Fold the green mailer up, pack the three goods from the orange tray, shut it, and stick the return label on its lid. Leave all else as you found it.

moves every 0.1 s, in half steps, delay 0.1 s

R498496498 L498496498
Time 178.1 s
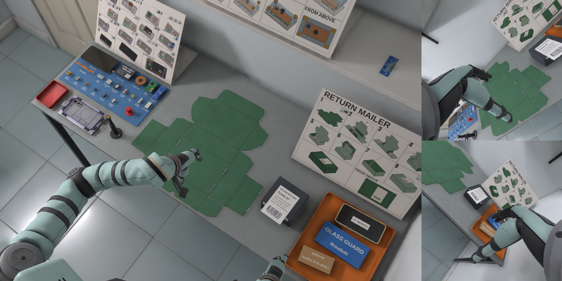C563 R523811304500600500554500584081t513490603i518589604m503590605e498825242 L467790374500600500446500416081t513510603i518411604m503411605e391784364

B501504500
B505514498
B510527496
B514538495
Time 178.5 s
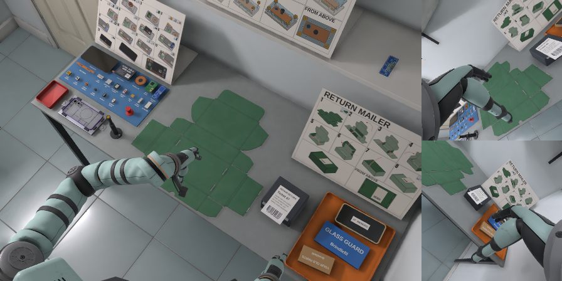C563 R521811305499600500555500584081t513490603i518589604m503590605e496825244 L466789375499600501445500416081t513510603i518411604m503411605e390784367

B517548494
B519554493
B520556493
B519554493
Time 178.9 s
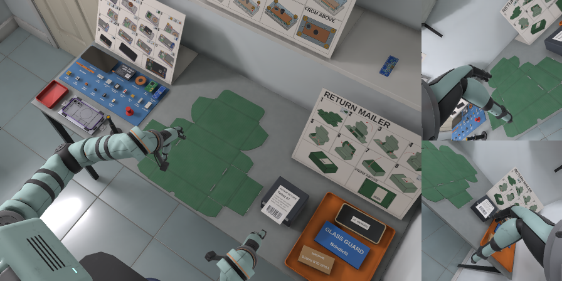C563 R505811326500600500556500583081t513490603i518589604m503590605e479825264 L451790398500600500444500417081t513510603i518411604m503411605e375784390

B518550494
B515542495
B511530496
B506518498
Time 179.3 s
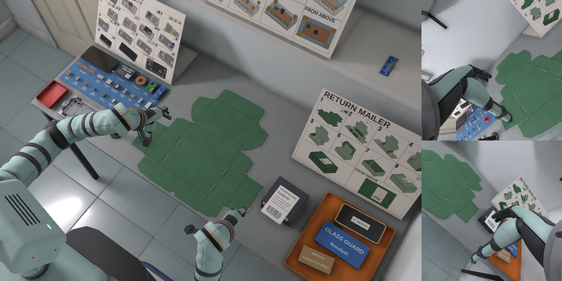C563 R494811341500600499558500582081t513490603i518589604m503590605e467825279 L441790413500600499442500418081t513510603i518411604m503411605e366784406

hold
L506494487
hold
hold
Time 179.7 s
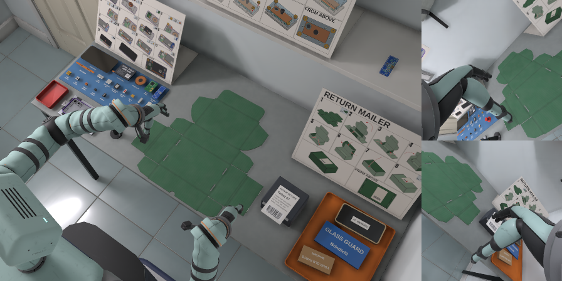C563 R494811340500600500558500582081t513490603i518589604m503590605e466825280 L441790413500600500442500418081t513510603i518411604m503411605e365784407

hold
hold
hold
hold
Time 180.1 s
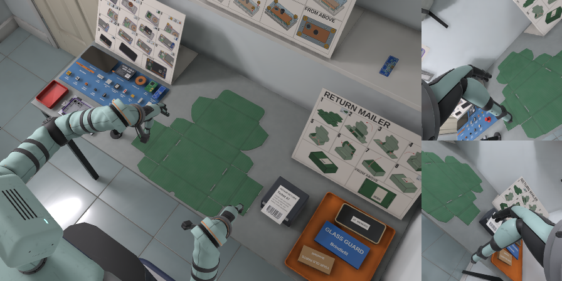C563 R493811341500600500558500582081t513490603i518589604m503590605e466825280 L441790414500600500442500418081t513510603i518411604m503411605e365784407

hold
R514514534498500502500 L488530526498500502500
R528530576496500503500 L475564561496500503500
R531536594496500501500 L470576576496500503500
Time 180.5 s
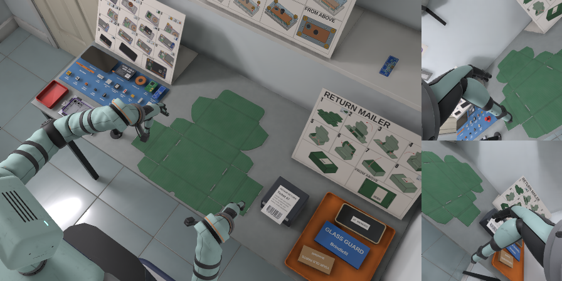C563 R496814346498600499558502582081t513490603i518589604m503590605e467824281 L439795417499600499442498418081t513510603i518411604m503410605e363786407

R531536594496500503500 L468576576496500503500
R533534590498500502500 L469574572496500503500
R534534586498500500500 L470572568496500503500
R534534586498500502500 L470572566
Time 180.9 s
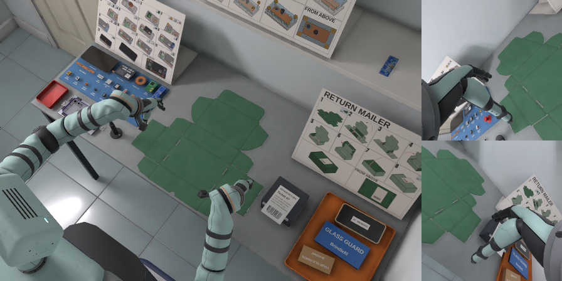C563 R504823369496600494558507581081t513490603i518589604m503590605e475818293 L432814436496600495442493419081t513510603i518411604m503410605e351794405

R532534588498500502500 L470574568498500502500
R533536590498500502500 L471574571496500503500
R531534582 L474568565496500503500
R518518550500500500500 L484540539498500500500
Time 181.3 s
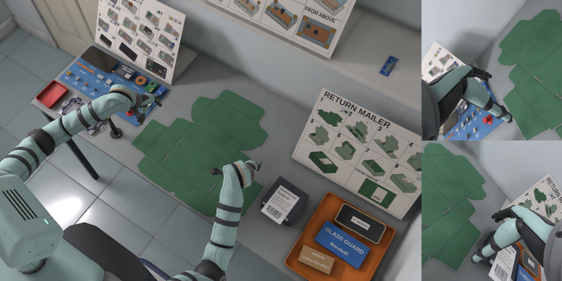C563 R510831386494599491558511581081t513490603i518589604m503590605e479811303 L426829450494599492442490419081t513510603i518411604m503410605e348795404

R504502515
L497494496
hold
L499496496
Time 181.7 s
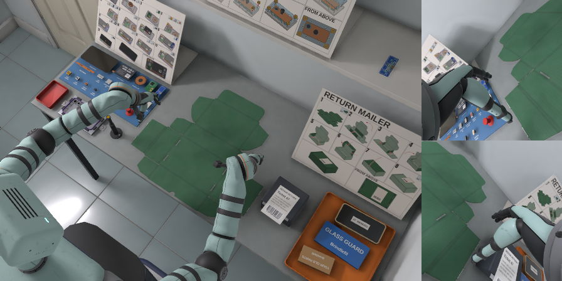C563 R512832390494599491558511581081t513490603i518589604m503590605e480807307 L425832453494599492442490419081t513510603i518411604m503410605e348796404

hold
L502496498
hold
hold
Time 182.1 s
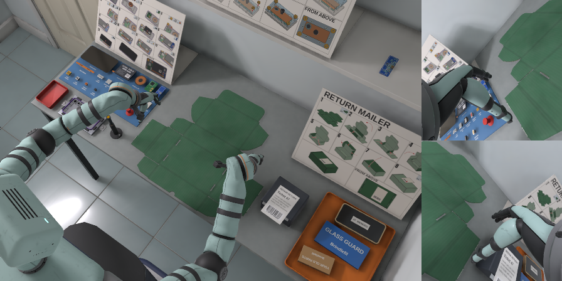C563 R512833391494599491558511581081t513490603i518589604m503590605e480807307 L425832453494599491442490419081t513510603i518411604m503410605e348796404

hold
R498502498 L499502496
R498516498e495520507 L500516498e506524499
R500534498e490544512 L500534498e508546499
R502548500e490556512 L498548498e506558501
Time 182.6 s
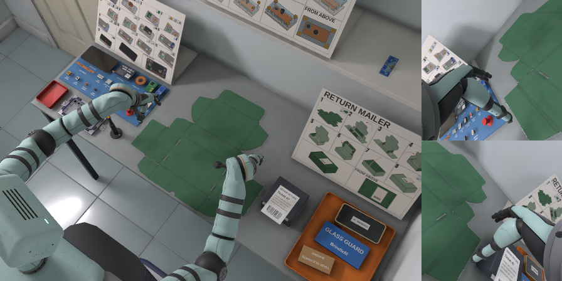C563 R512836390494599491558511581081t513490603i518589604m503590605e479812308 L425836452494599491442490419081t513510603i518411604m503411605e349801404

R500548500e489556510 L498548500e504556501
R498540498e491554509 L500542498500500500500e505552503
R497534496e492552511 L500534498e505550505
R500530498e490550516 L498530498e505548505
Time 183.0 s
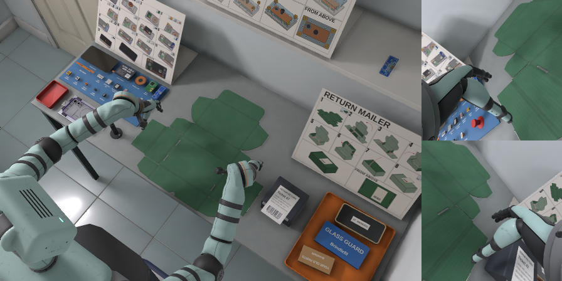C563 R512846391494599491558511581081t513490603i518589604m503590605e477822309 L425846453494599491442489419081t513510603i518411604m503411605e349810404

R500522498e489548520 L499522496e505546507
Re487534520 L500504498e505532507
R500496498
hold
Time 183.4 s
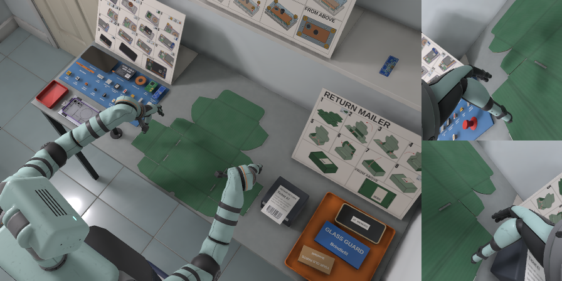C563 R512851391494599491558511581081t513490603i518589604m503590605e474832312 L425851453494599491442489419081t513510603i518411604m503411605e349820405

hold
hold
R499526496e514502484 L499526496
R501552494500502500500e518506471 L501552496
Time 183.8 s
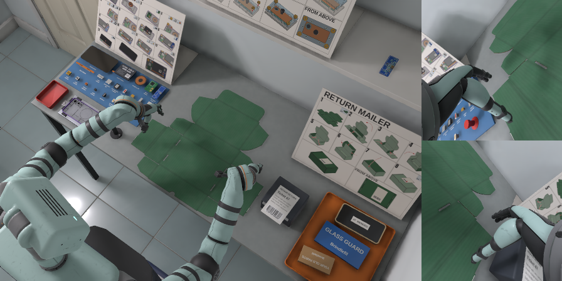C563 R512851391494599492558510581081t513490603i518589604m503590605e475832311 L425851453494599491442489419081t513510603i518411604m503410605e349821405

R501550492e508508474 L501550492
R496534488 L496536488
R486516478 L485516480502500500500
R477506467 L477504467
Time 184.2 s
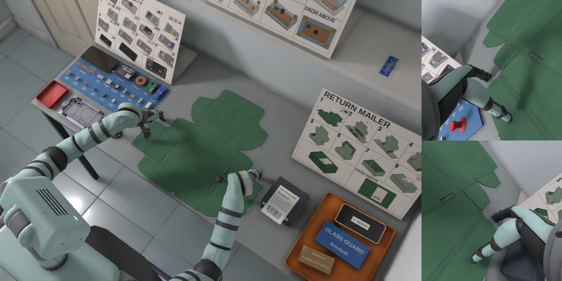C563 R512860389494599492558510580081t513490603i518589604m503590605e476834307 L425861452494599491442489419081t513510603i518411604m503410605e348823402

R469504456m500496501e495522458 L469504456
R463504447e498522448 L461502447m500504501
R461504443m500494502e484526452 L459502444
R458502442m500492502 L459502444m500506502
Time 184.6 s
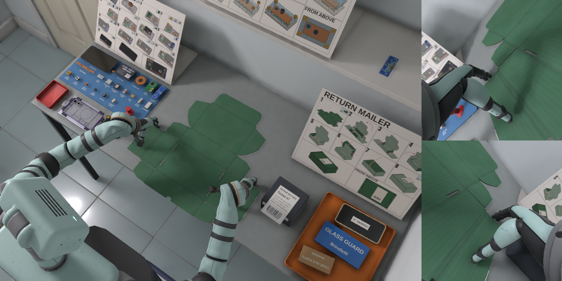C563 R505861379495600493558509581081t513490603i518590604m503594604e472840295 L418861441495600493442491419081t513510603i518410604m503407604e337828397

R459502444m500492502 L459502444m500506502
R461504445m500492502 L461502445m500507502
R468504454m500492502 L468502454
R476498465496498503500 L477498467m500507501
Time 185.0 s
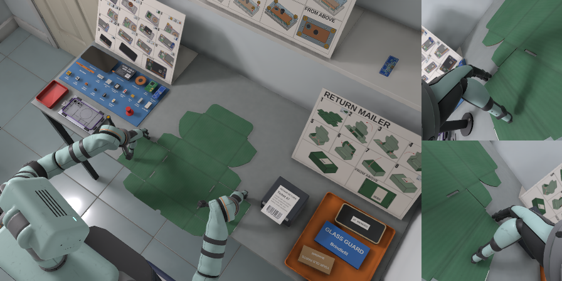C563 R497861369495600493558508581081t513490603i518590604m503592605e467845288 L410861431495600493442492419081t513510603i518410604m503408605e330831393

R483468484498494500500m500492502e502498500 L492470489494498501500
R482440499499488494500e526488510 L507440509490496500500t500498501i500503501m500505500
R460450502503470483500m500502499e529490491 L521440527477484494500t500492501i500508501m500506499
R437478498506454475500m500505499e519498465 L530462536462470488500t500488501i500511501m500510499
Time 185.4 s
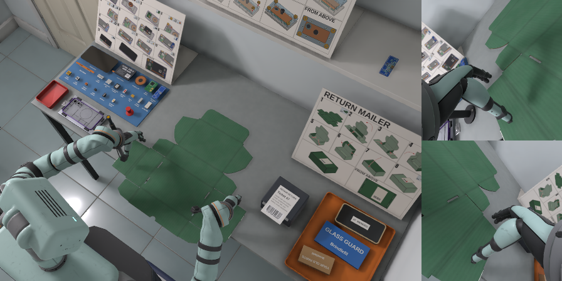C563 R493854365498600493554507584081t513490603i518589604m504584607e468845286 L409855429495599490443489418081t513510603i518411604m503415606e329830394

R426494496507448470500m500505499e515498453 L532480537455464485500t500489501i500512500m500511500
R424500494509446468500 L530492538455462483500t500491500i500505500m500505500
R422504494509444468500 L530498538455462483500t500495499i500504500m500504500
R422504494509444470500 L532500535457464483500t500497498i500503500
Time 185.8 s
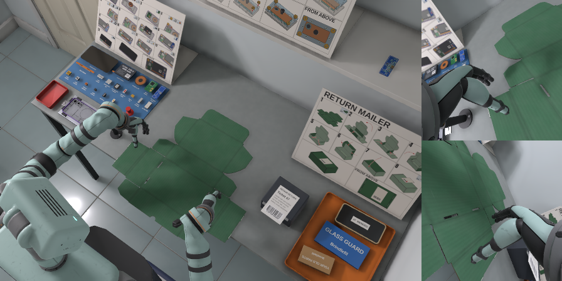C563 R479852365521598502520494598081t513489603i518589604m503589606e471844277 L416850436513590459463466414059t513497606i518425605m504426605e340826400

R424504494509444470500 L530500536457464483500t500496501i500510500m500505500
R424506494509444470500 L530502536457462485500t499500500i500501500m500501500
R426506494509444470500 L530502536457462485500t500491500i500504500m500503500
R426504494509444468500 L530502534457462483500t500500499i500497500m500499500
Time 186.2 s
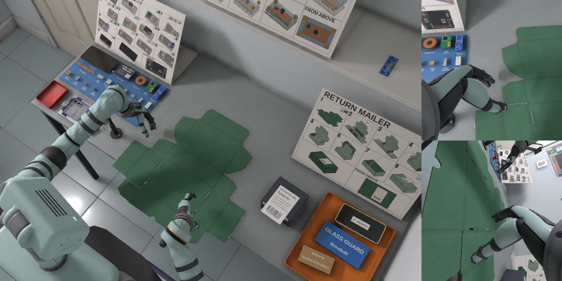C563 R460853365541588524471487595081t513489603i518589604m503589605e478841268 L425850445541566437482438424051t513493605i518430606m504429605e351821404

R426504494509444468500 L529500532457462483500
R426506494509444470500 L529502528459466484500m500498500
R428506493509444470500 L517500518474478492500
R434504494509446470500
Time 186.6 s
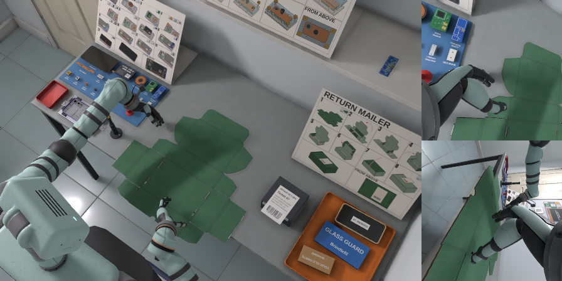C563 R445854364545575548433493574081t513489603i518589604m503589605e484837270 L432850452564538433491418444052t513493604i518428606m504428605e359817406

R459502496505466481500
hold
hold
hold
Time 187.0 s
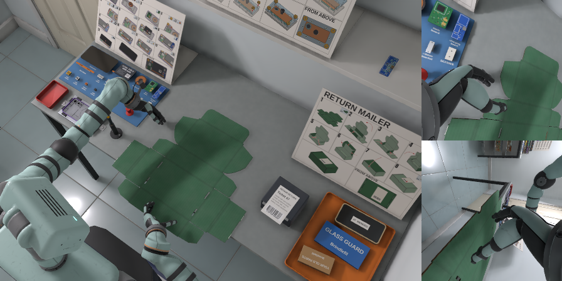C563 R437855364543568559419500559081t513489603i518589604m503589605e486836272 L432850452565537434492417445052t513493604i518428606m504428605e359817406

hold
R498496498
L498496498
hold
R500498498
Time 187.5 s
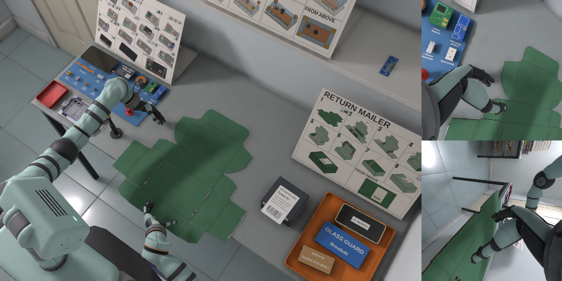C563 R437855364543568559419500559081t513489603i518589604m503589605e486836272 L432850452565537434492417445052t513493604i518428606m504428605e359817406

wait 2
R500518498
R498538498
R500542498
R500536498
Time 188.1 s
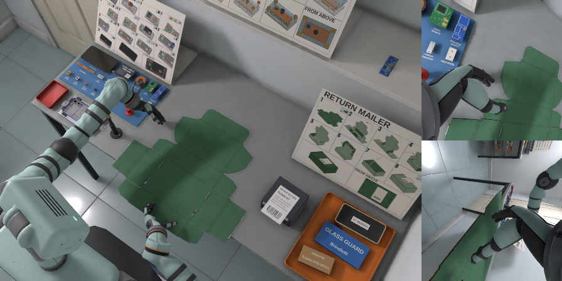C563 R437861364543568559419500559081t513489603i518589604m503589605e485836270 L432850452565537434492417445052t513493604i518428606m504428605e359817406

R500532498
R500528500
R498516498
R498504498 L503496493500500498500
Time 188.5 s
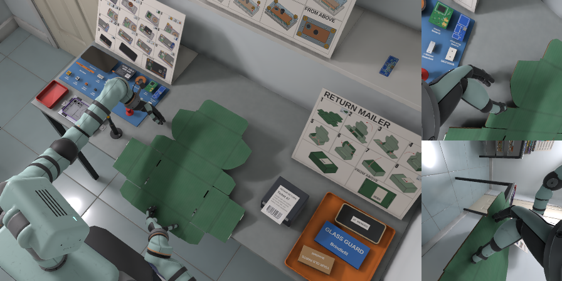C563 R437868364543568559419500559081t513489603i517590604m503589605e483837269 L432850452565537434492417445052t513493604i518428606m504428605e359817406

L524498474494500489500
L545502454487500482500t500497500i500502500m500503500
Ri501499500 L555500449487498482500t500491500i500508500m500508500
L555500453490498485500t500488500i500511500m500512500
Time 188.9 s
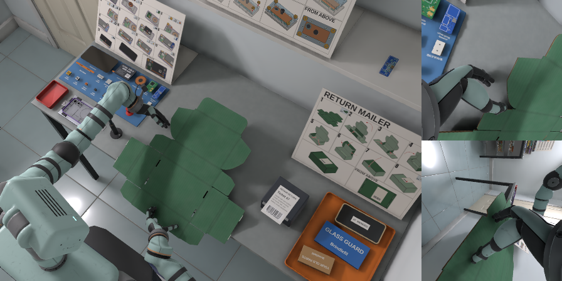C563 R437868364543568559419500559081t513489603i517589604m503589605e483837269 L439850446568527432484415450050t513492604i518429606m504430605e361821402

L556500455492496489500t500499500i500502500m500502500
R500494500 L552498457494496491500t501489498i500506499m500503499
R501474508i501499501 L530496473497498494500t500499500i500503500m500502500
R503452522 Lt500497500i500505500m500505500
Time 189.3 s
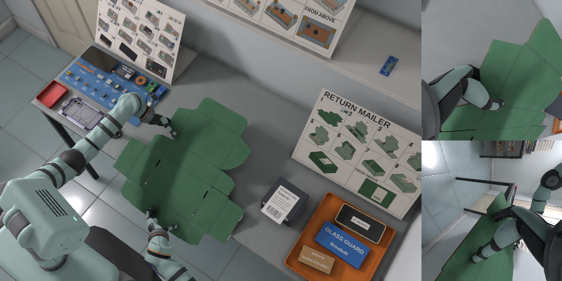C563 R437868364543568559419500558081t513489603i518589604m503589605e484837269 L450850438572519433479414454035t513484604i518436605m504436605e365824399

R513450546500498498500 Lt500497500i500503500m500501500
R523460565i499500500e530476574 L498498500t502480494i500513496m500505498
R528468573501498496500 Lt503468487i499520492m500509496
R530476572501498496500 Lt502476490i499515494m500507497
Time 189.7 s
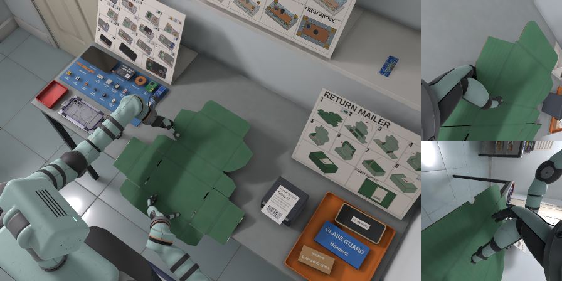C563 R440858374543568560418501558081t513489603i519589604m503589605e488834280 L451850437572518433478414454020t513475603i518444605m504440604e365824398

R528494564500498498500 Lt498517505i501489503m500497502
R525514553 Lt498523506i501487504
R518526538 Lt498525506i502487504
R512530526 Lt499508502
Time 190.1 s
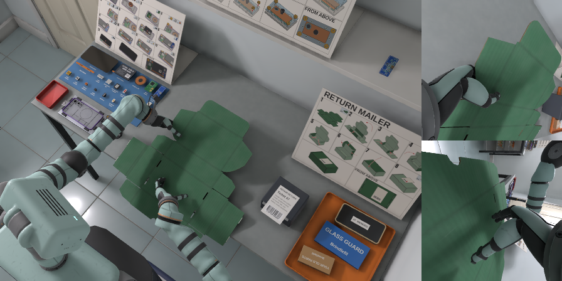C563 R447859390543567560418502557081t513489603i518589604m503589605e491829293 L451850437572518433478414454025t513478604i518440605m504442605e365824398

R508530513 Lt500499500
R505532503 Li500501500
R504526501i505497502 Li500502499
Ri507496502 Li499503499m500505499
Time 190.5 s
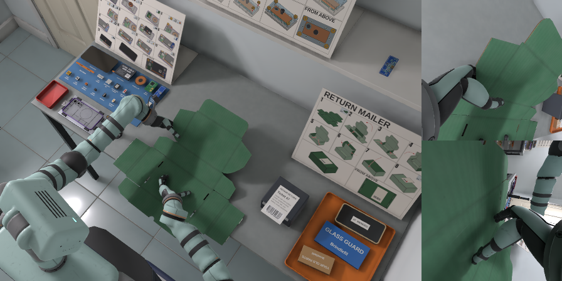C563 R448863392542567561417500556081t511489603i512592603m503589605e490830293 L451850436572518433478414454032t512482605i519436607m503438606e365824398

Rt504501501i509496503 Lt500499500i499504499
Rt505501501i509495503 Lm500506499
Rt506501501i510494503 Li500504499
Ri511494503 Li500504499m500505499
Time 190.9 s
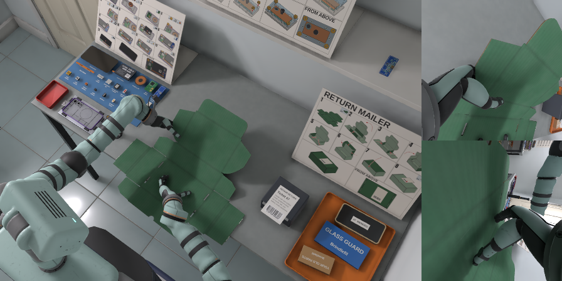C563 R448863392541567562417499556081t509489603i512591603m503590605e490830293 L451850437572518433478414454029t513480605i518439606m503440606e366824398

Rt507502501
Rt507502501i512493503 Li500503500m501505499
Rt508502501i512492503 L498496498502500498500t500498500i500501500m501503499
Ri513492503 L491482481515506479500t501493498i500503499
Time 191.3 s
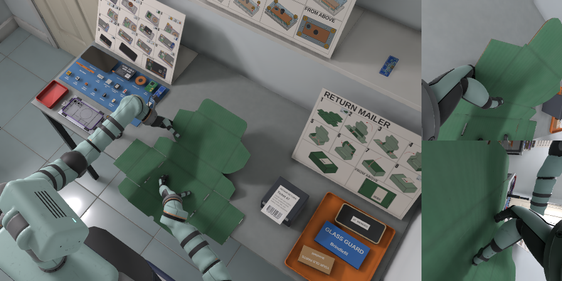C563 R448863392541567562417499556081t510488603i513591603m503590605e490830293 L451850436572518433478414454027t513480605i518441605m503441605e365824398

Rt508503501i513491503 L480464461534516458500t501484496i499509498m500506498e462558451
Rt508503502 L467460446549518452500t502477492i499515496m500509497e453568433
Rt509504502i512490504 L458466442556514457500t502480492i499515495m500509497e449564423
L454476440557510465500t499512503i500497501m500499501e449556421
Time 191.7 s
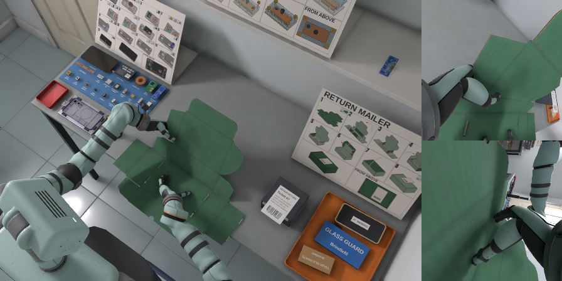C563 R448862392541567562417499556081t511488603i514591603m503590605e490830293 L446843428570518431452440436002t514462600i517449603m504446604e355838385

Ri512489504 L452486441556508471500t498520506i501492503m499495502e436544431
Ri513489504 L452498439549508478500t499522505i501490503m499495502e435534437
Rt509504502i513488504 L454508439542506485500t500509502
L459518444535504492500t500505500i500496500m500498500e444520440
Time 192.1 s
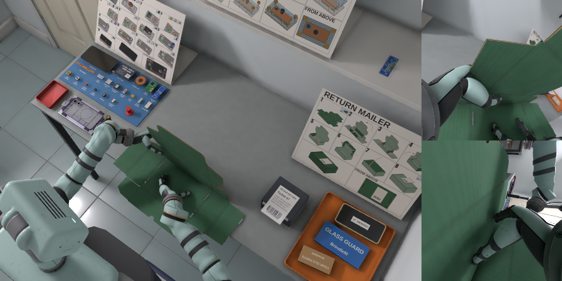C563 R448862393541567562417499556081t512488603i514591603m503590605e490830293 L437841416571530436441477423025t512478604i518442606m503439606e345844373

Rt509505502i514489504 L463524447532504495500t500501500i500499499m500499499e443512450
L468528452528504498500
Rt509506502i514488503 L473530458526502500500m499502499
L483520472516500501500m499504499
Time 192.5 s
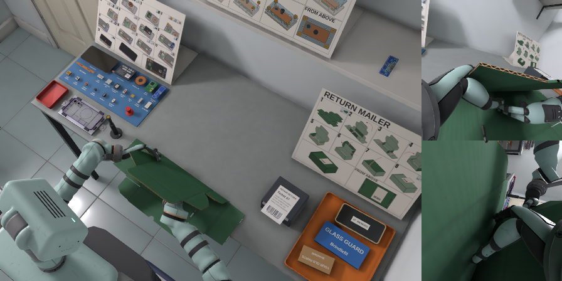C563 R448862393541567562417498556081t513488603i515590604m503590605e490830293 L428846406572541444439500421033t513482605i518439605m504434606e334848360

Ri514487504 Lm499509498
Ri514486504 L501508494t500494499i499504500m499505498
Rt508506502i514485504 Lt501484496i499510498m500508497
L503506493501500506500t502476493i499517496m500512497
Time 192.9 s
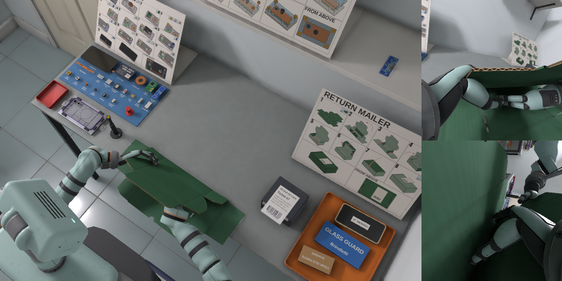C563 R448862392541567562417498556081t513488603i517590604m503590605e490830293 L426848403573544447438507421034t513480604i518438605m504428606e332849355

Ri514485504 L503504495499500506500t502480493i499518495m500513497
Rt508507502 L516488512486500504500t501500500i500506499m499505500
L532470533472500502500t499516505i500497501m500497501
L542466550464500502500i500493501m500494501
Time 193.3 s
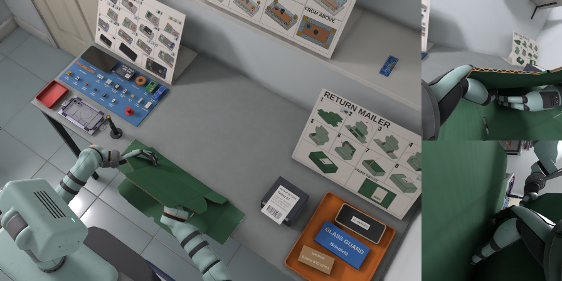C563 R448862393541566563417498556081t513488603i517590604m503590605e490830293 L427847404572543445438504421010t514461599i518445604m504434605e333848358

Rt508507502i514485504 L548470559460500504500t499507503i500498501m500499501e545480578
Rt507507502 L540480550469498507500t500502501i500501500m500501500
Ri514484504 L528492536483498509500t500505500i500497500m500499500
L522498527489498510500t500510500i500494500m500497499
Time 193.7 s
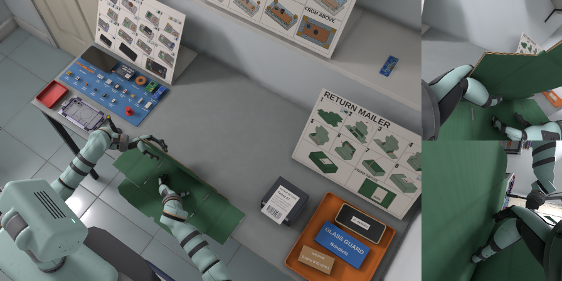C563 R448862393541567562418498556081t513489603i518590604m503590605e490830293 L435840414572529436439482423028t513476604i518440606m504430606e341845373

R506524497t507508503 L518498525489500510500t500506500i500499500m499502499
R502504489 L496498539496500515500t500508500i500496499m499497499
R496480476 L466496556503498522500t500511500i500492500m500493500
R479470455498498490500t504504501 L439486564512498526500m500494500e466464552
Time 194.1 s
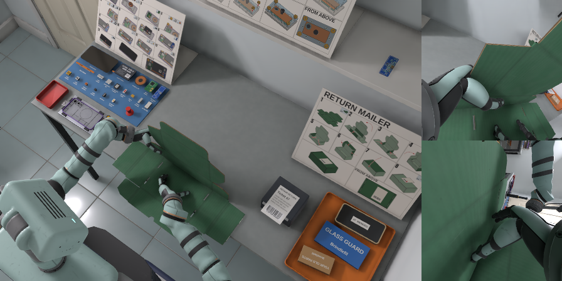C563 R448860392541567562418498557081t518494605i522587605m503590605e491830292 L437840423568532435442471424041t513485604i518435605m503428605e342839385

R459472434506494489500t496502500i501492501m500498500 L421476561522500527500t500503500i500498500m500501500e455462548
R447480421513490490500t494505500i491500499m500493500 L417472523542498520500t500501500i500501500m500504500e439482512
R442492418517488489500t494509499i489499498m500488500 L423476476560500509500t500499500m500505500e431512462
R438500419517488489500t497509499i492496498m500488500 L456486450567520501500m500504500e454520453
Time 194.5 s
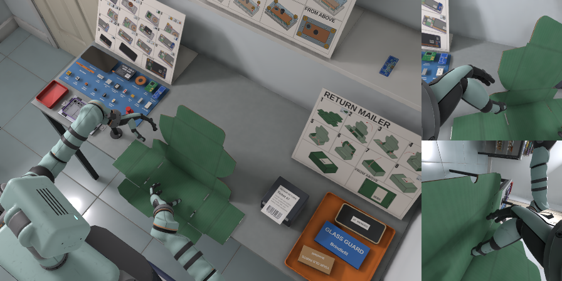C563 R440856380542562566415500553070t516498605i526575607m503587605e489833284 L422838433563554444447476419051t513491604i518430605m503426605e332834389

R439502421517488491500t498508499i496493499m500488500 L493494442565544500500e484512474
R443514434523486490500t499510500i499489500m500488500 L518500450557560503500e505498505
R443530450530484487500t500511500i500488500m500488500 L532502460552568506500e521486531
R445544470538480486500t500511500i500488500m500488500 L535502464548572509500e531478542
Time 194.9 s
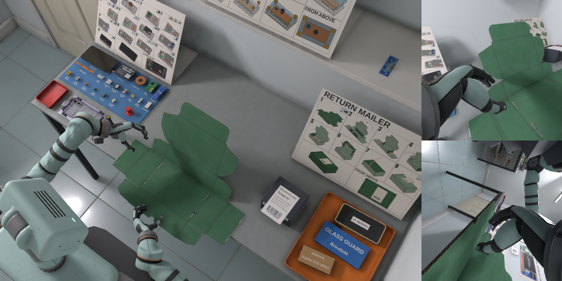C563 R425857363539545581410499544044t513511605i518566606m504569606e479840264 L418837422545580461421516440048t513491604i518430606m504430605e328836386

R447552488542478483500t500509500i500487500m500488500 L533500464548572509500e537476545
R463538494528484487500t500510500i500494500m500487500 L534498462548570509500e541474542
R485516494t500510500i500494500m500494500 L534500462548570509500e547472541
R500502498502498498500t500504500m500494500 L534502462548570511500e552472536
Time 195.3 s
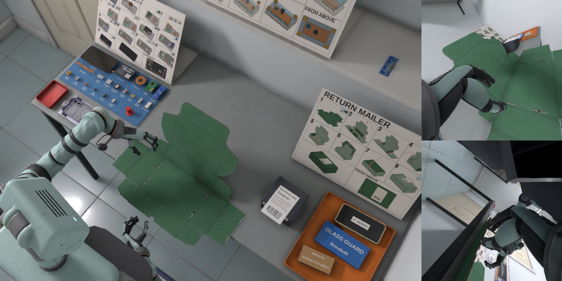C563 R416865360531522593405499532020t513522605i518553606m504556606e469843256 L424838415524594474403522490048t513491604i518430606m504430605e334832393

Rt500501499i500497499m500498499 L536506462548570511500e555476530
Rt501511496i499492497m500494498 L542518459546566509500e561484517
Rt500502500i500499500m500499500 L547534454540560508500e563496502
Ri500502501 L550552456525538504500e556514481
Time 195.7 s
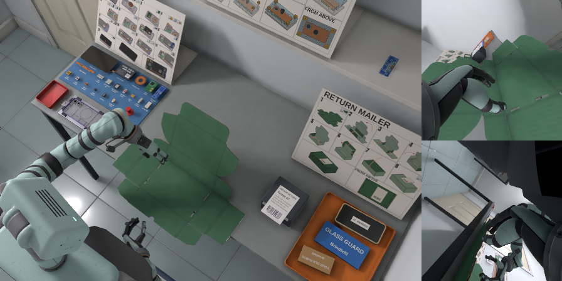C563 R416866360530521593405500531004t513531603i517547604m504549604e468843256 L434842407508600505415505552048t513491604i518430606m504430605e350827399

L549566464510514500500e545526464
L531548479e528520471
L509516491500500500500e510510488
hold
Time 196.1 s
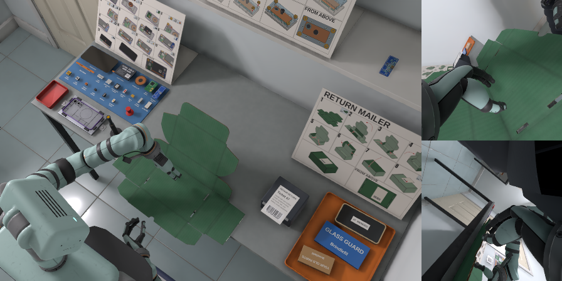C563 R416866360530521593405499531009t513529605i518550605m504550605e468843256 L442853401508599512422499562048t513491604i518430606m504430605e356830394

L498498500
hold
L500514498500498500500
R500498500 L498532498
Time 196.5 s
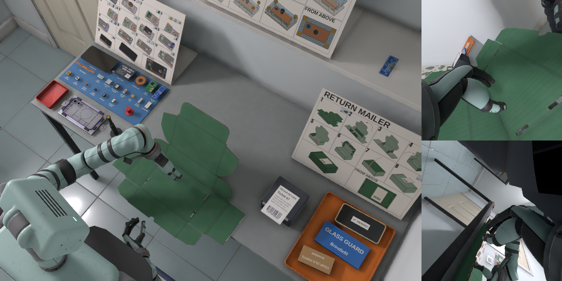C563 R416866360530521593405500531009t513528605i518550605m504550605e469843256 L442854401508599511422499562048t513491604i518430606m504430605e356831393

R509510519502496500500 L498534498500498500500
R519524544506492499500 L500528498
R521504545500492500500 L500526498
R519468531490496504500 L498522498
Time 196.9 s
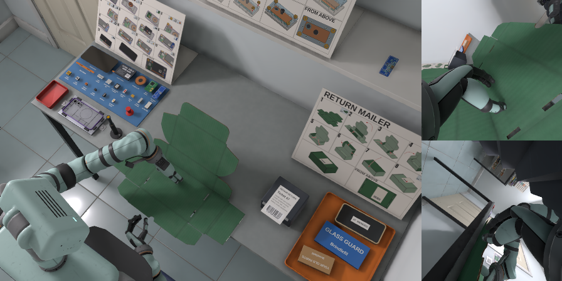C563 R418868365528518594404499528009t513528605i518550605m504550605e468844258 L442860401507599511421499561048t513491604i518430606m504430605e356833391

R518446522479500507500 L498524500i500499500
R515436520469502509500
R521438527463504510500
R526444536461506510500e562438599 Li502498501
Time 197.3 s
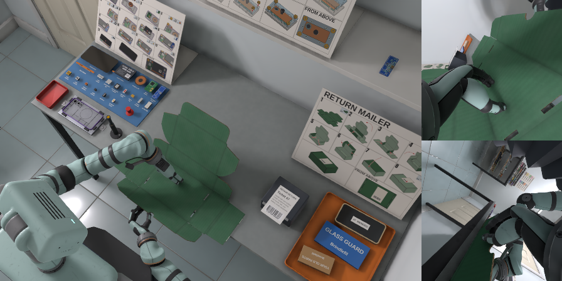C563 R421859370526533591404499528009t513528605i518550605m504551606e486836276 L442861400509599511421500561048t512492604i516432605m504430605e355834390

R530454546465512512500m499499499e540446589 Li502497501
R534464551471518511500 Lt501499500
R537480553477520510500t498500500m499498499 Li502497501
R534498551481522509500t497499500 Lt501499501
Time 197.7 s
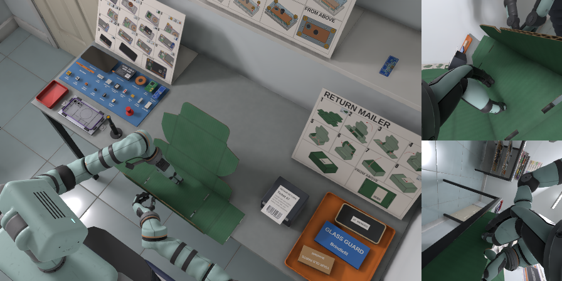C563 R428850380530559575407499538008t516530604i518550605m503550605e495824297 L443861400509599511421500561048t512492604i517431605m504430605e355834390

R532510546487520506500t495498500m500499500
R528518538490518504500t495497501m501501501 Li503496502
R520514525t495496501
R510506513498504500500
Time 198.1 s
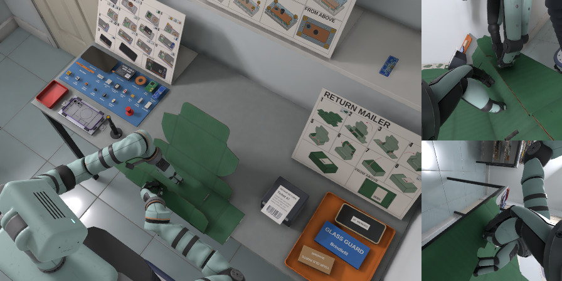C563 R434853388537567564413500550006t515532604i518550605m503550605e493824301 L443861400509599511421500561048t512491605i517432605m504430605e355833390

R508506511500502500500t495494501
Rt494494501 Lt502499500
Rt494493501 Li504495500
hold
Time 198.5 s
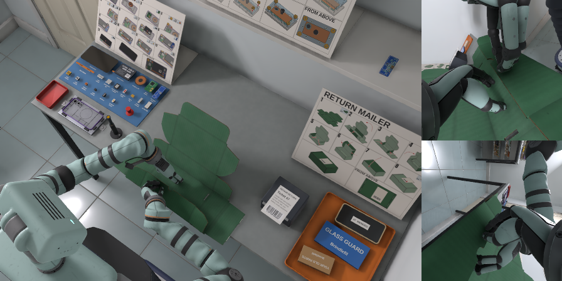C563 R434853388538567564414500551006t514531604i518550605m504550605e493824301 L442861400510599511421501561048t512491605i517432606m504430605e355834390

Rt494493502 Li504494500
R507504507t495493502 Lt502500499
R496494488500492500500
R480482465500482500500t497493501
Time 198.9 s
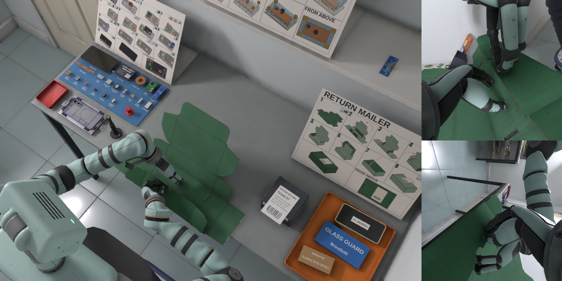C563 R434853388537567564414500551008t510529604i518550605m504550605e493824301 L442861401509599511421501561048t513491604i518431605m504430605e355834390

R471484446496478503500
R472498436491478506500t502501501i500498500m500498500
R495512428489480508500t504509498i500496499m500498499 Lt500500501
R526518421487486510500t505520494i499490497m500495498
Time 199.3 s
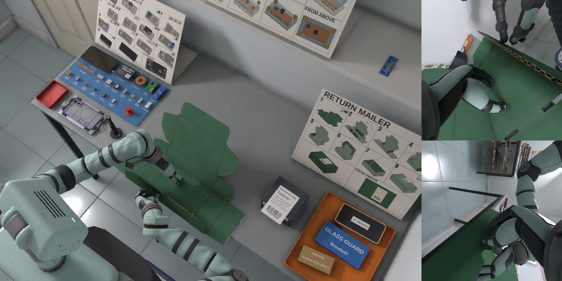C563 R428851376525570566407499536011t509526605i518549606m504549606e499820295 L443861401510599510421502561048t513491604i518431605m504430605e355834390

R556516418490496516500t503504499i500499500m500499500
R577510421495506521500
R587506423498510523500 Li502494501
R589508425500512522500
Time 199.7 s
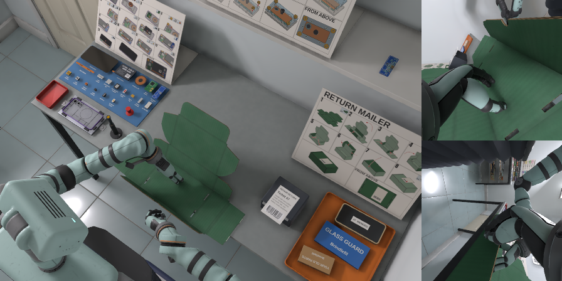C563 R441855358516576563407489536002t513533604i518547605m504547605e509809271 L443861401509599510421501561048t513491605i518431605m504430605e355834391

R587508425500512522500
R586506428500512522500 Li502493500
R557504452498508514500 Lt499500500i502492500
R523502482
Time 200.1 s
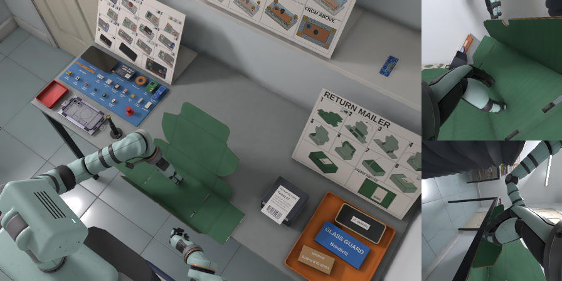C563 R459856343508579561414475544003t513532604i518547605m504548605e511794251 L443861401509599510421501561048t513491605i518431605m504430605e355834390

L496524501503500504500
R500500502500500500500
Li503492501
Li503492501
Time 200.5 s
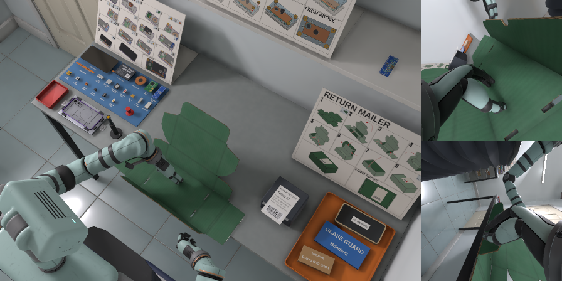C563 R461856342508579561414474544003t513532604i518547605m504548605e511793251 L442861401509599511421501561048t513491604i517431605m504430605e355834390

hold
Li503491500
hold
R500498502
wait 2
R525516514501500504500
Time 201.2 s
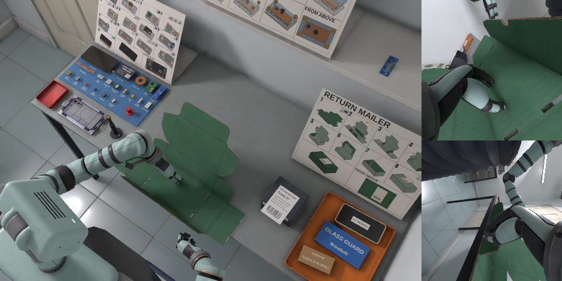C563 R460856342508579561414474544003t513532604i518547605m504548605e511793251 L442861401509599511421501561048t513491604i518431605m504430605e355834390

R547530527501498506500 Li504491500
R546518537500494512500 Lt501501501
R535502543499492516500 Li504491501
R526492549494492523500 Lt500501500
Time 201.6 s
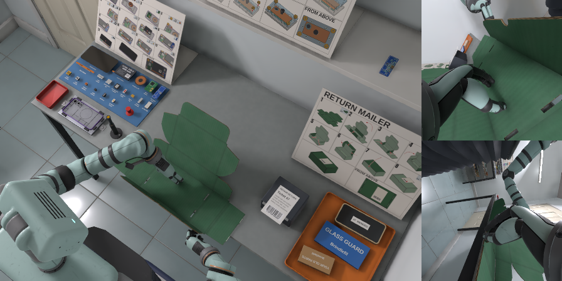C563 R468860348500579562415468541003t513532604i518547605m504548605e515789262 L443861401509599511420500561048t513491605i518431605m504430605e355834390

R516486552485492531500 Li503490501
R505484556473494537500
R493484556466494540500m499500500
R482486553461494535500
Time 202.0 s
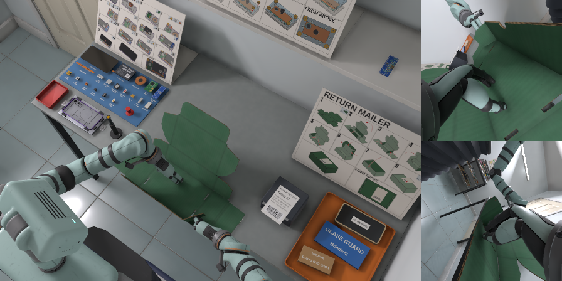C563 R470858359477584549423453543003t513532604i518547605m504547605e517781283 L442861401510599510421502561048t513491605i518431606m504430605e355834390

R476488552457490523500 Li503489499
R469492549459482509500
R466496542467474495500
R460500529476470488500
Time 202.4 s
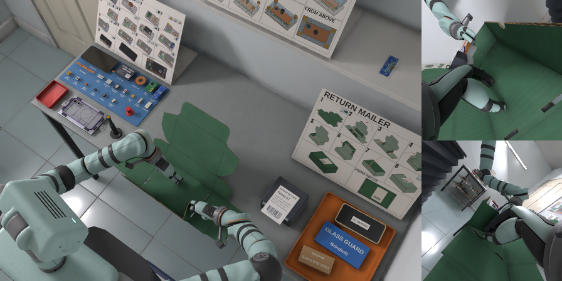C563 R465857368462589523425455549003t513532604i518547605m503547605e514775302 L442861401510599510421501561048t513491604i518431605m504430605e355834390

R452506514484468486500
R451510500490470489500 Lt500502500
R458510492497472492500
R477506494499484496500
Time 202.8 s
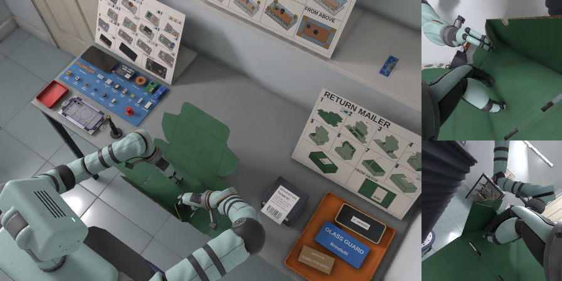C563 R455858370467594502412469535003t513532604i518546605m503547605e505769320 L442861401509599511421501561048t513490604i518430605m504430605e355834390

R498500498500498500500i500502500 Lt499503500
R530490499505516503500i500502501
R556484497509532509500
R563486478513532508500
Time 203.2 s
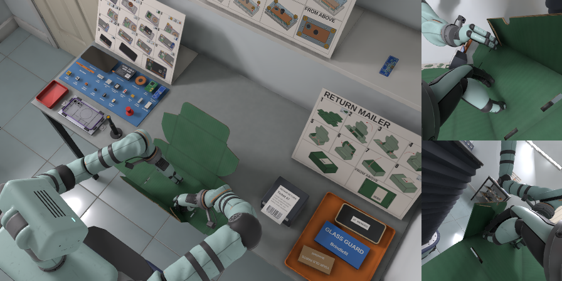C563 R455858370468595502411469533003t513532604i518548605m503547605e505769320 L442861401509599511421501561048t513490604i518430605m504430605e355834390

R562492456514526502500
R556492443508530501500i500499499 Lt499504501
R552494443497536505500
R546496472486548512500
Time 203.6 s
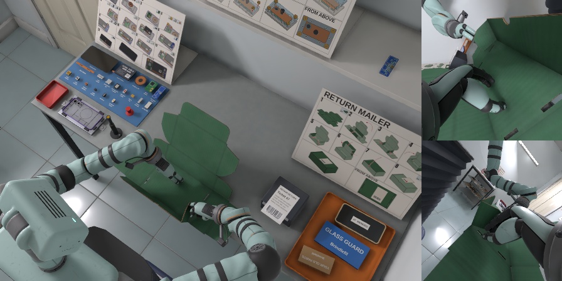C563 R469856360468593519424463553003t513532604i518548605m503547605e516769294 L442861401509599511420501561048t513491604i518430605m504430605e355834390

R541496506480560517500
R539498518477564520500
R538498522477566520500 Li503489501
R538496524477566520500
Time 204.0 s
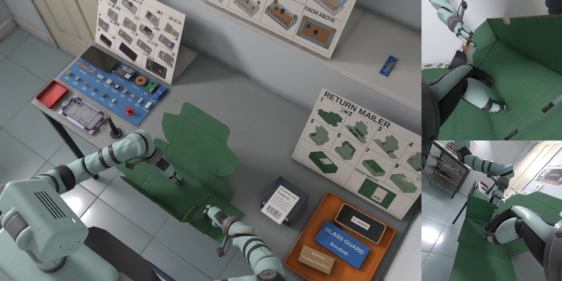C563 R477855360465592520455465582003t513532604i518547605m503547605e518771286 L442861401509599511420500561048t513491605i518431605m504430605e355834390

R538496522477566520500
R536498523477566520500 Lt501496500i501501500m500502500
R540498520477566520500 Lt502482497i500511498m500506499
R544496523473564521500 Lt503466492i500522495m500511497
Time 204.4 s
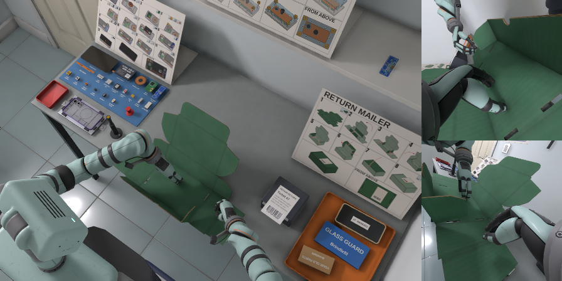C563 R485855365462590522506479598003t513532604i518547605m503547605e518780276 L442861401510599510421502561050t512493605i518431606m504431605e355834390

R543496528473560521500 Lt504460488i500525494m500511497
R526498522484538513500 Lt503477493i500518497m500505499
Lt499525505i501493502m500491503
Lt498533508i501485503m500488503
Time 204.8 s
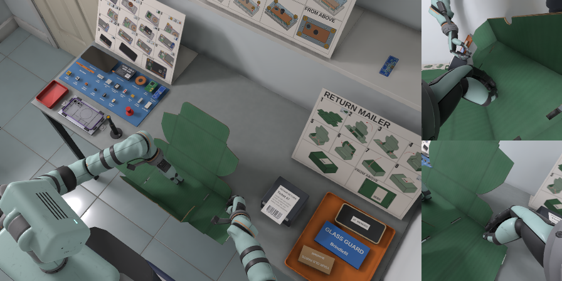C563 R494855369458588522546500589003t513532604i518547605m503547605e516789272 L444862400509599510421501561004t515459597i517445602m504441603e355834390

L491518506i502480503
Lt500520502i502480502m500494500
Lt500518501i502479502
Lt501518501i502478501m500499500
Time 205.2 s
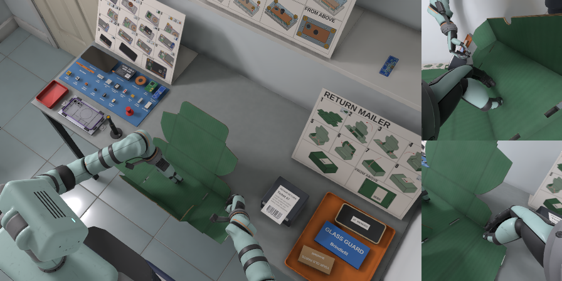C563 R493855370458588522546499589003t513532604i518547605m503547605e516790272 L442861401509599511421500561036t512483604i517440604m504430605e355834390

R507500507494502503500 Lt501515500i503476501
R529506530475512518500 Lt501509500i503475500m500501500
R555510552454520532500e503474597 Lt501502500i503473499
R567510566447514539500e488506613 Lt500494500i503472498
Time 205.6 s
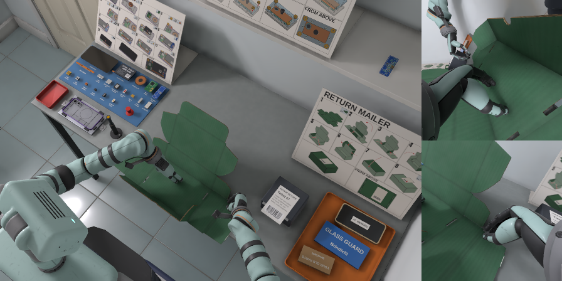C563 R497856374452586513551515585003t513531604i518547605m503547605e517786284 L442861401509599511421501561054t513500604i517438605m503430605e355834391

R551510567450504540500e469532624 Lt500491500i503471498
R500510561470500527500e466526603
R457512547e477514560 Lt500495500i503476497
R451510510e496502511 Lt499495500i503485497
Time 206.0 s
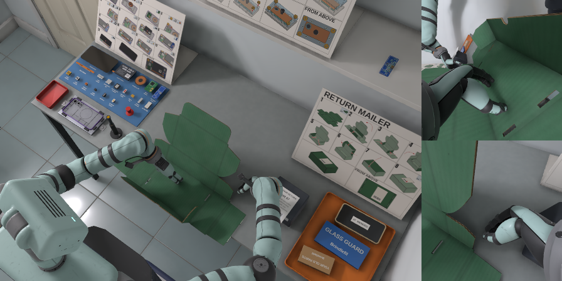C563 R502858387433574491546550574003t513531604i518547605m503547605e511791304 L442861401509599511421500561060t512495604i519416605m503430605e355834391

R459502474502502500500e512492472 Li499512502
R464496463510502496500 Lt501492501i498519503
R460492466517502491500 Lt501491501i498520502
R455488471522504488500 Lt502489501i498522502
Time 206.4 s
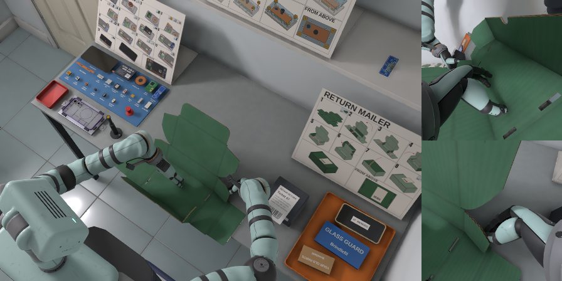C563 R493859382435576496548545575003t513532604i518547605m503547605e514788296 L443861400508599512421499561062t512497604i519413604m503432604e355833390

R450484478528506485500 Lt502487501i498523501m501498502
R445484482532508483500 Lt502486500i499525500
R444486489534510482500t500498501 Lt502485500i500525499m500498501
R444488495532514483500 Lt502485500i500523499
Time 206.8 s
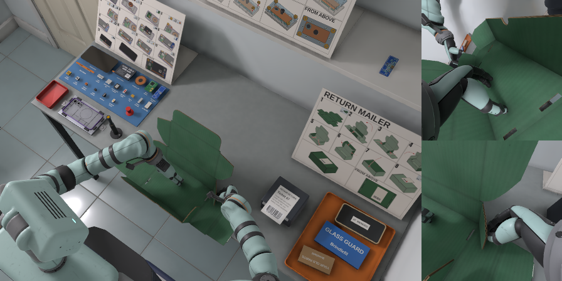C563 R482856378445582517556521580002t512533604i518547605m503547605e515790285 L443861400509599511421500561055t512495605i517424604m504431606e355833390

R448492504528520485500t500498501 Li501520498
R457498521518526489500 Lt503486499m500498500
R464504538509530493500t500501499 Li501516499
R471510547503532495500 Li500506500
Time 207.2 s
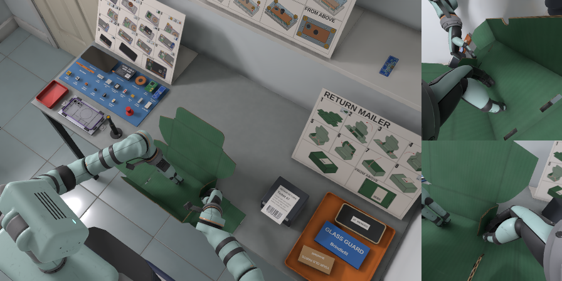C563 R472855380457582539569502572004t513530605i518547605m503547605e509807285 L443861400508599512421499561042t511490605i518443603m503429605e355833390

R481514548502532498500t500501500i500500501 Lt504490499i500492502
R491518544500530498500 Lt504491499i500489502
R496520539500526498500 Li500486502m500502500
R500514524500516500500 Lt504494500i500484502m500503500
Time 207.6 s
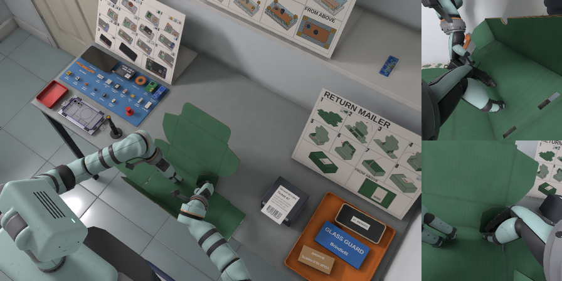C563 R468858390468582548584500555003t513531605i517547606m503547605e500819294 L442861401508599512421499561039t512487604i518444603m503427605e355833390

R503502504 Li500482502m500504500
R506490475500494500500m501501501 Lt503498501i501480502m500504501
R514480451500486500500e536468456 Lt503500500i501477501m500503500
R527478443500480500500i500500499e547450442 Lt503501501i501475501
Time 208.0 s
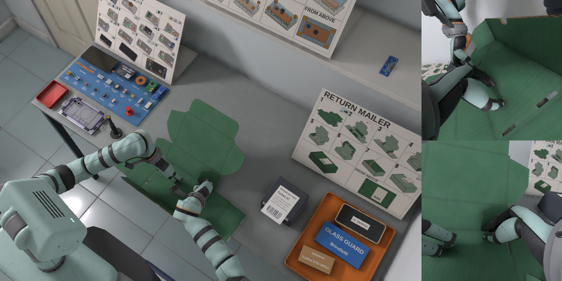C563 R469858390470582549585500552003t513532605i517547606m503547605e501819292 L442861401508599512421499561036t513484604i518442604m503430605e355833391

R542484447500474498500t500498500i500502500m500502500e549436438 Lt503503501i501474500
R561486466497466494500t500492500i500508500m500507500 Lt503504501i501472500
R573482486496458488500t500489500i500512500m499511500 Lt503505501i501472499m500499500
R554472483494446475500i500509500 Lt503506501i501472498
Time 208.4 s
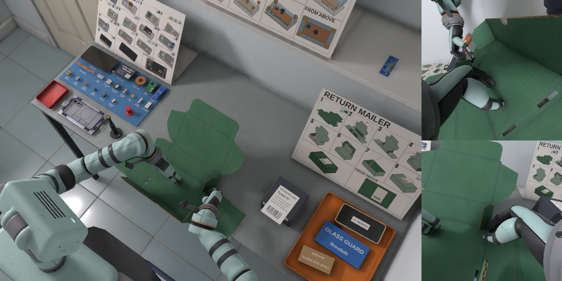C563 R477854379463583542573499568008t513529605i518550606m504550606e511805280 L442861401508599512421499561038t513485604i517437604m503432605e355833391

R526462472494436460500m500505500 Lt502508501i501472498
R510460464493432455500 Lt502508500i502476497
R505464465493434457500 Lt502508500i501504501
R501476482494460475500t500499500 Li500518502
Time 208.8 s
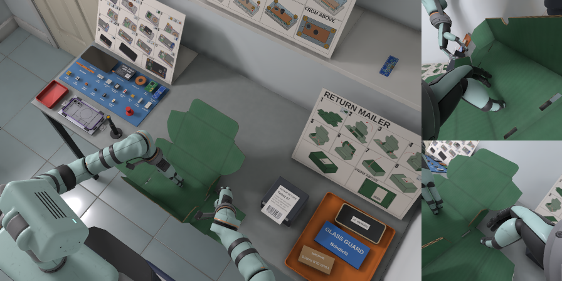C563 R485847372472593523534487593025t513521605i518558605m504559606e517784277 L443861400507599512421498561056t513489604i518410603m503431605e356833391

R497490496496486490500 Lt503506501i499519502m500498501
Li499519502
Li499519501
Lt503506500i500519500m500498500
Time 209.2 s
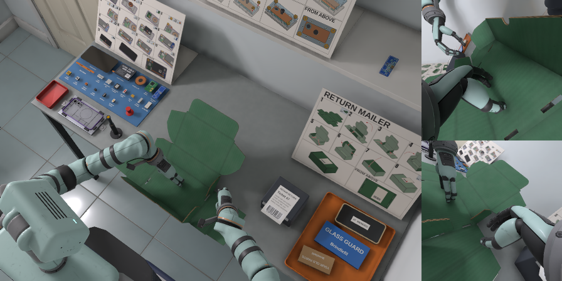C563 R486845369480597517515486598026t512520605i518558606m504559606e518776277 L443861400508599512421499561053t513491605i518419605m503431605e356834391

Li500520500m500499500
R495498505 Li500519499
Li500520499m500501500
Li501519499
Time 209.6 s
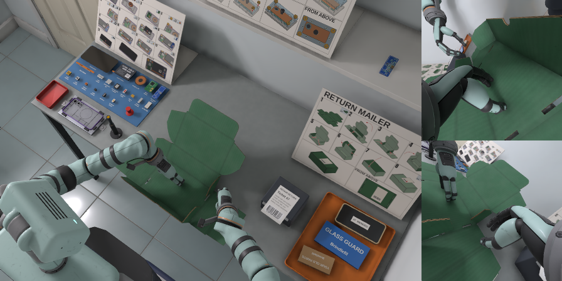C563 R486845370480597516515487598026t512520605i518558606m504559606e518777278 L443861400509599511421500561051t513492604i517427605m503429605e356834390

R496500503 Li501517499
hold
R496498503 Li501516499
R481484505500498500500t500496500i500504500m500504500 L485516508t502506500i501513500m500498500
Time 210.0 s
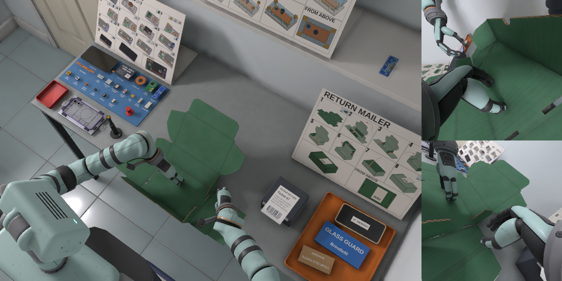C563 R486845370480597516515487598026t512520605i518558606m504559606e518777278 L444861400509599511421500561049t513492604i517430605m503430606e356834390

R447458508500494498500t500490500i500510500m500510500e501484516 L474500514498500502500t502507500
R426452516500478488500t500490500i500510500m500510500e500476536 L466486516i501511500
R425470524502448471500i500507500e497470559 L466472514496500501500t499498500i501505500
R433490527504426461500e492462576 L462470514494502499500t498494500i500505500m500505500
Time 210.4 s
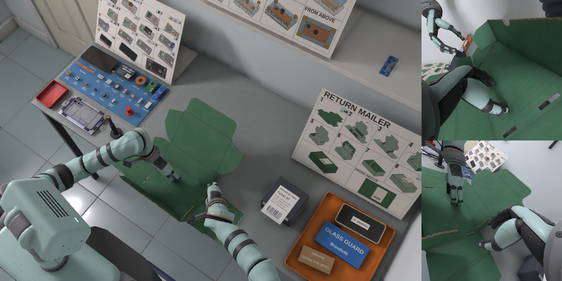C563 R476839372482597515507486599042t512512605i518567606m504567606e518774282 L439860402508599510421501561051t515498604i518441605m503428605e352833392

R442500528506418459500e484452588 L450480518489502496500t498494500i499505500
R444510531506418459500e473448597 L443486523485500496500t499494500m500505500
R445524537506418459500 L439492526485500496500t499494500i500504500m500506500
R452544540505434465500t500499500 L439494524485502496500t500491500i500504500m500510500e458496503
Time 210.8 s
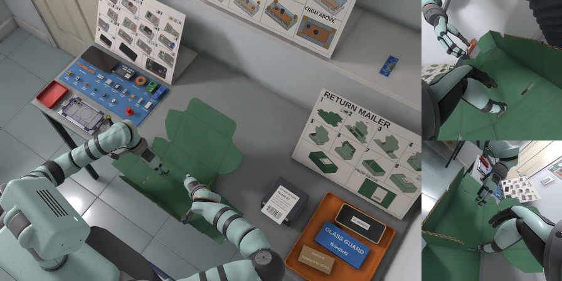C563 R464839378505599515446490584047t512510605i518569606m504569606e514765301 L429855406511599502421508561040t513492604i518446605m503433606e344832394

R466572540503462479500 L438494520488502498500t500488500m500513500e460498500
R481578531501484492500 L442494517489500498500t500495500i500504500m500506500
R494562515 L443496513493500497500t500495500m500506499
R502544502 L442498507496500499500t500495500m500506500
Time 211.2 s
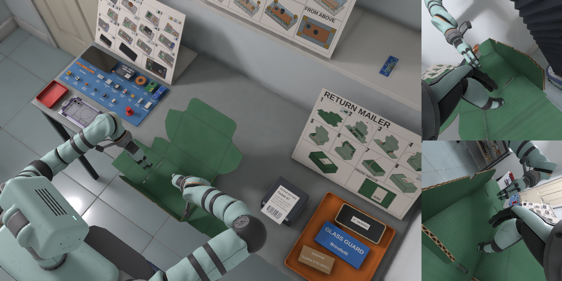C563 R456855388516597520421501561048t512509605i518569606m504570606e505769320 L415854411514599491422516560021t513482605i518451605m503445606e330830394

R502532498 L442498503t500495500
R500526498 L443500499503502495500t500494500i500501500m500505500
R500524498 L448502490510502488500t500494500
R501526496 L452504481515502479500t500494500e454526442
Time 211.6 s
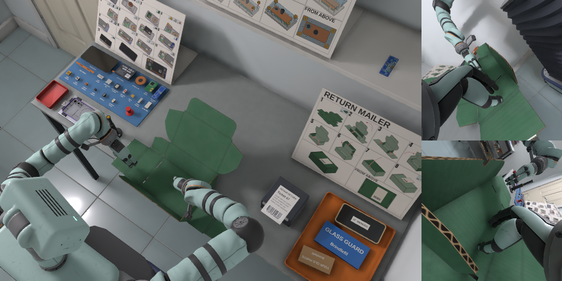C563 R456861388515597521421500561048t512509605i517569605m504570606e505774320 L403854412516598492423518561013t513477605i518452605m503451606e322829391

R503526495 L458506478520502475500t500494500e458536426
Ri502503501 L466508475524502470500t500494498i500504499m500502499e464536415
Rt503501500i503503501 L472508474527504467500t500498500i500500501m501500500e473536407
Ri504504501 L475508472527504467500i500499500m500499500e484532401
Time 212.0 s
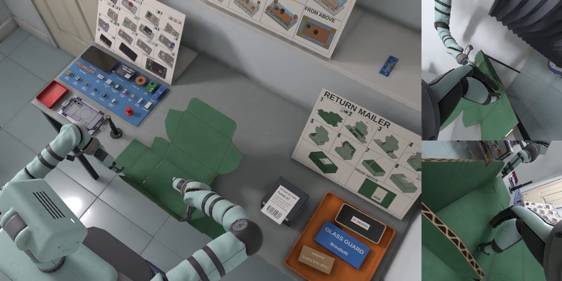C563 R456861388515597522421499561048t511508604i515568605m504570606e505775320 L394855407535593506427523565003t513469604i518454605m503453605e312836375

L477508471527502467500i500498500m500499500
Rt504501500i504504501 L497512468522502474500
Ri504504501 L534522458510502486500
Ri504505501 L556520471497504496500
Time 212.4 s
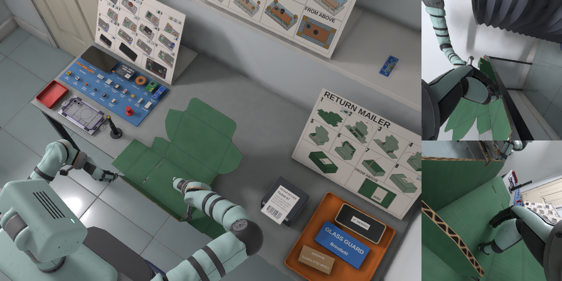C563 R456861388515596522421498561048t511509604i516568605m504570606e505775320 L392858400557579523435526571004t513469605i518453605m504453605e313844351

L552508508489506498500e539512530
Rt504500501i505505501 L544498534481508497500e536502563
Rt505500501 L543490540474510500500e535494579
Ri506505501 L548486533466508505500e536486585
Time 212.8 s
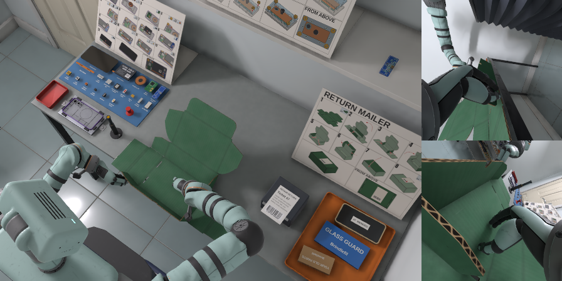C563 R456861388515596522421498561047t511509604i516569605m504570606e505775320 L402860400560579515439533572004t513469605i518453605m504453605e319845358

L554484520456506515500m500500501e538480585
L558482507453506524500
L558484495456506531500
Rt504500500i505506501 L557488487468510538500m499499500
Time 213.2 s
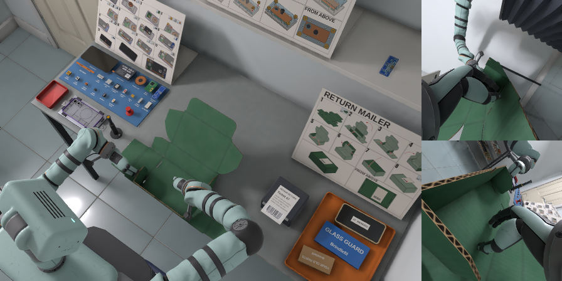C563 R456861388515596522421498561048t513509605i517568605m504570606e505775320 L413857404551585486439548563004t513469605i518453605m504453605e328841377

Ri505507501 L558492483484520537500
L551496476497528533500
L534502462506532527500
Ri506507501 L519506452511532517500m501500500
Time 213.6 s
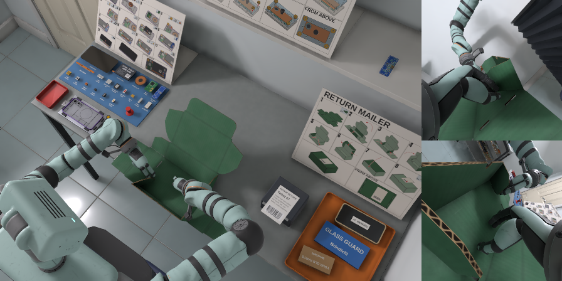C563 R456861388515597522421498561048t513509604i518569605m504570606e505775320 L424856399523592467435540565004t513469605i518453605m503452605e341833392

L509510452509532509500i500499501
Ri505508501 L502508463505524503500
L499504484502512500500
Ri505508500 L496496511499494496500i500499500
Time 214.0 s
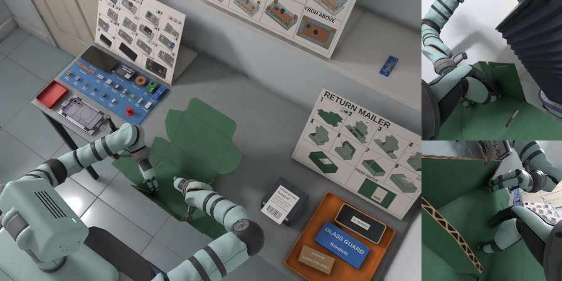C563 R457861388514596522421497561047t513509604i518569606m504570606e505775320 L426859389507595470449530581004t513469605i518453605m504452605e348831395

L490488542495474493500e476510490
L475484557494468487500i500499500
Rt503498501 L454488552499472484500
L451492538504480487500
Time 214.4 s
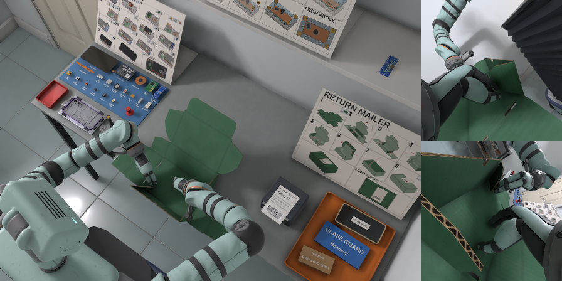C563 R457861388514597522421498561047t513510604i518569605m504570606e505775320 L423856398519593470439536570004t513469605i518452605m504452605e339833392

Ri505508500 L473496519
hold
Ri505509500
Rt503498500 Li500501500
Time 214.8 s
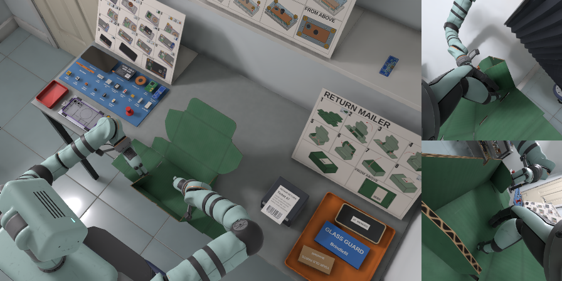C563 R456861388515596522421499562047t513509605i518569605m504570606e505775320 L417856401525593473436537567005t513469605i518452605m504452605e335833391

hold
hold
L502500502
Ri505509501 L503500504
Rt503497500
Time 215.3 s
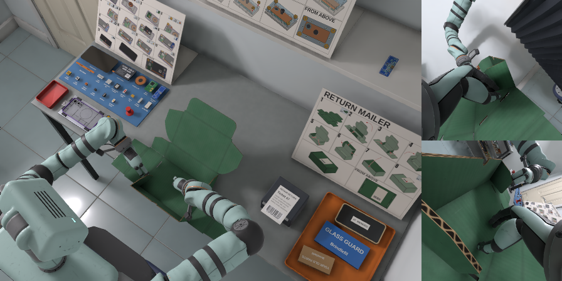C563 R457861388515596522421499561047t513509605i518569605m504570606e505775320 L418856401525593473436537567004t513469605i518453605m504452605e335833391

Ri505510501
L500500500
Ri505510500 L496500503498498500500
Rt502497500 L470498515496484501500
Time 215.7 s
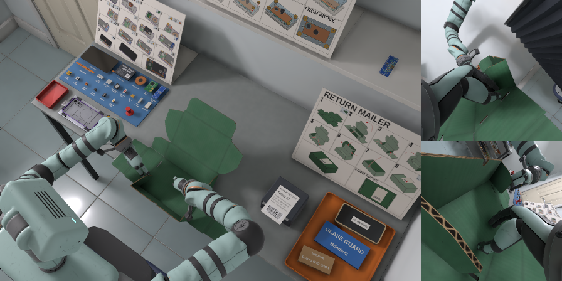C563 R457861388514596522421498561047t513509604i518569606m504570606e505775320 L418856402525593473436537567004t513469605i518453605m504452605e335833391

Ri505511499 L444494529494468503500
L460494539487454508500e453508475
L493498544478442516500
L511498545475436518500
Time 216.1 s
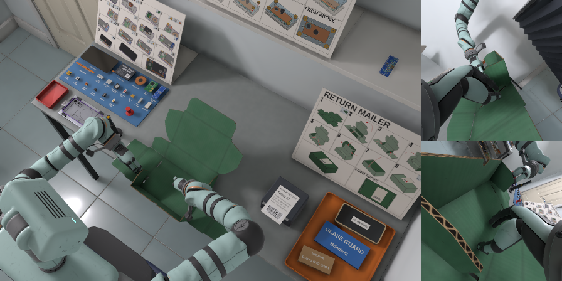C563 R456861388515596522421498561048t513509604i518569605m504570606e505775320 L410855408528592473418538543004t513469605i518453605m504452605e325834387

Ri506511500 L515496546475434518500
L513496546477432518500e496506488
Rt502496501 L513498546477432518500e500506490
R499526496 L515498546475434518500e504504497
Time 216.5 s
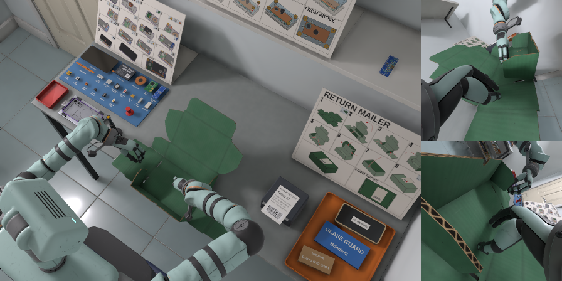C563 R457861388515596522421498561047t513509604i518569605m504570606e505775320 L413855418530591470404528491004t513469605i518453605m504452605e324835385

L515496546475434518500e509500505
Ri506511501 L518498548475434520500e516496514
L522498551472438525500e531490528
Rt502496500 L532502562463452532500e560470557
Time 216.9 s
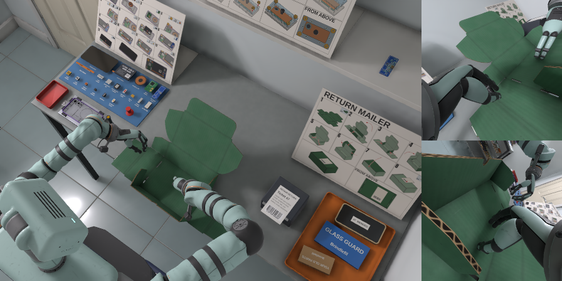C563 R456861388515596522421499562048t513509605i518569605m504570606e505775320 L416855428532589467419507442004t513469605i518453605m504452605e328834389

Ri506512500 L542508572455468537500e588446581
L544510572456484539500e608430582
L543510568455494537500
Rt502496500 L545508543464498530500
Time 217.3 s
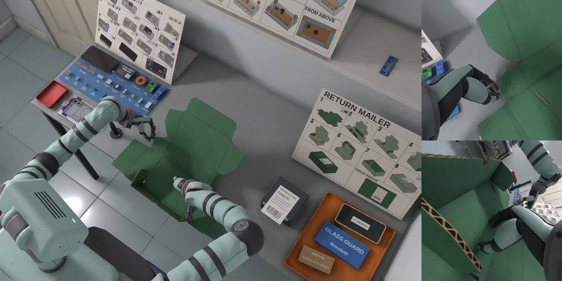C563 R457861388514597522421498561048t513509605i518569606m504570606e505775320 L423856441519582447435470430004t513469605i518453605m504452605e344824402

Ri505513499 L556510495482500515500
L548512460
L509506454
Rt502495500 L475502455502500498500
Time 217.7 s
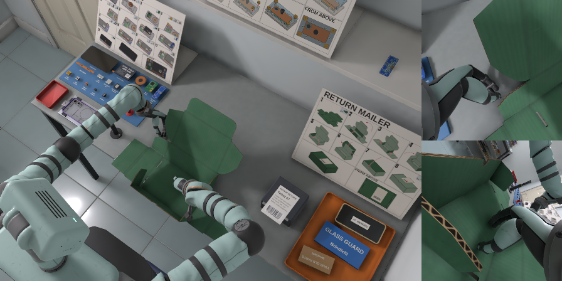C563 R457861388514597522421498561047t513510605i518570605m504570606e505775320 L434859440509574433440450437004t513469605i518453605m504452605e359817406

L466496455507500491500
L472492452512498486500
Rt502495500 L480488449515496481500t499500500
Ri505513500 L487484445519494477500
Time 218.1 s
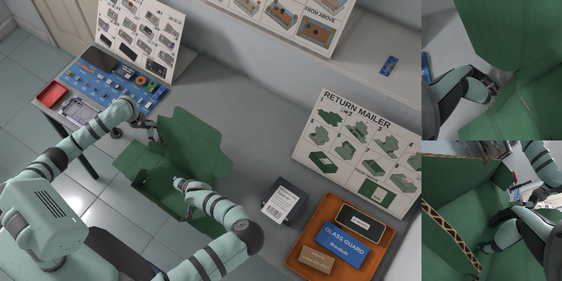C563 R456861388515597522421498561048t513509604i518569605m504570606e505775320 L428858430516578439438460433003t513469605i518453605m504452605e344827399

L495482444524492472500
L501484445526490472500
Ri505514499 L505488444524486472500t501502500e469552422
L516494449521480476500t501501500e491552416
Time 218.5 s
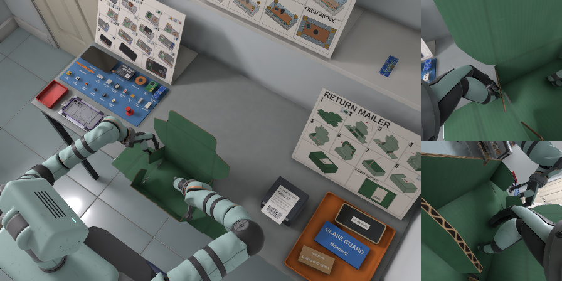C563 R456861388514597522421498561048t513509604i518569605m504570606e505775320 L428854418536583457438486423003t512468604i518452606m504452605e333837385

L532500460516474485500
L544506473509470493500
L550512484504468497500
L549518492500468500500i500499500
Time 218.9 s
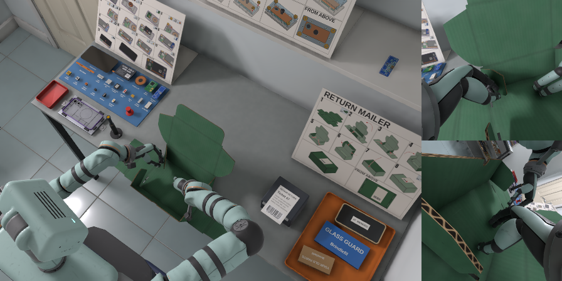C563 R457861388515596522421498561048t513509604i518569605m504570606e505775320 L434854411550582472452500412003t513469604i518453605m504452605e337844374

L547522501498470500500e549508480
Ri506514500 L535518507500476500500e532500499
L517510505e516498501
L496498501500500500500e494498503
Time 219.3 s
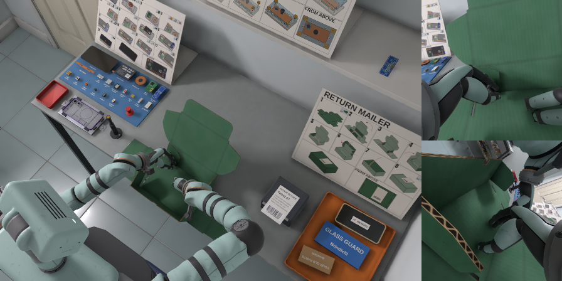C563 R457861388515596522421498561048t513509604i518570605m504570606e505775320 L444858411555582484472500404003t513469604i518453605m504454605e348846368

Rt502494500 L467484499500508500500
L444476505500516500500m499498500
L434480517498522500500m499499500
L437484536497526496500t500505500i500495500m500495500
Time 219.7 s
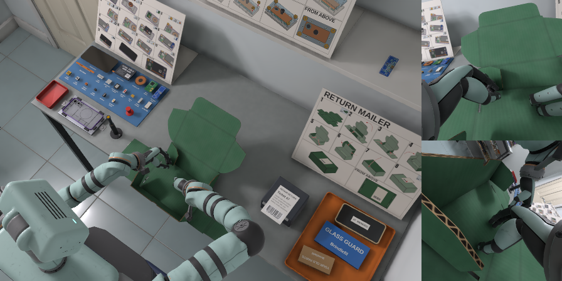C563 R457861388514597522421498561048t513509604i518570606m504570606e505775320 L438856411554582482467501406004t513469604i518453605m504452605e341846370

L447482561492528487500t500510500i500490500m500490500
L450472569481526473500t500515500i500485500m500486500
Rt502495501 L434454545467520448500t500517500i500483500m500483500e418466519
Ri506514499 L432448521467512443500t500518500i500482500m500483500
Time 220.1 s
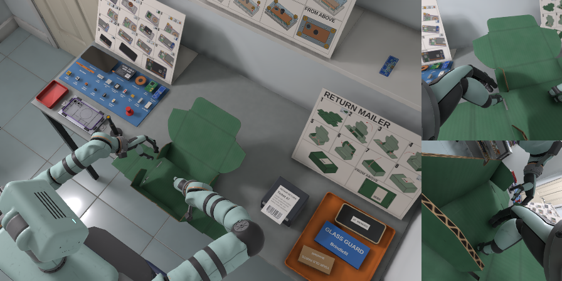C563 R457861388514597522421497561050t513507604i518570606m504570606e505775320 L424849422560570462447499415027t513480604i518440605m503440605e321836382

L459468509481504467500t500519500i500482500m500482500
Rt501503500i502504500m500499499 L488492504492500489500t500519500i500482500m500482500
Rt501516499i500493500m500495499 Lt500516499m500484500
Rt502531494i500482497m500491498 Li500492498
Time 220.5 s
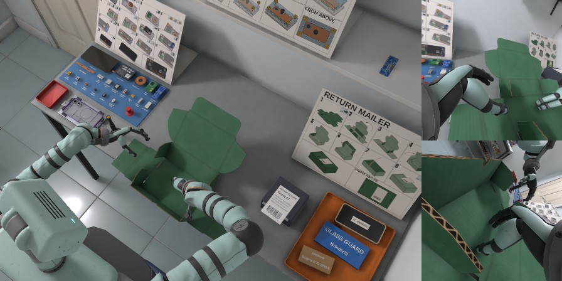C563 R456861388515597522421498561052t512505605i517569605m504569605e505775320 L417843424572550452445500417075t512504605i518416606m503417606e316835380

Rt504541489i500476495m500489497
Rt505530492i501480497m500494499
Rt501503499i502489499m500501500 L510496496497500496500t500501500
Rt498471507i502506502m500509502 L538490484485504480500
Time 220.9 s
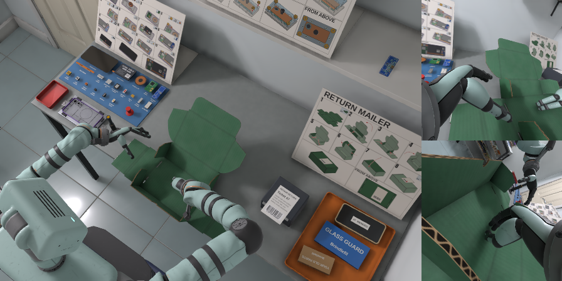C563 R455861389514597522421498561009t515539597i515563604m504559603e505776320 L416844424572550452445500417081t512510603i518414605m503411605e316835380

Rt498469507i502510502m500511502 L559486476474508466500
Ri502510502 L542490485484506474500
Rt500482502i503508502
Rt501482501i503508501m500501500
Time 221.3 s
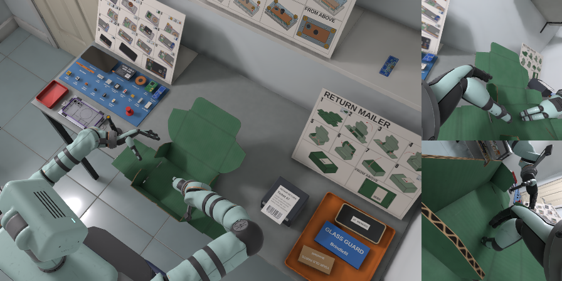C563 R456861388514597522421498561034t512521603i515567605m504569605e505775320 L425841420577530444441500419081t512510603i518415605m503411605e323839378

R500498502500500500500t502482501i504508501
Rt503485500
Rt502492500i503503500 L502496500
Rt501500500i500497500
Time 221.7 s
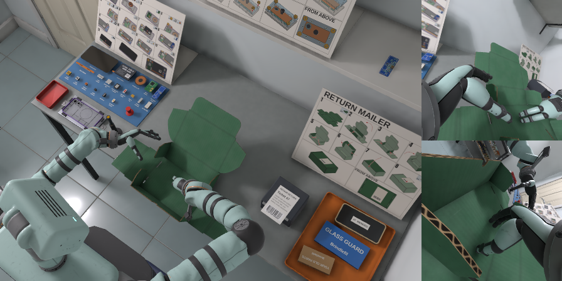C563 R456861389513597522421497561056t512504604i519574606m504570605e506775320 L425841421577530444442500419081t512510603i518415605m503411605e323839378

Rt500503500i499496500
Rt500505500i499495500
Rt500506500i499495499
Rt500506500i500495499
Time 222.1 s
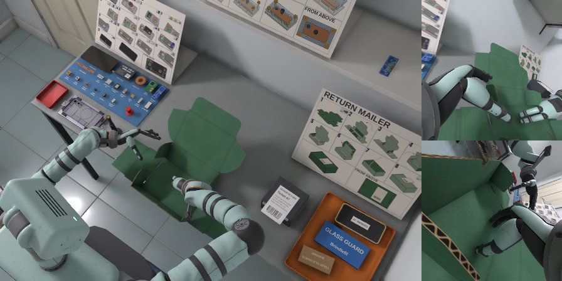C563 R456861389514597522421497561056t513503604i518573606m504570605e506775320 L425841421578530444442501419081t512510603i518415605m503411605e323839378

Rt500506500
hold
Rt501505500
R501510494498500498500 L520494489490502485500
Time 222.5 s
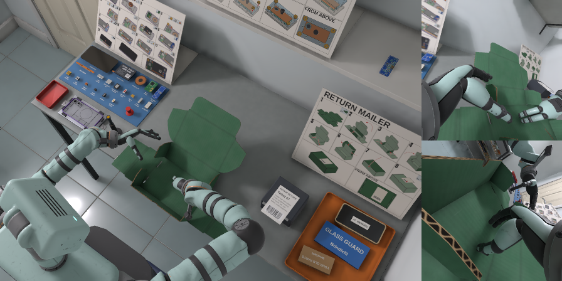C563 R456861389514597522421498561049t512508604i518569605m504570605e505775320 L425841421578530444442500419081t512510603i518415605m503411605e323839378

R505522491t501504500i500499501 L547490476477506467500
R507526491498500498500i500499501 L541500477474506476500
L516518485477502498500
Rt504502501 L496520486
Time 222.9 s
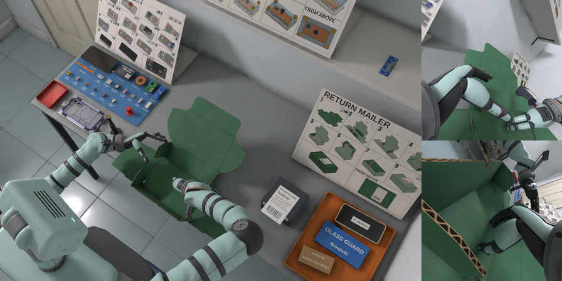C563 R456861388514596522421498561048t510510604i515571605m504570605e505775320 L432840416579509439439497421081t512510603i518415605m503411605e331843374

Rt505501501i502497501 L485508482
Rt506501501 L482500478502500500500
L482500477
Rt507501501i503497501 L482500477498500502500
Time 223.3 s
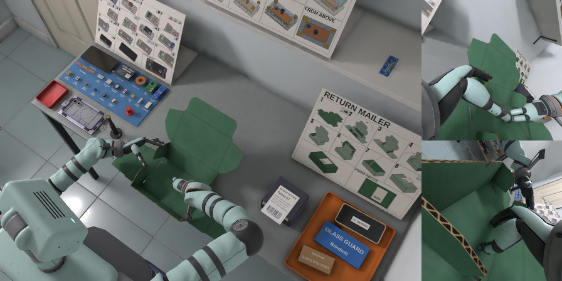C563 R456861388514597522421498561048t510510604i515570605m504570605e505775320 L429842413579508439439495421081t512510603i518415605m504410605e328843371

L482502475495500505500
Rt508500500 L482504477493500505500m498501500
Rt508500500i503496501 L482506477491502507500m498502500
Ri504496501 L487512480498502502500
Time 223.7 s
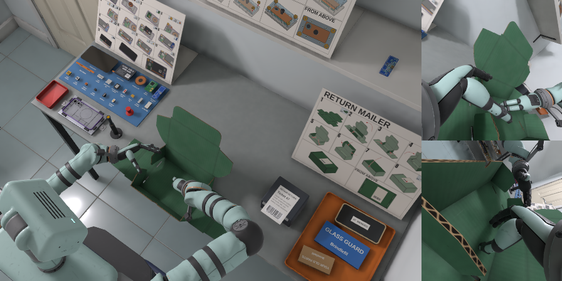C563 R456861388514596522421498561048t510510604i516570605m504570605e505775320 L425842407579508439440490421081t512510603i518415605m505410605e320843367

R505526495495502497500t509500501 L490516487511500492500t500499501i500499500m498501500
Rt509500501i504496501 L495514495513500490500t500497501
Ri504496501 L502508502507500495500t500493502i500503501m498501500
Rt509499500 L507504505502500498500t500492502i500505501m498503500
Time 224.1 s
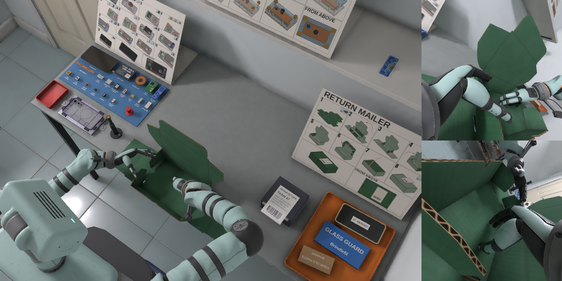C563 R456861388515596522421498561047t512510605i517570605m504570605e505775320 L423845404579509439439498421081t513509604i518414605m505413606e322845362

Ri504496501 L507504505502500498500t500492502i500505501m498503500
Ri505496501 L507504505t500494501i500504500m498502500
Rt508499500 L507506507504500499500t499495501i500503500m498501500
Rt508498500i505496500 L507508507506500497500m498501500
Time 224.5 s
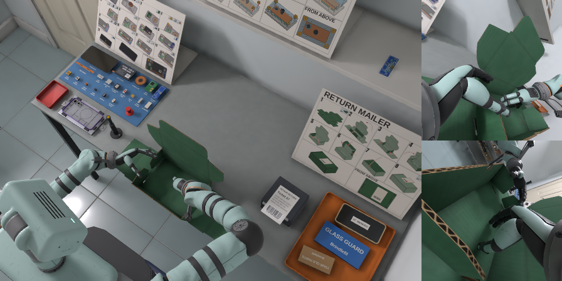C563 R456861388515596522421498561048t513510604i517570606m504570605e505775320 L423845405579508439439501421069t514501606i517420607m505418606e323845362

Rt507498500 L507508507504500497500t499497500i500502500
L505508507504500497500
L505510505505502495500t498498500m497499500
L507512505507502495500i500501500m497500500
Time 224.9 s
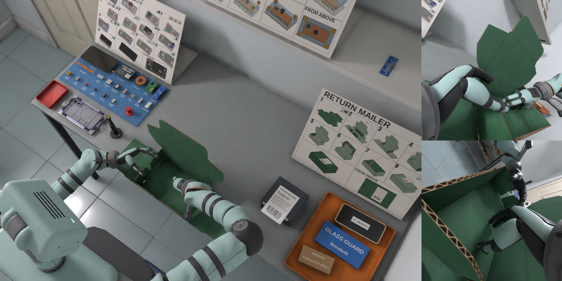C563 R456861388515596522421498562048t514509604i518570605m504570605e505775320 L424846406579508440439507421061t515496606i517423606m506421606e327847361

Rt506498500 L507514505507500495500
Rt506498501 L505512503
Rt505498501 Lt496502499
Ri504495501
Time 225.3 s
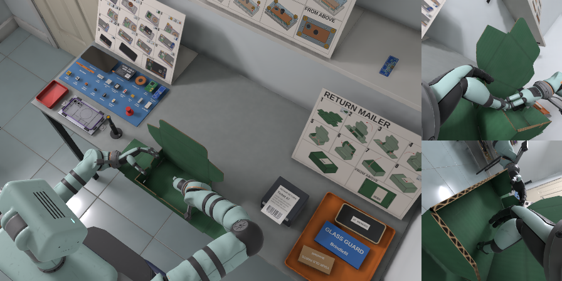C563 R456861388515596522421498562048t514509604i518570605m504570605e505775320 L425847407580508440439514422057t517493607i518424606m507421606e329847360

hold
Rt505497500 Lt495503499i500501499m496500499
R505528493i504495500
Rt504497500 Lt495502499i500502500m496501500
Lt495500499i500503500m496502500
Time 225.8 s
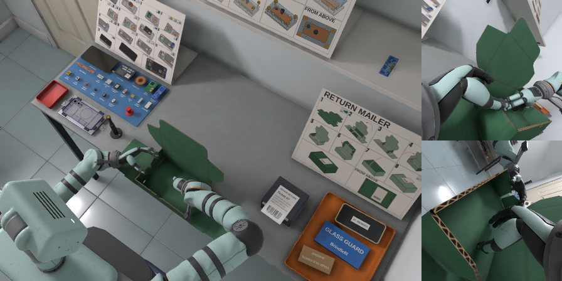C563 R456861388515596522421498562048t514509604i518570605m504570605e505775320 L425847407580508440439514422054t518491606i518425606m507422605e329847360

hold
Lt495499499i500504500m497503500
Rt504497500 Li500502500m497503500
Lt496503500i500500499
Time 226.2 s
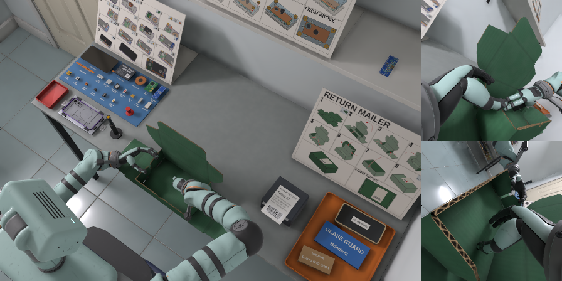C563 R456861388515596522421499562048t514509604i518570605m504570605e505775320 L425847407580508440439514422048t517488605i518429606m507425605e329847360

Rt503497501 Li500499500m497500500
Lt496506500i500498500
R505514491t503493501i505498501m500503500 L504508501500500502500t496506499i500498500m497498500
R501472492t503492500 L504512499t496506499i500498500
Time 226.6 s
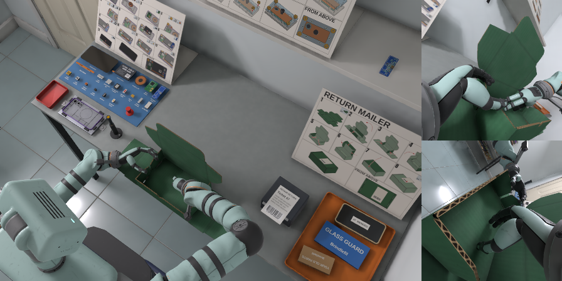C563 R456861388515597521421499562048t513509605i518570605m504570605e505775320 L425847407580508440439514422048t517488605i518428606m507428605e329847360

R498428490498500500500t502494500m500502500 L504516497
R499398484501506508500t498501499i498501500 L503516495t494506500i500498500
R505406471503516522500t497501499i496496499m500496500 L501518496
R524442448507532543500t497507499i496490499m500490500 Lm495498500
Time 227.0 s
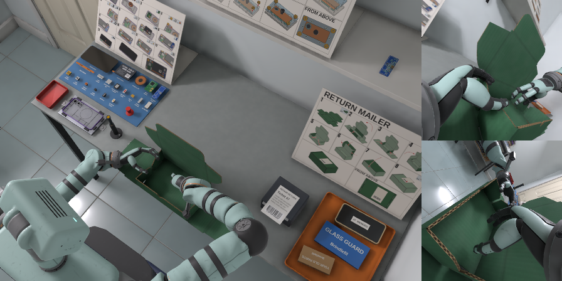C563 R456845385512597521424495565054t515504605i521569606m504572605e510763312 L426848407580508440439515422049t520488605i518427606m508427605e330848360

R545474426510546563500t498512500i498488500m500488500 Lt492507500
R556492416511550569500t499513500i499488500m500488500
R555502412511550569500t500512500i500495500m500495500
R545508416510548565500t500510500m500495500
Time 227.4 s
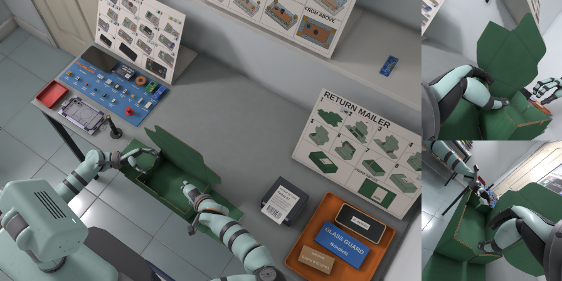C563 R463839371481594528453466581032t512514604i518557606m504560605e518775285 L426848406580509440439515422049t521489605i518427606m508427605e330848360

R536514421511546559500t500501500i500496500m500498500
R530530418513544557500t500499500i500499500m500499500
R525548413513544559500t500504500i500498500m500496500
R520562412513546559500t500505500
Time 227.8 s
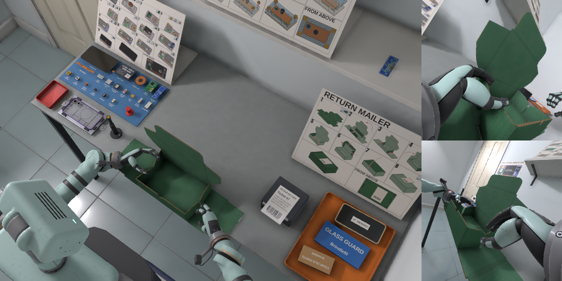C563 R472843351452572550509448585022t512520604i518553605m504556605e507797244 L426848406580509440439515422049t521489605i518427606m508427605e330848360

R516572410515544556500t500505500
R512582421513542559500t500503499i500498499
R509590442512538563500t501506498i500496498m500498499
R514592473510528563500t500501500i500499500m500499500
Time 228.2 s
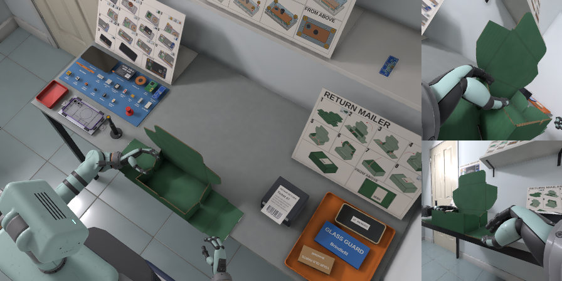C563 R475856335446546570551453571015t513525604i518552605m504553605e496805232 L426848406580509440439515422049t521489605i518427606m508427605e330848360

R519586507509518559500t500504500i500498500m500498500
R530558538507512541500t500505499i499497499m500498499
R542520558t500499500i500502500m500501500
R536480551494502501500t500497501i500504501
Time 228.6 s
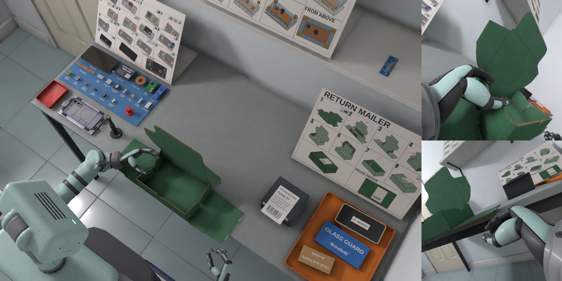C563 R481873337444516581578476558006t513530603i517548604m504550604e491821241 L426848406580509440439515422049t521489605i518427606m508427605e330848360

R515444528489500494500
R500422510489500492500
R495416507489500492500
R503442516e514468486
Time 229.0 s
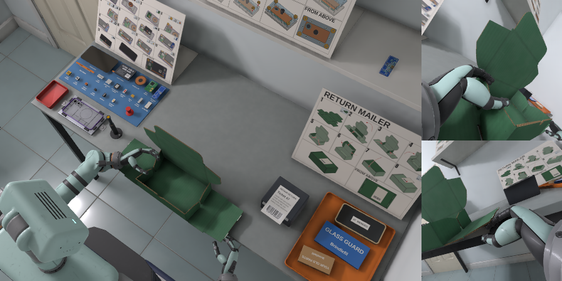C563 R484863342445523580577477560013t513527604i518552605m504552605e495815238 L426848406580509440439515422050t521489605i518427606m508427605e330848360

R519486527
R530512536502500502500
R532516537
R523512529502500502500
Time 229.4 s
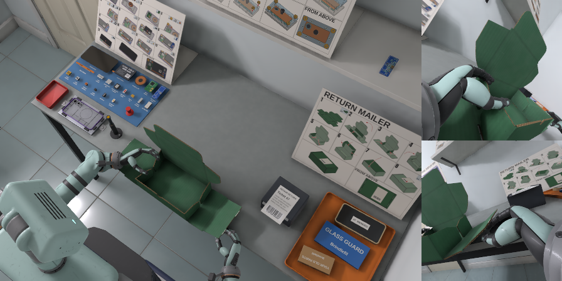C563 R487857347445525580576477560013t513527604i518552605m504552605e497812240 L426848406580509440439515422051t522489605i518426606m508426605e330848360

hold
R501500506
hold
hold
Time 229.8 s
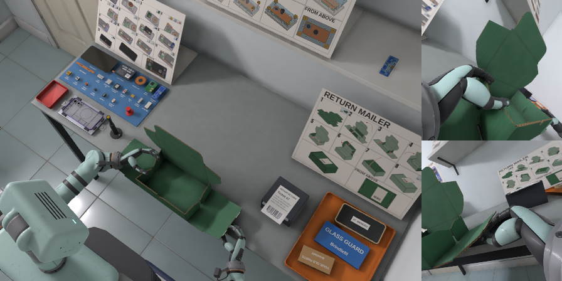C563 R490859350445524580577477560013t513527604i518552605m504552605e499814244 L426848406580509440439515422051t522490605i518426606m508426605e330848360

hold
R500498502
R502498502
hold
Ri500501500
hold
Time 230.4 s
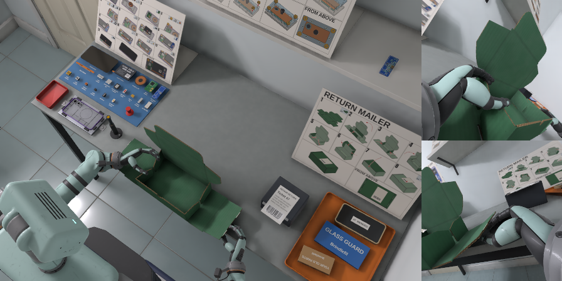C563 R491859350445524580577477560013t513527605i518552605m504552605e499813244 L426848406580509440439515422051t522490605i518426606m508426605e330848360

hold
R493472509508486472500t500496500i501505501m500503500
R485446519514470447500t500491500i501511500m500509500
R476440526515464439500t500486500i501518500m500514500
R470444529512462437500t500483500i500523498m500517500
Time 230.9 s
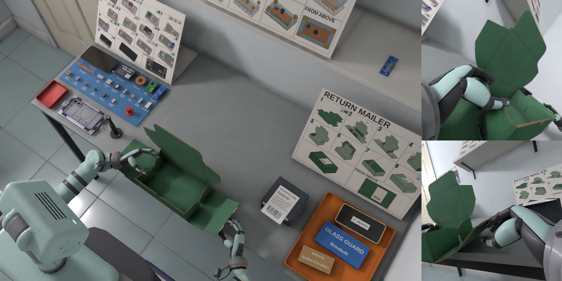C563 R488852352441533574559455567025t513521605i518559605m504558605e502810245 L426848406580509440439515422052t522490605i518426606m508426605e330848360

R465448532508460438500t500485500i500523497m500514500
R461454537506458438500i500518497
R460462543505454441500
R459470547503450443500i500505500
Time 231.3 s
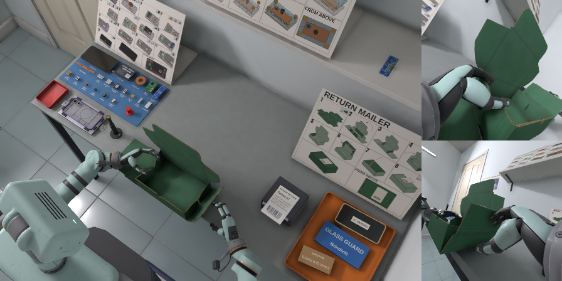C563 R480842358442557559508433574061t513505605i518583603m504574605e510800253 L426848406580509440439515422051t522490605i518426606m508426605e330848360

R460478551501448443500i500500501
R460484551499448443500i500497501
R460490551491448443500i500494502
R461498551483454442500i500493501
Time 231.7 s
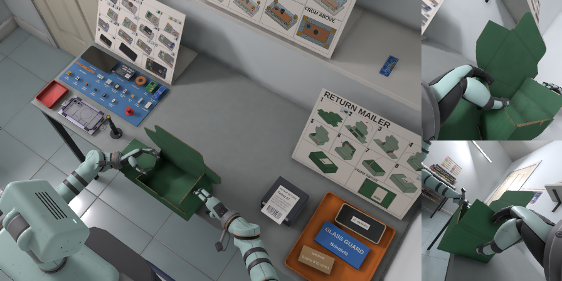C563 R472839368453580538452441565063t513504605i517584604m504574605e517786273 L427848406580509440439515422051t522490605i518426606m509426605e330848360

R463512544475468445500i501494501
R465528536470482452500t500502500i501495501m500497500
R475538524476492465500t500504500i500492501m500495500
R484542515487498480500t500507500i500491501m500493501
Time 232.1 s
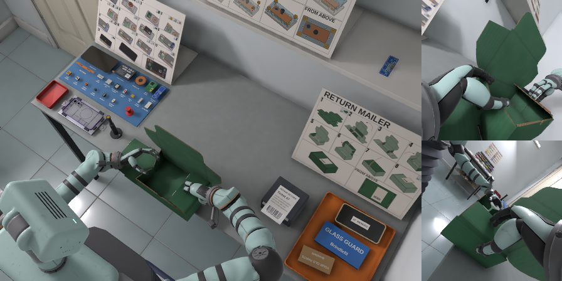C563 R465844375481597514423476559057t513504605i518576605m504571605e515767300 L426848406580509440439515422051t522490605i518426606m509426605e330848360

R493548507492500489500t500511500i500488500m500490501
R500550502493500491500t500504500i500496500m500496501
R507544495490500489500t500503500i500496500m500502500
R511536492490500489500t500503500i500494500
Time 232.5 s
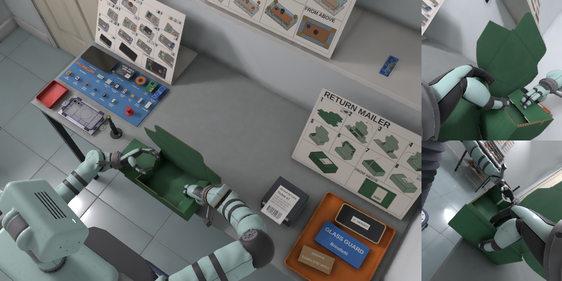C563 R465855376490599508421487560040t513512605i518566606m504565605e511766311 L426848406580509440439515422051t522490605i518426606m509426605e330848360

R508522497492500489500t500504500i500499500
R504510501492502489500t500504500
R502506502492500489500t500505500
R502506502493500491500t500505500
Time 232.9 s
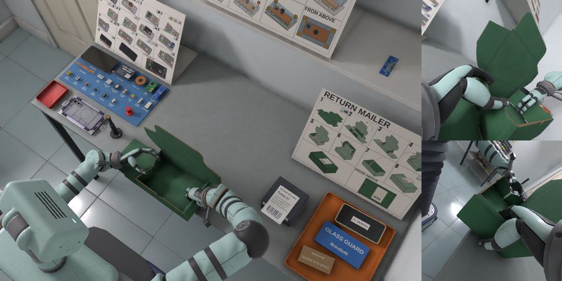C563 R467859375498600502421497561038t513516605i518566606m504568605e508764316 L426848406580509440439515422051t522490605i518426606m509426605e330848360

R500502502495500495500t500505500
R500500502t500504500
Rt500504500
Rt500504500
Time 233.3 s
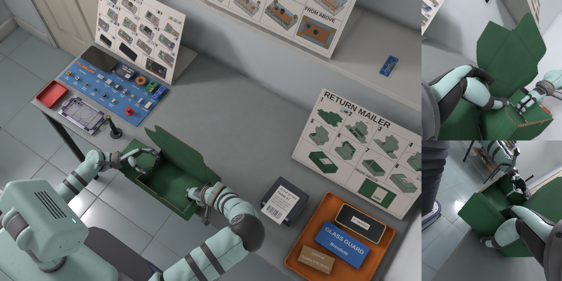C563 R467860375501600499421501561032t513522605i518567606m504568605e505762319 L426848406580508440439515422051t522490605i518426606m509426605e330848360

Rt499504500
R502498500t499504500
R502498500503500506500t500504500
R502498500506500509500t501507498i500494499m500497500
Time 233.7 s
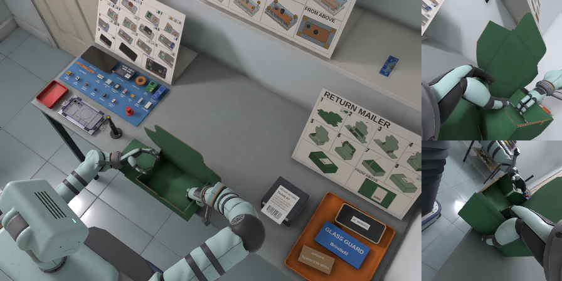C563 R467860375501600499421501561029t513526605i518567606m504568605e505761319 L426848406580508440439515422051t522490605i518426606m509426605e330848360

R504498497508500511500t502522490i499483496m500492498
R504498497510500511500t505534481i499474493m500487497
R502498500510500511500t505535478i499476492m500488496
R500496502508500511500t505531481i500484494m500490497
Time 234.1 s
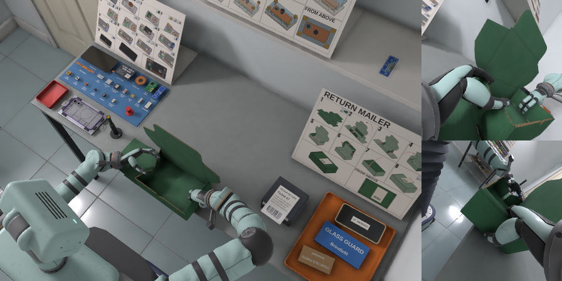C563 R468860374491599507421489561004t513538601i517553603m504556602e511769311 L427848406580509440439515422053t522491605i518426606m509425605e330848360

R498496502508500511500t504528483i500483493
R498496502508500511500i500481493m500494499
Rt504528482
hold
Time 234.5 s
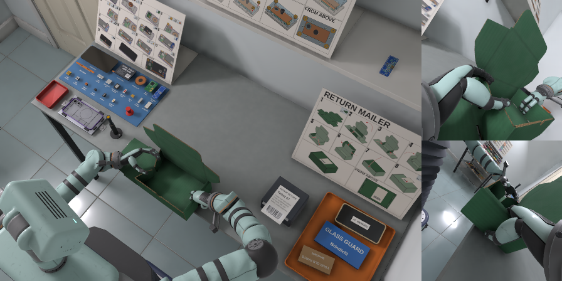C563 R468860374486598510422482560004t513537602i518553604m503554603e513773306 L426848406580509440439515422053t522491605i518426606m509425605e330848360

Rt504529481i498482492
R498496502
hold
R497498505497500496500
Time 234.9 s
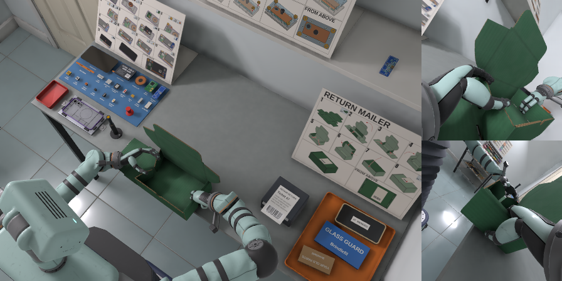C563 R468860374486598510422482560004t513537602i516553604m503554603e513773306 L426848406580509440439515422053t522491605i518426606m509425605e330848360

R497502505494500491500
R495504505492500489500m501494497
R495502505490500487500t504522488i501486495m500495498
R495496505493500491500t501508497i501495499m500498500
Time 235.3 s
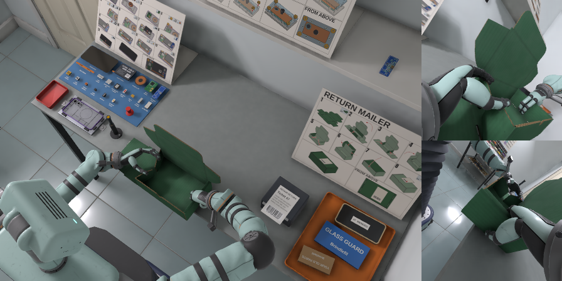C563 R468861374494600504421493561003t512537602i515553604m504554603e510767313 L427848406580509440439515422053t522491605i518426606m509425605e330848360

R495492505495500495500t500499500i500501500m500501500
R495488505m500502500
R494482503t500500499i499502500m500503500
R496460503t500501499i499502500
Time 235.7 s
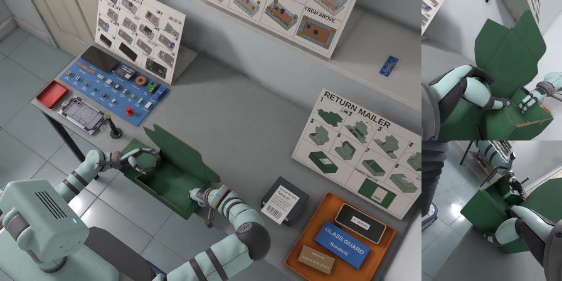C563 R468859375496600503421496561010t512533603i516555604m503556603e508765315 L426848406580509440439515422053t522491605i518426606m509425605e330848360

R498436502i500501500
R498426500
R500432500498500498500t501504498
R509460493495500497500
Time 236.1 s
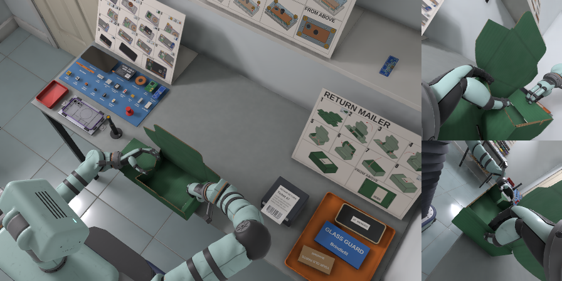C563 R468844375497600502421496561011t512533602i515557604m503557603e507751313 L426848406580509440439515422052t522490605i518426606m509425605e330848360

R518490487495500495500t500497500
R515510492t500491502i501500500m500499501
R508520497498500498500t500490503i502499501
R504524497t500492502i501498501m500498501
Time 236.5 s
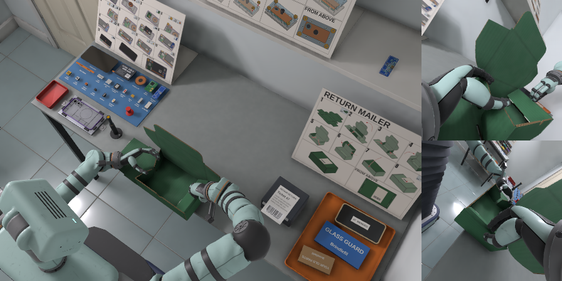C563 R470844373499600501421499561015t513529603i516557604m503557604e507749312 L426848406580509440440515422052t522490605i518426606m509425605e330848360

R502534498t500496501m500500502
R502534498i501501502
R503500504500500500500i501504503m500504503 L503500504500500500500
Ri502506503m500506504
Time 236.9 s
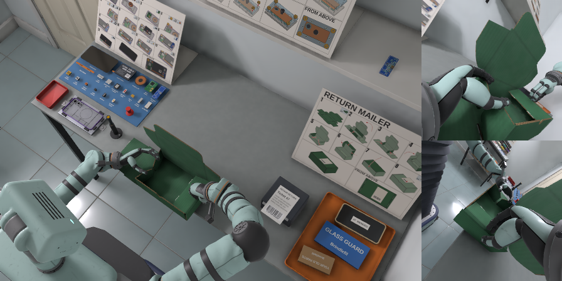C563 R470844373499600501421498561015t512524604i516551604m504552603e507751312 L426848406580508440440515422052t522489605i518426606m508425605e330848360

R502504502i502506502m500505503
Rm500505502
Ri501505501
Ri500505501m499505501
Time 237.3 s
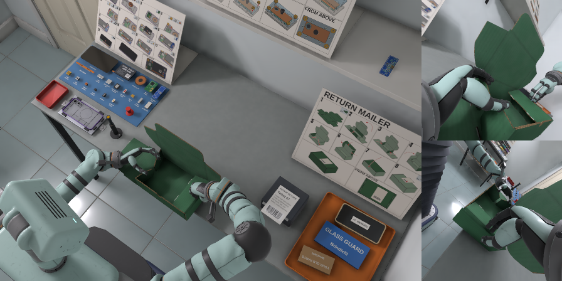C563 R471843373499600502421498561019t512524604i518555606m504555605e507750311 L426848407580508440440516422054t519493605i518426606m506426605e330848360

hold
hold
hold
Ri500503500
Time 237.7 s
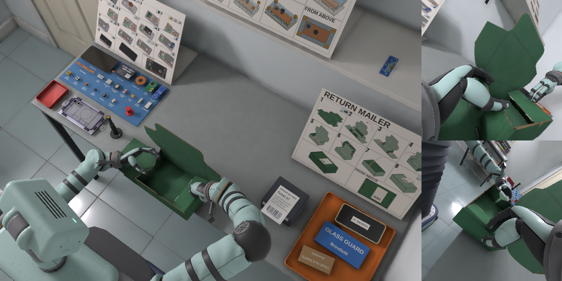C563 R471843373499600502421498561020t512524604i518556606m503557605e507750311 L426848407580508440440516422054t519493605i518426606m506426605e330848360

hold
Rt500498500i500504500m500504501
R498504502498500500500t500492500i500510500m500511501 L500510500
R494500503t500487500i500518499m500518500 L500516500
R493496505500498502500t500483500i499526498m500524500 L498518500
R491494507i500518499m500519499 L496520501
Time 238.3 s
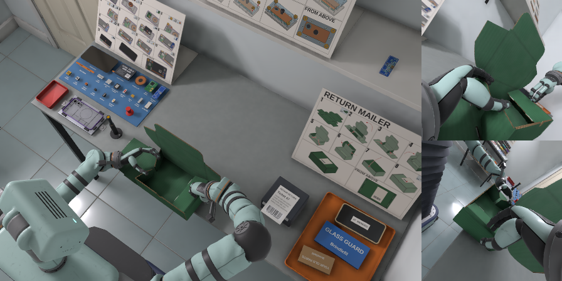C563 R470843373498600501421498561041t512514604i518569605m503568605e507750311 L427848406580508440440516422054t521492605i518426606m507426605e331848360

R491494507502500502500i500503500m500509499 L496520503
R489498508503500504500i500495501m501500500
R491502509503500506500i500495501m500495501
R491502509503500506500m500494501
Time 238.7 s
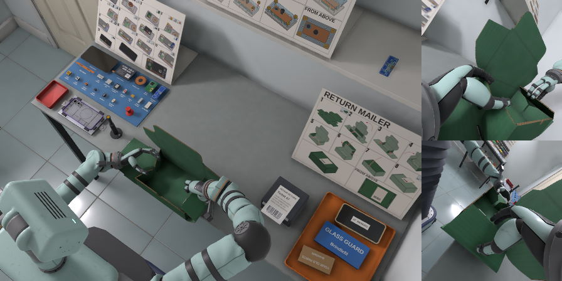C563 R468843375496600503421495561061t512504604i517576605m504580605e508752311 L427849406580508440440517422052t524491605i518426606m509426605e331848360

R491502509505500505500
R491502509505500505500
R489500510505500505500
R489504510503500506500t500503500i500497500m500498500 L498516502
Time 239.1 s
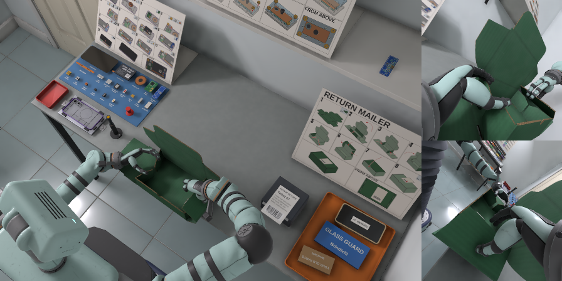C563 R466843376492599506421490560059t512504604i517575605m503575605e509755311 L427849406580508440440517422052t524491605i518426606m509426605e331848360

R489522508503500508500t500506500i500494500m500495500
R489542506505500507500t500508500i500493500m500493500
R492560503502500502500t501515501i500489500m500489500
R501500506498500500500t501506501i500502500m500501500 L501502506500500500500
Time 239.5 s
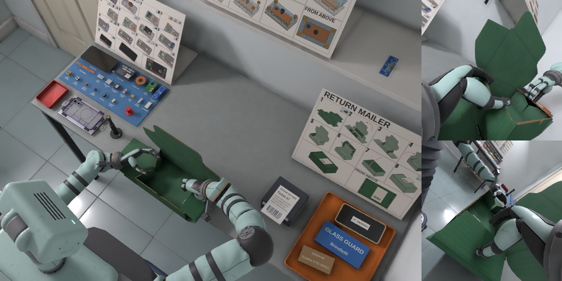C563 R464845377489599509421486560057t511500604i517570605m504570605e510758311 L426849406580508440440517422052t524490605i518426606m509425605e331848360

Rt503513501i500506500m500506500
R495492509t503508500 L497504507498500500500
Rt501506500
Rt501508500
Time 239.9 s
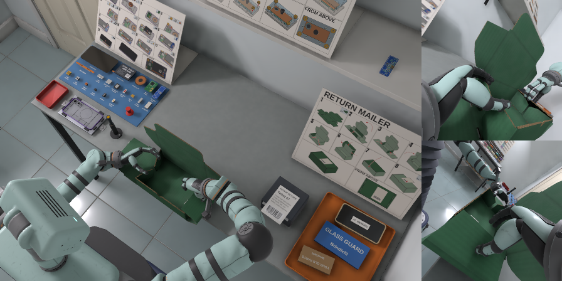C563 R465845378490599507421488561056t513503604i517572605m503572606e509757312 L427848407580508440440517422055t521493605i518426606m507426605e331848360

hold
hold
Rt501506500
Rt501506500
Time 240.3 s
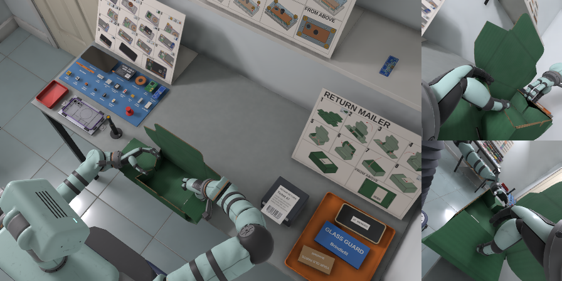C563 R465844378489599508421487560055t512505604i517573605m503573605e509757311 L427848407580508440440517422055t520493605i518426606m506426605e331848360

hold
hold
R514488486516500522500t502505500i500502500m500502500 L498512500
R533478468531500542500t502504500 L498516500
R556488455540500548500 L502520498
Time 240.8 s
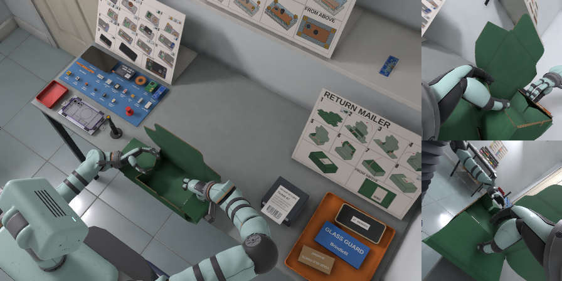C563 R466843376479597515423474559052t514509604i518574605m503574605e512761306 L426848407580508440440517422054t522492605i518426606m507426605e331848360

R561506454540500550500t500497500 L502522500
R546526468536500547500t499495500 L498520502
R524538488531502540500
R497538507520502525500t499497500
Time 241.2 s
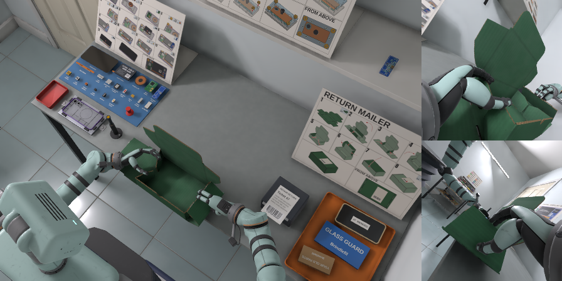C563 R476845368448576539439435546056t514506604i518575605m503575605e517786283 L427849406580508440440518422054t525491605i518426606m509424605e332848360

R479528520510502511500
R466510528495500493500
R457494533480498475500t499507501
R453488538470498464500t499510501 Lt487501500i499501500
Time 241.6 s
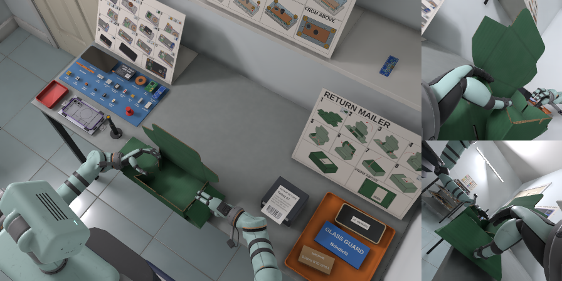C563 R473849371448575540440434546066t513496604i518575605m503575605e515794284 L427849406580508440440518422057t526493605i518426606m509421605e331848360

R455490536465500457500t500509500 Lt487496500i499504500m495506500
R462494530464500453500t500506500
R470498525467500457500t500504500 Lt487499500i500501500
R484498517479500473500 Lt487502500i500499500m494504501
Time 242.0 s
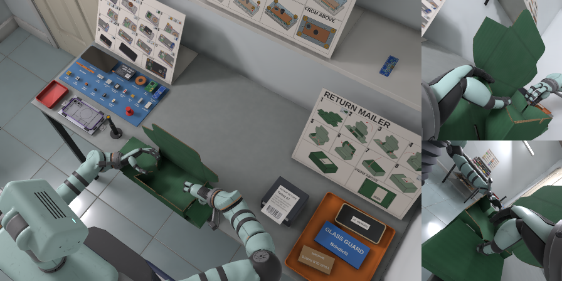C563 R464848377476595518424470558056t512506605i518575605m503575605e515775300 L426849407580508440440518422051t526490604i518429606m509423604e331848360

R497496507492500489500t500501500 Lt487503501i500498500
Lt487504501m494503501
Rt500499500 Lt487504500i500498500
Rt500498500 Lt487504500
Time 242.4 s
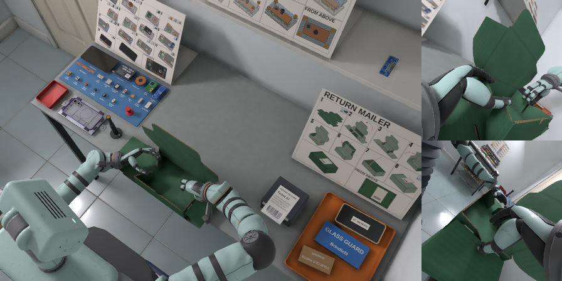C563 R463848378485598512422480560054t513508605i518575605m503575605e511764309 L427849407580508440440518422054t526491605i518428606m509422605e331848360

Rt500497500
R498498502t500496500 Lt490504500i499498500m495504500
R499474504502500502500t500490500i500506500m500506500 L500518500t490505500m495503500
R499444504503500504500t501484499i500511500m500511500 L498522500t490507500i500496500m495502500
R517440489511500517500t501482497i500513499m500513500 Lt489508500i500495499m494501500
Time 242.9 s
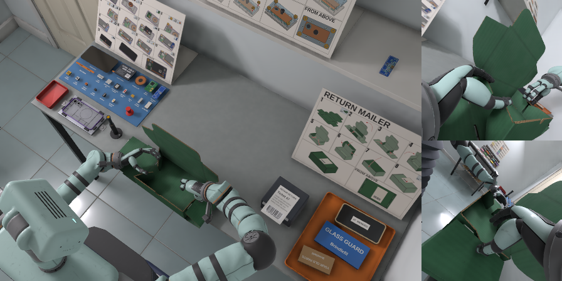C563 R463844379484598513422479559066t512500605i518578605m503578606e511761308 L427849407580508440440518422055t528492604i518427606m510421605e332848360

R542456469523500533500t500491498 Lt488509500
R563482453533500543500t500498499 Lt485511500m492503500
R573504448538500551500e517604388 Lt483512500i499497500
R564532455541500552500 Lt480513499m491505501
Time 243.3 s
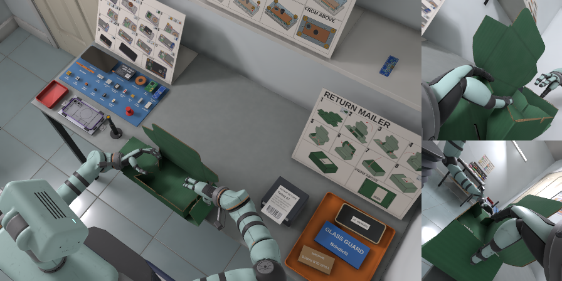C563 R472836371460587530431450553081t513489603i518589604m503589606e518777285 L427850406580508440440518422058t529492604i519425605m511419605e332848359

R548556468541500552500 Lt478513499m490506501
R527546481528502536500 Lt476514498m489507501
R509520494 Lt474514497i499498500
Rt500501501 Lt472513496m489507500
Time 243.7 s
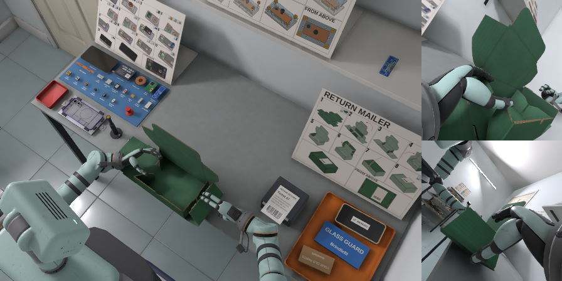C563 R481844365437561548451421537081t513489603i518589604m503589606e515794280 L427849407580508441440518422061t527496605i519424606m509420605e332848360

Lt479506499i499500500m492502500
R498500502 Lt485499500i499504500m494502500
Lt487497500i499505500m495502500
Lt487498500
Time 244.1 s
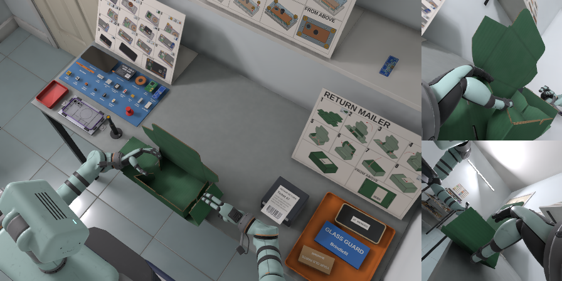C563 R480844365437561548451421537081t513490603i518589604m503589606e515795280 L427849406580508441440518422057t527492605i518425606m509420605e332848359

Li500501500m494505500
Lt486503500i500499500
Lt485505500i500497500m493504500
Rt500502501 Lt485506500
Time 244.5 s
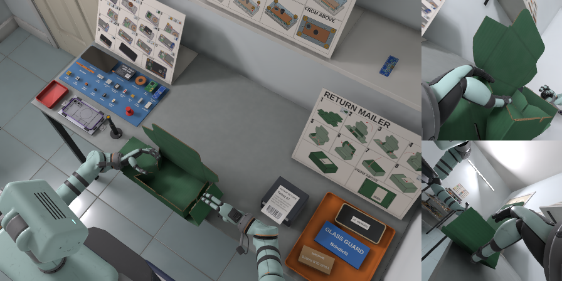C563 R480844365437561548451421537081t513490603i518589604m503589606e515795280 L426850406580508440440518422053t528489605i518428606m511420605e332848359

R501502504500500502500t500510501i500494501m500494500 Li499497500m493503501
R500506502503500504500t500511501i500489501m500489500 Lt485507501i499497500
R500508502505500505500t500511501i500488501m500489500 Li499497500
R502508502503500506500t500509500i500490500m500489500 Lt485507500
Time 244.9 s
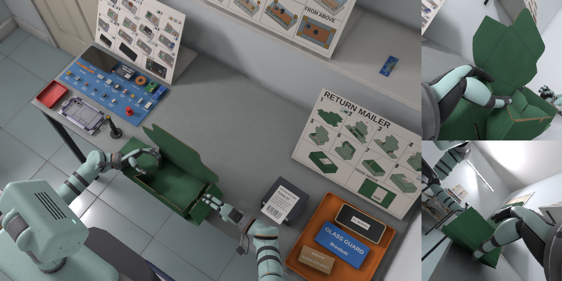C563 R481845365436560549453420536074t513496604i518582605m503583606e515796280 L427850406580508440440518422056t528491604i518426606m511419605e332848360

R500508502503500506500i500496500m500496500 Li499497500
R500508502503500506500t500503499i500497500m500495500 Lt485505500i499498500
R500510502503500504500t500501500i500494500m500495500
R500510502503500504500t500516499i500485499m500491499
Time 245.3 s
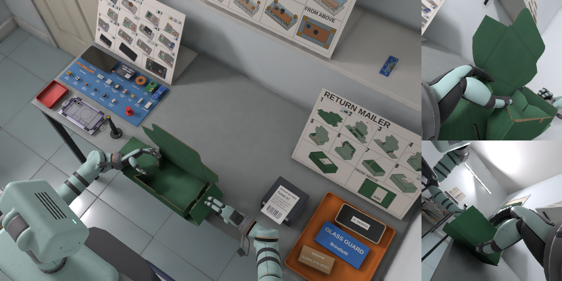C563 R481847365434555551456417534056t513506605i517574606m504574606e514799281 L427850406580508440440518422057t528491605i518426606m511418605e332848359

R500508502505500505500t500504500i500498500m500498500 Lt485506500
R502508502505502505500t500497500i500505500m500503500 Li499497499
R493510509503500504500t500492500m500504500
R481514519500500502500 Lt485507500
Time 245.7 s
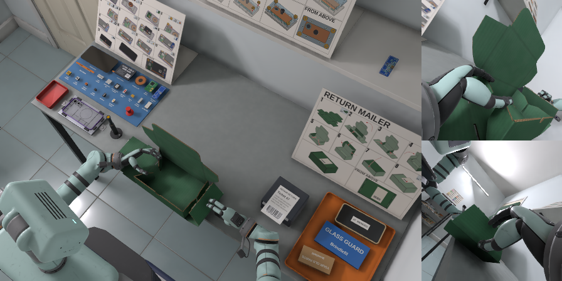C563 R481849365432551553460414531048t513510605i517570606m504571605e512803282 L427850406580508440440518422057t528491604i518426606m511418605e332848359

R472516525
R470516525
R470502525492500489500
R470482527480500475500
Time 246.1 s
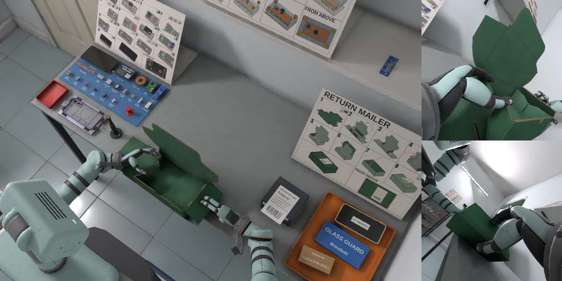C563 R475852369432551552459414531053t513507605i517572605m503572605e511805286 L427850406580508440440518422057t528492604i518426606m511418605e332848359

R470474525470500462500
R468476525465500457500t500499500i500501500m500501500
R468480527464500455500t500497500i500503500m500503500
R466486530464500455500
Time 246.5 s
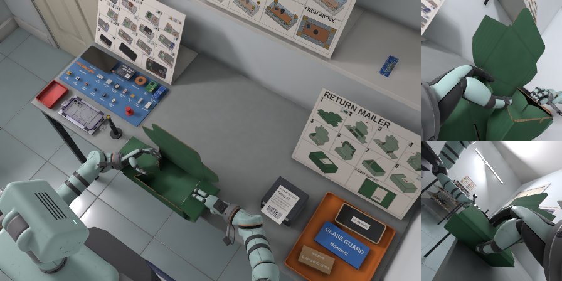C563 R470849373447575540441434546054t513506605i517572605m503572605e515792288 L427850406580508440440518422057t528492604i518425606m511418605e332848359

R465492532464500455500
R465496532467500457500
R475496524477500467500t500502500i500499500m500499500
Rt500513500i500494500m500496500
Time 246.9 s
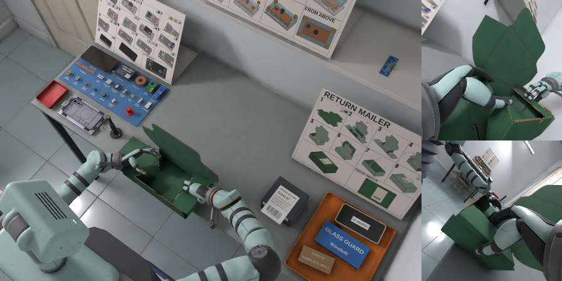C563 R463848379479596516423474559064t513498604i518575605m503575605e511766309 L427850406580508440440518422057t528492604i518425606m511418605e332848359

R495496507495500497500t500526499i500487499m500492499
R497498505t501537496i500481498m500490499
Rt501528498i500488499m500494499
Rt501520500i500493500m500496500
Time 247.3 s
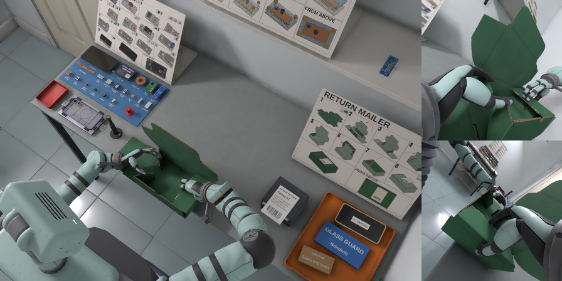C563 R463848379483598513423479560056t513502604i518569605m504572605e510764311 L427850406580508440440518422058t529493604i518425606m511418605e332848359

Rt500514500i500497500m500498500 L496520503
Rt500510501i500499500m500499500 Lt487506500m495504500
Rt500507501i500501500m500501500 Lt487507500i499497500
Rt500506500i500503500 L496518503t484509501i499495500m495502501
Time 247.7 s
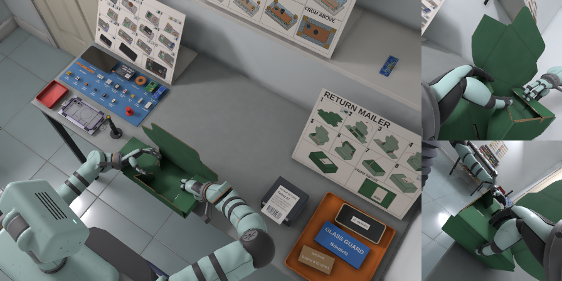C563 R463848379484598513423479560056t513502604i518569606m504571605e510764311 L427850406580508440440518422058t529493604i518425606m511418605e332848360

Rt500505500m500502500 Lt484510501i499494500m494501501
Rt500504500i500503500m500502500 Lt484510500i499494499
Lt483511499m493502500
Lt479512498m492503500
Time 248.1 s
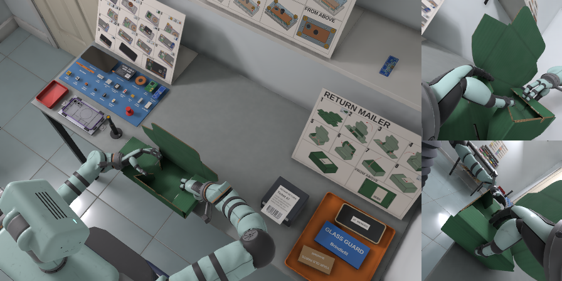C563 R462848379483598513423479560060t513500604i518572606m504573605e510764311 L427850406580508440440518422063t530495605i519423606m512416605e332848360

Rt500517500i500493500m500496499 Lt476513498m491504501
Rt501532496i499483498m500491498 Lt474514497m490504501
Rt503546489i499474495m500486497 Lt472515496m490505501
Rt502535491i500483496m500491498 Lt470515495m489505500
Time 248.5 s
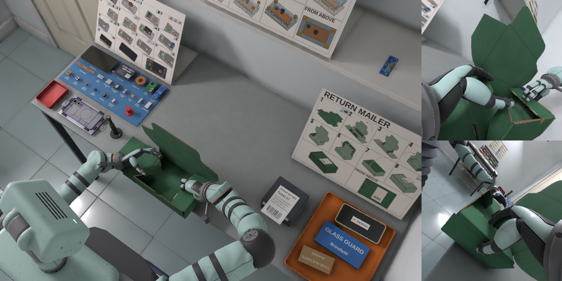C563 R462848379483598513423479560046t513509605i517565605m504569604e510764311 L427849406580508440440518422066t529497605i519422605m511416605e332848360

Rt502529491i500487497m500488499 L492520503t470515495i499497500m489506500
Rt500518495i500495499m500493500 Lt468513494m489507500
Rt499509498i500501501m500498502 Lt466512493
Rt499506499i500505501m500503502 Lt465511492m489507500
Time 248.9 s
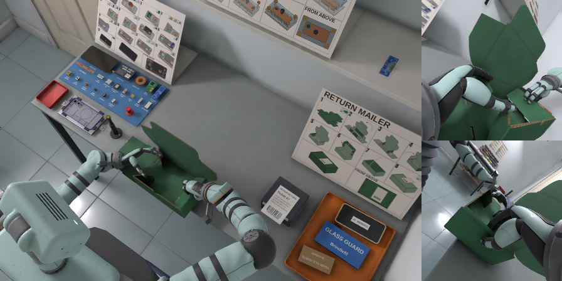C563 R463848379484598513423479560021t514520604i517552603m504555603e510764311 L427849407580508441440517422073t526503605i518419605m508417605e332848360

Rt499504499i501506501m500504501 Lt465510492
R495496509t499503499i501506501m500504500 Lt465511491m489506500
Rt500502500m500502501 Lm488505501
Rt500498500i500508501m500507501
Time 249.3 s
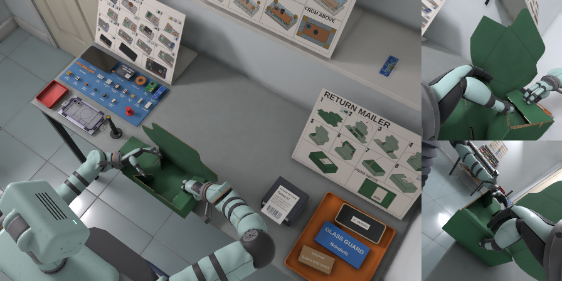C563 R462848379483598513423479560032t513515604i518559605m503560604e510764311 L427848407580508441440517421071t522502605i518418605m506419605e331848360

Rt500492500i500512501m500511501 Lt467512490m488505500
Rt499492499 Lt468513490m487506500
R499500506i500505500 Lt484503498i500502500m495502500
Rt500503500i500499500m500498500 Lt490496500i500505501m498503500
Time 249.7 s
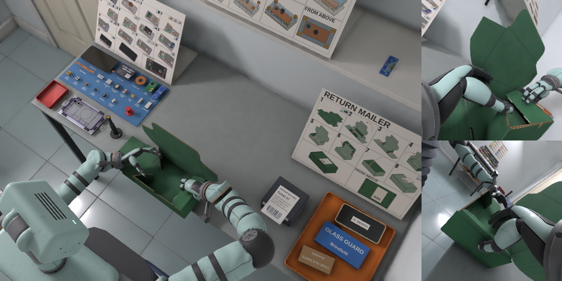C563 R462848379483598513423479560048t513509604i518569606m503569606e510764311 L427848407580508441441517421071t522502605i518418605m505419605e332848360

R502512500497500496500t500507501i500496500m500495500 Lt490495501i500505501m498503500
R505530495492500489500i500496500 Lt488497500
R503540495490500485500t500503500i500499500m500499500 Lt486500500i499501500m494503500
R502546498488500486500t500507499i500496499m500497499
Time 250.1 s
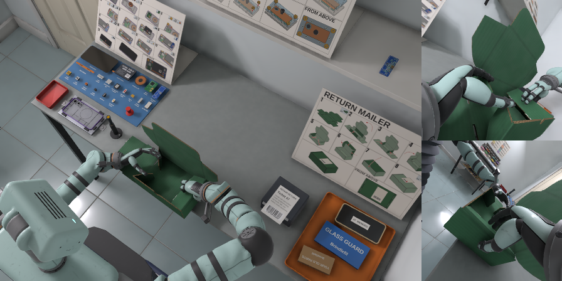C563 R463852379488599510422485560041t513513605i518567606m503566606e508764315 L426849407580508440440518422061t529495605i519423606m510418605e332848360

R502536500488500488500 Lt485503500
R502520502490500489500t500506499i500495499m500496499 Lt484504500i499498499m493502500
R503512504493500491500t500504500i500496500m500496500 Lt484505500i499497499
R502510502494500491500t500504500i500496500 Lt484506500
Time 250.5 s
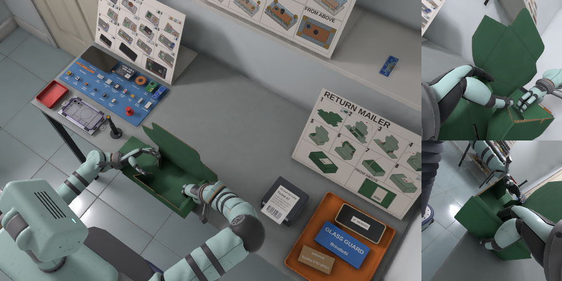C563 R463859378497600502421496561032t513519604i518563605m503564605e504762321 L426850407580508440440518422062t529494605i519423606m511417604e332848360

R500506502495500493500t500505499i500495500m500496500 Li499497500m493502501
R500502502t501506499i500494500m500496500 Lt484506500
R502498502t501507498i499494499m500495499 Lt484506500m493502501
Rt501508498i499494499m500496499
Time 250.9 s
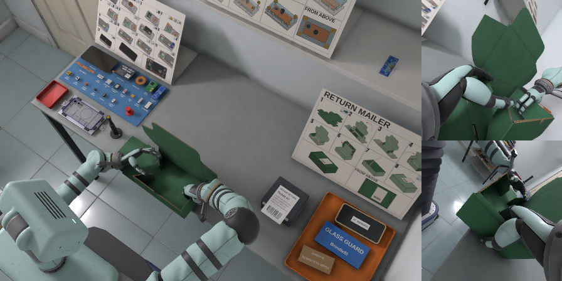C563 R464860378501600500421501561025t513522604i518559605m504560605e502761324 L427850407580508440440518422064t529495605i519421606m511416605e332848360

R500498500503500504500t500509498i500494499m500496499 Lt484506500
R500498500505500507500t500509498i500494499
R502498500508500511500t501511498i500494499m500497500 Li499498500
R502498500508500511500t501512497i500494499m500496500
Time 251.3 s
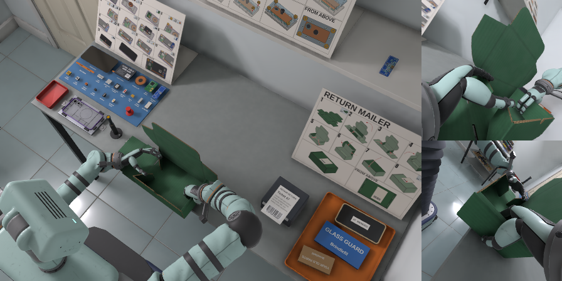C563 R464860378498600502421498561018t513525603i518555604m504556604e504762321 L427850407580508440440518422065t529496605i519421606m511416605e332848360

R502498500508500511500t501513496i500493498m500495499
R500498502510500511500t501514496i500492498m500495499 Lt484503500i499500499
R500498502510500511500t501515495m500496499 Lt484500501i499502500m493505501
R500496500508500511500t501516494i499493498m500496499 Li499501500
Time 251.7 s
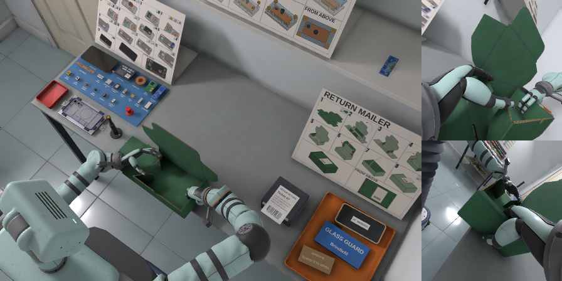C563 R465860377490599508421487560010t513528603i518551604m503552604e509769314 L427850407580508440440518422065t529496605i519421606m511416605e332848360

R500498502506500509500t501517494i499491497m500495499 Lt484502500i499499500m493504500
Rt502518493i499490496m500494498 Lt484503500
Rt502519493i500489496m500494498 Lt484504500
Rt502520492i500488496m501493497 Lt484505500i499498499
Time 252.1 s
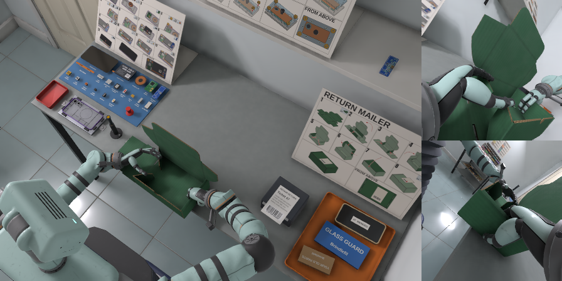C563 R465860377484598512422480560007t513530603i517549604m503550604e511773310 L427850407580508440440518422063t529495605i519422606m511417604e332848360

R497496505t502521491m501494498 Lm493502501
Rt502521491i499489496m500494498 Lt484505500i499497500
Rt502522489 Lt484505500
Rt503523489i499488495m500493497 Li499498500
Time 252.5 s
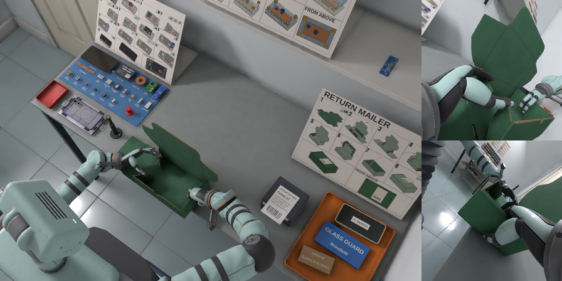C563 R465860377484598512422480560004t513531603i518548604m504548604e511773310 L427850407580508440440518422065t529496605i519421606m511416605e332848360

Rt503524488i500487494 Lt484506500
hold
R495498505497500496500t503525487i499486493m501492496
R493500505493500491500t503526486
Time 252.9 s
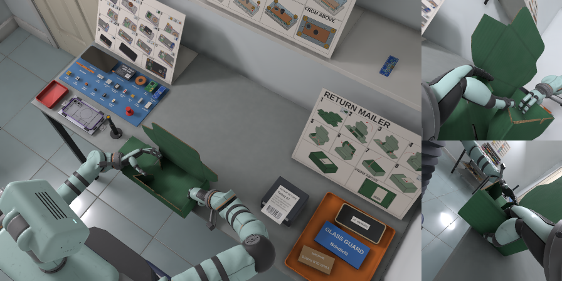C563 R465860377484598512422480560004t513532603i519548604m503548604e511773310 L427850407580508440440518422066t529497605i519421606m511416605e332848360

R493502505490500489500
R493504505490500487500t503528485i498485493m500492496
R493504505490500485500t503529484
R493506505488500486500
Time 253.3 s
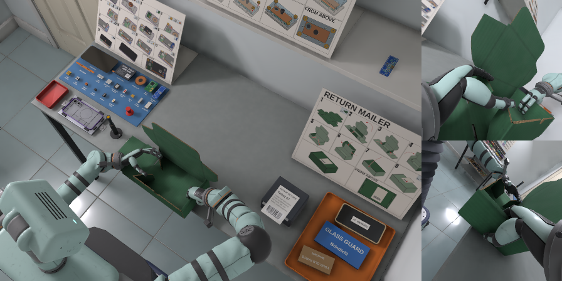C563 R465860377493600506421491561003t513531603i520547604m504548604e507765317 L427850406580508440440518422066t529497605i519421606m511415605e332848360

R494508503490500489500t504531482i496485492m500491495
hold
R496506503t504533481i496484492
Rt505534480i498483492
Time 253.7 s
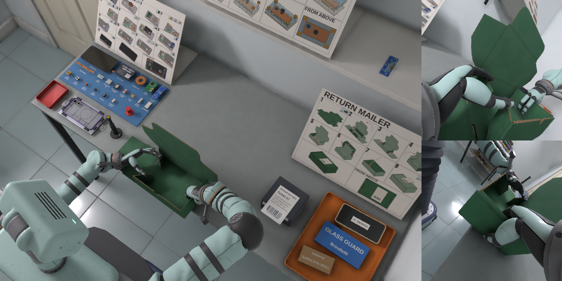C563 R465860377499600502421498562003t513531603i518547603m504547603e504762321 L427850406580508440440518422066t529496605i519421606m511415605e332848360

R498506502498500498500t505534479i498483491m500491496
Rt505535478
hold
L498504500503502504500t488506500m494503500
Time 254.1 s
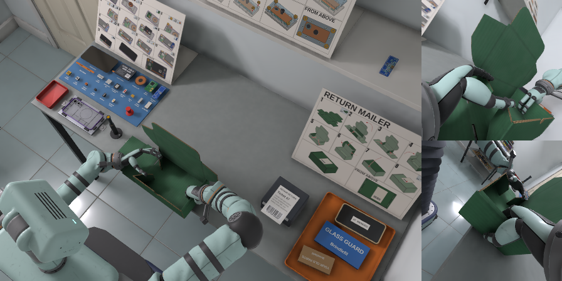C563 R465860377499600501421499562003t513531603i518547603m503547603e504762321 L427850406580508440440518422066t529496605i519421606m511415605e332848360

L500474498513508504500t488507500i499497499m494502500
L505454491533518507500t489509500i499496500m495501501
R498506502 L513454478558530511500t492507499m497499500
L517466465575538512500t494495499i500505499m498506500
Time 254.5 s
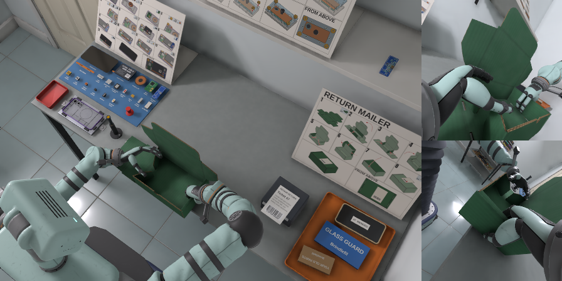C563 R465860378499600501421499561003t513532603i518547603m503547603e504761321 L428844405573524436432529433075t518504605i518417606m505417605e329846368

L520472460581542513500t496489500i500510500m499512500
L522474460583542513500t498489500i500509499m500512500
L524476460583544513500t499491500i500509500m500507500e525468565
L527480453579544514500t500496500i500502500m500501500e536468561
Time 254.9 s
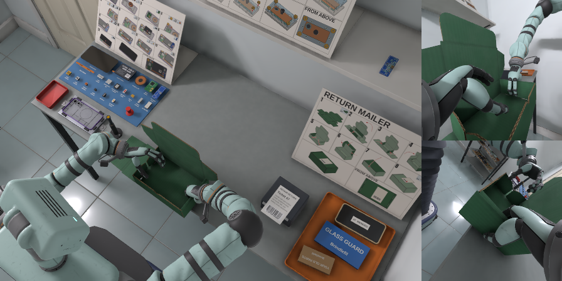C563 R465860378499600501421499561003t512532603i518547603m503547603e504761321 L432840397549569446414548483054t513494605i518427605m503428605e332839382

L534486446575544514500t500501500i500501500m500501500e548468557
L540496443563542514500t500501500e558472547
L542506447540534512500t500495500i500504500m500502500
L542512449524528508500t499500500i500501500
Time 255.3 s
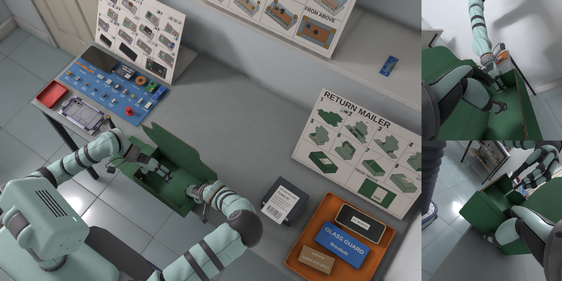C563 R465860378499600501421499561003t512532603i518547603m503548603e504761321 L439839386527593477412534534050t513492605i518429605m503430605e344833392

L542512449517524507500t500499500i500501500
Ri499482491m501490495 L543514451516524510500t500492499i500506500m500504500
L543514451516524510500t500500499i500501500m500501500
L534512460513518506500t500492499i500506499m500504499e556492495
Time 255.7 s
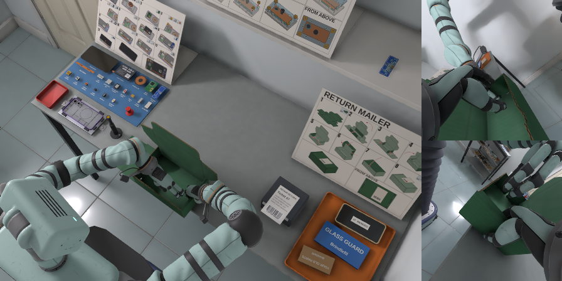C563 R465860378499600501421499561003t512532603i517547603m504548603e504761321 L449843376516598486419521554041t513487605i518434606m503432605e358830394

L515504479t500503500i500498500m500499500e527500492
L503498493500502500500i500498500m500499500
hold
L498498500
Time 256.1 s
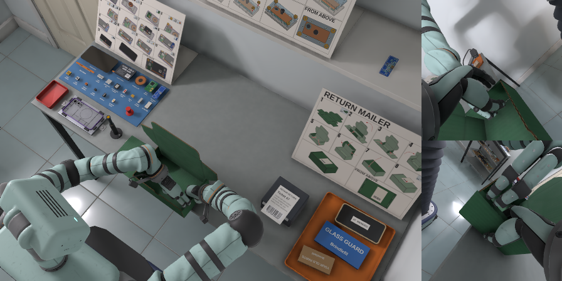C563 R465860378499600501421499561003t512532603i517547603m504548603e504761321 L452844372514599490422517560043t513488604i518433605m503432605e361830393

hold
hold
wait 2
Rt505531482i499483492 L496506503
Rt504526486i499487494m500492496 L497514507
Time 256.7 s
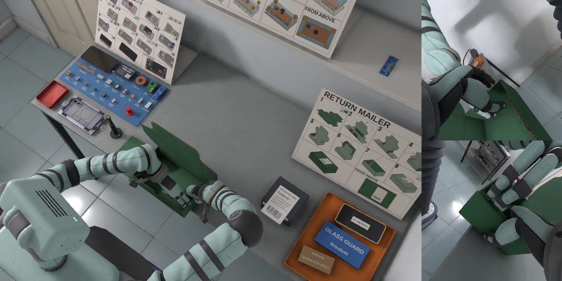C563 R465860378499600501421499561003t512532603i517547603m504548603e504761321 L452844372514598489422517560044t513489604i518433605m503432605e361830393

Rt504523489i499489496m500493497 L499518504
Rt503521491i499491497m500494498 L498522502
Rt503519492i501492497m500495498 L498528502m499502502
Rt503518492i500493497 L499534504
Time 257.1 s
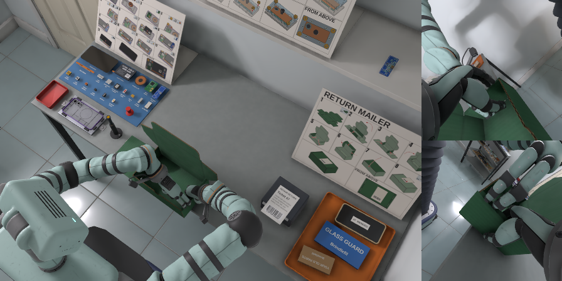C563 R465860378500600501421499561004t512531603i517548604m504548604e504762321 L452846372516598489422520560045t513489604i518432605m504431603e360831392

Rt503517493
Rt503516494i500494498m500495498 Li500503500m500504503
Ri500494498 L501522504
Rm501496498 L498514502i500504501m500505504
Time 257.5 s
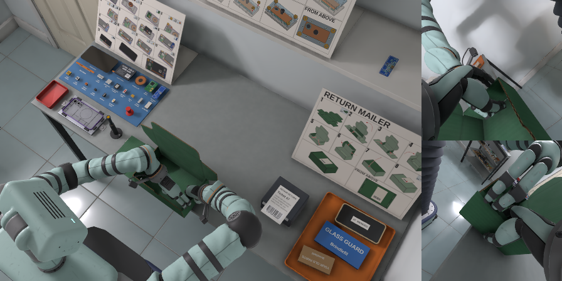C563 R465860378500600501421499561004t512531603i518548604m503548603e504762322 L452846372517598488423521560047t513489604i518430605m504430604e360832392

L498514502i500504501
Ri499495498 Li500504501m500506503
Rt502515494 Li500504500
Lm499505502
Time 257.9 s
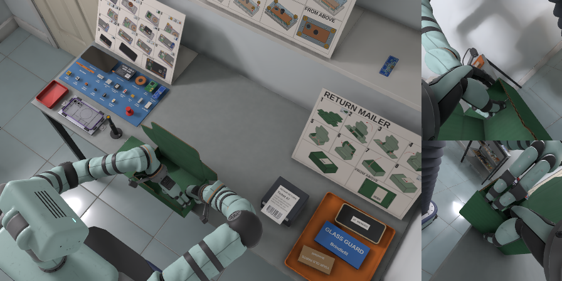C563 R465860378500600501421499561004t512532603i517548604m504549603e504762322 L452846372517598488422520560045t513489604i518432606m504431606e360831392

Rt502512495i500496499m500496499 Lm499505501
R498504500495498497500t502509497i500497500m500497500
R498504500493498491500t502507498i500499500 Lm500506501
Rt502505499i500499500m500498500
Rt501504499i500499500
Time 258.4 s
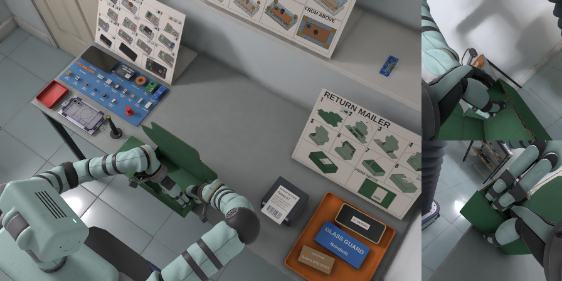C563 R465860378502600499421503561005t512531603i517549605m504549604e502760324 L452846372516598488422520560045t513489604i518433606m503432606e360831392

Rt501503499i501500500
Rm499499499
Lm499506500
Ri500499500m500498499 L497524505
L497530505
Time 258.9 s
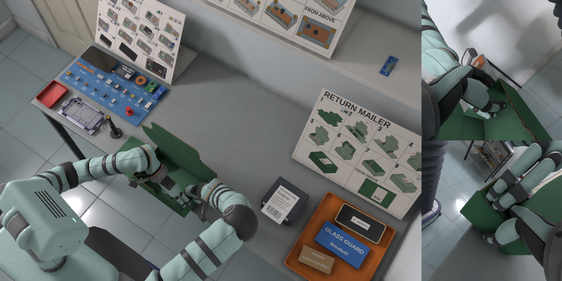C563 R465861377503600498421504561007t513531603i518550605m503550604e501759325 L452846372516598488423520560045t513489604i518432606m503431605e360831392

L497534505503498508500i500504499
Rm500498500 L497538507m499507501
L497538507
Lm499508503
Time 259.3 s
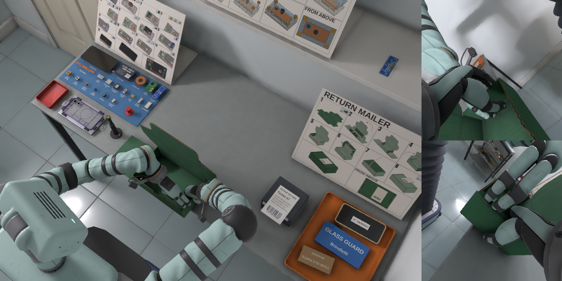C563 R465861377504600498421504561007t513531603i518550605m504550604e501760325 L452847372518598487423522560046t513489604i518432605m503431603e359832391

Rt501503500 L499524508
L499514508i500505501m500508504
L499514506
R500500500 L497516505m500508502
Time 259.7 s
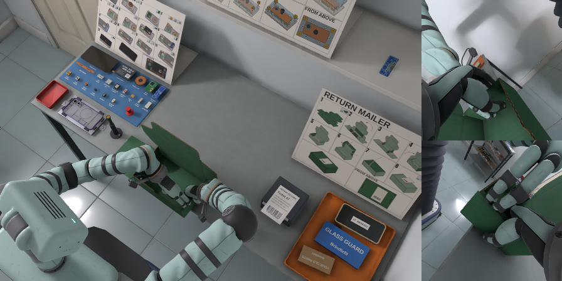C563 R465861377503600498421504561007t513530604i518550605m503550605e501760325 L452846372517598488422521560045t513489604i518432605m503431605e360831392

Lm499508501
hold
Lm499509501
L497508505e504502497
L495498505m500509500
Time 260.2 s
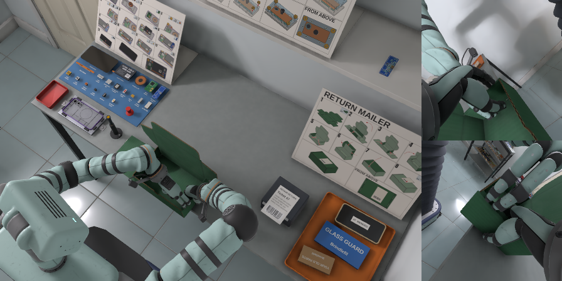C563 R465861377503600498421504561007t513531604i518550605m503550605e501759325 L452846372516598488422520560045t513489604i518433606m503431606e360831393

L495500507
L493504507m500508499
Ri499497499m500496499 L493514505i500501499m499508498
L494522503m499509497
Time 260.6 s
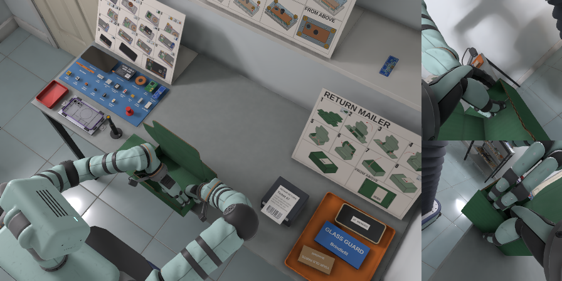C563 R465861378503600498421504561007t513531604i518551605m503550605e501759325 L451845373515598489422518560044t513489604i518434606m504431607e360831393

L496532503i500501500m499509498
L497538505m500510498
L497536505503498506500
L499534506
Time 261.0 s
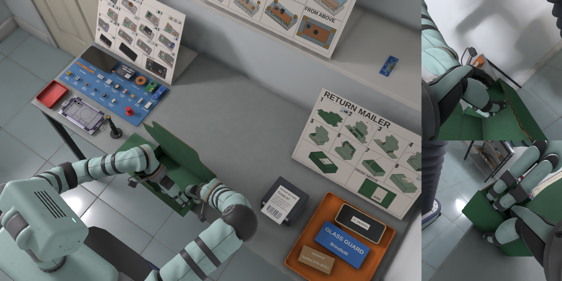C563 R464860377504600498421504561006t513531604i517551605m503550605e501759325 L451846372517598488423521560045t513489604i518433605m503431604e359832392

R502502500498500500500 L499524508
L499516508m499511500
R502502500 L499514504i499502501m499512500
hold
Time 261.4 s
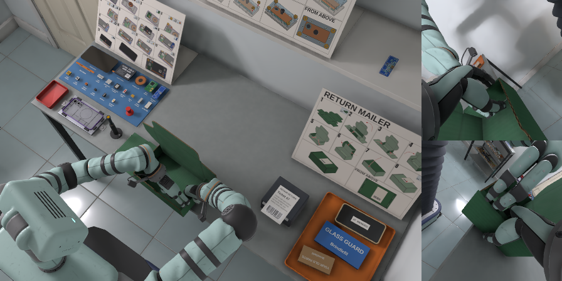C563 R465861378503600497421504561006t513531604i517550605m503549605e501759325 L451846373517598488422521559045t513489604i518432605m503430605e359832392

Lm500512499
Lm500513499
Rt500504498 Lt500502500i500499500m500511500
R502500498500498500500t501508498i500495499m500495498 L500516502m500510500
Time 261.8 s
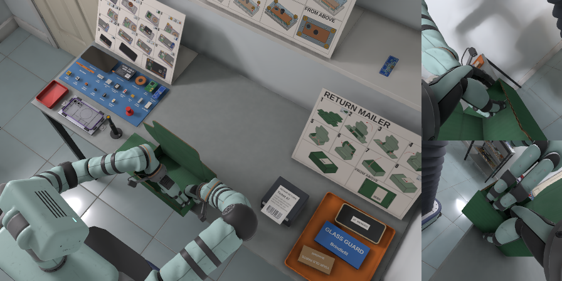C563 R465861378503600498421504561006t513531604i517550605m503549605e501759325 L451846373516598488422520559045t513489604i517433606m503431605e359832392

R502500498500496500500 L502514502i500498500
R502498498500496500500t501507498 L502514500
R502498498500496500500i500494498 L502514498i500498500
L502512500m500507500
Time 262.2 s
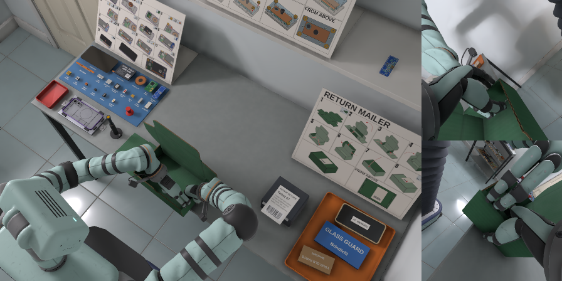C563 R465861378503600498419504559005t513532604i517550605m503549605e501759325 L452846372516598488422520559047t513491604i517431606m503433605e360831392

hold
L498502502m500504501
L496492501m500503501
L498482500m499502501
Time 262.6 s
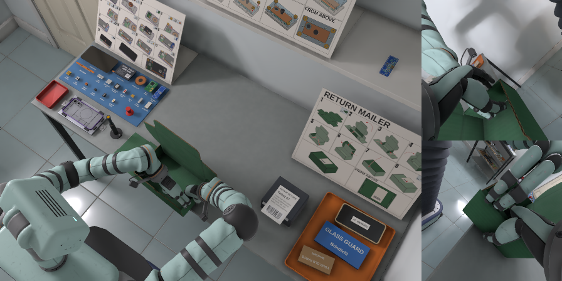C563 R465861378503600498419504558005t513532604i518550605m503549605e501760325 L452846372515598489422519559046t513491604i517430606m504434605e360831393

R500498498500500498500 L498476500
Rt499508497i500495498 L498484498m500498500
Lm500495499
L498498498
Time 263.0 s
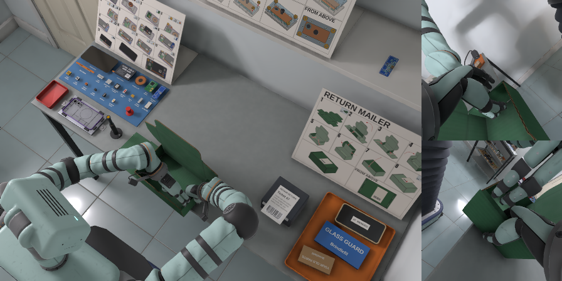C563 R465861378504600498419504558005t513531604i518549605m503548605e501759325 L452842373514598489421517559046t513491604i517430606m503435606e361829395

Lm500496500
hold
hold
R497496496
hold
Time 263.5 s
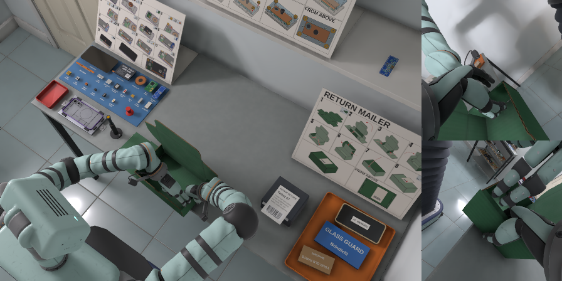C563 R465861377504600498419504558005t513531604i518549605m503548605e501759325 L452842373514598489421517559049t513491604i517430606m503430606e361829395

R499496496
hold
hold
hold
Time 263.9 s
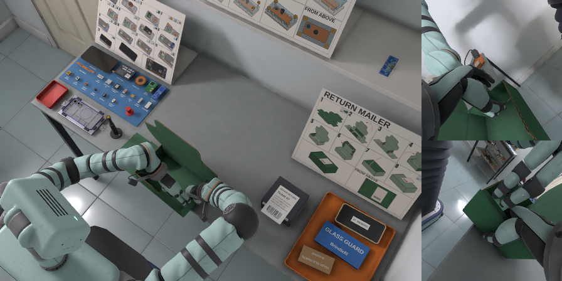C563 R465860377504600498419504558005t513531604i518549605m503548605e501759325 L452842373514598489421517559049t513491604i517430606m503430606e361829395

L496500503500504500500
L493502507500506500500
L493502509500508500500
R498498498 L493502507500508500500e502502498
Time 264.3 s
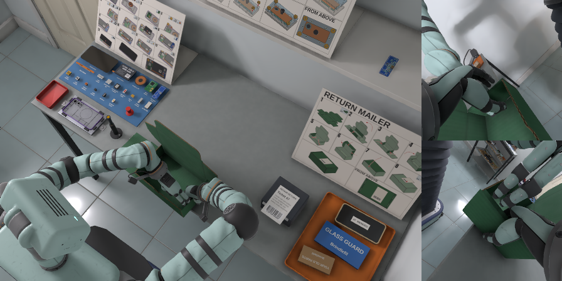C563 R465860377504600498419504558005t513531604i518549605m503548605e501759325 L451843374513598489424517562049t513491604i517430606m503430606e361828395

Rm501495497 L494510503
L496518501
L498520498
L500522498i500501500
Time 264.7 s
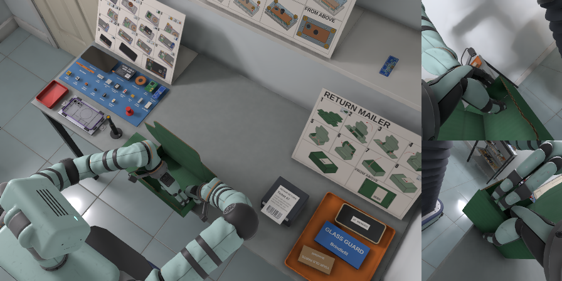C563 R465860377504600498419505558005t513531604i518549605m504548604e501759325 L450846374514598488425518564050t513491604i518428605m503430606e360830394

L500530502i499503500
L501534504i499506500
Ri500497500m500496499 L503532504i498511501
Li497516501
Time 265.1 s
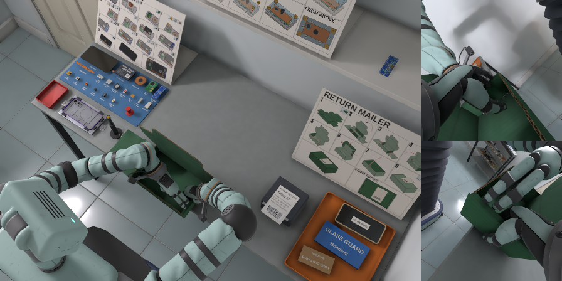C563 R464860377504600498419504558005t512530604i518548604m503548604e501759325 L450848374516598486426521564056t513491604i520417603m503430606e359831392

L503514504i496521501
L503504504i496524501
L502504502i497525501
Li498523500
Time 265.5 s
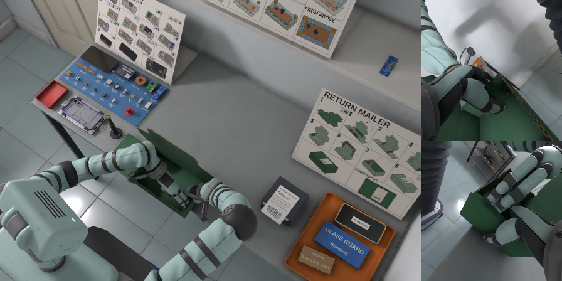C563 R465860377504600498419504558005t512530604i518548605m503548604e501759325 L450846374516598486426521564050t513491604i517427605m503432605e360831393

Li499519499
Li500519499
Rt500507498 L500514502t500502500i500516499m501495500
L501506504m501494500
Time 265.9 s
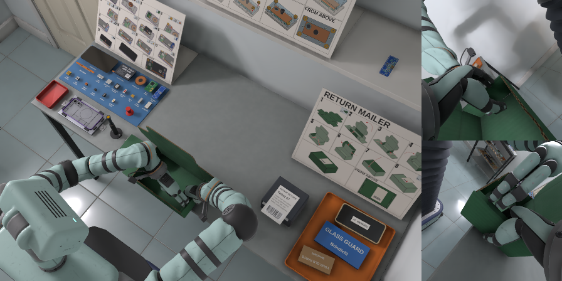C563 R465860377504600498419504558005t512531604i518549605m503548604e501759325 L450846374515598486426520564049t513492604i517429605m503432605e360830393

Rt500506499i499498499m500497499 L500498502m500493500
Rt500505499 L498488500m500493500
R500500498t500506498 L498484500i501513499
R498502498500502500500t500506498 L498484498i501492501m500499500
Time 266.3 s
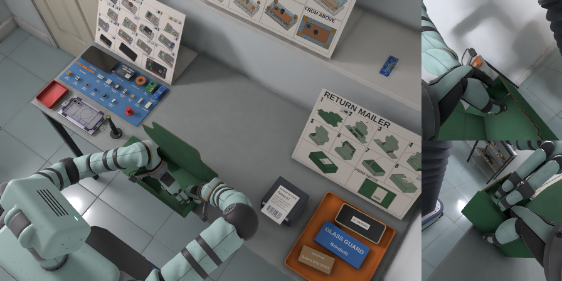C563 R465861377504600497419504558006t512530604i517549605m503548605e501759325 L451844375513598488425518564047t513493604i517443604m504425605e361829395

R496506499502504502500 Li501486501m500502500
R496510499502504502500t500505498i500499499 Li501487500m500503500
R498514498500504502500
Rt501506498i500501500
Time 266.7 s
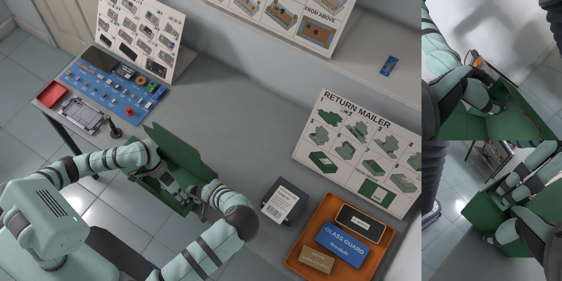C563 R464861377502600499420503560006t512529604i517547604m503547604e502760324 L450843374513598489425517564053t513493604i518430605m504427605e361828396

R499512496500502500500t502508498i500499500m500500501 L500498500i500499500
R499512496
hold
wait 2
L502498498500498500500
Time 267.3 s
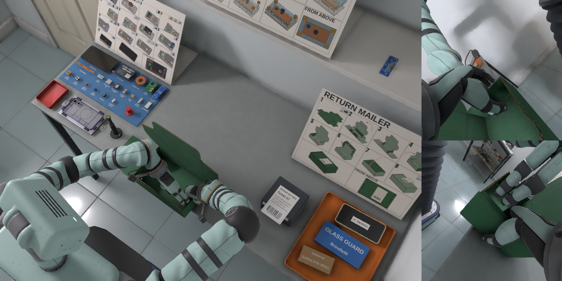C563 R464861377502600499421502561006t512528604i517546603m503546604e502761324 L450843374513598489425517564053t513493604i518428605m504428605e361828396

L502498498500494500500
L502500498500492500500
L502502500500494500500
L502508500
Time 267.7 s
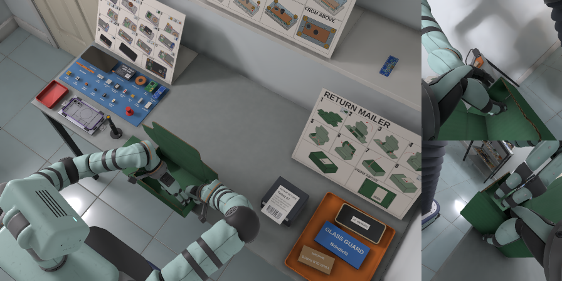C563 R464861377502600499421502561006t512528604i517546603m503546604e502761324 L451844374513598489422517560053t513493604i518428605m504428605e361829395

L500514500
L500520500e497514484
L500528500
L500538502
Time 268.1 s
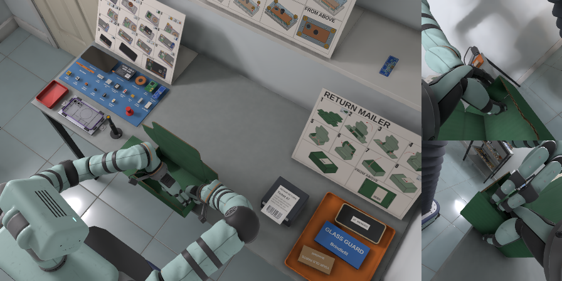C563 R464861377502600499421502561006t512528604i517546603m503546604e502761324 L451846374515598488422519560055t513493604i518427605m504425603e360831392

L500544502m500503502
L501540504i500505501m500505503
L501536504m500507504
L498518502i500509501
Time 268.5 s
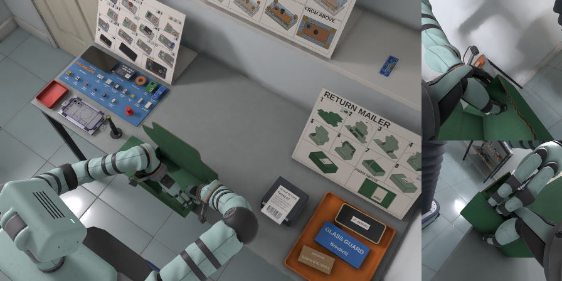C563 R464861377502600499421502561006t512528605i517546603m503546604e502761324 L452847374518597487423523560058t513494604i518422605m504424602e359832391

L498504502i499510501m499508505
L500504502i499510501m499509504
Li500510500
Li500508500m499508502
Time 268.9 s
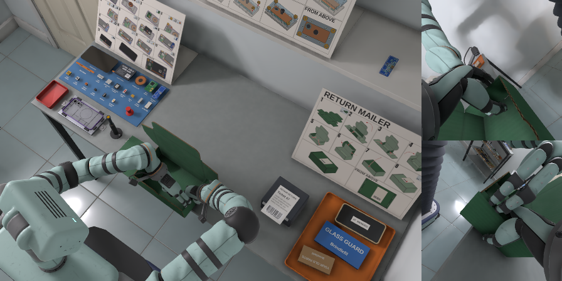C563 R464861377502600499421502561006t512528605i517546603m503546604e502761324 L452846374516598488423520560054t513494604i517427606m504426606e360831392

Li500507500
Rt501506498 Lm500508500
R501508496500500502500t500502499m500500501
R501504494t500499500i500501500m500501500
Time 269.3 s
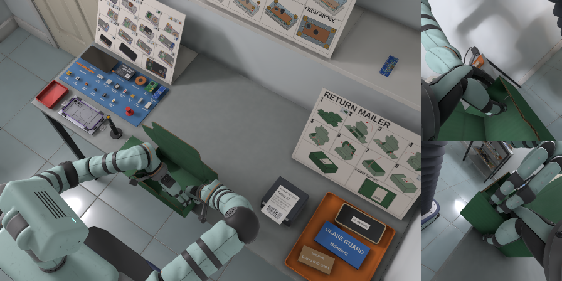C563 R464861377502600499421502561006t512528604i517547604m503546604e502761324 L452846374516598488423520560053t513494604i518429606m504427607e360831393

R501502494500500502500t500498500i500501500m500501500 Lm499508499
R499500496500500502500t500498500i500502500m500502500 Lm499508499
R499498496500500502500t500497500i500502500m500502500 Li500505500
R500496498 L494510503
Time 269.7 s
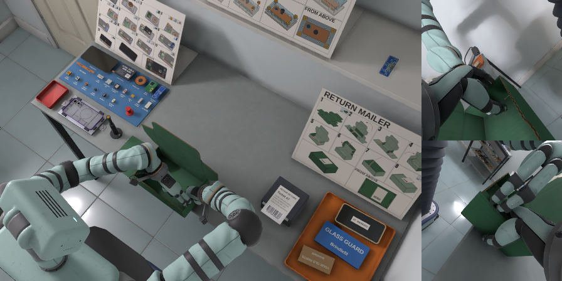C563 R465861377500600500421500561010t511526604i517549604m503549604e503762322 L452846374516598488423520560053t513494604i518429606m504427606e360831393

L495502505m499509499
L497494505
L496486503
Rm500498499 L496482501502498502500i500502499
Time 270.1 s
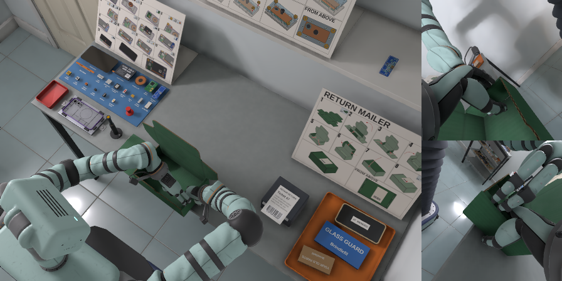C563 R465861377500600500421500561015t511524604i517552604m503551605e504761322 L452845374514598488422518560050t513494604i518432606m503430606e360830394

Ri500498499m500498499 L498486498i500497500m500503499
Ri500499500m500501500 Li500495500m501495500
Rm500501500 Lm501493500
R498498498
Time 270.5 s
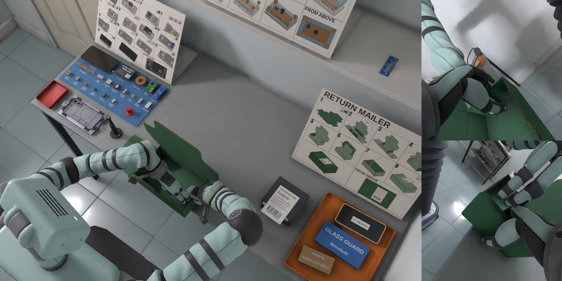C563 R465861377500600500421500561013t511524604i517550604m503550604e504761322 L451843374514598489422517560050t513493604i518430605m503433605e361829395

Rt500497500i500504500m500504500 L498498498i500499500m500497500
R498496498t501497500i500506501m500505501
R498494498500502500500i500506501m500505501 L498500498500502500500
R498492498
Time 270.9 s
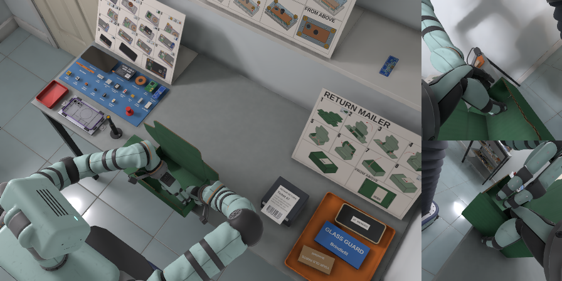C563 R465861377500600500421500561020t512522604i517554604m503555604e504761322 L451843374514598489422517560052t513493604i518428605m503429605e361829395

R500486500502502500500 L498498498500502500500
R505456507
R510426513
R510416515
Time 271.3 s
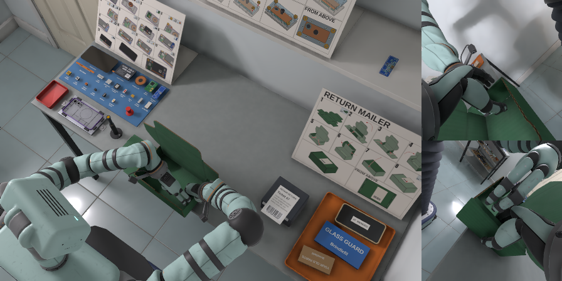C563 R466854378500600501422499562022t512521604i517556605m503557605e504757321 L451843374513599489422517561052t513493604i518428605m503428605e361829395

R512424512
R518456499
R520492487 L498500498
R514514486 L500508498
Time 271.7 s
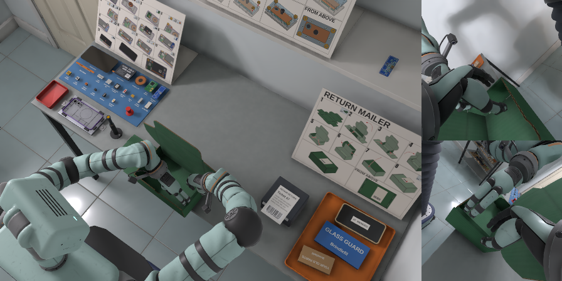C563 R469842379500600501422499562023t512521604i517557605m503557605e502746317 L451843374513598489422517561052t513493604i518428605m503428605e361829395

R505522493 L500516498
R502524498 L496520501
R501528496i501501501m501502501 L494522503e496514486
R503526495498500500500 L496520503
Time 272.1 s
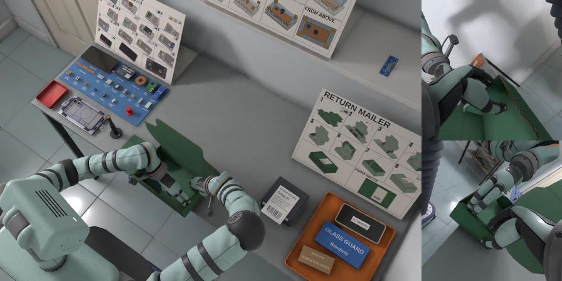C563 R470845378499600502422498562021t512521604i517556604m503555603e504749316 L451846374515598489423519560055t513493604i517426605m503426604e360831393

R505526495m501503503 Lm501502501
Rm500504503
Ri501503502m500505504 Li501504501m501505502
R503516495i501504502 L504506499i501505500m501505502
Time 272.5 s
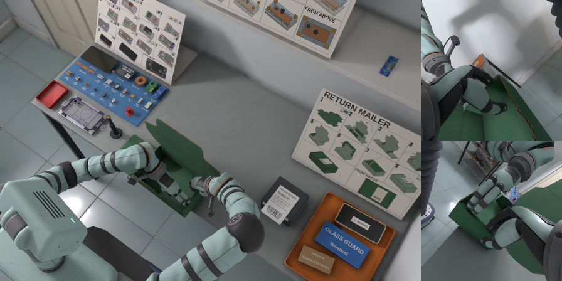C563 R470845378498600502422497562021t512521604i518555604m504554603e505750316 L450846374516598488423520560056t513494604i517425605m503425604e359831392

R501508496m500506504 L504498497m501506502
R501508496i500504501m500506504 L504496497i500505500
Ri500504501 Li500501500m501504501
Li500498500
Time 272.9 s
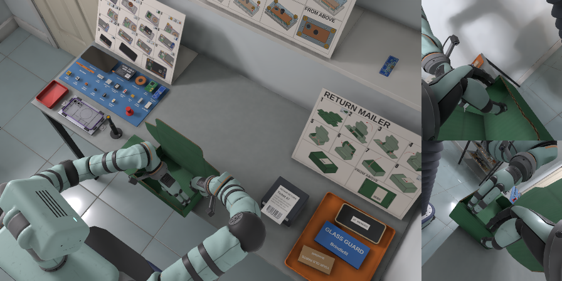C563 R471844378498600502422498562023t512521604i518557606m504556604e505749316 L451845374514598489423518561052t513494604i518430605m504429606e360831393

Rm499505504
Rm499506504 L498498498t500497500i500503500m500505500
R499508496i500499499 L496482501t500494500m500503499
R500506498i500498499 L491468509500496500500t501483498i499512499m499506498
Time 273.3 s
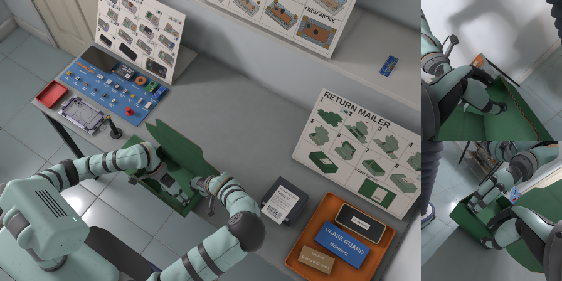C563 R471844378499600502422498562024t512521604i518560606m503556605e504749316 L451845374514598489422518561049t513492604i518431605m504431606e360830394

R500506498i500498499 L466478538492470501500t502470494i499519497m500510498
L437498565484442503500t500501500i500501500m500502500e411522490
Rm500506502 L423510575480432501500t499505502i500499501m500504501e397530474
L423514573480434501500t499504503i500500502m500508501e400526467
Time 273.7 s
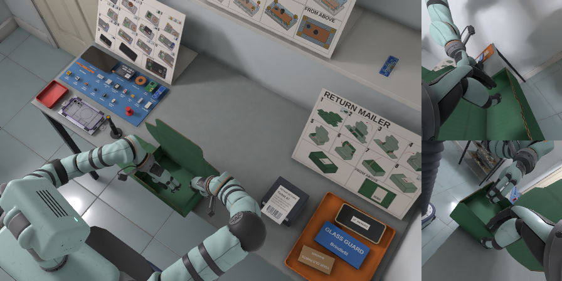C563 R471844378499600502422498562023t512521604i518557605m503557606e504749316 L442842384517598486408521534025t513477603i517441604m504437605e350831395

L431526560486448502500t500498501i500503501m500510501e417520465
L440536544492466501500t500495500i500505500m500505500
L451540520496484501500t500492498i500506499m500502499
Rm499507502 L460538502t502477492i500516495m500507497
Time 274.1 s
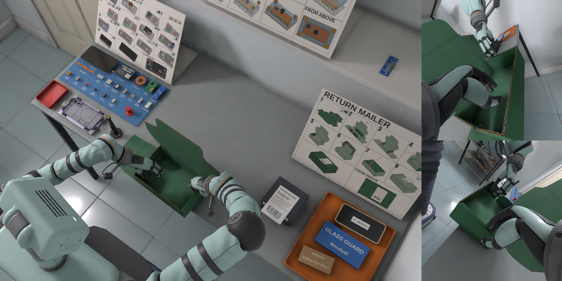C563 R471844378499600501422498562023t512521604i518557605m504557605e504749316 L427849396522596483402522499019t513477605i517444606m504446606e331836387

L475522494t500499500i500502500m500501500
L489506492t501491497i500507498m500505499
L493500491t502483492i499513495m500508497
L493496493t499509503i500496501m500498501
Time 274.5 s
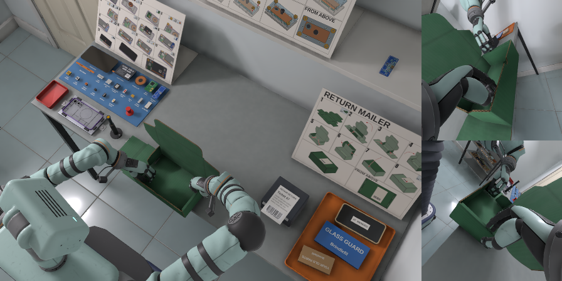C563 R471844378499600501422498562024t512521604i518557605m503557605e504749316 L422853395522596483402522499000t513464601i517454603m504451604e324837383

Rm500506503 L494474503497498496500t499516505
L491450518492496489500t500518505i501494502e492490511
L474434528482492477500t500508502e471492498
L461432533477488467500t500499500e456494481
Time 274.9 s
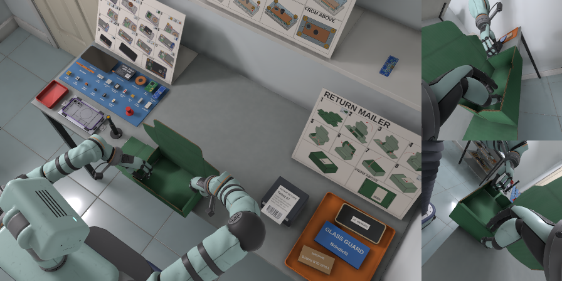C563 R471844378499600501422498562024t512521604i518557605m504558605e504749316 L420845397528594479404528495016t512477605i518448605m504448605e322836384

L469456521482492477500e471498482
hold
hold
L502498500
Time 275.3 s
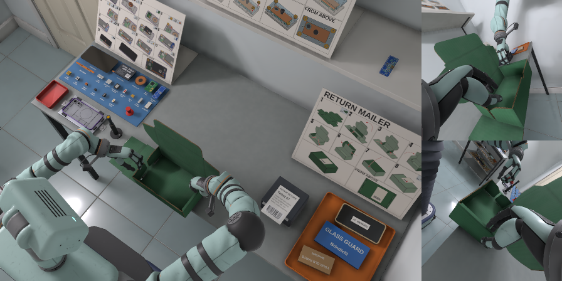C563 R471844378499600501422498562023t512521604i518557605m504557605e504749316 L416838400541587471409539488014t512474605i518448606m504448605e316835381

hold
hold
hold
L502498498
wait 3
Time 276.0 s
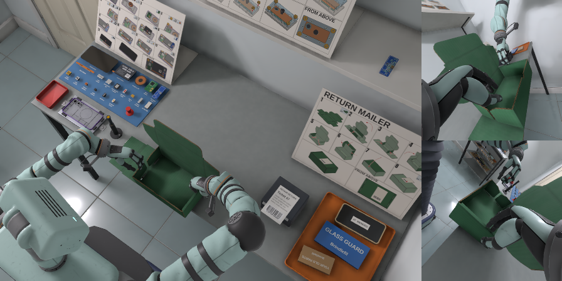C563 R471844378499600501422498562023t512521604i518557605m504557605e504749316 L416838400541587471409539488014t512474605i518448606m504448605e316835381

R486480500501500496500t500494500i500506500m499513502 L470502515488488490500
R468458505507500493500t500488500i500511500m499521501 L436508530476474479500
R444466517516498485500i500511500m500512498 L418512533472468474500e452516413
R430492529523496480500m501502498 L413520528467466473500e464518402
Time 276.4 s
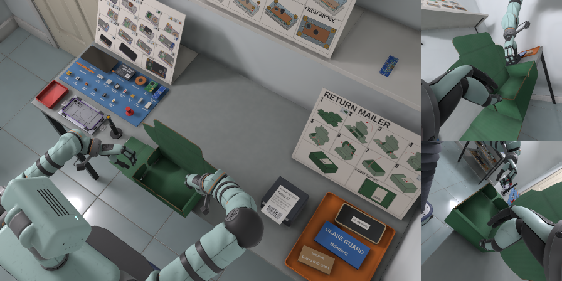C563 R464839380505600508421499562046t512512604i518567605m503574606e500742318 L405839406556576467418547468014t512474605i518448606m504448605e308837369

R433520537522496482500m501496499 L410542518463466471500e475518393
R447542539518496487500 L409564511461464472500e488518384
R467560536511498492500 L411578500459464472500e502516388
R484568529m500499500 L420588493455466473500e515512406
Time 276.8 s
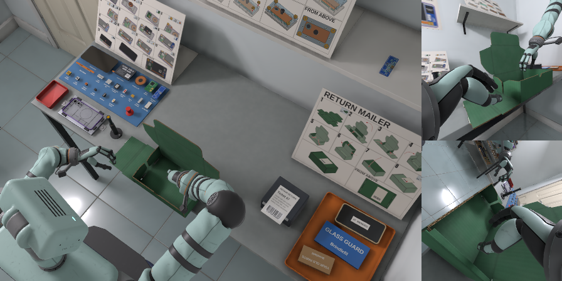C563 R453845388515597520420500560048t512510604i518569605m504571605e494744328 L388849409577554466438549438014t512474605i518448606m504448605e304840350

R495560517 L446602492445470470500
R501548506 L478606500439478471500
R502538500 L514576524454486479500
R502528498 L537530545476494492500
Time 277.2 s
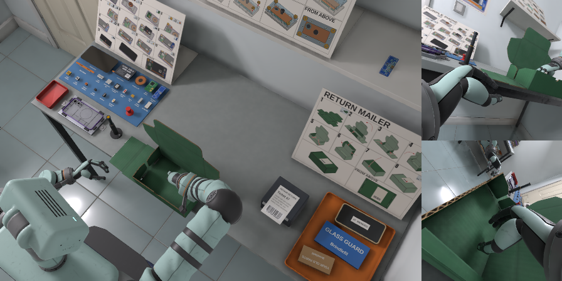C563 R452859392515597521420500560048t512509604i518570605m504570605e492759334 L380871411593520468464526411014t512474605i518448606m504448605e313845339

R502524498 L530476534492498503500
R500522498 L514434510502498512500
R501524496 L508416497506500513500
R504522497t501500500i501503501 L510422500506502511500
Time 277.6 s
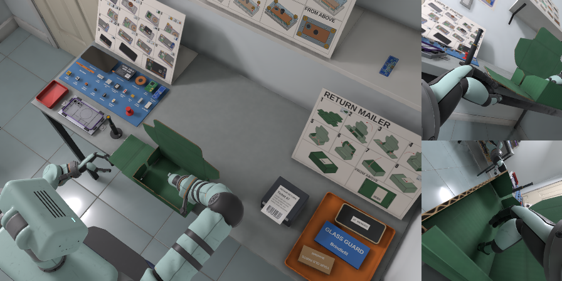C563 R452861392515596522420499560047t511509604i516568604m504570605e493762334 L384863415592523469464523410013t512474605i518448606m504449605e311844342

L522460523
Rt503499501i502503502 L533498543500500500500
Ri502504502 L537514553497500496500
Rt504499501 L534514551
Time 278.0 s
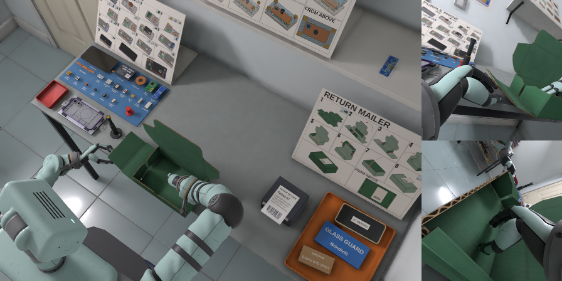C563 R452861392514596522420498560047t511509604i516567605m504570605e493762334 L389857421591526468462523410014t512474605i518448605m504448605e309842348

Ri503505502 L521508531500498498500i500499500
Rt504499500i503506501 L508502511
Rt504499500i503507501
Rt504499500i504507500
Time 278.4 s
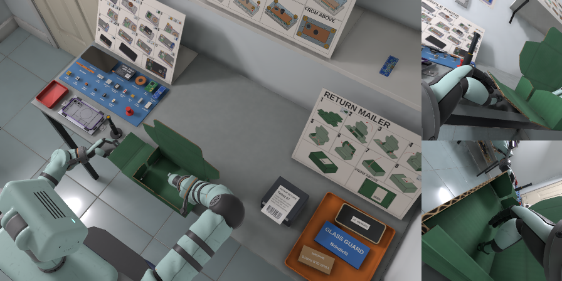C563 R452861392514596523420497559047t512509604i517567606m504570605e494763333 L392859426592524469463523410014t512474605i518448605m504448605e314844354

Ri504507500 Li500499500
Rt504499500i504507500
Ri504507501 L502498502
Rt504498501i504508501 L503498504
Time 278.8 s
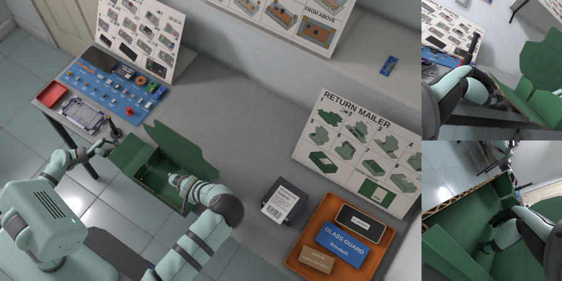C563 R452861392514596522420498560047t512509604i518568605m504570605e494762333 L392859426592524469463523410014t512474605i518448605m504448605e314844354

hold
hold
Rt504498500i503509500
hold
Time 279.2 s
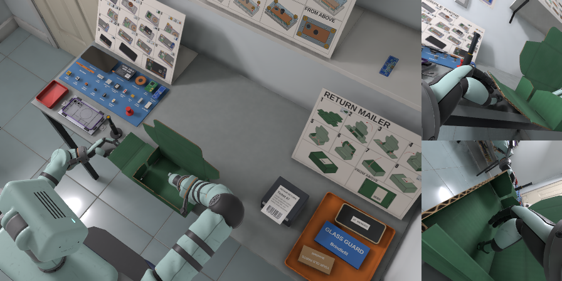C563 R452861392514596522420498560047t513510605i518568605m504570605e493762334 L393859426592524469463523410014t512474605i518448605m504448605e314844355

Rt504497500i503510500 L506484497514508500500t500504499i500494500m500495500
L515458492540522500500t500510500i500487500m500489500
Rt504497500 L524444486559532501500t500515500i500480499m500485500
Ri503510500 L532442483563538504500t500518500i500475498m500483500
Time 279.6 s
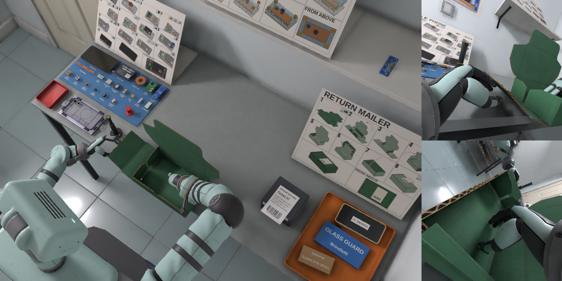C563 R452861392514596522420498560047t513510605i518568605m504570605e493762334 L394853425588531465454540421028t512480605i517440605m504440605e315844357

Ri503511500 L537446478564540506500i500478498m500488500
L541450475562542508500i500484498
Rt504496500 L544458473560544509500
Ri503512500 L550466474558546511500i501498500
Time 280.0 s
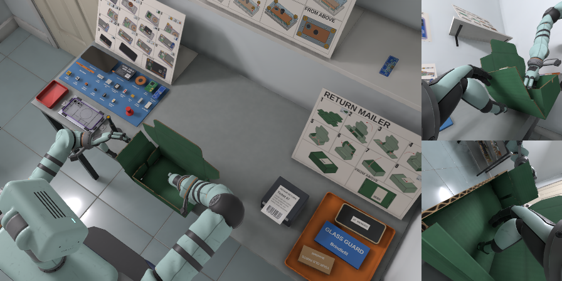C563 R452861392514596522420498560047t513510604i518568605m504570605e494762333 L402843420574555460433566465062t512495605i517415603m504426605e317842368

L555474475557550513500i501502501
L557480475553552514500i501505501
L559488474551552518500i501506501
Ri503513500 L557494477551550526500i501506501
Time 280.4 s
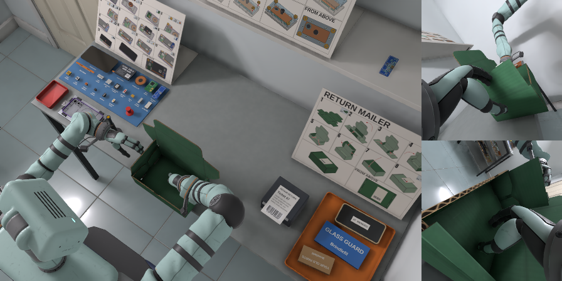C563 R452861392514596522420498560047t513510604i518568605m504570605e494762333 L415839413549580466424558529061t512496605i518419604m504426605e327834389

L551506478548538535500i501505501
Rt504495501 L545522475541522540500i501504501e550468545
L535536478532510535500t501496500i500508501m500505500
Ri503514500 L524542484518504523500m500505500
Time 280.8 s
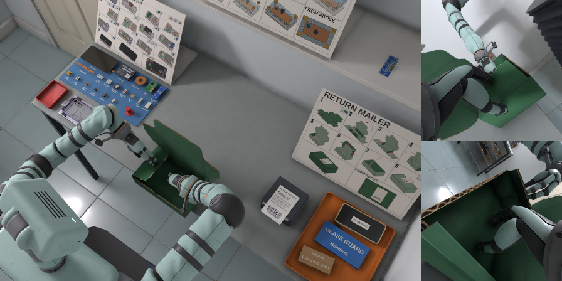C563 R452861392514596522420498560047t513510605i518569605m504570605e493762334 L424844409518597487421523557056t512495605i518426605m504428605e337826399

L513546492508500513500t500491500i499510500m500509500
L502548500507500507500t500489500i500512500m500511500
Rt505493500 L495546505507500509500t500501500i500505500m500505500
L489542508508500511500i500505500m500497500
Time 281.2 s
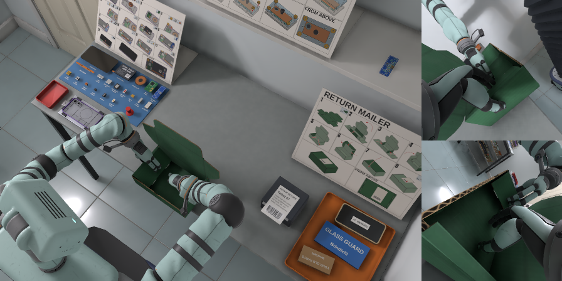C563 R452861392514596522420498560047t513510605i518569605m504570605e493762334 L425854408510599493420512559038t513488605i518437606m504438605e339828398

Ri503514500 L489532510508500511500t500494499i500505499m500502500
L495516509508498511500
Rt504493499i503515499 L499508506508498511500
L501506504507500509500t501494499i500506499m500504499
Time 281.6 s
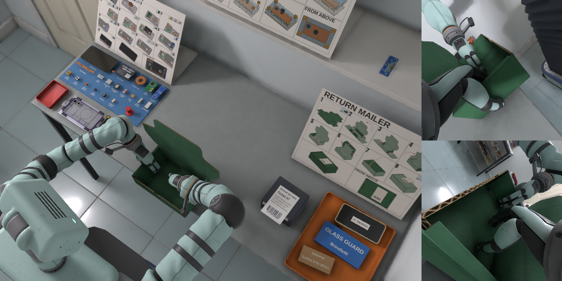C563 R452860392514596522420498560049t513509605i518569606m504570605e494762333 L423859410503600498419503559032t513484604i518440605m504439605e340828398

L501504504505500507500t501494499i500507499m500504499
Rt500503501i501502500m500498500 Lt500493499m500504499
Rt500511500i500495499m500496499 L497502505t500493499i499508499m500505500
Rt500517499i500490499m500494499 Lt500493499i499508499
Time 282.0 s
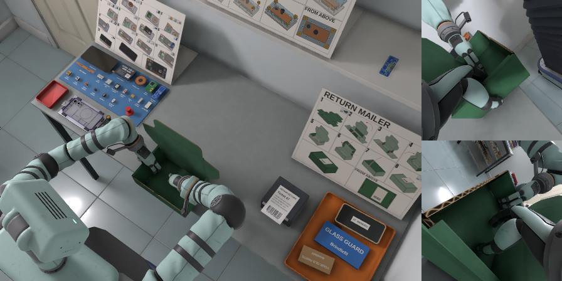C563 R452861392514597522420498560050t513507604i517570605m504569605e494762333 L423859410498600501419498559025t513480603i518442605m504441604e341827399

Rt501516499m500496500 L497502505t501492499i499509498m500505499
Rt501511499i501494500m500499500 Lt501492498i500510497m500505498
Rt502504500i501496501m500502500 L497502505498500498500t501491498i500510497m500506498
Rt502501500i501498501m500503500 L495500507495500493500t501490497i500511497
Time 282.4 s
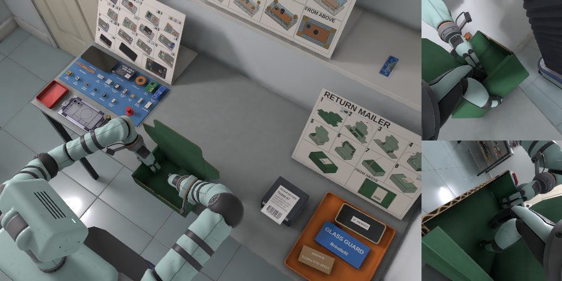C563 R452861392514597522420498560039t511515604i516568604m504566605e493762334 L423859410500600500419499559023t513478604i518443605m504442605e340827399

Rt502499500 L493500507493500491500t501489497i499511497
Rt502498500i502499500m500502500 L493500507492500489500t501489497i499512497m500507498e494512487
Rt502497501i502500501 L493500507492500489500t501489497i499513496
Rt502497501 L493500507492500489500t501488497i499515496m500508497
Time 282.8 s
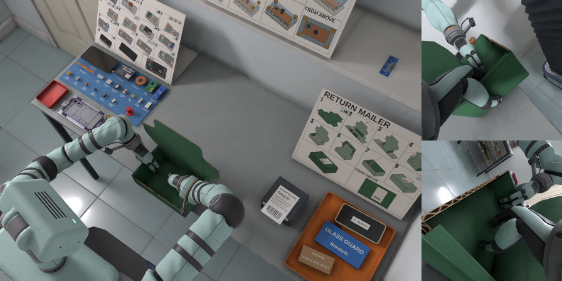C563 R452861392514597522420498560041t511515603i516568604m504568605e493762334 L423859410506600495420508559021t513476603i518442605m504442605e339829397

Rt502496501m500501500 L493498507492500489500i499516495m500509497
L495498507492500489500t501488497
Ri501501501 L497498507493500491500t502485495i499519494m500512496
Lt502485495
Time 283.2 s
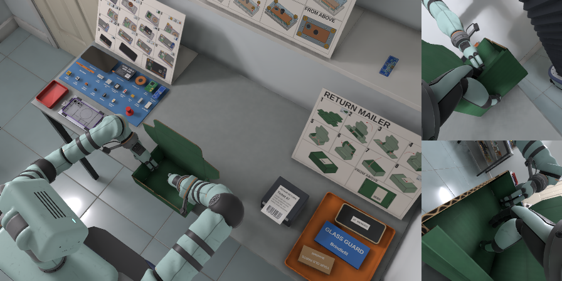C563 R452861392514596522420498560042t511514604i516567605m504569605e493762334 L422859411514599490421517559014t513472603i517446605m503445605e338830395

Lt502484494i500517494m501510497
L500496502t502483494i500516494m501508498
Rt502496500 Lt501482493
Lt502480492i499515494m500507498
L502500500505500505500t502478490i499517493m500508497
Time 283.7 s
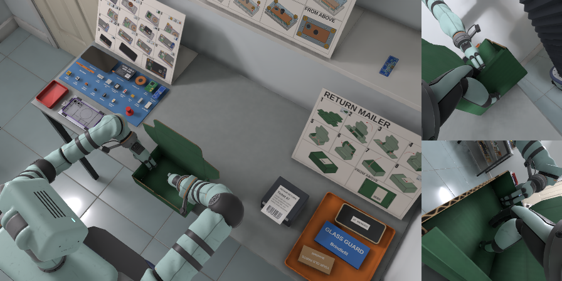C563 R452861392514597522420498559042t511514604i516567605m504569605e493762334 L422859411515598489421519558004t514470602i517453604m504452604e338830395

L504502497510500513500t502476489i499518492m500510496
L504502497511500517500t502475488i498519491m500510496
L504504499511500517500t502477490i499517492m500509496
L502506500508500511500t501490496i500507497m501503498
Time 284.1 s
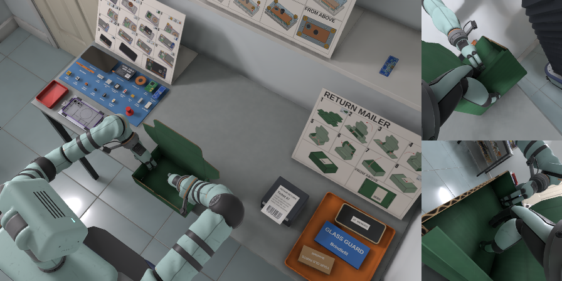C563 R452861392514596522420498559042t511513604i516567605m504569605e494763333 L422859411508600495420509559004t513470603i517454604m503453604e338829397

Lt500500499i500499500m500499500
Lt500501500i500498500m500498500
L500504502t500501500i500498500m500498500
Lt500501500i500498500m500497500
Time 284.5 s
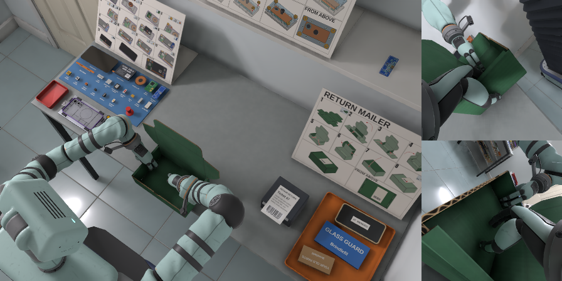C563 R452861392514596522420498559042t511514604i516567605m504569605e494763333 L422860411503600498420504559007t513472603i518452605m503452604e339828398

Lt500503500i500496500m500496500
Li500496500m501496500
Li500497500
Lt500502501i500496501m500497501
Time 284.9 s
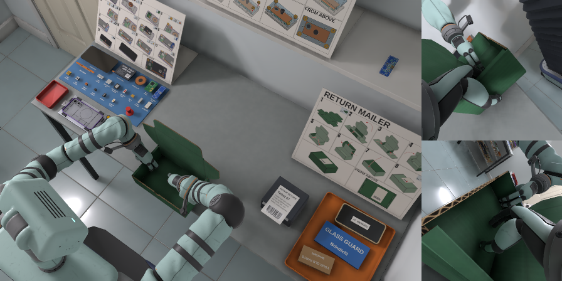C563 R452861392514597522420498559042t511513604i516567605m504569605e494763333 L422860411503600498420504559014t513474603i518448605m503447604e339828398

Lt500502501i500497500
Lt500502501m500498501
Li500499500
Lm500499500
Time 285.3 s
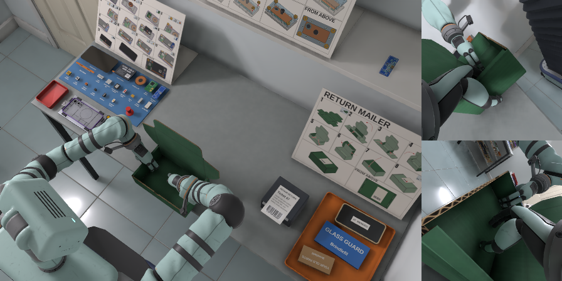C563 R452861392514597522420498559042t511513604i516567605m504569605e494763333 L422860411503600498420504559021t513477604i518444605m503444605e339828398

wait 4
L502500498
hold
hold
L502464500
L502428500500500502500
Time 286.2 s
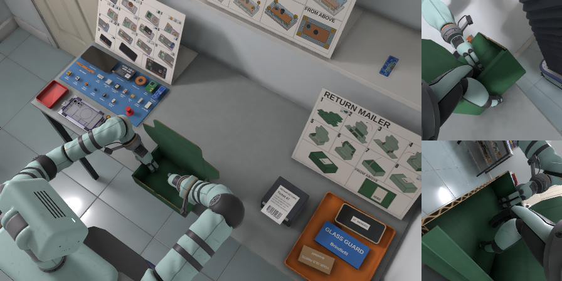C563 R452861392514597522420498559042t511513604i516567605m504569605e494763333 L422860411503600498420504559021t513477604i518444605m503444605e339828398

L502416500e501462534
L500422502500500502500e503464530
L489454510503500504500
L482492515503500504500
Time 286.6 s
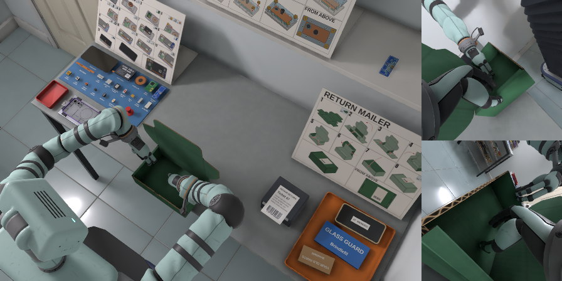C563 R452861392514597522420498559042t511513604i516567605m504569605e494763333 L421842411502600499420502559021t513477604i518444605m503444605e338819405

L485514510
L495524505
L500526502
L499532504
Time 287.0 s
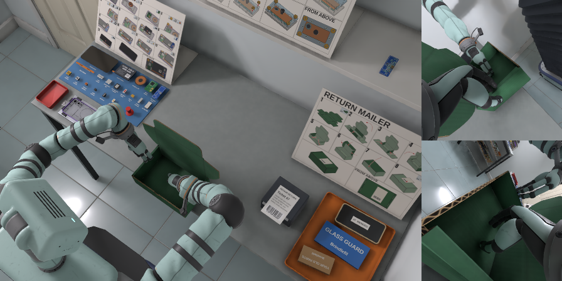C563 R452861392514596522420498559042t511513604i516567605m504569605e494763333 L419844413501600500420501559020t513477604i518445605m503445604e337820405

L497532505i500498501m500498502
Lm500497503
L497520507i500496502m500496503
L497512507i500495502m500495504
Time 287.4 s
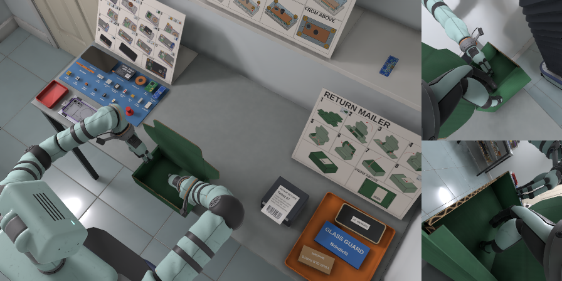C563 R452861392514596523420498560043t511513604i516569605m504569605e494763333 L419845412502600499420502559018t513477604i517447604m503447603e337820404

L499512504m500495504
Li500496501
Lm500495503
Li501496501
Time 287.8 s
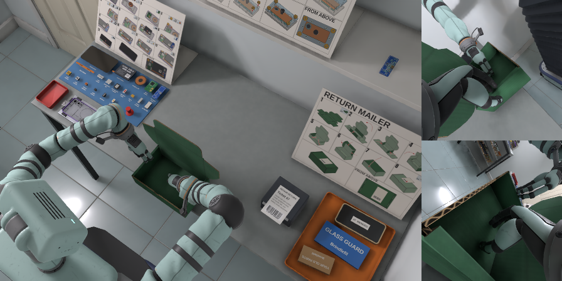C563 R452861392514596522420498559043t511512604i516568605m504569605e494763333 L419844413502600500420501559020t513477604i517445605m503445604e337820405

L497508507498500502500t500503500i501494501m500492504
L485486523490500489500i500497500
L472464541479500473500t500502500i500500499m500492503e472504492
L463462559465500457500i500502499m500499499e473512486
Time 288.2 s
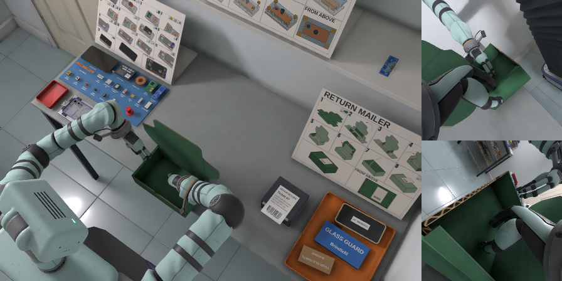C563 R452861392514597522420498559044t511512604i516567605m504569605e494762333 L416841417512599492420514559029t513480604i518440606m503437608e333820404

L461474575457500448500t500497500i500505500m500509498e488514488
L489484583467502457500t500495500i500505500m500510498e528496508
L524488585479502473500t500496500i500505500m500508499
L546490586490504485500t500497500i500506500m500506499
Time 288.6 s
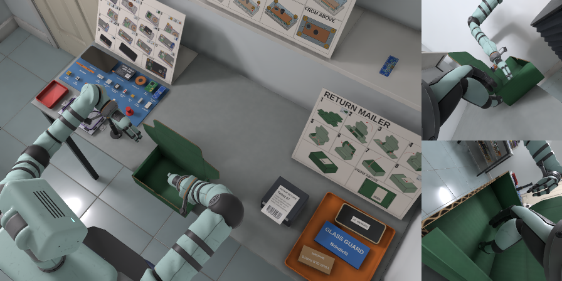C563 R451861392514596522420498559044t511511604i516567605m504569605e494763333 L413836431539587469431550552019t513476604i518445605m504445606e334821404

L554490572494504491500t500497500
L561494525497502494500t500497500
L563498478t500497499i499503499
L544500459500500500500t501488496i499509497m500504498
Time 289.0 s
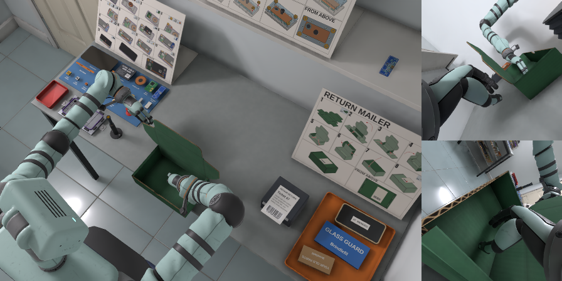C563 R452861392514597522420498559044t511512604i516567605m504569605e493762334 L425835441544582464436557551011t513473604i518450606m504450605e353811411

L519500456500502498500t500499500i500501500m500501500
L491500459498504498500t501493498i500505498m500502499
L469500460495502497500t501487495i500508496m500504498
L467502457493498491500t499504502i500495501m500498501
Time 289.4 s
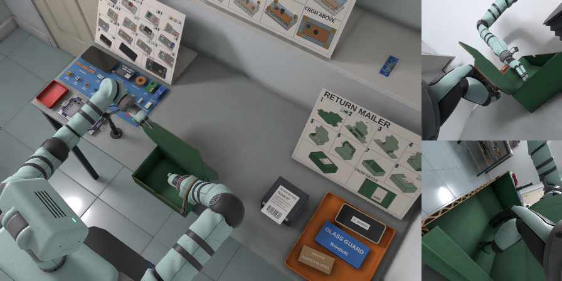C563 R452861392514597522420498559044t511512604i516567605m504569605e493762334 L426835431545581462437558551000t514464602i518456603m503453604e348819406

L476504453490492489500t499507503i500492503
L496502448493482493500i500492503
L514496447497474496500i501492503
L531492453500464498500i501492502
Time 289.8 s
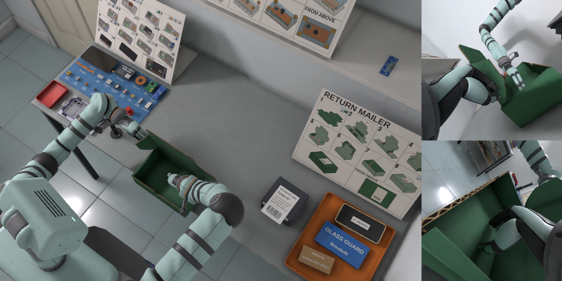C563 R451861392514597522420498559044t511511604i516566605m504569605e494762333 L424835420554577466434564541006t512471605i517451605m503452605e338830396

L547492462500458500500
L553494475500460500500i500500499m500493503
L553496492500464498500i500503499
L551498504500470498500i500503499m500493502
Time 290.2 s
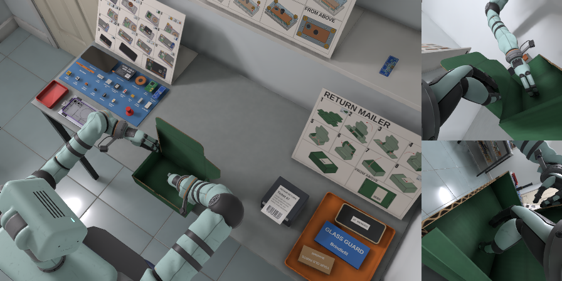C563 R452861392514596522420498559044t511511604i516567605m504569605e494763333 L432834415561577482426564522008t512471605i518447606m504453604e337836388

L544498509500476500500i500502500
L527498506m500495501
L504500501500498500500
L467502497500514500500e480496503
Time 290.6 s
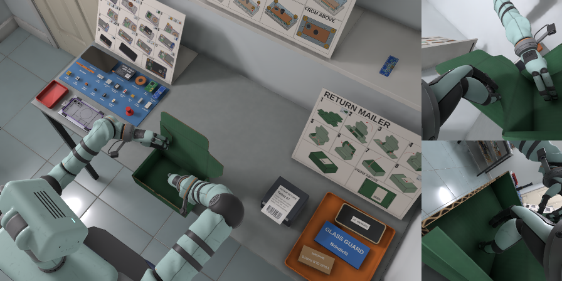C563 R452861392514596522420498559044t511512604i516567605m504569605e493762334 L439834417564577490424564512010t513471605i518450606m504448605e341839384

L435504498500532500500m499498501e463484520
L427506524500544502500e469462549
L435506551500548502500m499501500e493448570
L462500540498532500500m500502500e504460550
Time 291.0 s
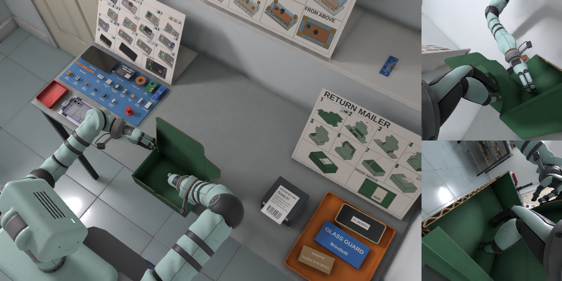C563 R452861392514596522420498559044t511512604i516567605m504569605e494763333 L425835421558577472430564533010t513471605i518450606m503447606e336832393

L488498516m500503499
L498496502500502500500m501502499
hold
L502500500m500501500
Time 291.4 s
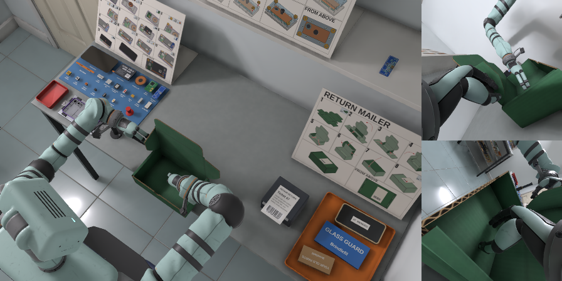C563 R452861392514596522420498559044t511512604i516567605m504569605e493762334 L423835422557576469433564536009t513471605i518450606m504449605e336830395

hold
hold
R512472488 L475500470506490511500t500502500i500498500m500498500
R519422477498500498500t501497501i501503501m500501501 L456502440516482524500t500508500i500492500m500492500
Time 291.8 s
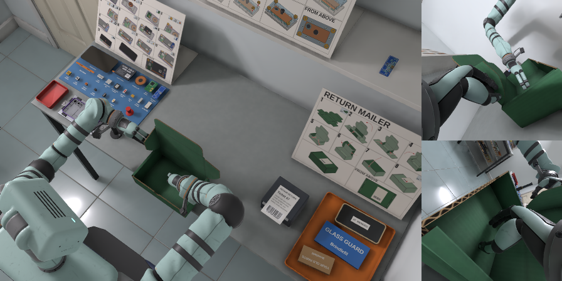C563 R453859391514597521420499560046t512511604i517569605m504569605e494760333 L421836420554579472429561535010t513472605i518449606m503450605e332831393

R519390469499500504500t500497501i501502500m500502501 L481500420537490531500t500513500i500487500m500487500
R526392459498498514500t500504500i501497500m500497500 L520502412557504538500t500515500i500485500m500485500e496488511
R556428446500496540500t500511500i500491500m500491500 L556508416567514540500m500488500e546484535
R593468435502494564500t500512500i500488500m500488500 L575516427565518536500m500494500e579484540
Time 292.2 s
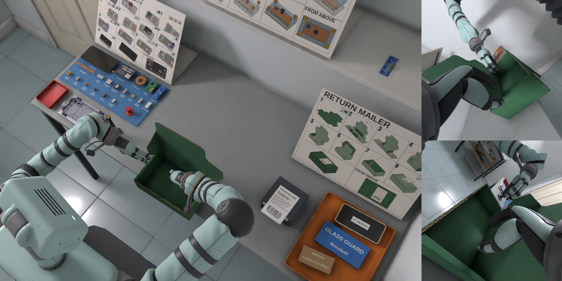C563 R457839385505598521419491559045t512511605i518568606m504568605e499746323 L421837406535594501418530548037t512485605i518435606m503435606e326831392

R621492434508494564500t500511500i500488500m500488500 L580534445545512525500e586500517
R623494446516494552500t500502499i500497499m500498499 L575548460522506513500e575518488
R607492483518496536500t502516496i500489497m500494498 L568556467509502503500
R593488526514496524500t500503500i500495500m500495500 L558558472
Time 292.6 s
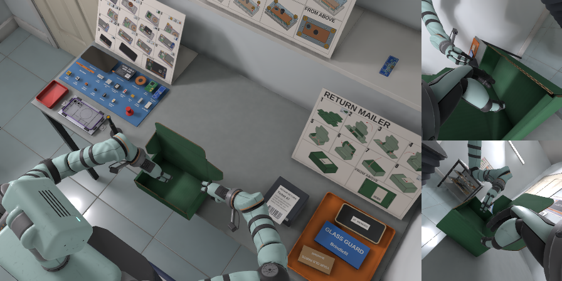C563 R481837374464589527428455553023t513522604i518557605m504558605e517769291 L438846396520594527419500559044t512488605i518432606m503432606e343831395

R582488558511496517500i500498501m500496501 L535556488
R567490574508496511500t499498502i500499501m500496501 L514548502
R515494570505498505500t500502501 L503538504
R462496557t501509497i500493498m500496498 L498530500
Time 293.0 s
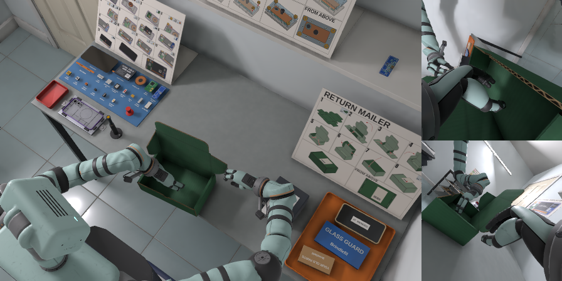C563 R496835387453582532432443547013t513526605i518551605m504552606e514780300 L445858394520594527419500559044t512488605i518432606m503432606e350835389

R446496529502500502500t502520492i499486495m500492496 L496526499
R450496504502498502500t499500500i500501500m499500500 L496522499500500500500
R462498478502496502500t499494503i500505502m500502502 L496522501e502508488
R471500458503498504500
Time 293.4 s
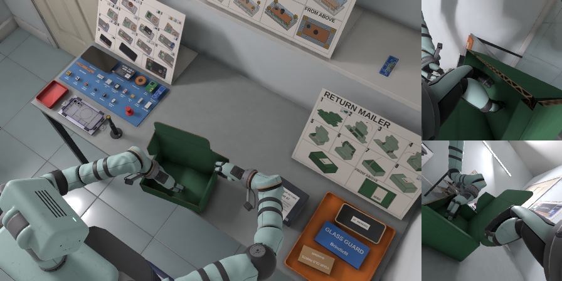C563 R485835390452581533432442545004t513532603i518548604m503549605e513781304 L445861393522594527419502559043t511488604i515433605m503432606e349837387

R471502456506502509500 Lt503501500
R462502464508508513500 Li503499501
R452500479506518509500 Li504499501
R445496497503526504500 Lt504501500
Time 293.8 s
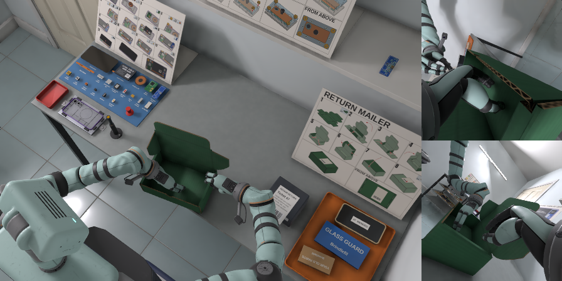C563 R476836382449576540440435547008t512529605i517550605m504550606e516784293 L445861393522594527419502559044t511489604i516433605m503432606e349837386

R446492517500536502500
R454488532500542500500
R468490540500540500500 Lt504500501
R481494544500536500500 Li504498501
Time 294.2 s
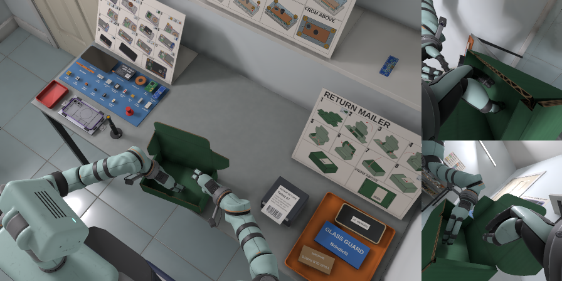C563 R467834388462576553456435562008t513529605i517550605m504550606e515789288 L445861393522594526419503559044t511489604i516433605m503432606e349837386

R491498546500530500500 Lt505500501
R497500543502524500500 Li505498501
R498500529502516500500 Lt505501500
R501498504500504500500
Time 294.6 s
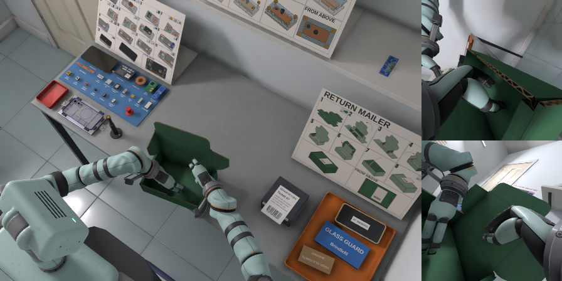C563 R466834396472576558467435568008t513529605i517550605m504550606e513797290 L445861393522594527419502559044t512489605i517433605m503432606e349837386

R505498465500484500500 Li505498501
R514500435502468500500
R543502437502456500500
R565502447500454500500
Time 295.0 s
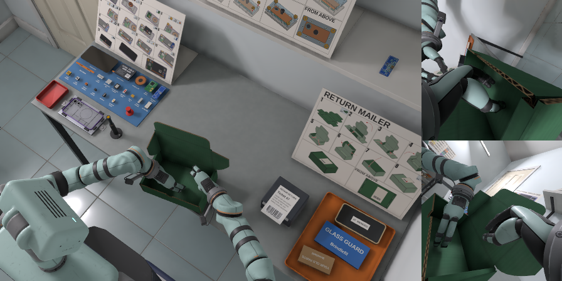C563 R470835386461575553454434560008t513529605i517550605m504550606e516788286 L445861393522594527419503559044t512489604i517433605m503432606e349837386

R535486450500480502500 Li505498501
R488468447505510505500
R465460447509524509500 Lt504501501
R466462451509524507500
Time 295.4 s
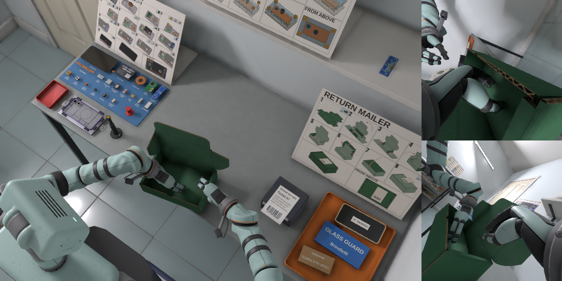C563 R472830376458573554454432557008t513529605i517550605m504550606e517784279 L446861394522594526419503559044t513489604i518433605m503432606e349837386

R479478471505514503500
R493492491 Li505497501
R498498502500500502500
Lt504501500
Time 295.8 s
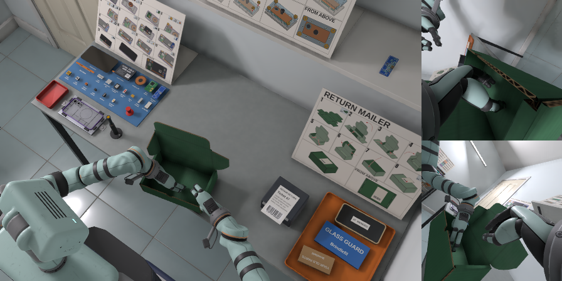C563 R468826370461570560461429559008t513529605i517550605m504550606e516788267 L446861393522594527419502559044t513489605i518433605m503432606e349837386

R507500505498498500500
R544514519491490491500
R585528535483480484500
R604530542477474481500 Lt504501500
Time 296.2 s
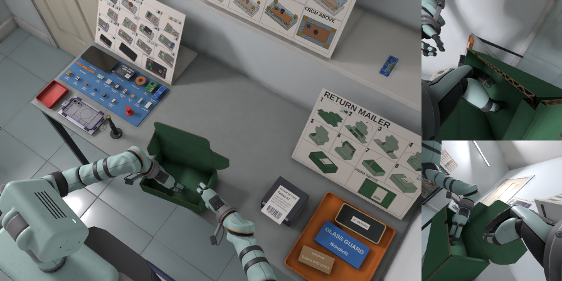C563 R475829373461574554455433559008t513529605i517550605m504550606e517784271 L446861393522594527419503559044t513489605i518433606m503432606e349837386

R605528546477474481500 Li505496501
R591520561484480486500
R575510577493486495500
R562502587500492500500 Lt504501500i505496500
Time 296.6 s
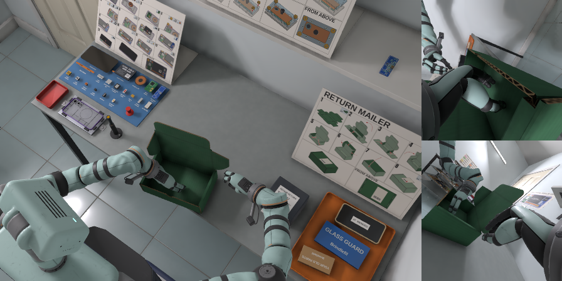C563 R497835385461584537439446558008t513529605i517550605m504550606e517777292 L446861394523594526419503559044t513489605i518433606m503432606e349837386

R547498590505496503500
R498498577507500503500
R451500558505502503500
R440500530502500502500
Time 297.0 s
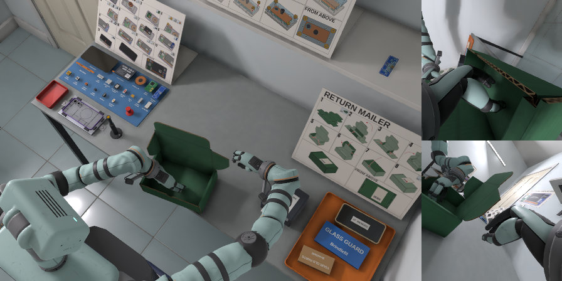C563 R499835404457582537438443554008t513529605i517550605m504550606e506785316 L445861394522594527419502559044t513489604i518432605m503432606e349837386

R452500502502498502500 Lt503502500
R469498472502496502500
R482498450502494502500e526484457
R483500444505488507500
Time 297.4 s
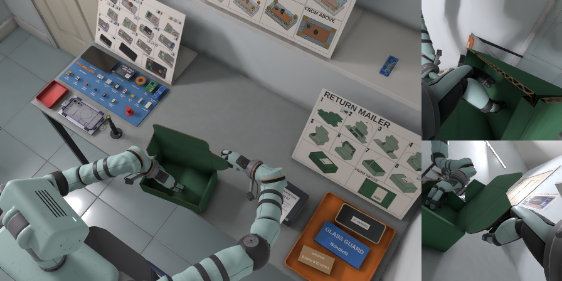C563 R492835401456581537437442552008t513529605i517550605m504550606e509784312 L445861394522594527419503559044t513489604i518432605m503432606e349837386

R476502449510480513500 Li504496501
R464500463508482511500
R450498476503488506500 Lt503502501
R441494495500502502500i501502501
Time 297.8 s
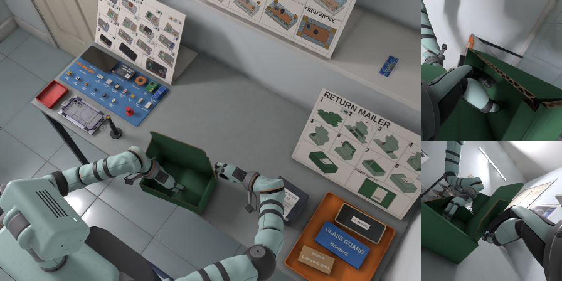C563 R486835391446576536436435542007t513529605i517547605m504550606e512784306 L445861393523594526419503559044t513489604i519432605m503432606e349838386

R442490515500518500500i501504501
R446492531498528500500m500506502
R458494543500532500500m500509503
R473498547500530500500m500509503 Li503494501
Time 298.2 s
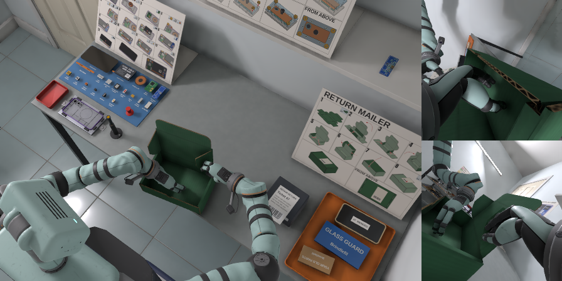C563 R475834394452576544443435551007t513529605i518550605m504546604e513784301 L446861393522594527419502559044t513490605i518433605m503432606e349837387

R483500545500526500500
R493498530500516500500i500499500m499505502
R499500508m499504501 Lt503502500
R512500474500488500500
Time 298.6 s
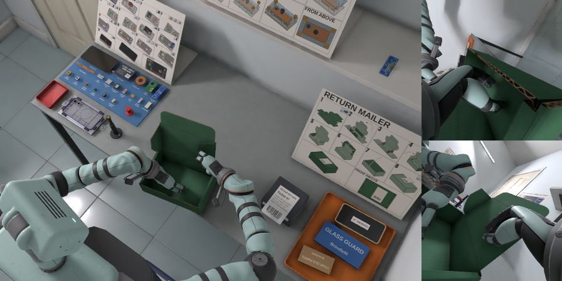C563 R472834402459576550452435559009t513529605i518550605m504551605e513787302 L445861393522594527419502559044t513489605i518432605m503432606e349837387

R527500443500470500500 Li503495502
R556504446500456500500
R577504461500452500500m499500500 Li502495501
R548490460501478504500m500499500 Lt502502500
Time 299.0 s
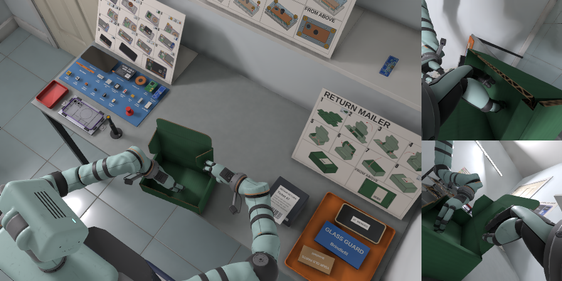C563 R480834392449576540439435545010t513529605i518550605m503554606e513784301 L445861393523594526419503559044t514489605i518433606m503432606e349837387

R504472449503508508500m500497500 Li503495500
R482460438506522509500m501497499 Lt501502500
R478460439506524509500
R486476462505516505500 Lt501501500i503495500
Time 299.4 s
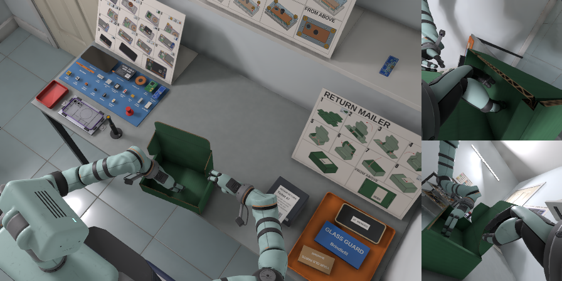C563 R481827379448571547447430547009t513529605i518550605m503551605e517780285 L445861393523594526419503559045t513490604i517433606m503432606e349837387

R496492488m500499500
hold
hold
Lt501501501
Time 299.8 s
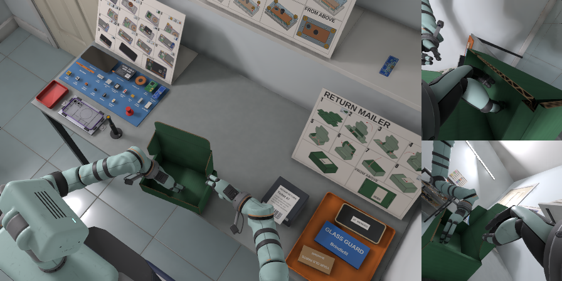C563 R480826377449570549448429548009t513529605i518550605m503550605e518780283 L445861393522594526419503559045t513490604i517432605m503432606e349837387

hold
R500500502 Lt500501501
R503500504
hold
Li504495501
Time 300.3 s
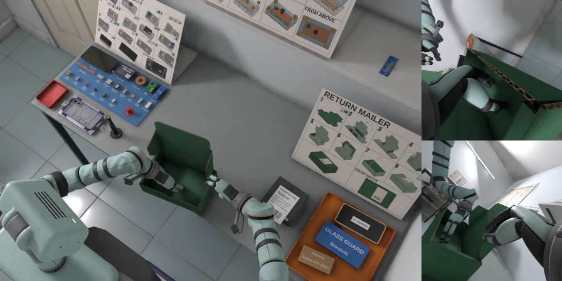C563 R481826378448570549448429548008t513529605i518550605m503550605e518780283 L445861393522594527419502559045t513489605i517432605m503432606e349837387

Lt500501500
hold
R490482514502510502500t500503499i500499500m500499500
R469448537507526505500t501509497i500495498m500497499 Lt499500500
R454422554509538507500t500503499i500498499m500499499
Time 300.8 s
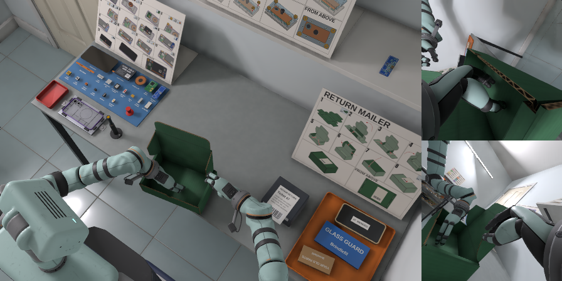C563 R478821382452568555454427550004t513532604i518548605m503549605e518780282 L445861393522594527419502559045t513490605i518433605m503432606e349837387

R449414559511544506500t501507498i500496499m500498499
R447412559511544506500t501512496i499493498m500497499
R446412557511544506500t502517492i499489495m500494497
R453418560511542506500t499494502i500503501m500501501
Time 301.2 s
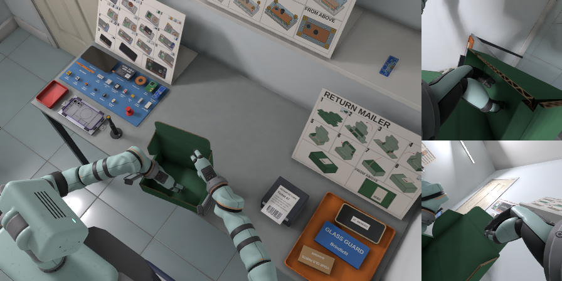C563 R466802395470562573475421556000t513539602i517545604m503545603e514795284 L445861393522594526419503559045t513489605i518432605m503432606e349837387

R462428567511538504500 Li504496500
R472446577509530505500i500502501
R483474586505516503500
R488498567
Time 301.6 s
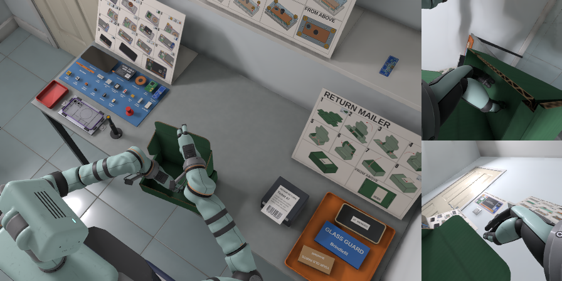C563 R461792409484557580488418556003t512532604i518548605m503547605e505810298 L445861393522594527419502559045t513489605i518432605m503432606e349837387

R489516520502502500500
R486520478
R483512458 Li504497501
R481512456t501496501
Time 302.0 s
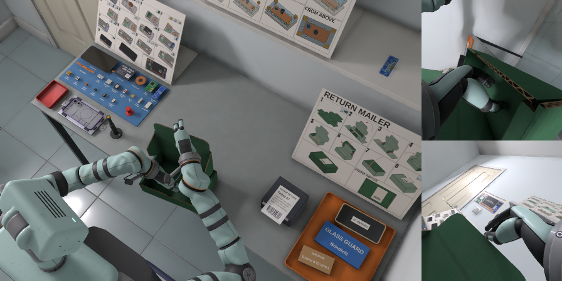C563 R458794411485557581489418556000t512536603i518548605m503548605e500814303 L445861393522594527419502559045t513489604i518432605m503432606e349837387

R480518461t501493502
R482526464t501491502 Li504497501
R485538468t501488504 Lt499500500
R488548478t501484505
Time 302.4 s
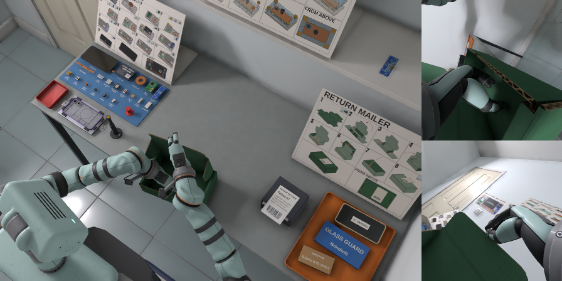C563 R453798400485556581489417555000t513544599i518550606m503548605e498822295 L445861393522594527419502559045t513489605i518432605m503432606e349837386

R494558491t501478507
R503564506t501474507
R512558512t500477505
R517550518 Li504497501
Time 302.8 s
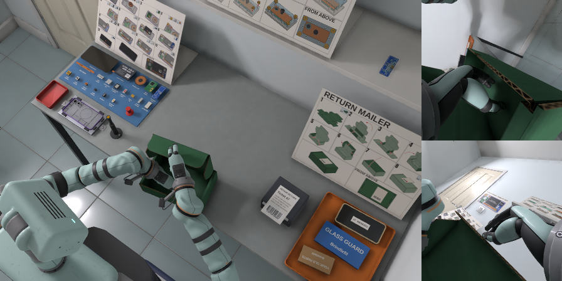C563 R453808399485556581489417555005t515530605i518548605m503548605e495827290 L445861393522594526419503559045t512489604i518432605m503432606e349838386

R518546525t497487502
R519540533t496489501
R520536539t495492501
R519530542t496495500 Lt501500500
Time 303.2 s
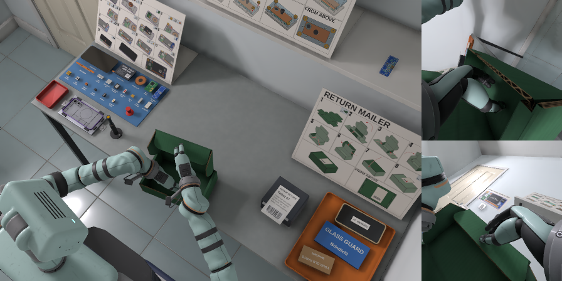C563 R457818405485556581489417555014t514522606i518548605m503548605e492829291 L445861393523594526419503559045t512489604i518432605m503432606e349838386

R518524540t496499500
R515516532t498503499 Li504498501
R509508517t500508499
R497496492t501510498 Lt501499500
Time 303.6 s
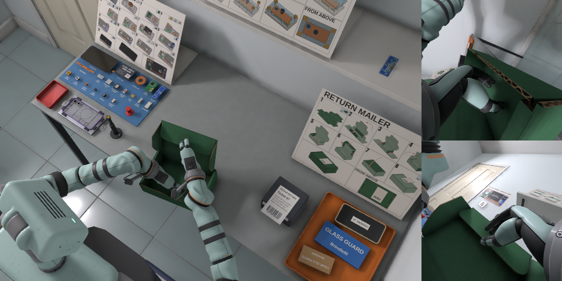C563 R459821411485556581489417555014t511522606i518548605m503549605e492828295 L445861393523594526419503559045t512489604i518432605m503432606e349837386

R484480462t501509498m500498500
R477464445t501508498
R475444443t501507499
R479446459t501505499e516488483
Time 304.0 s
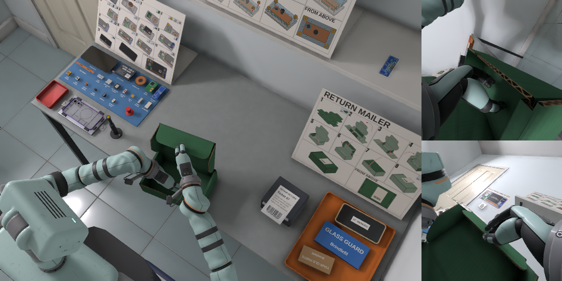C563 R455814401485557581489418556003t513532604i518548605m503548606e493829289 L445861393523594526419503559045t512489604i518432605m503432606e349837386

R489470482t500503499e511490494
Rt500501500e504496497
R500498500 Lt501499501
Rt500499500
R507502481t500494500i500505500m500505500 L498508500t501501501i504496501m500498500
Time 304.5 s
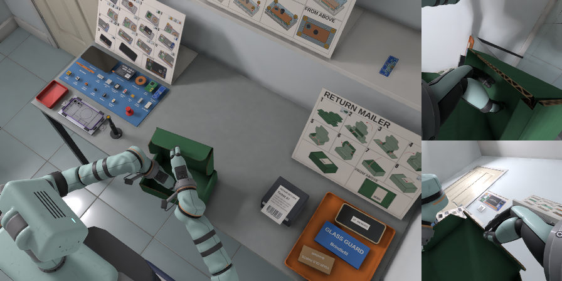C563 R454810398485557581489418556001t513534604i518548605m503548605e494827288 L445861393523594526419503559045t512489605i518432605m503432606e349837386

R519510440t500486500i500512500m500511500 L499478496t502502500i504495501
R536514411t500482500i500516500m500515500 L500446490t501502500
R556512404t500481500i500517500m500514500 L500422486i499500500
R571514412t500482500i500516500m500518499 L498420486t499496500i497500499m500506500
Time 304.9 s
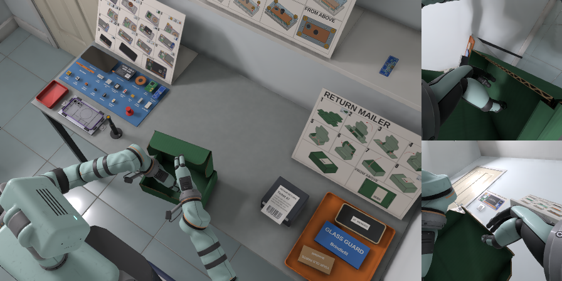C563 R460813385485557581489418556029t513519604i518561605m503560606e498824268 L445853392521594527419501559049t514491605i522428606m503430605e351834391

R585514424t500484500i500514500m500516500 L500422488t499491500i497506499m500511500e523474529
R595516432 L477436483509508491500t499490499i498509499m500505499e492490513
R599516434498502500500 L429458471526522474500t500496500i499511500m500505500e421520484
R599512436492506501500 L390478461540532459500t500497500i499505500e364542445
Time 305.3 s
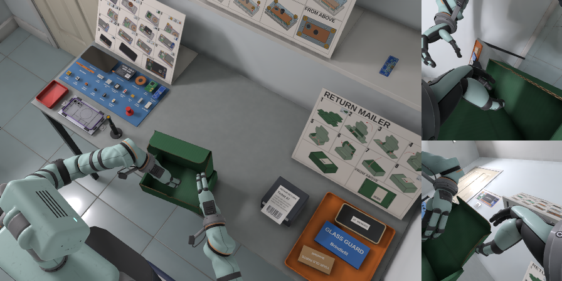C563 R480816369484557581489418556063t513502604i518577606m503577606e502810247 L442838389527591531422502563033t513482605i518435605m503438605e346833393

R595506438482512503500 L381494452545532454500t500501500i500502500m500501500e336542409
R598504442472518502500 L407522452542518461500t500491498i500505499m500503499e354538373
R605504447462524504500 L461566460530492473500t500498500i500502500m500501500e413546338
R610506452457528507500 L504590473520476483500t500493498i500505499m500503499e467542341
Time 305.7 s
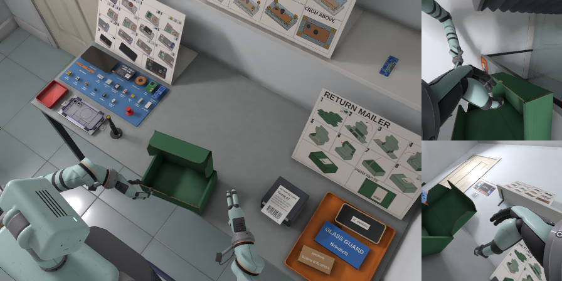C563 R499818357490566574495425566065t513500604i518578605m503578605e504795238 L423838380557568547435502576028t513480604i518440605m503440605e321840376

R608506454455528507500 L521584493511476492500t500503500i500499500m500500501e500528385
R593502461460524504500 L521560507506482497500i500499500m500499500
R561498474474518502500 L514528514t500504501
R536496482484512501500 L506506513
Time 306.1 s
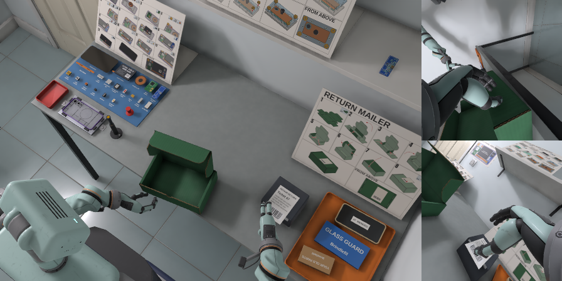C563 R524820346498587549514452586065t513500604i518578605m503578605e507762240 L426855379553558562423500564025t513479604i518441605m503441605e319846350

R526496486488508500500 L504500512
R526498486488508500500 L506498513
R526500484486508500500 L506498513
R526500486486506502500 L506500513
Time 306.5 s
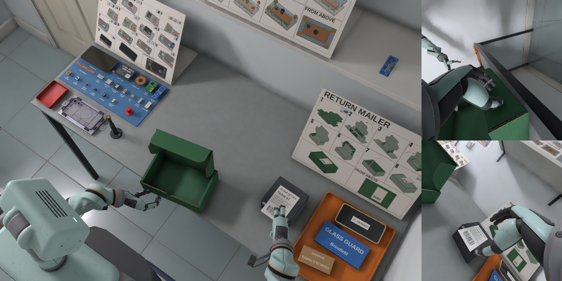C563 R531821342501591541520460589065t513500604i518578605m503578605e507755243 L428855382553558563423500564027t513480604i518441605m503441605e321847353

R528498485486508502500 L506498515
R539500480480512503500 L509498519
R554502473474514504500 L514498524
R562502470472516502500 L517496528
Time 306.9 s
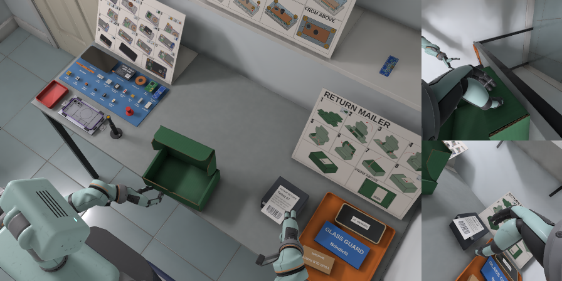C563 R539821338501596530528471592065t513500604i518578605m503578605e508751245 L430856386552558563423500564027t513480605i518441605m503441605e323847358

R570504467470520503500 L519498533
R579502465466522503500 L522498539i500499500e527498530
R566500471472518502500 L498482523500522500500t500506500i500494500m500493500
R540498482482510501500 L454454491498558502500t500512500i500488500m500487500
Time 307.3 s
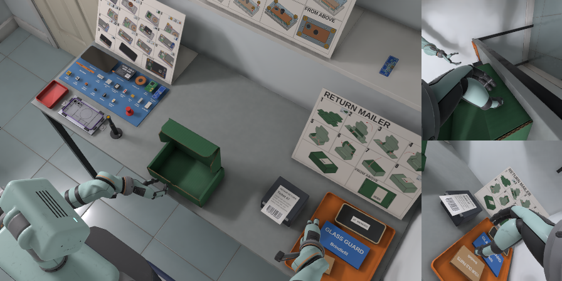C563 R555822330500600507541493591065t513500604i518578605m503578605e510750251 L435855393554558561425500566028t513481605i518440605m503441605e325844369

R515496492490504500500 L425438473497580505500t500516500i500484500m500484500e416378659
L416436469495586507500t500514500i500486500m500487500e438372629
L439450475497564505500t500509500e470410578
L476474488498530500500
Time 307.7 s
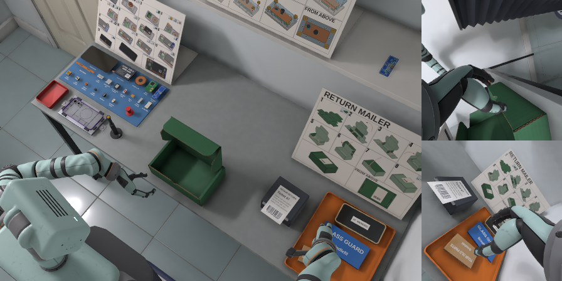C563 R559822329500600501544499590065t513500604i518578605m503578605e510750252 L421843387576561523471499596061t513497605i518423605m503423605e311821395

L495492495
hold
hold
hold
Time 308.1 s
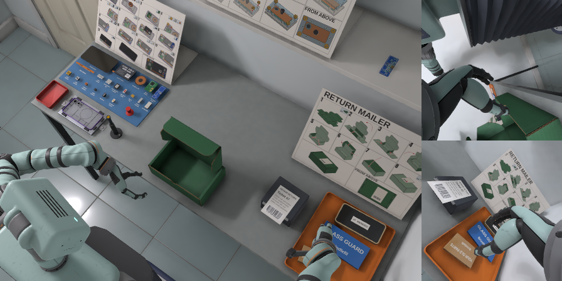C563 R559823328500600501544499590065t513500604i518578605m503578605e510750253 L420842386577561517478500598066t513500605i518421605m503422605e311820396

hold
R495496497 L493496497
R495496497
R496494499
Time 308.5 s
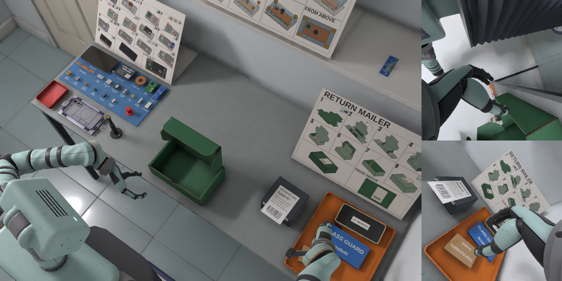C563 R559823328500600501544499590065t513500604i518578605m503578605e510750252 L419841386577561517478500598066t513500605i518421605m503422605e310819395

hold
hold
hold
B506496500
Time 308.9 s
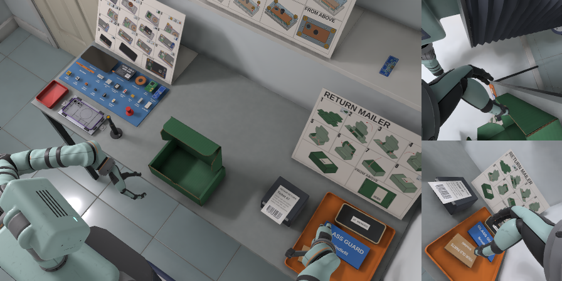C563 R559822328500600501544499590065t513500604i518578605m503578605e510750252 L419841386577561517478500598066t513500605i518421605m503422605e310819395

B518487500
B530479500
B536475500
B534477500
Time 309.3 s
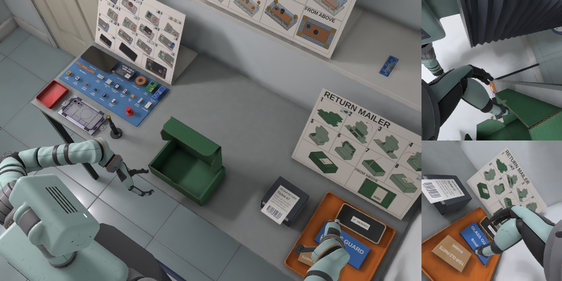C563 R571822333501600501544499590065t513500604i518578605m503578605e523750257 L432841390577561517478500598066t513500605i518421605m503422605e324819400

B524483500
B510492500
hold
hold
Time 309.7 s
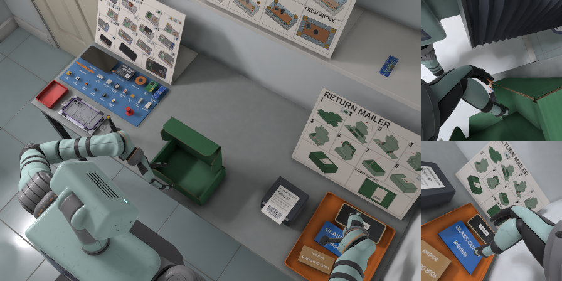C563 R580823336500600501544499590065t513500604i518578605m503578605e530750258 L440841393577561517478500598066t513500605i518421605m503422605e330819402

hold
hold
L511502506498500502500
hold
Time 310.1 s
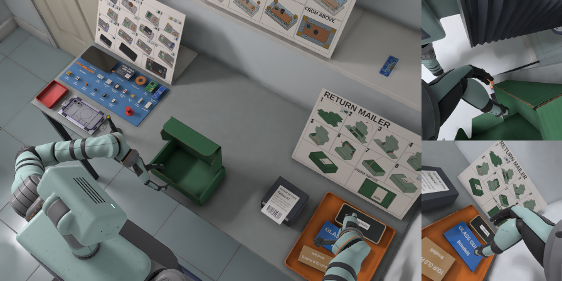C563 R579823336500600500544500590065t513500604i518578605m503578605e530750260 L440842393577562517478501598066t513500605i518421605m503422605e331819403

hold
hold
hold
hold
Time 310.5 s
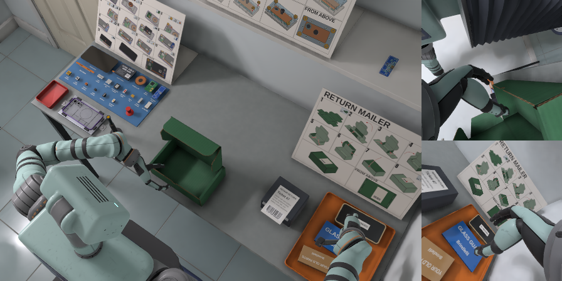C563 R579822335500600501544499590065t513500604i518578605m503578605e530750259 L439841393577562517478500598066t513500605i518421605m503422605e331819403

Re504512499
hold
Re503518493
Re502524489
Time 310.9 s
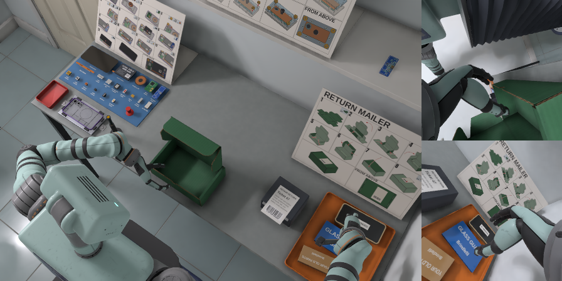C563 R579822336500600501544499590065t513500604i518578605m503578605e530751258 L440842393577562517478501598066t513500605i518421605m503422605e331819403

Re503522491
Re503522493
hold
Re501518494
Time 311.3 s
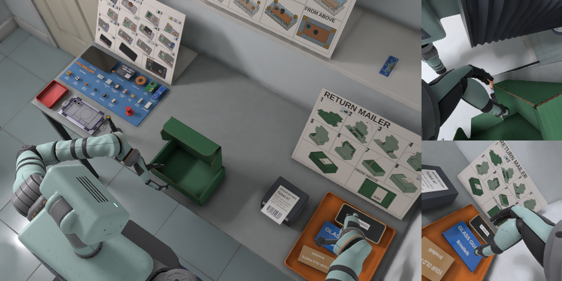C563 R579822335500600500544500590065t513500604i518578605m503578605e531756256 L439842393577562517478501598066t513500605i518421605m503422605e331819403

Re503530491
Re503532491
Re503528495
Re501530492
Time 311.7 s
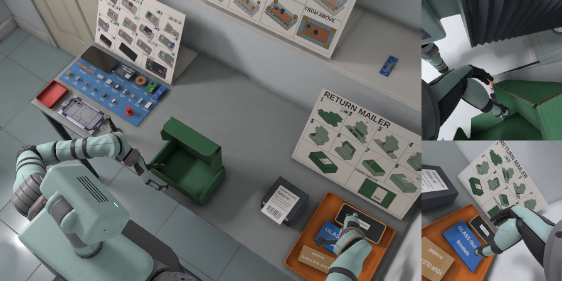C563 R579822335500600500544500590065t513500604i518578605m503578605e531761254 L439841393577562517478501598066t513500605i518421605m503422605e331819403

Re503538495
Re503546493
Re501560494
Re499566496
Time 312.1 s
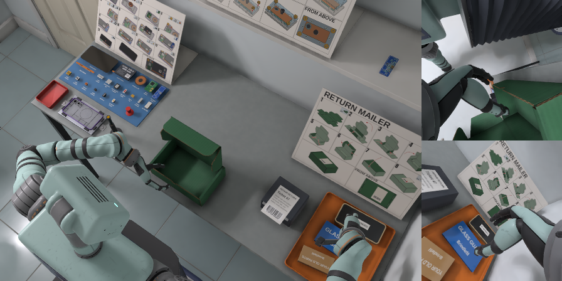C563 R579822335500600500544500590065t513500604i518578605m503578605e531772252 L439842393577562517478501598066t513500605i518421605m503422605e331819403

Re498570500
Ri500501500e497572507
R482520489t500499500m500501500e489562492
R462550476e477542467
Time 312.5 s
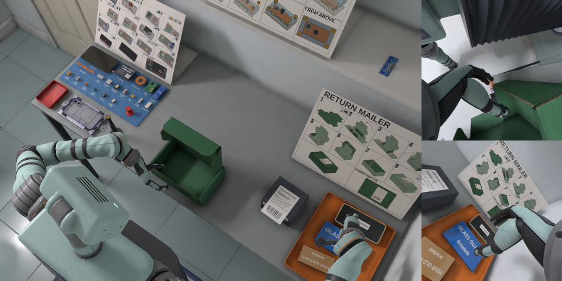C563 R578824334500600501544499590066t513500604i518578606m503578606e530786251 L439842393577562517478501598066t513500605i518421605m503422605e331819403

R448568466
R444572464
R448568468e464554465
R453560471498502502500e457572472
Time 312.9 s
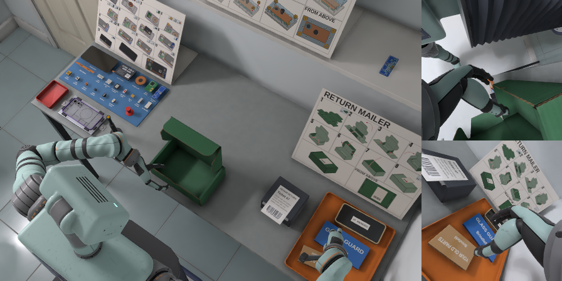C563 R567840327501600501544499590067t513499604i518579606m503579605e522796241 L439841393577562517478501598066t513500605i518421605m503422605e331819403

R466544479e465558485
R480524487e479534493
R489510494e489518498
hold
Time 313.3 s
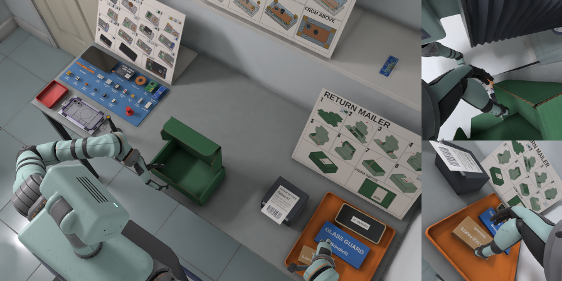C563 R562848324500600500545500589067t513499604i518579606m503579605e517804239 L439842393577562517478501598066t513500605i518421605m503422605e331819403

hold
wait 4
R500496500
hold
hold
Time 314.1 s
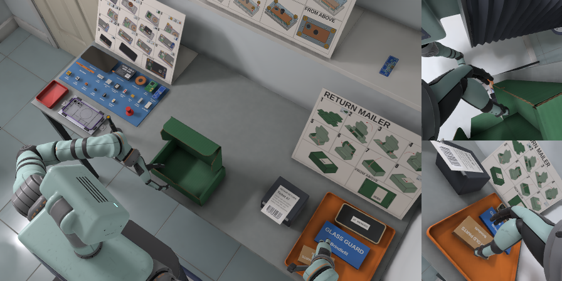C563 R562848324500600500545500589067t513499604i518579606m503579605e517805239 L439842393577562517478501598066t513500605i518421605m503422605e331819403

R498498498
R496496501
R493494505504496499500
R488492512508490501500
R481490521512484500500e500500500
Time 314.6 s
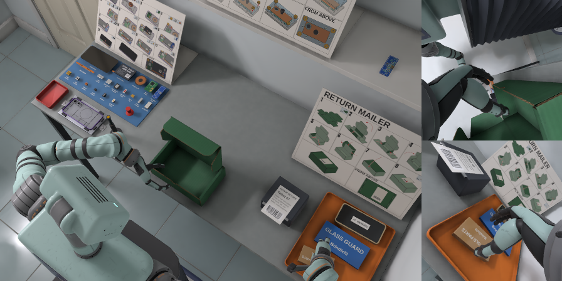C563 R561847325499600503542498591067t513499604i518579606m503579605e516806239 L439842393577562517478501598066t513500605i518421605m503422605e331819403

R474484528518478499500e500498500
R469476535526476500500e498504500
R468470542532474499500e496508501
R469462545538474498500e496508501
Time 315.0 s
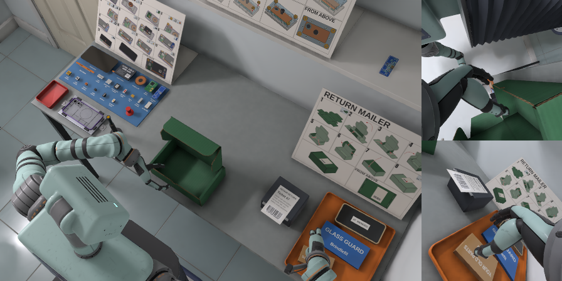C563 R555843334498598521525480595067t513499604i518579606m503579605e516806239 L439842393577562517478501598066t513500605i518421605m503422605e331819403

R469452547544478495500e496508501
R473444547547484492500e494512501
R483436543551490492500e494512501
R496430537555498491500e494512501
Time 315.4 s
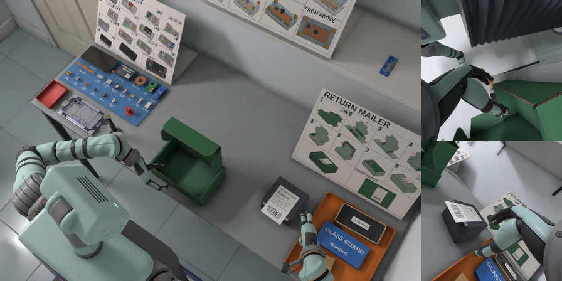C563 R550833344498587549512452587067t513499604i518579605m503579605e515807239 L439842393577562517478501598066t513500605i518421605m503422605e331819403

R509430529553508490500e492514501
R524434521547520490500e490516502
R538444508541532493500e490516502
R548460496532540497500e490518502
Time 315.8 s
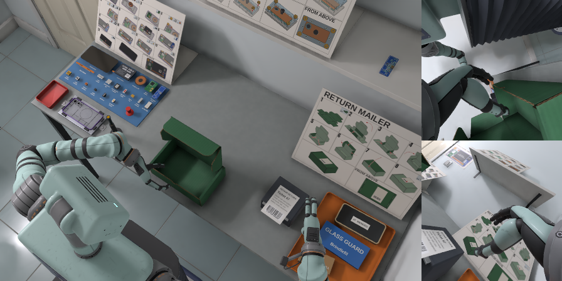C563 R554817351509563577514423562067t513499604i518579605m503579605e514809238 L439841393577562517478501598066t513500605i518421605m503422605e331819403

R557482487518544501500e490518502
R557506479505546507500e490516504
R552528473492544513500e492514503
R544548469478540518500e492514503
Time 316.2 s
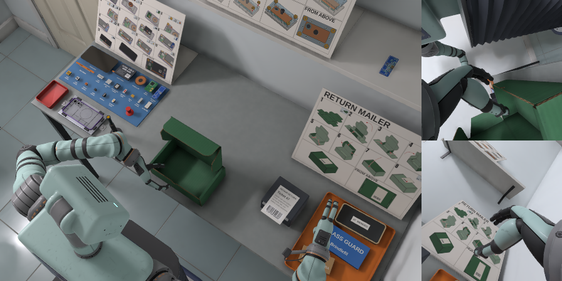C563 R569817346535558573538420546067t513499604i518579605m503579605e512812239 L439842393577562517478501598066t513500605i518421605m503422605e331819403

R533562464469534521500e494512503
R522568462461526524500e499508504
R510568462455516525500e501506508
R498562464453506526500e504504510
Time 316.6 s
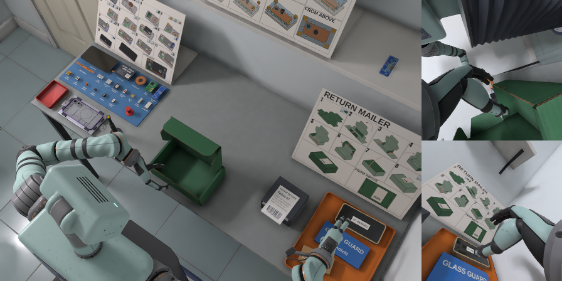C563 R575831339537578550558439554067t513499604i518579605m503579605e511814239 L439842393577562517478501598066t513500605i518421605m503422605e331819403

R488554465453498526500e506502511
R481544467455490525500e508500511
R475532470461482524500e510498511
R472522474467478521500e509498509
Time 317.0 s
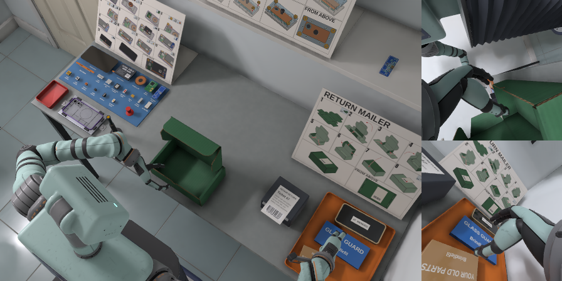C563 R571844330519596521563472572067t513499604i518579605m503579605e511815241 L439842393577562517478501598066t513500605i518421605m503422605e331819403

R470514478473476519500e509498509
R471508482478476516500e507498509
R475502486484478513500e505500507
R480498489489482510500e505500505
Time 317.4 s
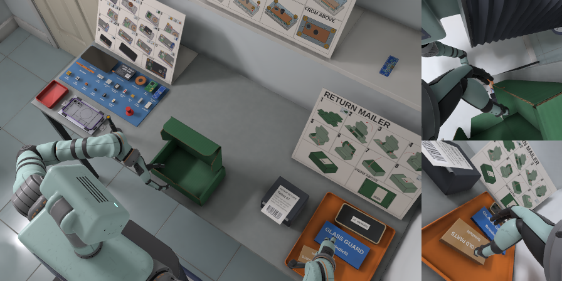C563 R564848325503600503549496587067t513499604i518579605m503579605e513814242 L439841393577562517478501598066t513500605i518421605m503422605e331819403

R487498494495488507500e505498503
R493496497e503498504
hold
R498498498500500500500
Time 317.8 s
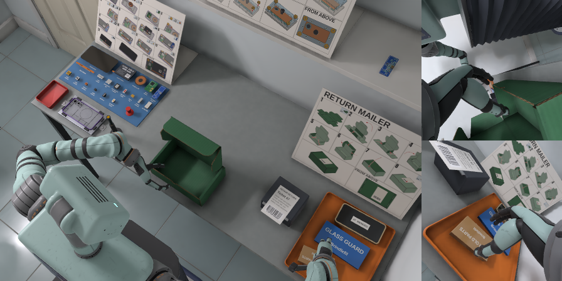C563 R563848324500600500545500590067t513499604i518579605m503579605e513814243 L439841393577562517478501598066t513500605i518421605m503422605e331819403

hold
hold
R496524499 L474478530470482513500
R495548497 L451460562441464526500
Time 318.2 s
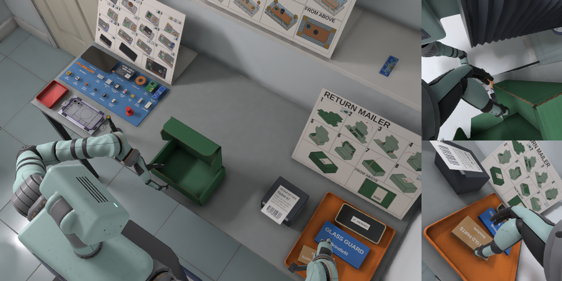C563 R563850324500600500545500590067t513499604i518579605m503579605e512816243 L437840395573566515473509596066t513500605i518421605m503421605e329817404

R496544499 L443456576432456529500
R496528501 L442456578430456529500
R496522499 L441456576430456531500
R498518498t500504500i500498500m500497500 L447458573430456531500t500498500i500503500m500503500
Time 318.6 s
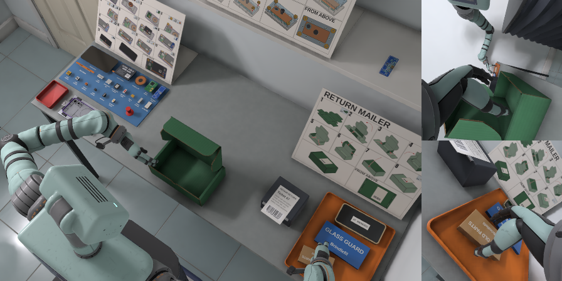C563 R562858324500600500545500590067t513499604i518579605m503579605e510819244 L426832410556583499443540572066t513500605i518421605m503421605e322806406

R500510498t500507500i500496500m500495500 L466462564432454531500t500496500i500506500m500505500
Ri500496500 L488468554434454533500m500505500e503466516
Rt500506500i500496500m500495500 L507474543437454534500t500496500i500505500m500505500e516472522
Rt500506500i500496500m500495500 L518476536437454536500t500496500i500504500m500504500
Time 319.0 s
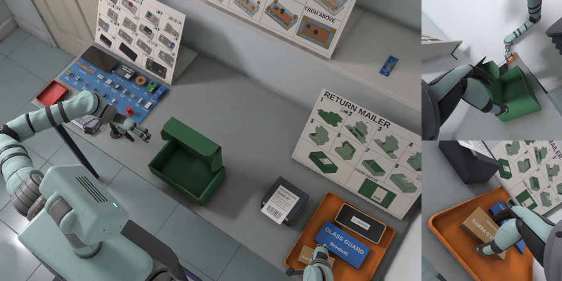C563 R562860324500600500545500590055t513506604i518574605m503574606e509820244 L420825423538586467412545516056t513496605i518427605m503427605e320793410

Rt500506500i500496500m500495500 L525476532437452536500t500496500
Rt499500500i500496500m500500499 L529478530439452536500t500499500i500501500m501500500
Rt500504500i500499500m500499499 L531480528439452536500t500497500i500503500m500502500
Rt500508500i500497500m500498500 L529480528439452538500t500499500i500501500m500501500
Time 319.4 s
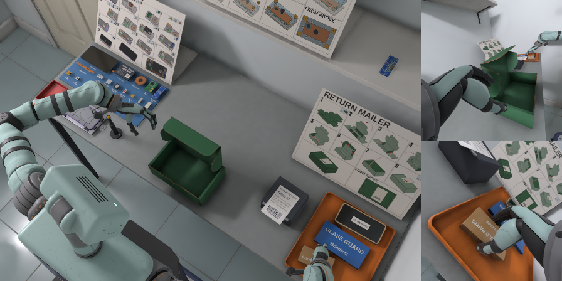C563 R562860324500600500545500590053t513507604i518572605m503572605e509820244 L425821429533575443406519472051t513493605i518430605m504429605e324786415

Rt501510500i500496500m500497500 L529480528437452538500t500498500i500502500
R500496500i500495500m500496500 L528480526437450536500i500499500
R500490500 L528480524439450536500
R498484498 L526480524439452538500
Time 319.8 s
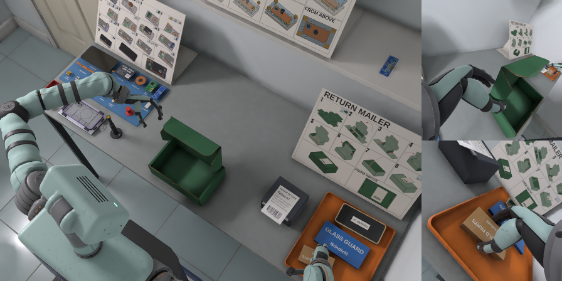C563 R562860324500600500545500590051t513509605i518572605m503572605e509820244 L432816435539553424424472441048t513491605i518431605m503430605e331779420

R498488498 L526480524437452538500
L524480523441454536500e539470516
L514488514465472522500e526478510
hold
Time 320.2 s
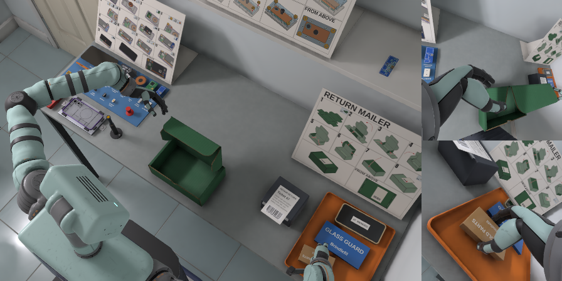C563 R562859324500600500545500590051t513509605i518572605m503572605e510819244 L439812440555530422459428444048t513491605i518431605m503430605e340771424

L498496498500498500500
R498494498
L498498498500500500500
hold
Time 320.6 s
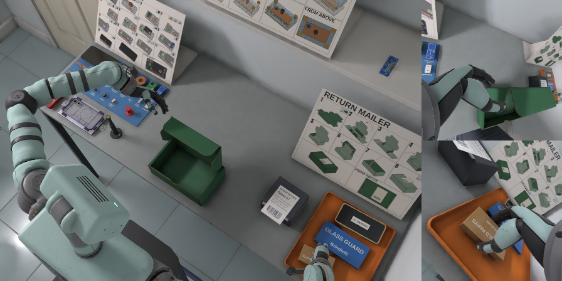C563 R562858324500600500545500590051t513509605i518572605m503572605e510819244 L439812440555530422459428444048t513491605i518431605m503430605e340771424

R498474500
R498432500e519472495 L498496498
R488410504e525462492
R470412515500502500500e525458494
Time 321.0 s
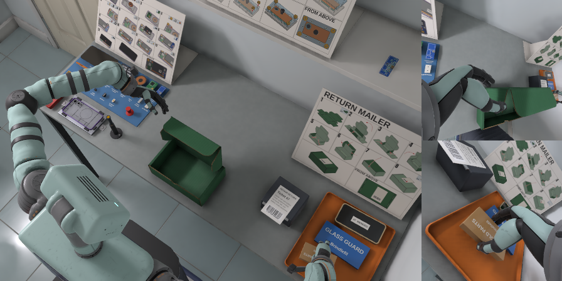C563 R561847325500600500545500589051t513509605i518572605m503572605e513814242 L439812440555530422459428444048t513491605i518431605m503430605e340771424

R444436531498504500500e520472501
R413470548500504500500e512494512
R394492557500506500500e508512523
R390496562500506502500e512518537
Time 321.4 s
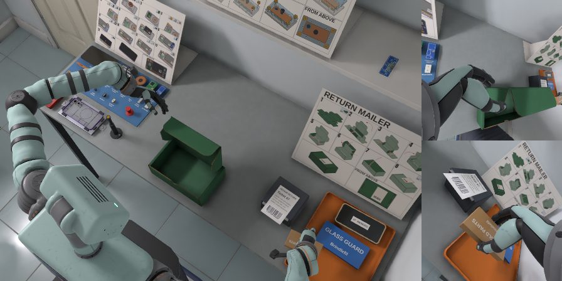C563 R544839334501600499548500588051t513509605i518572605m503572605e516812244 L439812440555530422459428444048t513491605i518431605m503430605e340771424

R390498562500506502500e514524550
R388498560500506502500e516530564
R388498562502506502500e513536581
R390498562502504502500e507542596
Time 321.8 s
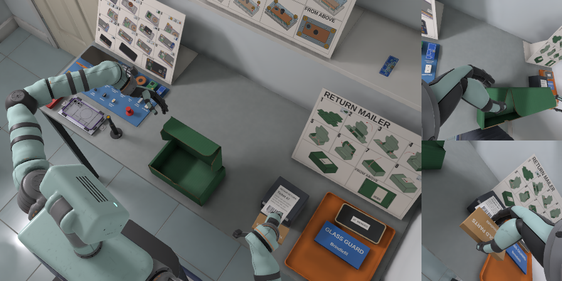C563 R520839348500600499552500585051t513509605i518572605m503572605e519818258 L439812440555530422459428444048t513491605i518431605m503430605e340771424

R390496562500504502500t499508500e497546610
R390496560500506502500e483546620
R390496560500506500500e467544625
R390498560500506500500e449544626
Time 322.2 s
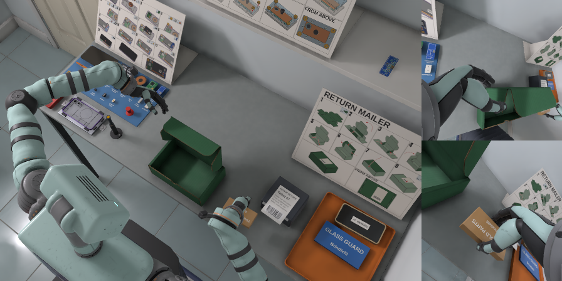C563 R499839360500600500555500583051t513509605i518572605m503572605e517826277 L439812440555530422459428444048t513491605i518431605m503430605e340771424

R394498559500506502500
R400496560
R407496563500502500500
R415498566
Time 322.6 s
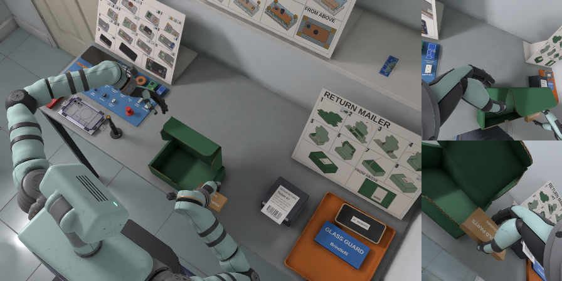C563 R473840376500600499558501581051t512509605i518572605m503572605e498836308 L438812440555530422459428444048t513491605i518431605m503430605e340771424

R430498570e462484579
R451500575502500502500e505452580
R468502576e529432578
R476504579t501509499e526426573
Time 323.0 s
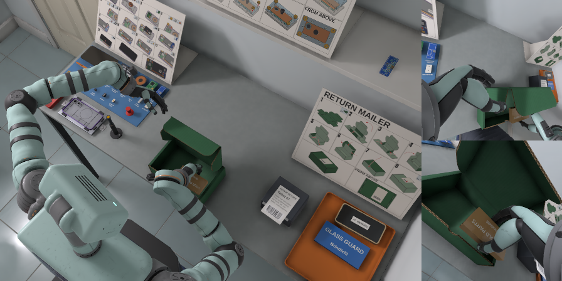C563 R461840391501600499559500581051t512509605i518572605m503572605e493832322 L438812440555529422459428444048t513491605i518431605m503430605e340771424

R484518565e523434555
R492544540e518462525
R497564519e509492503
R499570508e503506493
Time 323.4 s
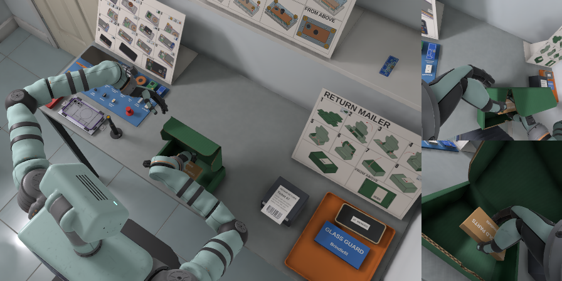C563 R457850404501600499559500581051t513509605i518572605m503572605e496819334 L438812440555529422459428444048t513491605i518431605m503430605e340771424

R502562502 L501496496
R504542499
R504522497t500504500i500497500m500498500
Rt500500501i500499500m500499500
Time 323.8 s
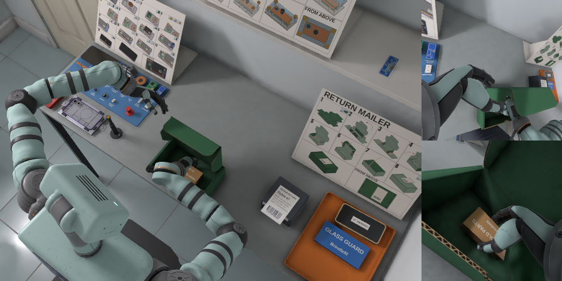C563 R457860404500600499559500581051t513509605i518572605m503572605e496821332 L438812440555530422459428444048t513491605i518431605m503430605e340771424

Rt500499500i500501500m500501500
Rt500499500i500502500m500502500
Rt500499500i500503500m500503500
Rt500498500i500503500m500503500
Rt500493500i500506500m500506500
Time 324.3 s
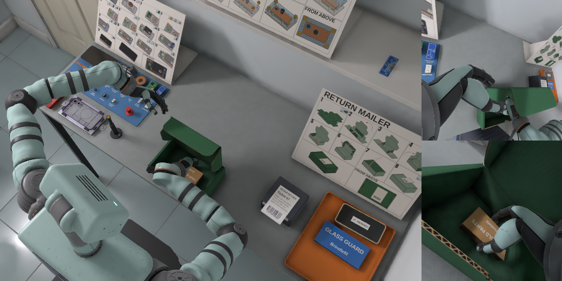C563 R457860404500600500559500581056t513506605i518574605m503575605e496821332 L438812440555529422459428444048t513491605i518431605m503430605e340771424

Ri500504500m500504500
hold
hold
hold
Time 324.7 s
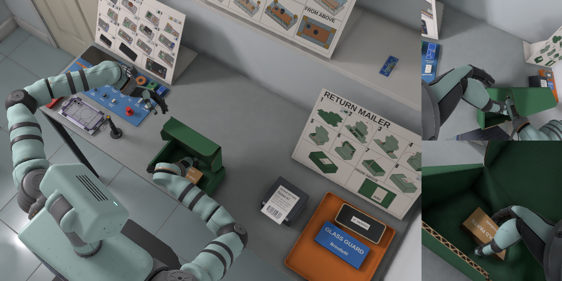C563 R457860404500600500559500581067t513499605i518579606m503579605e496821332 L438812440555529422459428444048t513491605i518431605m503430605e340771424

R500496498
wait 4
R501498496
hold
hold
hold
R502454498
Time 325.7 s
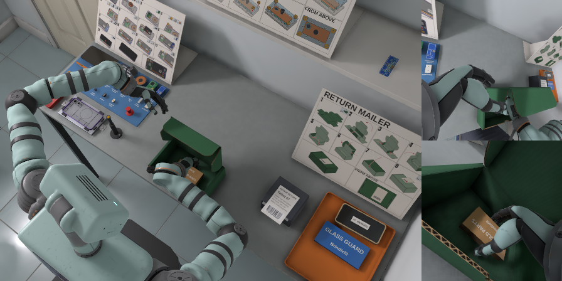C563 R457860404500600500559500581067t513499605i518579606m503579605e496821332 L438812440555529422459428444048t513491605i518431605m503430605e340771424

R501414494e504482514
R502410477e507486507
R507424456e509502493
R514450425e515522467
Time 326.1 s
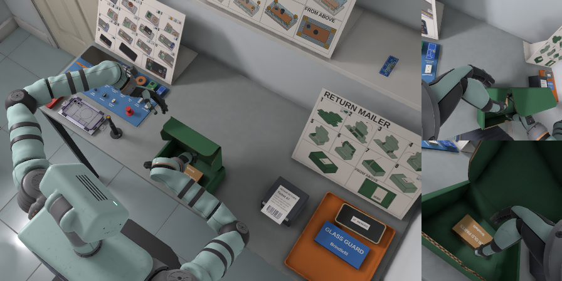C563 R458845401500600500559500581067t513499605i518579606m503579605e497819333 L438812440555529422459428444048t513491605i518431605m503430605e340771424

R524478399e525536439
R550490395e544528420
R576496403t500496500i500504500m500504500e564510409
R596498418t500491499i500509499m500510500
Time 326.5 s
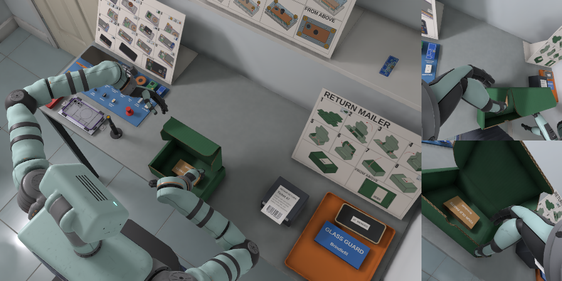C563 R466840381500600501558499581067t513499605i518579606m503579605e504825320 L438812440555529422459428444048t513491605i518431605m503430605e340771424

R608500430t500491499i500509499m500510500
R616500441498502498500
R620498451
R620498455
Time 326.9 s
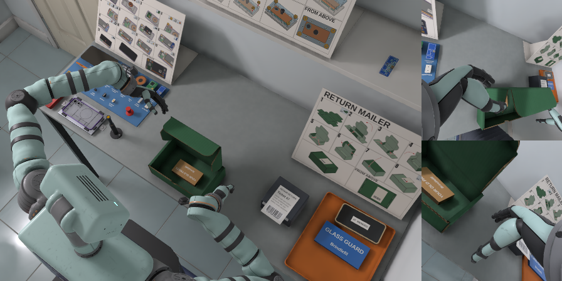C563 R494840366500600500559500581081t513490603i518588604m503589606e524818290 L439812440555529422459428444048t513491605i518431605m503430605e340771424

R621498456500502500500
R621498458
R621498458
R621498458
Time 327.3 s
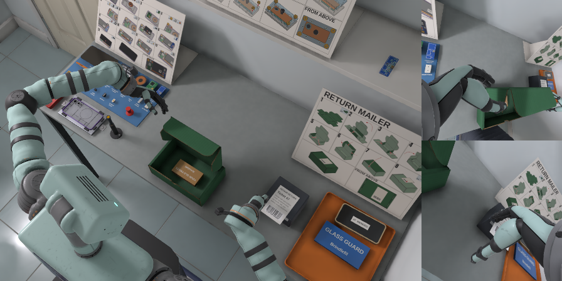C563 R517840358499600500560501580081t513490603i518588605m503590606e529809272 L439812440555530422459428444048t513491605i518431605m503430605e340771424

R619498459500502498500
R619498459e496464452
R619498459
R617498459
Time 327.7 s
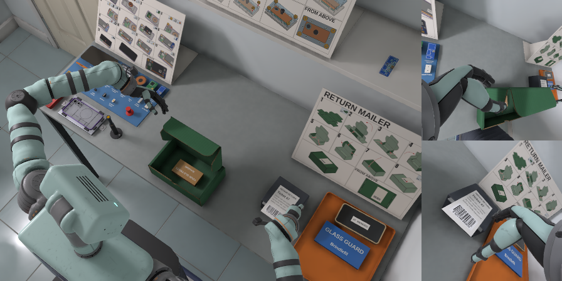C563 R548840348500600499560501580081t513490603i518588605m503590606e529796255 L439812440555530422459428444048t513491605i518431605m503430605e340771424

R619498459500502500500
R619498459
R613502462500502498500
R590522469
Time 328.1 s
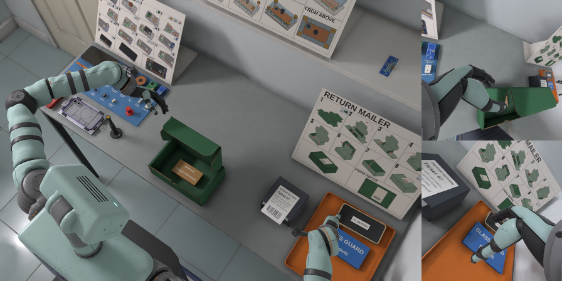C563 R572840341499600500561501579081t513490603i518588605m503590606e530792254 L439812440555530422459428444048t513491605i518431605m503430605e340771424

R563540478
R536534486
R515520494
R502506498
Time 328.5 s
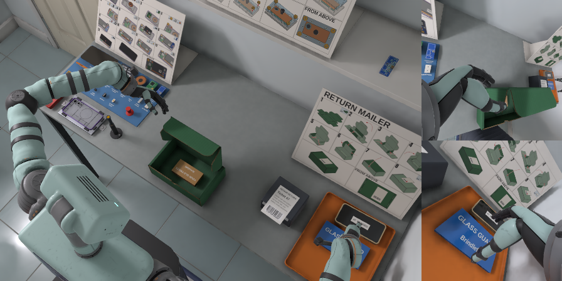C563 R585847336499600500561501579081t513490603i518588605m503590606e530796257 L439812440555530422459428444048t513491605i518431605m503430605e340771424

hold
hold
R498498500
hold
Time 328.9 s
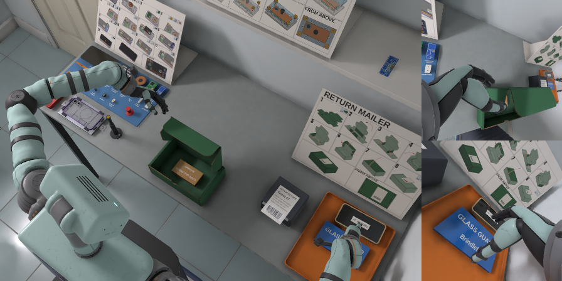C563 R585848336500600499561501579081t513490603i518588605m503590606e530797257 L439812440555530422459428444048t513491605i518431605m503430605e340771424

R498502500
R496522499
R495542497
R498544498
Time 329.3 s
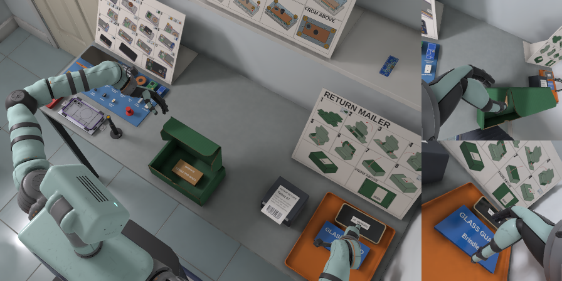C563 R585852336500600499561501579081t513490603i518588605m503590606e529798258 L439812440555530422459428444048t513491605i518431605m503430605e340771424

R498538498
R496528499
R498520498
R498508498
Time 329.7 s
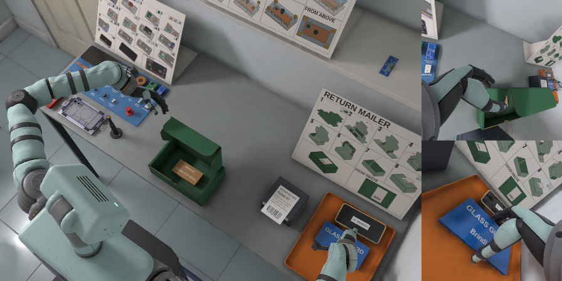C563 R585860336500600499561501579081t513490603i518588605m503590606e528804259 L439812440555530422459428444048t513491605i518431605m503430605e340771424

R498500498
hold
Rt500507501i500497501m500497500
Rt500509501i500495501m500495500
R500498500t500508501
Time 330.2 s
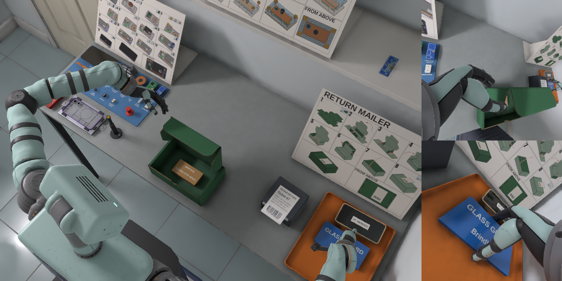C563 R585861336500600500561500579081t513493604i518587605m503590605e528804259 L439812440555530422459428444048t513491605i518431605m503430605e340771424

Rt500502501i500501500m500494501
Rm500494500
hold
Rm501500500
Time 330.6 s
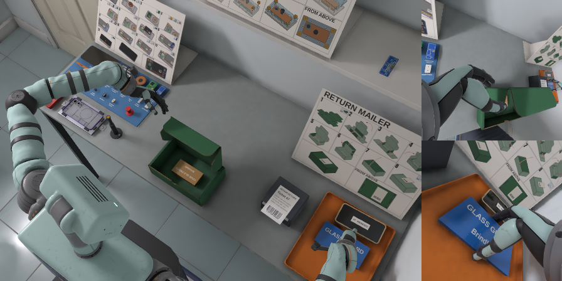C563 R585861336500600500561500579081t513492604i518587605m503585605e528804260 L439812440555530422459428444048t513491605i518431605m503430605e340771424

Rt500509502i500497501m500499501
Rt500514502i500493502m500497501
Rt500517502i499491502m500495500
Rm500494500
Rt500514502i500491502
hold
R500498500
hold
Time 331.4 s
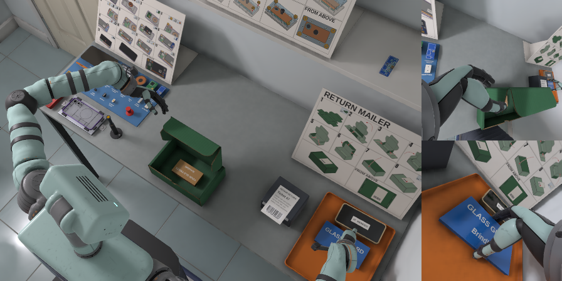C563 R585861336500600499561501579078t513495605i518585605m503585605e528804260 L439812440555530422459428444048t513491605i518431605m503430605e340771424

R500492500
R500486500
hold
R498492498
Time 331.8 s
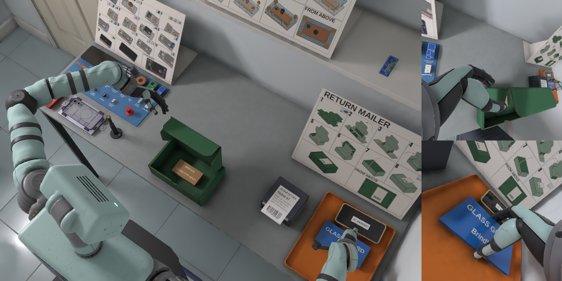C563 R585859336500600499561501579077t513495605i518585605m503585605e528803260 L439812440555530422459428444048t513491605i518431605m503430605e340771424

hold
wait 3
R498496500
R496496501
R496496501
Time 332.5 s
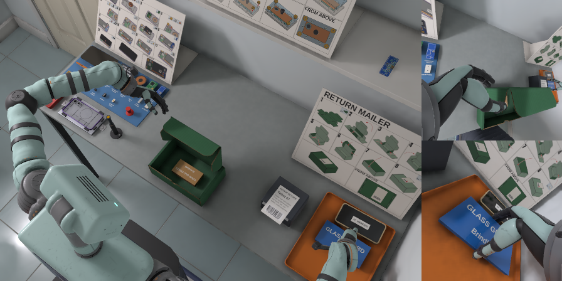C563 R585859337500600499561501579077t513495605i518585605m503585605e528803260 L439812440555530422459428444048t513491605i518431605m503430605e340771424

hold
hold
R498454498
R496412501
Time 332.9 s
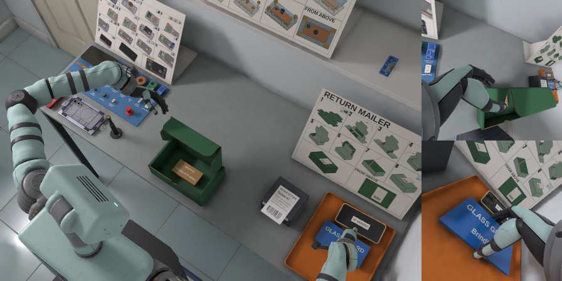C563 R585855337500600500561500579077t513495605i518585605m503585605e529801259 L439812440555530422459428444048t513491605i518431605m503430605e340771424

R483404505e510458486
R461416510500498500500
R427450522
R396482533
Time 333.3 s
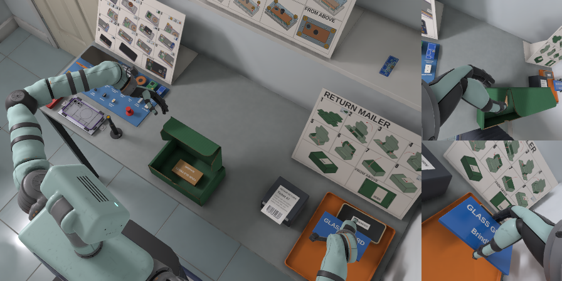C563 R579839339501600499561500579077t513495605i518585605m503585605e530794256 L439812440555530422459428444048t513491605i518431605m503430605e340771424

R383496539
R381498539
R380498537
R381498539500498502500e502532528
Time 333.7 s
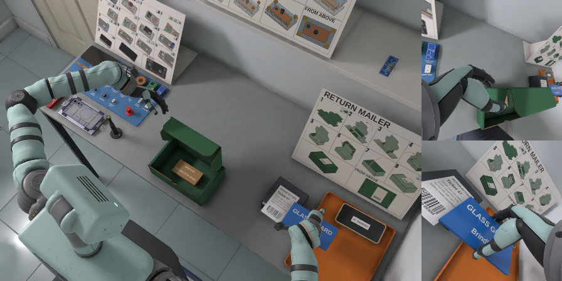C563 R554839347501600499561500579077t513495605i518585605m503585605e530793254 L439812440555530422459428444048t513491605i518431605m503430605e340771424

R381498539e500544540
R381498539
R381498539
R381498539500498502500
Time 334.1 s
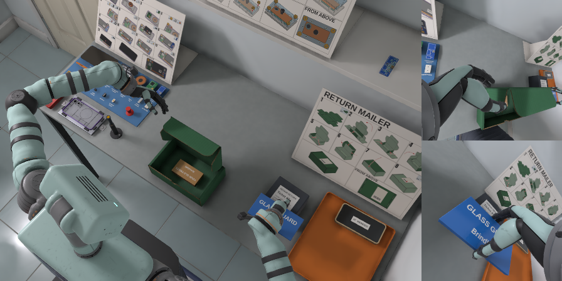C563 R524839357500600499560500580077t513495605i518585605m503585605e530803266 L439812440555530422459428444048t513491605i518431605m503430605e340771424

R383496539
R382496537
R382498537500498500500
R385498539
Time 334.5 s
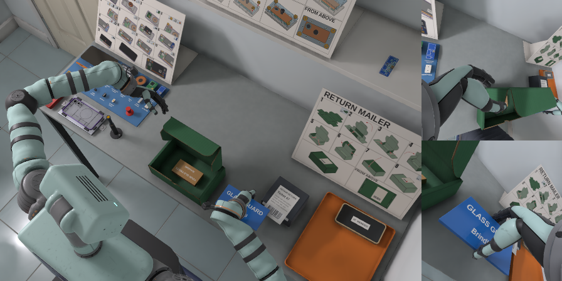C563 R501839364500600499560500580077t513495605i518585605m503585605e528811281 L439812440555530422459428444048t513491605i518431605m503430605e340771424

R387498540
R391496542
R400496548
R412498557
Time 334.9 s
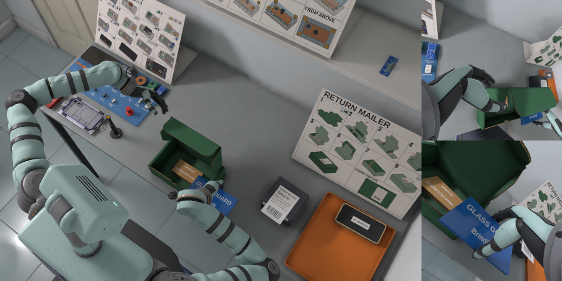C563 R474839376501600499559500581077t513495605i518585605m503585605e514821312 L438812440555530422459428444048t513491605i518431605m503430605e340771424

R428498566
R447498571
R463500575
R475504575
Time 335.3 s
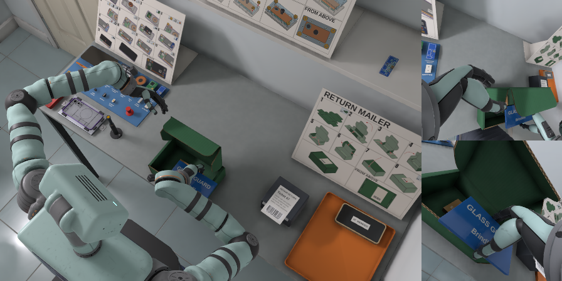C563 R462840390501600499559501581077t513495605i518585605m503585605e504821325 L438812440555529422459428444048t513491605i518431605m503430605e340771424

R482518566
R488536553t501513502i499492502m500494501
R493552532
R498562512
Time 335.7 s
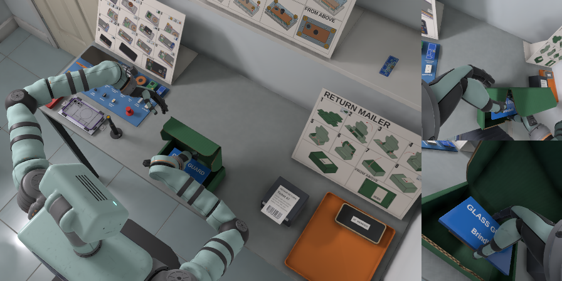C563 R457848404501600499559501580078t513495605i518585605m503585605e496818334 L438812440555529422459428444048t513491605i518431605m503430605e340771424

R502550502
R504528499t500510502i500494502m500496501
R504512497t500503500i500498500m500499500
Rt500499500i500501500m500501500
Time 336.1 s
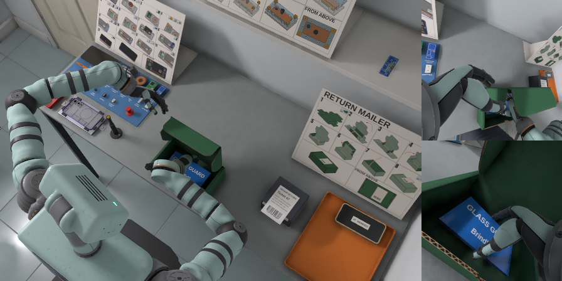C563 R457856404500600499559500581078t513494605i518585606m503584606e496820333 L438812440555530422459428444048t513491605i518431605m503430605e340771424

Ri500502499m500502499
Rt500500501m500503500
Rt500499500m500503500
Rm500503500
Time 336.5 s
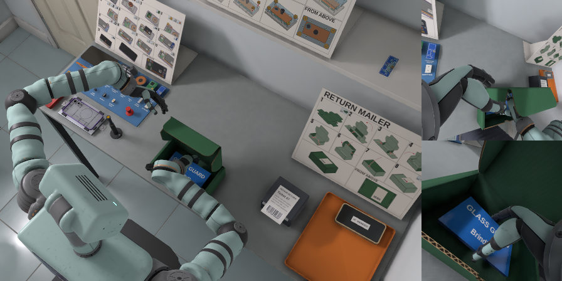C563 R457856404500600499559500581081t513491604i518585605m503587605e496820333 L438812440555529422459428444048t513491605i518431605m503430605e340771424

Ri500502499
Ri500503499
hold
Ri500503499
Ri500503499
Ri500501499
hold
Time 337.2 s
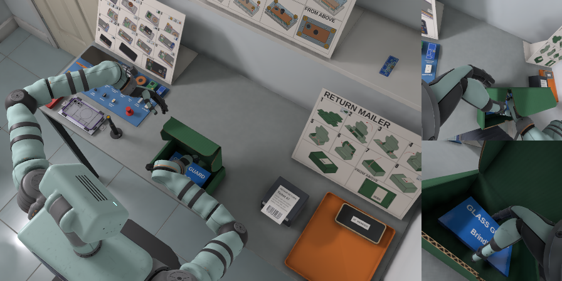C563 R457856404500600499559500581081t513490604i518587605m503589605e496820333 L438812440555529422459428444048t513491605i518431605m503430605e340771424

Rt500499500i500501500
hold
Ri500503499
hold
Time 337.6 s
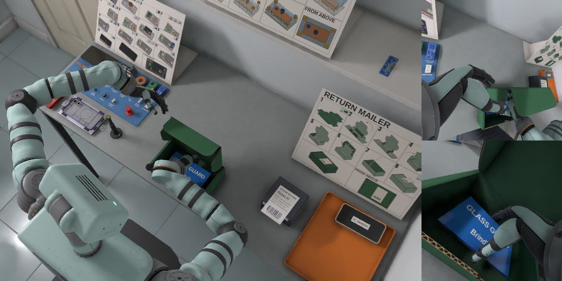C563 R457856404500600499559500581081t513490603i518588605m503589605e496820333 L438812440555529422459428444048t513491605i518431605m503430605e340771424

R501496496
hold
hold
hold
R500458498
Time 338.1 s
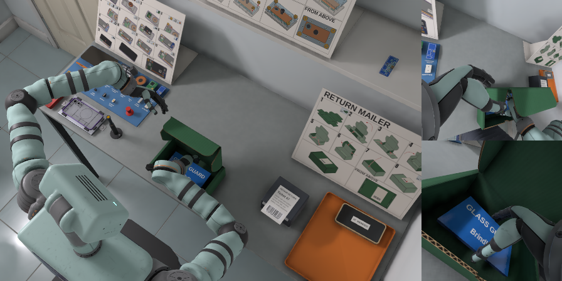C563 R457856404500600499559500581081t513490603i518589604m503589605e496820333 L438812440555529422459428444048t513491605i518431605m503430605e340771424

R501420492e506482515
R504424463
R511446431
R522468407
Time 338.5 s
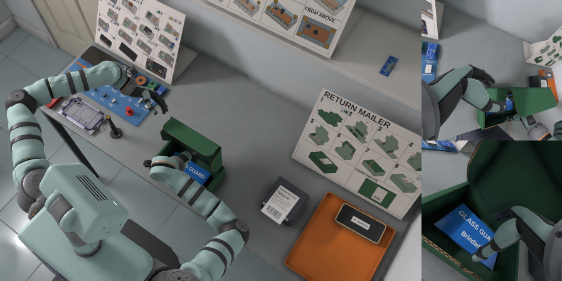C563 R458843399500600500559500581081t513489603i518589604m503589605e499820331 L438812440555529422459428444048t513491605i518431605m503430605e340771424

R534484395
R560492403e558514420
R586496417t499502500i500499500m500499500e574494407
R605498433e579482396
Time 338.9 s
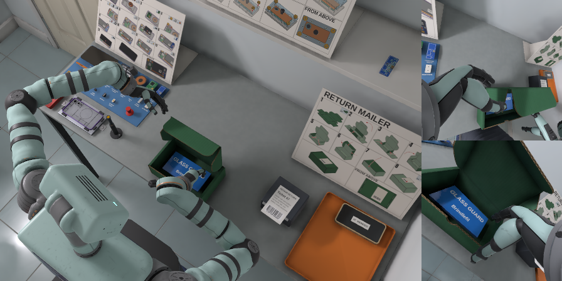C563 R466840381500600501559500581081t513489603i518589604m503589605e506824319 L438812440555529422459428444048t513491605i518431605m503430605e340771424

R613498448
R619498461
R621498473500498500500
R622498479
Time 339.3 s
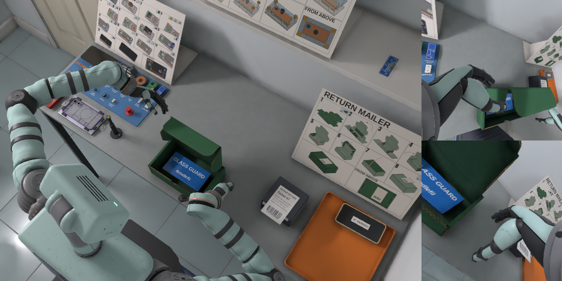C563 R490840370500600500559501581081t512492603i518587604m503588605e522818296 L439812440555529422459428444048t513491605i518431605m503430605e340771424

R622498479
R620498479500500498500
R622498481
R620498481
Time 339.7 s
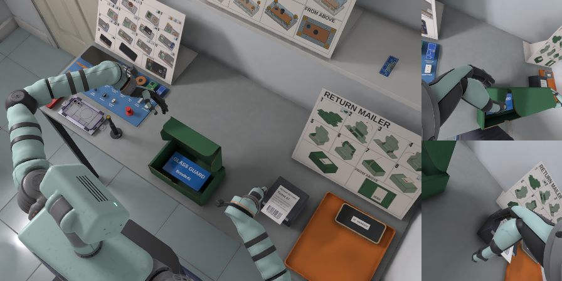C563 R518840365499600499558501581081t512492603i518588604m503588605e529808277 L439812440555530422459428444048t513491605i518431605m503430605e340771424

R620498479500498500500
R620498479
R620498479
R618498479502500498500
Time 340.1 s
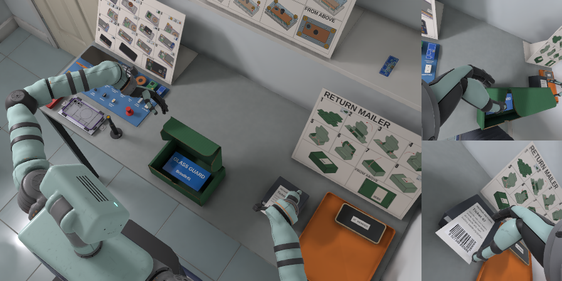C563 R545840361499600499557501582081t512492603i518588604m503588605e532800268 L439812440555530422459428444048t513491605i518431605m503430605e340771424

R619498481
R619498481500498498500
R619498481
R619498481
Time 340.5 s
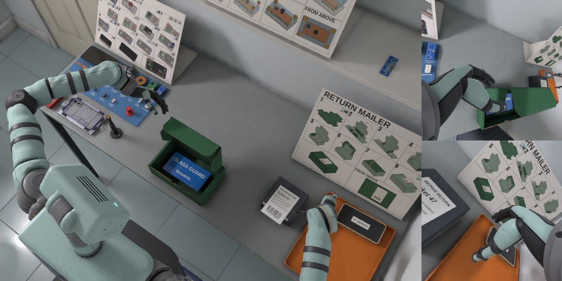C563 R576840357499600500557501582081t512492603i518588604m503588605e533797271 L439812440555530422459428444048t513491605i518431605m503430605e340771424

R613502482
R587522488
R560540493
R534534497
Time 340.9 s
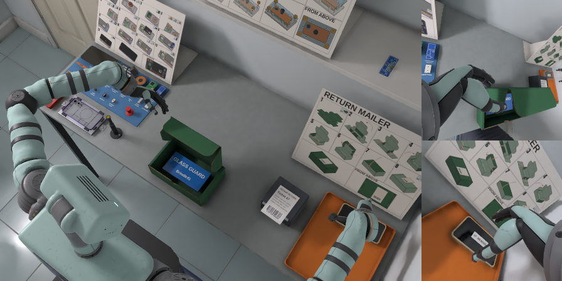C563 R599843353499600500557500582081t512492603i518588604m503588605e534798284 L439812440555530422459428444048t513491605i518431605m503430605e340771424

R514518500
R502506502
R496500501
hold
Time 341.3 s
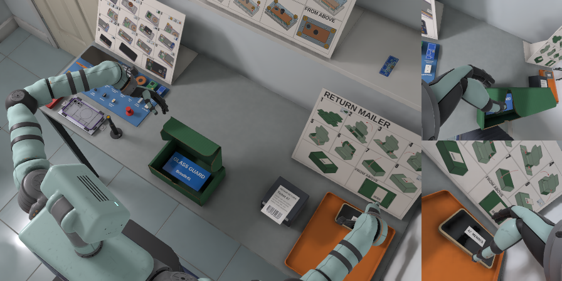C563 R603847353500600500557500582081t512492603i518588604m503588605e534799287 L439812440555530422459428444048t513491605i518431605m503430605e340771424

hold
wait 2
R496496501
R494496501
hold
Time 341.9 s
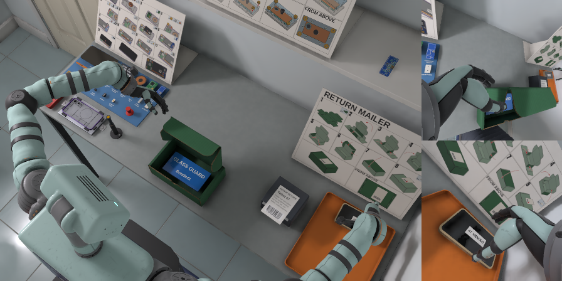C563 R602848353500600500557500582081t512492603i518588604m503588605e534799287 L439812440555530422459428444048t513491605i518431605m503430605e340771424

hold
hold
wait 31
R495526495500498500500
R493552491
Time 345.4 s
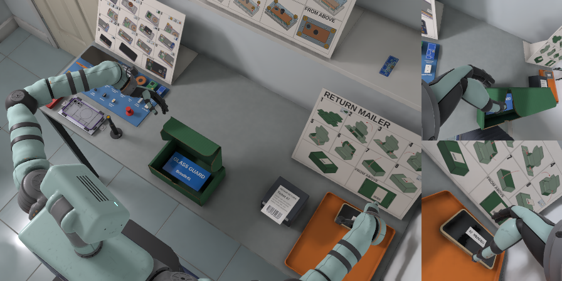C563 R602850353500600499556501583081t512492603i518588604m503588605e533800287 L439812440555530422459428444048t513491605i518431605m503430605e340771424

R493548493
R495530495
R493514491
R490502487
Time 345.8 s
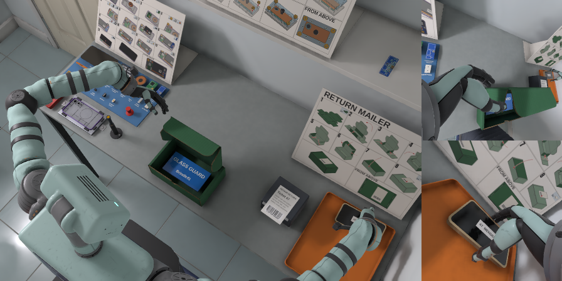C563 R601858352500600500556500583081t512492603i518588604m503589605e532804288 L439812440555530422459428444048t513491605i518431605m503430605e340771424

R490498485m501498500
R490498485i500499501
Rm501496501
R500500500i500498501
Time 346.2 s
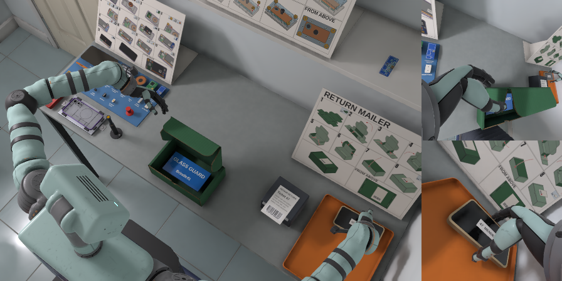C563 R599858349500600500556500583081t512492603i518589604m504590605e532804284 L439812440555530422459428444048t513491605i518431605m503430605e340771424

R501506504m500496501
R498512500i500499500
R498512498
Ri500501500m500499501
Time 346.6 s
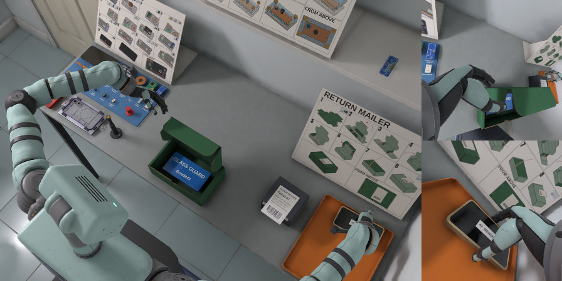C563 R600859350501600501556499583081t512492603i517586605m503587605e531804285 L438812440555529422459428444048t513491605i518431605m503430605e340771424

hold
Ri501503499m500500501
hold
Rt500502501i500501500m500498501
R503480506t500498500i500504499m500503501
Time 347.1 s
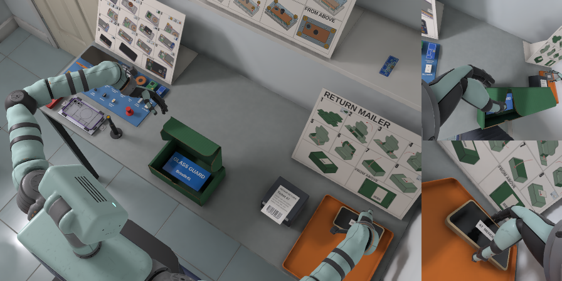C563 R600859350501600501556498583081t512492603i518587605m503586605e531805285 L438812440555529422459428444048t513491605i518431605m503430605e340771424

R511430517m500504501
R511420517
R503456506i500501500
Rm500500499
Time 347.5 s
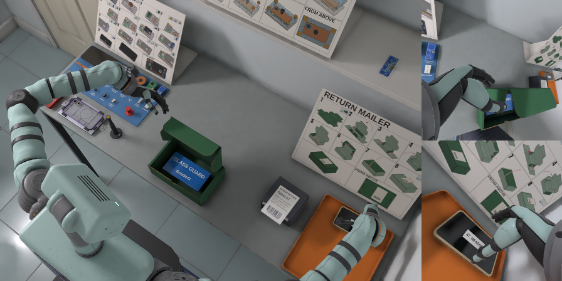C563 R602848353500600500556500583081t512490603i518589604m503590606e533800287 L439812440555530422459428444048t513491605i518431605m503430605e340771424

hold
hold
hold
hold
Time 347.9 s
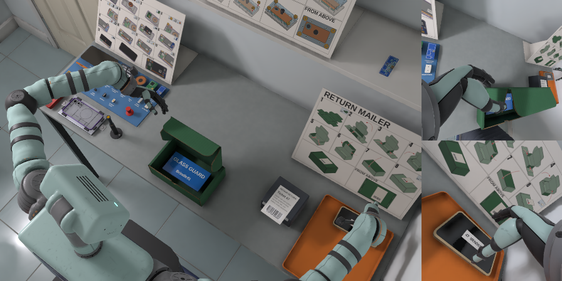C563 R602848353500600499556501583081t512489603i518589604m503590605e534799287 L439812440555530422459428444048t513491605i518431605m503430605e340771424

hold
R498496498
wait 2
R488526486i500498501m500499500
R480552475t501505502i500495502m500497501
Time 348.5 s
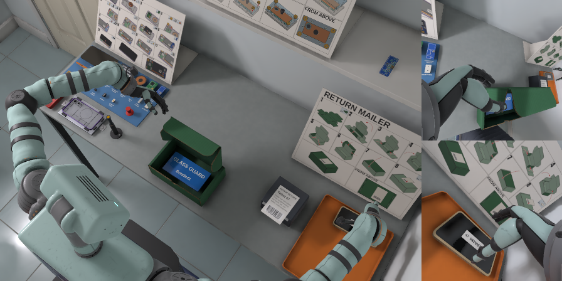C563 R601850352500600499556501583081t512489603i518589604m503589605e533801286 L439812440555530422459428444048t513491605i518431605m503430605e340771424

R485548480t501502500i500498500m500498500
R492532489t500504501i500497501m500498500
R493516491t500499500i500502500m500500499
R490502489m500501500
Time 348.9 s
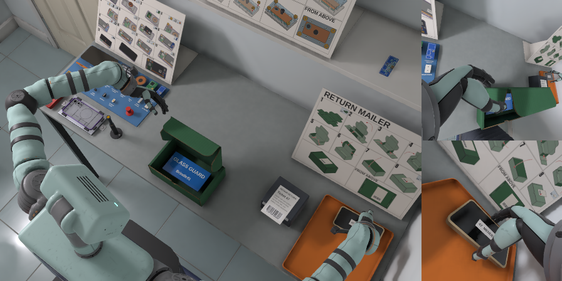C563 R599858349500600500556500583081t513493604i518587605m503587605e532804284 L439812440555530422459428444048t513491605i518431605m503430605e340771424

R490500485
R490500485m500499501
R495500493
R500502500m500498501
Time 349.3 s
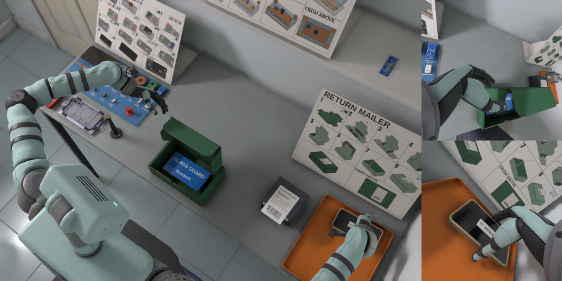C563 R598858347500600500556500583081t513492604i518588605m503589605e531805280 L439812440555530422459428444048t513491605i518431605m503430605e340771424

R502508502
R500512500m500498500
R498506500
R498500498m500500499
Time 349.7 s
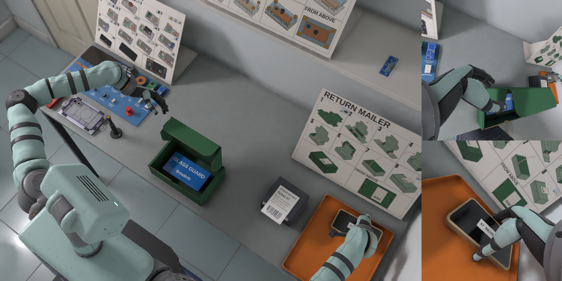C563 R598861348500600500556500583081t513492604i518587605m503587605e531806281 L439812440555530422459428444048t513491605i518431605m503430605e340771424

Rm500501500
hold
Rt500504501m500496501
Rt500507501m500495500
hold
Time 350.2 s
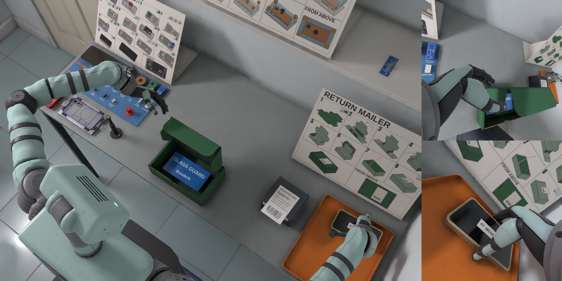C563 R598861348500600500556500583081t513494604i518587605m503587605e531806281 L439812440555530422459428444048t513491605i518431605m503430605e340771424

Rt500504500m500495500
Rt500498500m500494500
Rt500502500i500499500m500498500
Rt500511502i500494502m500497501
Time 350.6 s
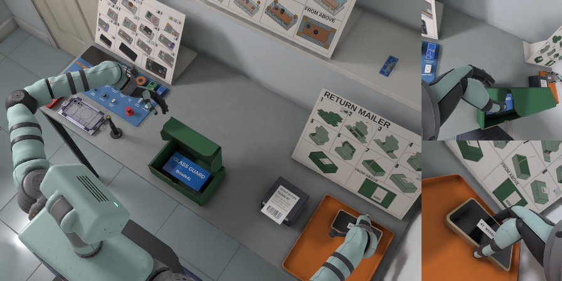C563 R598861348500600500556500583077t513495605i518586605m503583605e531806281 L439812440555530422459428444048t513491605i518431605m503430605e340771424

R498496500t500520501i500490502m500495500
Rt500522501i500490502m500494500
Ri500490502m500493500
Rt501519500i499489502
R500498500
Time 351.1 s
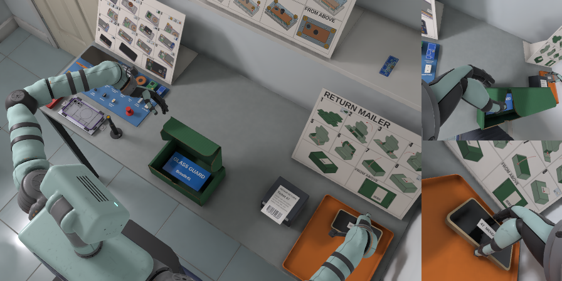C563 R598861348500600500556500583072t513499605i518584606m503583605e531806282 L439812440555530422459428444048t513491605i518431605m503430605e340771424

R500496500
R498490500
R498484500
R498486498
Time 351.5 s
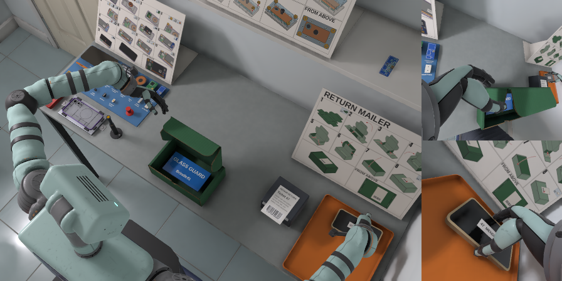C563 R598860348500600499556501583072t513499605i517584606m503583605e531805282 L439812440555530422459428444048t513491605i518431605m503430605e340771424

hold
R498492498
hold
hold
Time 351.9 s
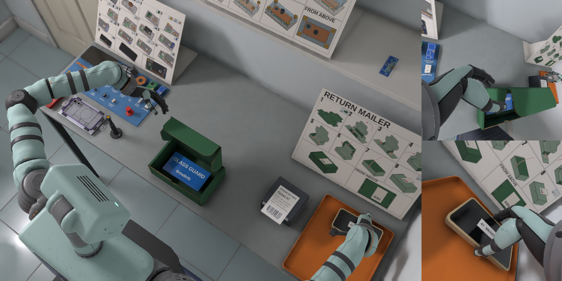C563 R598859348500600499556501583072t513499605i517584606m503583605e531805282 L439812440555530422459428444048t513491605i518431605m503430605e340771424

hold
hold
R496494499
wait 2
R498450498
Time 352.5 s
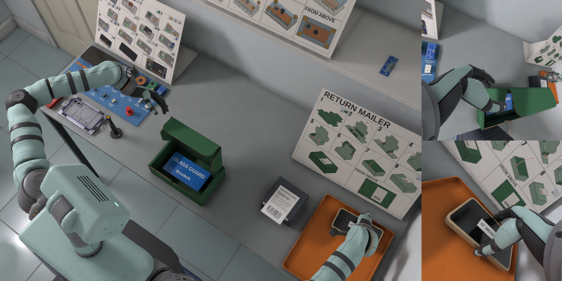C563 R598859348500600499556501583072t513499605i517584606m503583605e531805281 L439812440555530422459428444048t513491605i518431605m503430605e340771424

R494408501t499519501i500490502
R476402502
R455414507
R419448515
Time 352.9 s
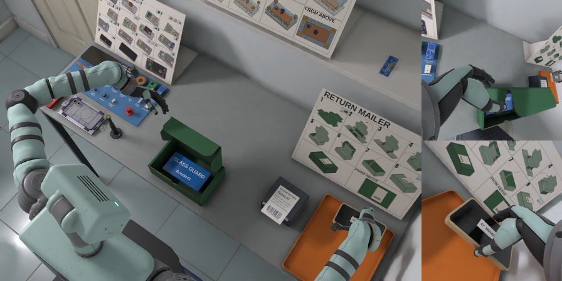C563 R596845349500600499556500583072t512499605i517584606m503583605e533799276 L439812440555530422459428444048t513491605i518431605m503430605e340771424

R388482520
R374496524
R372496524500502502500
R370498525t502519501m500492501
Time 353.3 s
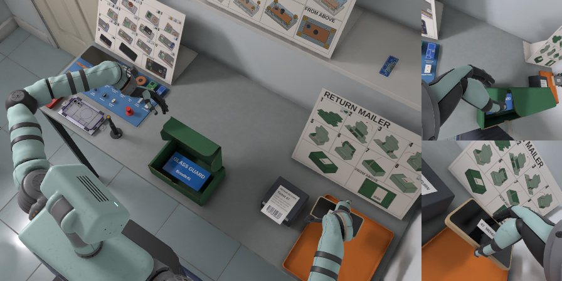C563 R575839353501600499556500583072t512499605i518584606m503583605e533796266 L439812440555530422459428444048t513491605i518431605m503430605e340771424

R372498524
R372496524500500502500
R372496524
R372498524
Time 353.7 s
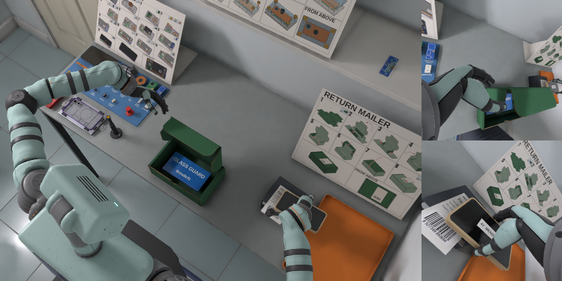C563 R544839359501600499557500582072t513499605i517584606m503583605e532799266 L439812440555530422459428444048t513491605i518431605m503430605e340771424

R374496524500502502500e494544550
R374496524e490548562
R373496526
R375496526500500500500
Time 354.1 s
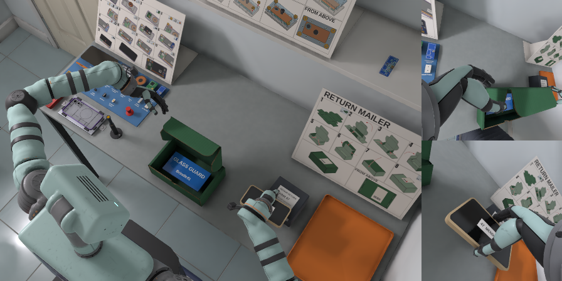C563 R516839365500600500558500581072t513499605i517584606m503583606e530808279 L439812440555530422459428444048t513491605i518431605m503430605e340771424

R374496524
R376496524
R379496527500502502500
R386498534
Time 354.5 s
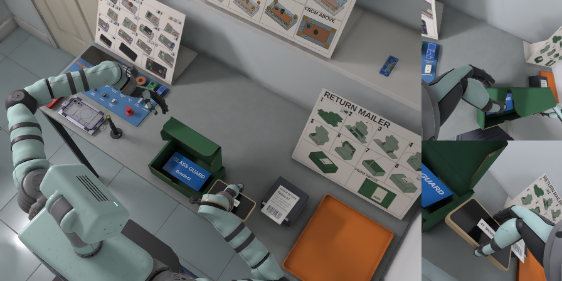C563 R489839370500600500559500581072t513499605i517584606m503583606e521818301 L439812440555530422459428444048t513491605i518431605m503430605e340771424

R395496543t499519500
R410496557
R426498567
R447500573
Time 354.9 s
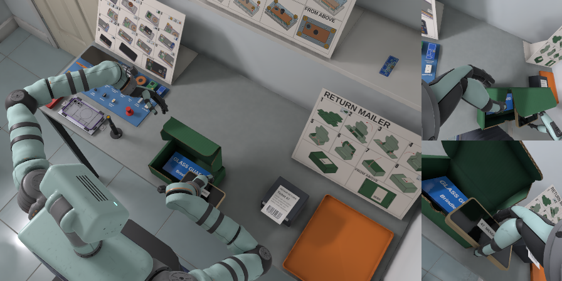C563 R467840382500600499559500581072t512499605i517584606m503583606e507821322 L438812440555530422459428444048t513491605i518431605m503430605e340771424

R466500576
R476506577
R481516570
R489538548
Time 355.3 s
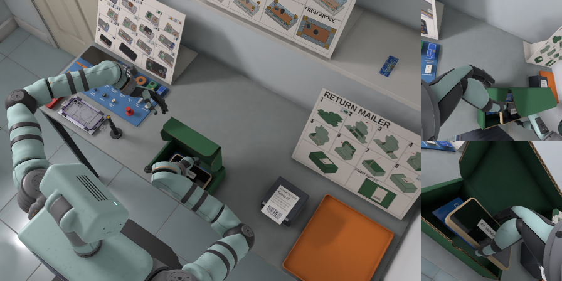C563 R459841397500600499559501581072t512499605i517584606m503583606e500818332 L438812440555529422459428444048t513491605i518431605m503430605e340771424

R496556523
R501550506
R504532499t501514501i500492502m500494500
R506514497t500505501i500497501m500498500
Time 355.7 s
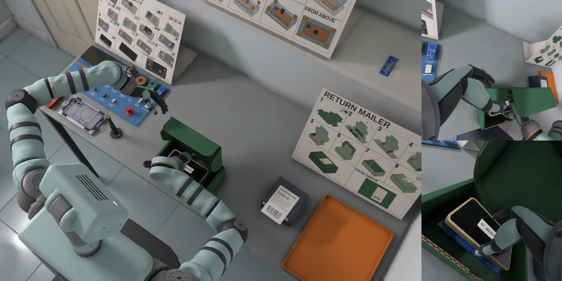C563 R457851404500600499559501581072t512499605i517584606m503583606e497819334 L438812440555529422459428444048t513491605i518431605m503430605e340771424

Rt500499500i500501500m500501500
Rt500499500m500502500
Rt500499500i500502499m500502500
Rt500499500m500503500
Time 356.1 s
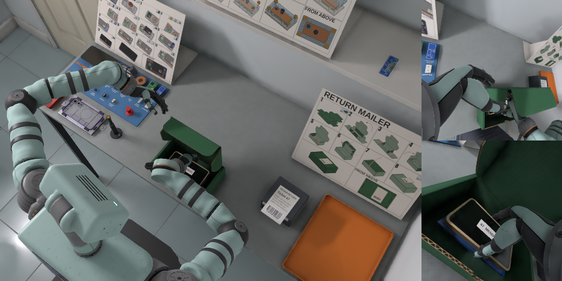C563 R457854404500600500559500581077t512496605i518586605m503585606e497819333 L438812440555529422459428444048t513491605i518431605m503430605e340771424

R500496498t500495499i500502499m500504500
Rt500494499i500504499
Rt501495499i500505499m500502500
Ri500505498
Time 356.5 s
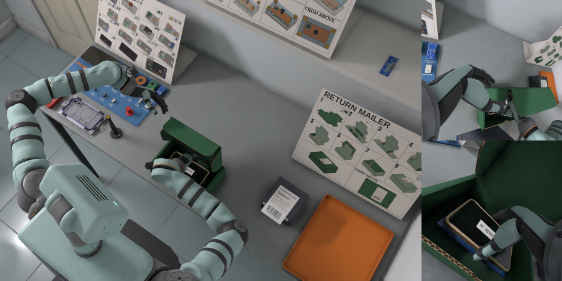C563 R457854405500600500559500581081t512490603i518588605m503589606e497819333 L438812440555529422459428444048t513491605i518431605m503430605e340771424

Ri500502500
hold
hold
hold
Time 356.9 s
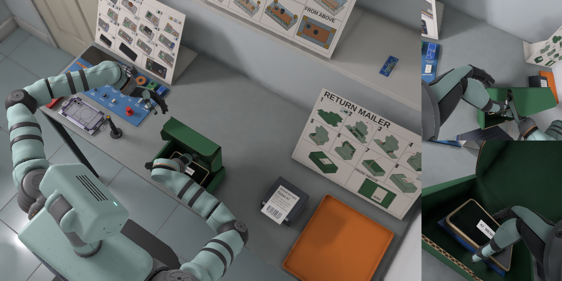C563 R457854405500600500559500581081t513489603i518589604m503589606e497819333 L438812440555529422459428444048t513491605i518431605m503430605e340771424

hold
R501496496
R503496495
hold
hold
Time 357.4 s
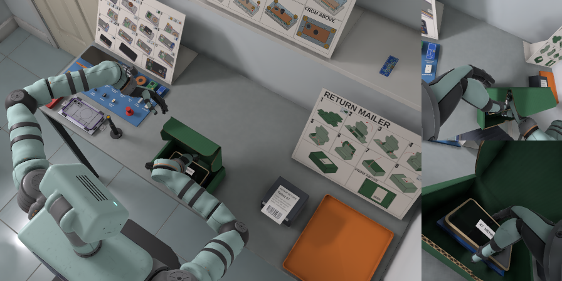C563 R457853404500600500559500581081t513489603i518588605m503589606e497819333 L438812440555529422459428444048t513491605i518431605m503430605e340771424

hold
R503458495e506486509
R504422487t500502501i500497501m500498500e508482511
R508432450t500508501i500492500m500492499e514502488
R514462413502500498500t500512501i500489500m500489499e524524458
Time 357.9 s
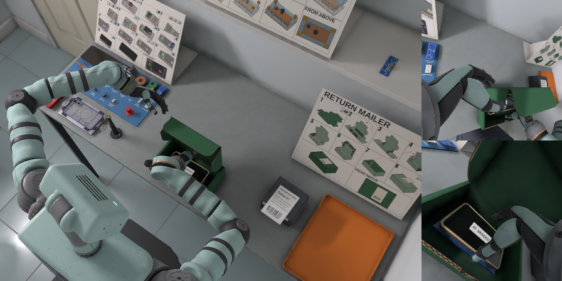C563 R458843402500600500559500581081t513490604i517586605m503588606e499818333 L438812440555529422459428444048t513491605i518431605m503430605e340771424

R526480399513500490500t500512501i500490500m500488500e535532438
R537488401525500480500i500490500m500487501e543526426
R546494418538502470500t500505499i500488500m500488500e553504429 L503496495
R552496435547502464500t500503498i500490500m500488500e563480437 L509496494502500498500
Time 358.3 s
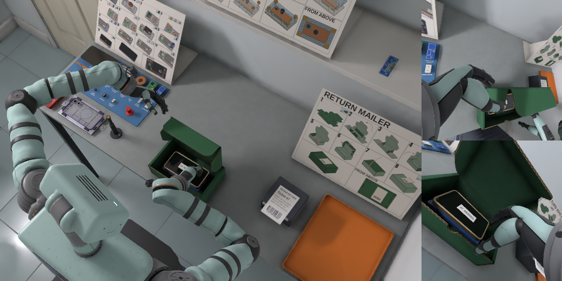C563 R464840384507599511558487580058t513504606i517573606m503574605e506823321 L438812440555529422459428444048t513491605i518431605m503430605e340771424

R564498441549502462500t500507499i500489500m500488500e566470431 L529498479
R573500440549502462500t500510500i500489500m500488500e559474416 L552498459
R584502432543502467500t500511500i500494500m500495500e560462407 L563496449
R598504428536502470500t500511500i500495500m500496500 L559498450502500500500
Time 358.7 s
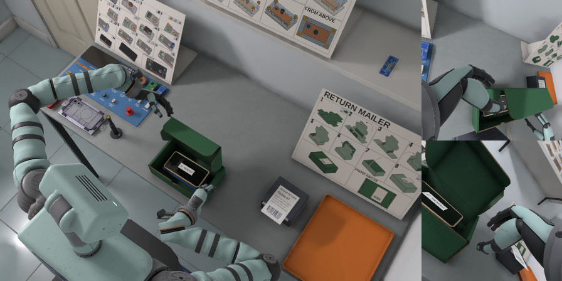C563 R478839372533583545550444566036t513510605i517559606m503559606e520818305 L445812436555529422458429444048t513491605i518431605m503430605e344771425

R602502431530504475500i500498500m500499500e549440401 L525508455509500494500
R603502433527506478500t500503499i500495499m500496499 L489518459520500487500
R599502434527506479500t500501500i500499500m500499500e523448403 L469522460529500479500
R595506438525504480500t500501500i500499500e507464406 L465522461534500474500
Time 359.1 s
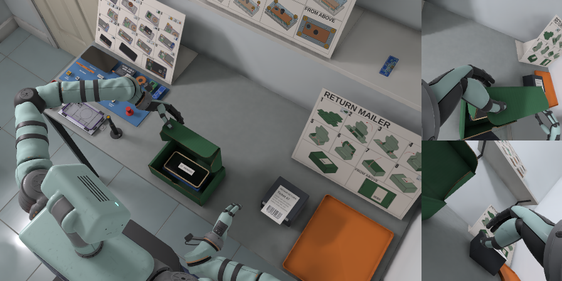C563 R501839358549562562538421549021t513521604i517554605m503555605e531805283 L451814426557533425455435438049t513491605i518431605m503430605e344771426

R578518457518504483500t500507499i500497499m500498500e495490428 L470526462536500472500t499499500
R555530479513502490500t500502500i500501500m501500500e487512457 L472530466538500472500
R531524493507502495500t499502500e488516478 L477530469534500474500t497499499e467528485
R516510497m500501500e492510489 L481530471531502477500t497498499e460574476
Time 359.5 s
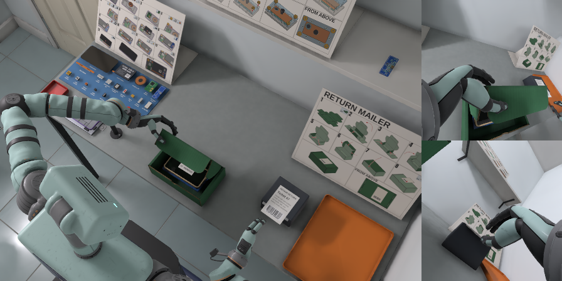C563 R519843349556546569529411535016t513524604i517552605m503553605e531801267 L445820419565540435445465424050t515492605i518431605m504430605e334772422

R506502499 L481534471532502475500
L479540473536500470500t497497500
R500498500502500498500 L478544477540498469500m500502500
R500498500 L480546479543498467500t497497500
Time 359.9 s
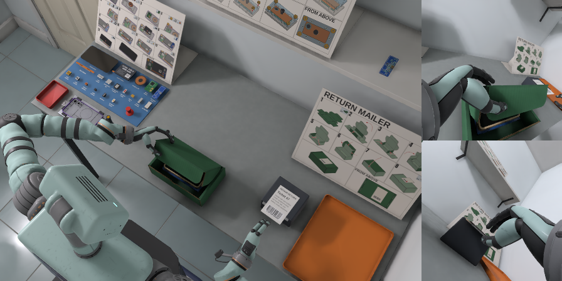C563 R521845348557545569529411534018t512524604i517554605m503554605e530803265 L442828413572542444440497420050t514492604i518431605m504429605e325793413

R500498498500500500500 L480546479542498469500t497501500i500496500m499497500
L478544477533496477500t497502500
L478534477513496492500t497502500m499497500
L480516479484498513500t498502500
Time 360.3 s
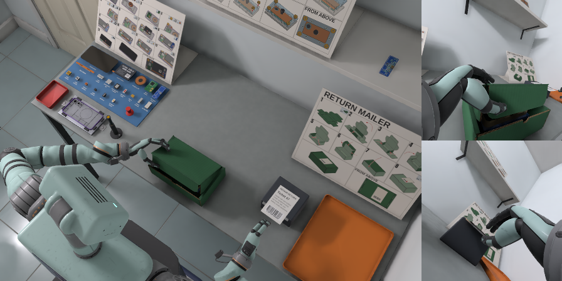C563 R521845348557544569528410534017t512524604i517554605m503554605e530803266 L437837407581540458444534424056t512494604i518427605m504425605e318817394

L485506480464500528500t500501500
L488510486457500533500t502501500m498509500
L491522493460500531500t502500500m496513501
L493536495475500522500m493519501
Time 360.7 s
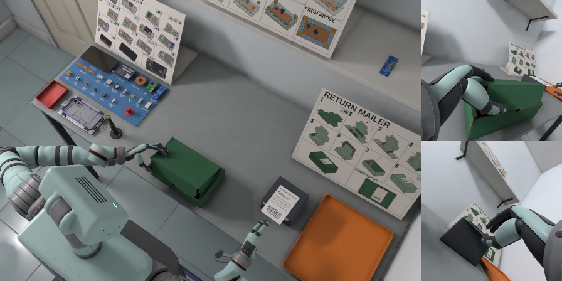C563 R521845348557544569528410534017t512524604i517554605m503554605e530803266 L434837403576541449441510420064t511495604i519425605m510413604e316809399

L495548495484500515500m490523502
L497558492488500514500i494505501m486526502
L500498502500500500500t500503500i491503501m483527502
Li489505501m482531501
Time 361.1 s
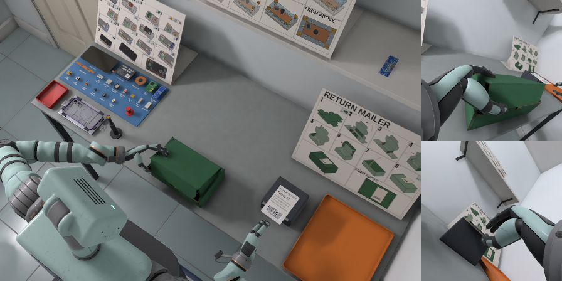C563 R521845348557544569528410534017t512524604i517554605m503554605e530803266 L433839403574540446441503420068t512495604i526420604m519409602e317806401

Li493504500m487529498
Li500499500m491524497
R498496498 Li501497500m491523497
L495514497m492524497
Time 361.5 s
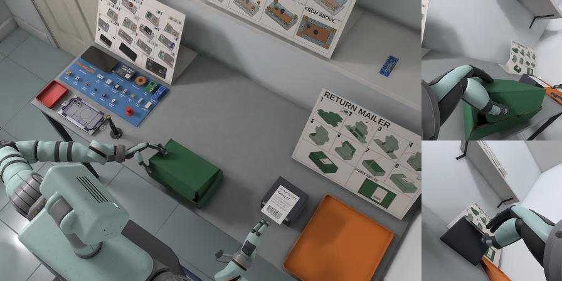C563 R522845348557544569528410534017t512524604i517554605m503554605e530803266 L434836404575539447440506420062t512498604i516426606m507421605e316806401

L496512499m492524497
Lm492525496
L496512499
L496512499
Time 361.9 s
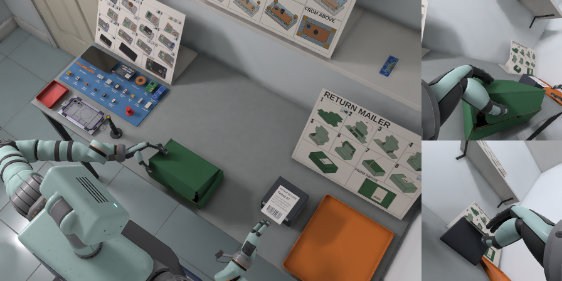C563 R522845348557544569528410534017t512524604i517554605m503554605e530803266 L435836404575539447440506420063t512498604i517423606m505422605e317806402

L496512499m494524496
L494512499
L494512501
L496512501m496514498
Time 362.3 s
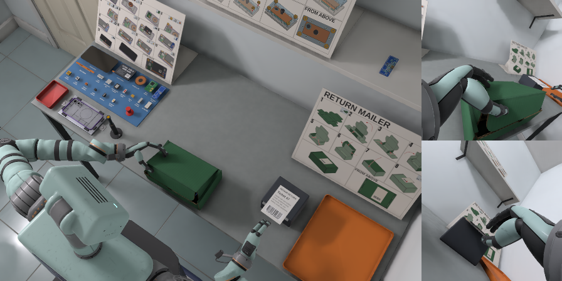C563 R521845348557544569528410534017t512524604i517554605m503554605e530803266 L435835404575539447440506420060t512499604i517423606m501431604e317805402

L496512501t501499501m496512498
Lm496510499
Lm496508499
Lt501498500m496506499
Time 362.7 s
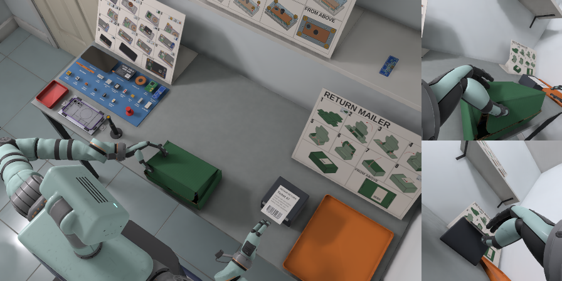C563 R521845348557544569528410534017t512524604i517554605m503554605e530803266 L435834404575539446440505420060t513500605i517423606m500431605e317805402

Lt500498500m496505500
Lt500501500i500499500m498506500
L491512495504496501500i500503500m502500501
L486510488519492495500m502499501
L488506486525490490500t500501500m502501500
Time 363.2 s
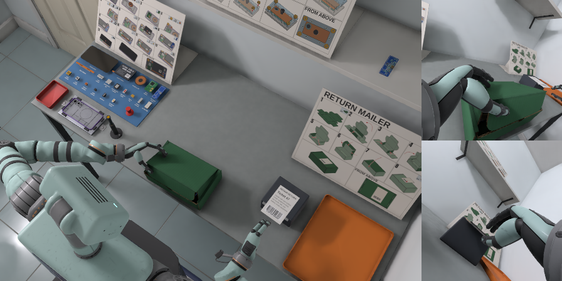C563 R522845348557544569528410534017t512524604i517554605m503554605e530803266 L434835403576540449442509419061t513500605i517425606m503429606e316806401

L491502493521490491500i500503500m501501500
L498504502513492494500t500501500i500503500
L506508509i500503500
L506508509t499495500i500501500m500502499
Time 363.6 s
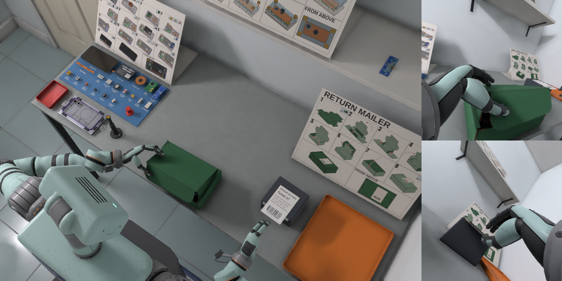C563 R521845348557544569528410534017t512524604i517554605m503554605e530803266 L434836403582542460447524419061t514502605i517429606m504428606e314817389

L503504506t499488501i500504500m500504499
Lt499481501i500508500m500506499
Lm499506499
Lt500485499i500507499m499510499
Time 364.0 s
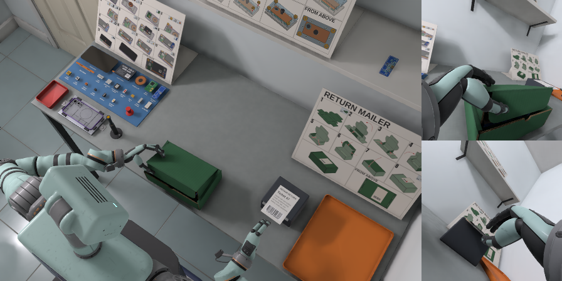C563 R521845348557544569528410534017t512524604i517554605m503554605e530803266 L434837404582542460447524419050t513494606i517434606m505429605e315818390

Lt501489499i500505499m499512499
Li500505499m499514498
Lt501491499i500502500m499510499
Lt501494499i500499500m499509499
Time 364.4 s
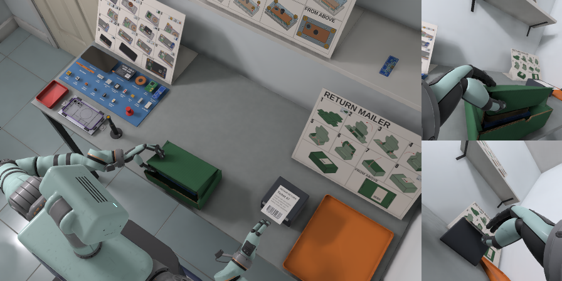C563 R521845348557544569528410534017t512524604i517554605m503554605e530803266 L434837404582542460448525418041t513489605i517441605m505430605e315818389

Lt500498499i500496500m499507499
Lt500500499i500495500
L497504494504502497500t501500500m499506499
L494510487517502489500t500501500i500495501m499503500
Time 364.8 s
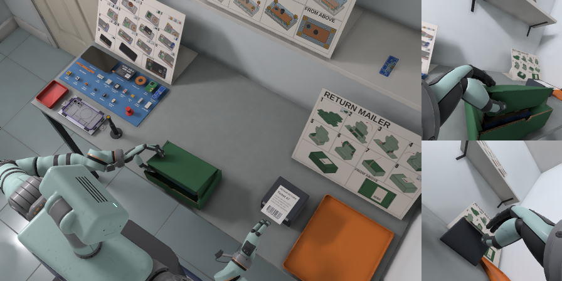C563 R521845348557544569528410534017t512524604i517554605m503554605e530803266 L434837404582542460448525419045t512491604i517437605m505430606e315818389

L489514480515500490500t500502500i501492501m499498500
L484508474489500506500t500503500i501491500m499496500
L486502474465502522500i500494500m499498499
L489504483454502530500
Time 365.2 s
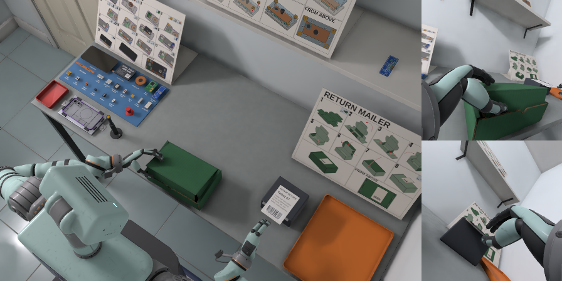C563 R521845348557544569528410534017t512524604i517554605m503554605e530803266 L431839399580541457446520418057t513494605i518427605m504423606e312818387

L494510491460500527500
L495520495477500518500m499504500
L495526495489500508500
L497528496494500503500
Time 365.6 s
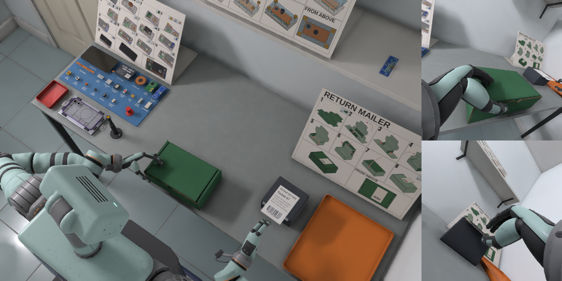C563 R521845348557544569528410534017t512524604i517554605m503554605e530803266 L430843398575542449446495416057t513495605i517426606m504425605e313812393

L497526496496500503500m499503500
hold
hold
Lm493505501
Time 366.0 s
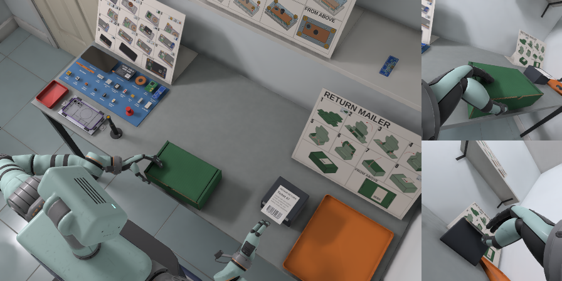C563 R521845348557544569528410534017t512524604i517554605m503554605e530803266 L430845397576541449446496416058t513495605i518426606m510424604e313813392

Lm492506502
Lm491506502
hold
R507498507 Lm490507502
R522500527 Lm490507501
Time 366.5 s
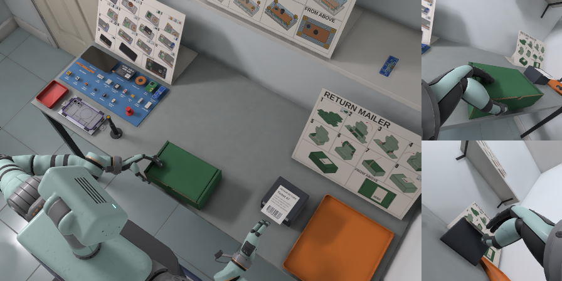C563 R521845348557544569528410534017t512524604i517554605m503554605e530803266 L430845397576541449446496416057t513495605i518427606m509424605e313813392

R533500541 Lm489508501
R533500539
R523498531 Lm489508501
R510496515 Lm489508501
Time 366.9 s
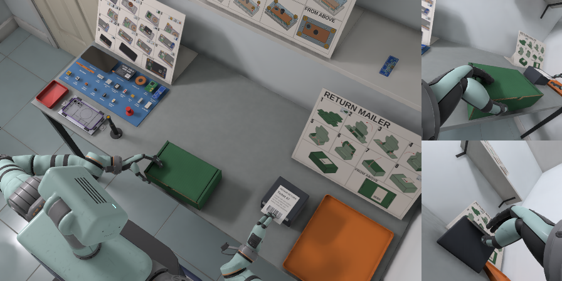C563 R527845355557544569528410534017t512524604i517554605m503554605e531803270 L430845398576541449446497416057t513495605i518427606m508425605e313813392

R503498504 Lm489508501
R500498500 Lm488509501
Rt500504500i500495500m500495500
Rt500505500i500494500
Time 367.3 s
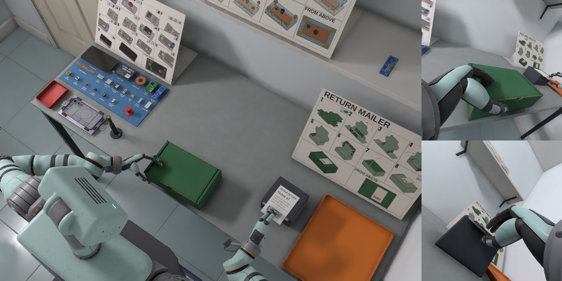C563 R528845357557544569528410534016t512525604i517553606m503553605e531803271 L430844398576541450446497416057t513495605i518427606m507425605e313813392

Ri500494500m500495500 Lm488510500
Rt500504500i500494500m500495500
Rt500504500i500494500m500495500 Lm488510500
Rt500504500i500494499m500495500
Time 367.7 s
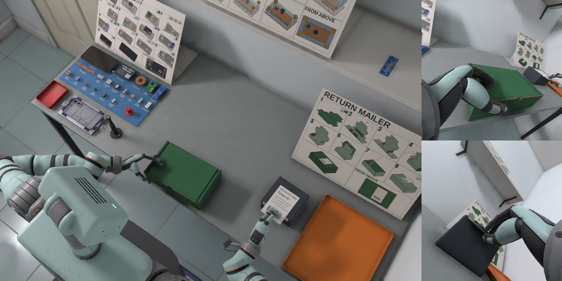C563 R528845357557544569528410534005t513530604i517547606m503547605e531803271 L430844398576541450446498416057t513495605i517427606m506426605e313813392

Rt500504500i500498499m500495500 Lm487510500
Rt500505500m500499499
Rt501504498i500495498m500498498
Rt501509496i500491497m500496497
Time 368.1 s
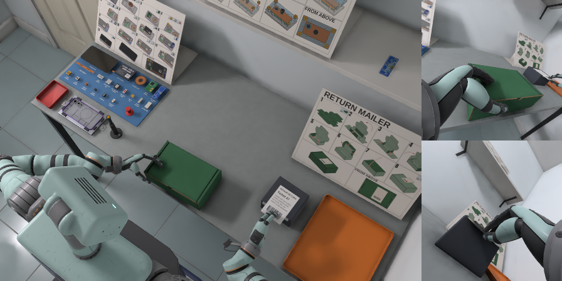C563 R528845357557544569528410534000t513533605i518545606m503546606e531803270 L430844398576541450446498416057t513495605i517427606m506425605e313813392

Rt501512495i499488496m501494497 Lm487511500
hold
hold
Rm500495498
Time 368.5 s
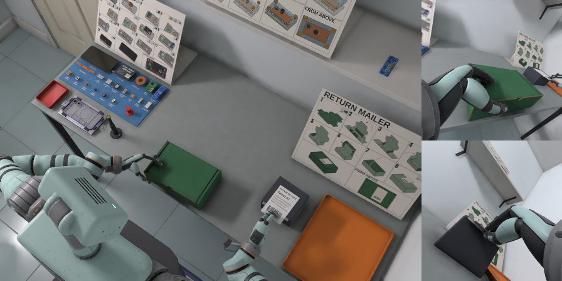C563 R528845357557544570528410534000t513533604i518543606m504544605e531802271 L430844398576541450446498416057t513495605i517427606m506425605e313813392

hold
hold
Lm488511499
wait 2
R500494500e503492506 L506492515498506511500t500502500i500497500m487509500
R500480500 L513468530506516511500
R497454496 L516468536520528509500m490505500
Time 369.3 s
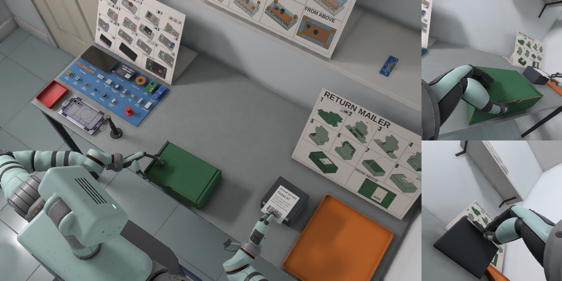C563 R528844357557544570528410534000t513534604i518543606m504544605e532802271 L431842399573544448443498418055t513496605i517425606m498433605e314811395

R491428493 L515476530532540507500t500499500i500500499m502505500
R473424496 L512482524537544506500t500493500i500506500m506502500
R457436507e506486511 L510484523539544506500i500506500m507500499e583370574
R437456524502498500500e501516534 L512488522542546508500i500503500m506500499e586388555
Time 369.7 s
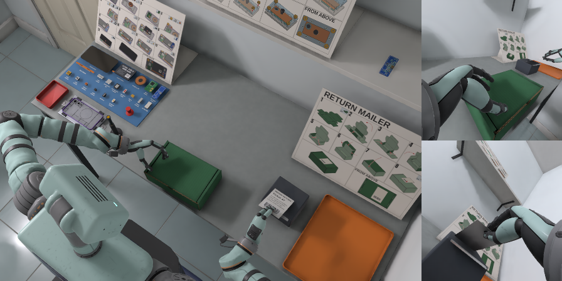C563 R525830357557545569528410534000t512534604i517542605m504543605e533795268 L434839406554560442422512439049t513493605i517427605m499436605e325786415

R414480544502496500500e491556558 L516490522544550509500t500499500i500501500m503499500
R399496555500494500500e477578574 L516492522544552509500t500496500i500505500
R395500555500494498500t502512495e467582582 L516492522544552509500
R395500553500494500500e457576584 L515490520546550509500t500499500i500501500
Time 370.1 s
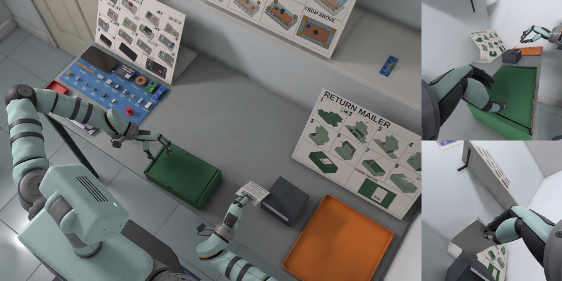C563 R502827369555544571527410535000t512534604i517542605m504543605e529810284 L437838413526583452404521484042t513488605i517433605m503435605e347761426

R395500551500494500500e447570585 L513490518546550507500t500493499i500503499m500502499
R395500553502494500500e439562587 L515490518546552507500t500499500i500501500m500499500
R395502553500494500500e431554586 L515492518546550507500i500501500m500499500
R395500553500494500500e426544583 L515492518546550507500
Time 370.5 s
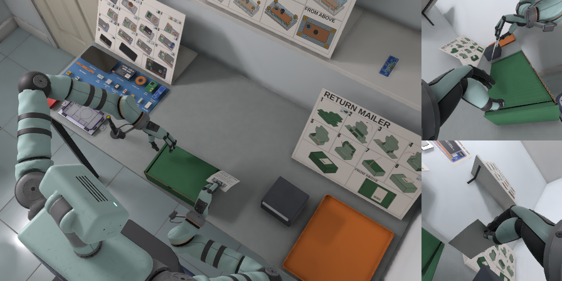C563 R479827381553544573526410536000t513534604i517542605m504543605e515824303 L439837418508597477405514528039t513486604i517434605m503435605e362749426

R395500555500494500500e421534577 L515492518544550507500
R401500552500494500500e422524569 L510494513533538507500
R408500545500494500500e427516560 L505496503517518503500
R428500534e442508546
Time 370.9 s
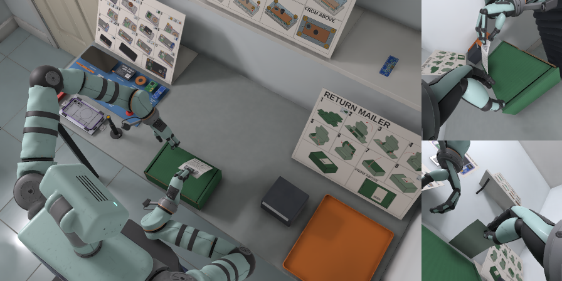C563 R457827392551544574524410536000t513534604i517542605m504543605e497831319 L442836422500600500416500555040t513487605i517434605m503435605e371743424

R457500521500496502500
R481500509
R496498501
R502498498
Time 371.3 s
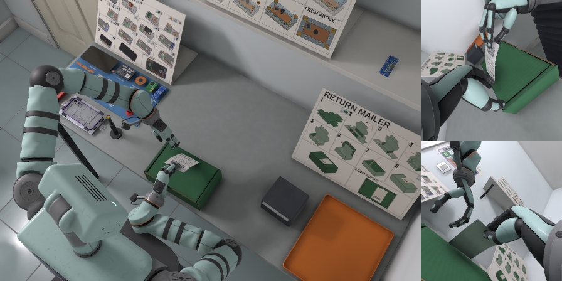C563 R451828396549544575524410537000t513534604i517542605m504543605e492831322 L441836422500600500416500555040t513487605i517434605m503435605e372743424

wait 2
R500498498
hold
R500498498 L501498496
R500500498
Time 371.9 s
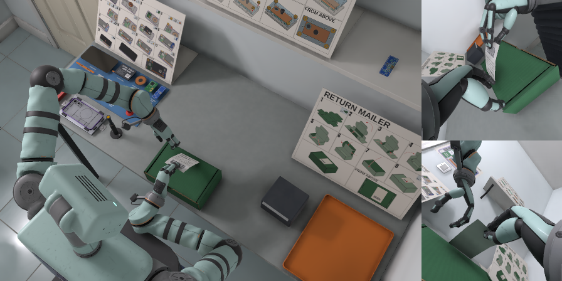C563 R451828396549544575524410537000t513534604i517542605m504543605e492831322 L441836422500600500416500555040t513487605i517434605m503435605e372743424

hold
L502496498
R500496498
L503498495
R504502499502504502500 L521500480
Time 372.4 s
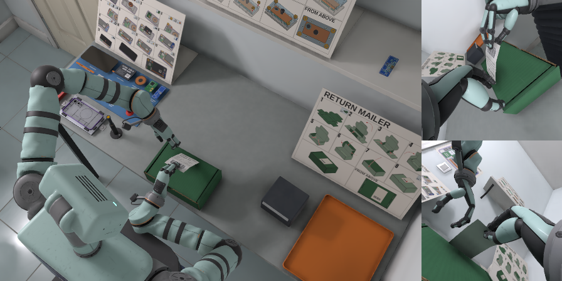C563 R451828396549544575524410537000t513534604i517542605m504543605e491831322 L442836422500600500416500555040t513487605i517434605m503435605e372743424

R508510497505508503500 L541504467
R500520488506506501500 L552506459
R491530479510502496500 L552506459
R488536478511500494500 L547506462
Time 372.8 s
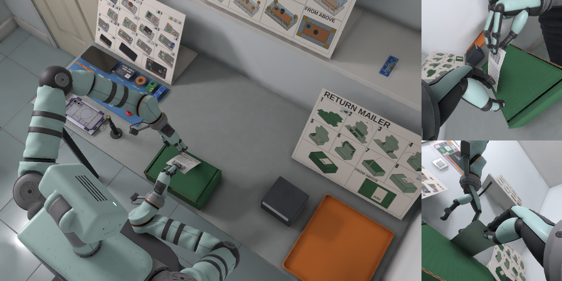C563 R451832395552541575526409532000t513534604i517542605m504543605e488835319 L451838415500600500416500554040t513487605i517434605m503435605e382744423

R489536480511500492500 L541510467
R489536483509500493500e489510492 L532516475
R492532487509500494500 L522520482
R497518492 L511524490
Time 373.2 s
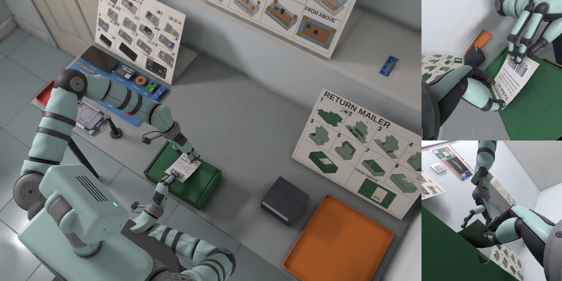C563 R449839391553533578522406526000t513534604i517542605m504543605e486837317 L459841410500600500416500554040t513487605i517434605m503435605e389746422

L504524497
L500516498
hold
hold
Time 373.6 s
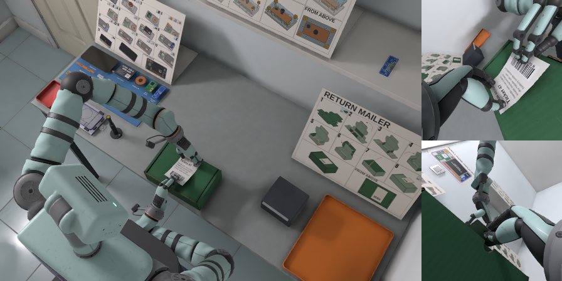C563 R449841390554531578520405523000t513534604i517542605m504543605e485838316 L461844409500600500416500554040t513487604i517434605m503435605e391749422

L498500498t499499500m500499501
L493490495
L482488477
Rt502508497i499493497m500497499 L473494460
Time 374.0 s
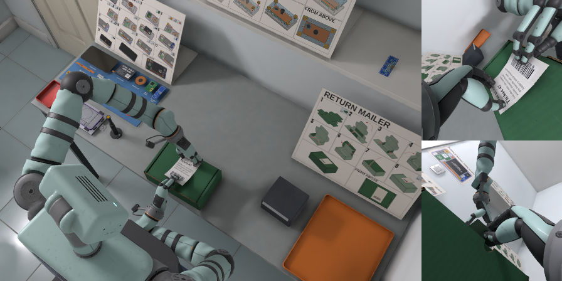C563 R449842391554531578521405524000t513534604i517542605m504543605e485838316 L460843408500600500416500554040t512487604i517434605m503434605e390747422

Rt501503499i500498499m500499499 L479506467
R500496498t500499500i500501500m500501500 L492516485
R500494498t500499500i500501500 L499516496
R500494498t500499499i500502500m500502500 L500516498t501500500
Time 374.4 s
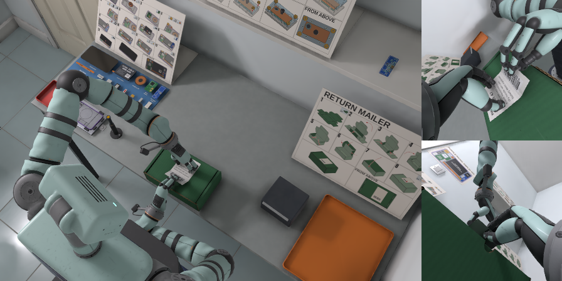C563 R449841390554531578521405524000t513532604i517543605m504544605e485838316 L456844403501600500416500554040t512487604i517434605m503434605e389747422

R500494498t500500499i500503500m500503500 L498516498
R500494498t500498499i500507500m500507500
R497494496t500497499i500508500
R495494493t500497500 Lt501498501i501499501
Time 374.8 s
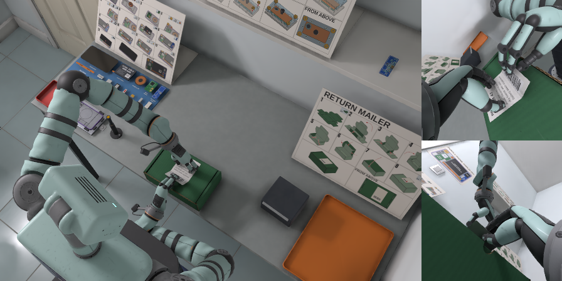C563 R449841390554531578521405524007t513527604i517546605m504547605e486837316 L457844403500600500416500554040t512488604i517435605m503435605e390747422

R494494491
R494492491
R492492489 Lt501498500
R492494487t500505499
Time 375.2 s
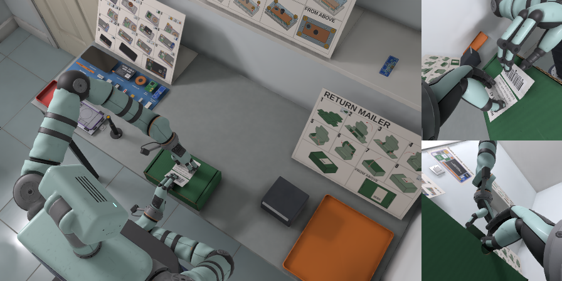C563 R448840389554531578521405523019t513520605i517552605m504551605e485838316 L457844403500600500416500554040t512487605i518435606m504435605e390747422

R492494485 Lm500499501
R489492483498498500500t500508498
R488490474489486506500t500509498 L498516498t501497500i500498500
R489490467482476511500t500510497
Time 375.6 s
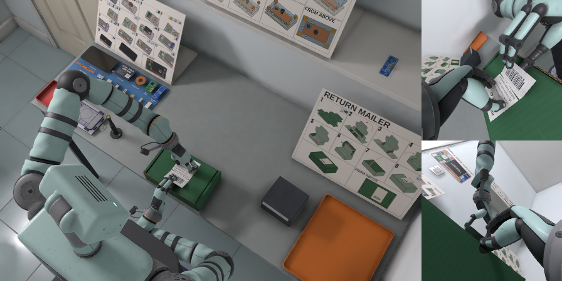C563 R447840388554531578520405524020t513519605i517552605m504551605e485838315 L456844403500600500416500555040t513487604i518435606m504435605e389747422

R492490475487482508500t501511497
Rt501508498 Lt495498501m499498502
Rt500501501 Lt494498500i499500500
Rt500498501 Lt493498500m499498502
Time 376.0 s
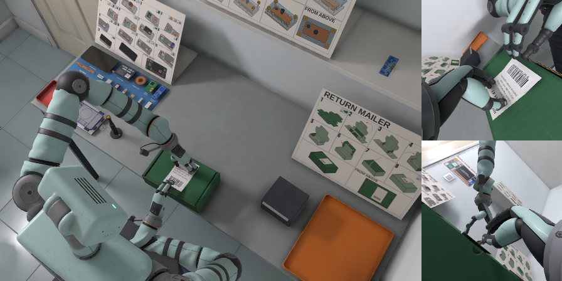C563 R445839383542540581521409534011t513529603i517552605m504551605e491837314 L456844402500600500416500554039t517487605i518434605m504435605e390747422

R502500502 Lt493498500
Lt492498500
R505500503 Li500501500m499497502
Lt494499500
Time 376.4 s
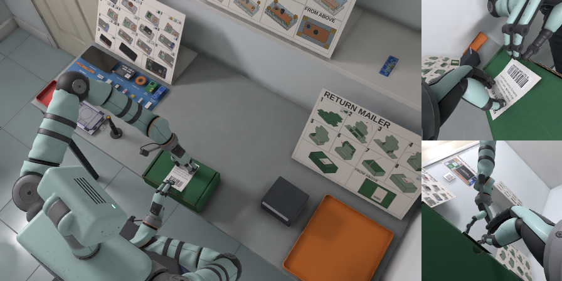C563 R445839383542541581522409534012t513527604i517552605m504551605e491837313 L456844402500600500416500554039t513486605i517434605m504436605e390747422

hold
Lt495499499
Lt495500499m499496501
hold
R509496491496488501500t500493500i500506500m500507500e533482505 L501508504t496502500i500498500m499493502
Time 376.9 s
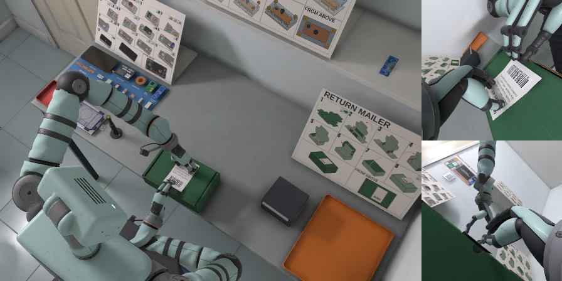C563 R445839384542541581522409534012t513527604i517552605m504551605e491837313 L456844402501600500416500555039t511486604i518434605m503436605e390747422

R520492471490466500500t500488500i500512500m500513500e585450503 L500492502t497503500m499493502
R539490453489464498500t500484500i500516500m500517500e605436485 L497484492500498502500m499493502
R561490440496482499500t500482500i500518500m500518500e591446459 L488486474t502502500m500497500
R572492430t500484500i500515500m500515500e575458439 L478492461t504497500i500502500m501503499
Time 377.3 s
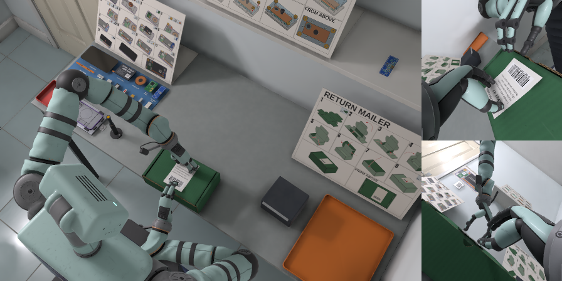C563 R450839379527545585514411543034t513516604i517563605m504563605e506828313 L456843402500600500416500554045t509488604i518433605m502429607e389745421

R574492430i500510500e568458432 L473494460t504491499i500505499m501506498
R576492433e564452431 L479504469t502499500i500502500m501505499
R579494437502502498500e557446428 L490520485t501496500i500503500
R581494436e551438425 L497524496t500503501i500499500m500501500
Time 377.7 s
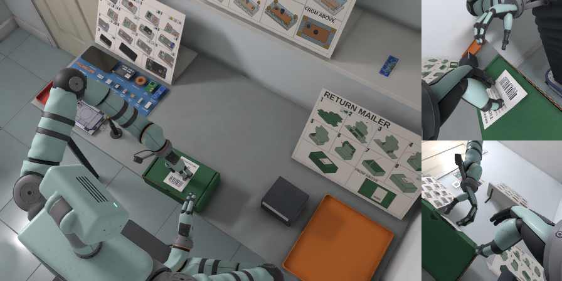C563 R466837364525545585513411543065t513501604i517578605m504578605e522818299 L452843394500600500416500554036t512484604i518436605m503433605e388743421

R579494437502502500500e543434426 L500512500
R559494450e529448441 L498502500t500503500i500497500
R527496478502502500500e510478474 L498490502
R506498497 L490484489t501503500m500499501
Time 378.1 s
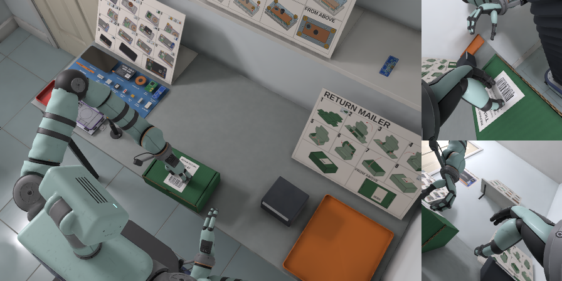C563 R482836351526544586513410543066t513500604i517579605m504578605e531805284 L451845394500600500416500554037t512485604i518435605m503435604e389744421

L475486468t500501500
L472500462i500501500
L484518476
L495522493
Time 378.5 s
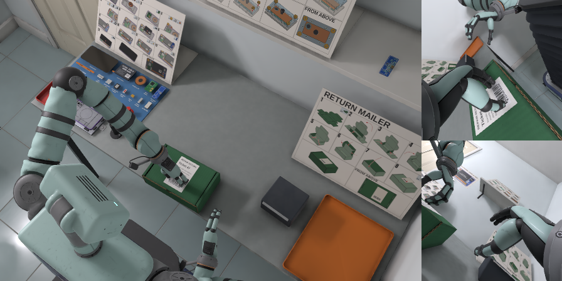C563 R483836351527544586513410542066t513500604i517579605m504578605e531804283 L448843389500600500416500554041t513487604i518434605m503434605e388742420

R500498500 L500512500
hold
Lt500498500
Li500499500
Lt500498501i500499501
hold
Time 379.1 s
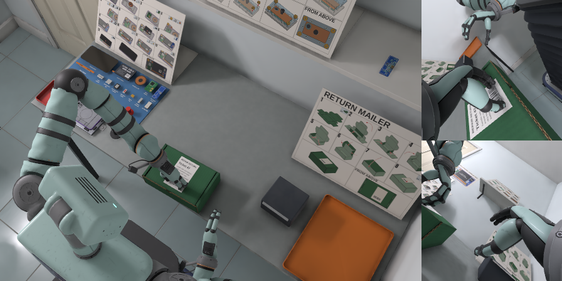C563 R483836350527544586513410542066t513500604i517579605m504578605e531804283 L448845388500600500416500554040t513488605i518435606m503435605e389743421

Lt500497501m500498502
hold
R496496501 Li500498500
hold
R498498500
Lt500497499
hold
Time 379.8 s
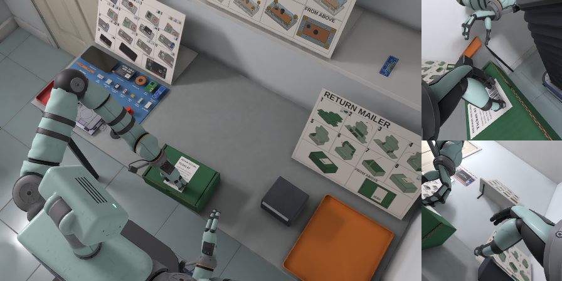C563 R483836350527544586513410542066t513500604i517579605m504578605e531804283 L448845388500600500416500554040t513487605i518434606m503435605e389743421

L496508501t500499499i500497499m500495501
L496488501i500497500
L494466501500500500500t500501500i500497500m500494502
L472452504497500496500t500509500i500494500m500492500
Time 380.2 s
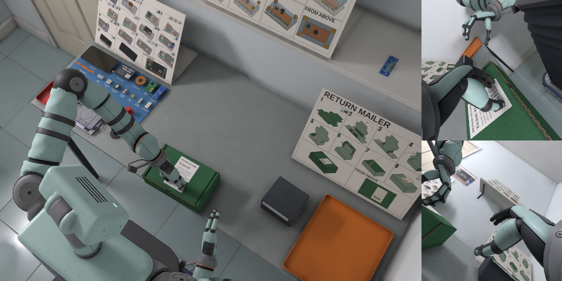C563 R483836351527544586513410542066t513500604i517579605m504578605e531804283 L447844388500600500416500554042t513486604i518432605m503432606e388743421

L443450509497500494500t500513500i500490500m500490499
L416458517494500491500t500511500m500493499
L400466522492500489500
L395470525492500487500i500499500
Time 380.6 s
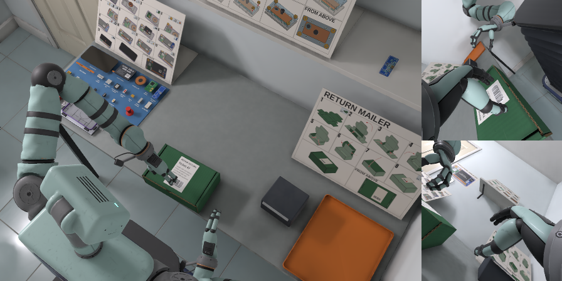C563 R483836350527544586513410542066t513500604i517579605m504578605e531804283 L437834390505600498416505554062t513497604i518423605m503422606e371737421

L397470525490500487500e340520475
L396470523490502489500e339530455
L404472519493502491500e351538441
L439484510495500495500
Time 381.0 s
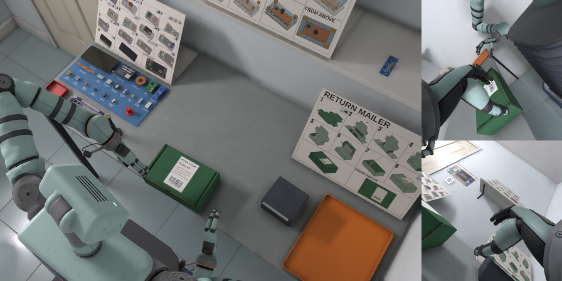C563 R483836351527544586513410542066t513500604i517579605m504578605e531804283 L412827396516598490417519553066t513500604i518421605m503421605e327743412

hold
hold
hold
hold
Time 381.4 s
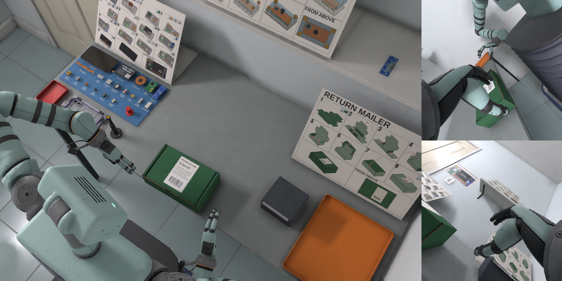C563 R483836351527544586513410542066t513500604i517579605m504578605e531804283 L407826397518598489417521552066t513500604i518421605m503421605e324745410

hold
L496496499
L496496499
hold
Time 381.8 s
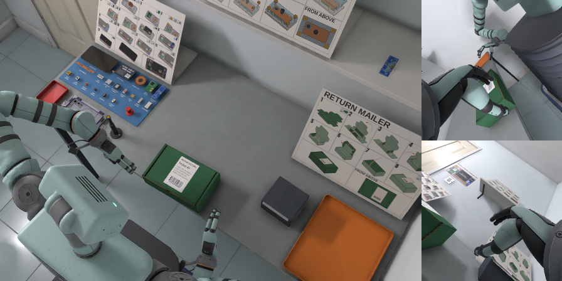C563 R483836351527544586513410542066t513500604i517579605m504578605e531804283 L407826397517598489417521553066t513500604i518421605m503421605e324745410

hold
hold
hold
hold
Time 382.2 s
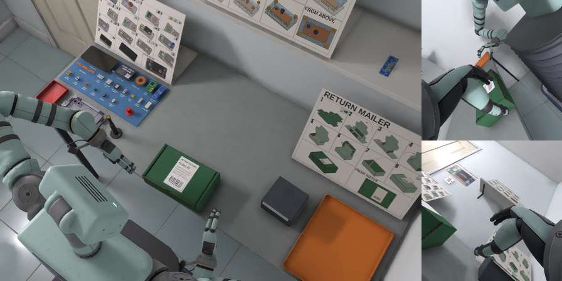C563 R483836351527544586513410542066t513500604i517579605m504578605e531804283 L407826397517598489417521552066t513500604i518421605m503421605e323745409

hold
hold
hold
hold
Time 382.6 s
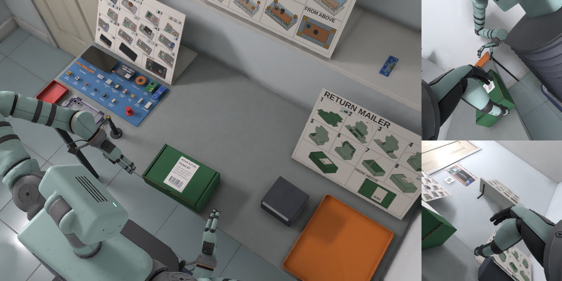C563 R483836351527544586513410542066t513500604i517579605m504578605e531804283 L407826397517598489417521552066t513500604i518421605m503421605e323745409

hold
hold
hold
hold
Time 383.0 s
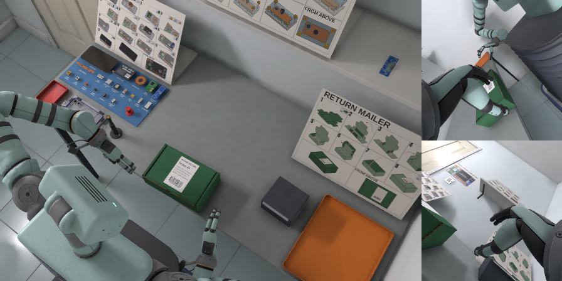C563 R483836351527544586513410542066t513500604i517579605m504578605e531804283 L407826397517598489417521552066t513500604i518421605m503421605e323745409

done
